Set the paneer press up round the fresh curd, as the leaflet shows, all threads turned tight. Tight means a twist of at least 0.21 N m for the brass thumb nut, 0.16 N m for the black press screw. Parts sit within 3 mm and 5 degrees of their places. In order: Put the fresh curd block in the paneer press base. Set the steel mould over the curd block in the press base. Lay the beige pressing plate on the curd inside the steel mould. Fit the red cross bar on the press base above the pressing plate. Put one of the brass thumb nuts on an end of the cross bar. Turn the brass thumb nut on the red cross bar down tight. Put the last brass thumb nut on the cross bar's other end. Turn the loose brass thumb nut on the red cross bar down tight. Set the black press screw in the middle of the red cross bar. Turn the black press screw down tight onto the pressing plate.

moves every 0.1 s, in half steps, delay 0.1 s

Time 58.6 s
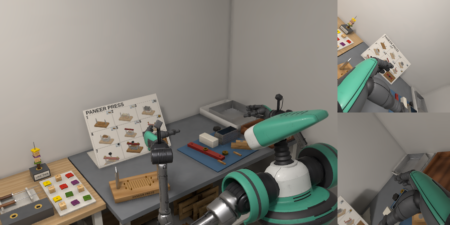C524 R592688661407522529531505595096t515488623i521606624m504606625r487607622l472604602e675748628 L489656555548509587588490453096t515512623i521394624m504394625r487393622l472396602e497733485

hold
R501496498 L501496498
R501486498e489496495 L502488497e501490503
R502474497502500501500e482490488 L503476495502500501500e499480504
R503462495e483480479 L503466495e503470502
R503460495e488470475 L503460495e506462499
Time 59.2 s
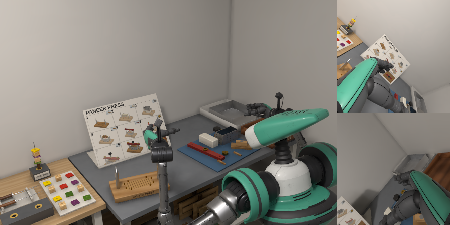C524 R592685661407521529531505595096t515488623i521606624m504606625r487607622l472604602e673747628 L489654555548509587588491453096t515512623i521394624m504394625r487393622l472396602e497731486

R501450498e487460477 L502450497e505452496
R500444500e483454479 L501444498e502444497
R500444500e484454480 L500444500e503444495
R500450500e491456477 L498450499e506450494
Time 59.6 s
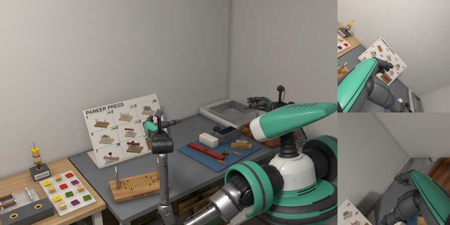C524 R593675660407521529531504595096t515488623i521606624m504606625r487607622l472604602e669740623 L490644554548509587588491453096t515512623i521394624m504394625r487393622l472396602e497722485

R500454500e494458477 L500454500e506454494
R500454500e495458478 L500454500e506454494
R500456500e497458476 L500456500e506456494
R500456500e498458477 L500456500e509456494
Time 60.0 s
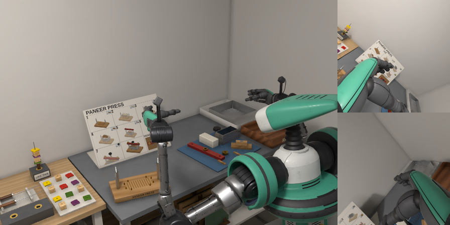C524 R593665660407521529531504595096t515488623i521606624m504606625r487607622l472604602e668731619 L490634554548509587588491453096t515512623i521394624m504394625r487393622l472396602e498711484

R500454500e495456478 L500454500e506454494
R500452500e494456479 L500452500e506452494
R500454500e493456481 L500452500e506452494
R500452500e492456483 L499452502e506452494
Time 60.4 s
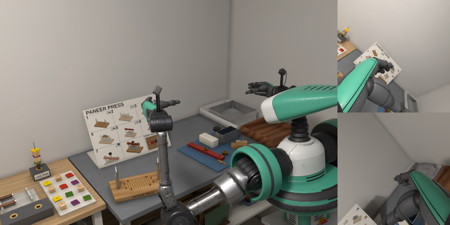C524 R593655660407521529531504595096t515488623i521606624m504606625r487607622l472604602e667722615 L490624553548509587588491453096t515512623i521394624m504394625r487393622l472396602e500702483

R502458501e495458482 L499456502e505456496
R502456501e494458484 L499456502e505456496
R499460502e494460484 L502458501e505458496
R499458502e493458486 L500458500e505456496
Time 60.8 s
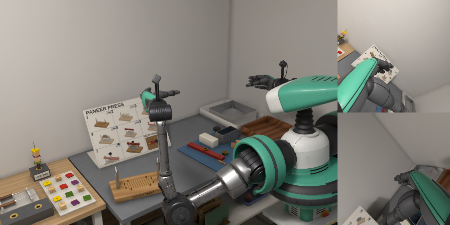C524 R593646660407521529531504595096t515488623i521606624m504606625r487607622l472604602e665713611 L490615554548508587588491453096t515512623i521394624m504394625r487393622l472396602e501692482

R500460500e493458486 L500458500e504458498
R500458500e493460486 L499460502e504458498
R499460502e491460484 L499458502e504458498
R501458503e490458486 L499458502e503456499
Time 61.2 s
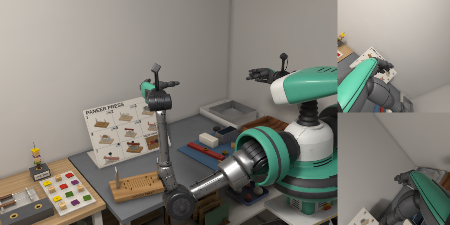C524 R593638660407521529531505595096t515488623i521606624m504606625r487607622l472604602e664705608 L490607554548509587588491453096t515512623i521394624m504394625r487393622l472396602e501684481

R500458500e490458486 L499456502e503456499
R500460500e488460485 L499460502e504458501
R499462502498500499500e487460484 L499460502e503458502
R499462502e485462483 L500462500e504460505
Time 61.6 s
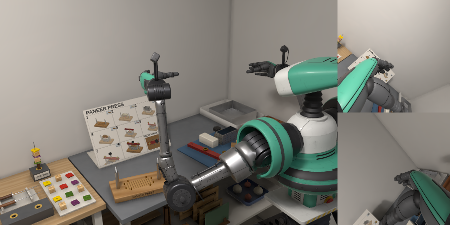C524 R592630660407521529531504595096t515488623i521606624m504606625r487607622l472604602e662697606 L489598554548509587588491453096t515512623i521394624m504394625r487393622l472396602e502675481

R499468502e487466480 L501468503498500499500e506466506
R500478500e487476480 L501476503e506474506
R502488501e484488485 L499486502e503486507
Re484500492 Le501496506
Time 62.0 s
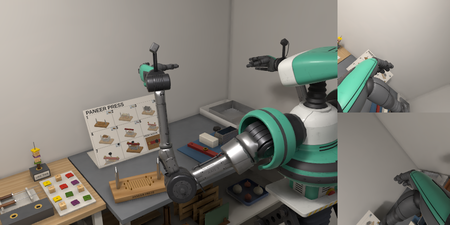C524 R592623661407521529530505595096t515488623i521606624m504606625r487607622l472604602e659690602 L489592555548509587588490453096t515512623i521394624m504394625r487393622l472396602e503668482

hold
hold
hold
hold
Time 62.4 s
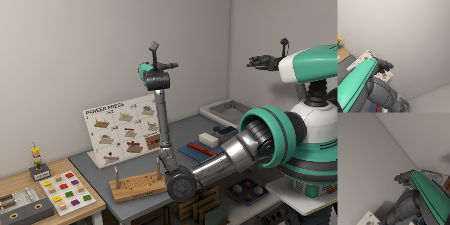C524 R592623661407522529531505595096t515488623i521606624m504606625r487607622l472604602e657690600 L489592555548509587588490453096t515512623i521394624m504394625r487393622l472396602e503668483

R470496473501504510500e496504495
R443496452501508517500e489506491
R449498457e489506491
R477498480501504506500e495502497
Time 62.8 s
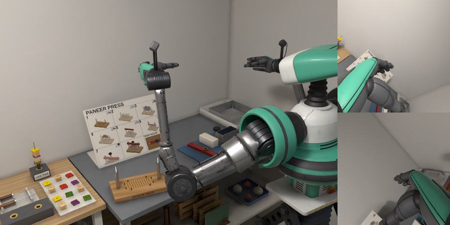C524 R587623657406516531533507594096t515488623i521606624m504606625r487607622l472604602e657691600 L489591555548509587588490453096t515512623i521394624m504394625r487393622l472396602e503668483

hold
hold
hold
R502498501
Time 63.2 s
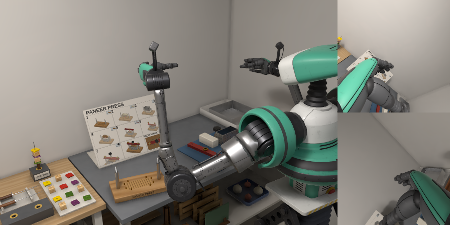C524 R584623654407514533534507594096t515488623i521606624m504606625r487607622l472604602e656691599 L489591555548509587588490453096t515512623i521394624m504394625r487393622l472396602e503668483

hold
R500496500
hold
hold
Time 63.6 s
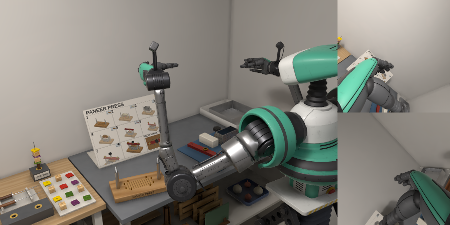C524 R584622654407514533534507594096t515488623i521606624m504606625r487607622l472604602e656691599 L489591555548509587588490453096t515512623i521394624m504394625r487393622l472396602e503668483

hold
B502497498
B508489494
R501500503 B517478487
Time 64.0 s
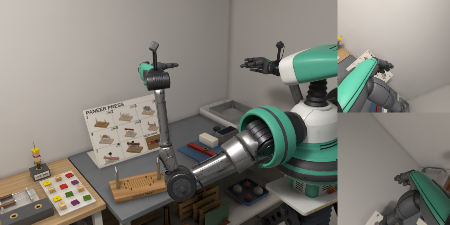C524 R585622654407514533535507594096t515488623i521606624m504606625r487607622l472604602e656691599 L489591555548509587587490452096t515512623i521394624m504394625r487393622l472396602e503667483

B526466480
B533457474
B538450471
B539448470
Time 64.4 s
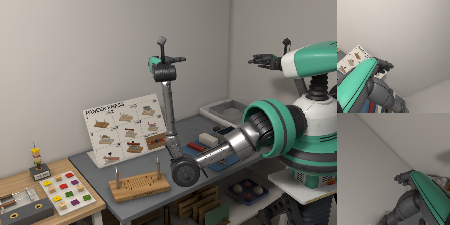C524 R600622672409514539540507591096t515488623i521606624m504606625r487607622l472604602e666691611 L499591579553509584585490448096t515512623i521394624m504394625r487393622l472396602e508667503

L503498499 B537450471
B533455473
B528463478
B520473484
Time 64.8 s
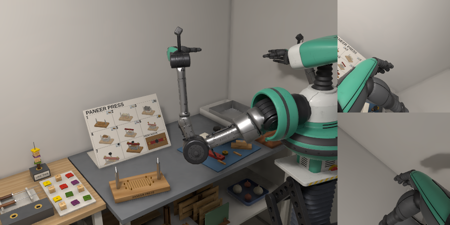C524 R624623697412514546547507588096t515488623i521606624m504606625r487607622l472604602e685691629 L516591612560509580580490441096t515512623i521394624m504394625r487393622l472396602e518667534

B511486491
hold
hold
hold
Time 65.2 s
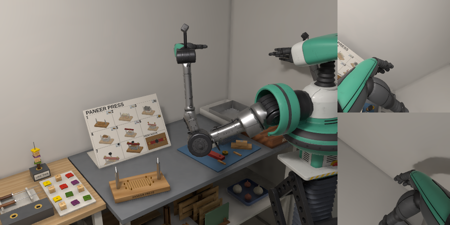C524 R631623703413514548549508587096t515488623i521606624m504606625r487607622l472604602e692691636 L521591620562509578579490439096t515512623i521394624m504394625r487393622l472396602e522667546

hold
hold
hold
hold
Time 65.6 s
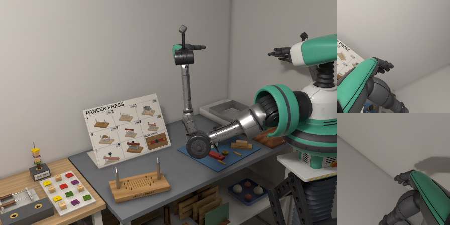C524 R630622702413514548549507587096t515488623i521606624m504606625r487607622l472604602e692691635 L520591619562509578579490439096t515512623i521394624m504394625r487393622l472396602e522667545

hold
hold
hold
hold
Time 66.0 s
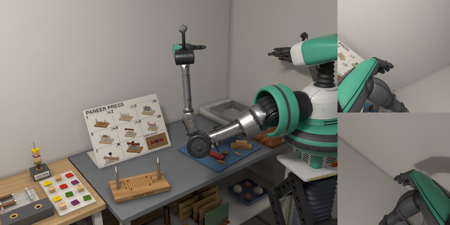C524 R630622701413514548549507587096t515488623i521606624m504606625r487607622l472604602e692691636 L520591619562509578579490439096t515512623i521394624m504394625r487393622l472396602e522667546

Lr500503501
Li501500500m501500500r500525500l501510505
Li502500500m502500500r501555484l504540505
Li502500500r502558458l507562483
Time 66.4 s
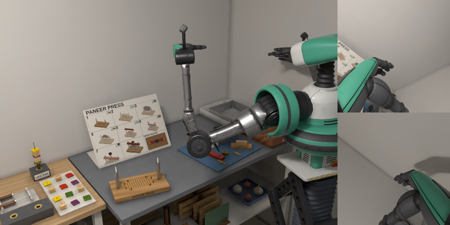C524 R631622702413514548549507587096t515488623i521606624m504606625r487607622l472604602e692691636 L520591619562509578579490439096t515512623i522395624m505394625r487410623l472402606e522667546

Lr502537446l506551456
Lr501512463l503523457
Lr501501485l500502474
Ll500500494
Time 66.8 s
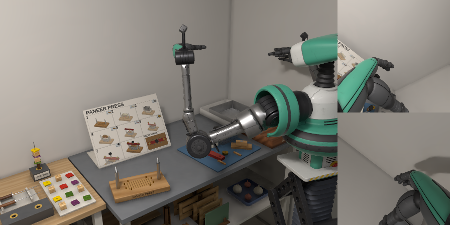C524 R630622702413514548549507587096t515488623i521606624m504606625r487607622l472604602e692691636 L520591619562509578579490439096t515512623i523394624m506394625r490460568l479462566e522667546

Lr500500498l501500498
L501500503r500500499l501500498
L503504509499504502500l501500498
L506508516498508506500l500500499
L510512525496510509500l500499499e499500512
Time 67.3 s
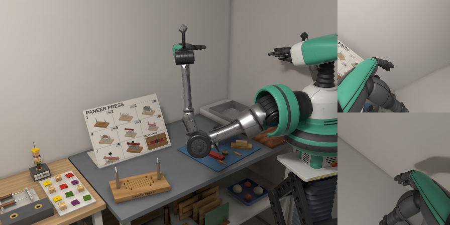C524 R630622702413514548549507587096t515488623i521606624m504606625r487607622l472604602e692691636 L521592620562509578578490439096t515512623i523394624m506394625r490460566l479462560e522667546

L513518535497514512500e499500516
L516522544496516514500e499500519
L519528551496520517500e498498521
L522530558497522519500e499496523
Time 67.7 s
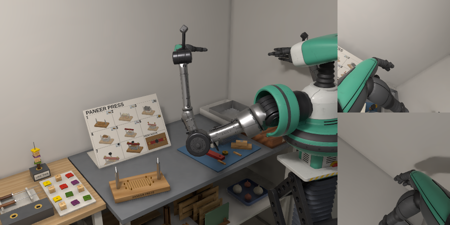C524 R630622702413514548549507587096t515488623i521606624m504606625r487607622l472604602e692691636 L523595626568517571573495432096t515512623i523394624m506394625r490460566l479461559e522667548

L527538564496526521500e500498526
L534542568496528524500e498496528
L540550574498532525500
L543556576498534528500
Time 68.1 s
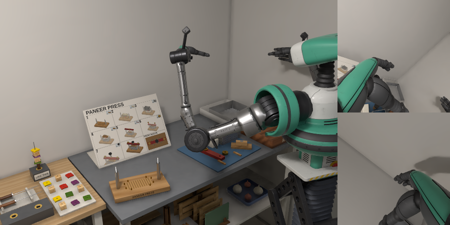C524 R630622702413514548549507587096t515488623i521606624m504606625r487607622l472604602e692691635 L529603638576529558560503420096t515512623i523394624m506394625r490460566l479461559e522666554

L547560577500534529500e501492532
L552566578502534530500e501490534
L555574577503536531500e501490534
L556580575502536533500e503490535
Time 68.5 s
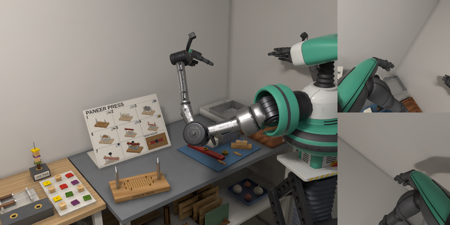C524 R630622702413514548549507587096t515488623i521606624m504606625r487607622l472604602e692691636 L538616653580545539537512408096t515512623i523394624m506394625r490460566l479461559e522664560

L556586571504536534500e501484534
L556592568507536533500e502484533
L553598561507536533500e503484531
L549602556507534533500e503482531
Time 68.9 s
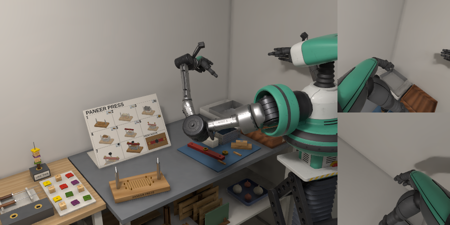C524 R630622702413514548549507587096t515488623i521606624m504606625r487607622l472604602e692691636 L550633667575563519509520402096t515512623i523394624m506394625r490460566l479461559e522662568

L542604549507532536500e503480528
L535610542508532534500e503480528
L525608535508530534500e502478526
L515608529508528534500e502476523
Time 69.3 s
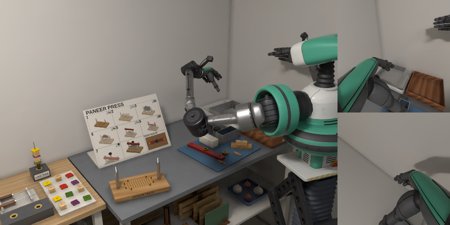C524 R630622702413514548549507587096t515488623i521606624m504606625r487607622l472604602e692691635 L558655677561579506480523405096t515512623i523394624m506394625r490460566l479461559e523658574

L505604522508528534500e505482522
L494600516507526533500e504480519
L486596510507524533500e502478518
L477588506507522533500e502478516
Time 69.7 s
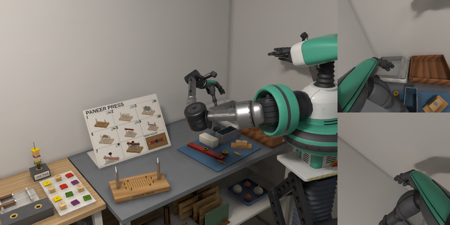C524 R630622702413514548549507587096t515488623i521606624m504606625r487607622l472604602e692691636 L559677682542591500456520412096t515512623i523394624m506394625r490460566l479461559e524654579

L473582501505522532500e503480514
L468572498505520529500e502480511
L464562496504518527500e502484508
L463554495503516524500e501484506
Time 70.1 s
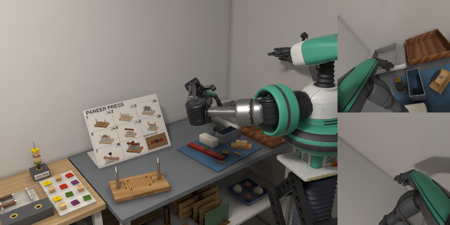C524 R630622702413514548549507587096t515488623i521606624m504606625r487607622l472604602e692691635 L553694682521598499440512421096t515512623i523394624m506394625r490460566l479461559e524650582

L464546496503514521500e502486508
L467536495502512518500e501486506
L472528496502508516500e501490503
L479520496502506511500e499492504
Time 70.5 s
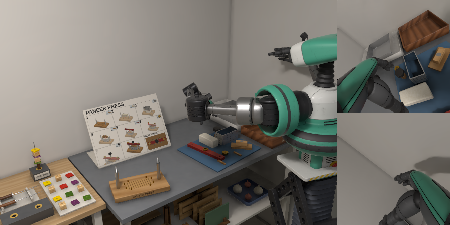C524 R630622702413514548549507587096t515488623i521606624m504606625r487607622l472604602e692691636 L545704681506600499431504428096t515512623i523394624m506394625r490460566l479461559e525647584

L483512496502504508500
L492506497
hold
hold
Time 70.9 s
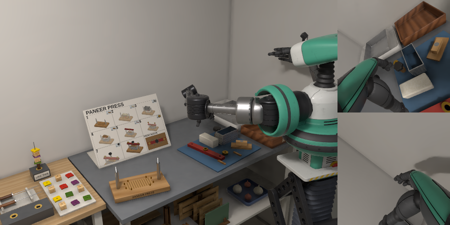C524 R630622702413514548549507587096t515488623i521606624m504606625r487607622l472604602e692691636 L541707681500600500429500430096t515512623i523394624m506394625r490460566l479461559e525646584

hold
L500538500500502500500t500496501i500507501m500504500
L498570499t500490501i500513501m500510500
L499562497t500489501i501514501m500512500
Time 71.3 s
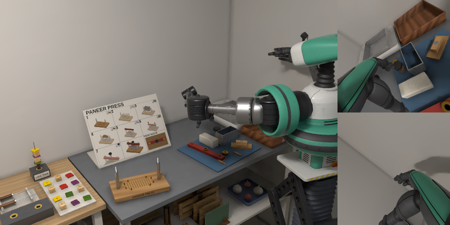C524 R631622701413514548549507587096t515488623i521606624m504606625r487607622l472604602e692691636 L541712681500600500428500430096t515510624i523399625m506396625r490460566l479461559e525647584

L500522500t500488500i501511500m500512500
Lt500489500i500504500m500512500
Lt500494500i500504500m500505500
Lt500498500i499500500m501500500
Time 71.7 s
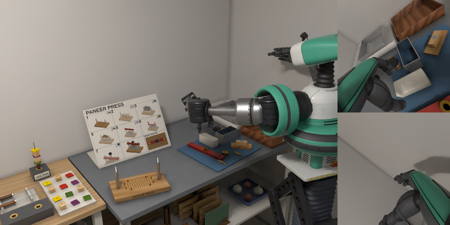C524 R630622702413514548549507587096t515488623i521606624m504606625r487607622l472604602e692691636 L541717681500600500428500431068t515495624i524412626m506412625r490460566l479461559e526650585

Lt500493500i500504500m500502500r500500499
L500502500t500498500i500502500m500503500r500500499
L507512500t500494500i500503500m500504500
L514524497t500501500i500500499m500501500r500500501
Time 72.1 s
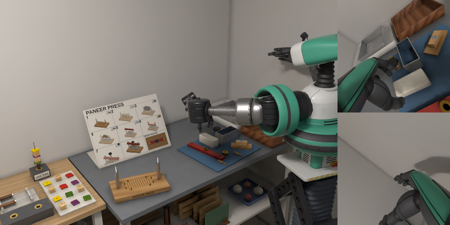C524 R630622702413514548549507587096t515488623i521606624m504606625r487607622l472604602e692691636 L541717681500600500428500430061t515490624i524415626m506414625r490460566l479461559e526650585

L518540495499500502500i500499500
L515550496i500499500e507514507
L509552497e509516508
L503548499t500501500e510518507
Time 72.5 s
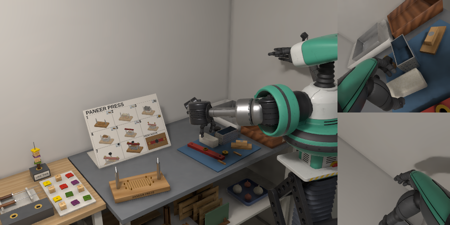C524 R630622702413514548549507587096t515488623i521606624m504606625r487607622l472604602e692691636 L544726680499600500428499430061t515491624i524414625m506415625r490460566l479461559e527653586

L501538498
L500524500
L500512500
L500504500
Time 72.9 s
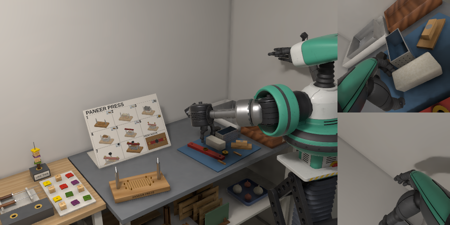C524 R630622702413514548549507587096t515488623i521606624m504606625r487607622l472604602e692691636 L544733680500600500428499430062t515491624i524414625m506415625r490460566l479461559e529656587

hold
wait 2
L500484500
L500466500
L500446500
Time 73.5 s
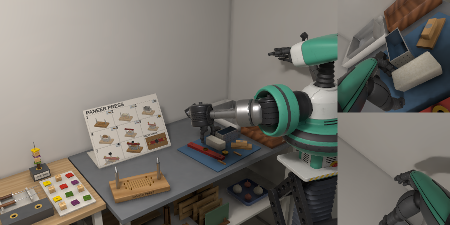C524 R630622702413514548549507587096t515488623i521606624m504606625r487607622l472604602e692691636 L544732680499600500428499430062t515491624i524414625m506415625r490460566l479461559e529656587

L501440498501500498500
L501446498
L501462498
L500480500
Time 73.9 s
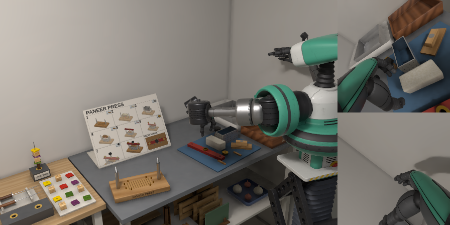C524 R630622702413514548549507587096t515488623i521606624m504606625r487607622l472604602e692691636 L544721680500600500428500430062t515491624i524414625m506415625r490460566l479461559e526652585

L500492500
hold
hold
L506496494502500501500
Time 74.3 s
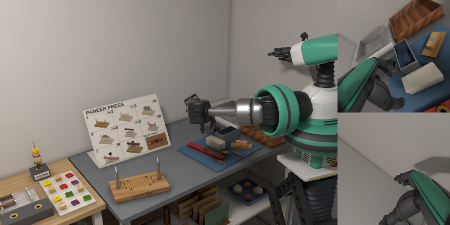C524 R630622702413514548549507587096t515488623i521606624m504606625r487607622l472604602e692691636 L544719680500600500428500430062t515491624i524414625m506415625r490460566l479461559e526651584

L513490487506502506500e488484482
L523484472513506513500e477476458
L534480460522510522500e471472442
L544484448532514528500
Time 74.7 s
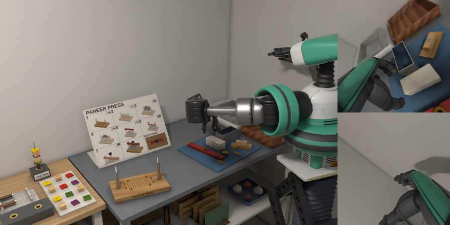C524 R630622702413514548549507587096t515488623i521606624m504606625r487607622l472604602e692691636 L547717677494600506426500432062t515491624i524414625m506415625r490460566l479461559e523648580

L549492444537518532500
L551504445536518529500
L548512450534516525500
L539516459525512517500
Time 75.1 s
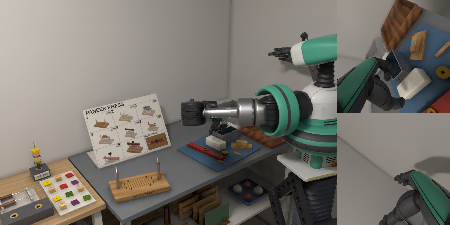C524 R630622701413514548549507587096t515488623i521606624m504606625r487607622l472604602e692691635 L556716667476592532420500441062t515491624i524414625m506415625r490460566l479461559e518645566

L527514470517508511500
L514508486508504506500
hold
L500500500
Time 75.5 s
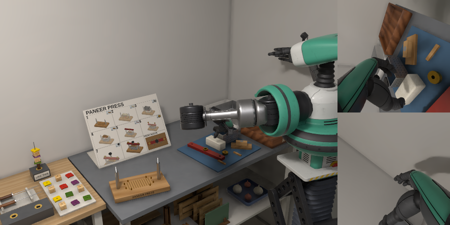C524 R630622702413514548549507587096t515488623i521606624m504606625r487607622l472604602e692691636 L561718662472586543417500444062t515491624i524414625m506415625r490460566l479461559e517646560

hold
hold
L500516500i500501500
L500536500
L500556500500502500500
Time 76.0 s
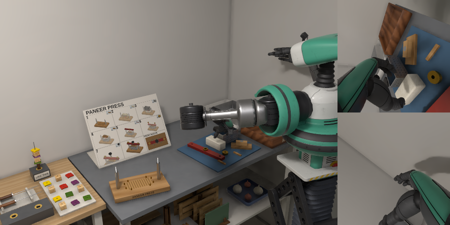C524 R630622702413514548549507587096t515488623i521606624m504606625r487607622l472604602e692691636 L560719662472586543417500444062t515491624i524415625m506415625r490460566l479461559e517647560

L497564501
L497554501
L500536500
L501514498
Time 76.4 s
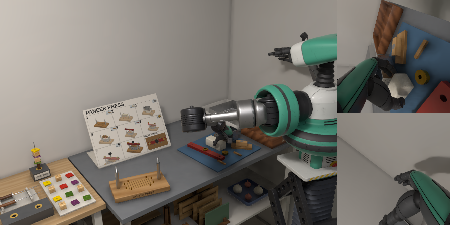C524 R630622702413514548549507587096t515488623i521606624m504606625r487607622l472604602e692691636 L560730663472586543416500445062t515491624i524415625m506415625r490460566l479461559e518651563

L501504498
hold
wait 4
L499498502
hold
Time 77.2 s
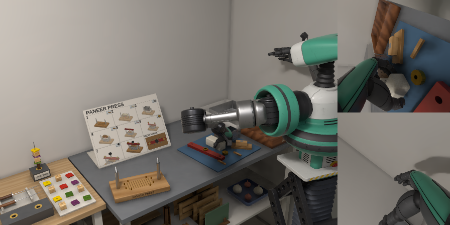C524 R630622702413514548549507587096t515488623i521606624m504606625r487607622l472604602e692691635 L560732662472586543416500445062t515491624i524415625m506415625r490460566l479461559e518652563

hold
hold
Lt500494500i500506500m500506500
Lt500489500i500511500m500511500
Lt500488500i500512500m500512500
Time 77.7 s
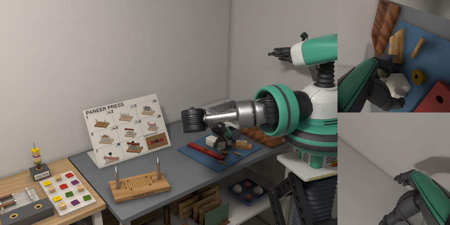C524 R630622702413514548549507587096t515488623i521606624m504606625r487607622l472604602e692691635 L560732663472586543416500445059t515490624i524417625m506416625r490460566l479461559e518652563

Lt500489500i500504500m500511500
Lt500499500i500500499m500499500r500500499
Lt500495499i500502499m500500499r500500498l500500498
Lt501491498i499504499m500502498r500500497
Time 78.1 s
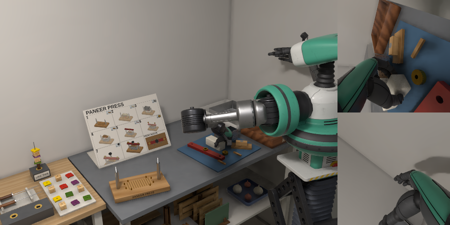C524 R630622702413514548549507587096t515488623i521606624m504606625r487607622l472604602e692691635 L560732663472586543416500445044t515483625i524424625m506425626r490460566l479461559e518652563

Lr500500497l501500497
Lt501489499i499508500m500506499r500500497
Lr500500497l501499498
Lt500490499m500506499r500500497l500500498
Li500507499m500506499r500500497l500500498
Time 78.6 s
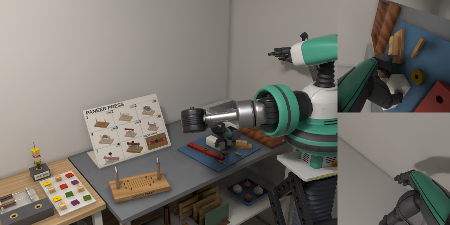C524 R630622702413514548549507587096t515488623i521606624m504606625r487607622l472604602e692691636 L560732663472586543416500445040t515480624i523425626m506426625r490460562l479460556e518652563

hold
L501500498t501490498r500499497l500499498
L506500494t501488498i499507499m500506499l500499498
L512498489
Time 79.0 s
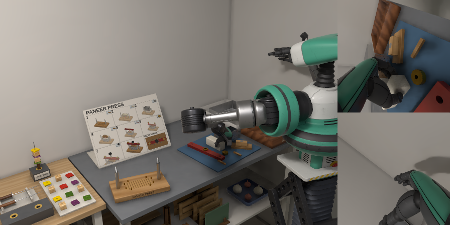C524 R630622702413514548549507587096t515488623i521606624m504606625r487607622l472604602e692691635 L560732663472586543416500445037t515479624i524427625m506428625r490460558l479460553e518652563

L518498483
L520498480t501488498i500506499r499499499l500499499
L520498480
L518498483
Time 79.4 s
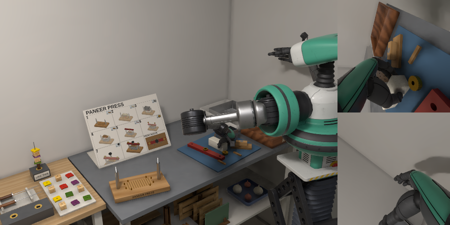C524 R630622702413514548549507587096t515488623i521606624m504606625r487607622l472604602e692691636 L564732659472586543416500445035t515479624i524428625m506429625r490459557l478459552e518653562

Lr500498499
hold
L500498500
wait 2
Lt500495499i500503499m500502499
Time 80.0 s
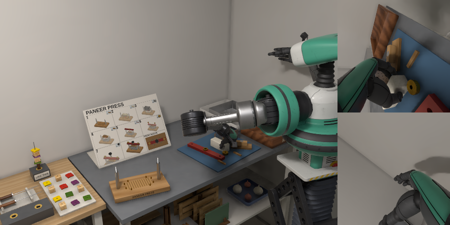C524 R630622702413514548549507587096t515488623i521606624m504606625r487607622l472604602e692691636 L566732658472586543416500445035t515479624i524428625m506429625r490457556l478458551e518653560

Lt500501500i500501500m500501500
Li500499500m500499500
Lt500501500i500498500m500498500
Lt500501500i500497500m500497500
Lt500502500i500497500m500497500
Lt500508500i500492500m500492500r500502504l500502502
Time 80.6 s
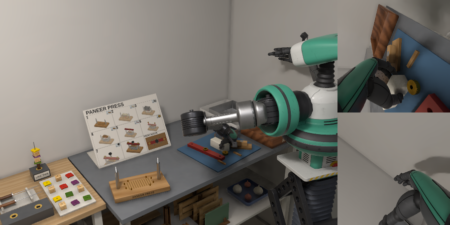C524 R630622702413514548549507587096t515488623i521606624m504606625r487607622l472604602e692691635 L566732658472586543416500445041t515482625i524425625m507426626r490457556l478458551e518653560

Lt500511500i500490500m500489500r500501503l501502503
Lt500508500r500502507l501502505
Ll500500504
Lr500500504l500500502
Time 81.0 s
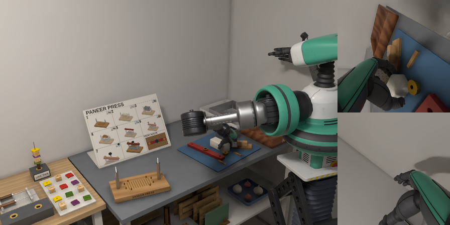C524 R630622702413514548549507587096t515488623i521606624m504606625r487607622l472604602e692691635 L566732658472586543416500445061t515491625i524416625m507416626r490459561l479461555e518653560

Lr500500502l500500502
L498500503r500500502
L493500507l500500502
L487500516
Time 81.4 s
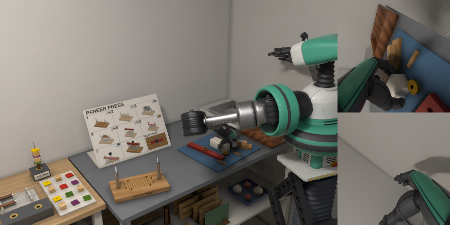C524 R630622702413514548549507587096t515488623i521606624m504606625r487607622l472604602e692691635 L565732658472586543416500445062t515492625i524415625m507415626r490459565l478461558e518653560

L481498521501500503500r500500501
L481498521l501500501e501488517
L485500516
L491498511
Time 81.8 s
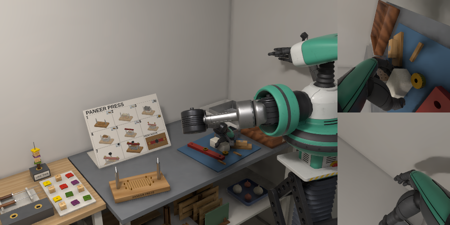C524 R630622702413514548549507587096t515488623i521606624m504606625r487607622l472604602e692691635 L562732662471586543416499445062t515492625i524415625m507415626r490459566l479461559e519652563

hold
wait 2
Lt500495500i499506500m500506500
L500500500t500489500i499511500m500511500
Lt500489500i500512500m500512500
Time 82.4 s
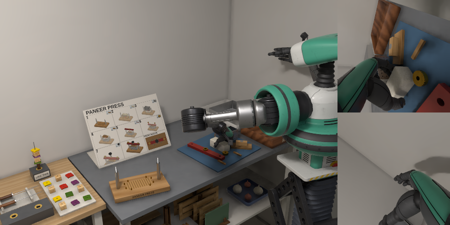C524 R630622702413514548549507587096t515488623i521606624m504606625r487607622l472604602e692691635 L561732663471585543416499445060t515491625i524416625m507416626r490459566l479461560e519651564

Lt500489500i500511500
Lt500501500i500501500m500501500
Lt500496499i499501499m500501499r500500499l500500499
Lt501491498i499503499m500503498r500500497l500500497
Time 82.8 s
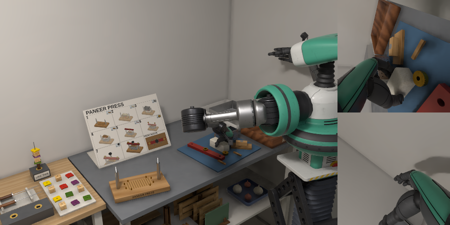C524 R631622702413514548549507587096t515488623i521606624m504606625r487607622l472604602e692691635 L561732663471585543416499445044t515484625i524425626m507426626r490459566l479461560e519651564

Lt501488498i500505499m499505498
Lr500500497l501500497
Lt501489498i500507499m500507499r500500497l501499498
Li499507499l501499498
Lr500500497l500500498
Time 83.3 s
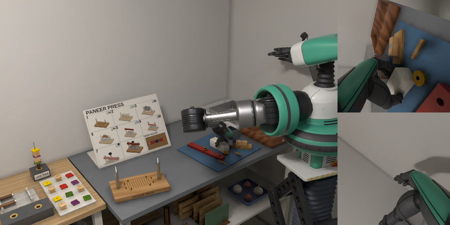C524 R630622702413514548549507587096t515488623i521606624m504606625r487607622l472604602e692691635 L561732663471586543416499445039t515481624i524427625m507428625r490459561l479460555e519652564

Lt500489499l500500498
L500496500r500500497l500500498
L500488500
L500474500r500499498l500499498
L500450500
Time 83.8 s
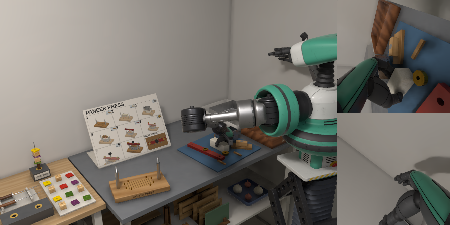C524 R630622702413514548549507587096t515488623i521606624m504606625r487607622l472604602e692691635 L561731663471586543416499445037t515479624i523427625m507429625r490460558l479460553e518651564

L498430499t500489498i500508499m499507499
L484408487500494500500r499499499l500499499
L466402472500488500500
L435420450500478500500
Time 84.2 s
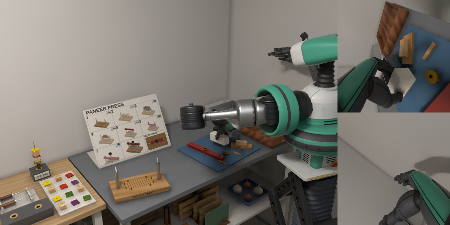C524 R630622702413514548549507587096t515488623i521606624m504606625r487607622l472604602e692691635 L560719662470586543417499444035t515479624i524429625m506430626r490459557l478459551e517646560

L411446431500472500500i499506499r500499499
L397466420500466500500
L395470419500462500500
L394474420500458500500
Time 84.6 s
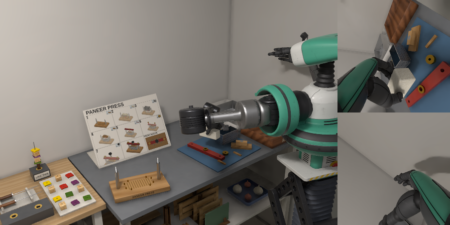C524 R630622702413514548549507587096t515488623i521606624m504606625r487607622l472604602e692691635 L544706650464585537428500430034t515479624i524429625m506430626r490458556l478458551e517641540

L394474420500454500500e529486406
L394474420499454502500e534492412
L396474422497452501500e535496422
L394472420498452499500e537496433
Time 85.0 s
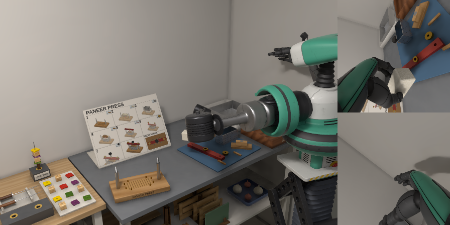C524 R630622702413514548549507587096t515488623i521606624m504606625r487607622l472604602e692691636 L522701633454586525453500412034t515479624i524429625m506430626r490457556l478458551e522638520

L394472420500452500500e537496441
L393474419499454502500e535498447
L393474422499454502500e530500458
L393474422499456502500e525500469
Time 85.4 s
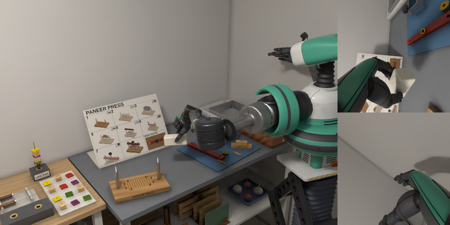C524 R630622702413514548549507587096t515488623i521606624m504606625r487607622l472604602e692691635 L501697616450586508484500401034t515479624i524429625m506430626r490457556l478458551e530637507

L393480422499460502500
L393488419499464502500
L391494418499466502500
L394508420499474502500e507500493
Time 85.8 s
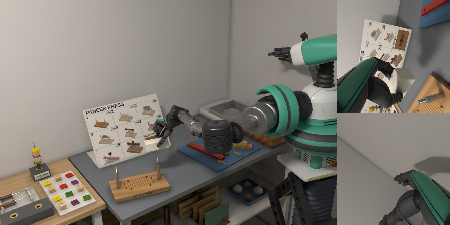C524 R630622702413514548549507587096t515488623i521606624m504606625r487607622l472604602e692691636 L479693600449586494512500401034t515479624i524429625m506430626r490457556l478458551e534637501

L403528426499480502500e501506498
L432568447e493510507
L462598470e483510518
L489606488e480512523
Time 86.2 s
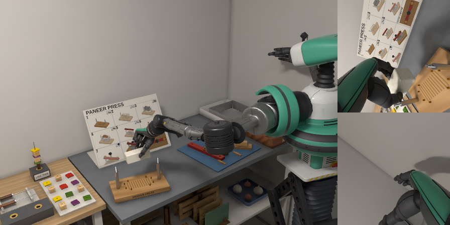C524 R630622702413514548549507587096t515488623i521606624m504606625r487607622l472604602e692691636 L459699585451586486527499404034t515479624i524429625m506430626r490457556l478458551e535637501

L501590498e485516519
L505568503500500500500
L503546502
L502518504
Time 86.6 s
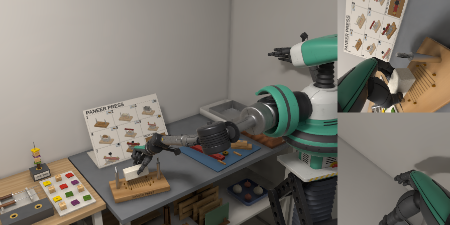C524 R630623702413514548549507587096t515488623i521606624m504606625r487607622l472604602e692691636 L458718584451586485527499404034t515479624i524429625m506430626r490457556l478458551e531640505

hold
hold
hold
L502498501
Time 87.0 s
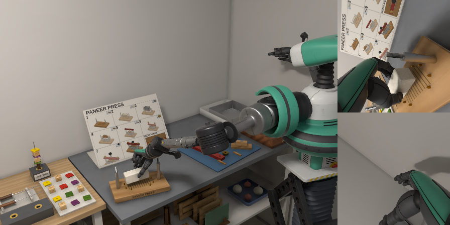C524 R630622701413514548549507587096t515488623i521606624m504606625r487607622l472604602e692691636 L458721584451586485527499404034t515479624i524429625m506430626r490457556l478458551e531641506

L506510499498502506500
L517528497497502515500
L519532496498504518500
L514522500498502511500
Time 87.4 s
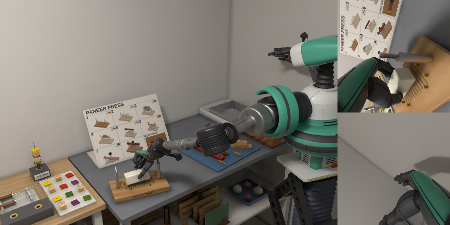C524 R630622702413514548549507587096t515488623i521606624m504606625r487607622l472604602e692691636 L459723584447583485526499403034t515479624i524429625m506430626r490457556l478458551e531643505

L504510501
L502506501
hold
hold
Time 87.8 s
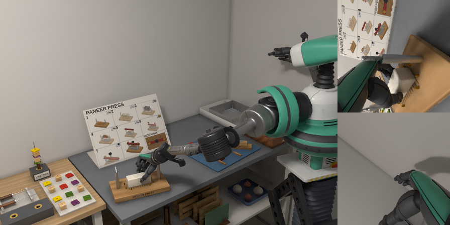C524 R630622702413514548549507587096t515488623i521606624m504606625r487607622l472604602e692691636 L460727584443581485525500403034t515479624i524429625m506430626r490457556l478458551e532646505

L500500500
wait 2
Lt500491498i499504499m501504498
Lt500497500i500501500m500501500
Lt500501500i500499500m500499500
Lt500501500i500498500m499498500
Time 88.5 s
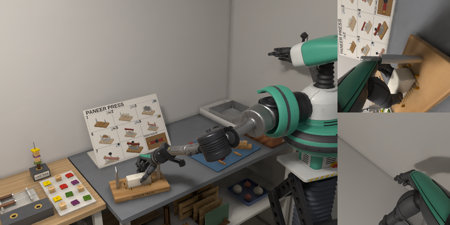C524 R630622702413514548549507587096t515488623i521606624m504606625r487607622l472604602e692691636 L460727584443581485525500403035t515480624i523429625m507430625r490457556l478458551e532646505

Lt500501500i500498500m500498500
Lt500501500i500498500m500498500
L500500500t500505500i500495500m500493500r500501502l500501501
Lt500511500i500490500m500488500r500503503
Li500491500r500502506l500501504
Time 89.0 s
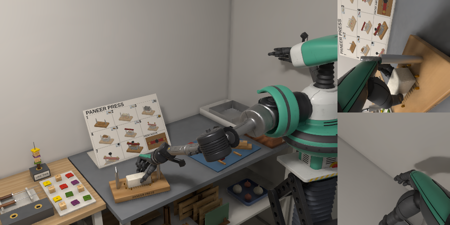C524 R630622702413514548549507587096t515488623i521606624m504606625r487607622l472604602e692691636 L460727584443581485525500403043t515483625i524425625m506426626r490458556l478458551e532646505

Lt500505500i500494500r500501504l501503505
Lt500500499r500500503l501502506
Lt500499500r500500502
L500498500r500500502l500499503
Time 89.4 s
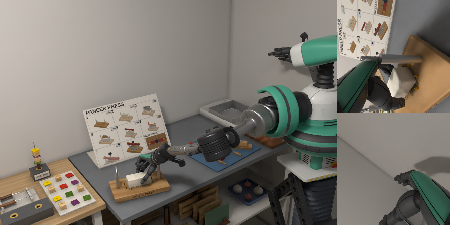C524 R630622702413514548549507587096t515488623i521606624m504606625r487607622l472604602e692691636 L460727584443581485525500403061t515492625i524416625m506416626r490460562l479461556e532646505

L500488500r500500502l500500502
L500474500r500500502
L500448500r500500502
L500424500
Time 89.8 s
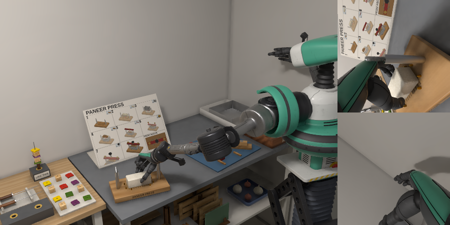C524 R630622702413514548549507587096t515488623i521606624m504606625r487607622l472604602e692691636 L460725584443581485525500403060t515491625i524416625m506416626r490460564l478461559e532645504

L500398500500498500500e517468478
L504384505500496500500e520472477
L520380520501494498500e515482484
Re499504502 L544398539501494498500
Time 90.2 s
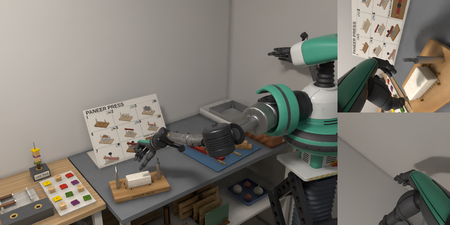C524 R630622702413514548549507587096t515488623i521606624m504606625r487607622l472604602e692690635 L460706584443581484527500404060t515491625i524416625m506416626r490460565l478461559e535639500

L570428568501492498500e489506512
L587460586501492498500
L600494595499492497500
L602498596499490497500
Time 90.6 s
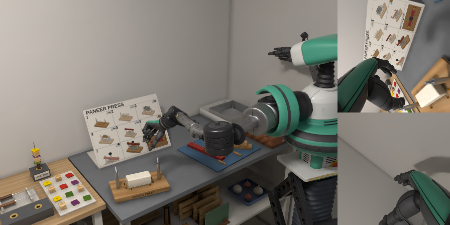C524 R631622702413514548549507587096t515488623i521606624m504606625r487607622l472604602e692691636 L473691595445582482531500405060t515491625i524416625m506416626r490460566l478461559e534638502

L602500596499490497500
L600500595501490498500
L601500593501490498500
L603500595501490498500
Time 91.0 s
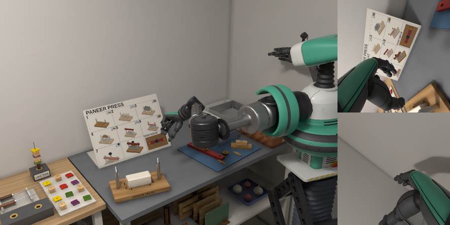C524 R630622702413514548549507587096t515488623i521606624m504606625r487607622l472604602e692691636 L493691614447582479538500407060t515491625i524416625m506416626r490460566l478461559e524639517

L603500595499490497500
L602502596499490497500e475498649
L600506595501490498500e492496653
L600508595503490499500e508494654
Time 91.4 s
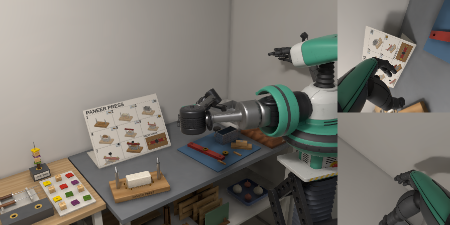C524 R630622702413514548549507587096t515488623i521606624m504606625r487607622l472604602e692691636 L514691633451584475544500410060t515491625i524416625m506416626r490460566l478461559e516640544

L602520592501490498500
L601522593501490498500
L600528592501490498500
L600528592502492497500e565516630
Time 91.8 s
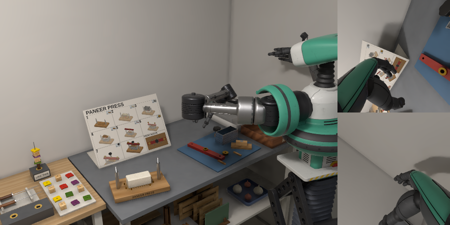C524 R630622702413514548549507587096t515488623i521606624m504606625r487607622l472604602e692691636 L534694652453584473551500414060t515491625i524416625m506416626r490460566l478461559e520640574

L601530591502492497500e576516620
L601530591501494498500
L599532590503494499500
L596534587503494499500
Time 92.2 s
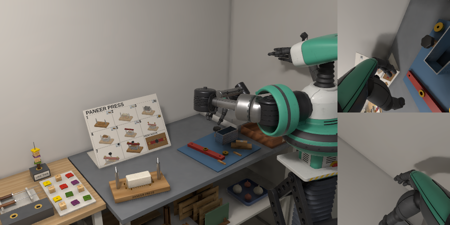C524 R630622702413514548549507587096t515488623i521606624m504606625r487607622l472604602e692691636 L554700670457585470556499417060t515491625i524416625m506416626r490460566l478461559e535644599

L581542573503496499500
L562546558503498499500e582522550
L541544539
L527534525
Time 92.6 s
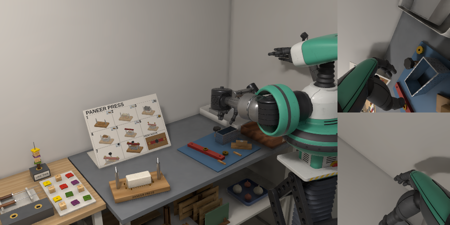C524 R631622702413514548549507587096t515488623i521606624m504606625r487607622l472604602e692691636 L571709685458585469560500420060t515491625i524416625m506416626r490460566l478461559e554650614

L512520511
L502506504
hold
L500500500
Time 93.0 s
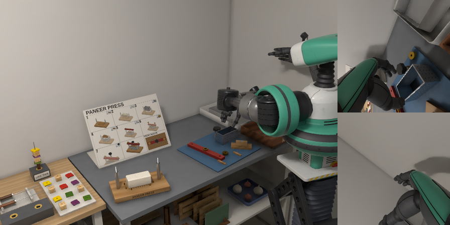C524 R630622702413514548549507587096t515488623i521606624m504606625r487607622l472604602e692691636 L575713688458585469559500420060t515491625i524416625m506416626r490460566l478461559e560652616

L500500500
L500508500t500504500i500496500m500496500
L502524501
L503544502
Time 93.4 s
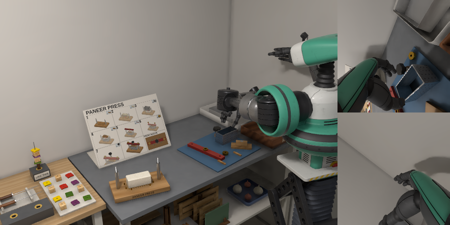C524 R630622702413514548549507587096t515488623i521606624m504606625r487607622l472604602e692691636 L574714688458586470559500419064t515493625i524414625m506414626r490460566l478461559e560652616

L503558502
L503556502501500498500i500499500
L503542499
L503524499
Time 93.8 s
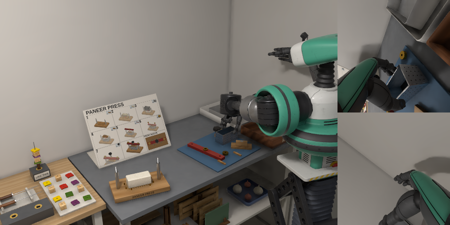C524 R630622702413514548549507587096t515488623i521606624m504606625r487607622l472604602e692691636 L575725689459586469560500420068t515495625i524412625m506412626r490460566l478461559e563657616

hold
L500502500
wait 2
Lt500496500i500505500m500506500
Lt500490500i500511500m500511500
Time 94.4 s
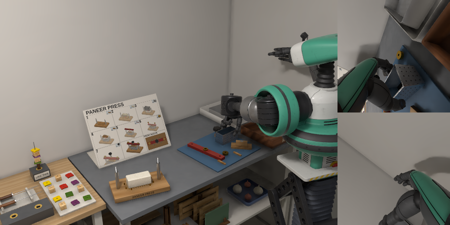C524 R630622702413514548549507587096t515488623i521606624m504606625r487607622l472604602e692691636 L575727689459586470559500420068t515495625i524412625m506412626r490460566l478461559e564659616

Lt500490500i500512500m500511500
Lt500491500i500505500m500500499
Lt501497500i500501500m500502499
Lt501486498i499505499m500507498r500499498l501499498
Lt502477496i499512498m500514497r500500497
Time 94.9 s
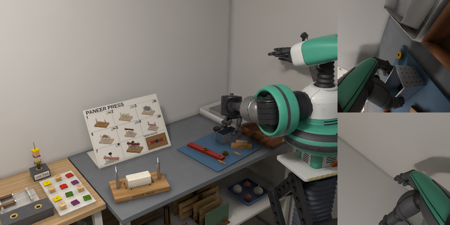C524 R630622702413514548549507587096t515488623i521606624m504606625r487607622l472604602e692691636 L575727689459586470559500420055t515489625i524419626m506419625r490460566l478461559e564659616

Lt502475496i499513499m500514497r500500497l501500497
Lt502473495i499515498m500516496r500500497l500500497
Lr500500497
Lr500500497l500500498
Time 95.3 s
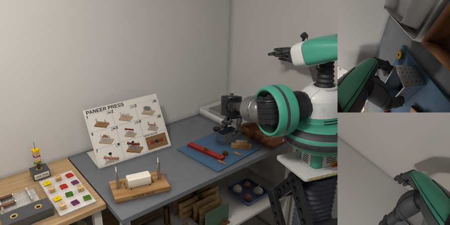C524 R630622702413514548549507587096t515488623i521606624m504606625r487607622l472604602e692691636 L575727689459586470559500420053t515488625i524421625m507421625r490460561l479461556e564659616

Lt501473495r500500497l501499498
hold
L500498500m499514497r500499498l500499498
L500488500
L500476500
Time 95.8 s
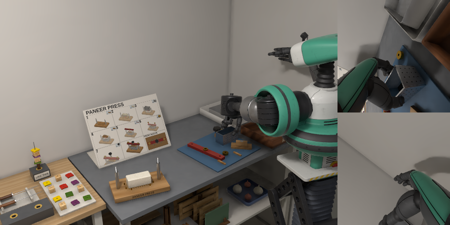C524 R630622702413514548549507587096t515488623i521606624m504606625r487607622l472604602e692691636 L575727689459586470559500420052t515488625i524421625m506421625r490459558l479459553e564659616

L500454500r499499499l500499499
L498432499e483464503
L489412491e466452497
L473406475r500499499l500500499e446450484
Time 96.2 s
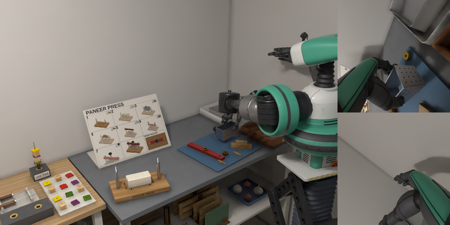C524 R630622702413514548549507587096t515488623i521606624m504606625r487607622l472604602e692691636 L575717689459586470559500420052t515488625i524421625m506421626r490458557l478458552e561655616

L445424449498502499500e417462462
L422448426498504499500e398470440
L405470411497506501500e392476421
L402476409499506502500
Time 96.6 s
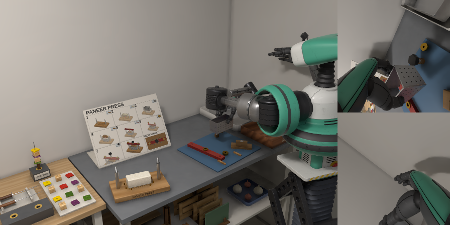C524 R631623702413514548549507587096t515488623i521606624m504606625r487607622l472604602e692691635 L564704678459586471557500418052t515488625i524421625m506421626r490458556l478458551e546647609

L402478409498506499500
L404478410498508499500
L405480408497508501500
L405480408499508502500e441482375
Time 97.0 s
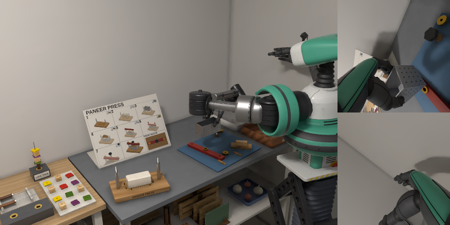C524 R630622702413514548549507587096t515488623i521606624m504606625r487607622l472604602e692691636 L544699660457586473553500415052t515488625i524421625m506421626r490458556l478458551e527643589

L404480410500508500500e452480365
L405478411498508499500e464482359
L407480409498508499500
L407478409500508500500
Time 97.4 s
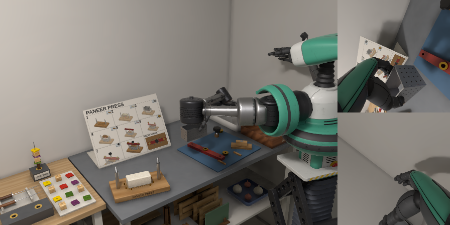C524 R630622702413514548549507587096t515488623i521606624m504606625r487607622l472604602e692691635 L525695642455586476548500412052t515488625i524421625m506421626r490458556l478458551e517640562

L404478410500508500500
L404478410497508501500
L404480410497508501500
L405480411500508500500
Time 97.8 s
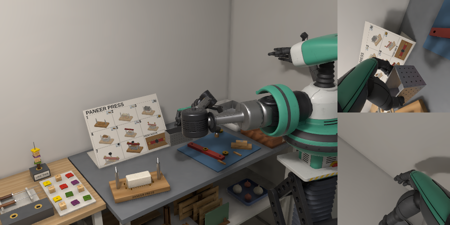C524 R630622702413514548549507587096t515488623i521606624m504606625r487607622l472604602e692691636 L505692624454586478542499409052t515488625i524421625m506421626r490458556l478458551e518639533

L405480411500506500500e547504392
L404480410500506500500e550506406
L404486410500506500500e550506421
L404490410502506501500e546498437
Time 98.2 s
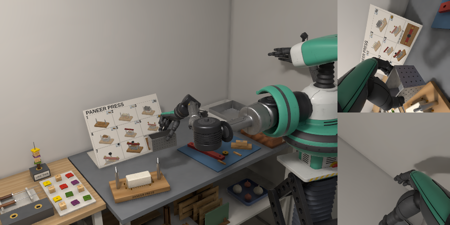C524 R630622702413514548549507587096t515488623i521606624m504606625r487607622l472604602e692691636 L486688607453586480537499407052t515488625i524421625m506421626r490458556l478458551e527639511

L405500408499506502500e540496450
L407506412499506502500e534496460
L423538428e520498477
L444570446e508506491
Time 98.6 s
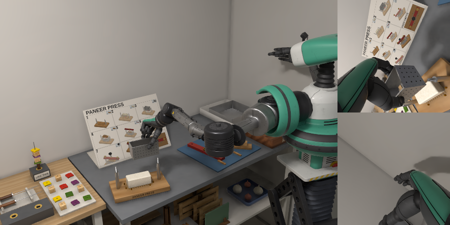C524 R630622702413514548549507587096t515488623i521606624m504606625r487607622l472604602e692691636 L467689589452586482534499406052t515488625i524421625m506421626r490458556l478458551e535639500

L471586471
L489580491
L502560501
L504544501
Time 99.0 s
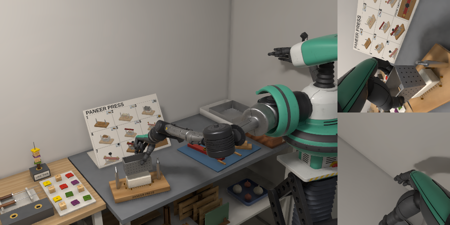C524 R630622702413514548549507587096t515488623i521606624m504606625r487607622l472604602e692691636 L461705584452586482533499406052t515488625i524421625m506421626r490458556l478458551e535640500

L503522499
hold
hold
hold
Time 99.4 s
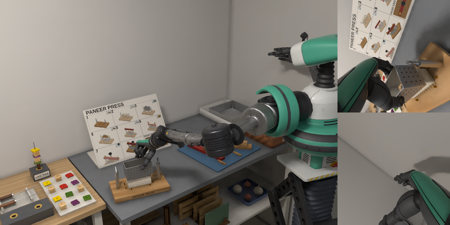C524 R630622702413514548549507587096t515488623i521606624m504606625r487607622l472604602e692691636 L461709583452586482534499406052t515488625i524421625m506421626r490458556l478458551e534640501

L502498501
L502502504501500503500
L503506507501500506500
L502508504499500504500
L502508501
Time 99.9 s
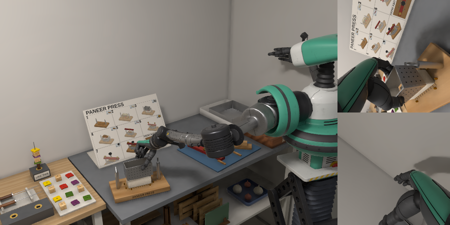C524 R630622702413514548549507587096t515488623i521606624m504606625r487607622l472604602e692691636 L462710584450585483533500406052t515488625i524421625m506421626r490458556l478458551e534641502

L501510498
L500510500
L500510500
L500510500
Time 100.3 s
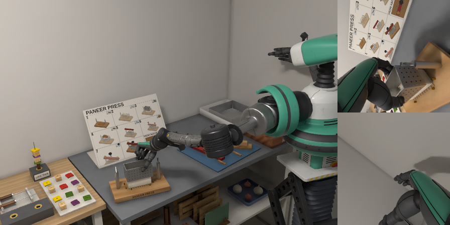C524 R630622702413514548549507587096t515488623i521606624m504606625r487607622l472604602e692691636 L462712584450585482534500406052t515488625i524421625m506421626r490458556l478458551e534641502

L501510498
L501510498
L502508501
L502508501
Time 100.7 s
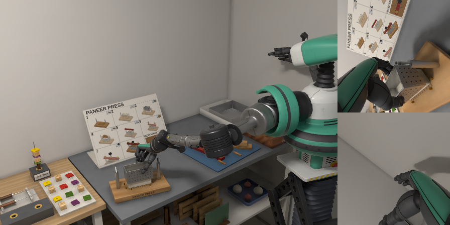C524 R630622702413514548549507587096t515488623i521606624m504606625r487607622l472604602e692691636 L462715584450585482534500406052t515488625i524421625m506421626r490458556l478458551e533642503

L502510501
L500510500t500473495r500499500
L500510500
L500510500
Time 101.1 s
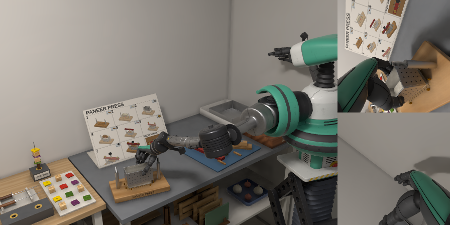C524 R630622702413514548549507587096t515488623i521606624m504606625r487607622l472604602e692691636 L462717584450585482534500406052t515488625i524421625m506421626r490457556l478458551e533642503

L501510498
L502508501e502508501
L502508501e499508502
L501510498e501510503
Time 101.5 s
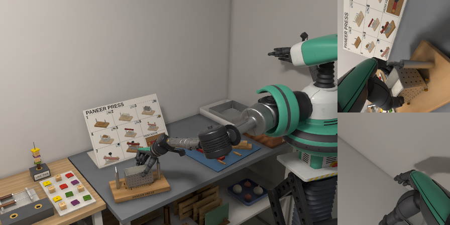C524 R630622702413514548549507587096t515488623i521606624m504606625r487607622l472604602e692691636 L462719584450585482534500406052t514488625i524421625m506421626r490457556l478458551e533643504

L501510498e499504502
L500508500e498502503
L503512499
L502508501
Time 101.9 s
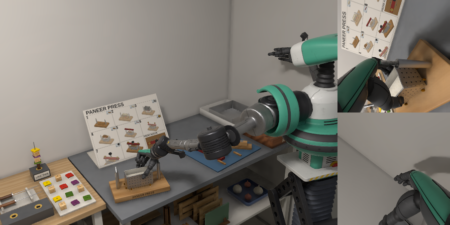C524 R630622702413514548549507587096t515488623i521606624m504606625r487607622l472604602e692691635 L462722584450585482534500406052t514488625i524421625m506421626r490457556l478458551e532644504

L502506501
hold
L500498500
hold
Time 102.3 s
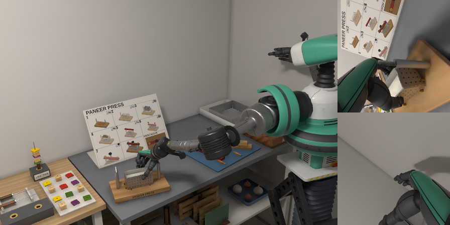C524 R631622701413514548549507587096t515488623i521606624m504606625r487607622l472604602e692691636 L462723584450585482534500406052t513488624i524421625m506421626r490457556l478458551e532644504

Lt503473495
hold
hold
hold
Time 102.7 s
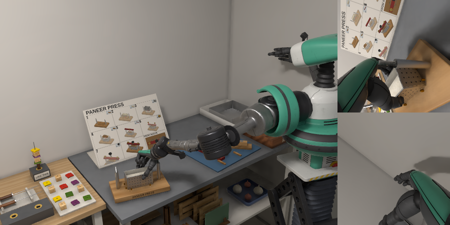C524 R630622702413514548549507587096t515488623i521606624m504606625r487607622l472604602e692691636 L462722584450585482534500406052t514488624i524421625m506421626r490457556l478458551e532644504

L502500501t501483498i499508499m500509498
Lt500497500i500501500m500502500
Lt500501500i500499500m500499500
Lt500501500i500498500m500498500
Lt500501500i500498500m500498500
Lt500501500i500497500m500497500
Lt501506500i500493500m500493500r500501502l500501502
Lt501505500r500503504l500501503
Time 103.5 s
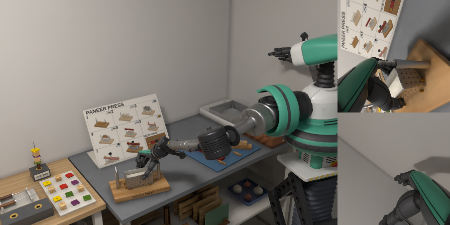C524 R630622702413514548549507587096t515488623i521606624m504606625r487607622l472604602e692691636 L462723584450585482534500406059t514492625i524418625m506418626r490457556l478458551e532644505

Lt501502500r500502507l501503504
Ll501501505
L500494500t500498500r500500504
L500484500l500500503
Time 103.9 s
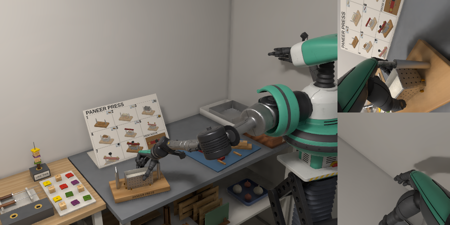C524 R630622702413514548549507587096t515488623i521606624m504606625r487607622l472604602e692691636 L462722584450585482534500406068t515496625i524412625m506412626r490459563l479461556e532644505

L500466500t500499500r500500502
L500442500l500500502
L507418504499502502500
L520400513498504503500r500500501e520486477
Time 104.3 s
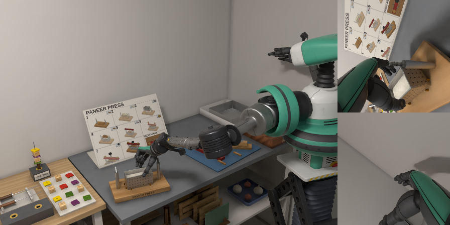C524 R630622702413514548549507587096t515488623i521606624m504606625r487607622l472604602e692691636 L462716584450585482534500406067t515494625i524412625m506412626r490459565l478461559e533642503

L544404527496506507500
L576432548494508508500
L602464567493508507500
L615488576494510506500e479508524
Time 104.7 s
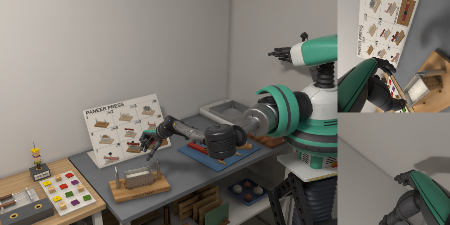C524 R630622701413514548549507587096t515488623i521606624m504606625r487607622l472604602e692691636 L470699589446582482530499405067t515494625i524412625m506412626r490459566l478461560e536640499

L617498577492510504500
L616500575493512503500
L616500575493512500500
L616500575493512496500
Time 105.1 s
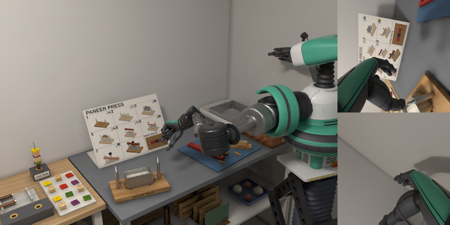C524 R630622702413514548549507587096t515488623i521606624m504606625r487607622l472604602e692691636 L493697605441579482523495403067t515494625i524412625m506412626r490459566l478461560e531640506

L616500575494514491500
L616500575494514487500
L616502575497514483500
L613504575497514479500
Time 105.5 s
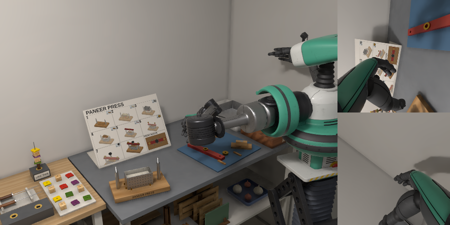C524 R630622702413514548549507587096t515488623i521606624m504606625r487607622l472604602e692691636 L517697619444581484514491401067t515494625i524412625m506412626r490459566l478461560e521640523

L612510574499514476500e474492608
L612516574502514472500
L610518573503514471500
L611526571502514468500
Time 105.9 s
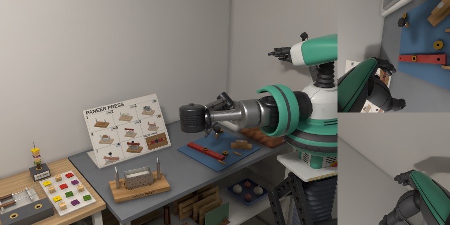C524 R630622702413514548549507587096t515488623i521606624m504606625r487607622l472604602e692691636 L540699635456589489503489401067t515494625i524412625m506412626r490459566l478461560e516639545

L608526572503514466500
L608526572506514466500
L608526572509514465500e516510580
L608530569508514467500e520512578
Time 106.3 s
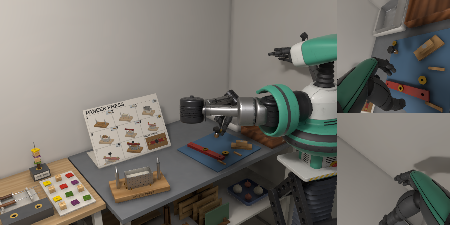C524 R630622702413514548549507587096t515488623i521606624m504606625r487607622l472604602e692691636 L563704649475597493490491401067t515494625i524412625m506412626r490459566l478461560e517640564

L598534565507512471500
L582542554507508476500
L562548541505506482500
L539542528
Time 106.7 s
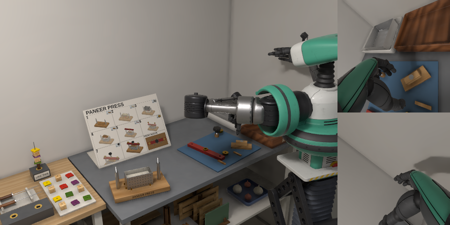C524 R631622702413514548549507587096t515488623i521606624m504606625r487607622l472604602e692691636 L584712662495600498481497402067t515494625i524412625m506412626r490459566l478461560e522644580

L522530517503502495500
L510516507
hold
L500500500
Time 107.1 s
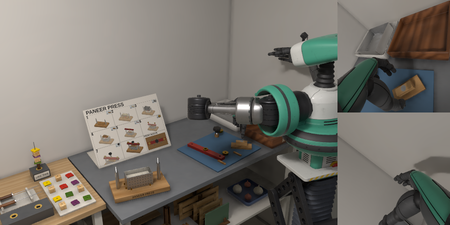C524 R630622702413514548549507587096t515488623i521606624m504606625r487607622l472604602e692691636 L590718666500600499479499402067t515494625i524412625m506412626r490459566l478461560e525648585

hold
Lt500499500i500502500m500502500
L500504500t500493500i500507500m500507500
L498510499t500489500i500512500m500512500
L498518499t500489500i500512500m500512500
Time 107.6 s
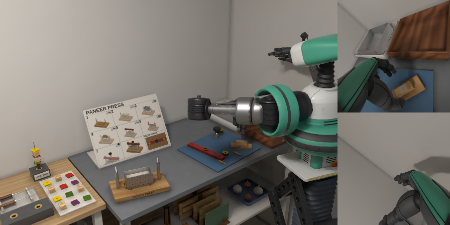C524 R630622702413514548549507587096t515488623i521606624m504606625r487607622l472604602e692691636 L590719667500600500479500402059t515491625i524417625m506417626r490459566l478461560e525648585

L497524501t500491500i500505500m500506500
L497528501t500497500i500503500m500503500
L497528501t500497500
L497526501t500498499i500503500m500503499e504506505
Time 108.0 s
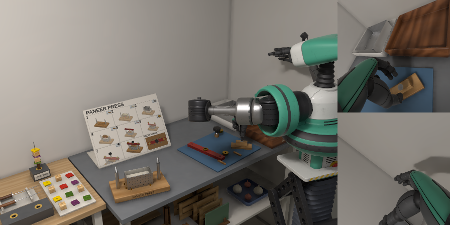C524 R630622702413514548549507587096t515488623i521606624m504606625r487607622l472604602e692691636 L589724667500600500479500402041t515481625i524425625m506426626r490459566l478461560e526650585

L498528499t500499500i500501500m500501500
L497526501
L498522499m500499500
L498516499
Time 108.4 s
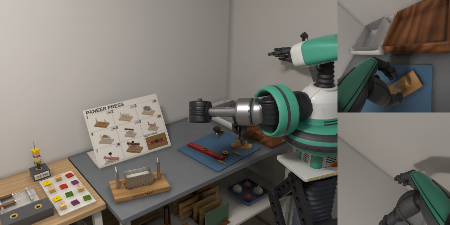C524 R630622702413514548549507587096t515488623i521606624m504606625r487607622l472604602e692691636 L589729667500600500479500402038t515480625i524427625m506427626r490459566l478461560e527652586

L498512499
L500508500
hold
hold
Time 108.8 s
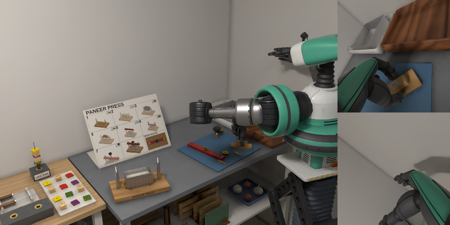C524 R630622702413514548549507587096t515488623i521606624m504606625r487607622l472604602e692691636 L589732667500600500479500402038t515480625i524427625m506426625r490459566l478461560e527653586

hold
Lt500495500i500505500m500505500
Lt500489500i500510500m500510500
Lt500487500i500512500m500512500
Lt500493500i500506500m500506500
Lt501494498i499503499m500502499r500500499l501500499
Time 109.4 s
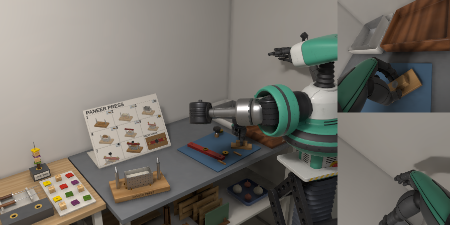C524 R630622702413514548549507587096t515488623i521606624m504606625r487607622l472604602e692691636 L589731667500600500479500402021t515471625i524436626m506435626r490459566l478461560e527654586

Lt502485494i499506497m500505496r500500497l501500497
Lt502478491i498510496m500509495
Lt502480493r500500497l501500497
Li499511497m499510497r500500497l501500498
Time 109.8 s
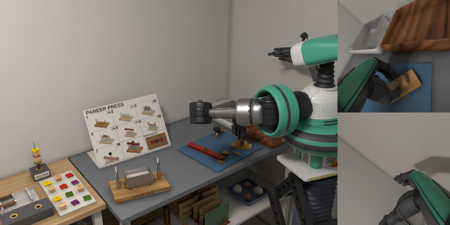C524 R630622702413514548549507587096t515488623i521606624m504606625r487607622l472604602e692691636 L589732667500600500479500402017t515468624i523436625m506436624r490459564l479461557e527654586

Ll500500498
Lr500500497l500500498
hold
Lt502480493r500499497l500499498
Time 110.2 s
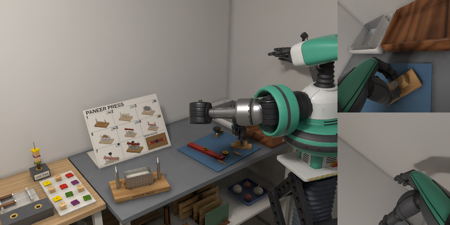C524 R630622702413514548549507587096t515488623i521606624m504606625r487607622l472604602e692691636 L589732667500600500479500402017t515468624i524437625m506437625r490460560l479461554e527654586

L500498500
L500490500
L500478500m500510496r499499498l500499498
L500456500
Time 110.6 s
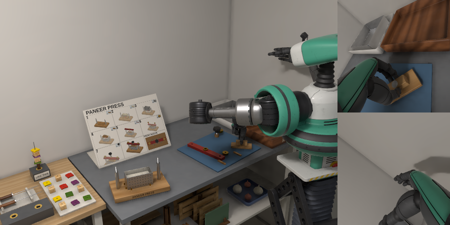C524 R630622702413514548549507587096t515488623i521606624m504606625r487607622l472604602e692691636 L589730667500600500479500402017t515468624i524437625m506437625r490459558l479460553e527653586

L498434499
L487412491500498500500e481456478
L467404478500496500500e473450458
L434420459500494500500e465456426
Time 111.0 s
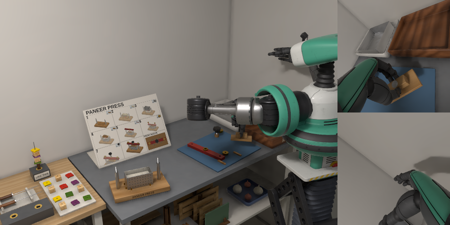C524 R630622702413514548549507587096t515488623i521606624m504606625r487607622l472604602e692691636 L587717666500600500480500402017t515468624i524437625m506437625r490458556l478459551e525648583

L406448440500492500500
L387468428498488499500
L383476423498486499500
L385478424500486500500
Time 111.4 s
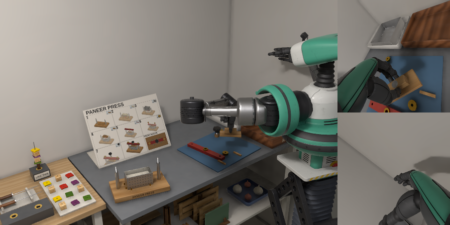C524 R630622702413514548549507587096t515488623i521606624m504606625r487607622l472604602e692691635 L568706654500600500487500401017t515468624i524437625m507437625r490458556l478459551e517641564

L384480425499486502500
L384480425497484501500
L384480425498482499500
L384480425500482500500
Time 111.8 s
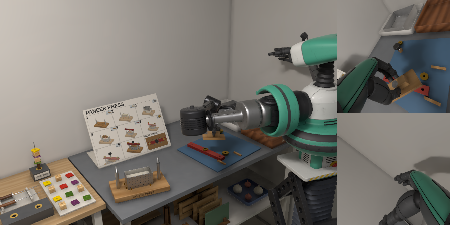C524 R630622702413514548549507587096t515488623i521606624m504606625r487607622l472604602e692691635 L545702639500600500497500400017t515468624i524437625m507437625r490458556l478459551e517640538

L384480425499484502500e532500401
L384478425499484502500e535506415
L386480427498482499500e537508426
L386478427500482500500e536502438
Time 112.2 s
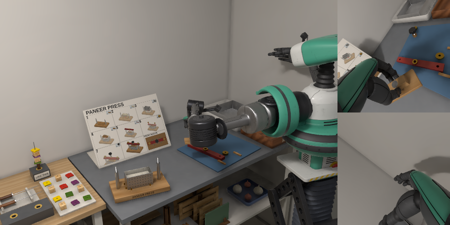C524 R630622702413514548549507587096t515488623i521606624m504606625r487607622l472604602e692691636 L522698624500600500509500400017t515468624i524437625m507437625r490458556l478459551e524640518

L386480427500482500500e531502453
L384478425499484502500e528506458
L384480425499484502500
L384482425500486500500
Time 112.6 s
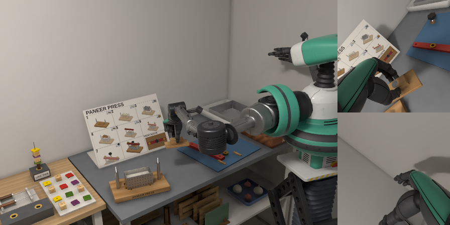C524 R630622702413514548549507587096t515488623i521606624m504606625r487607622l472604602e692691636 L499694609500600500521500402017t515468624i524437625m507437625r490458556l478459551e530640507

L384486425500486500500
L384490425499488502500e501508498
L386496427499488502500e494510508
L392514431e487508516
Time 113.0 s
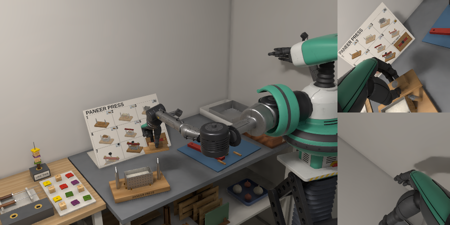C524 R630622702413514548549507587096t515488623i521606624m504606625r487607622l472604602e692691635 L475692594500600500529500404017t515468624i524437625m507437625r490458556l478459551e532641504

L402536435499494502500e483506525
L432558455e486508522
L463570476
L490566493
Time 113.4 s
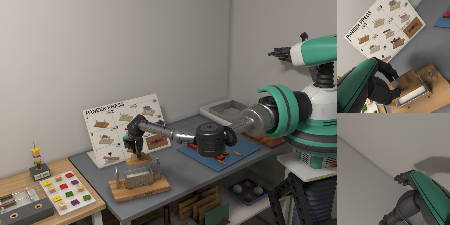C524 R630622702413514548549507587096t515488623i521606624m504606625r487607622l472604602e692691636 L458700583500600500533500406017t515468624i524437625m507437625r490458556l478459551e529643508

L499550497
L502528501
hold
hold
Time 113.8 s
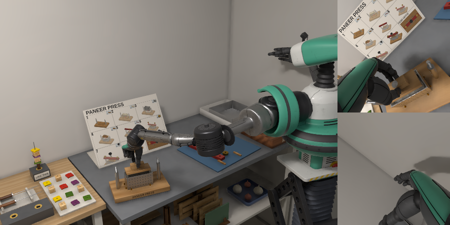C524 R630622702413514548549507587096t515488623i521606624m504606625r487607622l472604602e692691636 L457709582500600500533500406017t515468624i524437625m507437625r490458556l478459551e528644510

hold
L503500499
L504504498
L506508499502498501500
L503510499
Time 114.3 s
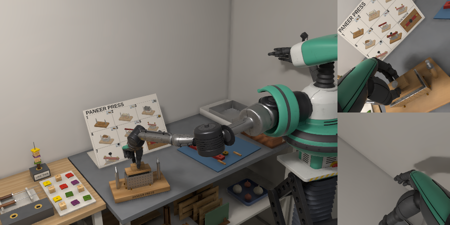C524 R630622702413514548549507587096t515488623i521606624m504606625r487607622l472604602e692691636 L458710582499600500533500406017t515468624i524437625m507437625r490458556l478459551e528644509

L503510499
L500510500t502481494i498511496m499510495r500499499l500499500
L500510500
L500510500
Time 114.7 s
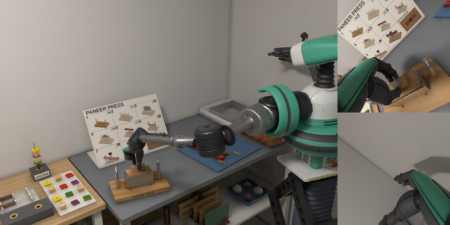C524 R630622702413514548549507587096t515488623i521606624m504606625r487607622l472604602e692691636 L458712582499600501534501406017t515469624i524437625m506437625r490458556l478458551e529644509

L500510500
L500510500
L500510500
L500510500
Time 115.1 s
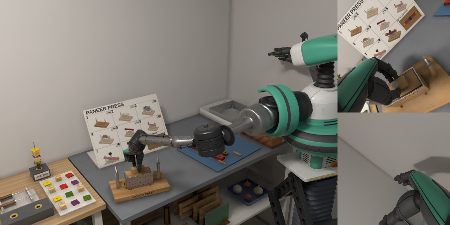C524 R630622702413514548549507587096t515488623i521606624m504606625r487607622l472604602e692691636 L458715582499600501534501406017t515469624i524438625m506438624r490457556l478458551e528644510

L500508500
hold
hold
hold
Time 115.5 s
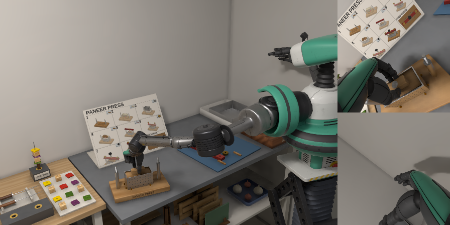C524 R630622702413514548549507587096t515488623i521606624m504606625r487607622l472604602e692691636 L458716582499600501534501406017t515469624i524438625m506438624r490457556l478458551e528645510

hold
L501500498
L502502497t502479493m500508497
hold
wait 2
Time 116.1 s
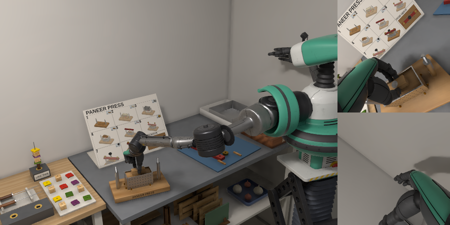C524 R630622702413514548549507587096t515488623i521606624m504606625r487607622l472604602e692691636 L458716582499600501534501406017t515469624i524437625m506437625r490457556l478458551e528645510

Lt501488496i499506498m500506498
Lt500498500i500501500m500501500
Lt500501500i500499500m500499500
Lt500501500i500499500m500499500
Lt500502500i500498500m500498500
Lt500502500i500498500m500498500
Lt500506500i500494500m500494500r500501502l500501502
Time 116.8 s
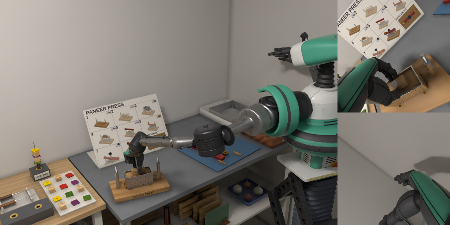C524 R630622702413514548549507587096t515488623i521606624m504606625r487607622l472604602e692691636 L458716582499600501534501406022t515471624i524435625m507434625r490457556l478458551e528645510

Li500495500m500495500r500501503
Lr500502507l501502505
Lr500500505l501503504
L500494500r500500503l501501505
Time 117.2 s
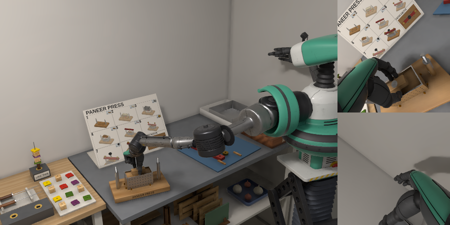C524 R630622702413514548549507587096t515488623i521606624m504606625r487607622l472604602e692691636 L458716582499600501534501406032t515477624i524429625m507429625r490459561l478460555e528645510

L500484500r500500502l501501504
L500468500r500500502l501500502
L502444504r500500502l500500502
L513426513504506505500r500500502l500500501
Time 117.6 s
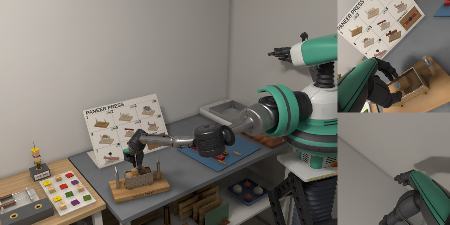C524 R630622702413514548549507587096t515488623i521606624m504606625r487607622l472604602e692691636 L458712582499600501534501406033t515477624i524429625m507429625r490459564l479461559e529644509

L535420530512512518500
L562432548519520529500r500501501e543512449
L587458567524528540500e545518451
L600484581525534545500e540520462
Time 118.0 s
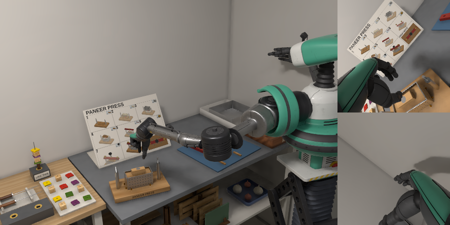C524 R630622702413514548549507587096t515488623i521606624m504606625r487607622l472604602e692691636 L466698589485598510523514404033t515477624i524429625m507429625r490460566l479461560e534644503

L607502585521536545500e529516474
L606500590515538543500e512504489
L605504588506540538500e491492506
L603506590497540529500e472488527
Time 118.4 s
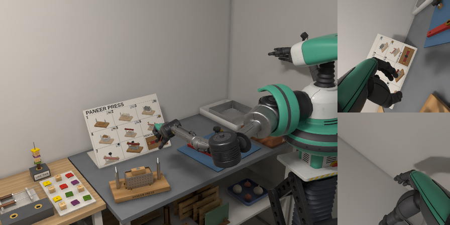C524 R630622701413514548549507587096t515488623i521606624m504606625r487607622l472604602e692691635 L486696607461587529492528404033t515477624i524429625m507429625r490460566l479461560e540646497

L602512592488540521500e456490545
L600516592481540511500e442486565
L595532589471540500500e431486593
L590536588466538490500e429484614
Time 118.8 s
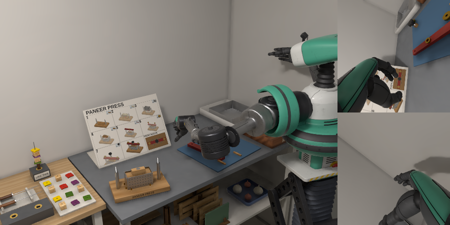C524 R630622702413514548549507587096t515488623i521606624m504606625r487607622l472604602e692691636 L506699625458585532463516409033t515477624i524429625m507429625r490460566l479461560e532644505

L588542587461538479500
L588544587459536471500
L586548588461534465500
L578550581466530465500
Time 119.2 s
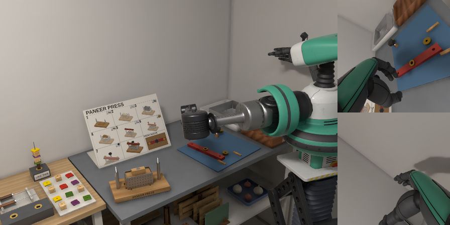C524 R630622702413514548549507587096t515488623i521606624m504606625r487607622l472604602e692691636 L524709642478596516441500419033t515477624i524429625m507429625r490460566l479461560e518640531

L564552566473524468500
L549552549482516476500
L532546531492508487500
L521534516496504495500
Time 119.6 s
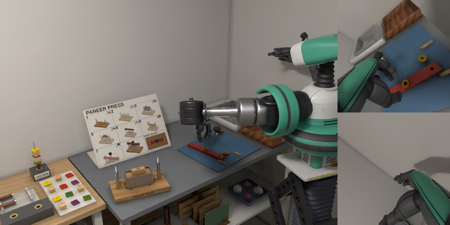C524 R630622702413514548549507587096t515488623i521606624m504606625r487607622l472604602e692691636 L537719654499600500429499429033t515477624i524429625m507429625r490460566l479461560e517641559

hold
hold
hold
L500500500
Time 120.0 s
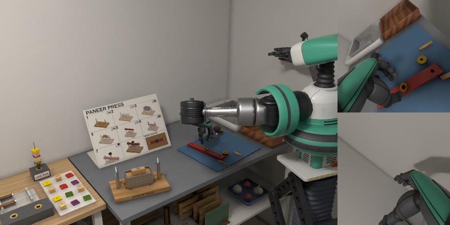C524 R630622702413514548549507587096t515488623i521606624m504606625r487607622l472604602e692691636 L539723655500600499429499430033t515477624i524429625m507429625r490460566l479461560e517643564

hold
L499500502
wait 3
L501510498t500505500i500495500m500495500e501498503
L501524498t500507500i500493500m500493500e502502508
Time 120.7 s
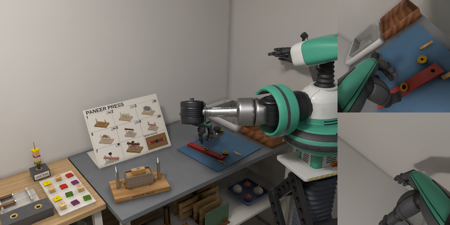C524 R630622702413514548549507587096t515488623i521606624m504606625r487607622l472604602e692691636 L539723655500600499429500430033t515477624i524429625m507429625r490460566l479461560e517643564

L501538498503500499500e502508511
L503544499e503516509
L504544498
L503538499
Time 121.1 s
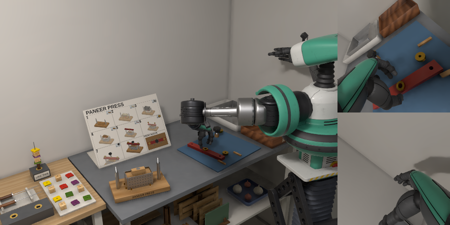C524 R630622702413514548549507587096t515488623i521606624m504606625r487607622l472604602e692691636 L539729655501600500429500430046t515483624i524423625m507422625r490460566l479461560e518644566

L502530497
L501520498
hold
L500502500
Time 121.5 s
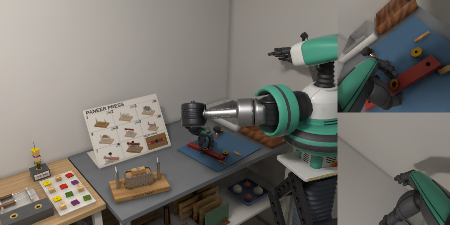C524 R630622702413514548549507587096t515488623i521606624m504606625r487607622l472604602e692691636 L540736655501600500429501430047t515484624i524422625m507422625r490460566l479461560e518647567

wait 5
L500498500
hold
hold
hold
Lt500494500i500505500m500505500
Lt500488500i500511500m500511500
Lt500488500i500512500m500512500
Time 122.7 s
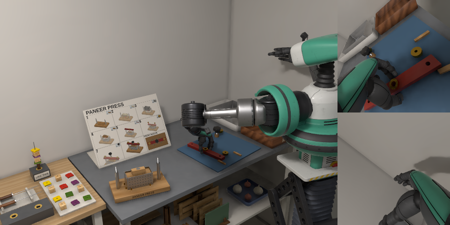C524 R630622702413514548549507587096t515488623i521606624m504606625r487607622l472604602e692691636 L540736655501600500429501430041t515481624i524425625m507425625r490460566l479461560e519647567

Lt500489500i500511500m500511500
Lt501494498i499502499m499502498l500500499
Lt502479493i498507497m499507496r500500497l501500498
Lt504466486i498513495m499512493l501500497
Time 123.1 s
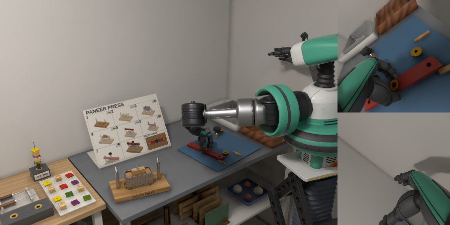C524 R630622702413514548549507587096t515488623i521606624m504606625r487607622l472604602e692691636 L540736655501600500429501430028t515475625i524432626m506432625r490460566l479461559e519647567

Li498515495m499514494r500500497
Lt504467487i498519494m499518493r500500497l501500497
Lr500500497
Lr500500497l500500498
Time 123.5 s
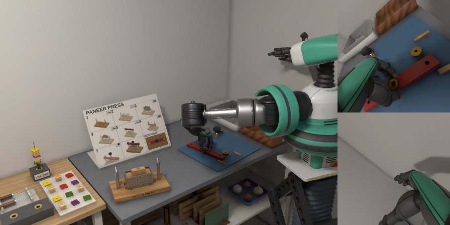C524 R630622702413514548549507587096t515488623i521606624m504606625r487607622l472604602e692691636 L540736655501600500429501430026t515472624i523431625m506432625r490460561l479461556e519647567

Lt503467486r500499497l500500498
hold
L500496500r500499498l500499498
L501488498
L501476498
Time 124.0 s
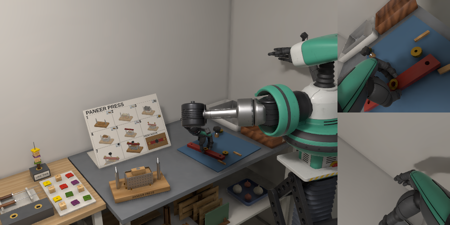C524 R630622702413514548549507587096t515488623i521606624m504606625r487607622l472604602e692691636 L540736655501600500429501430026t515473624i523432625m505432625r490459558l479461553e519647567

L500456500r500499499l500499499
L497436501
L493416493500496500500
L480408480500492500500r499499499l500499499e490464453
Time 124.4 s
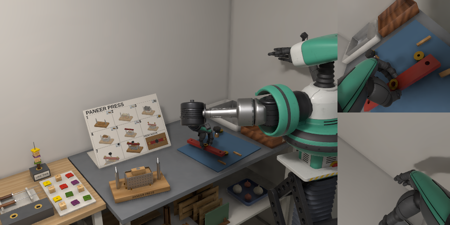C524 R630622702413514548549507587096t515488623i521606624m504606625r487607622l472604602e692691636 L539728655500600501429501430026t515473624i523432625m505432625r490458557l478459552e518644564

L454418457500482500500
L429436436500474500500
L413454421498468499500
L408462418498466499500
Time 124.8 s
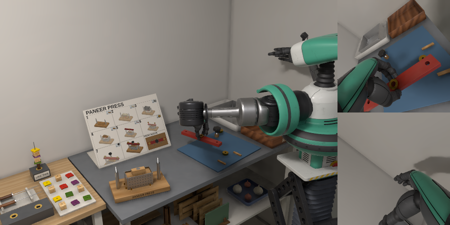C524 R631622702413514548549507587096t515488623i521606624m504606625r487607622l472604602e692691635 L531712647500600501437501422026t515473624i523432625m505432625r490458556l478458551e516639550

L408466418498462499500
L410468419500460500500
L408466418499458502500e529512413
L408468418499456502500e529514421
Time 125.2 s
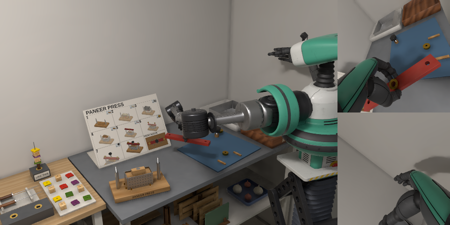C524 R630622702413514548549507587096t515488623i521606624m504606625r487607622l472604602e692691635 L513705631501600501459501409026t515473624i523432625m505432625r490458556l478458551e519640530

L407466419500456500500e531514432
L408468418500456500500e530512441
L407468419500458500500
L407474417497460501500t502467486r500499500
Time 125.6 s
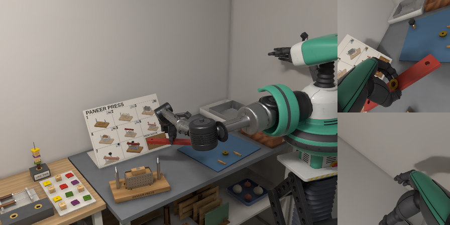C524 R630622702413514548549507587096t515488623i521606624m504606625r487607622l472604602e692691636 L494699614500600501489501401026t515473624i523432625m505432625r490458556l478458551e525642515

L407480417497462501500
L407488417499464502500
L407494417500468500500
L410498421500474500500e507508493
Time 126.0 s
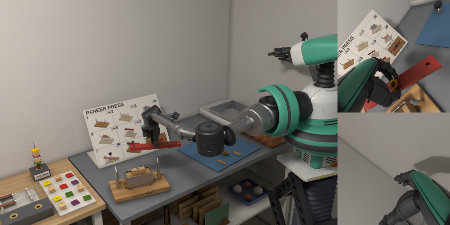C524 R630622702413514548549507587096t515488623i521606624m504606625r487607622l472604602e692691636 L475695598500600501516501401026t513473624i523432625m505432625r490457556l478458551e529643508

L426506434500482500500
L444514451499490502500
L468522472499496502500
L486528488499498502500
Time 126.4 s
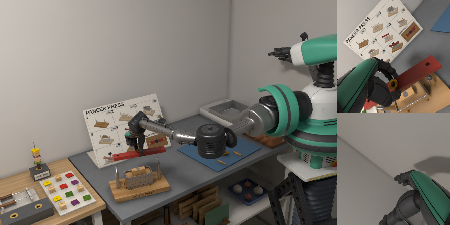C524 R630622701413514548549507587096t515488623i521606624m504606625r487607622l472604602e692691636 L460696584500600501530501404026t513473624i523432625m505432625r490457556l478458551e530644508

L497520498
hold
hold
L503498499
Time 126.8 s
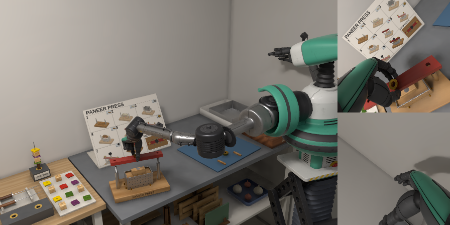C524 R630622702413514548549507587096t515488623i521606624m504606625r487607622l472604602e692691636 L458700582500600501530501405026t513473624i523432625m505432625r490457556l478458551e529644508

hold
hold
L500502500500498500500
L501506498501494498500
L503510499501492498500
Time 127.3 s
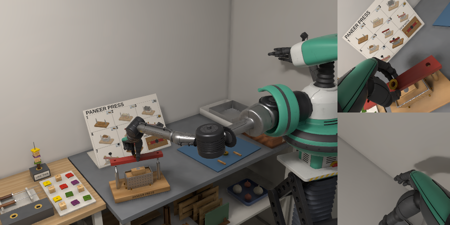C524 R630622702413514548549507587096t515488623i521606624m504606625r487607622l472604602e692691636 L458700582500600501531501405026t513473624i523432625m505432625r490457556l478458551e529644508

L503510499500494500500
L503510499
L500508500500498500500
L500508500
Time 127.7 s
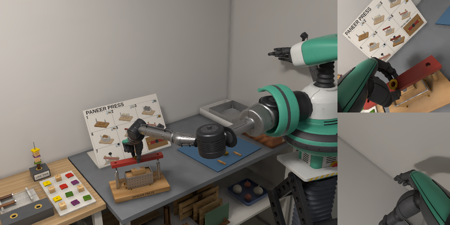C524 R630622702413514548549507587096t515488623i521606624m504606625r487607622l472604602e692691636 L458703582500600501535501406026t513473624i523432625m505432625r490457556l478458551e530644508

L500510500
L500510500
L500508500t505467486m500517493
L500508500
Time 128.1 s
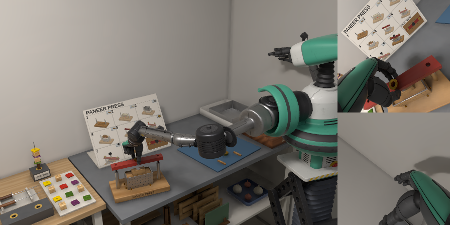C524 R630622702413514548549507587096t515488623i521606624m504606625r487607622l472604602e692691636 L458705582501600501535501406026t513473624i523432625m505432625r490457556l478458551e530644508

L500510500
L502510501
L500508500
L501508498
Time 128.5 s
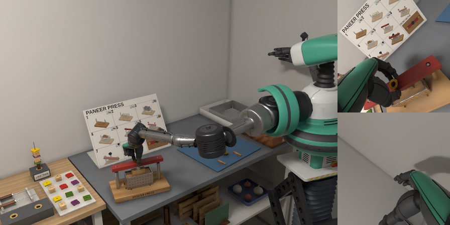C524 R630622702413514548549507587096t515488623i521606624m504606625r487607622l472604602e692691636 L458707582501600501535501406026t514473624i524432625m506432625r490457556l478458551e529645508

L501510498
L501510498
L500510500
L500508500
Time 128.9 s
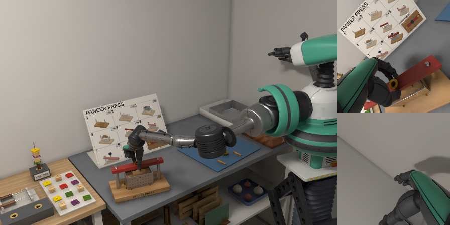C524 R630622702413514548549507587096t515488623i521606624m504606625r487607622l472604602e692691636 L458709582501600501535501406026t514473624i524432625m506432625r490457556l478458551e529645508

L500506500
L500498500
hold
hold
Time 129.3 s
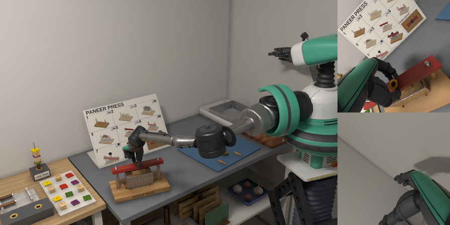C524 R631622701413514548549507587096t515488623i521606624m504606625r487607622l472604602e692691636 L458710582500600501535501406026t514473624i524432625m506432625r490457556l478458551e529645509

hold
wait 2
Lt503476492i498513496m500512496
L500500500t501493498i499504499m500504499
Lt500501500i500499500m500499500
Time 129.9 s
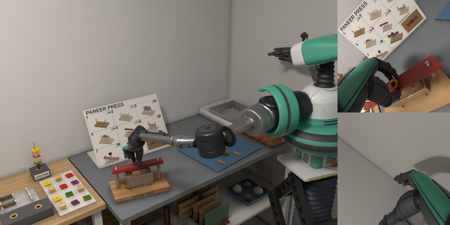C524 R630622702413514548549507587096t515488623i521606624m504606625r487607622l472604602e692691636 L458710582500600501535501406026t514473624i524432625m506432625r490457556l478458551e529645509

Lt500501500i500498500
Lt500501500i500498500m500498500
Lt500501500i500498500m500498500
Lt500507500i500494500m500494500r500501502l500501501
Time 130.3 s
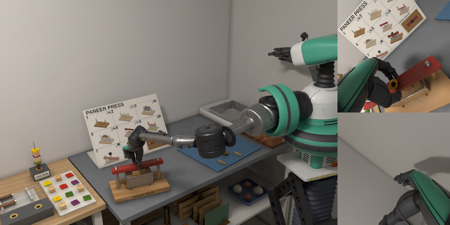C524 R630622702413514548549507587096t515488623i521606624m504606625r487607622l472604602e692691636 L458710582500600501535501406031t514476624i523430625m506429625r490457556l478458551e529645509

Lt501507500i500494500m500493500r500502503l500501504
Li500497500m500496500r500503505l500501503
Lt501502500r500501506l501501505
L500496500m500501500l501500503
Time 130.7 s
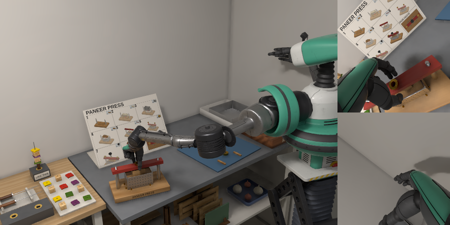C524 R630622702413514548549507587096t515488623i521606624m504606625r487607622l472604602e692691636 L458710582501600501535501406044t515482624i523424625m506423625r490460560l478460554e529645509

L500488500r500500504l500500503
L503474499r500500502l500500502
L508452503r500500502
L521440512501502503500r500500501
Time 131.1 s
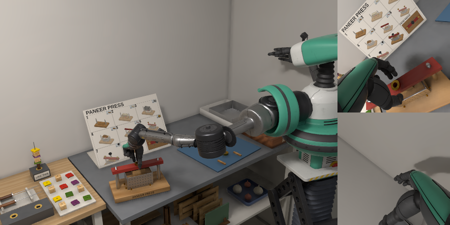C524 R630622702413514548549507587096t515488623i521606624m504606625r487607622l472604602e692691636 L458707582500600501535501406044t515483624i523425625m506424625r490460565l478460558e529644508

L549444530509508511500l501500501
L578462545516514523500
L601482555522520532500l501501501e556514441
L613496558525524538500e557520447
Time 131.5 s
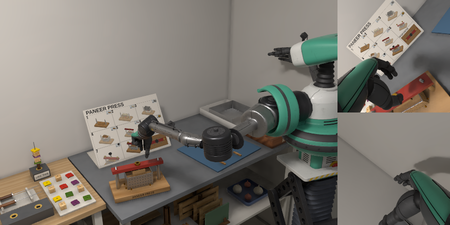C524 R630622702413514548549507587096t515488623i521606624m504606625r487607622l472604602e692691636 L469697589490599508529511405043t515483624i523425625m506424625r490460566l479460559e534644502

L617502563526528541500e550516457
Re497504505 L616502565521530540500e540510469
L614502566513532538500e525508483
L614500566508532534500e512510493
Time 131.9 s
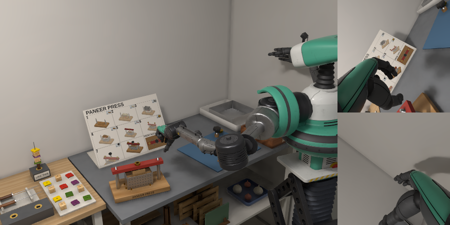C524 R630622701413514548549507587096t515488623i521606624m504606625r487607622l472604602e692691636 L491697602466590527504530405043t515483624i523425625m506424625r490460566l479461560e544646493

L614504566501532527500e497520505
L612506567494532520500e478524522
L609508567485532512500e456514541
L606516568478532505500e436502561
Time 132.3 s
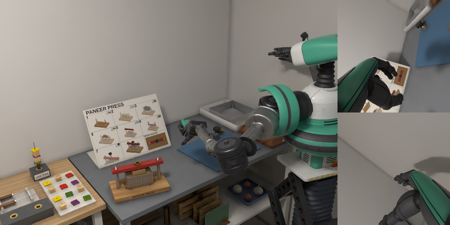C524 R631622701413514548549507587096t515488623i521606624m504606625r487607622l472604602e692691636 L513697615457583535478528407043t515483624i523425625m506424625r490460566l479461560e544650494

L605518570473532494500e419484583
L603524568467532485500e409472608
L602522570464532478500
L602524570463530473500
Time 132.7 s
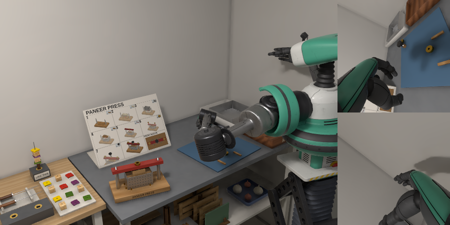C524 R630622702413514548549507587096t515488623i521606624m504606625r487607622l472604602e692691635 L535701629468591526458511410043t515483624i523425625m506424625r490460566l479461560e529648509

L601524569464526467500
L596526566467524466500
L582528557474520471500
L566530546483514479500
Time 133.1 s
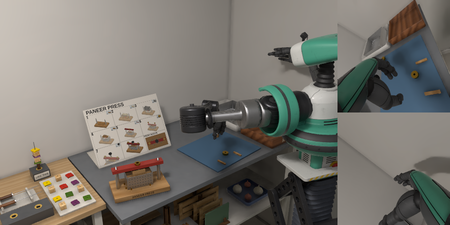C524 R630622702413514548549507587096t515488623i521606624m504606625r487607622l472604602e692691636 L555707641492600506444500417043t515483624i523425625m506424625r490460566l479461560e517638540

L547530531492508487500e501488575
L531526518497504493500
L515514510
L506506502
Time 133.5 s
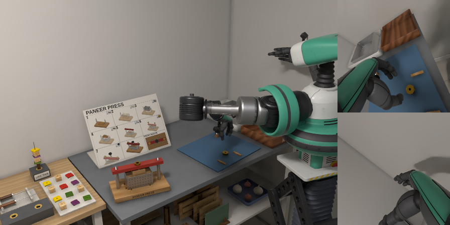C524 R630622702413514548549507587096t515488623i521606624m504606625r487607622l472604602e692691636 L564713647500600499439500421043t515483624i523425625m506424625r490460566l479461560e516635557

hold
hold
R500502500e492504497 L500502500e499508497
R500514500e455526485 L500512500e498544489
R499530502e417548469 L501530498e497584483
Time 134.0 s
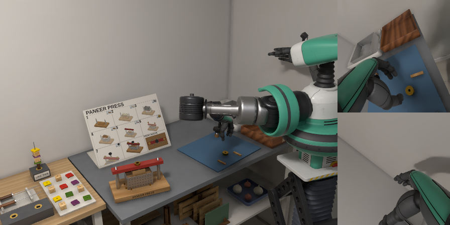C524 R630622702413514548549507587096t515488623i521606624m504606625r487607622l472604602e691691635 L565713647500600500439500421043t515483624i523425625m506424625r490460566l479461560e516636557

R497546501e400560463 L499544497e499604480
R497542501e402552466 L496542499e501598484
R500532500e408536468 L497530501500500500500e502582487
Re422510470 Le505556489
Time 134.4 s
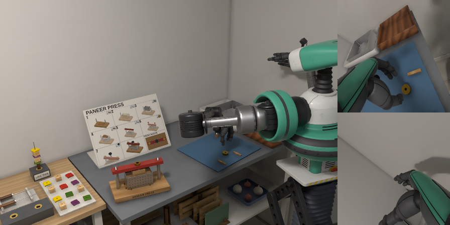C524 R630630702413514548549507587096t515488623i521606624m504606625r487607622l472604602e674702628 L565721647500600500439500421043t515483624i523425625m506424625r490460566l479461560e516654554

R502498497
hold
hold
hold
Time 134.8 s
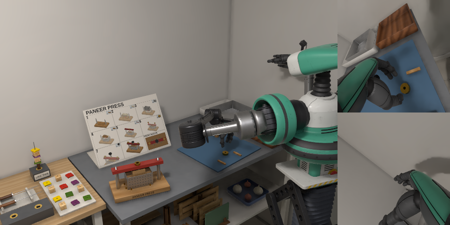C524 R630631701413514548549507587096t515488623i521606624m504606625r487607622l472604602e664703625 L564722647500600500439500420043t515483624i523425625m506424625r490460566l479461560e517661553

hold
hold
Le498488503
Le497480505
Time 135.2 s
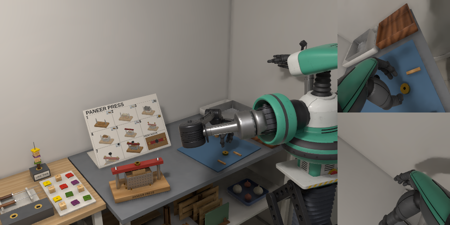C524 R630632702413514548549507587096t515488623i521606624m504606625r487607622l472604602e665703625 L564722647500600500439500420043t515483624i523425625m506424625r490460566l479461560e517661553

Le497476508
Le497474508
hold
Le498480506
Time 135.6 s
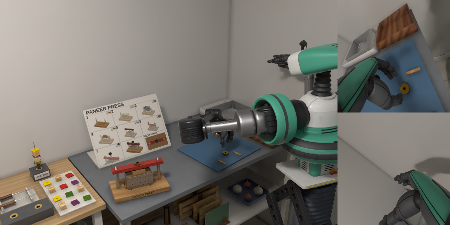C524 R630631702413514548549507587096t515488623i521606624m504606625r487607622l472604602e665703625 L565722647500600500439500421043t515483624i523425625m506424625r490460566l479461560e516656554

Le499476509
Le497468508
Le499474509
Le498476506
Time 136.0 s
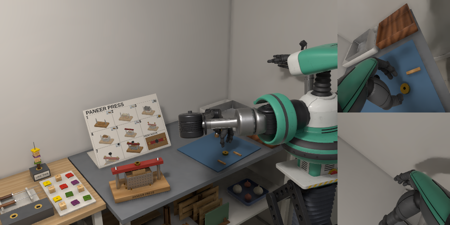C524 R630631702413514548549507587096t515488623i521606624m504606625r487607622l472604602e665703625 L565722647500600500439500421043t515483624i523425625m506424625r490460566l479461560e516651555

hold
hold
hold
hold
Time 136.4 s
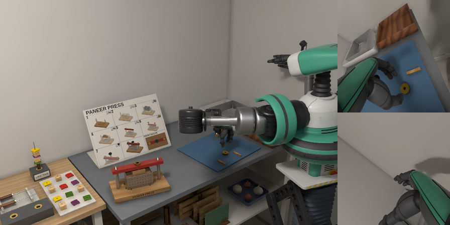C524 R630632702413514548549507587096t515488623i521606624m504606625r487607622l472604602e665703625 L565722647500600500439500421043t515483624i523425625m506424625r490460566l479461560e515648556

L500516500t500499500
L500534500
L500554500
L497562501
L499552502502500501500
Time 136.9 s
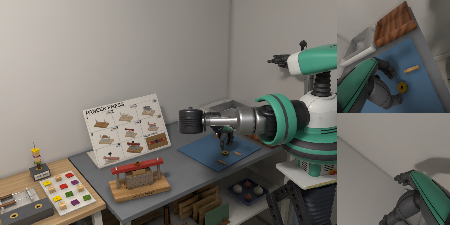C524 R630632702413514548549507587096t515488623i521606624m504606625r487607622l472604602e664703625 L565728647500600499439500421043t515482624i523425625m506424625r490460566l479461560e516650558

L500534500
L500514500
hold
hold
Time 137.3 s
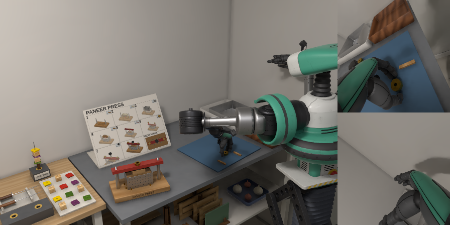C524 R630632702413514548549507587096t515488623i521606624m504606625r487607622l472604602e664703625 L564736647500600500439500421043t515482624i523425625m506424625r490460566l479461560e516652561

hold
Lt500495500i500505500m500505500
Lt500490500i500510500m500511500
Lt500489500i500511500m500512500
Lt500498500i500501500m500501500
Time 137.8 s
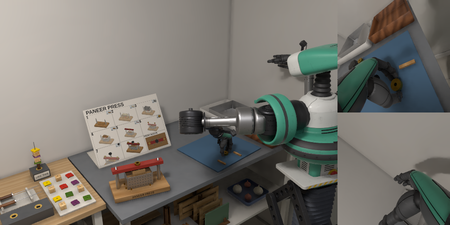C524 R630632702413514548549507587096t515488623i521606624m504606625r487607622l472604602e664703625 L564736647500600500439500421029t515475624i524432625m506432625r490460566l479461560e516652561

Lt501487496i499505498m499505497r500500498l500500498
Lt503473491i498512496m499511495r500500497
Lt504467486i498517494m499516493l501500497
Lt503470488r500500497
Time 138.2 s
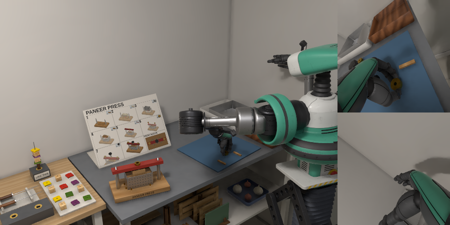C524 R630632702413514548549507587096t515488623i521606624m504606625r487607622l472604602e665703625 L564736647500600500439500421022t515471623i523433625m506434624r490460564l479461558e516652561

Lt503469487i498519494m500516494r500500497l501499497
hold
Lt502473489i498517495m500513495r500500497l500500498
Lt502480493i498512496m500509496l500500498
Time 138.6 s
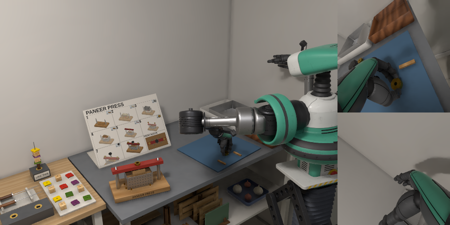C524 R630632702413514548549507587096t515488623i521606624m504606625r487607622l472604602e665703625 L564736647500600500439500421021t515471624i524434625m506435625r490460561l479460555e516652561

Lt501483495i498510497m500508497r500499497l500500498
L500498500t501485496i498509498m500507498l500499498
L500490500t501486496r500499498
L500476500i499508498m500506498r500499498l500499499e499486494
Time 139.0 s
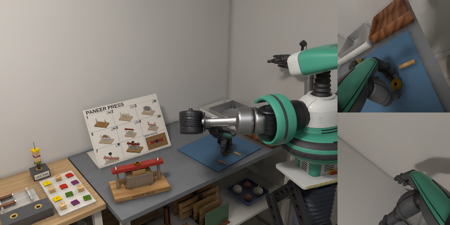C524 R630632702413514548549507587096t515488623i521606624m504606625r487607622l472604602e665703625 L564736647500600500439500421023t515472624i523434625m506435625r490459558l479460552e516652561

L500452500l500499499
L498432499500498500500
L488414492500492500500t502483495i499510497m500508497r499498499
L472406481500484500500t502480494i499511497m500509497
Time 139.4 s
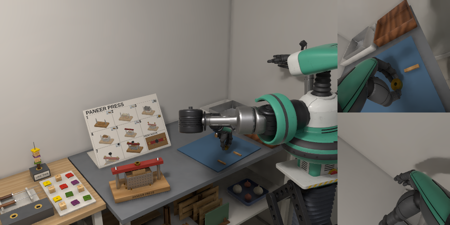C524 R630632702413514548549507587096t515488623i521606624m504606625r487607622l472604602e665703625 L564726647500600500440500420023t515472624i523434625m506435625r490458556l478459551e516649558

L443416460498472499500t502477492i498512496m499510495
L416434442498462499500t503476492i498513496m499511496
L399452431497452501500
L394460428499446502500
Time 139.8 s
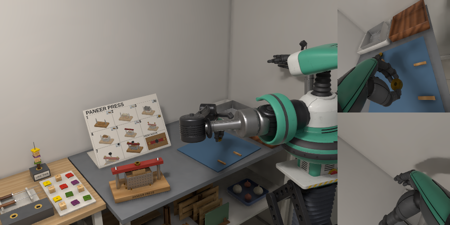C524 R630632702413514548549507587096t515488623i521606624m504606625r487607622l472604602e665703625 L551710639500600500458500409022t515471624i524434625m506435625r490457556l478459551e516648541

L393464427499442502500e543526385
L393462427500440500500
L394462428498436499500t502478492i498512496m500509496
L393464427497436501500
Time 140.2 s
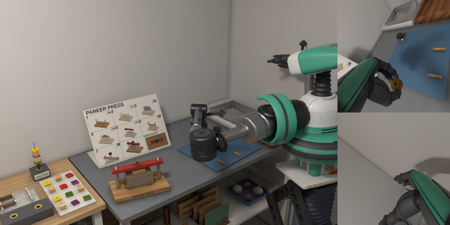C524 R630632702413514548549507587096t515488623i521606624m504606625r487607622l472604602e665703624 L530702624500600501497501400022t515471624i524434625m506435625r490457556l478459551e524653518

L390466427497436501500t502479493e542518444
L390470427499438502500e539518452
L391476425499440502500e533514464
L389486424497444501500e527506470
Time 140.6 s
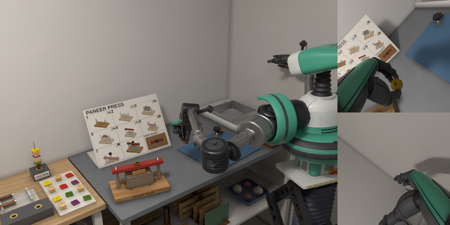C524 R630632702413514548549507587096t515488623i521606624m504606625r487607622l472604602e665703624 L509696610500600501540501408022t515471624i523434625m506435625r490457556l478459551e533657505

L389492424497450501500e520506480
L393498429499458502500
L411506439499472502500
L431514452499482502500
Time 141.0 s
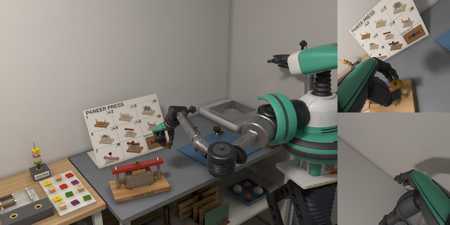C524 R630632702413514548549507587096t515488623i521606624m504606625r487607622l472604602e665703624 L487695595501600500567500426022t515471624i523434625m506435625r490457556l478459551e538658500

L458524472
L482530488
L497522498
hold
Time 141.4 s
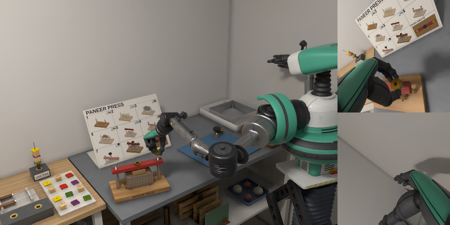C524 R630632702413514548549507587096t515488623i521606624m504606625r487607622l472604602e665703624 L480700590500600500571500429022t515471624i523434625m506435625r490457556l478459551e539657499

hold
hold
L500502500e502510501
Re493500500 L498506499e502508501
L497508498502500501500
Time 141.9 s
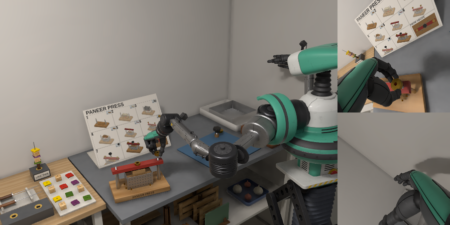C524 R630632702413514548549507587096t515488623i521606624m504606625r487607622l472604602e665703624 L480700590500600499571500429022t515471624i523434625m506435625r490457556l478459551e539658499

L498514496
L499506502
L502510501
L500512500
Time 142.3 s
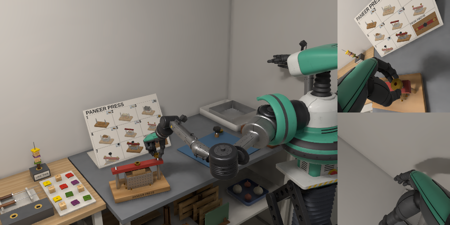C524 R630632702413514548549507587096t515488623i521606624m504606625r487607622l472604602e664703624 L479702590499600500571501429022t515471624i523434625m506435625r490457556l478459551e539658499

L500516500
L500498500t502477492
hold
hold
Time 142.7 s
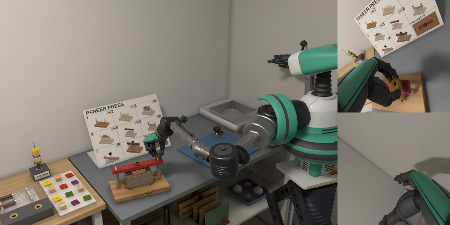C524 R631632701413513548549507587096t515488623i521606624m504606625r487607622l472604602e664703624 L479703590499600501571501429022t514471624i523434625m506435625r490457556l478459551e539658499

hold
hold
hold
L500500500
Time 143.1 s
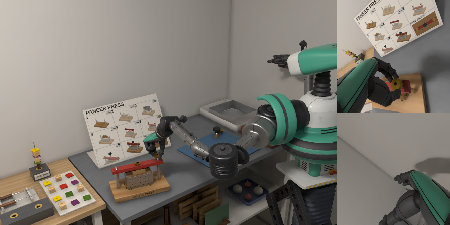C524 R630632702413514548549507587096t515488623i521606624m504606625r487607622l472604602e664703624 L479703590500600500571500429022t514471624i523434625m506435625r490457556l478459551e539658499

L500504500
L500506500
L502508501t504477492i498513496m500510496
L502510501
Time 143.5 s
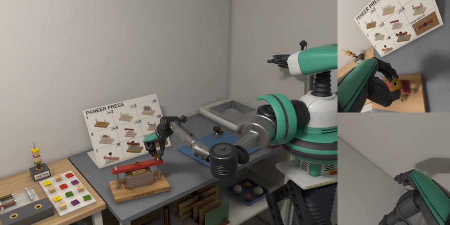C524 R630632702413514548549507587096t515488623i521606624m504606625r487607622l472604602e664703624 L479703590499600500571501429022t513471624i523434625m506435625r490457556l478459551e539658499

L500500500
hold
hold
hold
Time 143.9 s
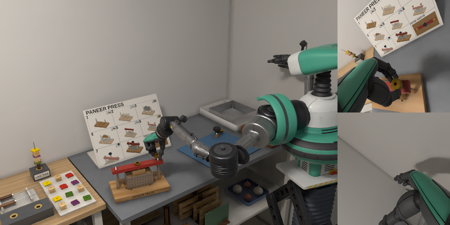C524 R630632701413514548549507587096t515488623i521606624m504606625r487607622l472604602e664703624 L479703590499600500571501429022t514471624i523434625m506435625r490457556l478459551e539658499

hold
hold
L500498500
L500494500
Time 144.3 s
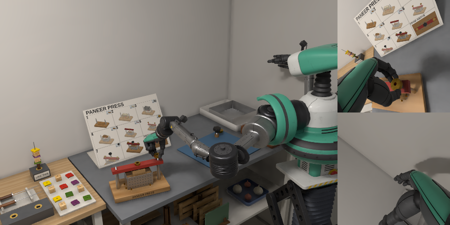C524 R630632701413514548549507587096t515488623i521606624m504606625r487607622l472604602e664703624 L479703590499600500571501429022t514471624i523434625m506435625r490457556l478459551e539658499

L502494501
L504496501
hold
hold
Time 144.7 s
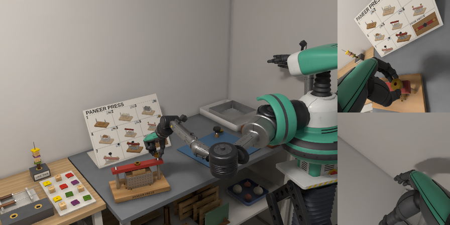C524 R630632702413514548549507587096t515488623i521606624m504606625r487607622l472604602e664703624 L480702590500600500571500429022t515471624i523434625m506435625r490457556l478459551e539658499

L500498500
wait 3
L498502499
L498504499
L500506500
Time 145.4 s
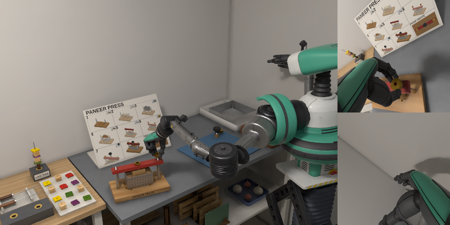C524 R630632702413514548549507587096t515488623i521606624m504606625r487607622l472604602e664703624 L480702590500600500571500429022t515471624i523434625m506435625r490457556l478459551e539658499

L502506501
L501508498
L501508498
L500508500
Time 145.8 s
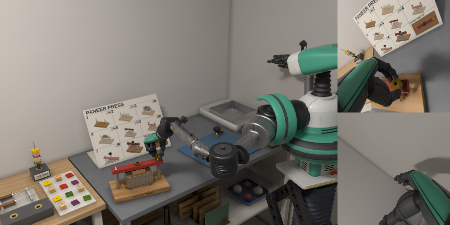C524 R630632702413514548549507587096t515488623i521606624m504606625r487607622l472604602e664703624 L480704589500600500571500429022t515471624i523434625m506435625r490457556l478459551e539658498

hold
L500502500
hold
hold
L500500500500508500500
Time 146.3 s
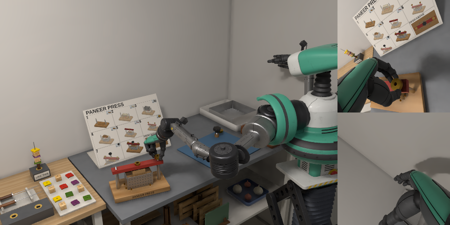C524 R630632702413514548549507587096t515488623i521606624m504606625r487607622l472604602e664703624 L480705590499600500571501429022t515472624i523434625m506436624r490457556l478459551e539658498

L498500499500516500500
L498500499500526500500m500508497
L500502500500538500500
L500502500498562499500e489512512
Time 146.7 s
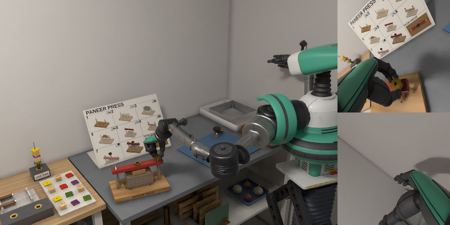C524 R630632702413514548549507587096t515488623i521606624m504606625r487607622l472604602e664703624 L480705590499600500561501421022t516472624i523434625m506436624r490457556l478459551e540657498

L500502500498584499500
L498502499499602497500
L500502500500612500500e451504556
L500502500500616500500
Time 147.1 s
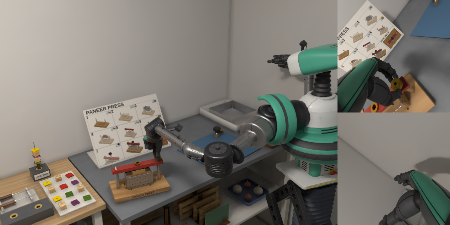C524 R630632702413514548549507587096t515488623i521606624m504606625r487607622l472604602e664703624 L479705590500600500506500400022t516471624i523434625m506435624r490457556l478459551e536659503

L500502500500616500500
L500502500500616500500
L500500500498616499500t501476491
L498500499497616501500
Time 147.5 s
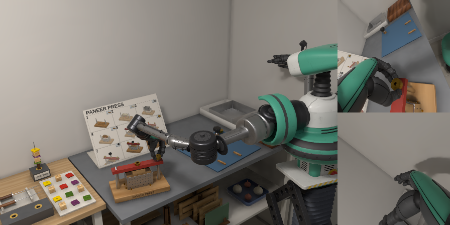C524 R630632702413514548549507587096t515488623i521606624m504606625r487607622l472604602e664703624 L479705590499600501433500426022t516471624i523434625m506435624r490457556l478459551e524656518

L498500499497616501500
L500500500500616500500
L501500498500614500500
L501500498499602502500e491482561
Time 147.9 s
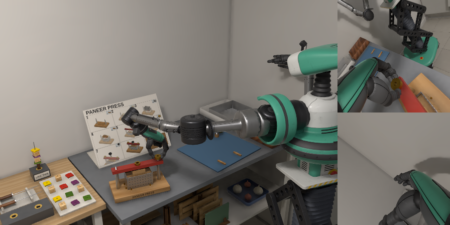C524 R630632702413514548549507587096t515488623i521606624m504606625r487607622l472604602e664703624 L480705590500600501400500497022t515471623i523433625m506435625r490457556l478459551e517648538

L499500497499586502500
L499500497499556502500
hold
L498500499500506500500
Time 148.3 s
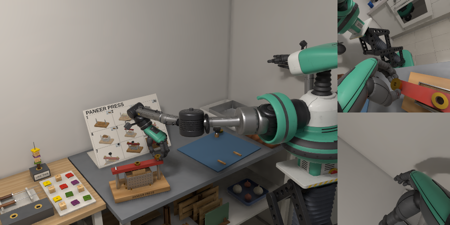C524 R631632702413514548549507587096t515488623i521606624m504606625r487607622l472604602e664703624 L480705590500600500411500546022t514471623i523434625m506435625r490457556l478459551e516646547

L498500499500500500500
hold
L499500497t502485496i499509498m500507498
L501500498500496500500t500496499i500502499m500502499
L501500498500492500500t500501500i500499500m500499500
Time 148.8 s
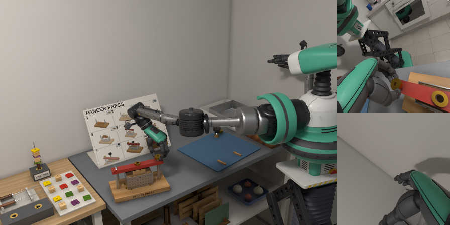C524 R630632702413514548549507587096t515488623i521606624m504606625r487607622l472604602e664703624 L480705590500600500412500547022t514471623i523434625m506435625r490457556l478459551e516646547

L503502499502488501500t500501500i500498500m500498500
L504502498502482501500t500501499i500498500m500498500
L503500499500470500500t500501499i500497500m500497500
L501498498500448500500t501504500i500496500m500496500r500501502l500501501
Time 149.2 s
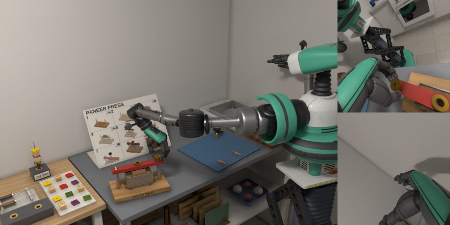C524 R630632702413514548549507587096t515488623i521606624m504606625r487607622l472604602e664703624 L480705590500600500409500541027t513475624i523432625m506433625r490457556l478459551e516646546

L500500500500418500500t502504501r501504503l501503503
L501500498502394501500m500497500r500501505l501502505
L501500498500384500500i501500501r500501504
L501498498502380501500r500499505l500500502e530530397
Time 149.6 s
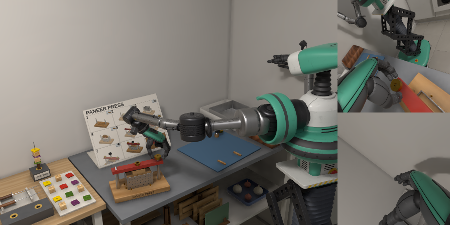C524 R630632702413514548549507587096t515488623i521606624m504606625r487607622l472604602e664703624 L480705590500600500400499491036t515479624i523428625m506429625r490460559l479461554e517648538

L500498500502380501500t500499500i501500500l500499503
L502500501502380501500m500500501r500500503e552546393
L502496501502380501500r500500502l500500502
L502498501503380499500l500500501
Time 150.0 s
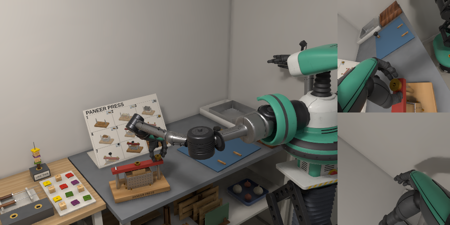C524 R630632702413514548549507587096t515488623i521606624m504606625r487607622l472604602e664703624 L480705590499600499439499421036t515479624i524428625m506427625r490459564l478460558e524654518

L501500498502382501500r500501501e563514419
L500498500502386501500r500501501l501500501
L501496503501394503500
L502498501501400503500e525478469
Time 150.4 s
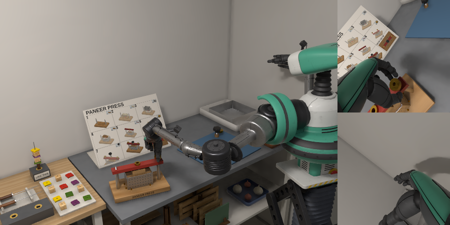C524 R630631701413514548549507587096t515488623i521606624m504606625r487607622l472604602e664703624 L480705590500600499516499401036t515478624i524428625m506428626r490460566l478460559e535657502

L503500502502404501500e514494486
Re500500500 L501500503502402501500
Re501500498 L499500502500398500500e483502518
L499496502499390502500
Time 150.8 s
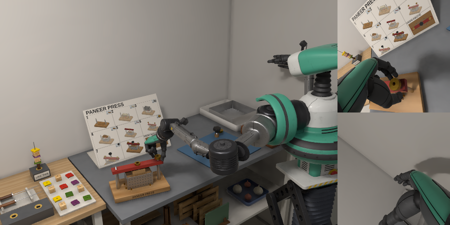C524 R630632702413514548549507587096t515488623i521606624m504606625r487607622l472604602e664703624 L481706590500600500574500433036t515478624i524428625m506428626r490460566l479461559e539654499

L500502500499384502500
L499500502499380502500e438492579
L499500502498378499500
L499498502498378499500
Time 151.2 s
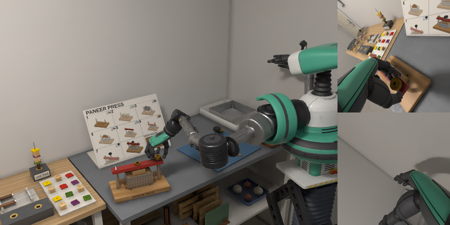C524 R630632701413514548549507587096t515488623i521606624m504606625r487607622l472604602e664703624 L480705590500600501600500505036t515478624i524428625m506428626r490460566l479461559e530653508

L500500500497386501500
L501498498496402499500
L501498498497426498500
L503498499498460499500
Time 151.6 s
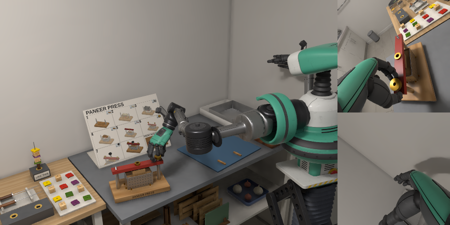C524 R630632702413514548549507587096t515488623i521606624m504606625r487607622l472604602e664703624 L480705590499600501568500573036t515478624i524428625m506428626r490460566l479461559e520650526

hold
L501500498498498499500
hold
hold
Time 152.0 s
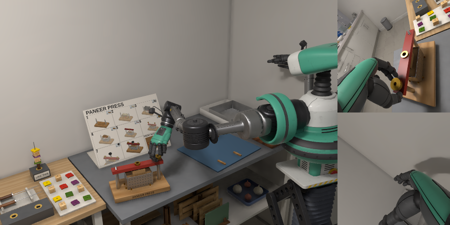C524 R630632702413514548549507587096t515488623i521606624m504606625r487607622l472604602e664703624 L480705590499600500554500584036t515478624i524428625m506428626r490460566l479461559e519649530

L500498500500502500500t500499500m500502499
L498496499500504500500t500495500i500504500m500506499
L498496499500510500500m500505500
L498496499500516500500t500496500i500504500m500504500
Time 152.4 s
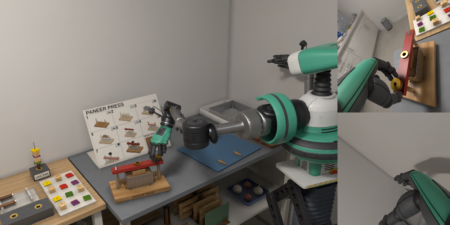C524 R630632702413514548549507587096t515488623i521606624m504606625r487607622l472604602e664703624 L480705590500600500555500583033t515477624i524429625m506430625r490460566l479461559e519649530

L500498500500528500500t500496500i500504500m500504500
L500498500500544500500t500501500i500504500m500504500
L500500500501574498500i500504500e528518439
L500500500503600499500t500489497i499504499m500504498r500500499l500500499
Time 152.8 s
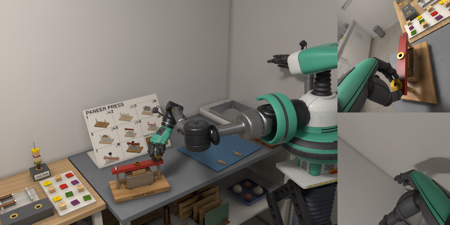C524 R630632702413514548549507587096t515488623i521606624m504606625r487607622l472604602e664703624 L480705590500600499570501572025t515474625i524434625m506435625r490460566l479461559e520649526

L500500500503614499500t502476493i498508497m500508496r500500497l500500497
L500500500500616500500t503467488i498512496m500513494
L499500502500616500500t503470489r500500497l501500497e561514418
L499500502503616499500i498513496r500500497l501499498
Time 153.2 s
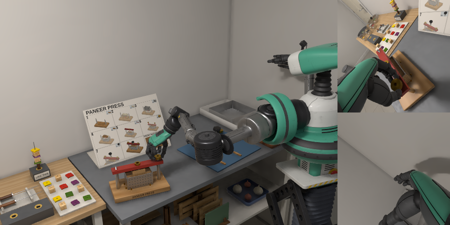C524 R630631701413514548549507587096t515488623i521606624m504606625r487607622l472604602e664703624 L480705590500600500600500506022t516472624i524435625m506436625r490460564l479461557e529653509

L499498502503612499500t502472490m499513495r500500497l501499498
L499498502502606501500t502475492i498511497m499512496r500500497l500500498
L499498502502602501500t501477492i498510497m499510496r500500497l500500498
L499498502503600499500t501479493i499509497m500509496l500500498e498512503
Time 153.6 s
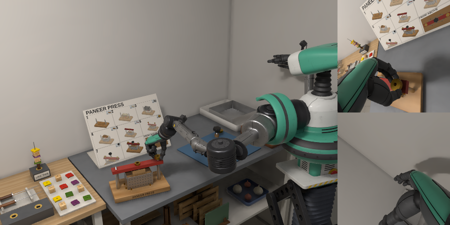C524 R630631701413514548549507587096t515488623i521606624m504606625r487607622l472604602e664703624 L480705590500600499576499435021t516472624i524435625m506436625r490460560l479460554e538653499

L498500503503600499500t501481494i499508498m500508497r500499498l500499498
L499500504500604500500t500482495
L501498503500610500500t500483495i499507498m500507497l500499499
L501500503500616500500r499499499e444502571
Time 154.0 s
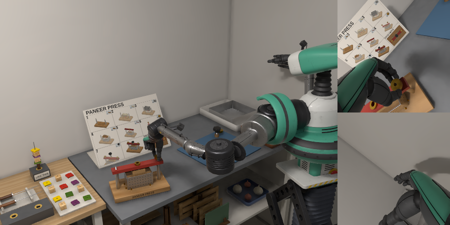C524 R630631701413514548549507587096t515488623i521606624m504606625r487607622l472604602e664703624 L480705590500600500517500402022t516472624i524435625m506436625r491459558l479459552e535655502

L502500504500618500500
L502498504500620500500t500482495r499499499
L502498504498620499500t500481494i498508498m500508497r500498499
L502498501498620499500t500480494
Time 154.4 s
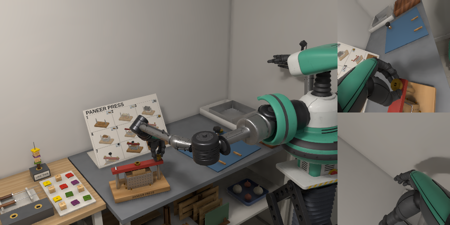C524 R630632701413514548549507587096t515488623i521606624m504606625r487607622l472604602e664703624 L480705590499600501442500419022t516472624i524435625m506436625r490459557l478459551e524654517

L503498502498618499500
L503498502497618501500i499509497
L503498502496616499500e483476587
L502498501496608499500
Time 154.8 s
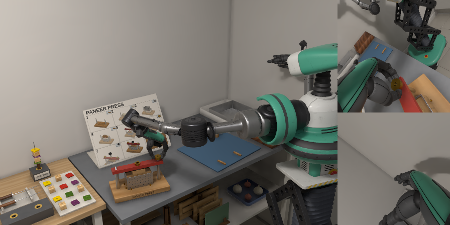C524 R630632701413514548549507587096t515488623i521606624m504606625r487607622l472604602e664703624 L480705590499600502401500486022t516472624i524435625m506436625r490457556l478459551e517648537

L503498499496598499500e495480547
Re501500498 L503498499497588501500e499478531
Re499500502 L503496499497580501500e499474519
L503498499497558501500t499480494
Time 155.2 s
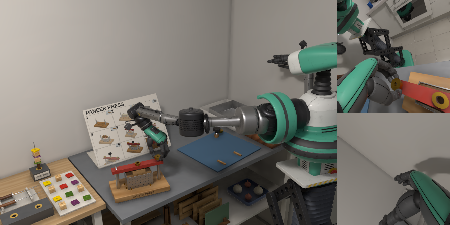C524 R630632702413514548549507587096t515488623i521606624m504606625r487607622l472604602e664702623 L480705590500600502414499551022t516472624i524435625m506436625r490457556l478459551e516644547

Lm500509497
L501498498497508501500
Lt498480494
hold
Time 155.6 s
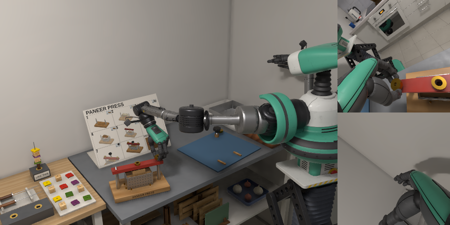C524 R630632702413514548549507587096t515488623i521606624m504606625r487607622l472604602e664703623 L480705590500600502430499571022t516472624i524435625m506436625r490457556l478459551e516643548

Lt499486496i499506498m500506497
L503498499496498502500t500496499i500502499m500502499
L502498501496496502500t501500500i500499500m500499500
L500498500494492501500t501501500i500498500m500499500
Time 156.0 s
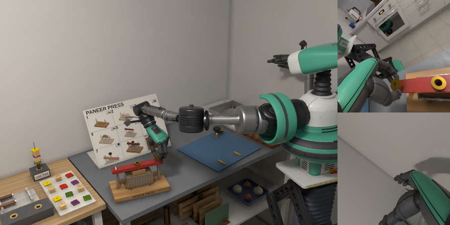C524 R630632702413514548549507587096t515488623i521606624m504606625r487607622l472604602e664703623 L480705590500600501430499571023t515473624i525435625m506435625r490457556l478459551e516643548

L500498500497484501500t500501500i500498500m500498500
L500498500497470501500t500502500i500498500m500498500
L500498500499452502500t500505500i500495500m500494500r500501502l500501502
L501500498499422502500i499495500r500503503
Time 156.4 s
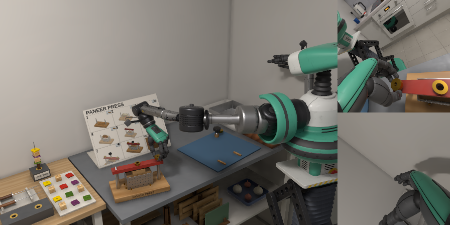C524 R630632702413514548549507587096t515488623i521606624m504606625r487607622l472604602e664703623 L480705590500600499422500563027t515475624i525432625m506433625r490457556l478459551e516643549

L499500497501396503500t500503500i499497500r500502506l500502505
L498500499501384503500r500501504l500501503
L498498499502380501500r500500503
L500498500502380501500r500500502l501500502
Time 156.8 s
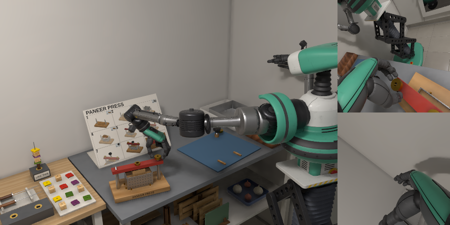C524 R630632702413514548549507587096t515488623i521606624m504606625r487607622l472604602e664703623 L480705590499600498400499504036t515479624i524428625m506428625r490460561l478461556e516645542

L500498500501380503500r500500502
L502500501501380503500r500500502e546560391
L501500498502380504500r500500502l500500502
L500500500502380504500r500500502
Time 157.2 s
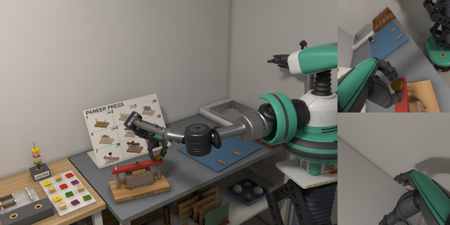C524 R630632702413514548549507587096t515488623i521606624m504606625r487607622l472604602e664703623 L480705590499600497430497429036t515479624i524428625m506428625r490460564l479461557e522654522

L500498500502382504500
L500498500502384504500e560518427
L501498498502386504500
L502498501501390503500e539494456
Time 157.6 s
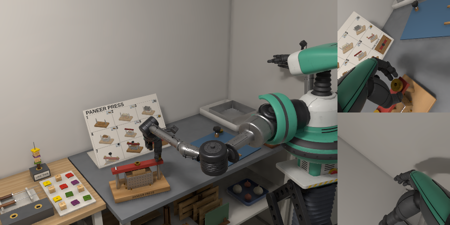C524 R630632702413514548549507587096t515488623i521606624m504606625r487607622l472604602e664703624 L479705590500600498504498400036t515479624i524428625m506428625r490460566l478461559e534661505

L502500501501394503500
L502500501501394503500e503488495
L499498502501392503500
L500500500501390503500e470494531
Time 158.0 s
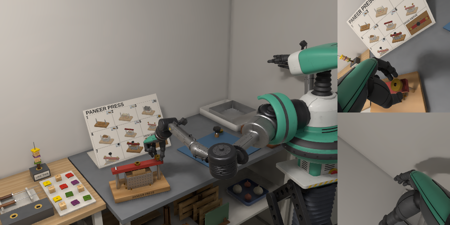C524 R630632701413514548549507587096t515488623i521606624m504606625r487607622l472604602e664703624 L480705590500600498571499430036t515479624i524428625m506428625r490460566l478461559e539658499

L500500500498386503500
L500500500498380503500
L500498500498378503500e434478588
L500498500499390502500
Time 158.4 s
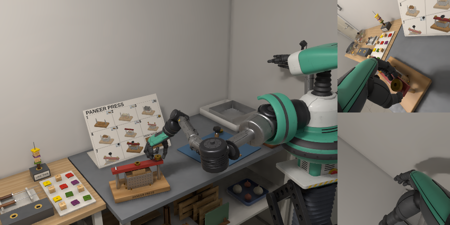C524 R630631701413514548549507587096t515488623i521606624m504606625r487607622l472604602e664703624 L480705590500600499600500500036t515479624i524428625m506428625r490460566l478461559e531656508

L500498500497408501500
L501500498497436501500
L503498499497468501500
hold
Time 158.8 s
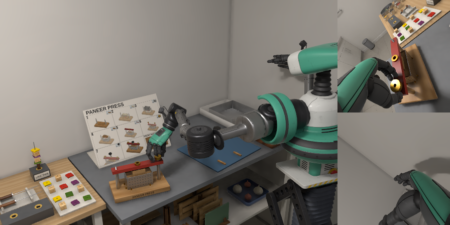C524 R630632702413514548549507587096t515488623i521606624m504606625r487607622l472604602e664703624 L479705590499600499580501560036t515479624i524428625m506428625r490460566l478461559e522652523

hold
L501500498
hold
hold
Le496490502
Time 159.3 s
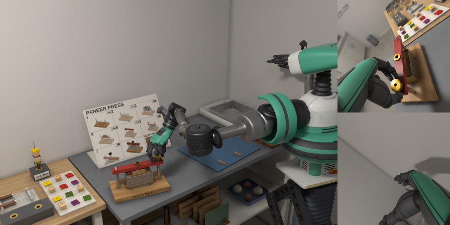C524 R630632702413514548549507587096t515488623i521606624m504606625r487607622l472604602e664703624 L480705590499600499578502563036t515479624i524428625m506428625r490460566l478461559e521652524

Le497482501
Le496480502
Re501498498 Le499480502
hold
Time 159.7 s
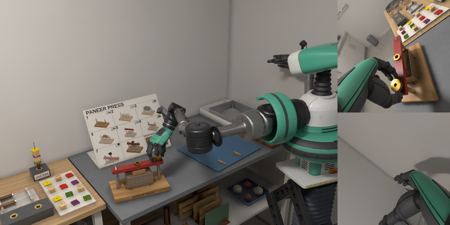C524 R630631702413514548549507587096t515488623i521606624m504606625r487607622l472604602e664702623 L480705590499600499578502563036t515479624i524428625m506428625r490460566l478461559e521649524

Re498502503 Le498482503
hold
Re499502502 Le499480504
hold
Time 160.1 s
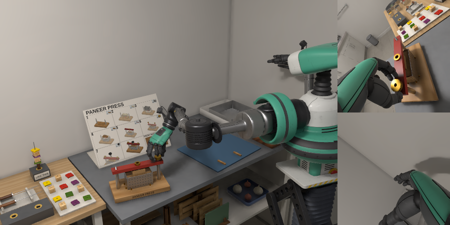C524 R630632702413514548549507587096t515488623i521606624m504606625r487607622l472604602e664703623 L480705590499600498578502563036t515479624i524428625m506428625r490460566l478461559e521646524

Re500502500 Le499478504
L498498499
Le500476507
Le500476507
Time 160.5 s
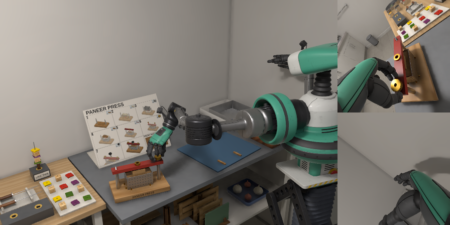C524 R630632702413514548549507587096t515488623i521606624m504606625r487607622l472604602e664703624 L480705590499600498578502563036t515479624i524428625m506428625r490460566l478461559e521642525

Le501470506
Le501476506
Le501474510
Le503470507
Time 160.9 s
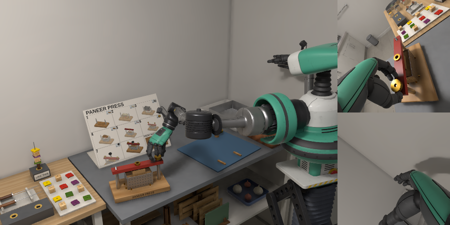C524 R630632702413514548549507587096t515488623i521606624m504606625r487607622l472604602e664703624 L480705590499600498578502563036t515479624i524428625m506428625r490460566l478461559e521637526

Le503466509
L500498500e504464512
Le505456518
Le507450522
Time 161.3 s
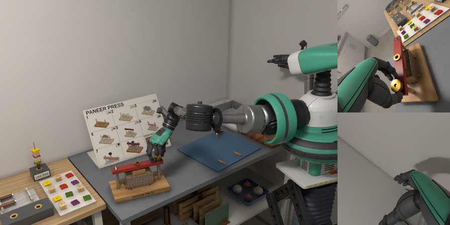C524 R630632702413514548549507587096t515488623i521606624m504606625r487607622l472604602e664703624 L480705590499600498578502563036t515479624i524428625m506428625r490460566l478461559e521631528

Le511444524
Le513442530
L500498500e516438537
Le519438544
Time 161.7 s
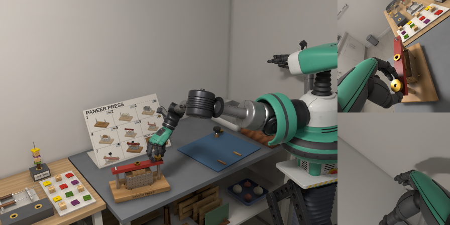C524 R630632702413514548549507587096t515488623i521606624m504606625r487607622l472604602e664703624 L480705590499600498578502563036t515479624i524428625m506428625r490460566l478461559e523620533

L500496500e523438549
Lt500495500i500503500m500504500e522448543
L502498501501502498500i500508500
L501498498501504498500t500495500i500509500m500504500
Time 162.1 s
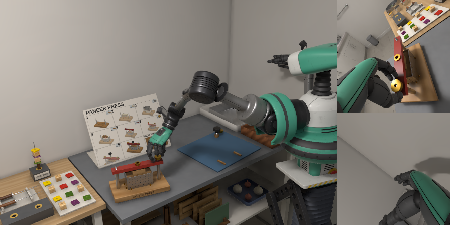C524 R630632702413514548549507587096t515488623i521606624m504606625r487607622l472604602e664703624 L480705590499600498578502563035t515478624i524429625m506429625r490460566l478461559e527608542

L501500498502510497500t500501500i500503500m500504500
L499498497503518499500i500499500m500504500
L501498498503532499500m500504500
L500498500500554500500t501488497i499505499m500503498r500500499e523476477
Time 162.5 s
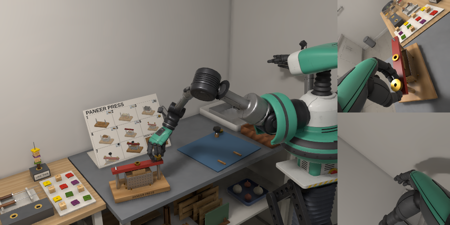C524 R630632702413514548549507587096t515488623i521606624m504606625r487607622l472604602e664703623 L480705590501600500582500557027t515476625i524434625m506434625r490460566l478461559e528607541

L500500500500584500500t502474492i498512497m500508496r500500497l501500498
L500500500500604500500t504464486i498518494m500514493e540466454
L498498499501614498500r500500497l501500497
L498498499501614498500t503467487r500500497e534474470
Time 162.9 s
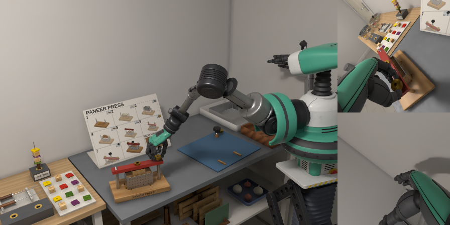C524 R631632702413514548549507587096t515488623i521606624m504606625r487607622l472604602e664703624 L480705590500600499600500509021t516472624i524436625m506436624r490460563l479461558e534601534

L498498499503606499500t502469488i497515495l500500498e529468507
L497498501502598501500t502472490i497514496m499512496r500500497l500500498
L496496502502600501500t501476491i497512496m499510496l500499498e507468598
L498496503502608501500t501479493i497511497m500509497r500499497l500499498
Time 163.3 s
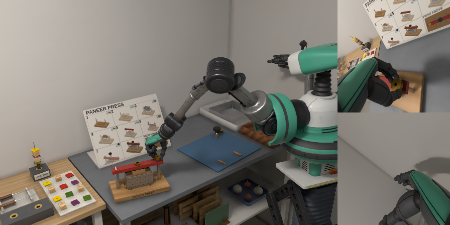C524 R630631701413514548549507587096t515488623i521606624m504606625r487607622l472604602e664703624 L480705590501600500579499439021t516472624i525436625m506436624r490460560l479461555e540595536

L499498502501616498500t500481494i498510497m500507497l500499498
L499498502501618498500t500482495i498509497m500506498r500499498l500499498
L500498500501616498500t499484496i499508498m500505498e452552526
L500498500501616498500t499485496r499499499l500499499
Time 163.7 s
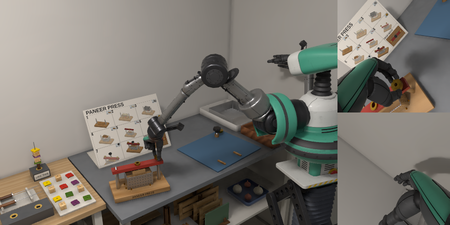C524 R630632701413514548549507587096t515488623i521606624m504606625r487607622l472604602e664703624 L480705590500600500514500401022t516473624i524436625m506436624r490459557l478459552e535597548

L499498502500616500500
L501498503500616500500r499499499
L502498501501616498500e464564541
L500498500499616497500
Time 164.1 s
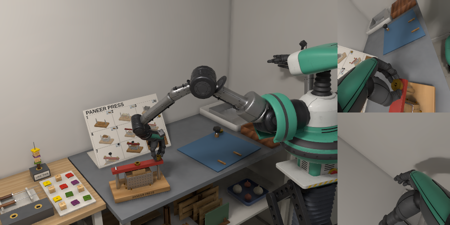C524 R630632702413514548549507587096t515488623i521606624m504606625r487607622l472604602e664703624 L480705590500600500438500421022t516473624i524436626m506436625r490458556l478458551e526609552

L502498501499616497500
L502498501500616500500
L502498501501616498500
L502498501501616498500t501484496i498509497r500499500
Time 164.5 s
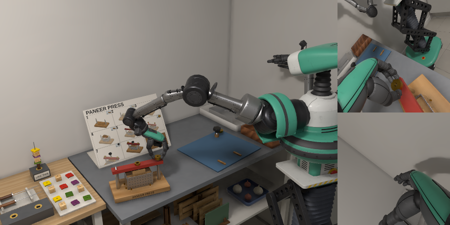C524 R630632702413514548549507587096t515488623i521606624m504606625r487607622l472604602e664703624 L480705590500600500400500490022t515472624i524436626m506435625r490458556l478458551e521620562

L502500501500616500500
L501498498500614500500
L501498498500602500500e519466515
L501498498499584497500e512472493
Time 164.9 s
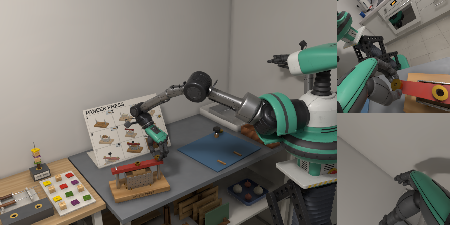C524 R630632702413514548549507587096t515488623i521606624m504606625r487607622l472604602e664703624 L480705590500600500424500565022t515472624i524436625m506436625r490457556l478458551e524618571

L501498498500552500500
L501498498500522500500
Lt500486496
L500498500t500488497i499507498m500504499
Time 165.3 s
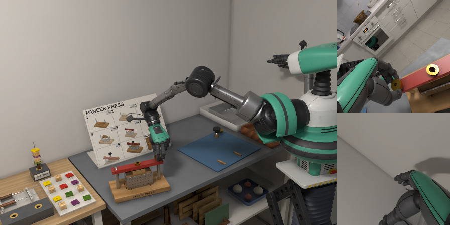C524 R630632701413514548549507587096t515488623i521606624m504606625r487607622l472604602e664703623 L480705590501600500456500590022t516473624i524436625m506436625r490457556l478458551e526614570

Lt500489497
hold
Lt500493499i499504499m500503499
L500500500500498500500t500499500i500501500m500501500
L500502500500494500500t500501500i500499500m500499500
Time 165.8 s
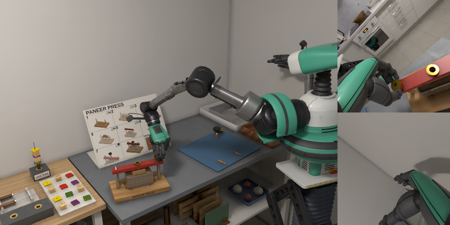C524 R630632702413514548549507587096t515488623i521606624m504606625r487607622l472604602e664703623 L480705590501600500456501590023t516473624i524435625m506435625r490457556l478458551e526614570

L500504500500490500500t500501500i500498500m500498500
L500504500500482500500t500502500i500498500m500498500
L500502500500468500500t500502500i500497500m500497500
L500500500500446500500t500505500i500495500m500495500r500501502l500501502
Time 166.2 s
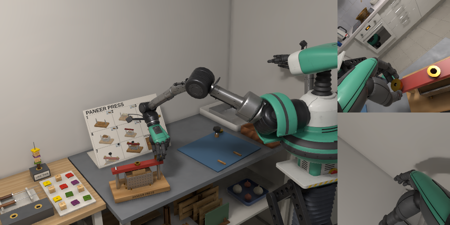C524 R630632702413514548549507587096t515488623i521606624m504606625r487607622l472604602e664703623 L480706590501600500450501586027t515475625i524433626m506433625r490457556l478458551e525615570

L500500500499416502500t500503500m500495500r500503504
L500500500499392502500i499497500r500502506l501502505
L500500500500382500500r500500504l500501504
L500498500502382501500r500500503l500500503
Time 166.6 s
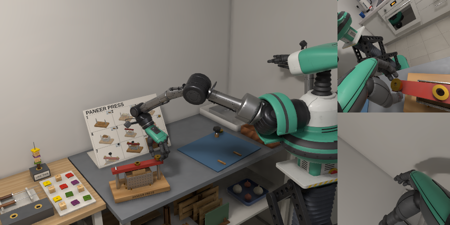C524 R630632702413514548549507587096t515488623i521606624m504606625r487607622l472604602e664703623 L480706590500600499413501549036t515479625i524428626m506428625r490460560l478460554e522621567

L501498498502382501500r500500502l500500502
L501498498500380500500r500500502e503474430
L500500500500380500500r500500502l501500501
L500498500499382502500r500500502l501500501
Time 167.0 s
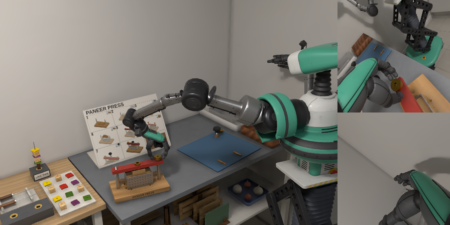C524 R630632701413514548549507587096t515488623i521606624m504606625r487607622l472604602e664703624 L480706590501600500405501469036t515479625i523428626m506428625r490459564l478460558e520620554

L500498500499382502500
L501498498499380502500e545428465
L498498499499380502500l500501501
L498498499499382502500
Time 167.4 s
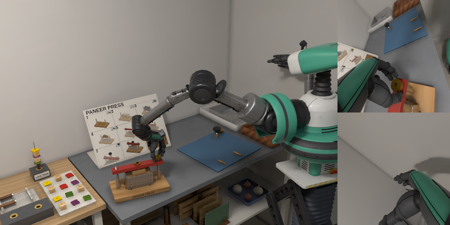C524 R630632702413514548549507587096t515488623i521606624m504606625r487607622l472604602e664703624 L480706591501600500459500409036t515479625i523428626m506428625r490459566l479460559e527608544

L498498499501382503500
L500500500501382503500
L500500500499382502500
L500500500497382501500
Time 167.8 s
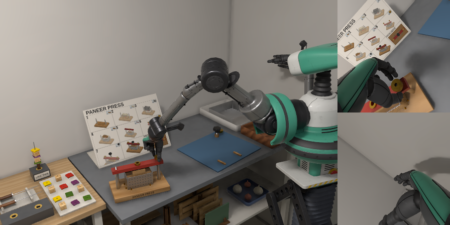C524 R630632702413514548549507587096t515488623i521606624m504606625r487607622l472604602e664703624 L480706590501600500539500408036t515479625i523428626m506428625r490459566l478461559e537597540

L500500500497382501500
L500500500499382502500e487522470
L502500501498382503500e468538483
L501498503496390502500
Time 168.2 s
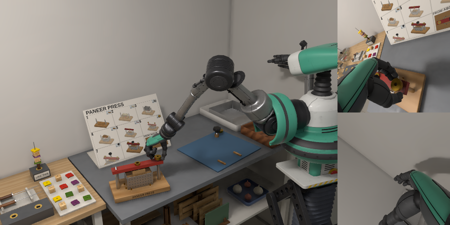C524 R631632702413514548549507587096t515488623i521606624m504606625r487607622l472604602e664703624 L480706590501600501594499467036t515479625i523428626m506428625r490459566l478461559e539596535

L499498504497408501500
L498498506497434501500
L499500504499464502500
hold
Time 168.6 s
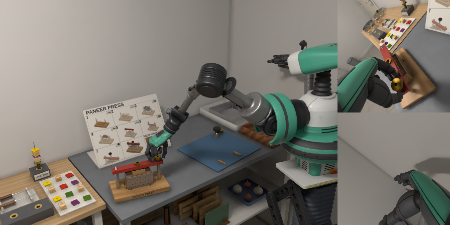C524 R630632702413514548549507587096t515488623i521606624m504606625r487607622l472604602e664703624 L480706590501600500595499531036t515479625i523428626m506428625r490459566l478461559e532602538

L499498502500500500500
hold
hold
L500500500
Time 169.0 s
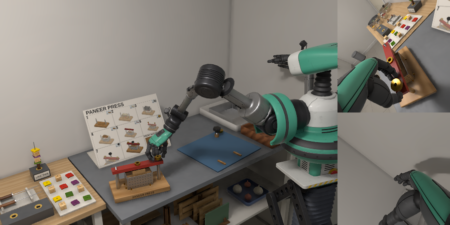C524 R630631701413514548549507587096t515488623i521606624m504606625r487607622l472604602e664703624 L480706590501600500593500536036t515479625i523428626m506428625r490459566l478461559e531603539

hold
Lt500495500i500505500m500505500
L500498500500502500500t500494500i500506500
L500498500500506500500t500494500i500506500m500505500
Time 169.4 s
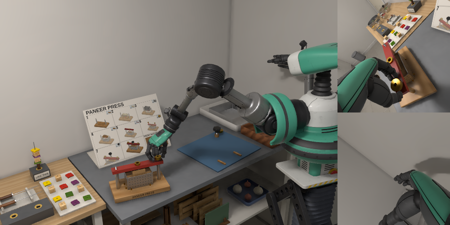C524 R630632702413514548549507587096t515488623i521606624m504606625r487607622l472604602e664703624 L480706590501600500593500536031t515476625i523430626m506430625r490459566l478461559e531603539

L500498500500510500500t500499500i500506500m500505500
L499498502500518500500t500496498i500502499m500502499
L499498502500532500500t501485496i499507498m500505498r500500498l501500498
L500498500503554499500t501478494i499509497m500507497r500500497e522480478
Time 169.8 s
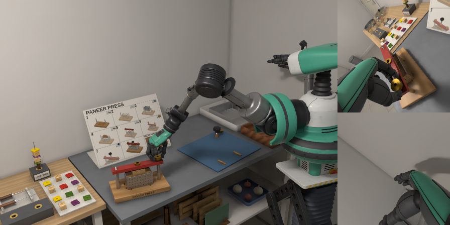C524 R630632702413514548549507587096t515488623i521606624m504606625r487607622l472604602e664703624 L480706590501600499596499527025t516474624i524435625m506435625r490459566l478461559e532603538

L500498500503584499500t501477493i499509497m500508497l501499497
L498498499501602498500i499509497r500500497e526492446
L498498499500602500500t502477492i498510497m500509496r500500497l501500498
L498498499502594501500t502475491i498512496m500510496l500500498e521472516
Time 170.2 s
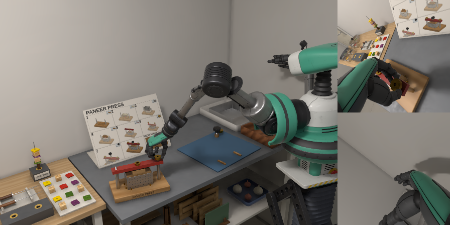C524 R631632702413514548549507587096t515488623i521606624m504606625r487607622l472604602e664703624 L480706590501600499595498470022t516472624i524435625m506435625r490459562l479460556e536600532

L497496501502592501500i498511496r500500497l500500498
L496496502502594501500t501476492l500500498e504468599
L497496505502600501500t500478492m499509496r500499497l500499498
L499496502501606498500
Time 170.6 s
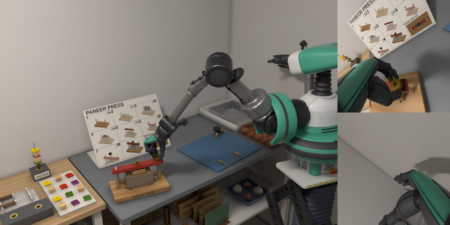C524 R631632702413514548549507587096t515488623i521606624m504606625r487607622l472604602e664703623 L480706590500600500558500418022t517472624i524435625m506435624r490460559l479460553e539594542

L498496499501614498500t500479493i499510497m500508497r500499498l500499498
L500496500501616498500r500499498
L500496500501616498500l500499499
L502498501499616497500t500481494r500499499e454564530
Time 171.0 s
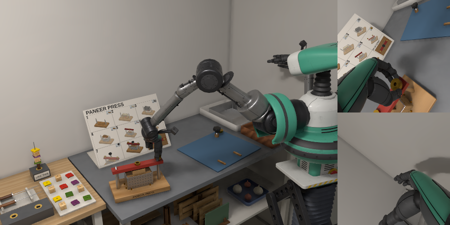C524 R630631701413514548549507587096t515488623i521606624m504606625r487607622l472604602e664703624 L480706590500600500483500401022t516471624i524435625m506435625r490458556l478459551e532601548

L502498501498616499500
L503496499501616498500
L503496499501616498500e472560546
L503498499501616498500
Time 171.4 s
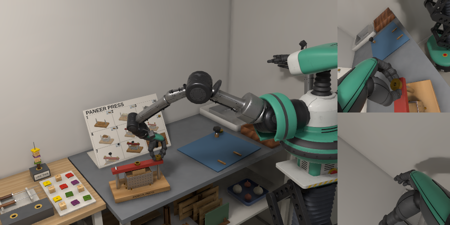C524 R630632702413514548549507587096t515488623i521606624m504606625r487607622l472604602e664703624 L480706590500600500417500444022t515472624i524435625m506435625r490458556l478458551e524613554

L503496499498616499500
L503496499499616497500e505520565
L503498499499616497500
L504496498501616498500i498509498m500508497r499499500
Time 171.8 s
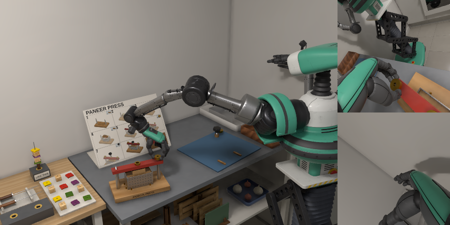C524 R630632702413514548549507587096t515488623i521606624m504606625r487607622l472604602e664703624 L480706590501600500402501522022t515472624i524436625m506435625r490458556l478458551e521621565

L502496497500616500500t502485496i498507498m500506497
L503496495500616500500t502483495i498508498m499507497e518460505
L502498497500610500500t502481494m499508497e513462477
L502498497501594498500t502479493i499509497e506468466
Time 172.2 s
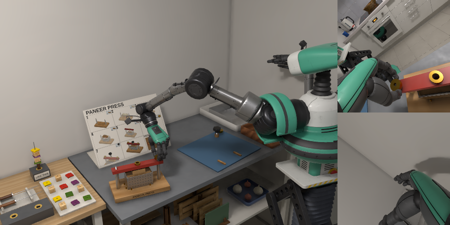C524 R630632702413514548549507587096t515488623i521606624m504606625r487607622l472604602e664703624 L480706590501600500448501585022t516473624i523436625m506435624r490457556l478458551e525616572

L502496497500568500500e500480467
L502496497500536500500
Lt501479493i498510497
hold
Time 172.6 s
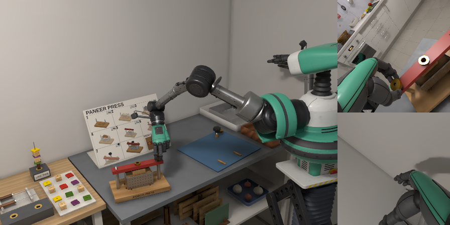C524 R630632702413514548549507587096t515488623i521606624m504606625r487607622l472604602e664703624 L480706590501600500487500599022t516472624i524435625m505435625r490457556l478458551e526612566

hold
L501498498500496500500t501482494i499509497
L501498498500494500500t500492498i500504499m500503499
L501498498500490500500t500501500i500499500m500499500
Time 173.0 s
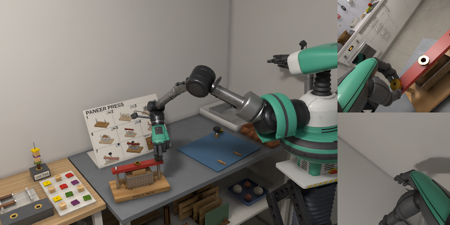C524 R630632702413514548549507587096t515488623i521606624m504606625r487607622l472604602e664703624 L480706590501600500485501599022t516472624i524435625m505435625r490457556l478458551e526612566

L501498498500484500500t500501500
L503498499500472500500t500501500i500498500m500498500
L502498501500454500500t501501500i500497500m500498500
L500500500499426502500t501504500i500495500m500495500
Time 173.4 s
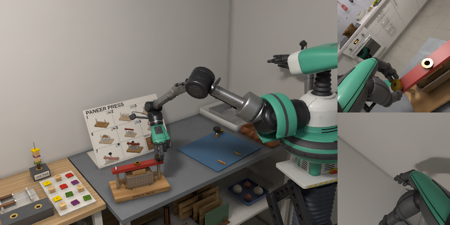C524 R630632702413514548549507587096t515488623i521606624m504606625r487607622l472604602e664703624 L480706590501600500471501596027t515475624i524433625m505433625r490457556l478458551e525614566

L500500500499402502500t500504500i500495500r500500503l500500503
L500500500500390500500m501496500r500501504l500501504
L500500500502386501500r501504505l501502506
L501500498502386501500r500502505
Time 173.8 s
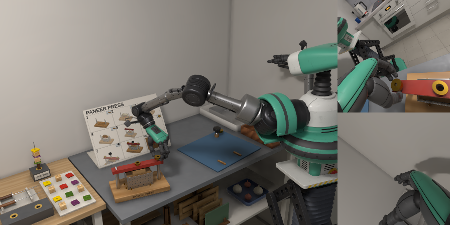C524 R630632702413514548549507587096t515488623i521606624m504606625r487607622l472604602e664703624 L480706590501600499418501557036t515479624i524428625m506428625r490458559l478459554e522621566

L501500498499386502500r500500504l500500502
L500498500500386500500r500499503l500500502e497494436
L500498500500386500500r500500502
L500498500500386500500r500500502
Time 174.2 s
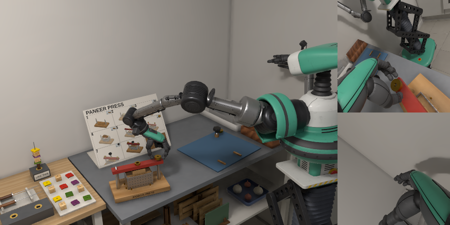C524 R630632702413514548549507587096t515488623i521606624m504606625r487607622l472604602e664703624 L480706590501600500402501481037t515479624i524428625m506428625r490459564l478460558e519624555

L500500500499386502500e525446440
L500500500499384502500r500500501l501501501
L501498498499384502500
L501498498501386503500
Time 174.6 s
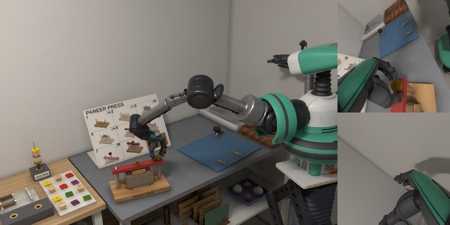C524 R630632702413514548549507587096t515488623i521606624m504606625r487607622l472604602e664703624 L480706591501600499446500416037t515479624i524428625m506428625r490459566l479461560e524614543

L498498499499386502500
L498498499499386502500
L498500499499388502500
L499500497499404502500
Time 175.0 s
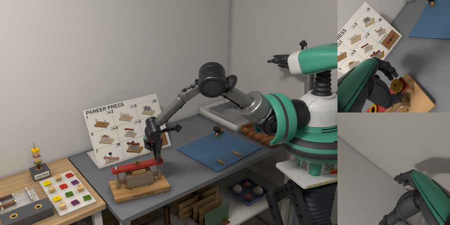C524 R630632701413514548549507587096t515488623i521606624m504606625r487607622l472604602e664703624 L480706591501600500522500402037t515479624i524428625m506428625r490460566l479461560e533601538

L499500497499424502500
L500498500499456502500
hold
hold
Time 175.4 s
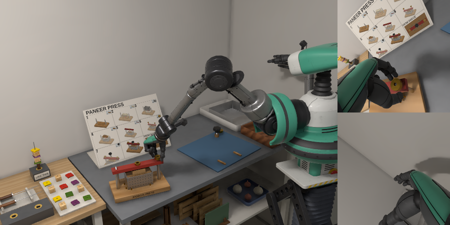C524 R630632702413514548549507587096t515488623i521606624m504606625r487607622l472604602e664703624 L480706590501600500563499422037t515479624i524428625m506428625r490460566l479461560e539596537

hold
hold
L499500502499502502500t500497500i500502500m500502500
L499502502499504502500t500495500i500505500m500508500
L497502501500510500500m500506500
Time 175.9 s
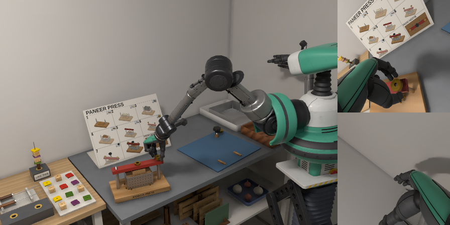C524 R630632702413514548549507587096t515488623i521606624m504606625r487607622l472604602e664703624 L480706590500600500562499422034t515478624i524429625m506429625r490460566l479461560e539595537

L497500501500516500500t500496500i500505500m500504500
L497500501500528500500t500501500i500505500m500504500
L499500502500544500500t499499500i499500500m500500501
L499500502501574498500t500490498i499503499m500503499r500500499l500500499
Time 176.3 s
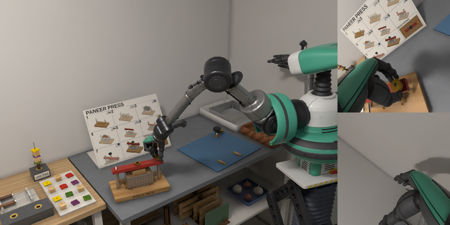C524 R631632702413514548549507587096t515488623i521606624m504606625r487607622l472604602e664703624 L480706591500600499550499413027t516477625i524435625m506436625r490460566l479461560e538597537

L500500500501600498500t501477493i499508497m499508496r500500497l500500497e463540512
L500500500501614498500t503467487i499514495m499513493l501500497
L499500502501618498500t501470488m499512494r500500497
L501500503501618498500t501470489i498515495m500513495r500500497l501499497
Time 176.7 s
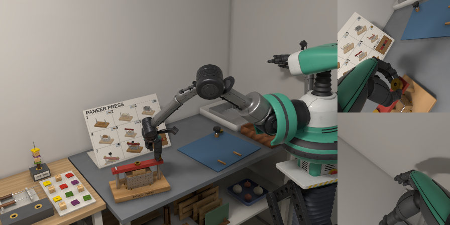C524 R630632701413514548549507587096t515488623i521606624m504606625r487607622l472604602e664703624 L480706590500600500485500401021t517472624i524435625m506437624r490460563l479461557e531604539

L501500503501618498500
L501500503501616498500t500472490m500512496r500500497l500500498e460570546
L502500501501616498500t500475491i498513496m500510496r500500497l500500498
L502500501501618498500t499478493i498512497m500509496l500500498
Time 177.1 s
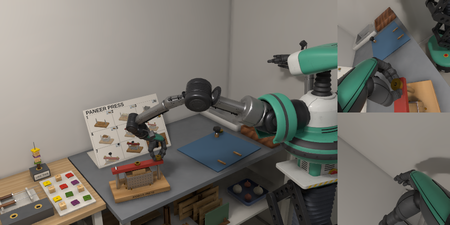C524 R630631701413514548549507587096t515488623i521606624m504606625r487607622l472604602e664703624 L480706591500600500418500443021t517472624i524435625m506437625r490460560l479461554e522618545

L500500500501618498500t499480494i498511497m500508497r500499497l500499498
L500500500500616500500t498482495i498510497e498516575
L502500501500616500500t499484496m499508497l500499499
L502500501500618500500t500485496i499510497r499499499l500499499
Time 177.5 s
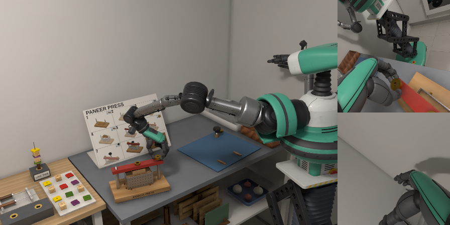C524 R630632702413514548549507587096t515488623i521606624m504606625r487607622l472604602e664703624 L480706590500600500402500520022t516472624i524435625m506436625r490459557l479460552e519625558

L500500500501618498500m500508497
L500500500501618498500i499509497r500499499l500499499
L498500499500616500500t500484495r500498499
L498500499500616500500
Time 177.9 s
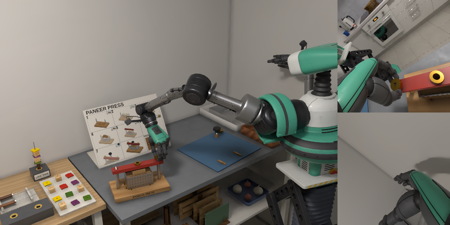C524 R630632702413514548549507587096t515488623i521606624m504606625r487607622l472604602e664703624 L480706590501600500447500585022t515472624i524435625m506436625r490458556l478458551e522620565

L498500499500616500500t501482495m500509497e526444486
L497500501500616500500t502481494i498510497m500509496
L497500498500616500500t502480494m500510496e522452452
L497500498500616500500e515464433
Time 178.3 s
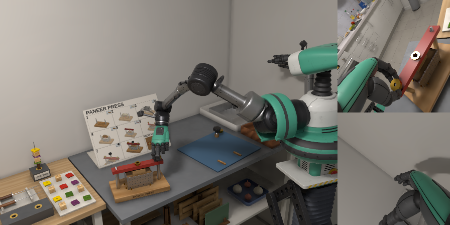C524 R631632702413513548549507587096t515488623i521606624m504606625r487607622l472604602e664703624 L480706590501600500525500597022t515473624i524436625m506436625r490457556l478458551e527609562

L496500499500614500500t502479493
L496500499500598500500e517478434
L497500501500576500500e512490438
L497500501500544500500
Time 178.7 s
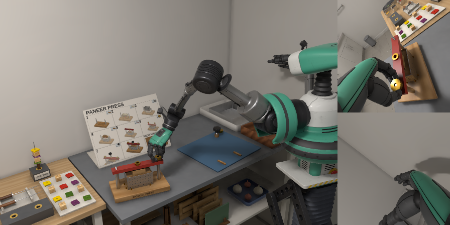C524 R631632701413513548549507587096t515488623i521606624m504606625r487607622l472604602e664703624 L480706590501600500584499555022t515473624i523436625m507437625r490457556l478458551e531602549

hold
hold
hold
Lt501489498i499505499m500504499
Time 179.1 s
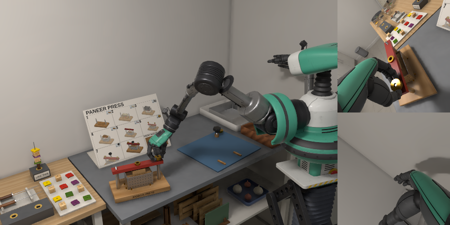C524 R631632702413514548549507587096t515488623i521606624m504606625r487607622l472604602e664703624 L480706590501600500590499543022t515473624i523436625m507437625r490457556l478458551e531602544

L499498502500494500500t500501500i500501500m500501500
L499498502500490500500i500499500m500499500
L501498503500484500500t500501500i500498500m500498500
L502498501500470500500t500501500i500498500m500498500
L502498501499452502500t500502500i500497500m500498500
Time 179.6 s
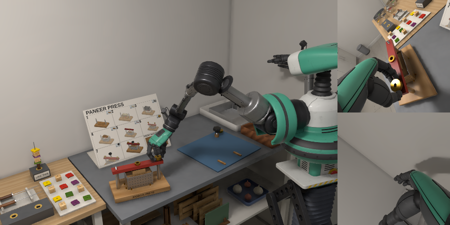C524 R630632701413514548549507587096t515488623i521606624m504606625r487607622l472604602e664703624 L480706590501600500588499548026t515476624i523434625m507435625r490457556l478458551e531602545

L500500500499424502500t500504500i500495500m500493500r500502504l500501503
L500500500499398502500t500503500r500501503
L502502501500384500500m500496500r500502507l501502506
L502500501500380500500r500500504l500501503
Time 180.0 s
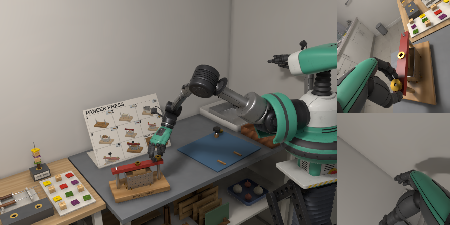C524 R631632702413514548549507587096t515488623i521606624m504606625r487607622l472604602e664703624 L480706590500600500555500584035t515479624i523429625m507429625r490458558l478459553e527608551

L502500501500380500500i500499500r500500504l500500503
L502500501500380500500r500500502l500500502
L502500501500380500500r500500502
L500500500500380500500
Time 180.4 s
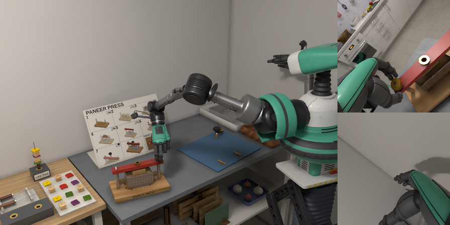C524 R630632702413514548549507587096t515488623i521606624m504606625r487607622l472604602e664703624 L480706591500600500474500597037t515479624i523428625m507428625r490459563l478460557e522619560

L500500500499382502500r500501501l501500501
L500500500499382502500r500501501
L500498500499380502500
L498498499502382501500r500500501l500501501e494510436
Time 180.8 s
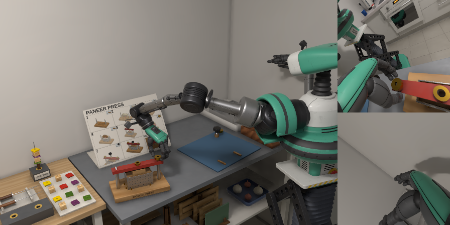C524 R630632702413514548549507587096t515488623i521606624m504606625r487607622l472604602e664703624 L480706591500600499411501546037t515479624i523428625m507428625r490459565l479460559e519627559

L498500499502398501500r500500501
L500500500500422500500
L502500501500456500500
L502500501500482500500
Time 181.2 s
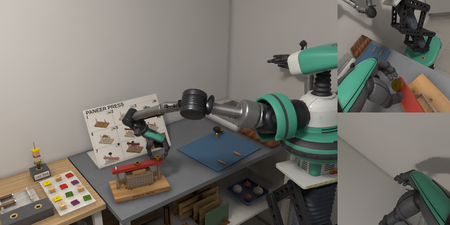C524 R630631701413514548549507587096t515488623i521606624m504606625r487607622l472604602e664703624 L480706591501600500403501477037t515479624i523428625m507428625r490460566l478461559e518628547

hold
hold
hold
L501498498500504500500t500495500i500505500m500505500
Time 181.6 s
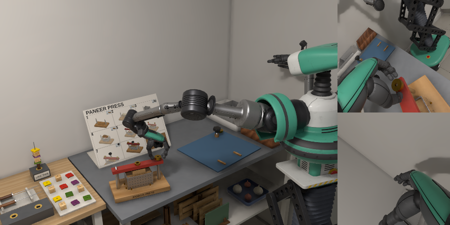C524 R630632702413514548549507587096t515488623i521606624m504606625r487607622l472604602e664703624 L480706591501600500405501469037t515479624i523428625m507428625r490460566l478461559e518627545

L499500497500506500500i500509500
L499500497500510500500t500495500i500504500m500505500
L499500497500514500500t500501500i500504500m500505500
L501500498500528500500t500495499m500502499
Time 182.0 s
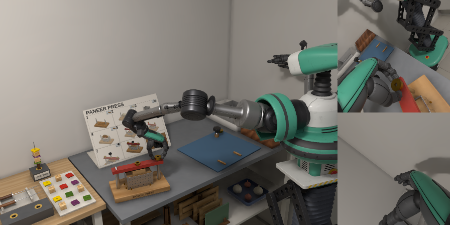C524 R630632702413514548549507587096t515488623i521606624m504606625r487607622l472604602e664703624 L480706591501600500404501473027t515475624i524434625m507432625r490460566l478461559e518628546

L500500500500546500500t502481495i499509498m499508497r500500498l501499498
L500500500500574500500t503468489i498515495m499513494r500500497
L500500500500596500500t503467487i498517494m499514494l501500497
L503498499500608500500i498519494m500515494r500500497l501500498
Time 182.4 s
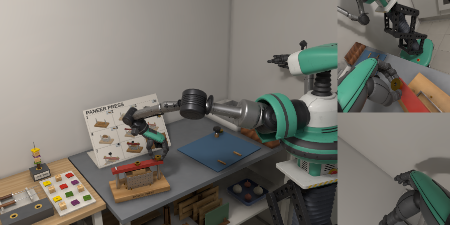C524 R630632701413514548549507587096t515488623i521606624m504606625r487607622l472604602e664703624 L480706590500600500400500503022t515472624i524435625m506436624r490460564l479460558e518629552

L501498498501612498500t503471489i497518494m500514495r500500497l500500498
L501498498501612498500t503474490i497516494m500512495r500500497l500500498
L499500497501612498500t503477492i497513495m499510496r500500497l500500498
L499500497500612500500t502480494i498512497m499508497l500499498
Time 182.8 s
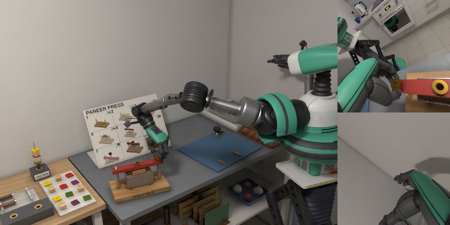C524 R630632702413514548549507587096t515488623i521606624m504606625r487607622l472604602e664703624 L480706591501600500430501572021t515472624i524435625m506436625r490460561l479460555e520625560

L499500497500612500500t502482495i498511497r500499497l500499498
L498500499500612500500t502483495m500507497l500499498e518452473
L498500499501608498500t502484496i499510497m501506498r500499498l500499498
L498500499500594500500t501485496
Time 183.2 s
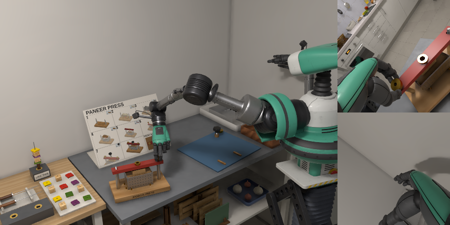C524 R630632702413514548549507587096t515488623i521606624m504606625r487607622l472604602e664703624 L480706590500600500501500600022t515473624i523435626m505436625r490459558l478459553e523616557

L498500499500576500500t501483496r499499499l500499499
L497500501500544500500t501483495
L497500501500518500500r500499499
hold
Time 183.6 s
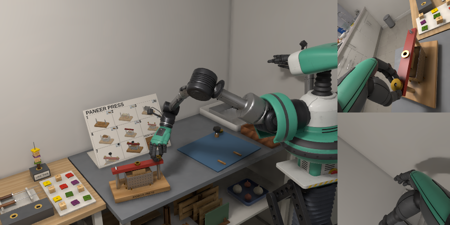C524 R631632701413514548549507587096t515488623i521606624m504606625r487607622l472604602e664703623 L480706590501600500552500585023t515473624i524435625m507436625r490458557l478458551e526610550

hold
L498498499500496500500t502487497i499507498m500505498
L498498499500494500500t501496499i500503499m500502499
L498498499500488500500t500501500i500499500m500499500
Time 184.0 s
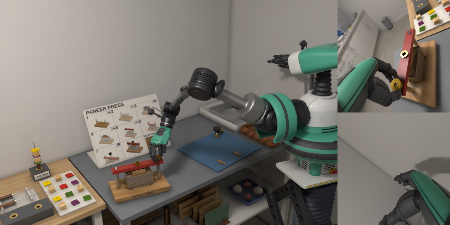C524 R631632702413514548549507587096t515488623i521606624m504606625r487607622l472604602e664703624 L480706590501600500553500585023t514473624i524435625m507436625r490458556l478458551e526609550

L500498500500484500500t500501500i500498500
L500498500500472500500t500501500i500498500m500498500
L500498500500456500500t500501500i500497500m500497500
L500498500500440500500t501505500i500494500m500494500r500501502l500501501
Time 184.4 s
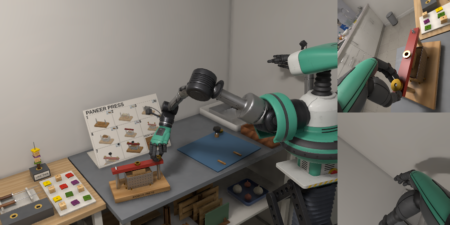C524 R630632702413514548549507587096t515488623i521606624m504606625r487607622l472604602e664703624 L480706590501600500543500590027t514476625i524434625m507434625r490458556l478458551e525611552

L500500500499430502500t501504500r500503503
L502500501499426502500t501502500r500502506l501502505
L502500501500424500500l501501503
L502498501500426500500r500500503l501501506
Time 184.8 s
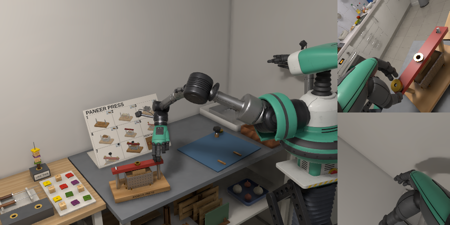C524 R630632702413514548549507587096t515488623i521606624m504606625r487607622l472604602e664703624 L480706590500600500499500600037t514480624i524428625m507428625r490460559l478460553e522616557

L500500500500434500500r500500502
L500500500500458500500r500500502l500501504
Lr500500502
Lr500500502
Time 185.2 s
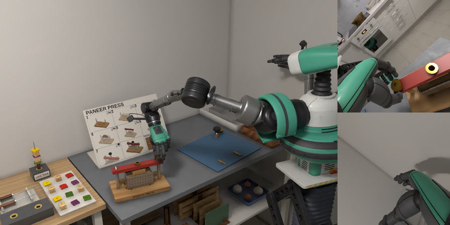C524 R630632702413514548549507587096t515488623i521606624m504606625r487607622l472604602e664703624 L480706590500600500456501590036t515479624i524428625m507428625r490460563l479461559e521621560

L503498499500500500500
hold
L500500500r500500501
hold
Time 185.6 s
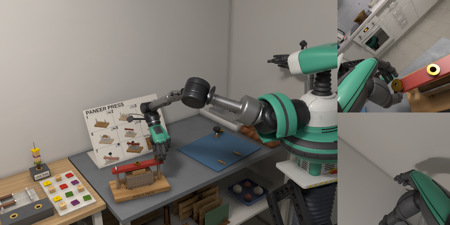C524 R630632702413514548549507587096t515488623i521606624m504606625r487607622l472604602e664703624 L480706590500600500455501589036t515479624i524428625m507428625r490460565l479461560e521621560

hold
L500500500500502500500t500494500i499506500m500505500
L498500499500506500500t500488500i499511500m500511500
L498500499500510500500t500488500i500512500m500511500
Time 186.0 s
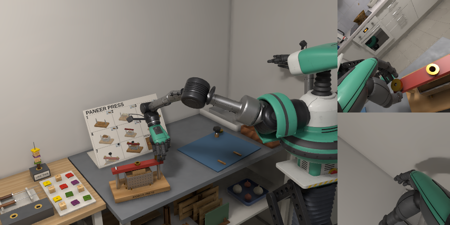C524 R630632702413514548549507587096t515488623i521606624m504606625r487607622l472604602e664703624 L480706590501600500456501590031t515476625i524431626m507431625r490460566l479461560e521621560

L500500500500514500500t501493498i500502499m499502499r500499499l500500499
L500500500500528500500t503479493i499507497m499506496r500500498l501499498
L498502499500544500500t504468486i497513494m499512493r500500497l501500497
L499500497501572498500t503467486i497515494m500514493r500500497l501499497e513468484
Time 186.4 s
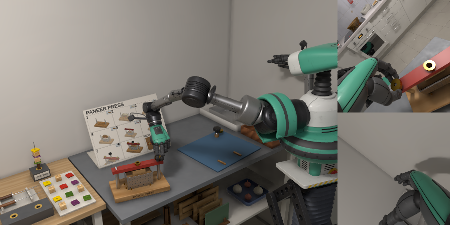C524 R630632702413514548549507587096t515488623i521606624m504606625r487607622l472604602e664703624 L480706590500600500470501595022t516472624i524435625m506435625r490460565l479461558e521620560

L501498496501596498500t503466485i497518494m500517493r500500497
L499498494500610500500r500500497l500500498
L498498496500612500500r500500497l500500498
L497498498500612500500t502465485m499515494l500500498
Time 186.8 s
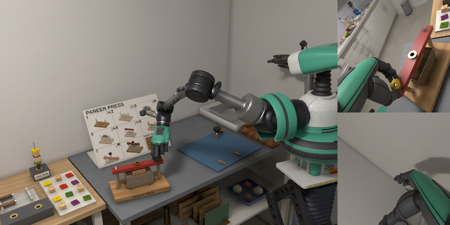C524 R631632702413514548549507587096t515488623i521606624m504606625r487607622l472604602e664703624 L480706590501600500534500594021t516472624i523436625m506436624r491460561l479460555e524613554

L497500498500608500500r500500497l500499498
L497500498500588500500
L498500496500562500500t502464484r499499498l500499498
L498500496500532500500
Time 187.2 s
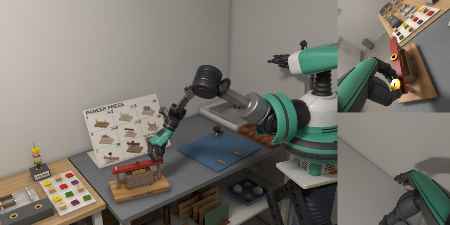C524 R631632702413513548549507587096t515488623i521606624m504606625r487607622l472604602e664703624 L480706590501600500586500552021t516472624i523436625m505437625r491460558l479459553e529605544

L497500498500512500500
Lt501465485r500499499l500499499
hold
hold
L495500497500528500500t500465485r500498499
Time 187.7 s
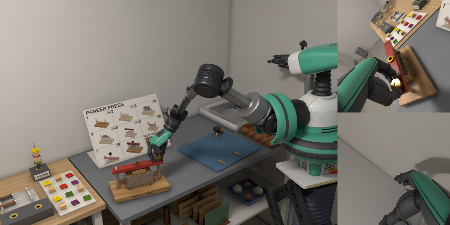C524 R631632702413514548549507587096t515488623i521606624m504606625r487607622l472604602e664703624 L480706590501600499591500542021t516472624i523436625m505437625r490459556l478458551e531604542

L495500497500556500500e523476477
L495498497503572499500
L495500497503568499500
L495500497500546500500
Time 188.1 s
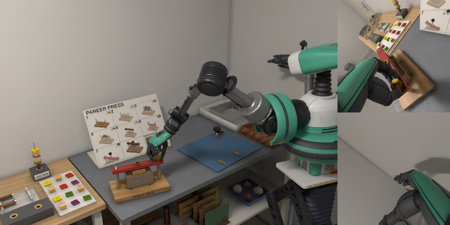C524 R631632702413513548549507587096t515488623i521606624m504606625r487607622l472604602e664703624 L480706591501600500599499513021t516472624i523436625m505437625r490457556l478458551e534600538

Lt499466485m501514494
hold
hold
hold
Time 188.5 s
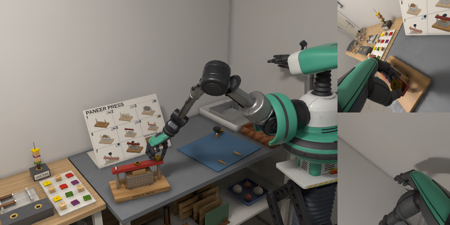C524 R630632702413514548549507587096t515488623i521606624m504606625r487607622l472604602e664703624 L480706590501600499600499492021t516472624i523436625m506437625r490457556l478458551e536599535

L495500497501528498500e503508471
L494500498501558498500
L496500499503574499500
L496498499502570501500t497466485i498516494m499513494
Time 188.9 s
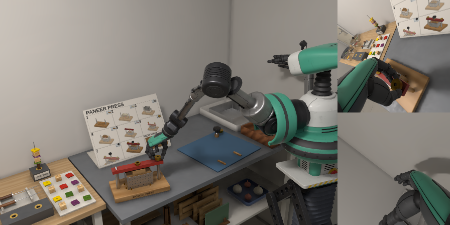C524 R630632702413514548549507587096t515488623i521606624m504606625r487607622l472604602e664703624 L480706590501600499597499474021t516472624i523436625m507437625r490457556l478458551e537600531

L496498499502546501500
L496498499500520500500
Lt495466485i498518494m500513494
hold
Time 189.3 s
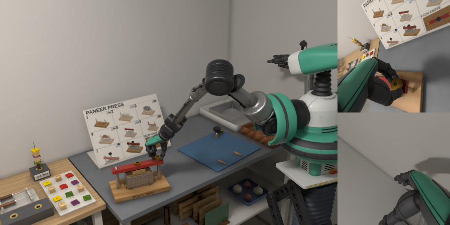C524 R630632702413514548549507587096t515488623i521606624m504606625r487607622l472604602e664703624 L480706590501600500583499444021t518471624i523435625m505437624r490457556l478458551e539597532

hold
L494498501500514500500t494465484
L496498502500526500500
L496498502500522500500
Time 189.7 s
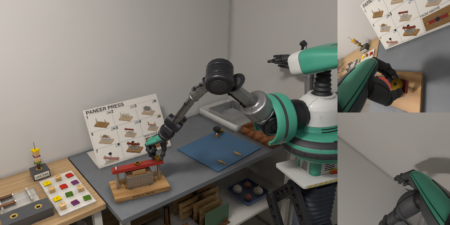C524 R630631701413514548549507587096t515488623i521606624m504606625r487607622l472604602e664703624 L480706590501600500581499442021t518471624i523435625m505437624r490457556l478458551e539597534

Lt493466484i499519493
L496498502502504501500
hold
Lt492465484i497517494
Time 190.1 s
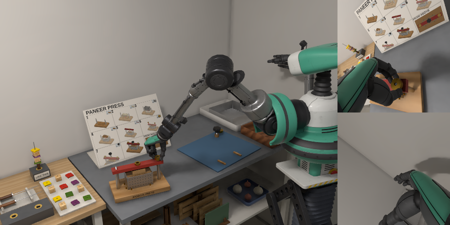C524 R630632702413514548549507587096t515488623i521606624m504606625r487607622l472604602e664703624 L480706590501600500575499434020t518471624i525435625m505437624r490457556l478458551e539595537

hold
L496498502t496482494i498509497m500507497
Lt501500500i501500500m500501500
Lt500501500i501499500m500499500
Lt499501500i500498500m500498500
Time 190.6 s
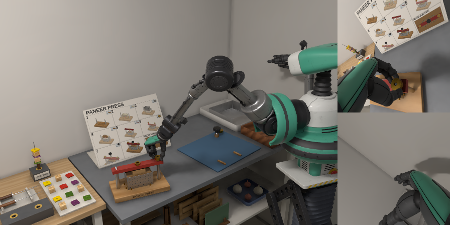C524 R630632702413514548549507587096t515488623i521606624m504606625r487607622l472604602e664703624 L480706590500600500575500434022t519473624i525435625m505437624r490457556l478458551e539595536

Lt498500500i500498500m500497500
Lt499501499i500497500m500497500
Lt497506499i500493500m500492500r500502504l501502502
Lt496506499i499495500m501493500l500501503
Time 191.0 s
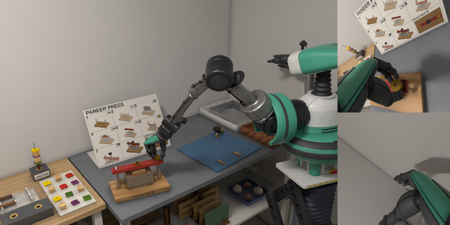C524 R631632702413514548549507587096t515488623i521606624m504606625r487607622l472604602e664703624 L480706590500600500575500433028t519476625i525432625m505434624r490457556l478458551e539595537

Lm501495501r500502507l500502506
Lt499501500i499499500l500501504
L500496500500490500500t500499500r500501504
L500492500500474500500t500498501r500500502l500500502
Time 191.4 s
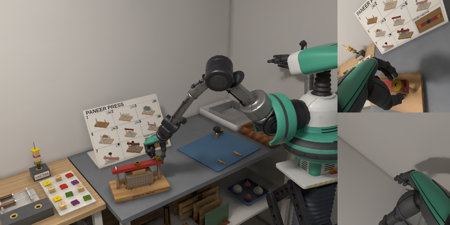C524 R630632702413514548549507587096t515488623i521606624m504606625r487607622l472604602e664703624 L480706590500600500575500433039t515481624i524427625m506427625r490460563l478460556e539595537

L500484500500448500500r500500502e502510465
L502476501500418500500r500500502e496520459
L502470501499398502500l501500501e486522478
L503470499497392501500
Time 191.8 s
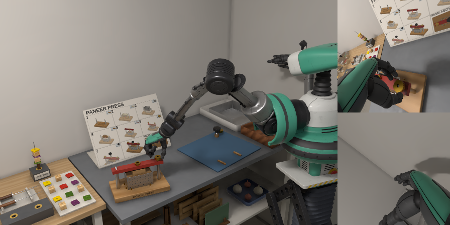C524 R630631701413514548549507587096t515488623i521606624m504606625r487607622l472604602e664703624 L479703590500600500592500462038t515480625i524427625m506427625r490460565l478460558e539597531

L500472500497390501500l501500501
L502476501498390499500
L505480503500390500500
L509482504499390502500e467526567
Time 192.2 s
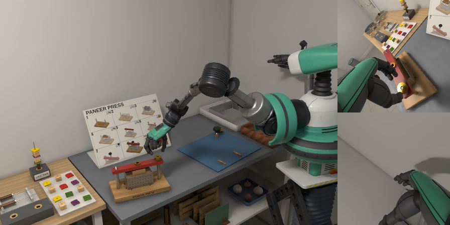C524 R630632702413514548549507587096t515488623i521606624m504606625r487607622l472604602e664703624 L479698590500600500593500536038t515479625i524427625m506427625r490460566l479461559e534601535

L517486507497390501500e470526571
L530490513498390499500e475526570
L543492519500390500500e481522564
L555496522500390500500e490516563
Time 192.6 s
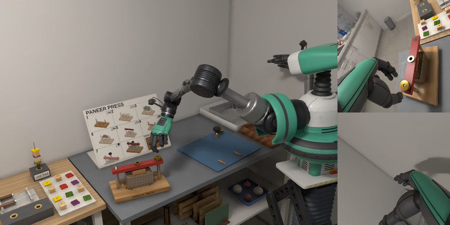C524 R630631702413514548549507587096t515488623i521606624m504606625r487607622l472604602e664703624 L483694591500600500543500590038t515479625i524427625m506427625r490460566l479461559e528606548

L563498528500390500500e495512552
L571500530500390500500e494514534
L577502532500390500500e496510514
L583502534503390499500e497504493
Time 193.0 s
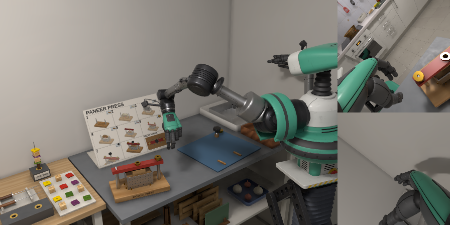C524 R630632702413514548549507587096t515488623i521606624m504606625r487607622l472604602e664703624 L495694596499600499469500595038t515479625i524427625m506427625r490460566l479460559e527609558

L588500534503388499500e495504468
L589500535503388499500e498500453
L589500535500388500500
L591502536500388500500
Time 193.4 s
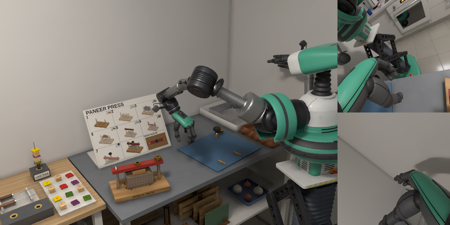C524 R630632702413514548549507587096t515488623i521606624m504606625r487607622l472604602e664703624 L512694603499600500412500548038t515479625i524427625m506427625r490460566l479460559e526609554

L585500535503392499500
L576500531503400499500
L560500525502414501500
L546502518502430501500e530472462
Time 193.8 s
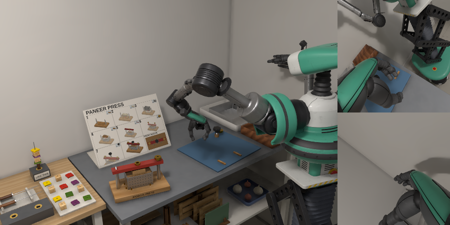C524 R630632702413514548549507587096t515488623i521606624m504606625r487607622l472604602e664703624 L529694610500600499403500477038t515479625i524427625m506427625r490460566l479460559e531603543

L528500512503452499500e516488465
L513500506503476499500e504500479
hold
hold
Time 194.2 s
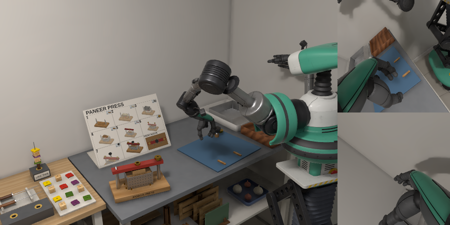C524 R631631702413514548549507587096t515488623i521606624m504606625r487607622l472604602e664703623 L536694612500600500417500445038t515479625i524427625m506427625r490460566l479460559e535599537

hold
hold
L499498504503498499500
L498498513508494498500
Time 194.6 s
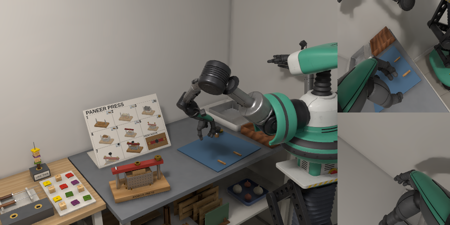C524 R630632702413514548549507587096t515488623i521606624m504606625r487607622l472604602e664703624 L536694612500600500417500445038t515479625i524427625m506427625r490460566l479460559e535599537

L496498528517488497500
L493498543525482495500
L489494557532474492500
L484492568538466489500
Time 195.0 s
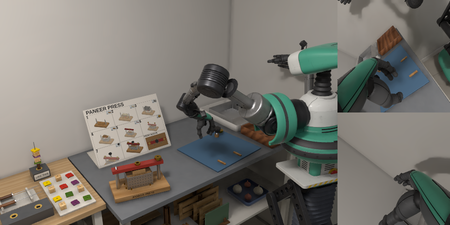C524 R630632702413514548549507587096t515488623i521606624m504606625r487607622l472604602e664703624 L535694618502599510421508439038t515479625i524427625m506427625r490460566l479460559e533603534

L477490578542460487500
L473488585543454485500
L470490588541448482500
L471494591536444478500
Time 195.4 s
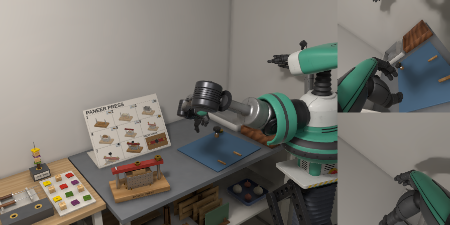C524 R630632701413514548549507587096t515488623i521606624m504606625r487607622l472604602e664703624 L531691634504593537441533426038t515479625i524427625m506427625r490460566l479460559e527615528

L475502589527444477500
L486514587517444475500
L504528584506448473500
L530538582493456471500
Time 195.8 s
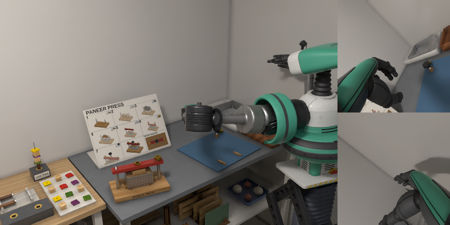C524 R630632701413514548549507587096t515488623i521606624m504606625r487607622l472604602e664703624 L526691652501583555478554419038t515479625i524427625m506427625r490460566l479460559e520635528

L556544575482464473500e480600571
L575546564472472474500e488584583
L587530565470476473500m500499500e493564598
L592520556467478473500e498542604
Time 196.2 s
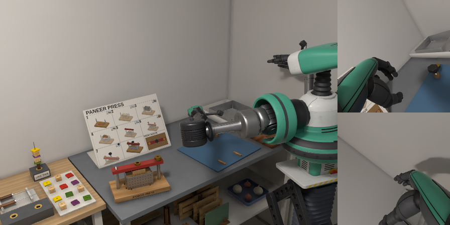C524 R630632702413514548549507587096t515488623i521606624m504606625r487607622l472604602e664703624 L534699666503588548510547413038t515479625i524427625m506427625r490460566l479460559e517653540

L582508542470482480500e504520596
L580500531470486487500e507504594
L578498520470488495500e510492590
L570490513470490502500e513482585
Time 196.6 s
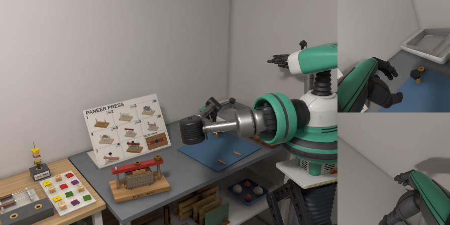C524 R630632702413514548549507587096t515488623i521606624m504606625r487607622l472604602e664703624 L552703675513595529527525407038t515479625i524427625m506426625r490460566l479460559e517659560

L560488504472492506500e516474578
L549486499475492510500e516470566
L538486494478492512500e516466556
L529486493482494512500e515470546
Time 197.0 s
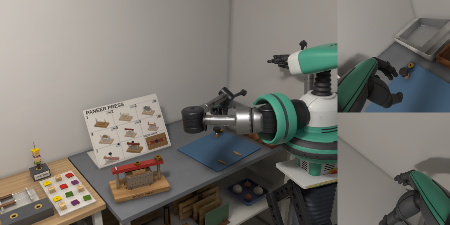C524 R630632702413514548549507587096t515488623i521606624m504606625r487607622l472604602e664703624 L564701675509599511533507406038t515479625i524427625m506426625r490460566l479460559e520654575

L521490494488496511500e513476535
L513490494492496509500e509482523
L507492497494498506500
hold
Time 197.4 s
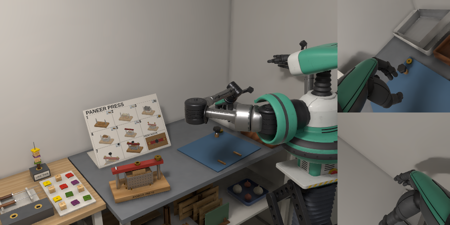C524 R630632702413514548549507587096t515488623i521606624m504606625r487607622l472604602e664703624 L568699674501600502537501407038t515479625i524427625m506426625r490460566l479460559e522649583

hold
hold
L500504507t500502500i500498500m500498500
L499510519
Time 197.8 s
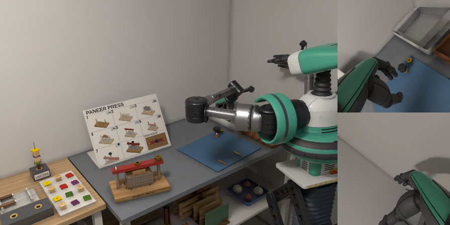C524 R630632702413514548549507587096t515488623i521606624m504606625r487607622l472604602e664703624 L569698674500600500537500407038t515479625i524427625m506426625r490460566l479460559e523649584

L498522539t500502500
L497530558
L495540576
L492546588e541518558
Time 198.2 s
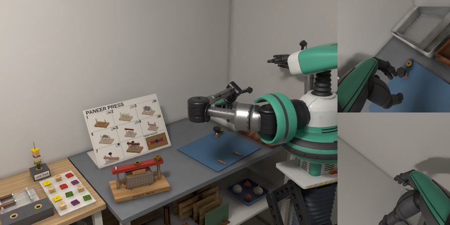C524 R630632701413514548549507587096t515488623i521606624m504606625r487607622l472604602e664703624 L568703682500600499537499407042t515481625i524425625m506424626r490460566l479460559e526651589

L493552598e551518565
L492554603503498499500e558520565
L494554589
L494550570
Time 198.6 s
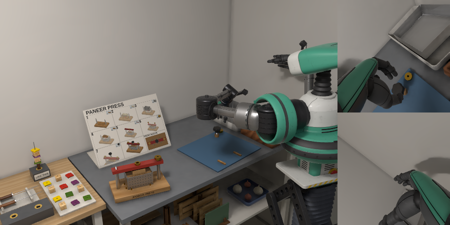C524 R630632702413514548549507587096t515488623i521606624m504606625r487607622l472604602e664703624 L567714702501600499537499407042t515481625i524425625m506424626r490460566l479460559e535654601

L497542548
L498534532
L499518516
hold
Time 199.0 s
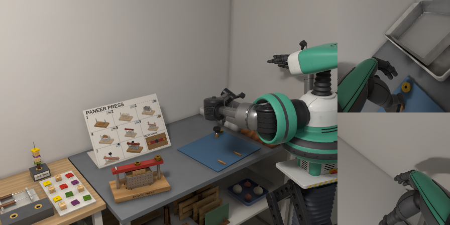C524 R630632702413514548549507587096t515488623i521606624m504606625r487607622l472604602e664703624 L566722711501600499537499407042t515481625i524425625m506424626r490460566l479460559e544659609

L500500500
hold
hold
L500516500
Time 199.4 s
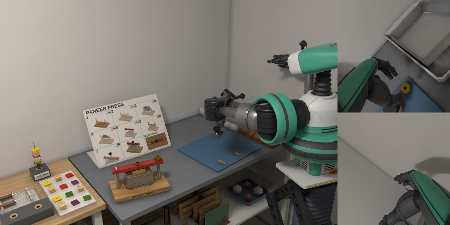C524 R630632702413514548549507587096t515488623i521606624m504606625r487607622l472604602e664703624 L566722711501600500537500407042t515481625i524425625m506424626r490460566l479460559e545660609

L500534500
L502554501
L502558501502502501500
L502550501
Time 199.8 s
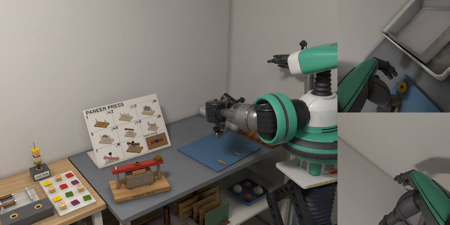C524 R630632702413514548549507587096t515488623i521606624m504606625r487607622l472604602e664703624 L566730712501600500537500407042t515481625i524425625m506424626r490460566l479460559e546662609

L500534500
L500516500
hold
hold
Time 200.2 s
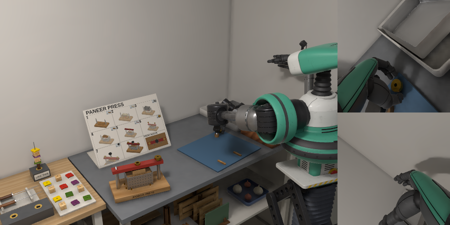C524 R630632702413514548549507587096t515488623i521606624m504606625r487607622l472604602e664703624 L566736712500600501536500407042t515481625i524425625m506424626r490460566l479460559e548666610

hold
Lt500493500i500505500m500506500
Lt500488500i500511500m500512500
Li500512500m500512500
Lt500492498i499503499m500503498r500500499
Lt502480493i498508497m500507496r500500497l500500497
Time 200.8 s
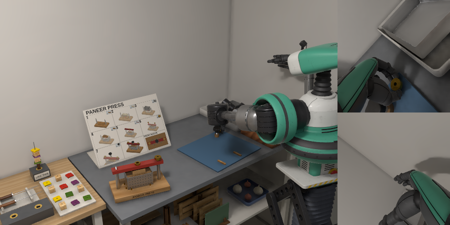C524 R630632702413514548549507587096t515488623i521606624m504606625r487607622l472604602e664703624 L566736712500600501536501407025t515473625i524433626m506434626r490460566l479460559e548666610

Lt503473490i498511496m500510495
Lt503472490i498515496m499514495r500500497
Lt503470488i498518495m499516494r500500497l501500498
Lt503470487r500500497l501499498
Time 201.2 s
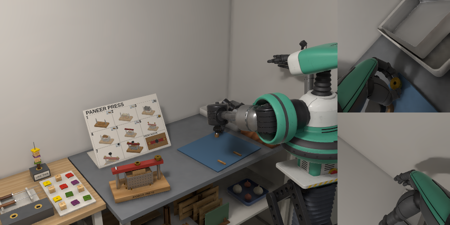C524 R630632702413514548549507587096t515488623i521606624m504606625r487607622l472604602e664703624 L566736712500600501536501407022t516470624i524433625m506434624r490460563l479460557e548666610

Lt503471488i498517495m500514494r500500497l500499498
Lt502474490i498515495m500512495r500500497l500500498
L500496500t502477492i498513496m500511496l500500498
L500488500t501479492i498512496m500510496r500499498l500499498
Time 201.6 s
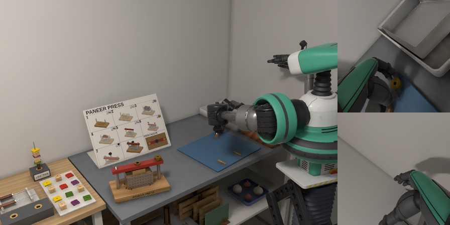C524 R630632702413514548549507587096t515488623i521606624m504606625r487607622l472604602e664703624 L566736712500600501536501407021t515470624i524433625m506435625r491460559l479460554e548666610

L500474500t501480493m500509497l500499498e493482500
L500452500t501481494i498511497r499499499e489472502
L499430497r499499499l500499499
L486412486500494500500
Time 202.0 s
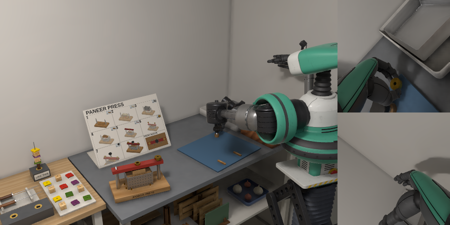C524 R630632702413514548549507587096t515488623i521606624m504606625r487607622l472604602e664703624 L566731712500600501536501407022t515470624i524433625m506434625r490459557l479459552e547663610

L471406468500488500500
L442426440498480499500r500498499
L421454416498474499500e429474434
L407474402497468501500e427478418
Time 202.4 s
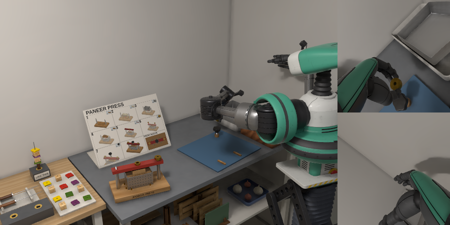C524 R631632702413514548549507587096t515488623i521606624m504606625r487607622l472604602e664703624 L561715706500600501543501410022t515471624i523433625m506435625r490458556l478458551e538656604

L406480399497464501500e437482418
L406482399497462501500e445486416
L408484400498460499500e453488416
L406484399498456499500e460488416
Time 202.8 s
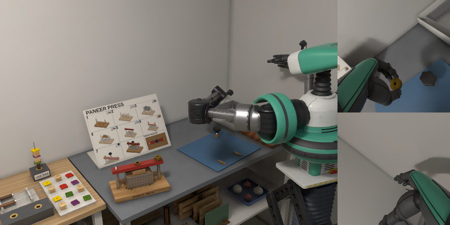C524 R630632702413514548549507587096t515488623i521606624m504606625r487607622l472604602e664703624 L542710686500600501563501422022t515471624i523433625m506435625r490457556l478458551e525653588

L404484398497454501500
L403480400499452502500
L406484399499452502500
L406484399497450501500m500508497
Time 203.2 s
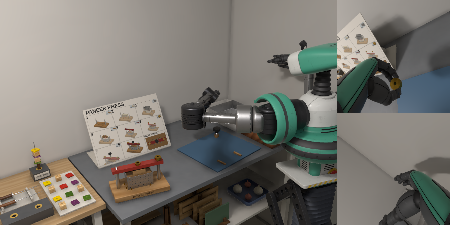C524 R630632702413514548549507587096t515488623i521606624m504606625r487607622l472604602e664703624 L523707667500600501584501445022t515471624i523433625m506435625r490457556l478458551e518651571

L406482399497450501500
L406482399498448499500
L406482399500448500500
L405484401499448502500
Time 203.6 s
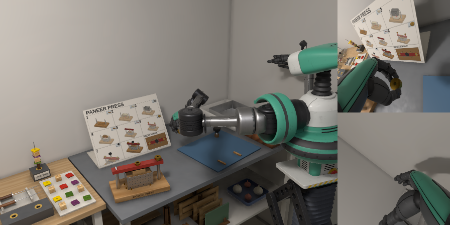C524 R630632702413514548549507587096t515488623i521606624m504606625r487607622l472604602e664703624 L505703647500600500597500476022t515471624i523433625m506435625r490457556l478458551e516650556

L405484401497450501500
L407482402497450501500
L408482400499452502500
L409480402499454502500
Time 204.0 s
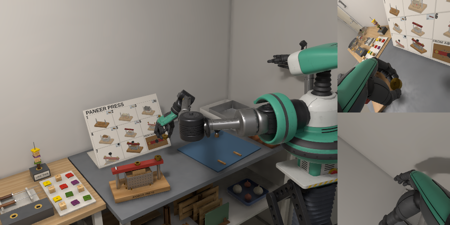C524 R630632702413514548549507587096t515488623i521606624m504606625r487607622l472604602e664703624 L486700627500600500599500512022t515471624i523433625m506435625r490457556l478458551e516648544

L408482400499456502500
L407482402500458500500
L407484402499458502500
L408488400499462502500
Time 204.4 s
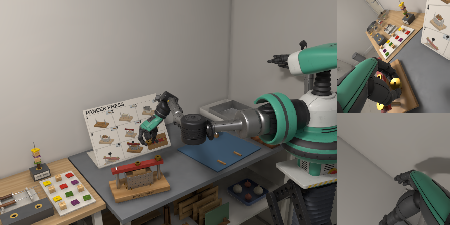C524 R630632702413514548549507587096t515488623i521606624m504606625r487607622l472604602e664703624 L467697607500600500591500541022t515471624i523433625m506435625r490457556l478458551e517647536

L409492402499466502500
L408494403499470502500
L412496408499472502500
L426504420499480502500
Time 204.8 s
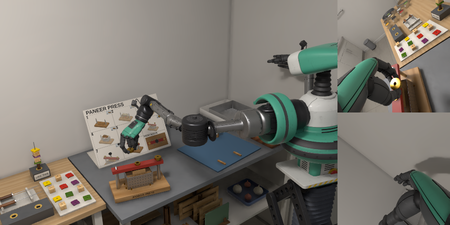C524 R630632702413514548549507587096t515488623i521606624m504606625r487607622l472604602e664703624 L448695587500600500578500563022t515471624i523433625m506435625r490457556l478458551e518647533

L444512439501488503500
L467522466
L486528486
L497522498
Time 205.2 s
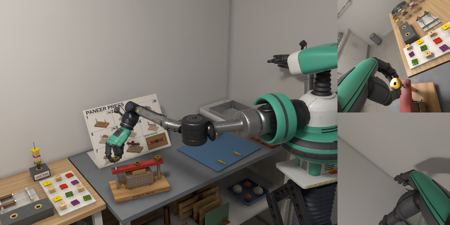C524 R630632701413514548549507587096t515488623i521606624m504606625r487607622l472604602e664703624 L436697574499600500571500570022t515471624i523433625m506435625r490457556l478458551e518647533

hold
hold
hold
hold
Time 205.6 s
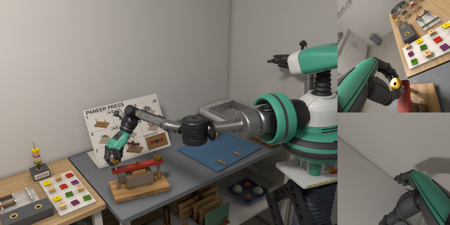C524 R630632702413514548549507587096t515488623i521606624m504606625r487607622l472604602e664703624 L436700574499600500571501570022t515471624i523433625m506435625r490457556l478458551e518647534

L502500501
L502504501
L501508503501500498500
L501510503
L501510503
L502510501
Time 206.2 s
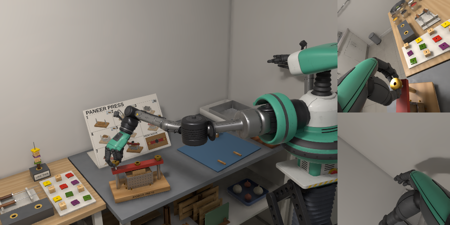C524 R630632702413514548549507587096t515488623i521606624m504606625r487607622l472604602e664703624 L436702574500600500571500570022t515471624i523433625m506435625r490457556l478458551e518647534

L500510500
L501510498
L500512500
L500508500
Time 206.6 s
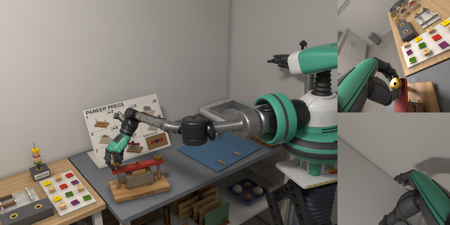C524 R630632702413514548549507587096t515488623i521606624m504606625r487607622l472604602e664703624 L436704575500600500571500570022t515471624i523433625m506434625r490457556l478458551e517648534

L502504501
hold
hold
L502502501500508500500
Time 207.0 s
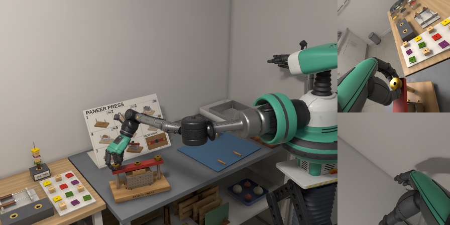C524 R630632701413514548549507587096t515488623i521606624m504606625r487607622l472604602e664703624 L436705574499600500571500570022t515470624i523433625m506434625r490457556l478458551e517648534

L502502501500516500500
L501500498500528500500
L500502500500540500500t500481494
L500502500501570498500
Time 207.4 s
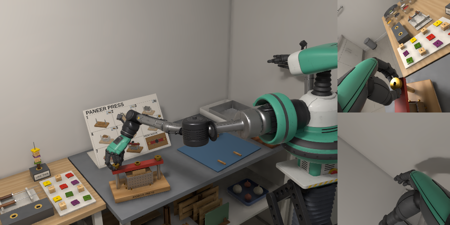C524 R630632702413514548549507587096t515488623i521606624m504606625r487607622l472604602e664703624 L436705574499600500580501560022t515470624i523433625m506434625r490457556l478458551e518647531

L501502498501598498500
L499502497501612498500
L499502497500610500500e526494446
L498502499500602500500
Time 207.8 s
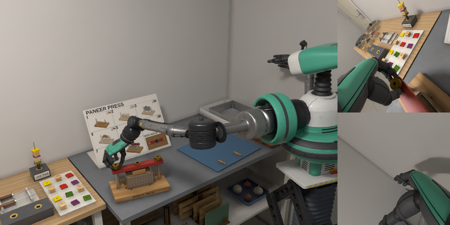C524 R631631701413513548549507587096t515488623i521606624m504606625r487607622l472604602e664703624 L436705574500600500600500499022t514470624i523433625m506434625r490457556l478458551e523643519

L498502499502592501500
L498502499500586500500
L498502499500584500500
L497502498501586498500
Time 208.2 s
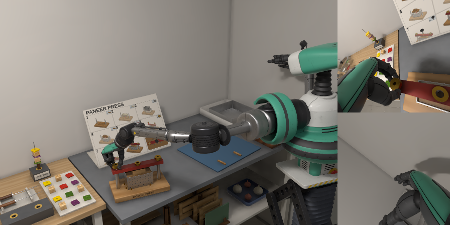C524 R631632701413514548549507587096t515488623i521606624m504606625r487607622l472604602e664703623 L436705574500600499580500440022t514470624i523433625m506434625r490457556l478458551e525644515

L496502499501584498500
L497502501500580500500
L497500501500566500500
L497500501500540500500
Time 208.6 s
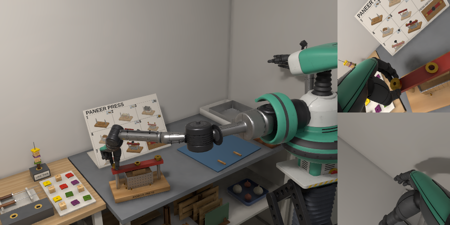C524 R631632701413514548549507587096t515488623i521606624m504606625r487607622l472604602e664703623 L435705574499600500536500407022t514470624i523433625m506434625r490457556l478458551e521648524

hold
hold
L499500502500498500500t501482494i499510497m500506498
L499500504500496500500t500492498i500505499m500503499
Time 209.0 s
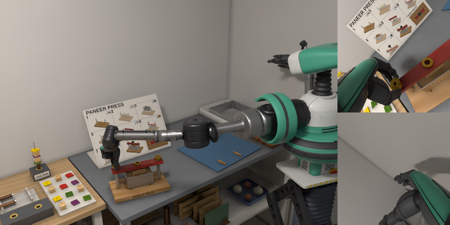C524 R631632701413514548549507587096t515488623i521606624m504606625r487607622l472604602e664703623 L435705574499600500525500403022t515471624i523434625m506435625r490457556l478458551e519648530

L501498506500492500500t500501500i500499500m500499500
L501498506500484500500
L501500503501470498500t500501500i499497500m500498500
L500500500500456500500i500497500m500497500
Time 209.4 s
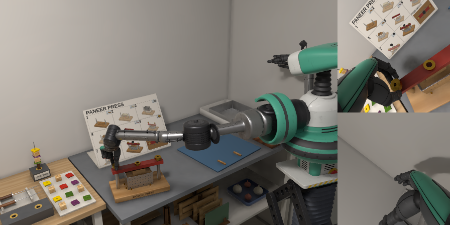C524 R630632701413514548549507587096t515488623i521606624m504606625r487607622l472604602e664703623 L435705574499600500533500406026t514474625i524433625m506434625r490457556l478458551e519648528

L502500501500438500500t501502500i500496500m500496500
L502498501500424500500t501505499i500496500m500496500r500502503l501502503e525490447
L502498501500416500500t502505499i500498500m500497500r500503504l500501503
L500498500500414500500t501503500r500501505l500502505
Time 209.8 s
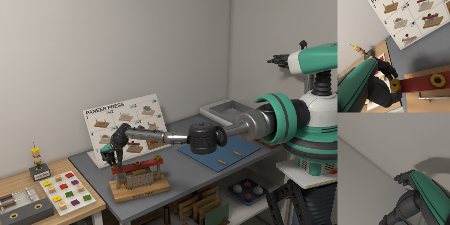C524 R630632701413514548549507587096t515488623i521606624m504606625r487607622l472604602e664703623 L435705574500600499571500429034t515478624i523428625m506429625r490458558l479459553e524647518

L500500500500414500500t500500501r500501503l500501503
L498500499502410501500m500499500
L500500500501402503500t500499500r500500502l500500502
L498498499499394502500r500500502
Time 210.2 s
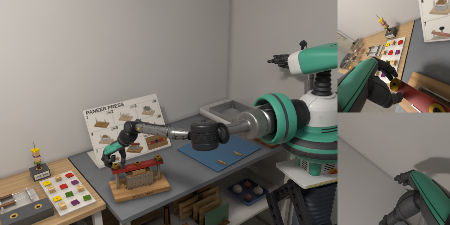C524 R630632702413514548549507587096t515488623i521606624m504606625r487607622l472604602e664703624 L435705574500600500598500482036t515479625i523428625m506428625r490460562l478460556e525643516

L498498499499386502500r500500502
L498500499500380500500r500500502l501500502
L500502500500378500500r500500502
L502500501498380499500r500500502
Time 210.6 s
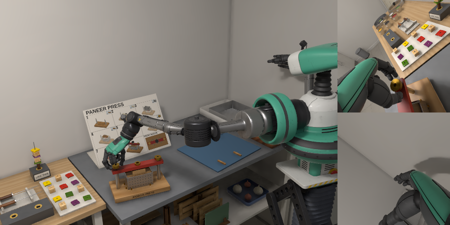C524 R630632702413514548549507587096t515488623i521606624m504606625r487607622l472604602e664703624 L435705574499600501582500557036t515479624i523428625m506428625r490460564l478460559e520645527

L502500501498392499500l500501501
L504500501498410499500
L506500499498444499500
hold
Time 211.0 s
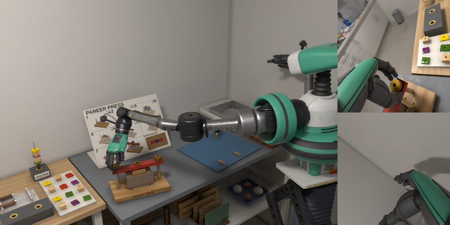C524 R630632702413514548549507587096t515488623i521606624m504606625r487607622l472604602e664703624 L435705574499600500527500596036t515479624i523428625m506428625r490460566l478461560e516652551

hold
hold
hold
Lt500497500i500502500m500502500
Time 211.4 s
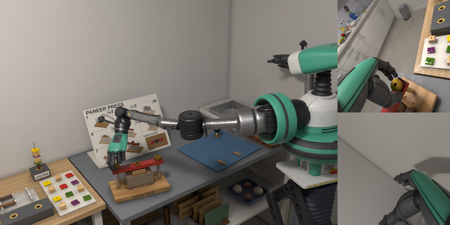C524 R630631701413514548549507587096t515488623i521606624m504606625r487607622l472604602e664703624 L436705574499600500523500597036t515479624i523428625m506428625r490460566l478461560e516652556

L500498500500504500500t500495500i500508500m500508500
L500498500500508500500i500504500m500509500
L499498497500516500500t500496500i500504500m501504500
L499498497500528500500t500496500i500504500
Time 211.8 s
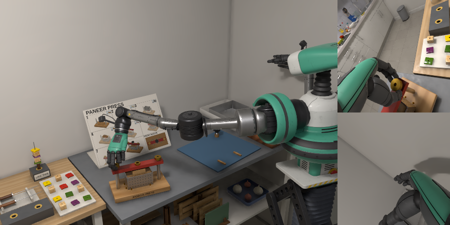C524 R630632702413514548549507587096t515488623i521606624m504606625r487607622l472604602e664703624 L435705574499600500527500596026t515475624i524433625m506434625r490460566l478461560e516652554

L501500498501546498500t500496499i500502500m500502499
L498500499501576498500t501484495i499506498m499508497r500500498l501499498
L498500499501602498500t501477492i499510496m499512495r500500497
L498500499500618500500t501476492r500500497l501500497e528466382
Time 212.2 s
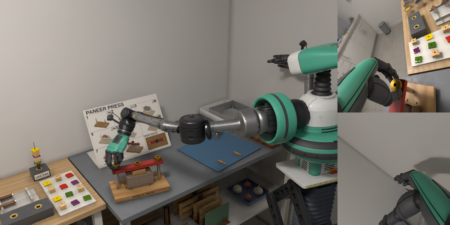C524 R630632702413514548549507587096t515488623i521606624m504606625r487607622l472604602e664703624 L435705574500600500562500578023t516473624i523435625m506435625r490460565l479461559e516650542

L500498500500622500500t501474491i499510497m500512496r500500497l501500497
L500498500501622498500t502471489i498512496m500513494r500500497e538478410
L498498499501618498500t502472490m500513495r500500497l500500498
L497498501503608499500t501474491i498512497r500500497l500500498
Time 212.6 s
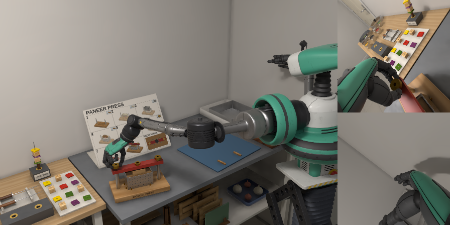C524 R630631702413514548549507587096t515488623i521606624m504606625r487607622l472604602e664703624 L435705574501600499600500507021t516472624i524436625m506436625r490460561l479460556e522644521

L497498501502596501500t501476491i498511497m500512495l500500498
L497498501502588501500t500478493i498509497m500511496r500499497l500499498
L497500501503584499500t500480493i498508497m500510496l500499498
L497500501503584499500t500482494m500509497l500499498
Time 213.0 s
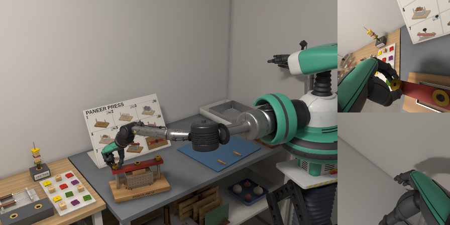C524 R630632701413514548549507587096t515488623i521606624m504606625r487607622l472604602e664703624 L435705574500600499583499444022t516472624i523436625m506436625r490459558l479460553e525643516

L499500502501584498500i499507498r499499499
L499500502500588500500t499481494i499508498l500499499
L498498503502578501500t499479493m500510496r500499499
L498496503502548501500i499509497r500498499
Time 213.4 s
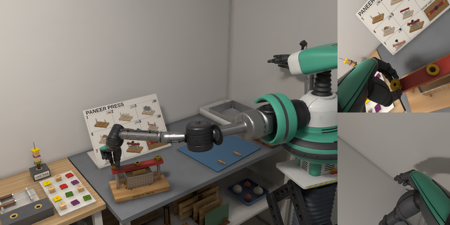C524 R630631701413514548549507587096t515488623i521606624m504606625r487607622l472604602e664703624 L435705574500600499538499407022t516472624i523435625m506436625r490458557l478459551e521648523

hold
hold
hold
L500500500500500500500
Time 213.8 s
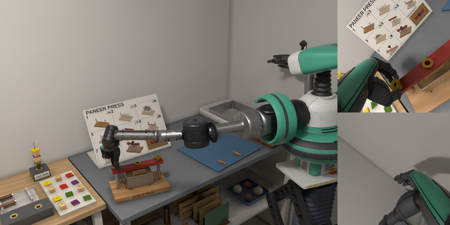C524 R630631701413514548549507587096t515488623i521606624m504606625r487607622l472604602e664703624 L435705574500600500525500403022t516472624i524436625m506436625r490457556l478458551e519648531

hold
hold
hold
L500500500
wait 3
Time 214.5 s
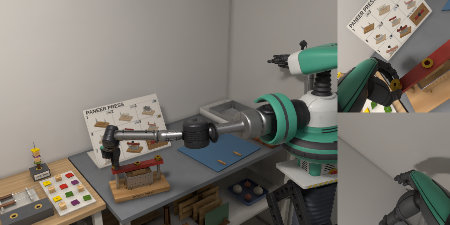C524 R630632702413514548549507587096t515488623i521606624m504606625r487607622l472604602e664703624 L435705574499600500525500403022t516472624i524436624m506436625r490457556l478458551e519648530

L499498502500498500500t499483495i499507498m500508497
L498498503500494500500t499493498i500503499m500503499
L499498502500490500500t500501500i500499500m500499500
L499500502500484500500i500498500
L500500500500472500500t500501500i500498500m500498500
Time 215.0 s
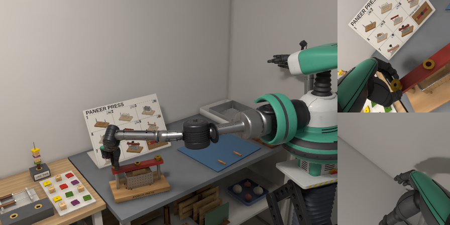C524 R630632701413514548549507587096t515488623i521606624m504606625r487607622l472604602e664703624 L435705574499600500529500404025t516475624i524435625m506435625r490457556l478458551e519648529

L500500500500456500500t500501500i500497500m500498500
L500500500500438500500t500504500i500495500m500494500r500501501l500500501
L501500498500424500500t500504500r500502504
L501498498500416500500i500497501m500496500r500501503l501502505
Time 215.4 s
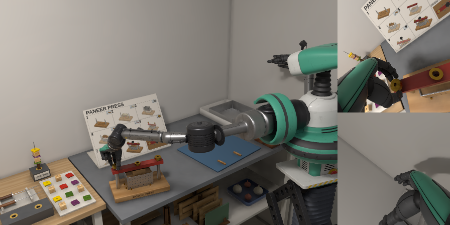C524 R630632701413514548549507587096t515488623i521606624m504606625r487607622l472604602e664703624 L435705574500600499560500420032t516477624i524431625m506431625r490458557l478458552e522647521

L502498501502414501500t499501500r500501506l500501503
L501498503502416501500r500501505l501503504
L500500500500414500500i500499500r500500504l501502503e497488508
L498500499500404500500r500500502l501501503
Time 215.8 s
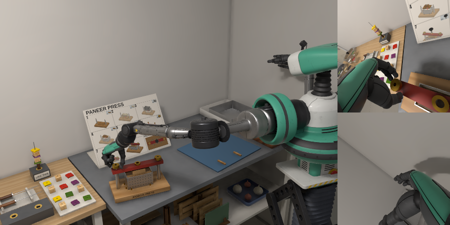C524 R630632702413514548549507587096t515488623i521606624m504606625r487607622l472604602e664703624 L435705574500600500594500466036t515479624i524429626m506428625r490459563l479461556e525641516

L498500499499396502500r500500502
L498500499499388502500
L499500497499382502500l500500501
L501500498500378500500
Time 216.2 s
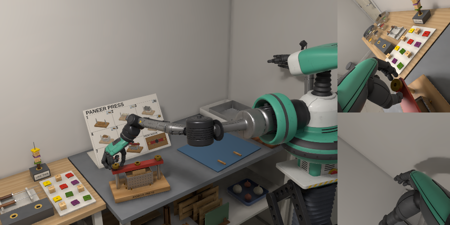C524 R630632701413514548549507587096t515488623i521606624m504606625r487607622l472604602e664703624 L435705574499600500593500536037t515479624i524428625m506428625r490459565l479461558e522642523

L503500499500378500500
L503500499498388499500
L504500501498406499500
L506502502499442497500
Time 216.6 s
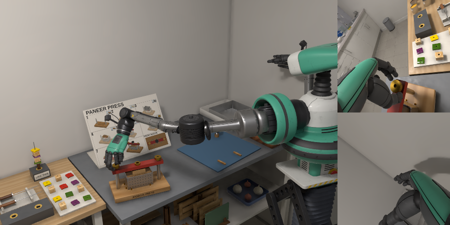C524 R630632702413514548549507587096t515488623i521606624m504606625r487607622l472604602e664703624 L435705574499600500540500592037t515479624i524428625m506428625r490459565l479462559e516651544

L506500502499474497500
hold
hold
L501500498
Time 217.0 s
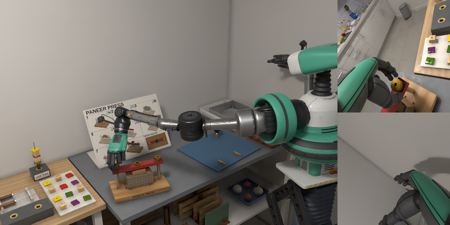C524 R630632702413514548549507587096t515488623i521606624m504606625r487607622l472604602e664703624 L436705574500600500523500597037t515479624i524428625m506428625r490459565l479462559e516654556

L500500500500502500500t500495500i499505500m500504500
L500498500500504500500t500490500
L501498498500508500500t500495500i500505500m500504500
L501498498500510500500t500501500i500505500m500504500
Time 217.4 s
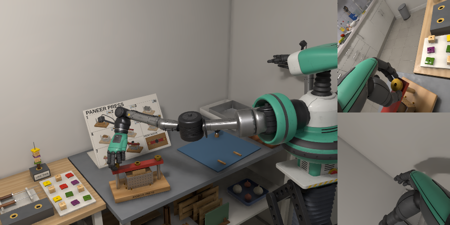C524 R630632702413514548549507587096t515488623i521606624m504606625r487607622l472604602e664703624 L436705574500600500524500597028t515474625i523432625m506432625r490459565l479462559e516653555

L499498497500520500500i500505500m500504501
L499498497500534500500m500504501
L498498499500562500500t501488498i499504499m500503499r500500499l500499500
L500500500500590500500t501481496i499506498m500504497r500500497l501499498
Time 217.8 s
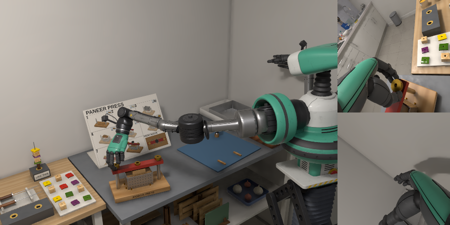C524 R630632702413514548549507587096t515488623i521606624m504606625r487607622l472604602e664703624 L435705574500600500541500591026t515477624i524436626m506436626r490459565l479462559e516652548

L500500500501612498500t501481495m500504497
L501498498501620498500t501482495i499508497m500505497r500500497l501500497e531458388
L499498497501620498500t501482494i499509497m500507497r500500497
L498500499503618499500t500480494i499511497m500508497l500500498
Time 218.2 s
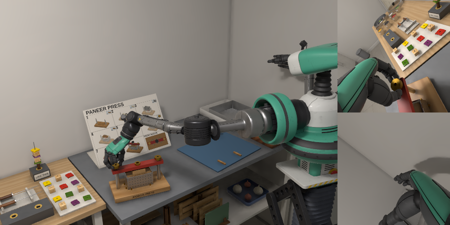C524 R631632702413514548549507587096t515488623i521606624m504606625r487607622l472604602e664703624 L435705574500600499593500537022t516472624i524435625m506435625r490459562l479461556e520644527

L498498499502612501500t500477492i498513496m500509496r500500497l500500498
L500498500502600501500t500476492m500510496l500500498
L498498499502588501500r500499497l500499498
L498498499500584500500t500478492l500499498
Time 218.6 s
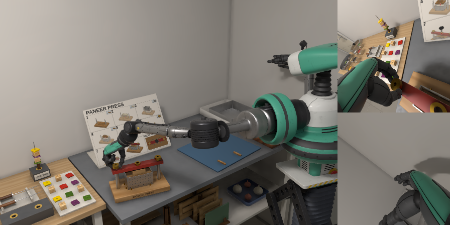C524 R630632701413514548549507587096t515488623i521606624m504606625r487607622l472604602e664703624 L435705574500600499594500466022t516472624i524435625m506435624r490459559l479461554e525641516

L498498499500584500500
L497498501501584498500t500479493m500509497r499499498l500499499
L499500502501586498500
L499500502501588498500
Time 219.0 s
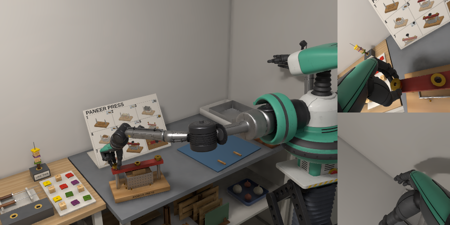C524 R630632702413514548549507587096t515488623i521606624m504606625r487607622l472604602e664703624 L435705574500600499560499420022t516472624i524435625m506435625r490458557l478459552e524645518

L499498502502570501500t500481494i498512496m499508497r500499499l500499499
L501496503502536501500
Lt499481494i499511497
Li499510497m500507497
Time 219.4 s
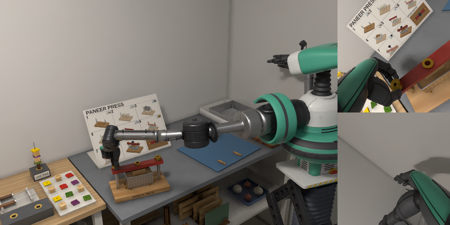C524 R630632702413514548549507587096t515488623i521606624m504606625r487607622l472604602e664703624 L435705574500600500525500403022t516472624i523435625m505436624r490457556l478458551e519648530

L500498500
Lt500487496i499507498m500505498
L500498500500498500500t500496499i500502499m500502499
L500498500500496500500t500501500i500499500m500499500
L500500500500492500500t500501500i500498500
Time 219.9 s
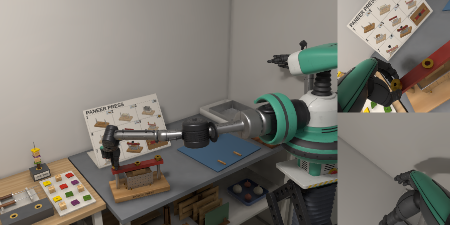C524 R630632702413514548549507587096t515488623i521606624m504606625r487607622l472604602e664703624 L435705574500600500526500403023t516473624i524435625m505436625r490457556l478458551e519648530

L501500498499484502500t500501500i500498500m500498500
L501500498500470500500t500501500i500497500m500497500
L499500497500454500500t500504500i500495500m500495500r500501502l500501501
L499500497500436500500m500495500r500501504l500502504
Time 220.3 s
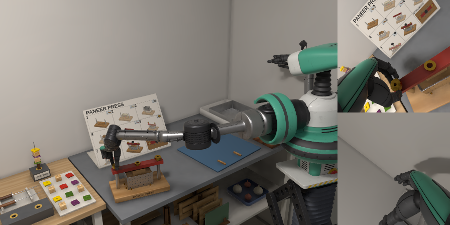C524 R630632702413514548549507587096t515488623i521606624m504606625r487607622l472604602e664703624 L435705574500600500537500407028t516475624i524432625m505433625r490457556l478458551e520647526

L501500498499422502500r500503504l501503504
L502498501500416500500m501498500r500501505l501501505e523476462
L503498502502416501500i499499500
L501498503502416501500r500500502l500500503
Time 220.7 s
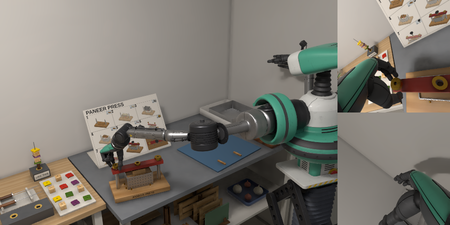C524 R630632701413514548549507587096t515488623i521606624m504606625r487607622l472604602e664703624 L435705574500600499577499436036t515479624i524428625m506428625r490460560l478461555e525643516

L500500500500412500500r500500502
L498500499500404500500r500500502l500500502
L498500499499394502500r500500502
L498500499499386502500r500500502l501500501
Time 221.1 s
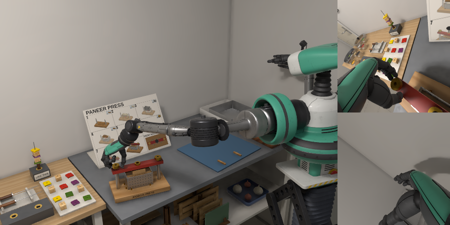C524 R630632702413514548549507587096t515488623i521606624m504606625r487607622l472604602e664703624 L436705574500600500600500491037t515479624i523428625m506428625r490460564l478461558e524640517

L500500500500380500500
L500500500500378500500r500500501
L500500500498380499500
L503502499498390499500
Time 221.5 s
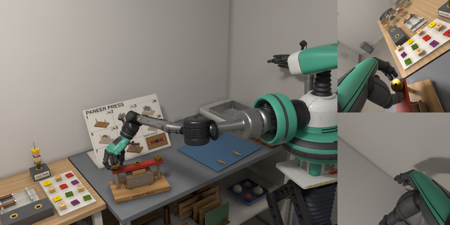C524 R630632702413514548549507587096t515488623i521606624m504606625r487607622l472604602e664703624 L435705574499600501576500565037t515479624i523428625m506428625r490460565l479461559e518646532

L504502501498408499500
L507502500498444499500
hold
hold
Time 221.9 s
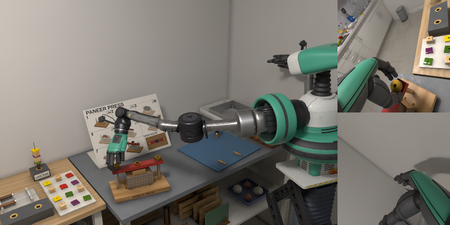C524 R630632702413514548549507587096t515488623i521606624m504606625r487607622l472604602e664703624 L435705574499600500525500597037t515479624i523428625m506428625r490460566l479461559e516654554

hold
hold
L501498503500502500500t500494500i500505500m500505500
L501498503500504500500t500493500i500507500m500507500
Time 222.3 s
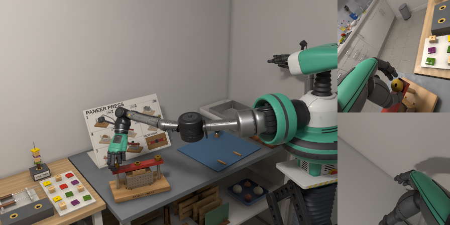C524 R630631701413514548549507587096t515488623i521606624m504606625r487607622l472604602e664703624 L436705573499600500523500597037t515479624i523428625m506428625r490460566l479461559e516654555

L499498502500508500500t500491498i500504499m500503499r500500499l500500499
L500498500500514500500t501480494i499509497m499508497r500500497l500500497
L499498497500528500500t503469488i498514495m499512495
L499498497501546498500t504469487i498516495m499514494r500500497l501500497
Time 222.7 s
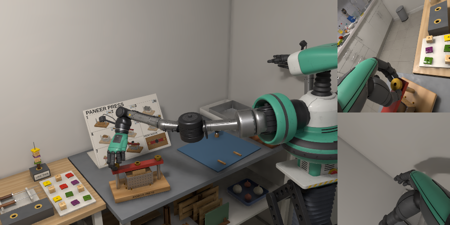C524 R630632702413514548549507587096t515488623i521606624m504606625r487607622l472604602e664703624 L435705574499600500529500596024t515472623i523433624m506433624r490460564l479461558e516654553

L498496496501576498500t503469487i498517495m500514495r500500497l501499498
L498496496500602500500t503469487l501499498
L499498497500618500500r500500497l500500498e529446380
L499498497501622498500t503469487i499514495m500512495l500500498
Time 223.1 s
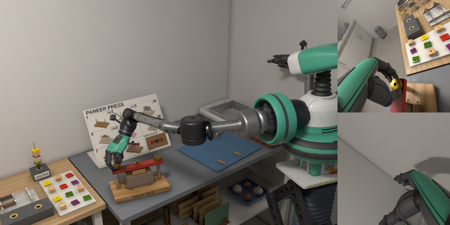C524 R630632702413514548549507587096t515488623i521606624m504606625r487607622l472604602e664703624 L435705574500600500569501572021t515471624i523435624m506436624r490460561l479460555e517648536

L498498499501620498500t503472489i499513496m500510496r500499497l500500498
L498498499501616498500t502475491i498511497m500509496l500499498
L500498500503606499500t502476492i498510497
L497498501502594501500t501478492m500508497r499499499l500499499e513508473
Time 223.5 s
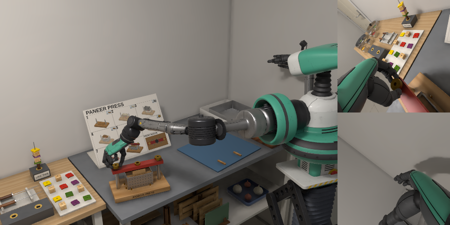C524 R630631701413514548549507587096t515488623i521606624m504606625r487607622l472604602e664703624 L436705574501600499600499499021t516471624i524434625m506435624r490459558l479460552e524640519

L497498501502586501500l500499499
L499498502502584501500t500479493r500499499
L499500502502584501500r500499499
L499500502500584500500
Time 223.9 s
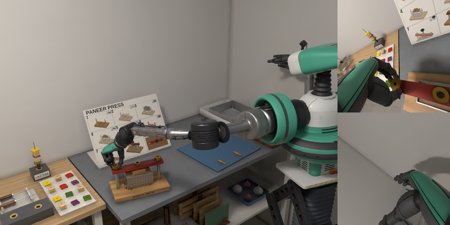C524 R630631701413514548549507587096t515488623i521606624m504606625r487607622l472604602e664703624 L436705574500600499580500441022t516471624i524434625m506435624r490458557l478458551e525642516

L499500502500588500500
L501498503500584500500
L499496504502554501500t501477492r500499500
L501498503500522500500
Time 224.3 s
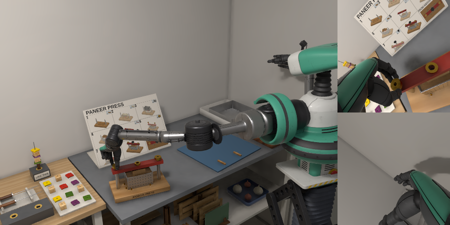C524 R630632701413514548549507587096t515488623i521606624m504606625r487607622l472604602e664703624 L435705574500600500535500406022t516471624i524434625m506435624r490458556l478458551e520648526

hold
hold
L501498503t501477492
L501498503500498500500t500489497i499505499m500504499
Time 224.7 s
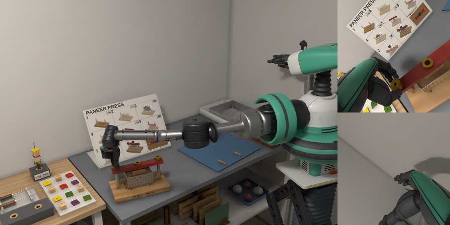C524 R630631701413514548549507587096t515488623i521606624m504606625r487607622l472604602e664703624 L435705574500600500525500403022t516472624i524435625m506436624r490457556l478458551e519648530

L502498504500496500500t501500500i500499500m500499500
L502500504500492500500t500501500
L502500501500484500500t500501500i500498500m500498500
L502500501500470500500t500501500i500497500m500498500
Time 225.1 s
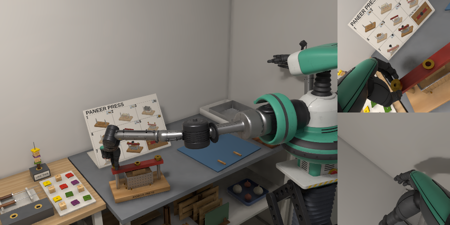C524 R630632701413514548549507587096t515488623i521606624m504606625r487607622l472604602e664703624 L435705574500600500529500404026t515475624i523434625m506434624r490457556l478458551e519648529

L500500500500456500500t501501499i500496500m500496500
L501500498500440500500t501504499i500496500m500496500r500500503l500500502
L501500498500426500500t501504500m500496501r500502506l501502505
L501498498499418502500t500503501r500501504l500501503
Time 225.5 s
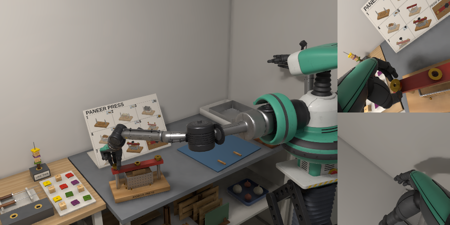C524 R630632702413514548549507587096t515488623i521606624m504606625r487607622l472604602e664703624 L435706574500600500559500419033t516478623i523429625m506430624r490457558l478458552e522646521

L502498501500416500500t499500501r500502505l501502505
L501498503502416501500m500499500r500502504e502478497
L499500502502414501500i500499501
L497500501499406502500r500500502l500500502
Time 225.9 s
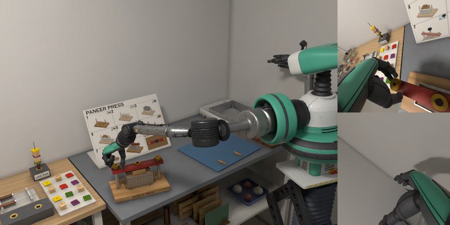C524 R630632702413514548549507587096t515488623i521606624m504606625r487607622l472604602e664703624 L436705575500600500593500464036t515479625i523428625m506428625r490460564l479461558e525640516

L498500499500398500500
L498498499499388502500r500500501
L499500497499382502500
L501500498500378500500
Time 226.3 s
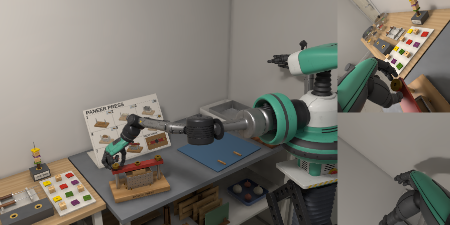C524 R630632701413514548549507587096t515488623i521606624m504606625r487607622l472604602e664703624 L435705574499600500594500534036t515479625i524427626m506428625r490460566l479461559e522641522

L501500498500378500500
L500500500498388499500
L503502499498404499500
L507502500499436497500
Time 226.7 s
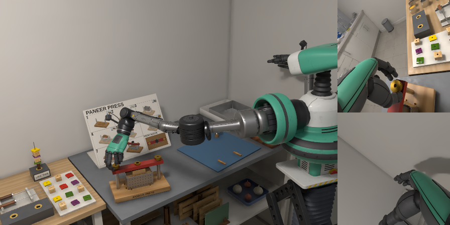C524 R630632702413514548549507587096t515488623i521606624m504606625r487607622l472604602e664703624 L435705574499600501542500591036t515479625i524427626m506428625r490460566l479461559e516651543

hold
hold
L501500498
hold
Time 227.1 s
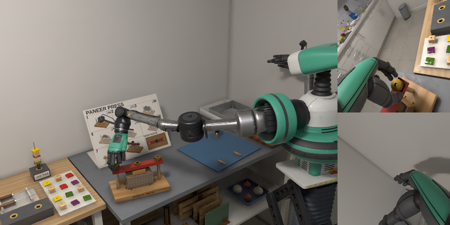C524 R630632702413514548549507587096t515488623i521606624m504606625r487607622l472604602e664703624 L436705574499600500523500597036t515479625i524427626m506428625r490460566l479461559e516654555

hold
hold
L500500500500502500500t500498500i500503500m500501501
L500498500500504500500t500494500i500506500m500504501
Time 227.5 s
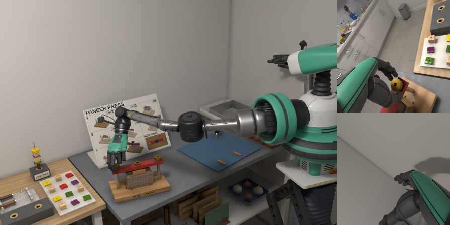C524 R630632702413514548549507587096t515488623i521606624m504606625r487607622l472604602e664703624 L435705574500600500523500597036t515479625i524427626m506428625r490460566l479461559e516654556

L498498499500508500500i500506500m500505500
L500498500500514500500t500495500i500507500m500506500
L500500500500528500500t500499500i500502500
L498500499500546500500t501492498i500504499m500503499r500500499l500500499
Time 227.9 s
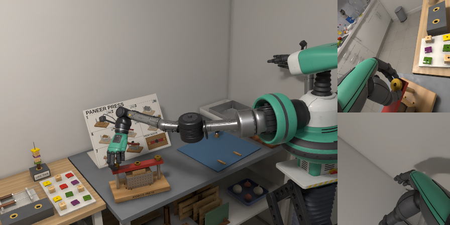C524 R630632702413514548549507587096t515488623i521606624m504606625r487607622l472604602e664703624 L435705574499600500531500595025t515474625i524434626m506433626r490460566l479461559e516654553

L498500499500576500500t501483495i499508497m500507497r500500497l500500497
L500500500500602500500t501482494i499508497l501500497
L501498498501618498500t501481494i499508497m500507496r500500497e527442383
L501498498501622498500t502480493i499509497m500508496r500500497l501499498
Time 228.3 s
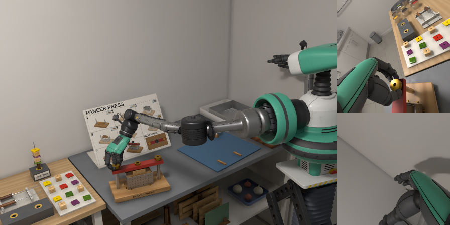C524 R630632702413514548549507587096t515488623i521606624m504606625r487607622l472604602e664703624 L435705574499600500577501564022t515472624i524436625m506434625r490460563l479461557e517648536

L500498500501620498500t502476492i498511497m500510496l501499498
L500498500500616500500t502474491i498512496m500511496r500500497l500500498e532470437
L500498500502604501500i498513496r500500497l500500498
L498498499503592499500t502476491l500500498
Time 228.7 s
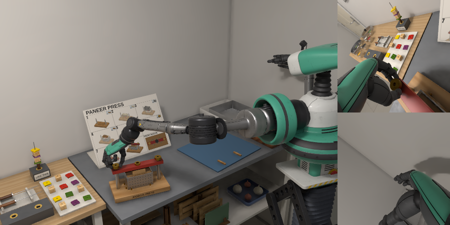C524 R630631702413514548549507587096t515488623i521606624m504606625r487607622l472604602e664703624 L436705574500600499599500488021t516471624i524435625m506434625r490460560l479460554e523639519

L498498499503586499500t502477492i498512496r500499498l500499498
L497498501502584501500t501479493m500510496
L497498501502584501500t501480493i498511496l500499499
L497498501500584500500i498510497m500509497r499499499l500499499
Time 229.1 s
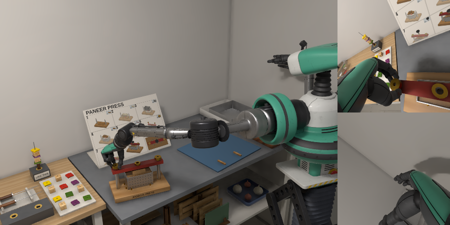C524 R630632702413514548549507587096t515488623i521606624m504606625r487607622l472604602e664703624 L436706574500600499576500435021t515471624i524436625m506434625r491459558l479459552e525641516

L497498501500588500500t501481494
L499498502500582500500m500508497r500499499
L499498504502554501500i498510497r500499499
Lr500498499
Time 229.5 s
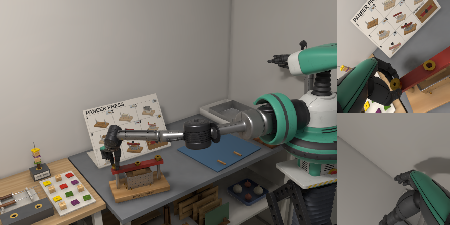C524 R630632701413514548549507587096t515488623i521606624m504606625r487607622l472604602e664703624 L436706574499600499529500404022t516472624i524435625m506435625r490458557l478458551e520647526

hold
L499496502
hold
Lt500481494i498509497
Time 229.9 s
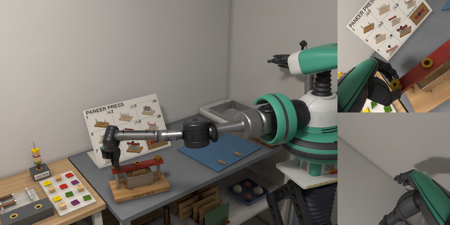C524 R630631701413514548549507587096t515488623i521606624m504606625r487607622l472604602e664703624 L436706574499600500525500403022t516472624i524436625m506435625r490457556l478458551e519648530

Lt500491498i499504499m500503499
L499498502500496500500t500499500i501500500m500499500
L499498502500492500500t500501500i500499500
L500498500501488498500t500501500i500498500m500498500
L500500500501478498500t500501500i500497500m500498500
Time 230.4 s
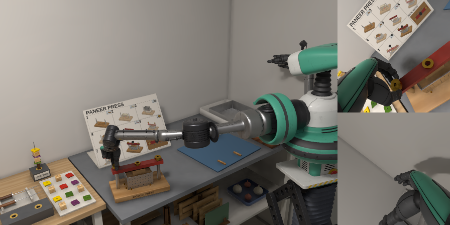C524 R630632701413514548549507587096t515488623i521606624m504606625r487607622l472604602e664703624 L435705574499600500527500404025t516474625i524435625m506434625r490457556l478458551e519648529

L500500500500462500500t500502499i500496500m500496500
L500500500500444500500t500505499i500495500m500496500r500501502l500500502
L501498498500430500500m500496500r500502506l500501503
L501498498500422500500t499502500r500501504l501502506
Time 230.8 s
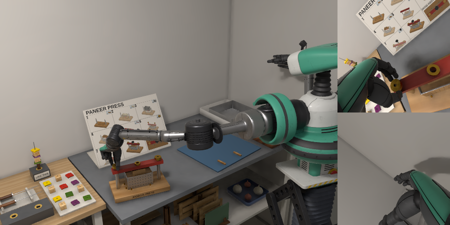C524 R630632702413514548549507587096t515488623i521606624m504606625r487607622l472604602e664703624 L435706574500600500550500413032t516477624i524430625m506430625r490457556l478458551e522645522

L500498500499418502500r500503504l500501504
L501500503500418500500i500499500r500502504l500500503
L501500503502418501500l500500502
L500500500502412501500e494494513
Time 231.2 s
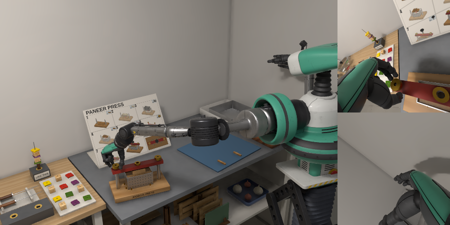C524 R630632701413514548549507587096t515488623i521606624m504606625r487607622l472604602e664703624 L435705574500600499588499452036t515479624i524428625m506428625r490461563l478460557e525639517

L498498499499402502500r500500502
L497498501499392502500r500499501l500501501
L498500499499384502500r500499501
L500500500500380500500r500499501
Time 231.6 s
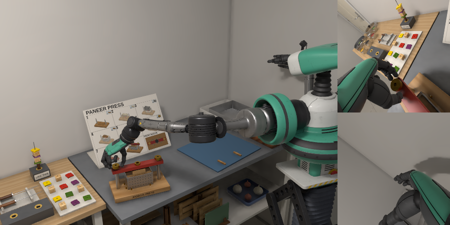C524 R630631701413514548549507587096t515488623i521606624m504606625r487607622l472604602e664703624 L435705574500600500599500515037t515479624i524428625m506428625r490461565l478460559e522639522

L500500500500378500500l501500501
L500500500500384500500
L503502499498396499500
L507502500498418499500
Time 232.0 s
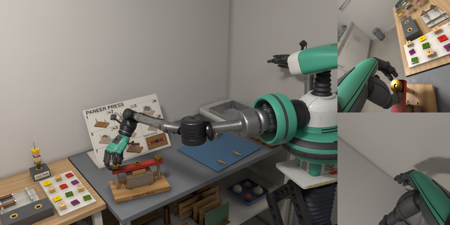C524 R630632702413514548549507587096t515488623i521606624m504606625r487607622l472604602e664703624 L435705574499600501557500582037t515479624i524428625m506428625r490460566l479461560e516651540

L509502501499454497500
hold
hold
hold
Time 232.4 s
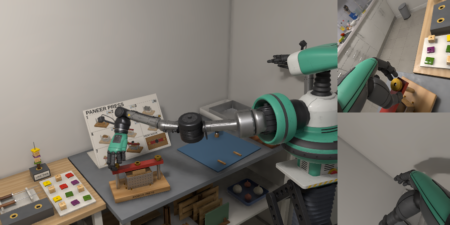C524 R630632702413514548549507587096t515488623i521606624m504606625r487607622l472604602e664703624 L435705574500600500523500597037t515479624i524428625m506428625r490460566l479461560e516655556

L498500499500502500500t500499500i500501500m501501500
L498500499500504500500t500494500i500506500m501506500
L498500499500508500500t500498500i500502500m500501500
L501498498500516500500t501491498i499504499m500503499r500500499l500500499
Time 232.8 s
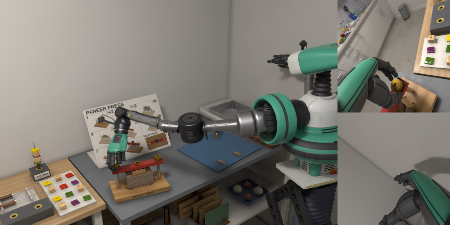C524 R630632702413514548549507587096t515488623i521606624m504606625r487607622l472604602e664703624 L435705574500600500524500597033t515477624i524429625m507429625r490460566l479461560e516655555

L500498500500528500500t502479494i498509498m499509497r500500497l500500497
L499498497500546500500t503467488i498516495m499515494
L498498496500576500500t503468488i498515496m499514495r500500497l501500497
L498498496500602500500t503468487m500514495r500500497l501499498
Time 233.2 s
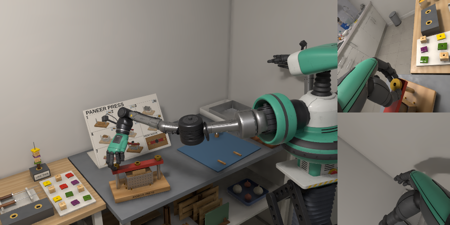C524 R630632702413514548549507587096t515488623i521606624m504606625r487607622l472604602e664703624 L435705574500600500542500591022t516471623i523435624m506434624r490460564l479461557e516654547

L501498496501618498500i499514496r500500497l501499498e529428385
L501500496501622498500t503467486r500500497l500500498
L498500496501620498500t503469488i499513496m500513495r500500497l500500498
L498500499500616500500t502473490i498511497m500511496l500500498
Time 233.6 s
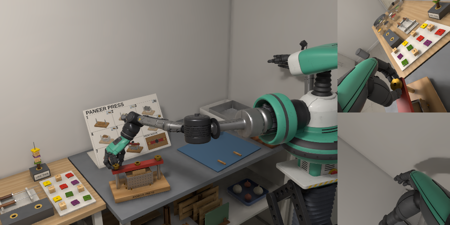C524 R631632702413513548549507587096t515488623i521606624m504606625r487607622l472604602e664703624 L435705574500600500593500537021t516471624i524435625m506435624r490460560l479460555e520641526

L498500499500604500500t502475491i498510497m500510497r500499497l500499498
L497500498502592501500t501477492l500499498
L497500498503584499500t501478492i498510497m500509496
L497500498502580501500t501479493i498509497r499499499l500499499
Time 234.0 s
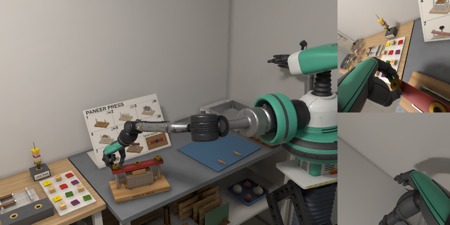C524 R630632702413514548549507587096t515488623i521606624m504606625r487607622l472604602e664703624 L436705574500600499594499466022t516471624i524435625m506434625r491459557l479459552e525637517

L496500499500580500500t501480493
L497500501500582500500m499509497r499498499
L497500501501586498500t501478492i498510497
L497500501502586501500t500476491i498511496m500510496
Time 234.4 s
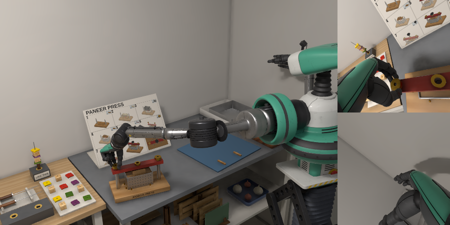C524 R631632702413514548549507587096t515488623i521606624m504606625r487607622l472604602e664703624 L436705574500600499562499422022t517471624i524434625m506434624r490458556l478458551e523643519

L499498502502560501500t500475491i498513496m500511496
L499498502502528501500t500474490
Lt500473490
hold
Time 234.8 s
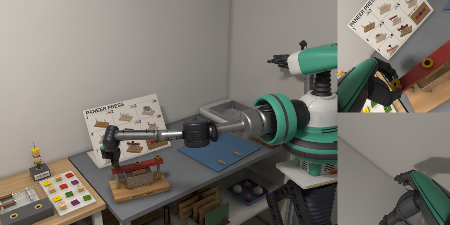C524 R630632702413514548549507587096t515488623i521606624m504606625r487607622l472604602e664703624 L435706574500600500526500403022t517471624i523434625m506435624r490457556l478458551e519647530

hold
L499500502500498500500t500485496i499507498m500506498
L498500503500496500500t500499500i500501500m500501500
L499500502500492500500t500501500i500499500m500499500
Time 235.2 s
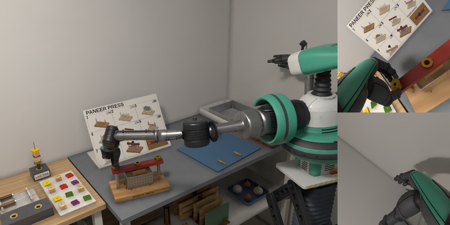C524 R630631701413514548549507587096t515488623i521606624m504606625r487607622l472604602e664703624 L436706574500600500526500403022t516471624i523434625m506434624r490457556l478458551e519648530

L499500502500484500500t500501500i500498500m500498500
L498502499500472500500t500500499i500497500m500497500
L498500499500456500500t500501499i500497500m500497500
L500500500500438500500t501502499i500497500
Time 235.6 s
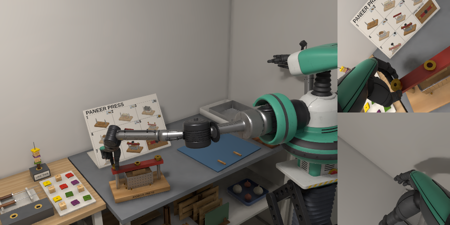C524 R630632702413514548549507587096t515488623i521606624m504606625r487607622l472604602e664703624 L435706574500600500536500407027t516474624i523432625m506432624r490457556l478458551e520646526

L500498500500426500500t501503500i500499500
L503498499500418500500
L502498501500418500500t500502500m500499500r500501502l500501501
L501498503502418501500t499502501i500499501m500498501r501503503l500501503
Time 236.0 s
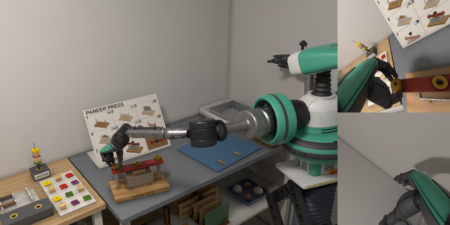C524 R630632701413514548549507587096t515488623i521606624m504606625r487607622l472604602e664703624 L435706574500600499575499434032t517477623i523430625m506430624r490457556l478458551e524640518

L499500502502418501500i500498501r500502506l500501503e499480509
L500500500500410500500r500501504l501502506
L498498499499402502500t499500500m501499500
L498498499499392502500r500500502l500500503
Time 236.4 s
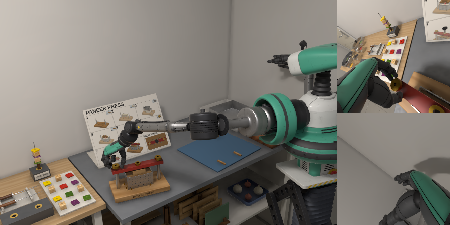C524 R630632702413514548549507587096t515488623i521606624m504606625r487607622l472604602e664703624 L435706574500600500599500485036t516479624i523428626m506428625r490460561l478460555e524635519

L498500499499384502500r500500502l500500502
L498502499500380500500r500500502
L500502500500378500500r500500502
L503500499500386500500r500500502
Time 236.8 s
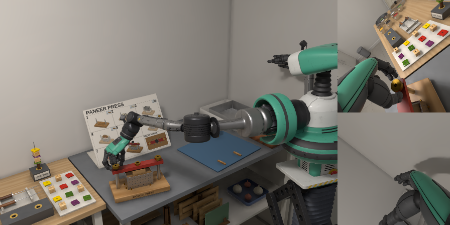C524 R630632702413514548549507587096t515488623i521606624m504606625r487607622l472604602e664703624 L435705574499600500581500558036t515479624i523428626m507428625r490460564l478461559e519644531

L506502499498400499500r500500502e489556632
L507502500498430499500
L506500502498466499500
hold
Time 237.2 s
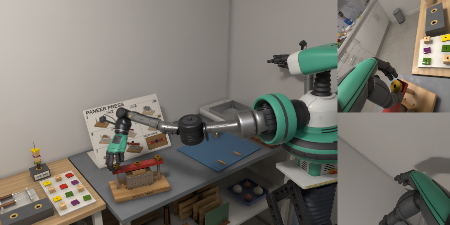C524 R630632702413514548549507587096t515488623i521606624m504606625r487607622l472604602e664703624 L435705574499600500527500596036t515479624i523428626m507428625r490460566l478461559e516656553

hold
hold
L502500501t500497500i501504500m500503500
L502498504501504498500t500491500i501506500m500505500
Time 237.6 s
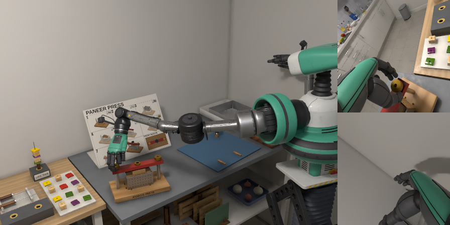C524 R630631701413514548549507587096t515488623i521606624m504606625r487607622l472604602e664703624 L435706573499600500523500597036t515479624i523428626m507428625r490460566l478461559e516656556

L502498501501508498500t500496500i500506500m500505500
L500498500500516500500t500496500i500506500m500505500
L501498498500528500500t500502500i500502500m500505500
L500498500500546500500t501487497i499506498m499505498r500500499l501500499
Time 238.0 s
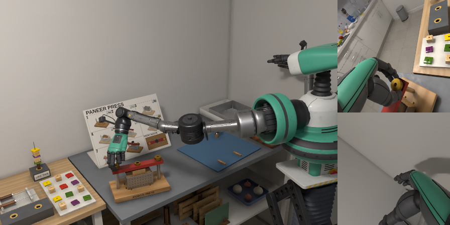C524 R630632702413514548549507587096t515488623i521606624m504606625r487607622l472604602e664703624 L435705574500600500529500596026t515475625i524434626m507433625r490460566l478461559e516656553

L498498499500576500500t502476493i498511496m499508496r500500497l501500497
L500498500500602500500t502474492i498512496m500508496
L501498498501618498500t502476492m500507497r500500497l501500497
L501498498501620498500t501475491i498512496m500508496r500500497l501500498
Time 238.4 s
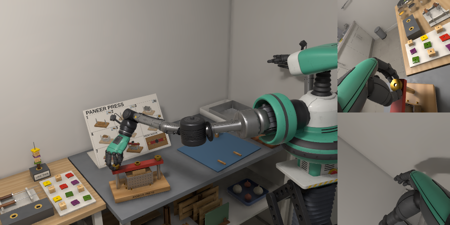C524 R630632702413514548549507587096t515488623i521606624m504606625r487607622l472604602e664703624 L435706574499600499570501572022t516473624i524436625m506436624r490460564l479461557e517648535

L500498500501618498500t501475491i498513496m500509496l500500498e533442428
L500498500501612498500t500477492i498513496r500500497l500500498
L500498500503602499500t500479493i498513496m500509497l500500498
L498498499503588499500t500480493i498512496m500509497r500499497l500499498
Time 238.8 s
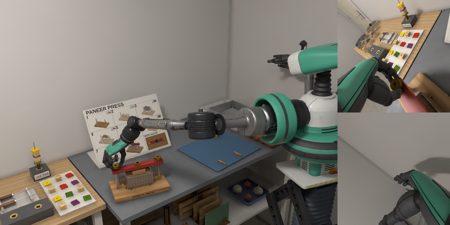C524 R630631701413514548549507587096t515488623i521606624m504606625r487607622l472604602e664703624 L436706574500600499600500499021t516471624i524435625m506435624r490460560l479461554e523636521

L498498499502580501500t500481494m500508497
L498498499500578500500t500482494r500499498l500499499
L498498499500580500500i498511497r500499498l500499499
L499498502500582500500m500507497
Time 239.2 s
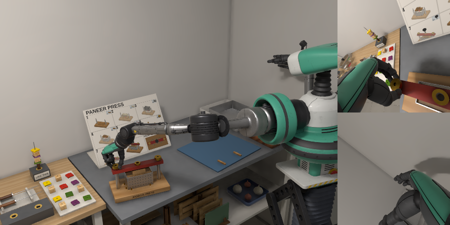C524 R630632702413514548549507587096t515488623i521606624m504606625r487607622l472604602e664703624 L436706574500600499583500444022t516471624i524435625m506435625r490459558l479460552e525637517

L499498502500584500500
L499498502500588500500t500481494r499498499l500499499
L501498503502566501500
L501498503502534501500
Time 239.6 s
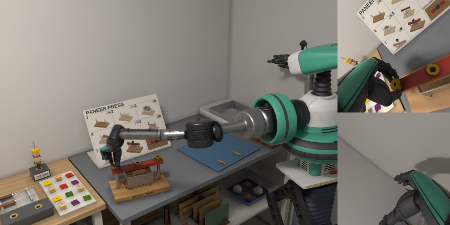C524 R630631701413514548549507587096t515488623i521606624m504606625r487607622l472604602e664703624 L435706574500600499539499408022t516472624i524435625m506435624r490458556l478459551e520645525

hold
hold
hold
L501498503498498499500t500487496i499507498m500504499
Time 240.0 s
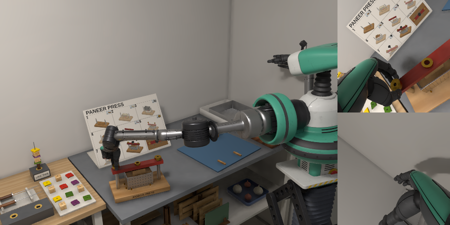C524 R630631701413514548549507587096t515488623i521606624m504606625r487607622l472604602e664703624 L435706574499600500525501403022t515472624i524435625m506435624r490457556l478458551e519647530

L501498503500494500500t500497500i500502500m500501500
L501498503500490500500t500501500i500499500m500499500
L502498501500486500500i500498500m500498500
L502500501500472500500t500501500i500497500m500497500
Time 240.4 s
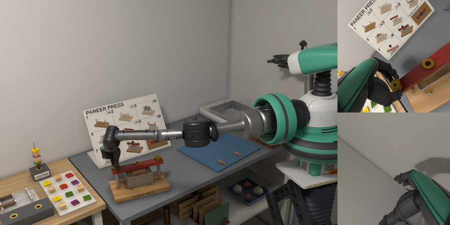C524 R630632701413514548549507587096t515488623i521606624m504606625r487607622l472604602e664703624 L435706574499600500529501404025t515475625i524435626m506435625r490457556l478458551e519647529

L500500500500456500500i500497500m500497500
L501500498498440499500t501504500i500494500m500495500r500501502l500501501
L499498497500428500500r501504504l501503503
L501498498500420500500i500497500m500497501r500501505l500501504
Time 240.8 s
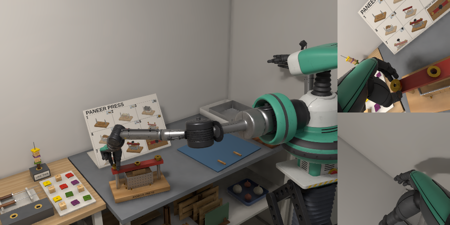C524 R630632701413514548549507587096t515488623i521606624m504606625r487607622l472604602e664703624 L435706574500600500554500416031t515477625i524431626m506431624r490457556l478458551e522643521

L502498501502420501500t499500500r500501503l501501503
L501500503500422500500r500499505l501501506e504470501
L499500502500422500500
L500500500500412500500
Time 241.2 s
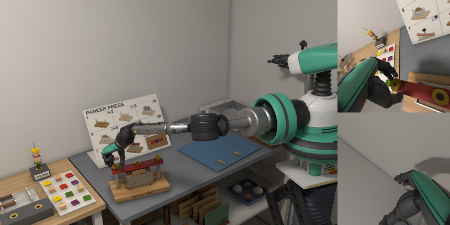C524 R630632701413514548549507587096t515488623i521606624m504606625r487607622l472604602e664703624 L436706574500600500589500455036t515479625i524428626m506428625r490459561l479461556e525635518

L498498499501404503500r500500502
L498498499501394503500
L498500499499386502500r500501501
L498500499500380500500r500501501
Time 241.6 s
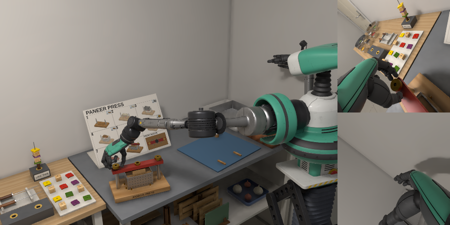C524 R630632701413514548549507587096t515488623i521606624m504606625r487607622l472604602e664703624 L435705574500600500599500517036t515479625i524428626m506428625r490459565l479461559e522636523

L500502500500378500500
L503502499500384500500
L504504501499398497500
L507502500499422497500
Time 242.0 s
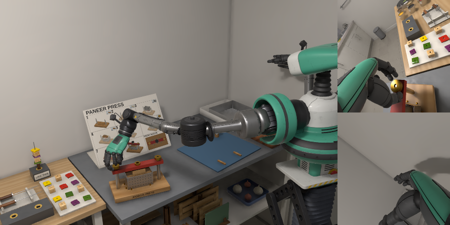C524 R630632702413514548549507587096t515488623i521606624m504606625r487607622l472604602e664703624 L435705574498600501555500583036t515479625i524428626m506428625r490460566l479461559e516652541

L508502503499458497500
L506500502498486499500
L503500499
hold
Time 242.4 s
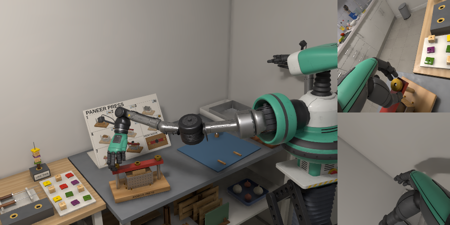C524 R630632702413514548549507587096t515488623i521606624m504606625r487607622l472604602e664703624 L436705574499600500523500597036t515479625i524428626m506428625r490460566l479461559e516657556

Lt500497500i500503500m501502500
L500500500500502500500t500494500i500505500m501505500
L500500500500504500500i500505500m500505500
L499500497500508500500t500495500i500506500m500505500
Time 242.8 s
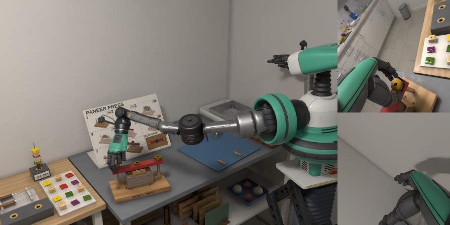C524 R630632702413514548549507587096t515488623i521606624m504606625r487607622l472604602e664703624 L436706574500600500523500597031t515476625i524430626m507430625r490460566l479461559e516657556

L499500497500514500500t500499500i500501500m500501500
L499498497500528500500t501488497i499505498m500505498r500500499l500499499
L499498497500544500500t503476492i498510497m499510496r500500497l500500498
L497498498500572500500t503471489i498513496m499512495l501500497
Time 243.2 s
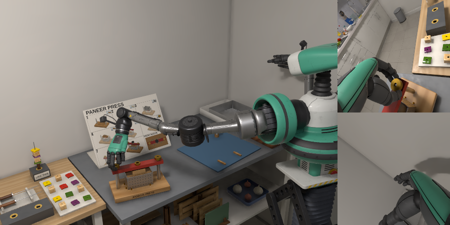C524 R630632702413514548549507587096t515488623i521606624m504606625r487607622l472604602e664703624 L435706574499600500533500594024t515473625i524434625m506434625r490460566l479461559e516657551

L498498496500600500500t502473490r500500497l501500497
L499498497501616498500r500500497e527402391
L499498497501620498500t502474491r500500497l500500498
L499498497501616498500t501476492i499511497m500510496r500500497l500500498
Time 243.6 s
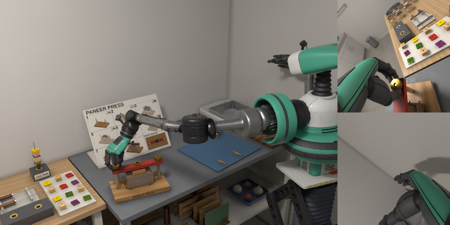C524 R631632702413513548549507587096t515488623i521606624m504606625r487607622l472604602e664703624 L435706574499600499582501557021t515472624i523435625m505436625r490460562l479461556e518643531

L498498499501612498500t501478493i499510498m500509497r500500497l500499498
L498498499501602498500t501479493i499509497m500508497l500499498
L498498499502590501500t500480494r500499498l500499498
L498498499502580501500t500482494i498508497m500507497
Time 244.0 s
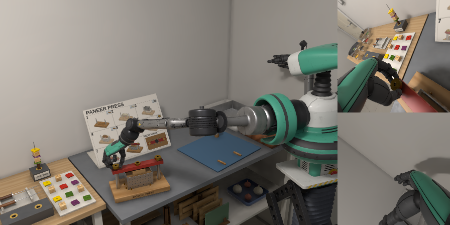C524 R630632702413514548549507587096t515488623i521606624m504606625r487607622l472604602e664703624 L436706574501600499599499485021t515471624i524435625m506435625r491460559l479460553e524633520

L498498499502578501500t500483495r499499498l500499499
L498500499500578500500r499499499l500499499
L498498499500578500500t500481494i499510498m500508497
L497500501500582500500t500480493i499511497m500509497r500498499
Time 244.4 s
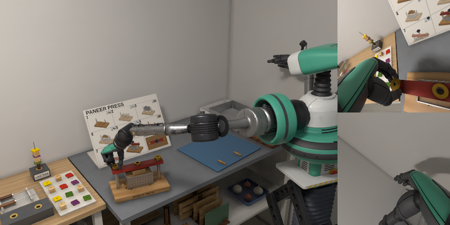C524 R630632702413514548549507587096t515488623i521606624m504606625r487607622l472604602e664703624 L436706574500600499577499436022t516471624i523434625m506435625r490459557l478459551e524638518

L499500502500586500500
L499498502502574501500
L501498503503544499500t499480494i498510497
hold
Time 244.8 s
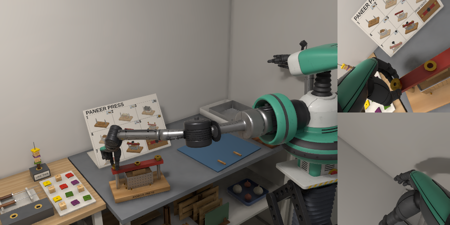C524 R630632701413514548549507587096t515488623i521606624m504606625r487607622l472604602e664703624 L435706574499600500532500405022t515472624i524435625m506435625r490457556l478459551e519646528

hold
hold
Lt500480494i499508498m500507497
hold
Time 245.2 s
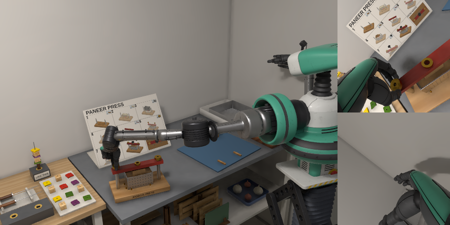C524 R630632701413514548549507587096t515488623i521606624m504606625r487607622l472604602e664703624 L435706574500600500525500403022t514472624i524435625m506435625r490457556l478459551e519647530

Lt500489497i499505499m500504498
L499498502500498500500t500499500i500501500m500501500
L499500502500494500500t500501500i500499500m500499500
L500500500500490500500t500501500i500498500m500498500
L501500498500480500500t500501500i500497500m500497500
L500500500499466502500t500501500i500497500m500497500
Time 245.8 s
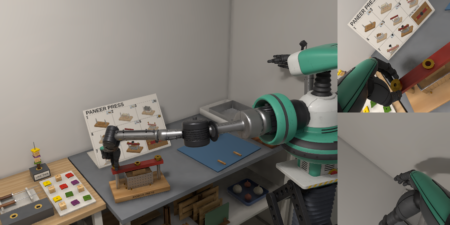C524 R630632702413514548549507587096t515488623i521606624m504606625r487607622l472604602e664703624 L435706574500600500529500404026t514475625i524434625m506434625r490457556l478459551e519647529

L501500498500448500500t500505499i500495500m500495500r500501502l500501502
L501500498500434500500t501504499r500502506l501502505e524474449
L501498498500424500500t501502500r500501505l500501504
L500498500500420500500m501499500
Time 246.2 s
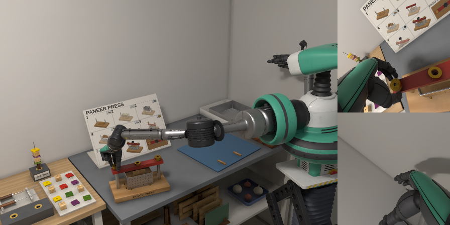C524 R630632702413514548549507587096t515488623i521606624m504606625r487607622l472604602e664703624 L435706574500600500558500419035t514478624i524429625m506429625r490458558l478460553e523642520

L500498500500420500500r500500502l500500502
L501500503500422500500r500500502
L501500503502420501500r500500502
L500500500502410501500r500500502l500500502
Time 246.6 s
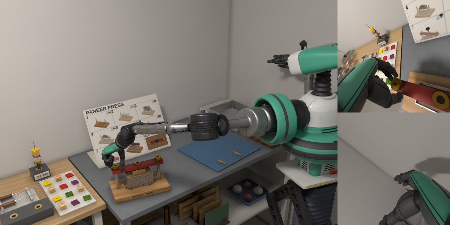C524 R630632702413514548549507587096t515488623i521606624m504606625r487607622l472604602e664703624 L436706574500600499592499460036t515479624i524428625m507428625r490459563l478460557e525635518

L498498499501400503500r500500502
L498498499499390502500
L498500499499384502500r500501501l501500501
L498500499500380500500r500501501
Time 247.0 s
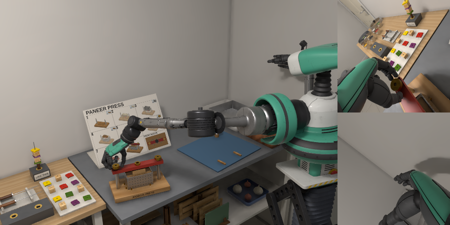C524 R630632701413514548549507587096t515488623i521606624m504606625r487607622l472604602e664703624 L435706574499600500597500525036t515479625i524428625m507428625r490459565l478460558e522636524

L498500499500378500500
L503502499501388498500
L507506500499404497500e492556631
L509504501499438497500
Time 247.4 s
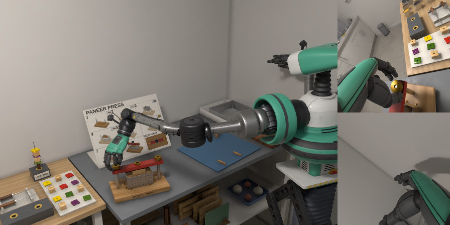C524 R630632702413514548549507587096t515488623i521606624m504606625r487607622l472604602e664703624 L434705574499600501549500587036t515479625i524428625m507428625r490460566l479460559e516654543

L507498504498472499500
hold
hold
hold
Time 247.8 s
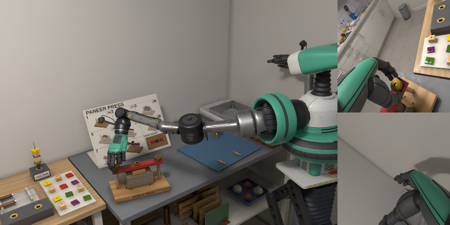C524 R630632702413514548549507587096t515488623i521606624m504606625r487607622l472604602e664703624 L436706574499600500523500597036t515479625i524428625m507428625r490460566l479460559e516657556

L500498500500502500500t500495500i500504500m500504500
L500498500500504500500t500494500i500505500
L500498500500508500500i500505500m500504500
L500498500500514500500t500500499i500505500m500504500
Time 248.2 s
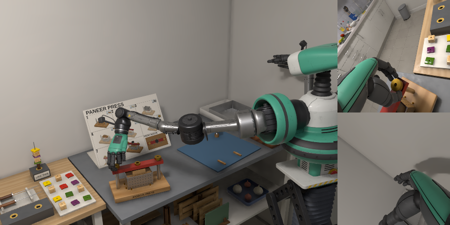C524 R630632702413514548549507587096t515488623i521606624m504606625r487607622l472604602e664703624 L435706574499600500524500597029t515475625i524431625m507431625r490460566l479460559e516656555

L499498497500528500500t500501500i500505500m500504500
L498498499500546500500t500499500i500501500m500499500
L498498499500576500500t501485497i499505498m499504498r500500499l500500499
L500498500501602498500t502471491i498511496m499510496r500500497l500500497
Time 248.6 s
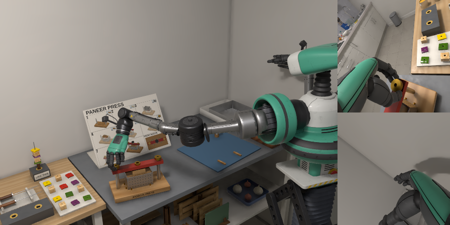C524 R630632702413514548549507587096t515488623i521606624m504606625r487607622l472604602e664703624 L435706574499600500542501591026t515476625i524435626m507434625r490460566l479460559e516655547

L501498498499618497500t503466486i498515494m499514494
L502498497501620498500t501469488i498514496r500500497
L501496496501616498500r500500497l501499498
L501498496501610498500t499473490i498513496m500513495l501499498
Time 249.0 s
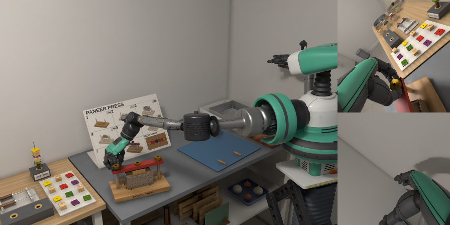C524 R630632702413514548549507587096t515488623i521606624m504606625r487607622l472604602e664703624 L435706575500600499593500537021t517471624i524436625m505435624r490460563l479460556e520639527

L499498497500598500500t498476492i498513496m500512496r500500497l501499498
L498498496502588501500t498478492i499511496m500511496l500500498
L498498496502580501500t498480494i499510497m501510497r500499497l500500498
L496498495502578501500t498482494i499509497l500500498
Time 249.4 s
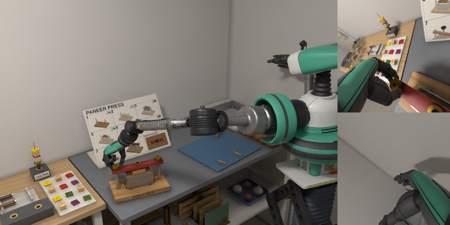C524 R630632702413514548549507587096t515488623i521606624m504606625r487607622l472604602e664703624 L436706575500600499595499469021t517471624i524436625m505434625r490460559l479459554e525633519

L496498495500578500500t498483495i498508498m500509497l500499498e492554497
L497498498500578500500t498483495i498507498r499499499
L497500498501582498500t497484495m499508497r499499499
L497500498501586498500m500508497
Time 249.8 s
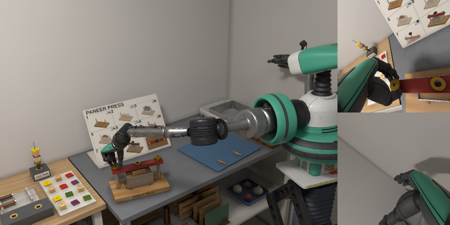C524 R631632702413514548549507587096t515488623i521606624m504606625r487607622l472604602e664703624 L436706575500600499566500425022t516472624i524436625m506434625r490459557l478459551e524641519

L496498499502572501500r500499499
L497498501502540501500t497483495
Lt497481494i499508498m500508497r500499499
hold
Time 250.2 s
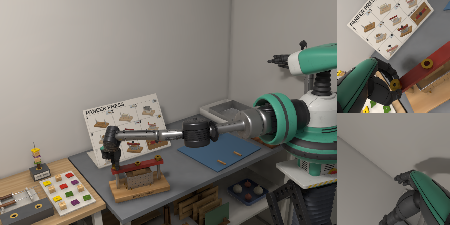C524 R630632702413514548549507587096t515488623i521606624m504606625r487607622l472604602e664703624 L436706574500600500526500403022t516472624i524436625m506435625r490458556l478458551e519647530

hold
L496498499499498502500t498486496i499506498m500507498
L496498499499494502500t500495499i500502499m500502499
L496498499500490500500t500501500i500499500m500499500
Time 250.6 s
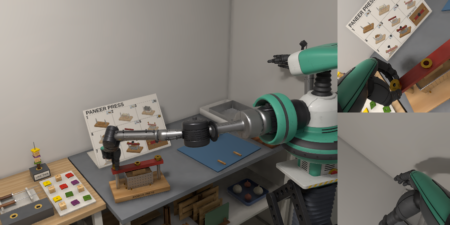C524 R630632701413514548549507587096t515488623i521606624m504606625r487607622l472604602e664703624 L436706574500600500525500403022t515472624i524437625m506435625r490457556l478458551e519647530

L497498501500484500500t500501500i500498500m500499500
L497498501500472500500t500501500i499498500m500498500
L498500499500456500500t500501500i500498500m500497500
L498500499500440500500t500505500i500494500m500495500r500501501l500501501
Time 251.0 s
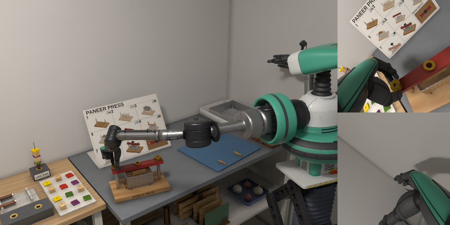C524 R630632702413514548549507587096t515488623i521606624m504606625r487607622l472604602e664703624 L435706574500600500536500407027t516475625i524434625m507433625r490457556l478458551e520646526

L501500498500428500500r500501502l501502503
L500498500500422500500t499503500r500502506l500502505
L500498500502420501500r500501504l500501503
L501498503502420501500l500500502
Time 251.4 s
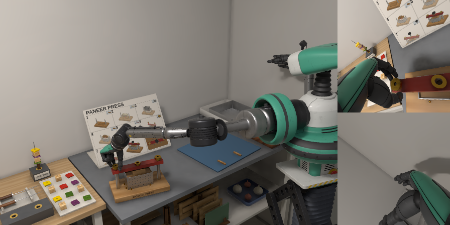C524 R630632701413514548549507587096t515488623i521606624m504606625r487607622l472604602e664703624 L435706574500600499574499433036t515479625i524429625m507428625r490459559l479460554e524640518

L502498501500420500500r500502503l501500502
L500500500500414500500t500499500
L498498499501404503500r500501503
L498500499501394503500l500500502
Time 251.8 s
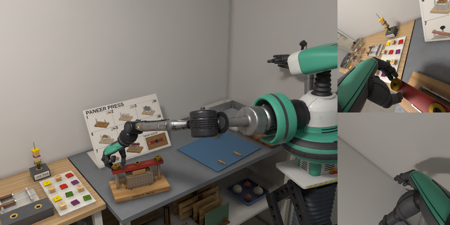C524 R630632702413514548549507587096t515488623i521606624m504606625r487607622l472604602e664703624 L436706574501600500598499482036t515479625i524428625m507428625r490461563l479461557e524633520

L500500500500386500500
L500500500500380500500r500499501l500500502
L500500500500378500500r500499501
L500502500500384500500r500499501
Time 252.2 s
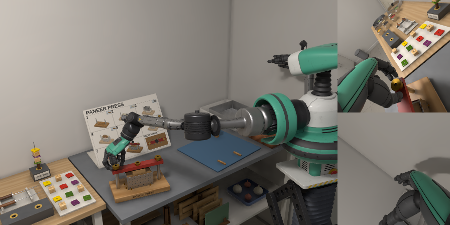C524 R630632701413514548549507587096t515488623i521606624m504606625r487607622l472604602e664703624 L435705574499600501584500555036t515479625i524428625m507428625r490461565l478461559e519642530

L503504499499398497500
L507504500499422497500
L509502504498458499500
L506500502498486499500
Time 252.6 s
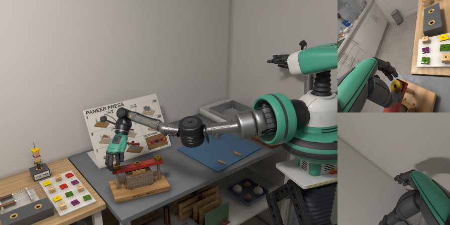C524 R630632702413514548549507587096t515488623i521606624m504606625r487607622l472604602e664703624 L435706574499600501529499596036t515479625i524428625m507428625r490460566l478461559e516657553

hold
hold
L500500500500502500500t500497500i500502500m500502500
L500500500500504500500t500494500i500504500m500505500
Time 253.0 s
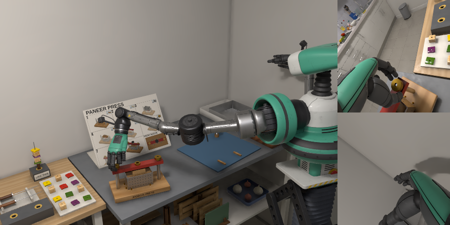C524 R630631701413514548549507587096t515488623i521606624m504606625r487607622l472604602e664703624 L436706574500600500523500597036t515479625i524428625m507428625r490460566l478461559e516658556

L500498500500510500500i500504500
L499498497500516500500t500495500i500504500m500505500
L499498497500528500500t500500499i500504500m500505500e500486450
L499498497500544500500i500504500
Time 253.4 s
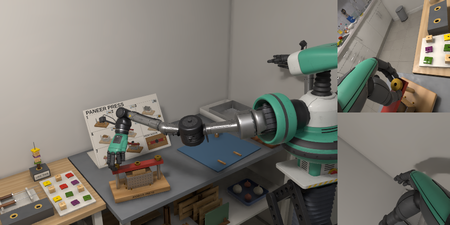C524 R630632702413514548549507587096t515488623i521606624m504606625r487607622l472604602e664703624 L435706574500600500529500596027t515474625i524433625m507433625r490460566l478461559e516658553

L497498498500576500500t500491498i499502499m500502499
L498498499501604498500t502478495i499506498m499505497r500500498l501500498
L503498499501618498500t503468489i498511496m499510495r500500497e526404392
L502498497501618498500t503467487i498512496m499513494r500500497l501500497
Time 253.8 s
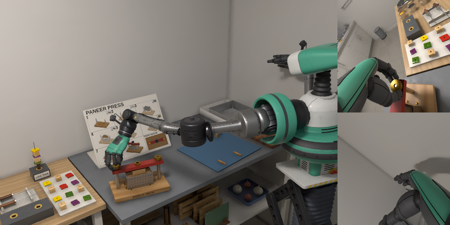C524 R630632702413514548549507587096t515488623i521606624m504606625r487607622l472604602e664703624 L435706574499600500570501571023t516474624i523436624m506435625r490460565l479461559e517648535

L501498496501614498500t501470489i498513496r500500497
L499498497501610498500t500473490i498513496m500513495r500500497l500500498
L498498499500600500500t499475491i498513496m501512495r500500497l500500498
L497498498502588501500t499477492i498512496r500500497l500500498
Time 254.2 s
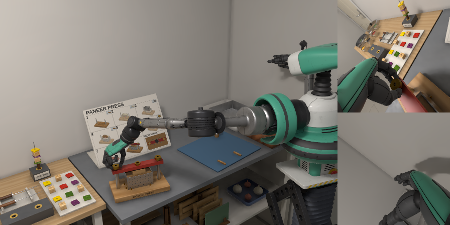C524 R630632702413514548549507587096t515488623i521606624m504606625r487607622l472604602e664703624 L436706574501600499600499500021t517471624i524435625m505435625r490460562l479461556e523634521

L498498496502580501500t499479493i499511497m500511496r500499497l500499498
L497498498502578501500t499480493i499510497m500511496l500499498
L497500498500578500500t498480494m500510496r500499498l500499498
L498498499500564500500t498481494i498509497l500499498
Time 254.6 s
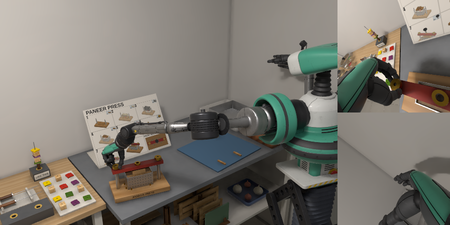C524 R630632702413514548549507587096t515488623i521606624m504606625r487607622l472604602e664703624 L436706574500600499584500445022t516471624i524435625m506434625r490459558l479460553e525636518

L497498501502536501500r499499499
Lt499481494l500499499
Lm499509497r500499499
L498498499500500500500
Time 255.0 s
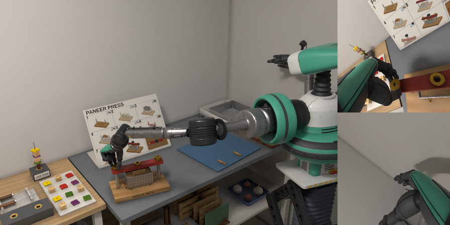C524 R630632702413514548549507587096t515488623i521606624m504606625r487607622l472604602e664703624 L436706574499600500564500424022t515472624i524436624m507434625r490459557l478459551e524641519

Lt500485496i499506499m500507498
L497498498500498500500t500495499i500502500m501503499
L496498499500496500500t500501500i500499500m501500500r499500500
L496500499500492500500t500501500m500499500
L497500501500484500500t500501500i500498500m500498500
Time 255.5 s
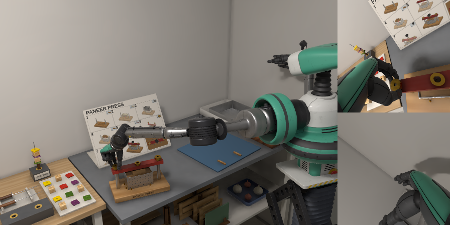C524 R630632702413514548549507587096t515488623i521606624m504606625r487607622l472604602e664703624 L435706574500600500565500424024t516473625i524435625m507434625r490458556l478458551e523641519

L498500499500470500500t499501500i500498500m500497500
L501500498500456500500t499505500i500494500m500495500r500501502l500501501
L501500498500442500500t499505499r500500504
L500498500500432500500t500503499r500501503l501502505
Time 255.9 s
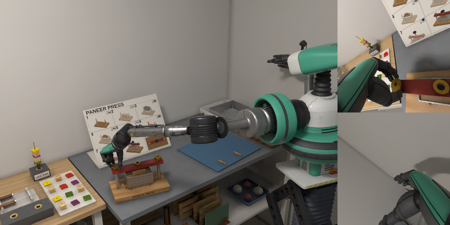C524 R630632701413514548549507587096t515488623i521606624m504606625r487607622l472604602e664703624 L435706574500600500579500438030t515476625i524432625m507430625r490458557l478458551e524638518

L502498501500422500500r500501506l501501503
L502498501500416500500l501502504
L500500500502412501500r500500504l501502503
L500500500501410503500r500500502l501501503
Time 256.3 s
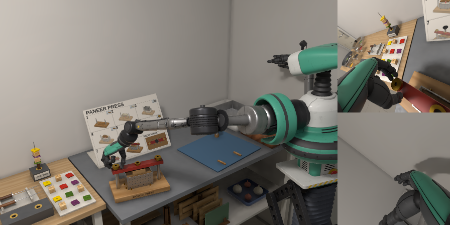C524 R630632702413514548549507587096t515488623i521606624m504606625r487607622l472604602e664703624 L435706574500600500599500484036t515479624i524428625m507428625r490460563l478461556e524632521

L501500498499414502500r500500502
L501500498500422500500
L502500501500446500500l500499501
hold
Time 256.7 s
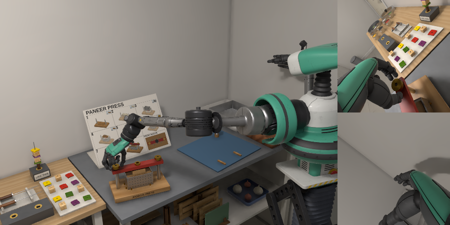C524 R630632702413514548549507587096t515488623i521606624m504606625r487607622l472604602e664703624 L435706574499600500591501541036t515479624i524428625m507428625r490460566l479462558e520637527

hold
L501500498
hold
Lt500497500i500503500m500504500
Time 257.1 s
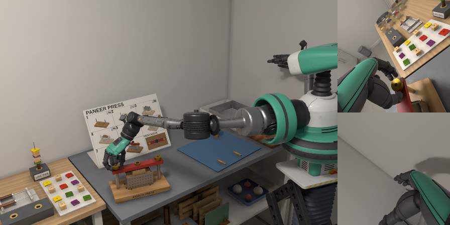C524 R630632702413514548549507587096t515488623i521606624m504606625r487607622l472604602e664703624 L435706574499600500586501551036t515479624i524428625m507428625r490460566l479461559e519640529

L500500500500502500500t500492500i500508500m500509500
L500500500500504500500t500489500i500511500m500512500
L500498500500510500500t500490501i499510501m500505500
L500498500500518500500t500499500i499500500
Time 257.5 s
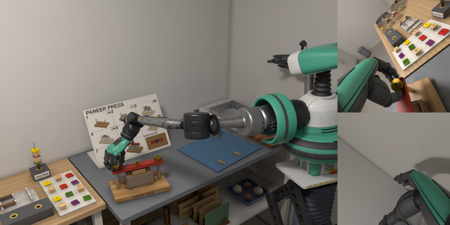C524 R630632702413514548549507587096t515488623i521606624m504606625r487607622l472604602e664703624 L435706574499600500587501550025t515474624i524434625m507435626r490460566l479461559e519640529

L500500500500532500500t501485495i498506497m499507496r500500498l500500499
L500502500501550498500t503472489i498513494m499514493r500500497l500500497
L500500500501576498500t503466486i498517494m499516492l501500497e520468463
L499498502500592500500t503467486r500500497
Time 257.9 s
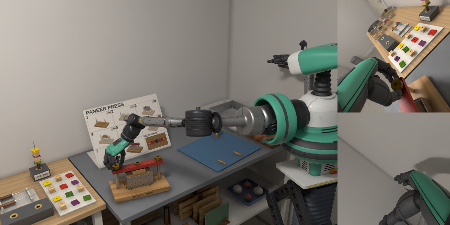C524 R630632702413514548549507587096t515488623i521606624m504606625r487607622l472604602e664703624 L435706574500600500595500530022t515473624i524435625m506437625r490460564l479461558e521635526

L499498502502592501500t503466486i497518494m499517493r500500497l501499498
L499498502500582500500l500500498
L499498502500576500500i497519493r500500497l500500498
L499498502500576500500l500500498
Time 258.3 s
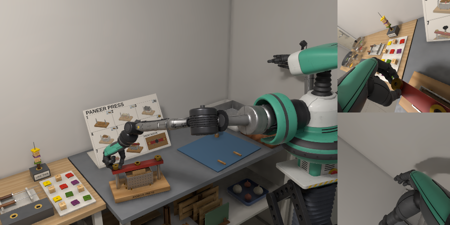C524 R630631701413514548549507587096t515488623i521606624m504606625r487607622l472604602e664703624 L435706574500600500596500471020t515471624i524435625m505438625r490460561l479460555e525632519

L499498502500576500500m501515493r500499497l500499498
L501498503500572500500
L501498503500564500500
L502498504500548500500t504467486i497518494m500514494r500499499l500499499
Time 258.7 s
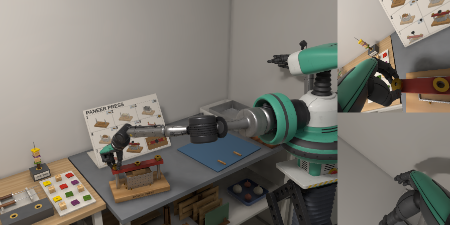C524 R630632701413514548549507587096t515488623i521606624m504606625r487607622l472604602e664703624 L435706574500600500569500428020t515472624i524435625m506439625r490459558l478460552e524639519

hold
L503498502500508500500t504468487i497517494r500499499l500499499
hold
Lt503469488m499513494r500499499
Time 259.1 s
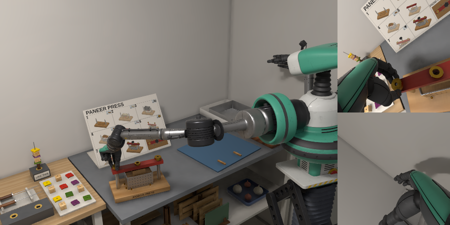C524 R630632701413514548549507587096t515488623i521606624m504606625r487607622l472604602e664703624 L435706574500600500553500415020t515472624i525435625m506438625r490458557l478459551e522643522

Lt503470488
Li497516494m500513494r500499499
hold
L502486501
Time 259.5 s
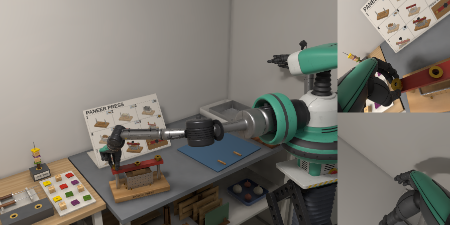C524 R630632701413514548549507587096t515488623i521606624m504606625r487607622l472604602e664703624 L435706574500600500552500415020t514472624i525435625m506438625r490457556l478458551e522643522

L503472502
L503460502
L502454501
L499462497
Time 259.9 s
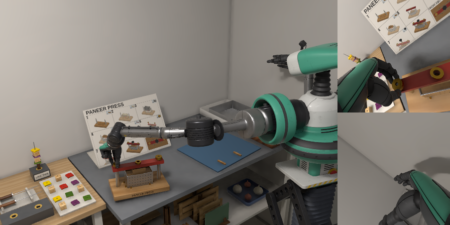C524 R630632702413514548549507587096t515488623i521606624m504606625r487607622l472604602e664703624 L435703575500600500552500414020t514472624i525435625m506438625r490457556l478458551e522642522

L498468496
hold
L499484497
Lt505471488m499512494
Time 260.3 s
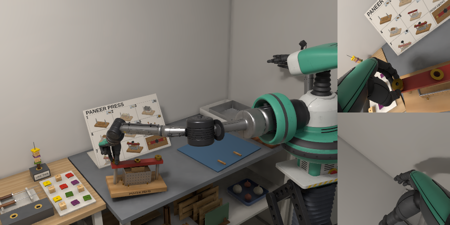C524 R630632702413514548549507587096t515488623i521606624m504606625r487607622l472604602e664703624 L435699575500600500552500415020t514472624i525435625m506439625r490457556l478458551e522641521

hold
L503492499
L502496501
L502502504t505470488i496518494m500513494
L505504503
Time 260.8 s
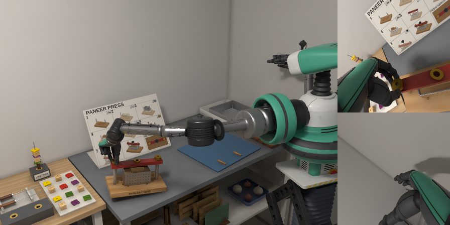C524 R630632702413514548549507587096t515488623i521606624m504606625r487607622l472604602e664703624 L435699574500600500552500415020t514471624i525435625m506439625r490457556l478458551e522641521

L505506503
L507508504
L509510504
L511510505
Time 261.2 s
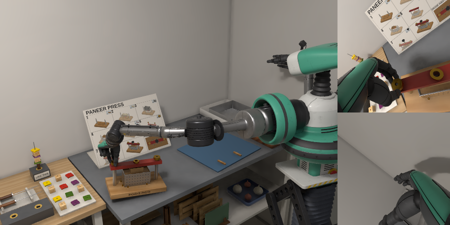C524 R630632701413514548549507587096t515488623i521606624m504606625r487607622l472604602e664703624 L434701574499600500553501415020t513471624i524435625m506438625r490457556l478458551e522642521

L504486501500500500500t507471489
hold
hold
hold
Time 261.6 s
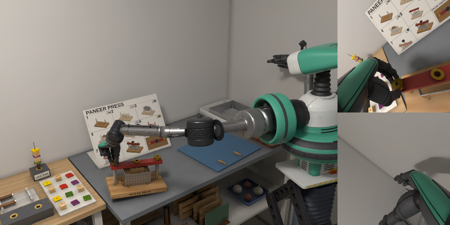C524 R630632702413514548549507587096t515488623i521606624m504606625r487607622l472604602e664703624 L434701574499600501553501415020t515471624i524435626m507438625r490457556l478458551e522642521

hold
hold
hold
hold
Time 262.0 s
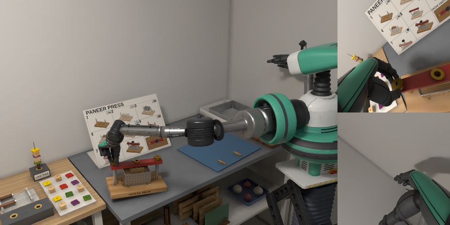C524 R630632702413514548549507587096t515488623i521606624m504606625r487607622l472604602e664703624 L434701574499600501553501415020t515471624i524435626m507438625r490457556l478458551e522642521

Lt505472489m499512494
hold
L501494498
L498496499
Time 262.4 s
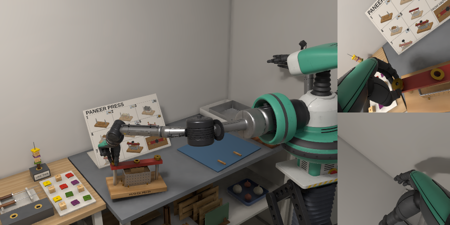C524 R630632702413514548549507587096t515488623i521606624m504606625r487607622l472604602e664703624 L434701574499600500553501415020t516471624i524434626m506438625r490457556l478458551e522642521

L497500498
L497500498
L497500498
L497500498
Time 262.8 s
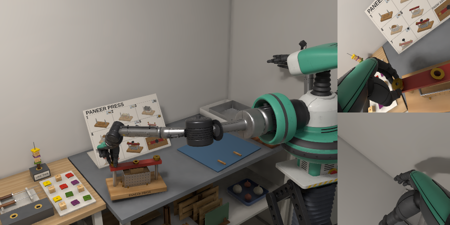C524 R630632702413514548549507587096t515488623i521606624m504606625r487607622l472604602e664703624 L433702574499600500553501415020t516471624i524434626m506439625r490457556l478458551e522642523

L497500498
L497502498t503472489
L497500498
L497500498
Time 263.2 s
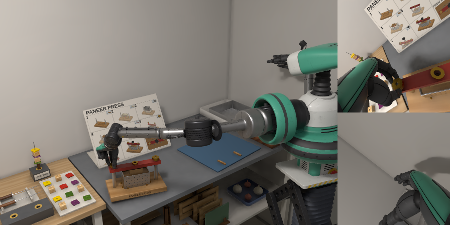C524 R630632702413514548549507587096t515488623i521606624m504606625r487607622l472604602e664703624 L432704573499600501553501415020t515471624i524434626m506439625r490457556l478458551e521643524

L498498499
L498498499
hold
L501496498
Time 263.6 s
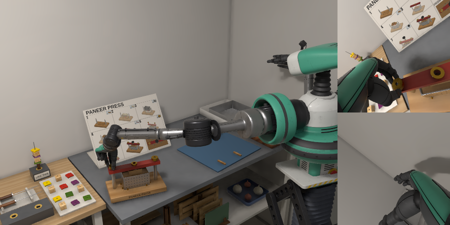C524 R630632702413514548549507587096t515488623i521606624m504606625r487607622l472604602e664703624 L431705573500600501553501415020t515471624i524434626m506439625r490457556l478458551e520644525

L501494498
hold
hold
L503492499t503474491i497518494m499511495
L503500502499498502500t501487497i499509498m500505498
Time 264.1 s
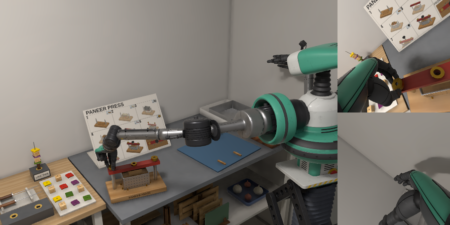C524 R630632702413514548549507587096t515488623i521606624m504606625r487607622l472604602e664703624 L431706573499600501553501415020t515471624i524434626m506438625r490457556l478458551e520645526

L505502503499496502500t500500499i500499500m500499500
L506502502500492500500t500501500
L505502503501486498500t501501500i500498500m500498500
L505502503498472499500t501501500i500498500m500498500
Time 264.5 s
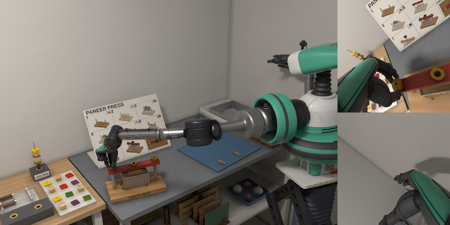C524 R630632701413514548549507587096t515488623i521606624m504606625r487607622l472604602e664703624 L431706573499600501557501418024t514474624i524433626m506437626r490457556l478458551e521644525

L504502501498458499500t501502500i500497500m500497500
L506502499500442500500t501506500i500494500m501490500r500502503l500500502
L503500499500430500500i499497500m501490499r500502506l500501503
L503500499500424500500t500503500m500494499r500501505l500501503
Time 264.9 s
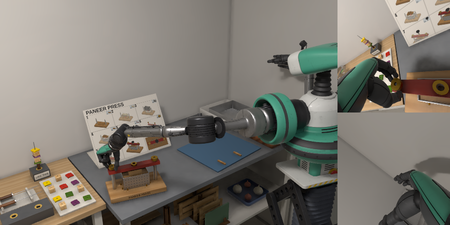C524 R630632702413514548549507587096t515488623i521606624m504606625r487607622l472604602e664703624 L431706573499600500580501440034t515478624i524428626m506430626r490459557l478458552e523640521

L500498500502422501500m500499500r500500503l501502505
L500500500502420501500t500499500m500502500r500500502
L500498500502414501500r500500502l501501504
L500500500502406501500r500500502
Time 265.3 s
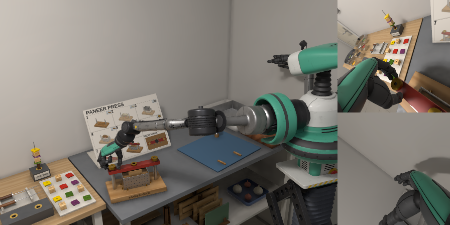C524 R630632702413514548549507587096t515488623i521606624m504606625r487607622l472604602e664703624 L432706573499600500599501489037t515479624i523428626m507427625r490459562l479461557e523634522

L500500500500400500500r500500502
L501500498500398500500r500500502l500500501
L501502498500406500500
L503502499500420500500r500501501
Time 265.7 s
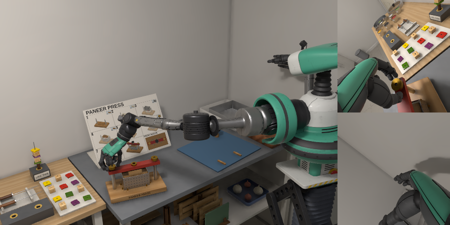C524 R630632702413514548549507587096t515488623i521606624m504606625r487607622l472604602e664703624 L432706573498600501584501554036t515479624i523428626m507428625r490459565l479461559e519641530

L504502501501448498500
hold
hold
L501500498498500499500
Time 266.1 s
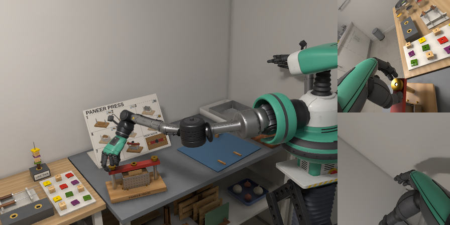C524 R630632702413514548549507587096t515488623i521606624m504606625r487607622l472604602e664703624 L432706573499600501564500577036t515479624i523428626m507428625r490460566l479461560e517651539

hold
hold
L499500502500502500500t500496500i500506499m500504500
L500498500500504500500t500491500i500511499m500510500
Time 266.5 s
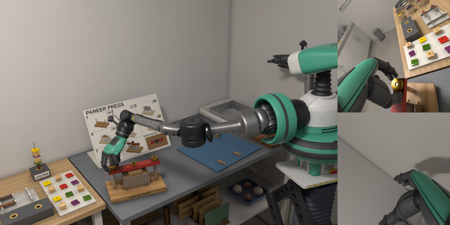C524 R630632702413514548549507587096t515488623i521606624m504606625r487607622l472604602e664703624 L432706573499600500564501577036t515479624i523428626m507428625r490460566l479461560e517652540

L500498500500508500500t500489500i500511500m500512500
L500498500500514500500t500495500i500499500m500501500
L500500500500528500500t501488497i499505498m499502498r500499499l500500499
L500500500500542500500t502477492i498510496m499507496r500500497l501500497
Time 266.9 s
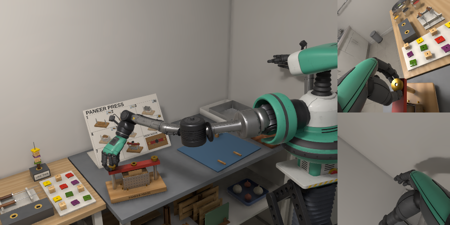C524 R630632702413514548549507587096t515488623i521606624m504606625r487607622l472604602e664703624 L432706573499600500570501572025t516474625i524433626m507435625r490460566l479461560e517650538

L498498499500550500500t502475490i498513495m499510495
L497498498500550500500t502473489i498515495m500511495r500500497l501500497
L497498498500550500500t502471487i498517494m500512494r500500497l500500498e513464466
L498496499500548500500t502469487l500500498
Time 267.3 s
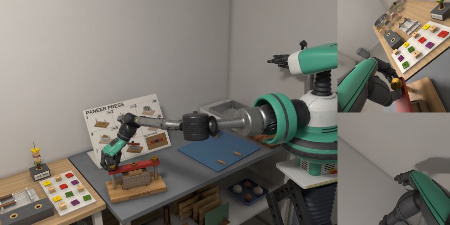C524 R630632702413514548549507587096t515488623i521606624m504606625r487607622l472604602e664703624 L432706573499600500589501545021t516472624i523434625m506436624r491460562l479461556e519642531

L498496499502532501500r500500497l500500498
Ll500499498
Lr500499497l500499498
L498496499500500500500
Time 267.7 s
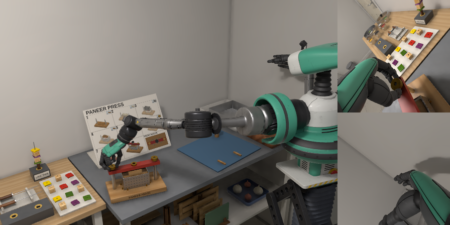C524 R630632702413514548549507587096t515488623i521606624m504606625r487607622l472604602e664703624 L432706573499600500596501528021t516471624i524435625m506437624r491460558l479460553e520638527

Lr499499498l500499498
hold
L498496499500516500500
L497496501500544500500m500511495r500498499l500499499
L497496501500566500500
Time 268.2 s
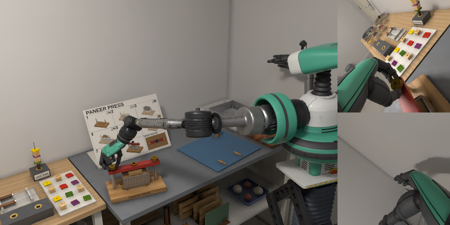C524 R630632702413514548549507587096t515488623i521606624m504606625r487607622l472604602e664703624 L432706573499600500598501521021t516471624i524435625m506437624r490459556l478459551e521637526

L497496501500574500500
L497496501500560500500
L497496501502534501500
hold
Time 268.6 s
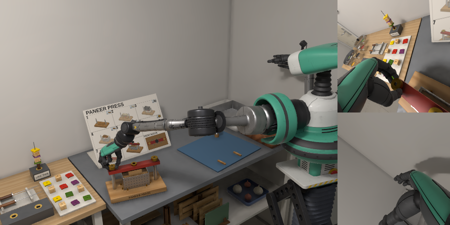C524 R630631701413514548549507587096t515488623i521606624m504606625r487607622l472604602e664703624 L431706573500600500598500478021t518472624i523434625m506437624r490457556l478458551e523634522

Lt498469487i498517494m500510496
hold
L499496502500504500500
L498496503500530500500
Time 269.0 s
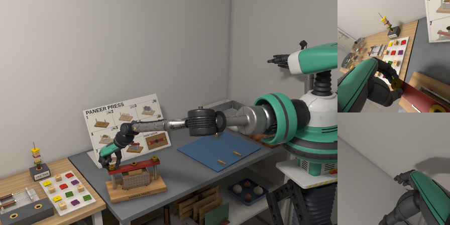C524 R630632701413514548549507587096t515488623i521606624m504606625r487607622l472604602e664703624 L431706573499600500597501476021t518472624i524435625m506437624r490457556l478458551e523634522

L498498503500556500500
L499498502500572500500
L501498503500572500500
L501498506502550501500t500471487i497519493m500507496
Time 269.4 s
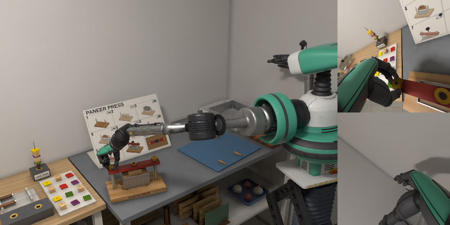C524 R630631701413514548549507587096t515488623i521606624m504606625r487607622l472604602e664703624 L431706573500600500582500443019t516470623i524433625m506439623r490457556l478458551e523637521

hold
L505496503499506502500
hold
L503496502t498472488i499522492m500508497
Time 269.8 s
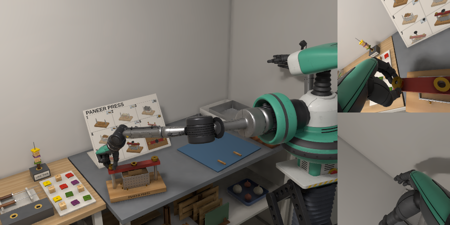C524 R630632702413514548549507587096t515488623i521606624m504606625r487607622l472604602e664703624 L431706573499600500572501431019t517469623i522432625m506438623r490457556l478458551e522640522

hold
L503496502500500500500t498486495i499511497m500504498
L504496505500498500500t501500500i499500500m500500499
L504494508500496500500t500501500i499499500m500499500
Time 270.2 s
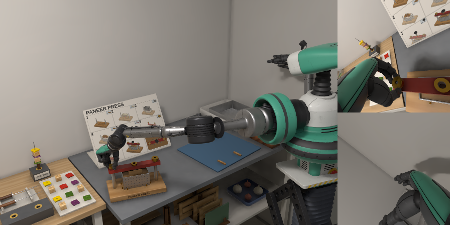C524 R630632702413514548549507587096t515488623i521606624m504606625r487607622l472604602e664703624 L431706574499600501573501431020t517470623i523431625m506438624r490457556l478458551e522640522

L504494508500490500500t500501500i499498500m500498500
L503496507500480500500t500501500i499498500m500498500
L502496504500466500500t500501500i499497500m500497500
L503498502500456500500t499506500i500497500m500494500r500501504l500501503
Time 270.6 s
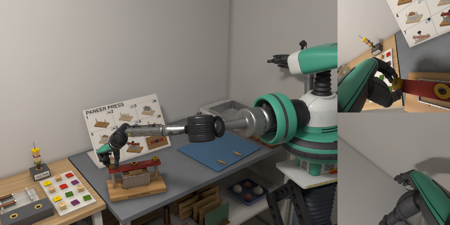C524 R630631701413514548549507587096t515488623i521606624m504606625r487607622l472604602e664703624 L431706575499600501579501439026t517473623i522429625m506435624r490457556l478458551e522639521

L502498501500456500500t499507501i501499500m500492501
L501498498500452500500m500495501r500502507l501502506
L501500498500442500500t499502501i501501500l500501503
L500500500502448501500r500500503l500500503
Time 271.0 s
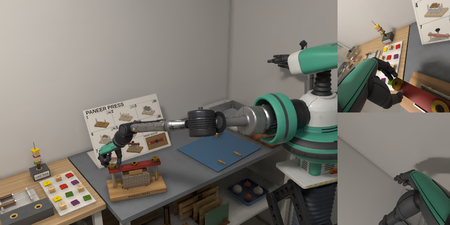C524 R630632702413514548549507587096t515488623i521606624m504606625r487607622l472604602e664703624 L431706575499600500595501468037t515479624i523427625m506428625r490459562l478460556e523635522

L500498500502470501500r500500502l500500502
L498498499t500499500r500500502
hold
L500500500r500500502l501500501
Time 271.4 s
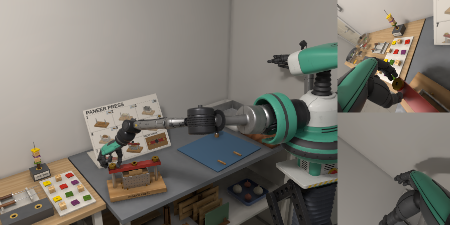C524 R630632702413514548549507587096t515488623i521606624m504606625r487607622l472604602e664703624 L431706575499600501599501486036t515479625i523428625m506428625r490459565l478460558e523633523

Lt500497500i500502500m500502500l501501502
L501500503498502499500t500491500i500508500m500508500
L501502503498504499500t500488500i500512500m500511500
L499502504499510497500t500495500i500506500m500505500
L501502503499514497500t501490497i500503499m500501499r500500499l500500499
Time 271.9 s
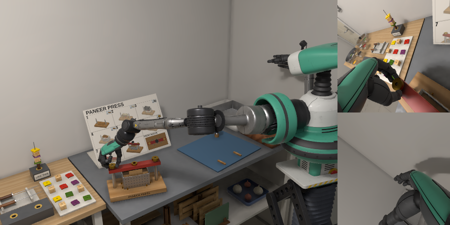C524 R630632702413514548549507587096t515488623i521606624m504606625r487607622l472604602e664703624 L431706575499600500599501485024t515473625i524433626m506435625r490459566l479461560e522634523

L501502503499524497500t503476491i499509496m500506496r500500497l500500497
L501502503500534500500t504465485i498516494m500512494
L499500502500540500500i498518493r500500497l501500497
L498500503500538500500t502466485i497520493m499514494r500500497l501499497
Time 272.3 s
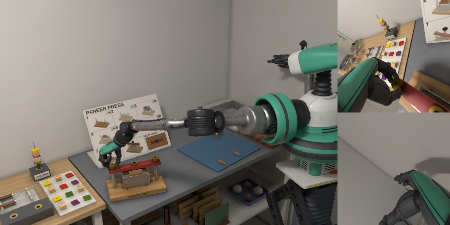C524 R630632701413514548549507587096t515488623i521606624m504606625r487607622l472604602e664703624 L432706575501600499595499470021t516471624i524433625m506436624r490459564l479461557e522634523

L499500504500526500500r500500497
L499498504m500512495r500500497l500500498
Lt499466485r500500497l500500498
hold
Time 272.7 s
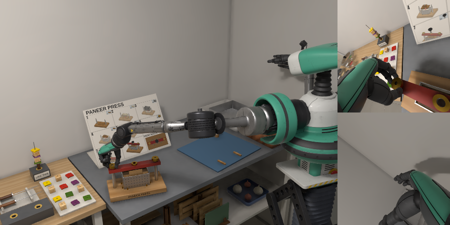C524 R630631701413514548549507587096t515488623i521606624m504606625r487607622l472604602e664703624 L431706575500600499588499453020t519470624i523433625m505438624r490460561l479460554e522636522

Lt497466485r500499497l500499498
L499500504502508501500
L501500506502520501500
L501500506501530498500t496466485r499499499l500499499
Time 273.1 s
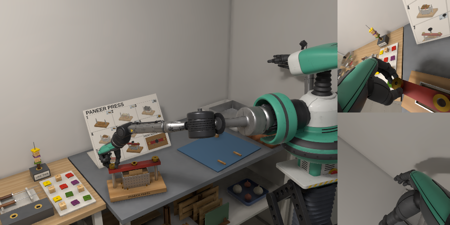C524 R630631701413514548549507587096t515488623i521606624m504606625r487607622l472604602e664703624 L431706575500600499588499452020t519470624i523433625m505438624r491459557l479460552e522636522

L502500504501534498500
L504498505500528500500
L504498505500516500500t501468486i498522493r500499499
L505498503
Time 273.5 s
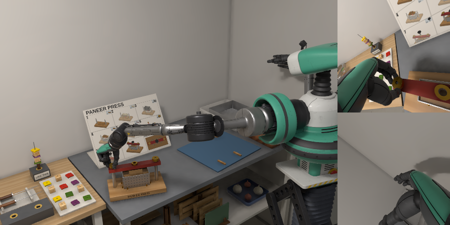C524 R630632701413514548549507587096t515488623i521606624m504606625r487607622l472604602e664703624 L431706575500600500577500436018t514469624i523432625m506439624r490458556l478459551e522639522

hold
Lt509476490i496523492m500505498
Lt512481492i496520494m500507498
Lt510491497i497517495
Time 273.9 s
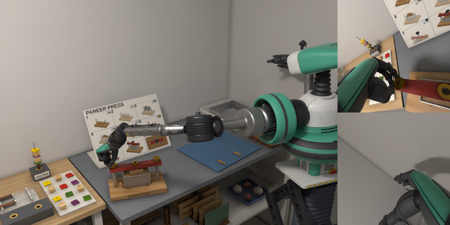C524 R630632702413514548549507587096t515488623i521606624m504606625r487607622l472604602e664703624 L430706576500600500576500434000t507449616i525436625m506445621r490457556l478459551e522639523

Lt509494498i497515495m499508497
L505504496t508503502i498510497m499502499r500501502l500501501
L500504493t504519506i499499499m500493501r500502506l501502505
L498504489t505530508i500491500m501486502
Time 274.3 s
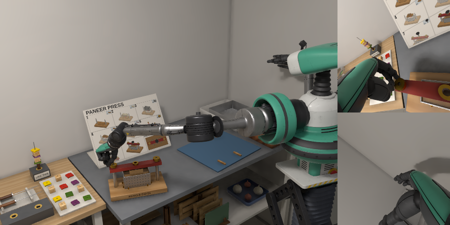C524 R630632702413514548549507587096t515488623i521606624m504606625r487607622l472604602e664703624 L430706576499600500575500434000t509448616i525436626m506440624r490458557l478459552e522639523

L496504488t502533508i500490500l500501504
Lt506533506i499492500m500492501r500500502
Lt504514502i499497500r500500502l500500502
L506500506t502501500r500500502
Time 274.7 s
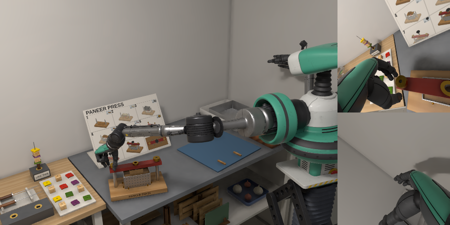C524 R630632701413514548549507587096t515488623i521606624m504606625r487607622l472604602e664703624 L430706574500600500575500434041t514483625i524427625m506427626r490459562l478461556e521640524

L516498513t500495500r500500502l501500502
L521498516r500500502
L521500516501496498500i500501500r500500502l500500502
L513500509501484498500l500500501
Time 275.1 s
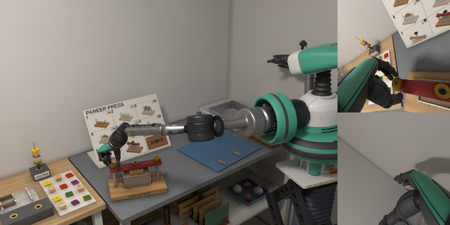C524 R630632702413514548549507587096t515488623i521606624m504606625r487607622l472604602e664703624 L432706577500600500575500434039t515480625i523426626m506427626r490459565l479461559e522639522

L505500503500468500500
L501500498500448500500
L503500499498432499500
L503500499498420499500e497484515
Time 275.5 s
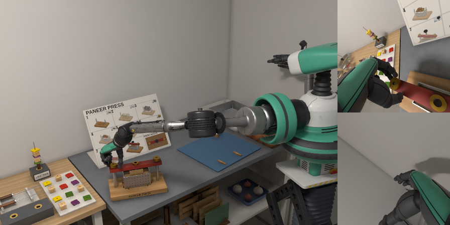C524 R630632701413514548549507587096t515488623i521606624m504606625r487607622l472604602e664703624 L433706577501600500590499456038t515480625i523427626m506427626r490459566l479461560e523635522

L503498499499410502500
L501498498501406503500
L499498497499404502500
L499500497499410502500
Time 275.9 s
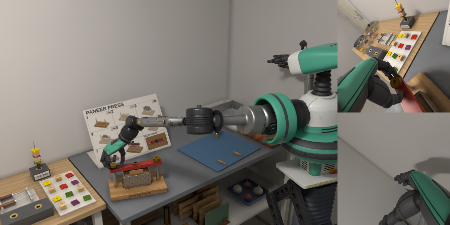C524 R630632702413514548549507587096t515488623i521606624m504606625r487607622l472604602e664703624 L434706577501600500599499515038t515480625i523427626m506427626r490459566l479461560e521634526

L501502498497418501500
L503502499498442499500
L503502499
L501500498500492500500
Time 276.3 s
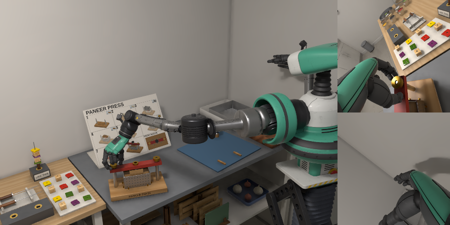C524 R630632702413514548549507587096t515488623i521606624m504606625r487607622l472604602e664703624 L434706576501600500580500560038t515480625i523427626m506427626r490459566l479461560e518646534

hold
hold
L496498502
L492498504
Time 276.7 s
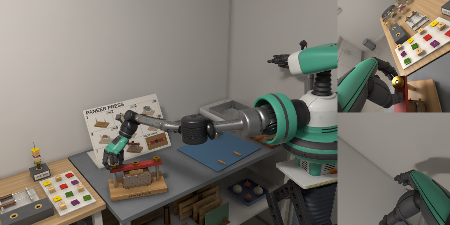C524 R630631701413514548549507587096t515488623i521606624m504606625r487607622l472604602e664703624 L434706576501600500579500561038t515480625i523427626m506427626r490459566l479461560e517647535

L492498504
L493498503
hold
hold
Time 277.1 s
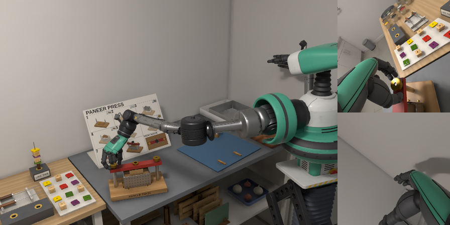C524 R630632702413514548549507587096t515488623i521606624m504606625r487607622l472604602e664703624 L432706577501600500579500561038t515480625i523427626m506427626r490459566l479461560e517649536

hold
Lt500494500i500506500m500506500
Lt500488500i500512500m500512500
Lt500487500i500512500m500513500
Lt500491498i500504499m500504498r500500499
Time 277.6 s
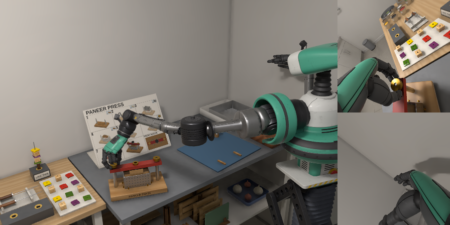C524 R630632702413514548549507587096t515488623i521606624m504606625r487607622l472604602e664703624 L432706577501600500579500561024t515474625i524434626m506434626r490459566l479461560e517649536

Lt502478492i498509496m500508495r500500497l500500498
Lt503467486i498514494m499513492l501500497
L500498500500506500500t503467486i498516494m499514493r500500497
L500496500500516500500t503467485m499515493r500500497l501499497
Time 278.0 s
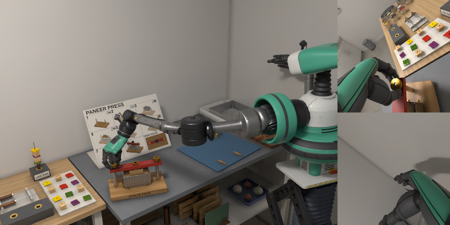C524 R630632702413514548549507587096t515488623i521606624m504606625r487607622l472604602e664703624 L433706577501600500579500561021t515471624i524435625m506435625r490460563l479461557e517649536

L498496499500524500500i497517494r500500497
L498496499500528500500r500500497l500500498
L498496499502524501500r500500497l500500498
hold
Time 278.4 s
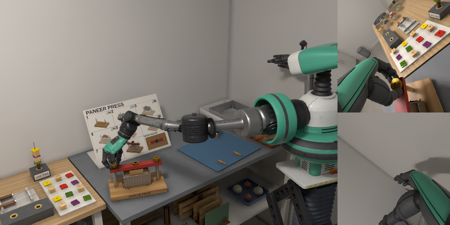C524 R630632702413514548549507587096t515488623i521606624m504606625r487607622l472604602e664703624 L433706577501600499588500548021t518471624i523435625m505436624r490460560l479460554e518645533

Lt499467486m501513494r500499498l500499498
hold
hold
L499496502500510500500t498467485r499499499l500499499
L499496502500520500500
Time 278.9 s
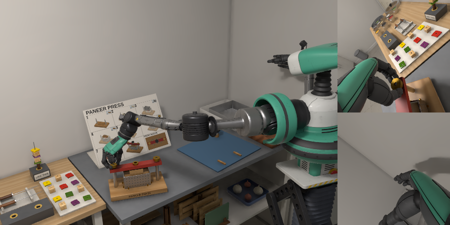C524 R630632701413514548549507587096t515488623i521606624m504606625r487607622l472604602e664703624 L433706577501600500589500545021t519471624i523435625m506437624r490459557l479459552e518643532

L499496502500526500500
L499496502500526500500t495467486m500512495r500499499
L499496502500518500500
hold
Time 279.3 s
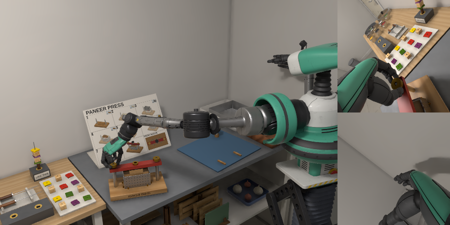C524 R630632702413514548549507587096t515488623i521606624m504606625r487607622l472604602e664703624 L433706577501600499595499530021t521471624i523434625m506437624r490458556l478458551e519639530

Lt492467485
hold
hold
hold
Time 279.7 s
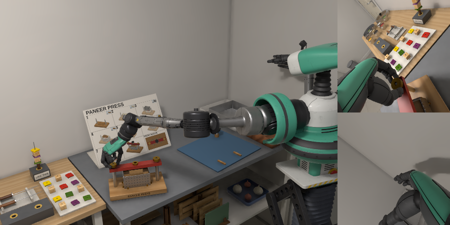C524 R630632702413514548549507587096t515488623i521606624m504606625r487607622l472604602e664703624 L432706577501600499596499529021t521471624i523434625m506437624r490457556l478458551e519639529

Lt497476491i499514495m500509496
Lt497491498i500505499m500503499
Lt500501500i500499500m500499500
Lt499501500i499499500
Lt499501500i499498500m500498500
Lt499501500i500498500m500498500
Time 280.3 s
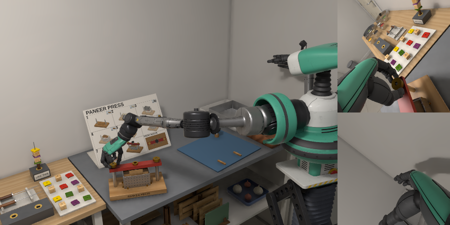C524 R630632702413514548549507587096t515488623i521606624m504606625r487607622l472604602e664703624 L432706577501600499596500529025t522473624i524432626m506436625r490457556l478458551e519639529

Lt498506500i500495500m500494500r500501501l500501501
Lt495508500i500494500m500493500r500501504l500502504
Lt495505500i500497500l500501503
Lt496502500r500501507l501502503
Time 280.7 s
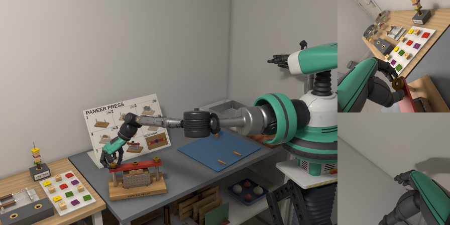C524 R630632702413514548549507587096t515488623i521606624m504606625r487607622l472604602e664703624 L432706577501600499596500528035t520478624i523427626m506430625r490458558l478460553e519639529

L500498500m500499500r500501505l501501504
L500488500r500501505
L502476501t499499500r500500502l500499503
L511456509502502501500l500500502
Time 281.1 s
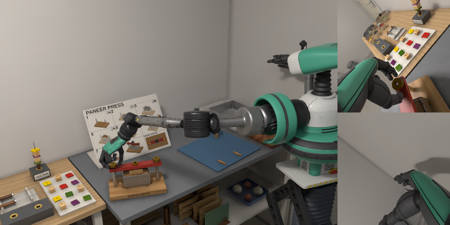C524 R630632702413514548549507587096t515488623i521606624m504606625r487607622l472604602e664703624 L432705577501600499596499528039t516480624i523426626m506427625r490460565l479461558e519638529

L524446521501504503500r500500501
L549454545501514510500e514472476
L574476566501526517500
L593494581502538526500
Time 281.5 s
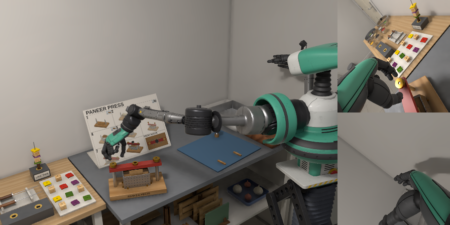C524 R630632702413514548549507587096t515488623i521606624m504606625r487607622l472604602e664703624 L437696581497600500597503525038t515479624i523426626m506427625r490460566l478461560e521634526

L600500585499544531500
L602502589497550534500
L602502589493554536500
L600504588488558536500
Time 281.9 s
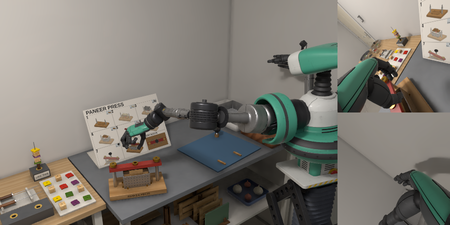C524 R630632702413514548549507587096t515488623i521606624m504606625r487607622l472604602e664703624 L455695598477597503597523496038t515479624i523426626m506427625r490460566l478461560e525627522

L600504588483560532500
L596504587480560530500
L594502586477560528500
L592502585472560524500
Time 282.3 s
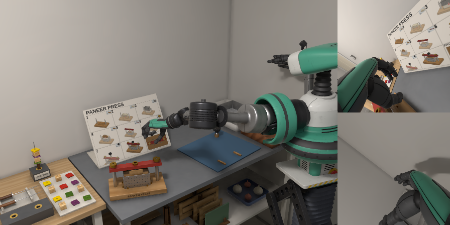C524 R630632702413514548549507587096t515488623i521606624m504606625r487607622l472604602e664703624 L474695616456590506579542456038t515479624i523426626m506427625r490460566l478461560e524628523

L591502584470560521500
L589502583466560516500
L589500583465560510500
L591502584463560505500
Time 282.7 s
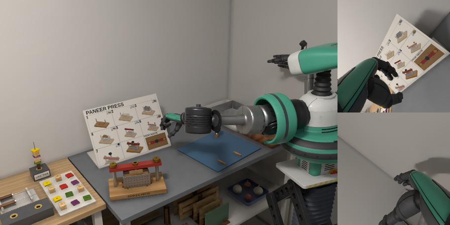C524 R630632702413514548549507587096t515488623i521606624m504606625r487607622l472604602e664703624 L492695633446584508547538420038t515479624i523426626m506427625r490460566l478461560e520636529

L588506585464560500500
L588508585464560496500
L585510585465560491500
L585510585466560487500
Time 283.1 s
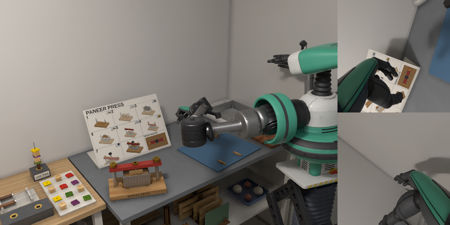C524 R630632701413514548549507587096t515488623i521606624m504606625r487607622l472604602e664703624 L510697650448585508509516402038t515479624i523426626m506427625r490460566l478461560e517653539

L587512586466560482500
L590512586469560477500
L591512587473560472500
L590510588478558468500
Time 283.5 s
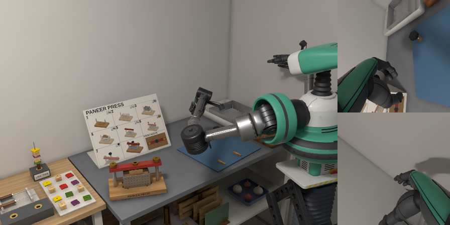C524 R630632702413514548549507587096t515488623i521606624m504606625r487607622l472604602e664703624 L528699667462592506469493405038t515479624i523426626m506427625r490460566l478461560e520671562

L591512591482556466500
L590518588486552467500
L583524584491546470500
L571534571494536477500
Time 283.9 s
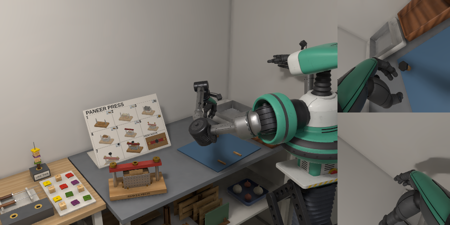C524 R630632702413514548549507587096t515488623i521606624m504606625r487607622l472604602e664703624 L547702685485599502434492426038t515479624i523426626m506427625r490460566l478461560e531675587

L555540555496526481500
L538538537498516489500
L523532523
L511518512
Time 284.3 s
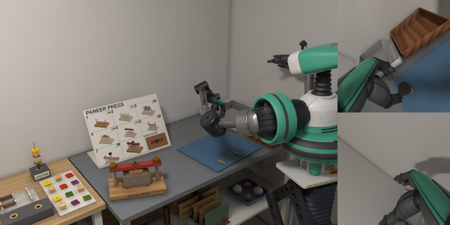C524 R630632702413514548549507587096t515488623i521606624m504606625r487607622l472604602e664703624 L560709697500600500419500441038t515479624i523426626m506427625r490460566l478461560e544674603

hold
L500500500501500498500
hold
hold
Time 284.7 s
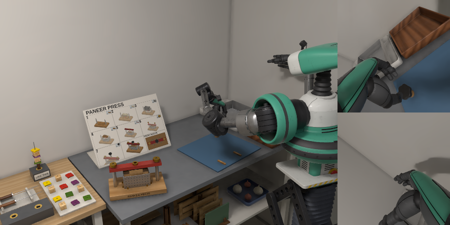C524 R630632702413514548549507587096t515488623i521606624m504606625r487607622l472604602e664703624 L562712698500600500419500442038t515479624i523426626m506427625r490460566l478461560e546674604

L494508501500496500500t500506500i500495500m500494500
L489516505500490500500t500508500i500493500m500492500
L487528506500488500500
L489534505500488500500
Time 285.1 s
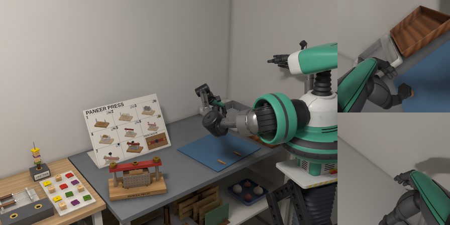C524 R630632702413514548549507587096t515488623i521606624m504606625r487607622l472604602e664703624 L561713698500600500421500439047t515484624i523422626m506422625r490460566l478461560e546675604

L493538503
L499538502i500499500m500499500
L500536500
L500532500
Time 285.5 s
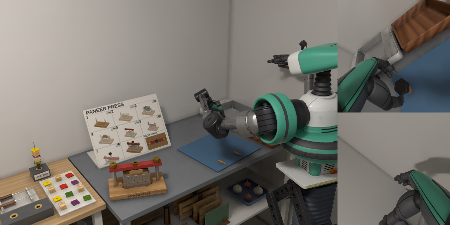C524 R630632702413514548549507587096t515488623i521606624m504606625r487607622l472604602e664703624 L559721699501600500424500435053t515487624i523419626m506419625r490460566l478461560e546677603

L500524500
L500518500
hold
hold
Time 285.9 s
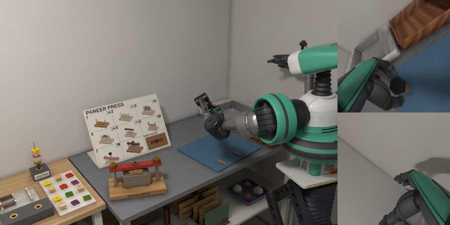C524 R630632702413514548549507587096t515488623i521606624m504606625r487607622l472604602e664703624 L559726699501600500424500435054t515487624i523419626m506419625r490460566l478461560e548679604

hold
Lt500497500i500503500m500502500
Lt500491500i500508500m500508500
Lt500488500i500512500m500512500
Lt500499500i500501500m500501500
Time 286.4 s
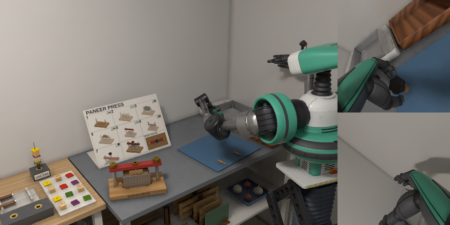C524 R630632702413514548549507587096t515488623i521606624m504606625r487607622l472604602e664703624 L559727699500600500424500435048t515484624i523422626m506421625r490460566l478461560e548679604

Lt500491498i500505499m500503499r500500499l501500499
Lt502478494i499511497m500508497r500500497l501500498
Lt503465488i498519495m500517495l501500497
Lt504467488i498520495m500515495r500500497
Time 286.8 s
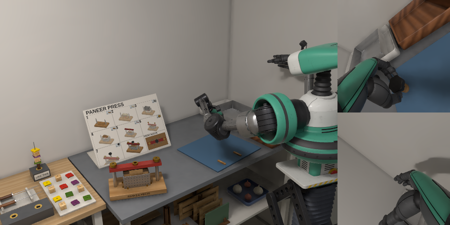C524 R630632702413514548549507587096t515488623i521606624m504606625r487607622l472604602e664703624 L559727699500600500424500435035t515477624i524427625m506428624r490460565l479461559e548679604

Lt504467488i498520495m499515495r500500497l501500497
Lt503474492i498516496m499512497r500500497
Lt502480495i498513497m500509498r500500497l500500498
Lt502482495i498512497m500507498r500500497l500500498
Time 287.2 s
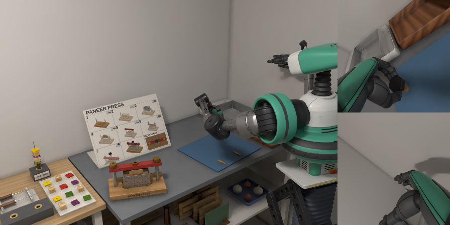C524 R630632702413514548549507587096t515488623i521606624m504606625r487607622l472604602e664703624 L559726699500600500424500435033t515476624i524428625m506429624r490460561l480461555e548679603

Lt502484496i499511498m500506498l500500498
Lt502485496i499510498m500505498r500499497l500499498
L501494498t502486497i499509498e492494497
L501486498l500499499
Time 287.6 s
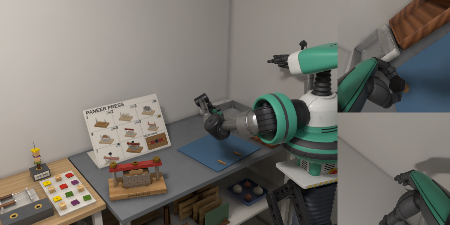C524 R630632702413514548549507587096t515488623i521606624m504606625r487607622l472604602e664703624 L559726699500600500424500435034t515477624i524428625m506429625r490460558l479460552e548679603

L500466500t502484497i498510498r499499499l500499499
L502444501t502483496m500506499
L494422494500494500500
L486408481500486500500t502480495i499512498m500507498r500498499l500499500
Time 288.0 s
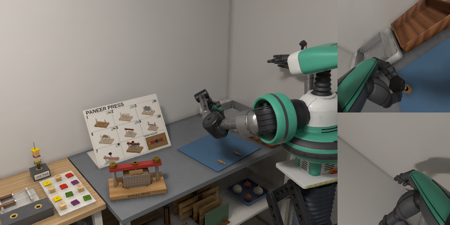C524 R630632702413514548549507587096t515488623i521606624m504606625r487607622l472604602e664703624 L559719699500600500424501435034t515477624i523428625m506429625r490459557l478459551e546677603

L463414459500474500500t503478494i499513497m500509497
L440436431500460500500t503476493i499514497m500510497
L421462409497448501500t503477493m500509497
L415474400498442499500t502478494
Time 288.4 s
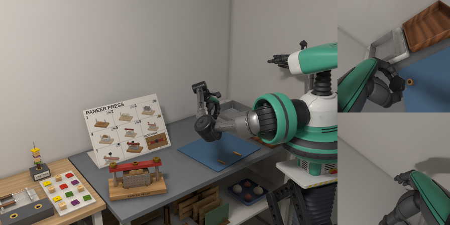C524 R630632702413514548549507587096t515488623i521606624m504606625r487607622l472604602e664703624 L551704689500600501440500420033t515476624i524428626m506429625r490457556l478458551e536676594

L417478401500436500500i498513497m500508497
L418480403500432500500t502479494e444472374
L420480406498430499500t502480495e454456381
L423482410498430499500i498512497m500507498
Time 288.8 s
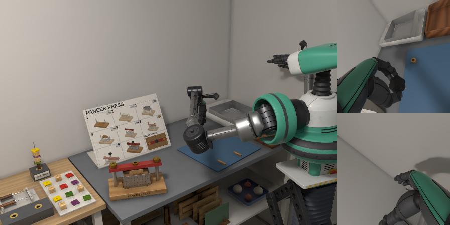C524 R630632702413514548549507587096t515488623i521606624m504606625r487607622l472604602e664703624 L534700670499600501480501402033t515477624i524428626m506429624r490457556l478458551e523674568

L425482414497430501500
L428482416497430501500
L428482416500428500500
L430482418500428500500
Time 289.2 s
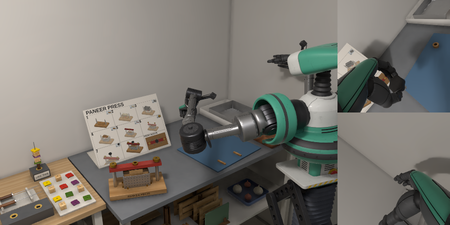C524 R630632702413514548549507587096t515488623i521606624m504606625r487607622l472604602e664703624 L519696653499600500529501404033t515477624i524428625m506429625r490457556l478458551e517662547

L430482418500428500500
L429482419497428501500
L427482418497428501500
L427482418500428500500
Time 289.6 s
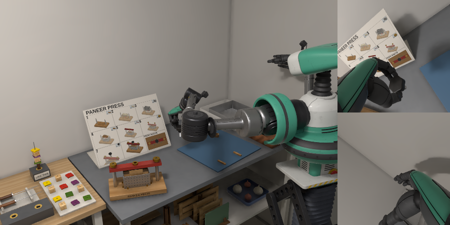C524 R630632701413514548549507587096t515488623i521606624m504606625r487607622l472604602e664703624 L505693636499600500571501430033t515477624i524428625m506429625r490457556l478458551e518643534

L427482415500428500500
L426482413500428500500
L423482410499430502500
L419482405499430502500
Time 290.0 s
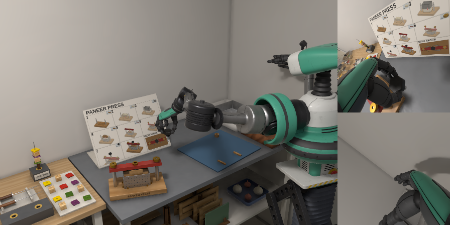C524 R630632702413514548549507587096t515488623i521606624m504606625r487607622l472604602e664703624 L490690619499600501596501472033t515477624i524428625m506429625r490457556l478458551e522630527

L415484403499432502500
L414490402500434500500
L414494402500440500500
L415496403499448502500
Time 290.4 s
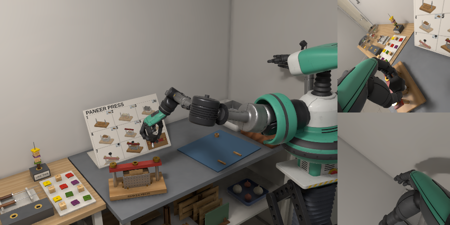C524 R630632702413514548549507587096t515488623i521606624m504606625r487607622l472604602e664703624 L473687600499600501598501518033t515477624i524428625m506429625r490457556l478458551e525624524

L426502413499460502500
L441510430499472502500
L460518452500484500500
L479528474
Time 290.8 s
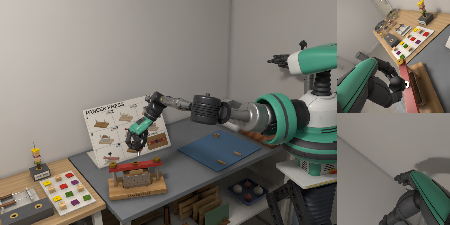C524 R630632701413514548549507587096t515488623i521606624m504606625r487607622l472604602e664703624 L459688584498600500591502542033t515477624i524428625m506429625r490457556l478458551e526622522

L493526493t502482495i499511497m500506498
L500514500t501486497i499509498m500504499
hold
Lt502485496m500505498
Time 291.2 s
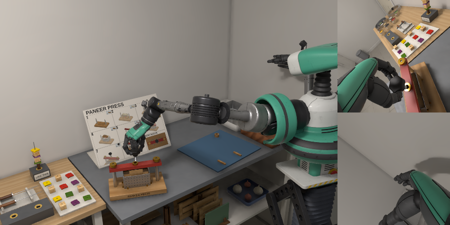C524 R630632702413514548549507587096t515488623i521606624m504606625r487607622l472604602e664703624 L457693582498600500590501544034t515477624i524428625m506429625r490457556l478458551e526623523

hold
L500500500
L497504501t502483496i499510498m500506499
L494508501504500498500t502482496i499511498
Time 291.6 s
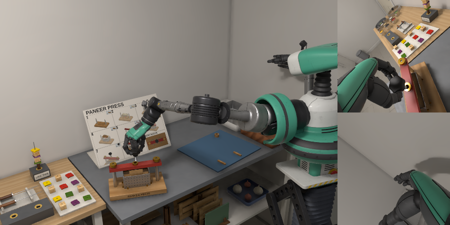C524 R630632702413514548549507587096t515488623i521606624m504606625r487607622l472604602e664703624 L457693582498600500590501543034t515477624i524428625m506429624r490457556l478458551e526623523

L494510501t502481495m500507498
L497510501
L500510500t501483496
L502510501m500506498
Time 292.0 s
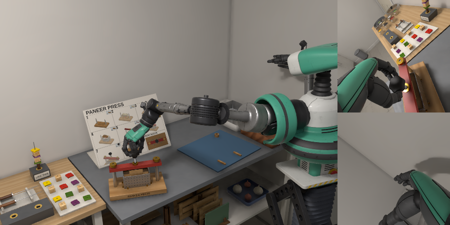C524 R630632702413514548549507587096t515488623i521606624m504606625r487607622l472604602e664703624 L456695582499600502590500544033t515477624i524427625m506429625r490457556l478458551e525624523

L502510501
L502510501
L500510500t502484496i498510498
L501510498
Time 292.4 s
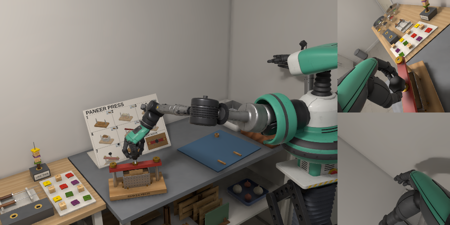C524 R630632702413514548549507587096t515488623i521606624m504606625r487607622l472604602e664703624 L456697582499600502590500543034t515477624i524428625m506429625r490457556l478458551e525625523

L501510498
L500510500
L500508500
Lt501483496i499511498
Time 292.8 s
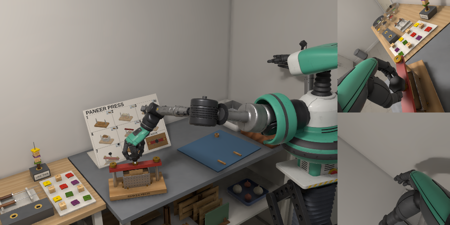C524 R630632702413514548549507587096t515488623i521606624m504606625r487607622l472604602e664703624 L456699582499600502590500543034t516477624i524428625m506429624r490457556l478458551e525625523

Lt502479495i499513497m500507498
Lt502477494i498514497m500509498
Lt502476493m500509497
L502504501501502498500t502478494m500508498
L500504500498508499500t502480495i499512497m500507498
L500504500498518499500t501482495m500506498
L500504500497528498500t501483496i499511498
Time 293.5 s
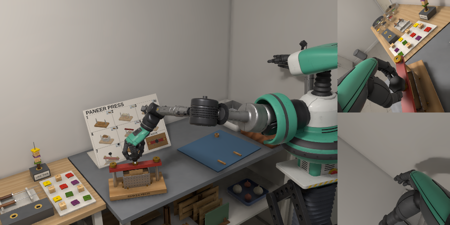C524 R630632702413514548549507587096t515488623i521606624m504606625r487607622l472604602e664703624 L456699582499600502591500542033t516477624i524428625m506430624r490457556l478458551e525625523

L500504500497542498500t501484496i498510498m500505499
L499504502498570499500
L499504502501592498500
L502504501501594498500
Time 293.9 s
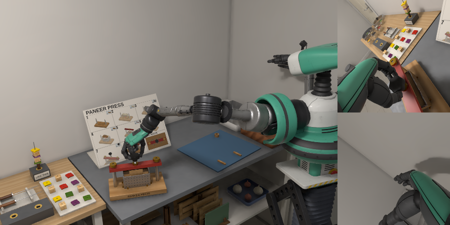C524 R630632702413514548549507587096t515488623i521606624m504606625r487607622l472604602e664703624 L456699582500600500599500513034t515477624i524428625m506429624r490457556l478458551e528621520

L501504503501586498500
L501504503500580500500t501484496i499511498m500506498
L501504503500576500500
L501504503501574498500e497562469
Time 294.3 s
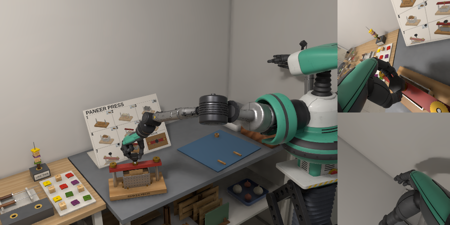C524 R630631701413514548549507587096t515488623i521606624m504606625r487607622l472604602e664703624 L455699582500600500589500455034t515477624i523427625m506429625r490457556l478458551e532620514

L502504504501578498500t502483496
L502506504501584498500i499511498
L504506505501590498500
L506504506501600498500
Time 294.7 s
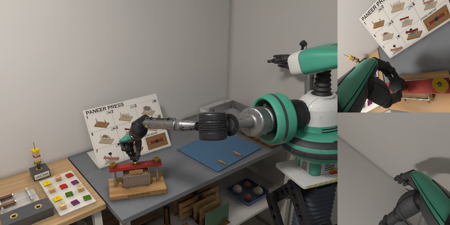C524 R630631701413514548549507587096t515488623i521606624m504606625r487607622l472604602e664703624 L455699582500600500554500416033t515477624i524427625m506429624r490457556l478458551e530633510

L506504506500608500500
L506504506500612500500
L506504506500610500500
L507504504499598497500
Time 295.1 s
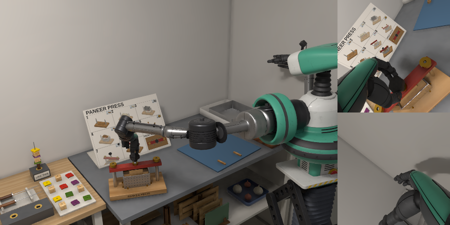C524 R630632701413514548549507587096t515488623i521606624m504606625r487607622l472604602e664703624 L455699582499600500487500401034t514477624i524428625m506429624r490457556l478458551e522643521

L507504504498582499500
L508504503498552499500
hold
L506502502t505481496i499507499m500503500
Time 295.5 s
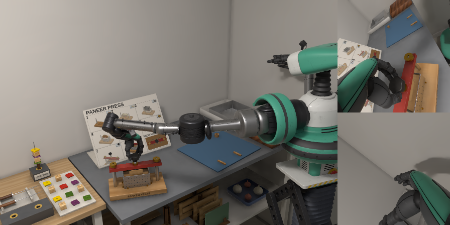C524 R630632702413514548549507587096t515488623i521606624m504606625r487607622l472604602e664703624 L455699583499600501437500422034t513479624i524430625m506431624r490457556l478458551e516649543

hold
hold
L504502501t504489498i500504499m500502499
L502502501499498497500t500499500i500501500m500500499
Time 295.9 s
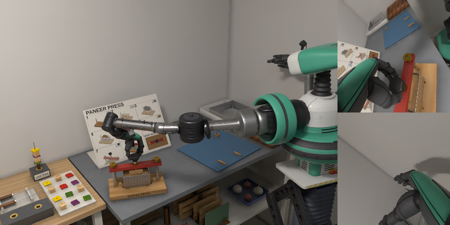C524 R630631701413514548549507587096t515488623i521606624m504606625r487607622l472604602e664703624 L455699583499600500436500423034t513479624i523430625m506431624r490457556l478458551e516649544

L500502500501492498500t500501500i500499500m500499500
L498502499500484500500t500501500i500498500m500498500
L497502498500472500500t500501500i500497500m500497501
L498500499500454500500t501502500i500497500m500497500
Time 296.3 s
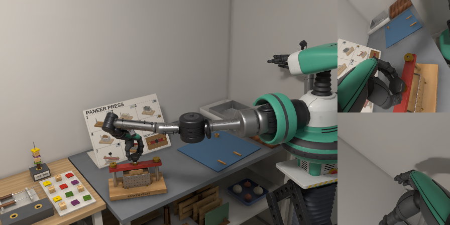C524 R630632702413514548549507587096t515488623i521606624m504606625r487607622l472604602e664703624 L455700583500600500440500420037t512481624i523429625m506430624r490457556l478458551e516649542

L499500497500426500500t502504500i500495500m500495500r500501502l500501501
L501498496500400500500t502503500m500495501r500502506l500500503
L501498496502386501500t502501500i500497500r500501504l500501503e554454382
L501496498502386501500r500503504l501502505
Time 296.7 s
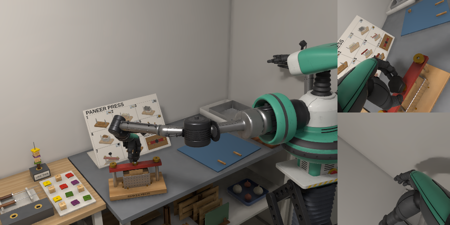C524 R630632702413514548549507587096t515488623i521606624m504606625r487607622l472604602e664703624 L455700583500600499482499402046t514484624i524424625m506424625r490458558l478459552e521644524

L500498500502394501500m501499500r500502504l501502504
L500498500502406501500l500500503
L500498500501414503500l500500502
L500498500501420503500r500499502e515432510
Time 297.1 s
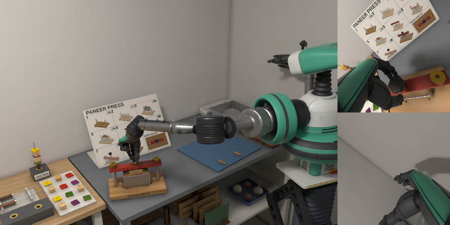C524 R630632701413514548549507587096t515488623i521606624m504606625r487607622l472604602e664703624 L455700582501600499553499415047t515484624i524423625m506422625r490461564l478461558e530633510

L502498501502424501500l501500501
L502498501503422499500l501500501
L500498500500416500500e493474529
L500500500500410500500
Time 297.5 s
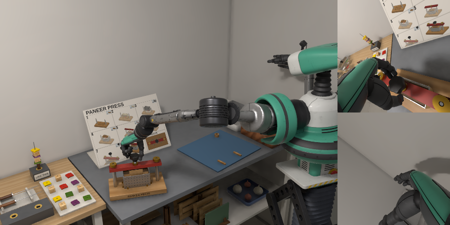C524 R630632701413514548549507587096t515488623i521606624m504606625r487607622l472604602e664703624 L455700582500600500589500454047t515484624i523423625m507422625r490460566l479461559e532620514

L498498499500400500500
L499500497500390500500
L500500500499384502500
L502500501497382501500
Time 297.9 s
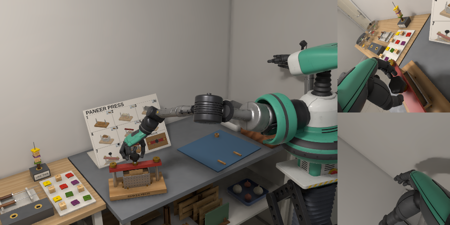C524 R630631701413514548549507587096t515488623i521606624m504606625r487607622l472604602e664703624 L455700582500600501598499519047t515484624i523422625m507422625r490460566l479461559e527622521

L502500501498382499500
L501502498501384498500
L504506498499410497500
L507506497499444497500
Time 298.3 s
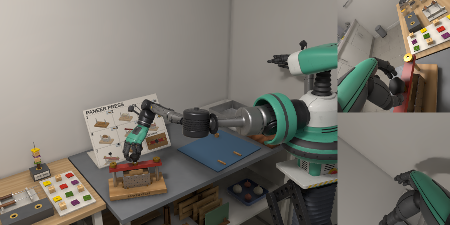C524 R630632702413514548549507587096t515488623i521606624m504606625r487607622l472604602e664703624 L455699582499600501555500584047t515484624i523422625m507422625r490460566l479461559e518642533

L507502500498470499500e496532528
L506500499498480499500e497506519
L503500502499482497500e497496519
L502502501501482498500e495492518
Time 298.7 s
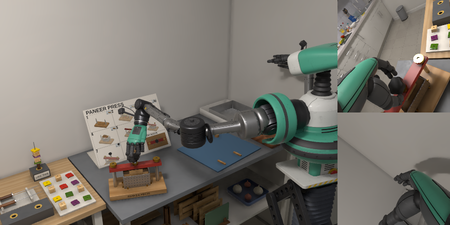C524 R630631702413514548549507587096t515488623i521606624m504606625r487607622l472604602e664703624 L455700582500600500528500596047t515484624i523422625m507422625r490460566l479461559e516652540

L501500503500482500500e495488518
L500500500500480500500e496486517
L500498500500480500500e495484518
L501498498500480500500e496482517
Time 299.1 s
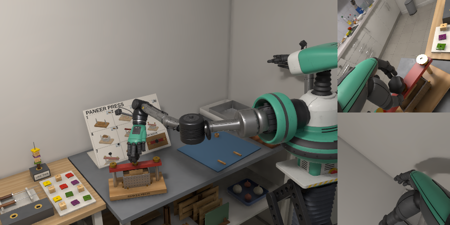C524 R630632702413514548549507587096t515488623i521606624m504606625r487607622l472604602e664702623 L456700582500600500515500599047t515484624i523422625m507422625r490460566l479461559e516650544

L500498500500482500500
Re500498500 L500498500500482500500e498486518
Re499500502 L501502498498470499500e498480532
Re498500503 L502500501500450500500e499474552
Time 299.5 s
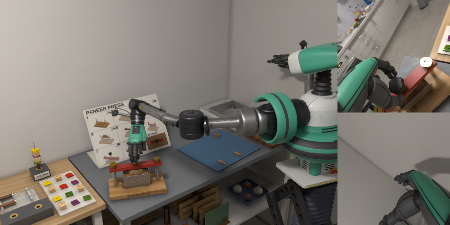C524 R630632702413514548549507587096t515488623i521606624m504606625r487607622l472604602e664703623 L456700582500600500502500600047t515484624i523422625m507422625r490460566l479461559e516647547

L500496500499452502500
L500496500499474502500
hold
hold
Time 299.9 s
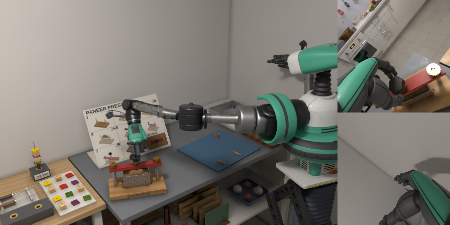C524 R630632702413514548549507587096t515488623i521606624m504606625r487607622l472604602e664703624 L456700582500600500475500597047t515484624i523422625m507422625r490460566l479461559e516644555

L501500498500500500500
hold
Lt500497500i500503500m500503500
L499498502500502500500t500495500i500505500m500505500
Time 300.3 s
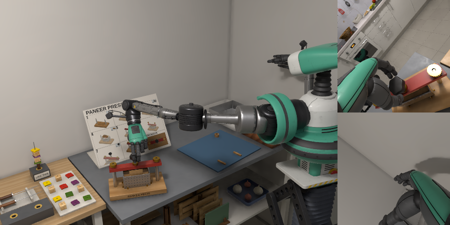C524 R630632702413514548549507587096t515488623i521606624m504606625r487607622l472604602e664703624 L456700582500600500475500597047t515484624i523423625m507422625r490460566l479461559e516644555

L499496502500504500500i500505500m500505500
L499494502500510500500t500501500i500505500m500505500
L500496500500516500500t500497500i500501500m500501500
L501498498500530500500t501484497i499507498m499506498r500500498l500500499
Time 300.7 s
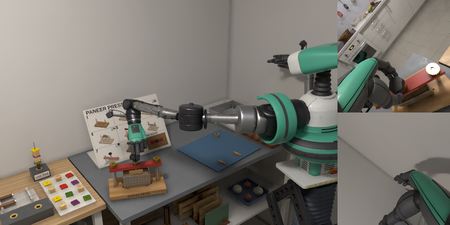C524 R630632702413514548549507587096t515488623i521606624m504606625r487607622l472604602e664703624 L456699582500600500479500598039t515482624i524428626m507428625r490460566l479461559e516644555

L500500500501548498500t503471492i499513496m499512495r500500497l500500497
L499500497501576498500t503468490i499516496m499514495
L499500497501598498500t502471491i499514496m500512496r500500497l501500497
L499500497500612500500i498516496m500513496r500500497
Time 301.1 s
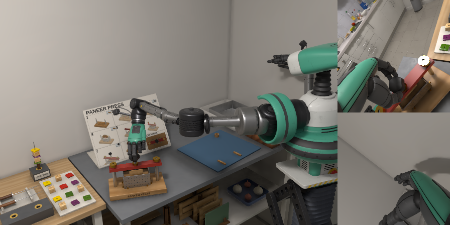C524 R630632702413514548549507587096t515488623i521606624m504606625r487607622l472604602e664703624 L456699582501600500519500598033t515478624i524429625m506430624r490460563l479461557e516645546

L499500497500614500500t502474493i498514497m500511497l501499498e528540396
L500502500502614501500t501477494i498512497m500509497r500500497l500500498
L500502500503614499500t500480495i499510498m500507498l500500498e542552408
L500502500501614498500t500483496i499508498m500506498r500499497l500500498
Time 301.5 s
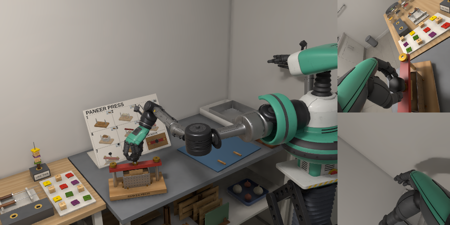C524 R630632702413514548549507587096t515488623i521606624m504606625r487607622l472604602e664703624 L455699582500600500583500556033t515478624i523429625m506431625r490460560l479460554e520652525

L500502500501614498500t500486497i499507499m500505499l500499498
L500502500503614499500t500487498e546534437
L500502500503614499500t500488498m500505499r499499499l500499499
L499502502503612499500l500499499
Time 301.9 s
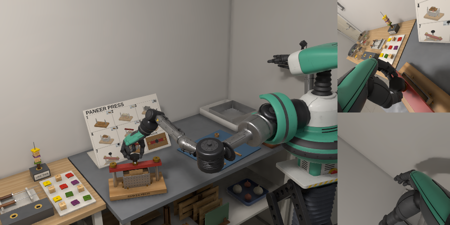C524 R630632701413514548549507587096t515488623i521606624m504606625r487607622l472604602e664703623 L455699582500600500598500481034t515478624i523428625m506430625r490459557l479459552e529660510

L499502502501610498500r500499499e509514494
L500502500501610498500t500489497r500498499
L502502501503610499500m501505499
L502502501503612499500i500507499
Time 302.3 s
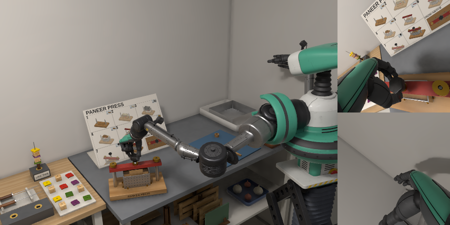C524 R630632701413514548549507587096t515488623i521606624m504606625r487607622l472604602e664703624 L455699582500600499557500418034t515478624i523429625m506430625r490457556l478458551e532663508

L502502501501614498500t500487497i499508498m500506498e452474569
L502502501499614497500t501484497i499509498m500507498
L502502501498614499500
L501498498500600500500t502483496
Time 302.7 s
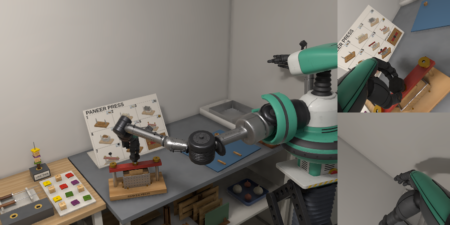C524 R630632701413514548549507587096t515488623i521606624m504606625r487607622l472604602e664703624 L455700583501600500483500401034t514479624i524430625m506430625r490457556l478458551e523657521

L499496497500580500500t502482496
L500498500500548500500t502483496m500507498
L502498501499522502500t502484497
hold
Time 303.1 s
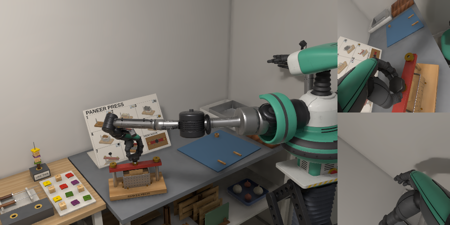C524 R630632702413514548549507587096t515488623i521606624m504606625r487607622l472604602e664703624 L455700583501600500440501420034t515478624i524429625m506430625r490457556l478458551e516645543

hold
Lt501485497m500506498
L500498500500498500500t500492499i499505499m500503499
L500498500500496500500t500499500i500501500m500501500
L500500500500494500500t500501500i500499500m500499500
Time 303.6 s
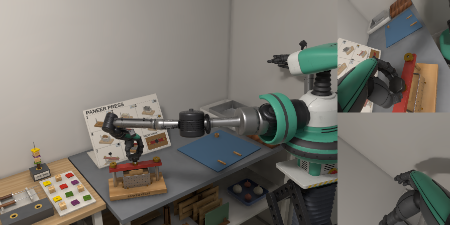C524 R630632702413514548549507587096t515488623i521606624m504606625r487607622l472604602e664703624 L455700583500600500439500420034t515479624i524429625m506430625r490457556l478458551e516645544

L500500500500490500500t500501500i500498500m500498500
L500500500500480500500t500501500i500498500m500498500
L500500500500466500500t500502500i500497500m500497500
Re502500501 L501502498500444500500t501505500i500495500m500495500r500501502l500501502e522536412
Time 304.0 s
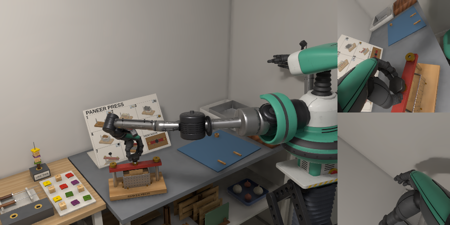C524 R630632702413514548549507587096t515488623i521606624m504606625r487607622l472604602e664703624 L455700583500600500446500416039t514481625i524427626m506428625r490457556l478458551e516646539

L499502497500418500500i500496500m500495500r500500504l501502505
L499498494499398502500t501502500r500501503l500501504
L500496500501390503500r500502506
L502496501502390501500t500499500l500500502e551526419
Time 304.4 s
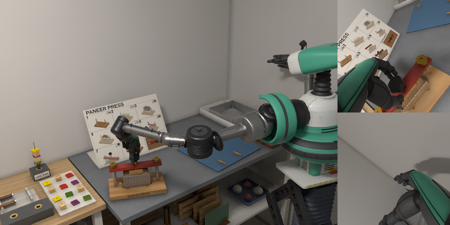C524 R630632702413514548549507587096t515488623i521606624m504606625r487607622l472604602e664703624 L455700582501600499494499400048t515485625i524422626m506422625r490458559l478460555e523654520

L502498501502394501500r500500503
L502500501500396500500r500500502
L503500499500398500500r500500502l500500502e515484477
L500500500500398500500
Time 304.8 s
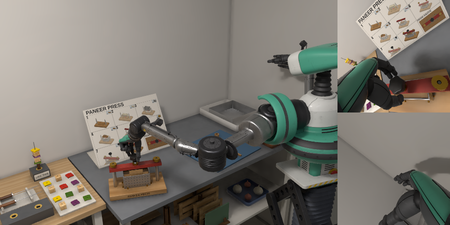C524 R630632701413514548549507587096t515488623i521606624m504606625r487607622l472604602e664703624 L455700582500600499563499422047t515484625i524422626m506422625r490459564l478460557e531656507

L500500500500394500500
Re501500498 L500502500498390499500l501500501e473488533
L500502500497388501500
L500500500497388501500
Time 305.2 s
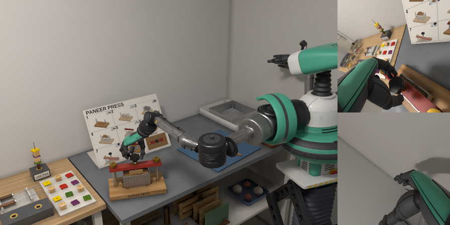C524 R630631701413514548549507587096t515488623i521606624m504606625r487607622l472604602e664703624 L455700582501600501599499483047t515484625i524422626m506422625r490459566l478460558e530653508

L500500500497388501500l500501501
L500500500498386499500
L503500499497386498500
L503500499497386498500
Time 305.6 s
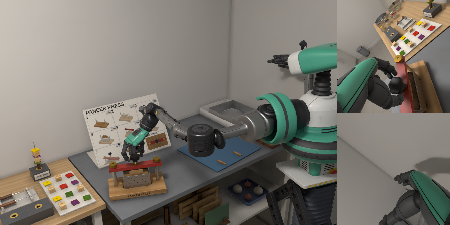C524 R630632702413514548549507587096t515488623i521606624m504606625r487607622l472604602e664703624 L455700582500600502582499557047t515484625i524422626m506422625r490459566l479461560e521649523

L503500499497388498500
L503498499498390499500
L503498502498404499500e489488593
Re501498498 L503500502498422499500e496480579
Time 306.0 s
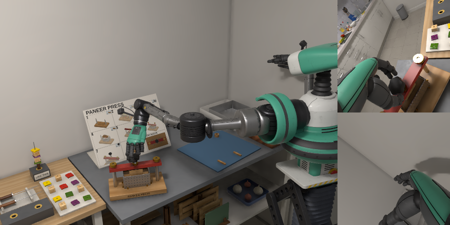C524 R630632702413514548549507587096t515488623i521606624m504606625r487607622l472604602e664703624 L455700582500600501519499598047t515484625i524422626m506422625r490459566l478461560e516647543

L502496501498454499500
hold
L501498498500498500500
hold
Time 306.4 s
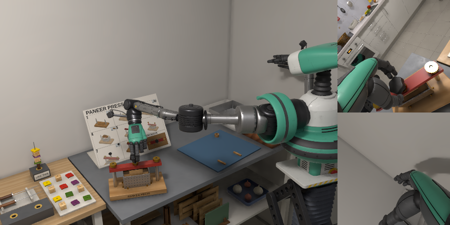C524 R630632702413514548549507587096t515488623i521606624m504606625r487607622l472604602e664703623 L456699582501600500483500598047t515484625i524422626m506422625r490459566l478461560e515644554

hold
L497500501500502500500t500495500i500505500m500505500
L499500502500506500500
L500498500500510500500t500495500i500506500m500505500
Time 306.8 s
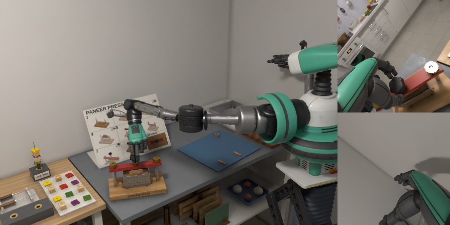C524 R630632702413514548549507587096t515488623i521606624m504606625r487607622l472604602e664703623 L455700582500600500483500599045t515483625i524423626m506423625r490459566l478461560e515644553

L500498500500516500500t500495500i500505500m500505500
L499500497500528500500t500499500i500501500m500501500
L501500498500546500500t501488497i499506498m500505498r500500499l501500499
L501500498500576500500t501476493i499511497m500509496r500500497l501500497
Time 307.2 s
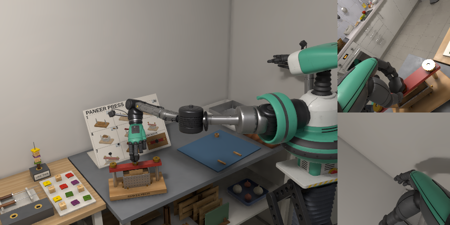C524 R630632702413514548549507587096t515488623i521606624m504606625r487607622l472604602e664703623 L455700582500600500495500600037t515480625i524428626m506429625r490459566l478461560e515644550

L499502497501602498500t501474492i499512497m500510496
L499500497501616498500t501475493i499513497m500511497r500500497l501500497
L499500497503620499500t501477493m500510497r500500497l501500497e534538391
L499502497502622501500t501478494i498512497
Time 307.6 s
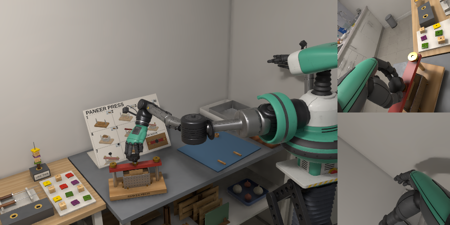C524 R630632702413514548549507587096t515488623i521606624m504606625r487607622l472604602e664703623 L455700582501600500555500584033t516478624i524429625m506430624r490460563l479461557e518648533

L498502499502622501500t500479495i498510498m500508498r500500497l500500498e548548402
L498500499500622500500t500481495i498509498m500507498l500500498
L498502499501620498500t500483496i499508498m500506498r500499497
L498502499503618499500t500484496l500499498
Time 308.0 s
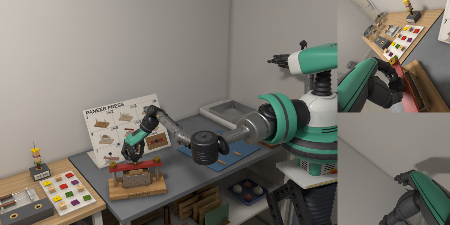C524 R630631702413514548549507587096t515488623i521606624m504606625r487607622l472604602e664703624 L455700582500600499599500515034t516478624i524430625m506430625r490460559l479461554e526656514

L498502499503616499500t500485497i499507499m500506499
L498500499503612499500i499508499r499499499l500499499e513486480
L498500499503606499500t500483496m500507498r499499499l500499499
L497500501503602499500
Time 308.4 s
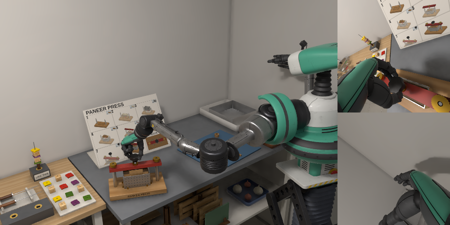C524 R630632701413514548549507587096t515488623i521606624m504606625r487607622l472604602e664703624 L455700582500600499579499439034t516478624i524429625m506429625r490459557l479460552e532657506

L497502501502606497500t500485497m500506498r500499499l500499499
L497502501502610497500t500486497i499507498
L497502501501616498500t499487497r500499499l500499500
L497502501501616498500m500505499
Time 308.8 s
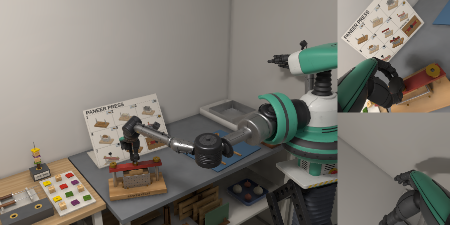C524 R631632701413514548549507587096t515488623i521606624m504606625r487607622l472604602e664703624 L455700582500600499519499402034t516478624i524429625m506430625r490458556l478459551e527655514

L497500501501606498500t499485497i499508499m500506499
L497498501501584498500t500483496i498509498m500507498
L499498502500546500500t500482496m500508498
L499498502500516500500t499484496
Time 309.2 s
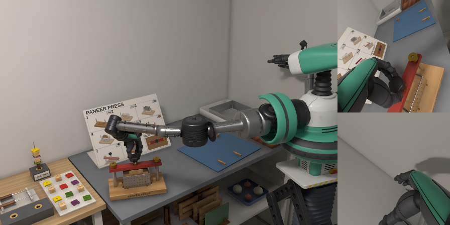C524 R631632702413514548549507587096t515488623i521606624m504606625r487607622l472604602e664703624 L455700582500600500450500414034t516478624i524429625m506429625r490457556l478458551e517647537

Li499509498m500507498
hold
Lt499486497i499508498m500506498
Lt500494499i499503499m500503499
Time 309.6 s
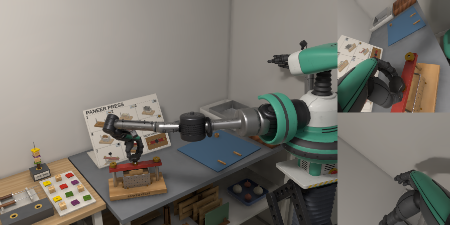C524 R630631701413514548549507587096t515488623i521606624m504606625r487607622l472604602e664703624 L455700583500600501443501418034t516478624i524429625m506429625r490457556l478458551e516647541

L499498502500496500500t500501500i499500500m500499500
L497498501500490500500t500501500i500499500m500499500
L498500499500486500500t500501500i500498500m500498500
L500500500498474499500t500502500i500498500m500498500
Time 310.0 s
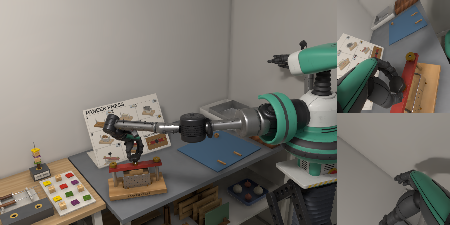C524 R630632702413514548549507587096t515488623i521606624m504606625r487607622l472604602e664703624 L455700583500600500447500415038t516480624i524427625m506428625r490457556l478458551e516647539

L500500500498460499500t500504500i500496500m500495500r500500501
L501500498500432500500t499504500i500496500r500501502l500501501e526540410
L501500498500408500500r500502506l501502505
L501498498502392501500r500501504l500501504
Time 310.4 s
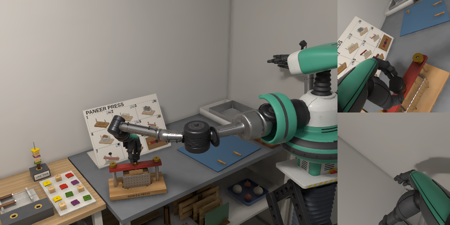C524 R630632702413514548549507587096t515488623i521606624m504606625r487607622l472604602e664703624 L455700583500600499479499402046t516483624i524423625m506423625r490458557l478459552e520651528

L501498498502390501500l501501506
L501498498502392501500r500502503e546510430
L502498501500396500500r500502504l501501503
L502498501500398500500e518488473
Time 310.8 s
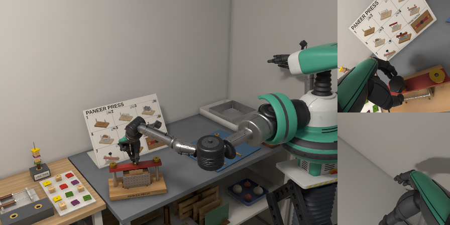C524 R630632701413514548549507587096t515488623i521606624m504606625r487607622l472604602e664703624 L455700582500600500551500414047t515484624i524422625m506423625r490460562l479460558e530656509

L502500501500398500500r500500502l500500501
Re500502500 L502502501500396500500l500500501e493490507
L502500501498392499500r500499501
L500500500497390501500r500499501
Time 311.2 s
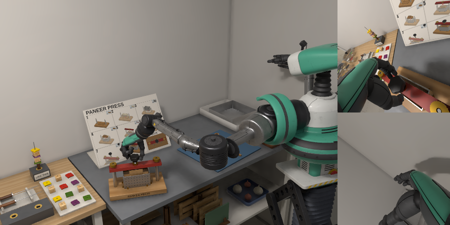C524 R630631701413514548549507587096t515488623i521606624m504606625r487607622l472604602e664703624 L455700582500600501595500468047t515484624i524422625m506423625r490461565l478461560e532654506

L500500500497388501500
L500500500497386501500
L500500500498386499500
L501500498497386498500
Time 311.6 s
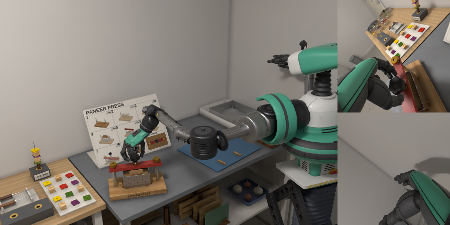C524 R630632702413514548549507587096t515488623i521606624m504606625r487607622l472604602e664703624 L455700582500600501590500543047t515484624i524422625m506423625r490460566l478461560e524650517

L503500499497388498500
L502500501497388498500
L502500501497386498500
L503498502498394499500e485486603
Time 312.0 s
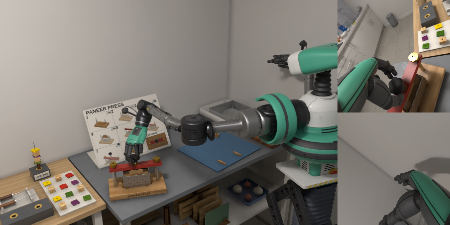C524 R630632702413514548549507587096t515488623i521606624m504606625r487607622l472604602e664703624 L455700582500600501535499594047t515484624i524422625m506423625r490460566l478461560e517648536

L503500502498410499500e494480589
L502496501499436502500
L501496498499466502500
L501498498500490500500
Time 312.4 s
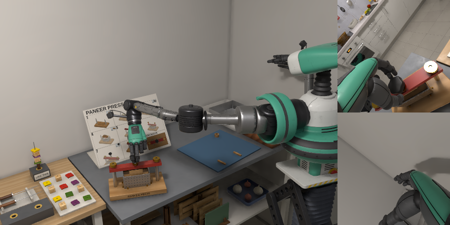C524 R630632702413514548549507587096t515488623i521606624m504606625r487607622l472604602e664703623 L455700582500600500479500598047t515484624i524422625m506423625r490460566l478461560e515645554

hold
hold
L500498500500504500500t500498500i500502500m500502500
L500498500500506500500t500495500i500505500m500505500
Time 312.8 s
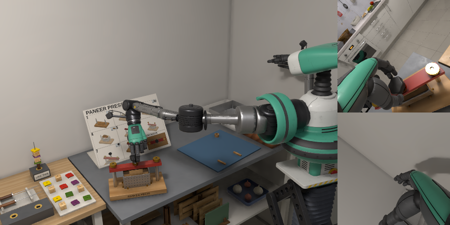C524 R630632702413514548549507587096t515488623i521606624m504606625r487607622l472604602e664703624 L455700582500600500478500598047t515484624i524422625m506423625r490460566l479461560e516645555

L502498501500508500500
L503498499500514500500t499495500i500505500m500505500
L501498498500528500500t499500500i500502500m500501500
L499500497500546500500t500491498i499504499m500503499r500500499l500500499
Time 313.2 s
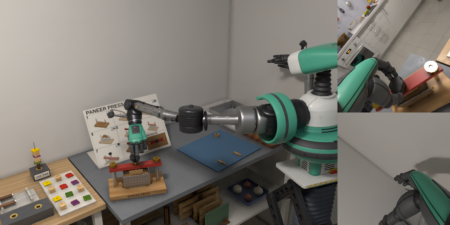C524 R630632702413514548549507587096t515488623i521606624m504606625r487607622l472604602e664703624 L456700582500600500486500599037t516480625i524428625m506428625r490460566l479461560e515645553

L499500497500572500500t501477494i499509498m500509497r500500497l501500497
L501500498501596498500t502468490i498514496m499514495
L501500498501608498500t502471491i499513497m499513496r500500497l501499497
Re499500502 L499500497500612500500i499514497m500513496r500500497l501500497e527534398
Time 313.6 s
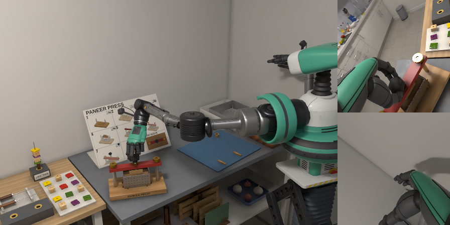C524 R630632702413514548549507587096t515488623i521606624m504606625r487607622l472604602e664703624 L455700583500600500538500592033t516477624i523429625m506430625r490460563l479461557e516646540

L499502497500612500500t501474493i499513497m500512496l500500498
L501502498503614499500t500476494i499511498m500510497r500500497l500500498
L498502499501614498500t500480495i499509498m500509497l500500498
L498502499501612498500t499484496i499508499m500507498r500499497l500499498e547530421
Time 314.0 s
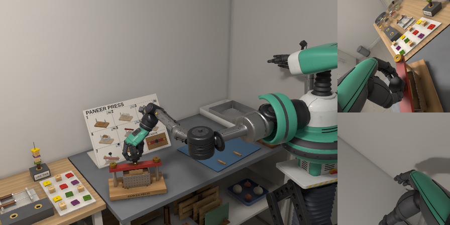C524 R630632702413514548549507587096t515488623i521606624m504606625r487607622l472604602e664703624 L455700582500600500592499539033t516478624i524429625m506430625r490460560l479460554e522653521

L498502499502612501500t499486497i499506499m500506498l500499498
L500502500503612499500t499488498m500505499e540530450
L500502500503610499500t499489498r499499499l500499499
L498502499503608499500l500499499
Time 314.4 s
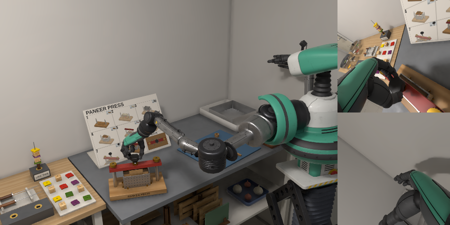C524 R630631702413514548549507587096t515488623i521606624m504606625r487607622l472604602e664703624 L455700582500600499593499464034t515478624i524429625m506429625r490459557l478459552e531658508

L498502499503608499500i499506499r500499499e497512508
L497502501503608499500r500499499
L499502502501608498500
L499502502501610498500
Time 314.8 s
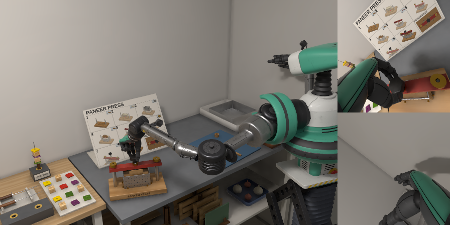C524 R631632702413514548549507587096t515488623i521606624m504606625r487607622l472604602e664703624 L455700582500600500544500410034t515479625i523429625m506430625r490458556l478458551e531661509

L499504502501612498500
L499504502501612498500
L500500500500600500500
L498498499500582500500
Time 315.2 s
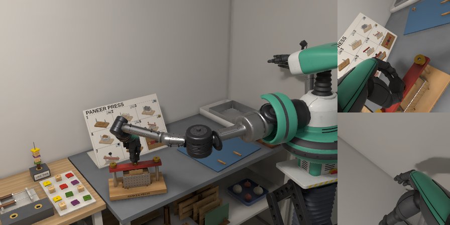C524 R631631701413514548549507587096t515488623i521606624m504606625r487607622l472604602e664703624 L455700583500600500470500405034t515479624i523429625m506430625r490458556l478458551e521653525

L497498501500552500500t500487497r500499499
L499500502500524500500
hold
hold
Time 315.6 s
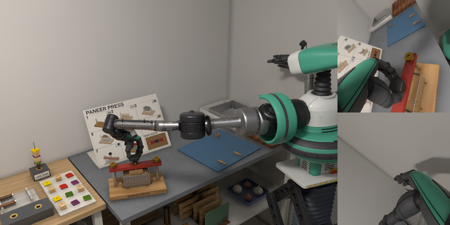C524 R630632702413514548549507587096t515488623i521606624m504606625r487607622l472604602e664703624 L455700583500600501442501419034t517479624i523429625m506430625r490457556l478458551e516646542

Lt498487497m500506498
Li500507498
Lt498488498i500506499m500505499
L499500502500498500500t499495499i500502499m500502499
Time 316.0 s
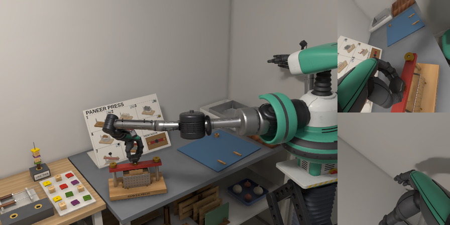C524 R630632702413514548549507587096t515488623i521606624m504606625r487607622l472604602e664703624 L455700583500600500442500419034t516479624i524429625m506430625r490457556l478458551e516646542

L497500501500496500500t501500500i499499500m500499500
L497500501500492500500t500501500i499498500m500499500
L499500502500486500500t500502500i499498500m500498500
L500502500500474500500t500502500i500498500m500498500
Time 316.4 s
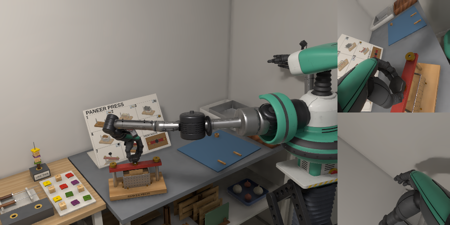C524 R630632702413514548549507587096t515488623i521606624m504606625r487607622l472604602e664703624 L455700583500600500445500416038t517480624i523427625m506429625r490457556l478458551e516646541

L499502497500460500500t500504500i500495500m500495500r500500501
L499502497500434500500t499504500m500495500r500501502l500500503e527538405
L501500498499408502500t499502500r500502506l500501504
L501496496499392502500m500498500r500501504l501502506
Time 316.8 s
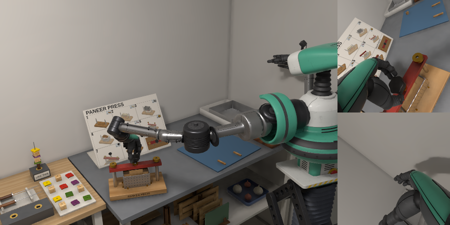C524 R630632702413514548549507587096t515488623i521606624m504606625r487607622l472604602e664703624 L455701583501600500477500403047t516484624i523423625m506423625r490458557l478458553e519651529

L501494498502388501500r500503504
L500498500502392501500r500502504l500500502e546510430
L502500501500396500500l500500502
L502500501500398500500
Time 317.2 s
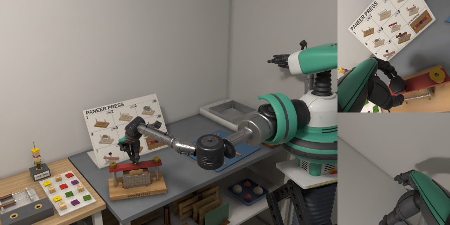C524 R630632701413514548549507587096t515488623i521606624m504606625r487607622l472604602e664703624 L454700582500600500550500413047t516484624i523422625m506422625r490461563l478460557e529656510

L502500501500398500500r500499501l501501502e509482489
L500500500500396500500r500499501
L500500500500392500500r500499501
L500500500497390501500
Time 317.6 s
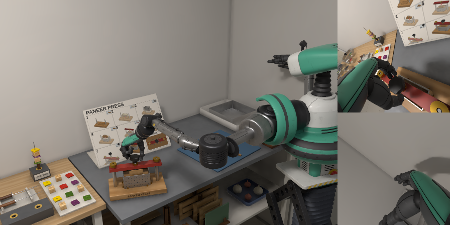C524 R630632701413514548549507587096t515488623i521606624m504606625r487607622l472604602e664703624 L455700582500600500594500467047t516484624i523422625m506422625r490460565l479461560e531653506

L500502500497388501500r500500501
L500500500497386501500
L501500498498386499500
L503500499498388499500
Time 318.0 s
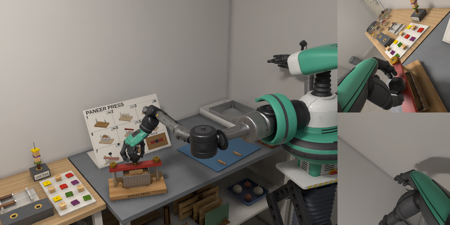C524 R630632702413514548549507587096t515488623i521606624m504606625r487607622l472604602e664703624 L455700582499600501591500542047t516484624i523422625m506422625r490460566l479461560e524650517

L503500499497388498500
L502500501497386498500
L503500499497386498500e476488609
L504498501498394499500
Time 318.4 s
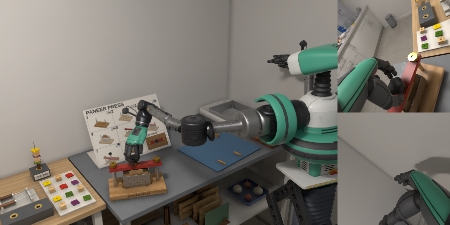C524 R630632702413514548549507587096t515488623i521606624m504606625r487607622l472604602e664703624 L455701582500600501536499593047t516484624i523422625m506422625r490460566l479461560e517648536

L502496501498410499500e494482589
L503500499498436499500
L500494500500466500500e500486536
L500498500500490500500
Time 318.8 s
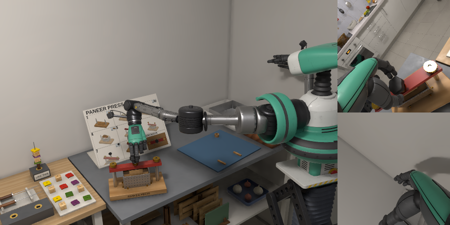C524 R630632702413514548549507587096t515488623i521606624m504606625r487607622l472604602e664703623 L455700582500600500481500598047t516484624i523422625m506422625r490460566l479461560e515645553

hold
hold
hold
hold
L503500499500502500500t499495500i500505500m500505500
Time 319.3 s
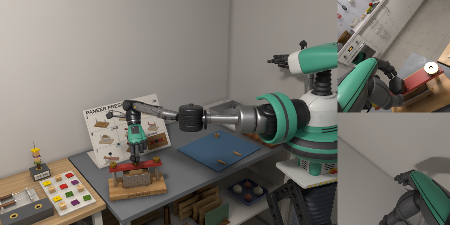C524 R630632702413514548549507587096t515488623i521606624m504606625r487607622l472604602e664703623 L455700582500600500480500598047t516484624i523422625m506422625r490460566l479461560e516645555

L503500499500504500500
L503500499500508500500t500495500i500505500m500505500
L501500498500516500500t500496500i500505500m500505500
L501500498500528500500i500501500m500502500
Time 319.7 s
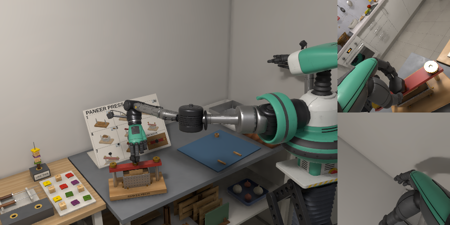C524 R630632702413514548549507587096t515488623i521606624m504606625r487607622l472604602e664703623 L456701582500600500484500599038t515480625i523427625m506428625r490460566l479461560e515645554

L501500498500546500500t501483496i500506498m500506497r500499498l500500498
L501500498500572500500t502471492i499512497m500511496r500500497l500500497
L499500497501596498500m500511496
L499500497501608498500i499514497m500512496r500500497l501500497
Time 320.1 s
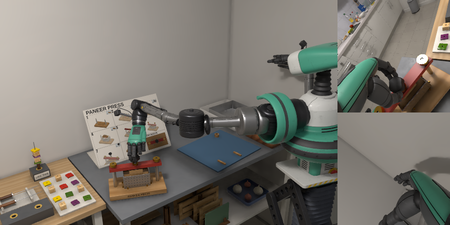C524 R630632702413514548549507587096t515488623i521606624m504606625r487607622l472604602e664703623 L456701583500600500522500598034t516477624i524429625m506430625r490460564l479461557e516645545

L499502497502612501500t501476493i499513497m499511497r500500497e530532397
L499502497502612501500t501478494i499511498m499510497r500500497l501499498
L498502499501612498500t500480495i498509498m500508498r500500497l500500498
L498502499501612498500t500482495i499509498m500507498l500500498e546530413
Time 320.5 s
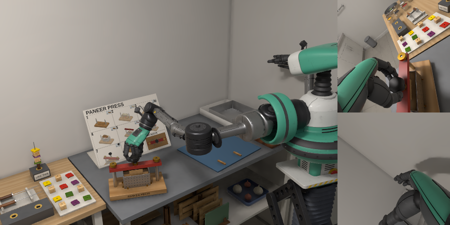C524 R630632702413514548549507587096t515488623i521606624m504606625r487607622l472604602e664703624 L455700582500600500584500555033t516478624i524429625m506430625r491460561l479460555e521651525

L498502499502614501500t499484496i499508498r500499497l500500498
L498502499503614499500t499485497m500506499l500499498e546528434
L500502500503612499500t499486497i499507499
L500502500503608499500m500506498r499499499l500499499
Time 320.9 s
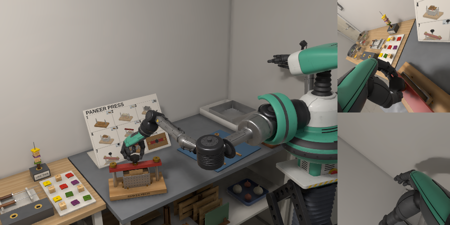C524 R630632701413514548549507587096t515488623i521606624m504606625r487607622l472604602e664703624 L455701582501600499598499480034t516478624i524429625m506429625r491459557l479460552e529656510

L500502500503604499500t500486497l500499499
L497502501503602499500r499499499
L497502501501602498500
L499502502501604498500
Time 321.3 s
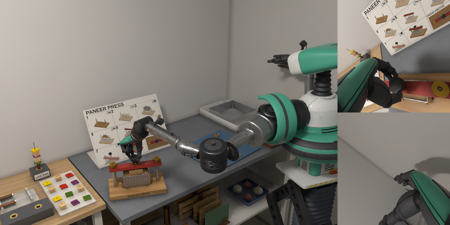C524 R630631701413514548549507587096t515488623i521606624m504606625r487607622l472604602e664703624 L455701582500600500560500420034t515478624i524429625m506429625r490458556l478459551e532657507

L499502502501608498500r500498499l500499500
L499502502501612498500
L499502502501612498500
L500500500501602498500
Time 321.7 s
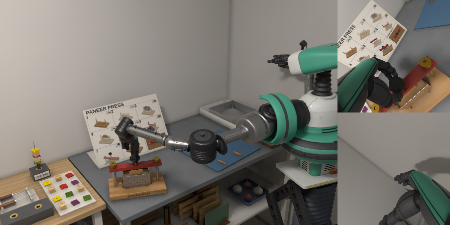C524 R630631701413514548549507587096t515488623i521606624m504606625r487607622l472604602e664703624 L455701582500600500490500400034t515478624i524429625m506429625r490457556l478458551e524655518

L500498500500586500500
L499498502499558502500
L499498502499528502500
L500498500500508500500
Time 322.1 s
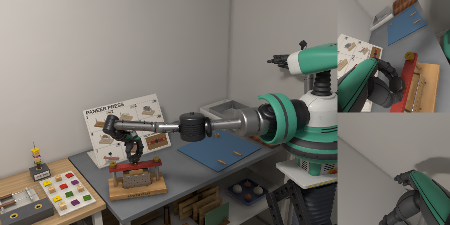C524 R630632702413514548549507587096t515488623i521606624m504606625r487607622l472604602e664703624 L455701583500600500442500418034t516478624i524429625m506429625r490457556l478458551e516647540

hold
hold
L500500500500498500500t499490498i499505499m500504499
L502500501500496500500t500497500i500502500m500501500
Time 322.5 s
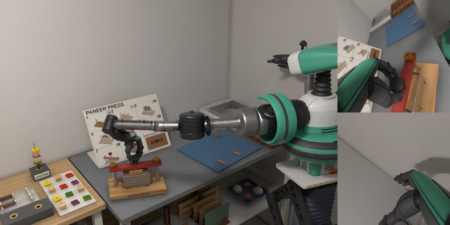C524 R630632701413514548549507587096t515488623i521606624m504606625r487607622l472604602e664703624 L455701583500600500441500419034t516478624i524429625m506429625r490457556l478458551e516647543

L500500500500492500500t500501500i500499500m500499500
L500500500500486500500t500501500i500498500m500499500
L500500500500472500500t500501500i500498500m500498500
L500502500500454500500t500502500i500497500m500497500
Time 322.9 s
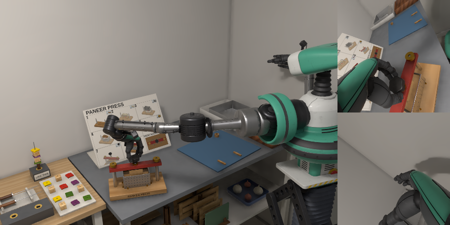C524 R630632702413514548549507587096t515488623i521606624m504606625r487607622l472604602e664703624 L455701583500600500447500415038t516480625i524427625m506428625r490457556l478458551e516647540

L501502498498428499500t500505500i500495500m500495500r500501502l500501501
L502500497500404500500i500496500r500502504l500502503
L501496498501392503500t500502500m500497500r500504505l501502506
L499496497501388503500r500502506l501501503e552522410
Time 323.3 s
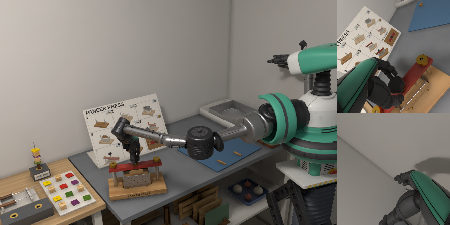C524 R630632702413514548549507587096t515488623i521606624m504606625r487607622l472604602e664703624 L455702582501600500498500400047t515485625i524422626m506423625r490458559l478459553e522653522

L501498498500392500500r500500504l501502503
L502500501500396500500r500499503l501501503e534494453
L502500501500398500500r500500502
L502500501500398500500r500500502
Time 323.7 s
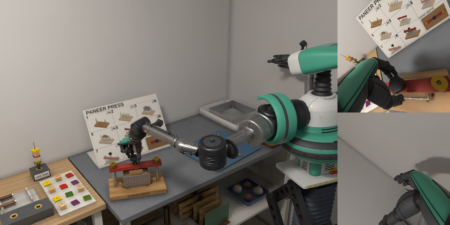C524 R630632702413514548549507587096t515488623i521606624m504606625r487607622l472604602e664703624 L455701582500600499566499425047t515484625i524422626m506422625r490459564l479461558e531655507

L501500498500396500500r500500502l500500501e493486507
Re498500499 L502500501499392502500l500500501
L500500500497388501500e466492544
L499498502497388501500
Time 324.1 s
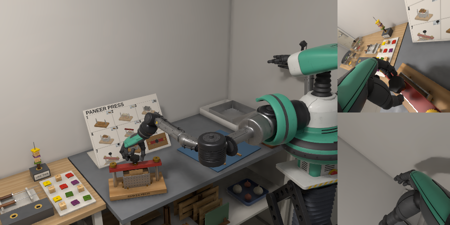C524 R630632701413514548549507587096t515488623i521606624m504606625r487607622l472604602e664703624 L455701582500600501599500487047t515484625i524422626m506422625r490460566l479461559e530652507

L501502498498386499500
L502500501498386499500
L503500499498386499500
L503500499497388498500
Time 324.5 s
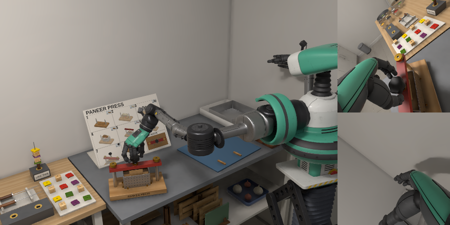C524 R630632702413514548549507587096t515488623i521606624m504606625r487607622l472604602e664703624 L455701582500600502580499560047t515484625i524422626m506422625r490460566l479461559e522649521

L503498499497388498500
L502500501497388498500e476488609
L502498501498396499500
L502498501498412499500e493486587
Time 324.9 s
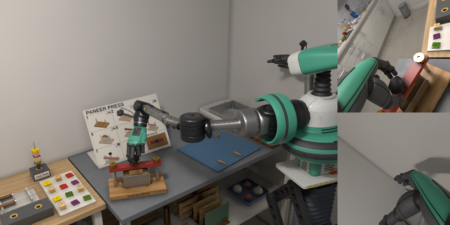C524 R630632702413514548549507587096t515488623i521606624m504606625r487607622l472604602e664703624 L455701582500600501516499599047t515484625i524422626m506422625r490460566l479461559e516648541

L503500499498442499500
L500496500500474500500
L500498500500494500500
hold
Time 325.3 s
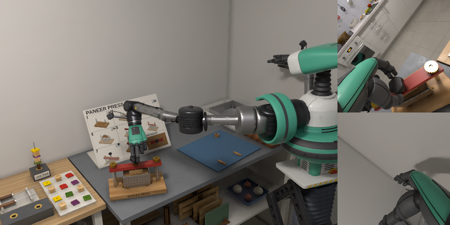C524 R630632702413514548549507587096t515488623i521606624m504606625r487607622l472604602e664703624 L456701582500600500481500598047t515484625i524422626m506422625r490460566l479461559e515646553

hold
L500498500500502500500t500496500i500504500m500503500
L500498500500504500500t500494500i500505500m500505500
L500498500500510500500i500505500
L500498500500516500500t500495500i500505500m500505500
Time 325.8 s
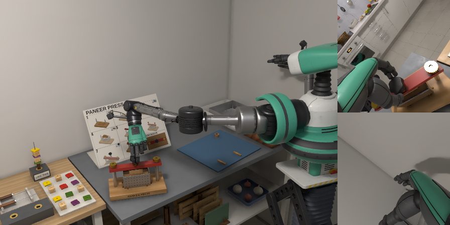C524 R630632702413514548549507587096t515488623i521606624m504606625r487607622l472604602e664703624 L456701582500600500482500598042t515482625i524425626m506425625r490460566l479461559e515646553

L501498498500528500500t500497499i500502500m500501500
L501498498500544500500t500486496i499507498m500505498r500500498l500500499
L501500498500572500500t501475493i498512497m500510497r500500497l501500497
L501500498500596500500t501473492i499512497m500511496
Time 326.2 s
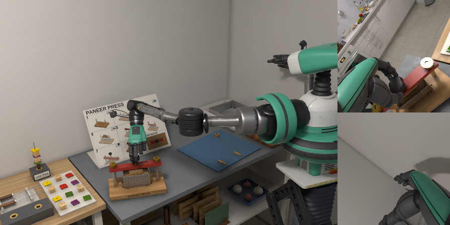C524 R630632702413514548549507587096t515488623i521606624m504606625r487607622l472604602e664703624 L455701582500600500501500600036t516479624i524429625m506429625r490460566l479461559e515646548

L501500496501610498500i499514497m500511497r500500497l501499497
Re502500501 L499500497501612498500t501475493i499513497r500500497e528526396
L499500497503612499500t501476494i498512497m500510497l500500498
L500502500503612499500t500478495i498510498m500508498r500500497l500500498
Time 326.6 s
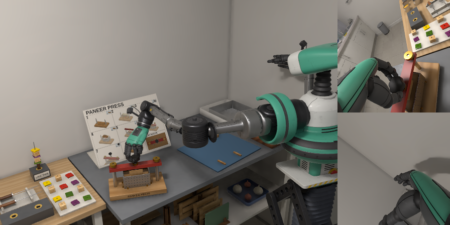C524 R630632702413514548549507587096t515488623i521606624m504606625r487607622l472604602e664703624 L455701582501600500566500575033t516478624i524430625m506430625r490460562l479460556e519649530

L499502497502612501500t500481495i499509498m500507498l500500498
L498502499500612500500t499484496i499508498m500506498r500499497l500499498
L498502499501612498500t499486497i499507499m500505499l500499498e544524438
L498502499503612499500t499487498r500499498
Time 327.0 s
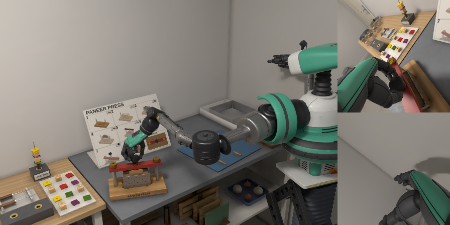C524 R630632701413514548549507587096t515488623i521606624m504606625r487607622l472604602e664703624 L455701582500600500600500508034t516478624i524429625m506429625r490459559l479460553e527654512

L498502499503608499500l500499499
L498502499503604499500t499488497r499499499l500499499
L497502501503602499500t499489497i500507498m500505498
L497502501504602498500t499490498i500506499m500504499r500499499
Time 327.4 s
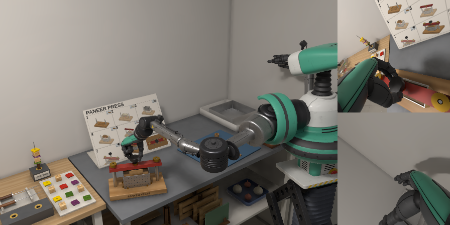C524 R630632701413514548549507587096t515488623i521606624m504606625r487607622l472604602e664703624 L455701582500600499578499437034t516478625i524429626m506429625r490458557l478459551e532656506

L499502502501604498500r500499499
L499500502501608498500t500485497i499507499m500505499
L499502502501612498500t500484496i499508498m500506498
L499502502501612498500
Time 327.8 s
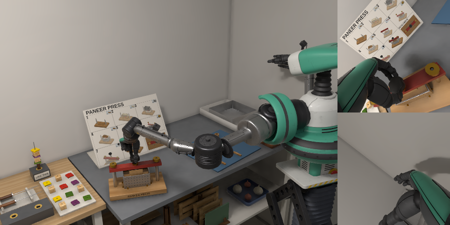C524 R630632701413514548549507587096t515488623i521606624m504606625r487607622l472604602e664703624 L455701582500600499517499402034t515478624i524429626m506429625r490457556l478458551e527656514

L499500502501602498500t500486497i499507498
L500498500500586500500
L499498502500558500500t500483496i499508498m500507498
L499498502500528500500i499509498
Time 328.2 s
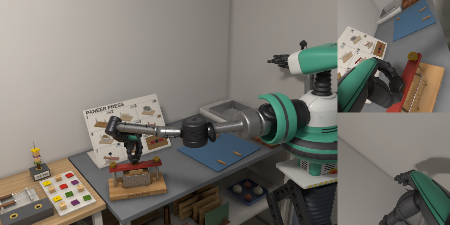C524 R630632702413514548549507587096t515488623i521606624m504606625r487607622l472604602e664703624 L455701583500600500450500413034t516478624i524429625m506429625r490457556l478458551e517648536

Lt500482496
Li498509498
hold
Lt500488498i499507499m500505499
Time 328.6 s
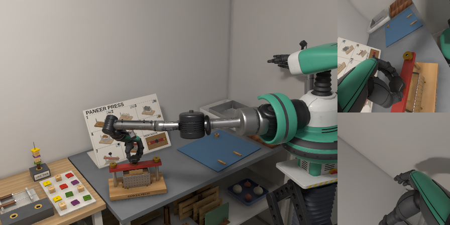C524 R630632701413514548549507587096t515488623i521606624m504606625r487607622l472604602e664703624 L455701583500600501439501420034t516477624i524429625m507429625r490457556l478458551e516647544

L501498503500498500500t500497500i500502500m500502500
L502498501500496500500t500501500i501500500m500499500
L500500500500490500500t500501500i500498500m500498500
L500500500498484499500t500501500i500498500m500498500
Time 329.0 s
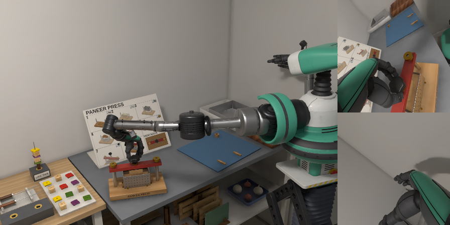C524 R630632702413514548549507587096t515488623i521606624m504606625r487607622l472604602e664703624 L455701583500600500441500419037t516480625i525428625m507428625r490457556l478458551e516647543

L500500500498470499500t500502500i500497500m500497500
L501502498500452500500t500504500i500496500m500496500r500501502l500501501
L501502498500422500500t500504499m500496500r500500504l500501504
L501500498500398500500t499503500i499498500r500501504l500501503
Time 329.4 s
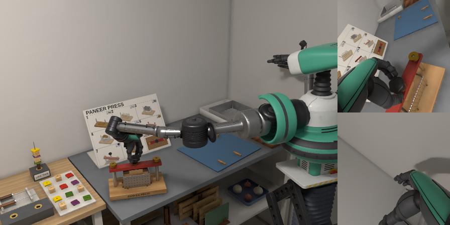C524 R630632702413514548549507587096t515488623i521606624m504606625r487607622l472604602e664703624 L455702583500600499463500407044t516483625i525424625m507424625r490458557l478459552e518649533

L501498498502386501500t499501500i499499500r500502507l501501505e557542389
L501496498501384503500
L501496498501390503500r500501504l500500503e544506433
L502498501500396500500r500500502l500500502
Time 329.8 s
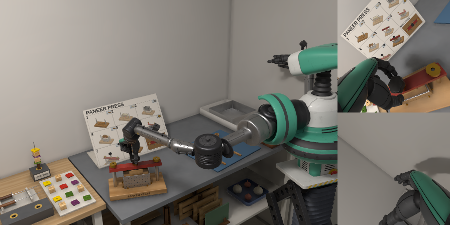C524 R630632701413514548549507587096t515488623i521606624m504606625r487607622l472604602e664703624 L455701582500600499539499408047t515485624i524423625m507423625r490460564l479460557e528656512

L502500501500400500500e519488474
L502502501500400500500e503494495
L500500500500398500500l501500501
Re499502502 L500500500500390500500e476492529
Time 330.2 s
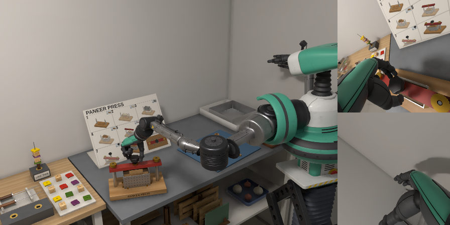C524 R630632701413514548549507587096t515488623i521606624m504606625r487607622l472604602e664703624 L455701582500600500589500454047t515485624i524423625m507423625r490460566l478460559e532654506

L500500500497384501500l500501501
L500500500497380501500
L501500498497378501500
L503500499498378499500
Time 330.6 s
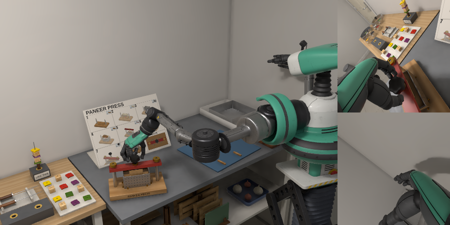C524 R630632701413514548549507587096t515488623i521606624m504606625r487607622l472604602e664703624 L455701582500600501595500531047t515485624i524423625m507423625r490460566l478461560e526652514

L503500499497378498500
L502500501497380498500
L502500501497384498500e472480611
L503498502497402498500
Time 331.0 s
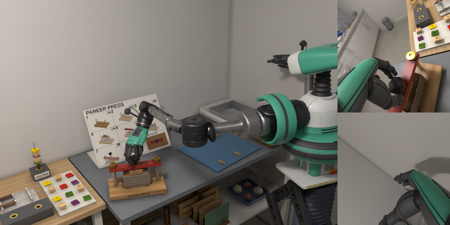C524 R630632702413514548549507587096t515488623i521606624m504606625r487607622l472604602e664703624 L455701582499600501542499591047t515485624i524423625m507423625r490460566l478461560e518648534

L502496501498426499500
L503500499498460499500
hold
hold
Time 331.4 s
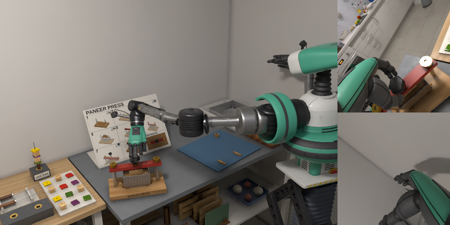C524 R630632702413514548549507587096t515488623i521606624m504606625r487607622l472604602e664703623 L456701583500600500499500600047t515485624i524423625m507423625r490460566l478461560e515646549

hold
L501498498500502500500t500496500i500504500m500504500
L501498498500504500500t500490500i500510500m500509500
L500498500500510500500t500496500i500502500m500501500
L498498499500516500500t501485497i499506499m499506498r500500498l501499498
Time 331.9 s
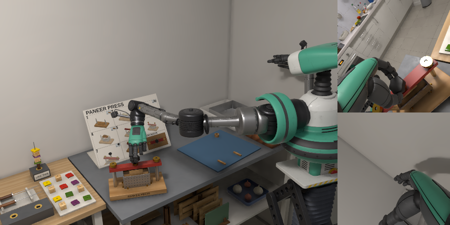C524 R630632702413514548549507587096t515488623i521606624m504606625r487607622l472604602e664703623 L456701582500600500501500600037t515480625i524428626m507428625r490460566l478461560e515646548

L498500499500528500500t502473492i498512497m499510496r500500497
L499500497500544500500t503465487i498517495m499516494r500500497l501499497
L501500496500570500500m500514495r500500497
L501500496503592499500t503465487i499519495m500516495r500500497l500500498
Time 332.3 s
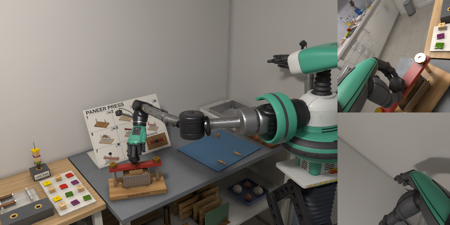C524 R630632702413514548549507587096t515488623i521606624m504606625r487607622l472604602e664703623 L456701583500600500524500597033t516477624i523428625m506430624r490460563l479460557e516647544

Re499500502 L499500497503604499500r500500497l500500498e525522401
L498500496501608498500r500500497l500500498
L498502499500608500500t503466487i498517495m500514495r500499497l500499498
L498502499500608500500t502469489i498515496m500513496l500499498
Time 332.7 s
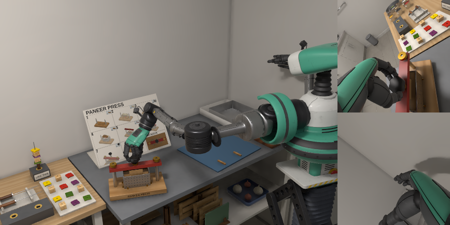C524 R630632701413514548549507587096t515488623i521606624m504606625r487607622l472604602e664703624 L455701582501600500582499558032t515477624i524429625m506430624r490460559l479460554e520650526

L498502499503606499500t502471490i498514496m499512496r500499498l500499498
L498502499503608499500t502472491m499511496r500499498l500499498e544524433
L500502500503608499500t502473492i498513497l500499498
L499502502503608499500t502474492r499499499
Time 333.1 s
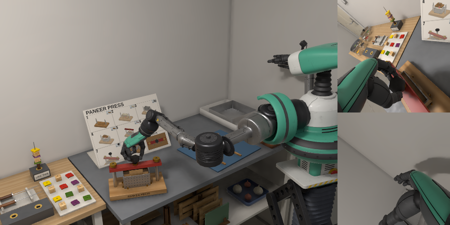C524 R630632701413514548549507587096t515488623i521606624m504606625r487607622l472604602e664703624 L455701582500600500599499488033t515477624i524429625m506430624r490459557l478458552e528654510

L499502502503604499500m500511497r499499499e518514481
L499502502503602499500r500498499
L499502502503602499500t502473492
L499502502502600501500
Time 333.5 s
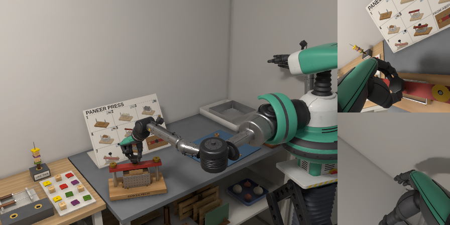C524 R630631701413514548549507587096t515488623i521606624m504606625r487607622l472604602e664703624 L455701582501600500567499426033t515477624i524429625m506430624r490457556l478458551e532657506

L501500503502586501500e475508538
L501500503500568500500
L501500503500540500500
L502500501500518500500
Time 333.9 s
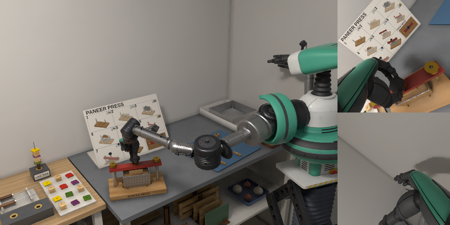C524 R630632701413514548549507587096t515488623i521606624m504606625r487607622l472604602e664703624 L455701582500600500519500402033t517477624i524429625m506431624r490457556l478458551e527658513

Lt499472491
hold
hold
L502500501498520499500
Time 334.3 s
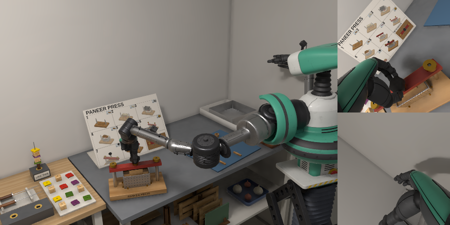C524 R630631701413514548549507587096t515488623i521606624m504606625r487607622l472604602e664703624 L455701582500600501515501401033t517477624i524429625m506431625r490457556l478458551e526657514

L503500502498542499500
L503502502498554499500
L503500502500554500500t497472491i499515496
L503500502500536500500
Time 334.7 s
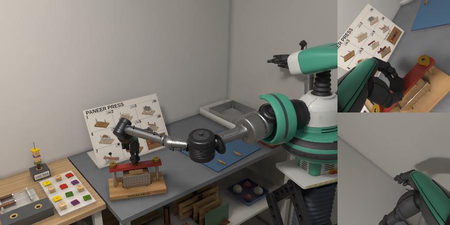C524 R630632701413514548549507587096t515488623i521606624m504606625r487607622l472604602e664703624 L455702582500600500489500401033t518477624i523429625m505431625r490457556l478458551e523655520

hold
hold
Lt494472491m501510496
hold
L502498501500500500500
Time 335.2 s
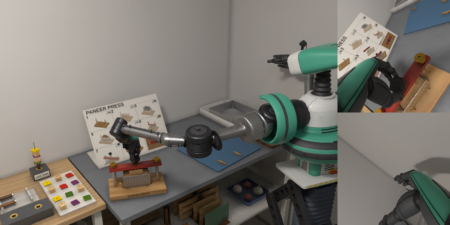C524 R630632701413514548549507587096t515488623i521606624m504606625r487607622l472604602e664703624 L455702583500600501479501402033t519478624i523429625m505431625r490457556l478458551e521653524

Lt493472490
hold
hold
L500498500500500500500t492472490i499514496
hold
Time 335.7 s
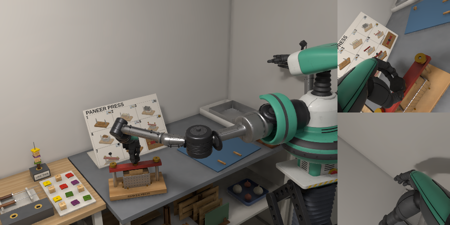C524 R630632701413514548549507587096t515488623i521606624m504606625r487607622l472604602e664703624 L454702583500600501480501402033t519478624i524429625m506431624r490457556l478458551e521653524

hold
L502498501t491472491
Lt496481495i499510498m500507498
Lt498494499i500503500m500502500
Lt500501500i500499500m500499500
Li500499500m500498500
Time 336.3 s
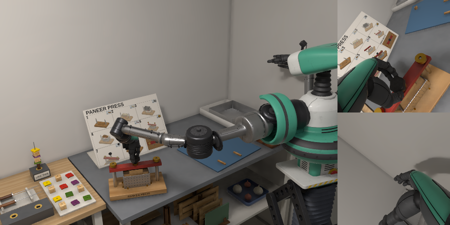C524 R630632701413514548549507587096t515488623i521606624m504606625r487607622l472604602e664703624 L454701583500600501481501402035t519479624i524428626m506430625r490457556l478458551e521653524

Lt499501500i500498500m500498500
Lt499501500i500497500m500497500
L500500500t498506500i500494500m500494500r500501502l500501501
Lt497507500m500493500r500502504l500502504
Lt497505500r500504505l501503504
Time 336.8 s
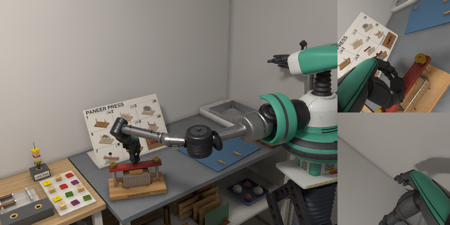C524 R630632702413514548549507587096t515488623i521606624m504606625r487607622l472604602e664703624 L455701583500600501480501402042t518482624i524424626m506426625r490457556l478458551e521653524

Lt498501500r500502506l501501505
L501496498r500500504
L503488499498502499500r500499503l500500503
L503474499497504501500r500500502
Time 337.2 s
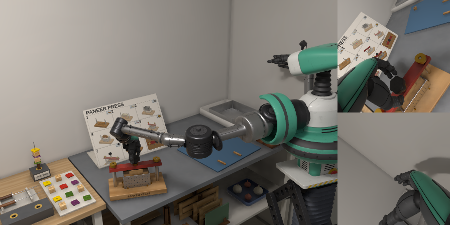C524 R630632702413514548549507587096t515488623i521606624m504606625r487607622l472604602e664703624 L455701583500600501480501402050t515486624i524421626m506421625r490460563l479460557e521653524

L506452502498502503500r500500502l500500502
L513434499499494509500r500500502
L529428495498484521500
L544428491498474532500
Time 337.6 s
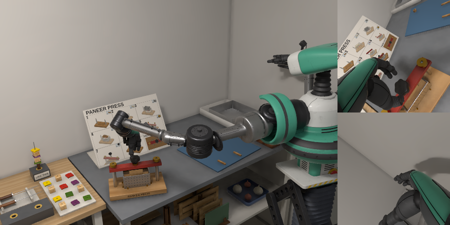C524 R630632702413514548549507587096t515488623i521606624m504606625r487607622l472604602e664703624 L456693583497600500480499402050t515486624i524421626m506421625r490460565l478461559e522653522

L561436488497468541500e563544412
L574448486493466546500e570540417
L583460488491466547500e570530427
L586466490487468544500e565518438
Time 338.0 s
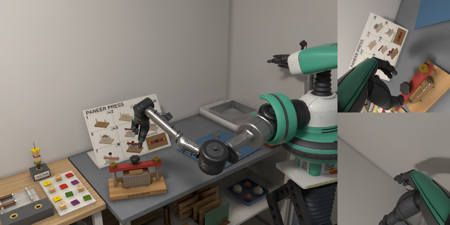C524 R630631701413514548549507587096t515488623i521606624m504606625r487607622l472604602e664703624 L465680580472596494502494400050t515486624i524421626m506421625r490459566l478461559e533661505

L578468491489476538500
L560478492491484525500
L539488495494490513500
L518494498
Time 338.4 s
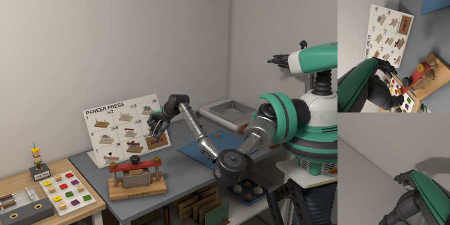C524 R631632702413514548549507587096t515488623i521606624m504606625r487607622l472604602e664703623 L480673577449584480522491403050t515486624i524421626m506421625r490459566l478461559e544663496

hold
hold
hold
hold
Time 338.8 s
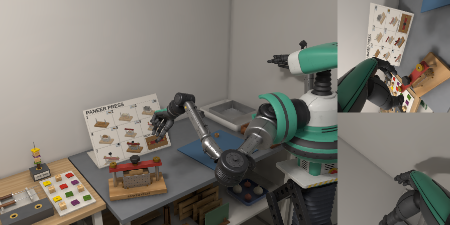C524 R630632702413514548549507587096t515488623i521606624m504606625r487607622l472604602e664703623 L482673576448583478524490404050t515486624i524421626m506421625r490459566l478460559e545663495

hold
hold
hold
hold
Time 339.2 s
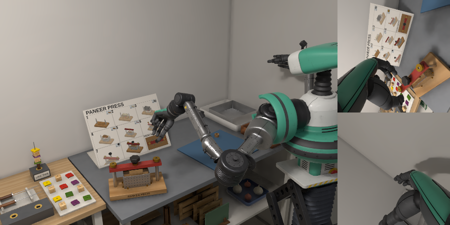C524 R630632702413514548549507587096t515488623i521606624m504606625r487607622l472604602e664703623 L482673576448583478524490404050t515486624i524421626m506421625r490459566l478460559e545663495

hold
hold
hold
hold
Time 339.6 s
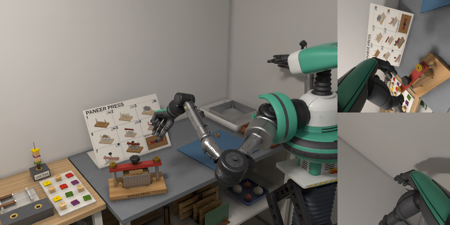C524 R630632702413514548549507587096t515488623i521606624m504606625r487607622l472604602e664703623 L482673576448583478524490404050t515486624i524421626m506421625r490459566l478460559e545663495

done
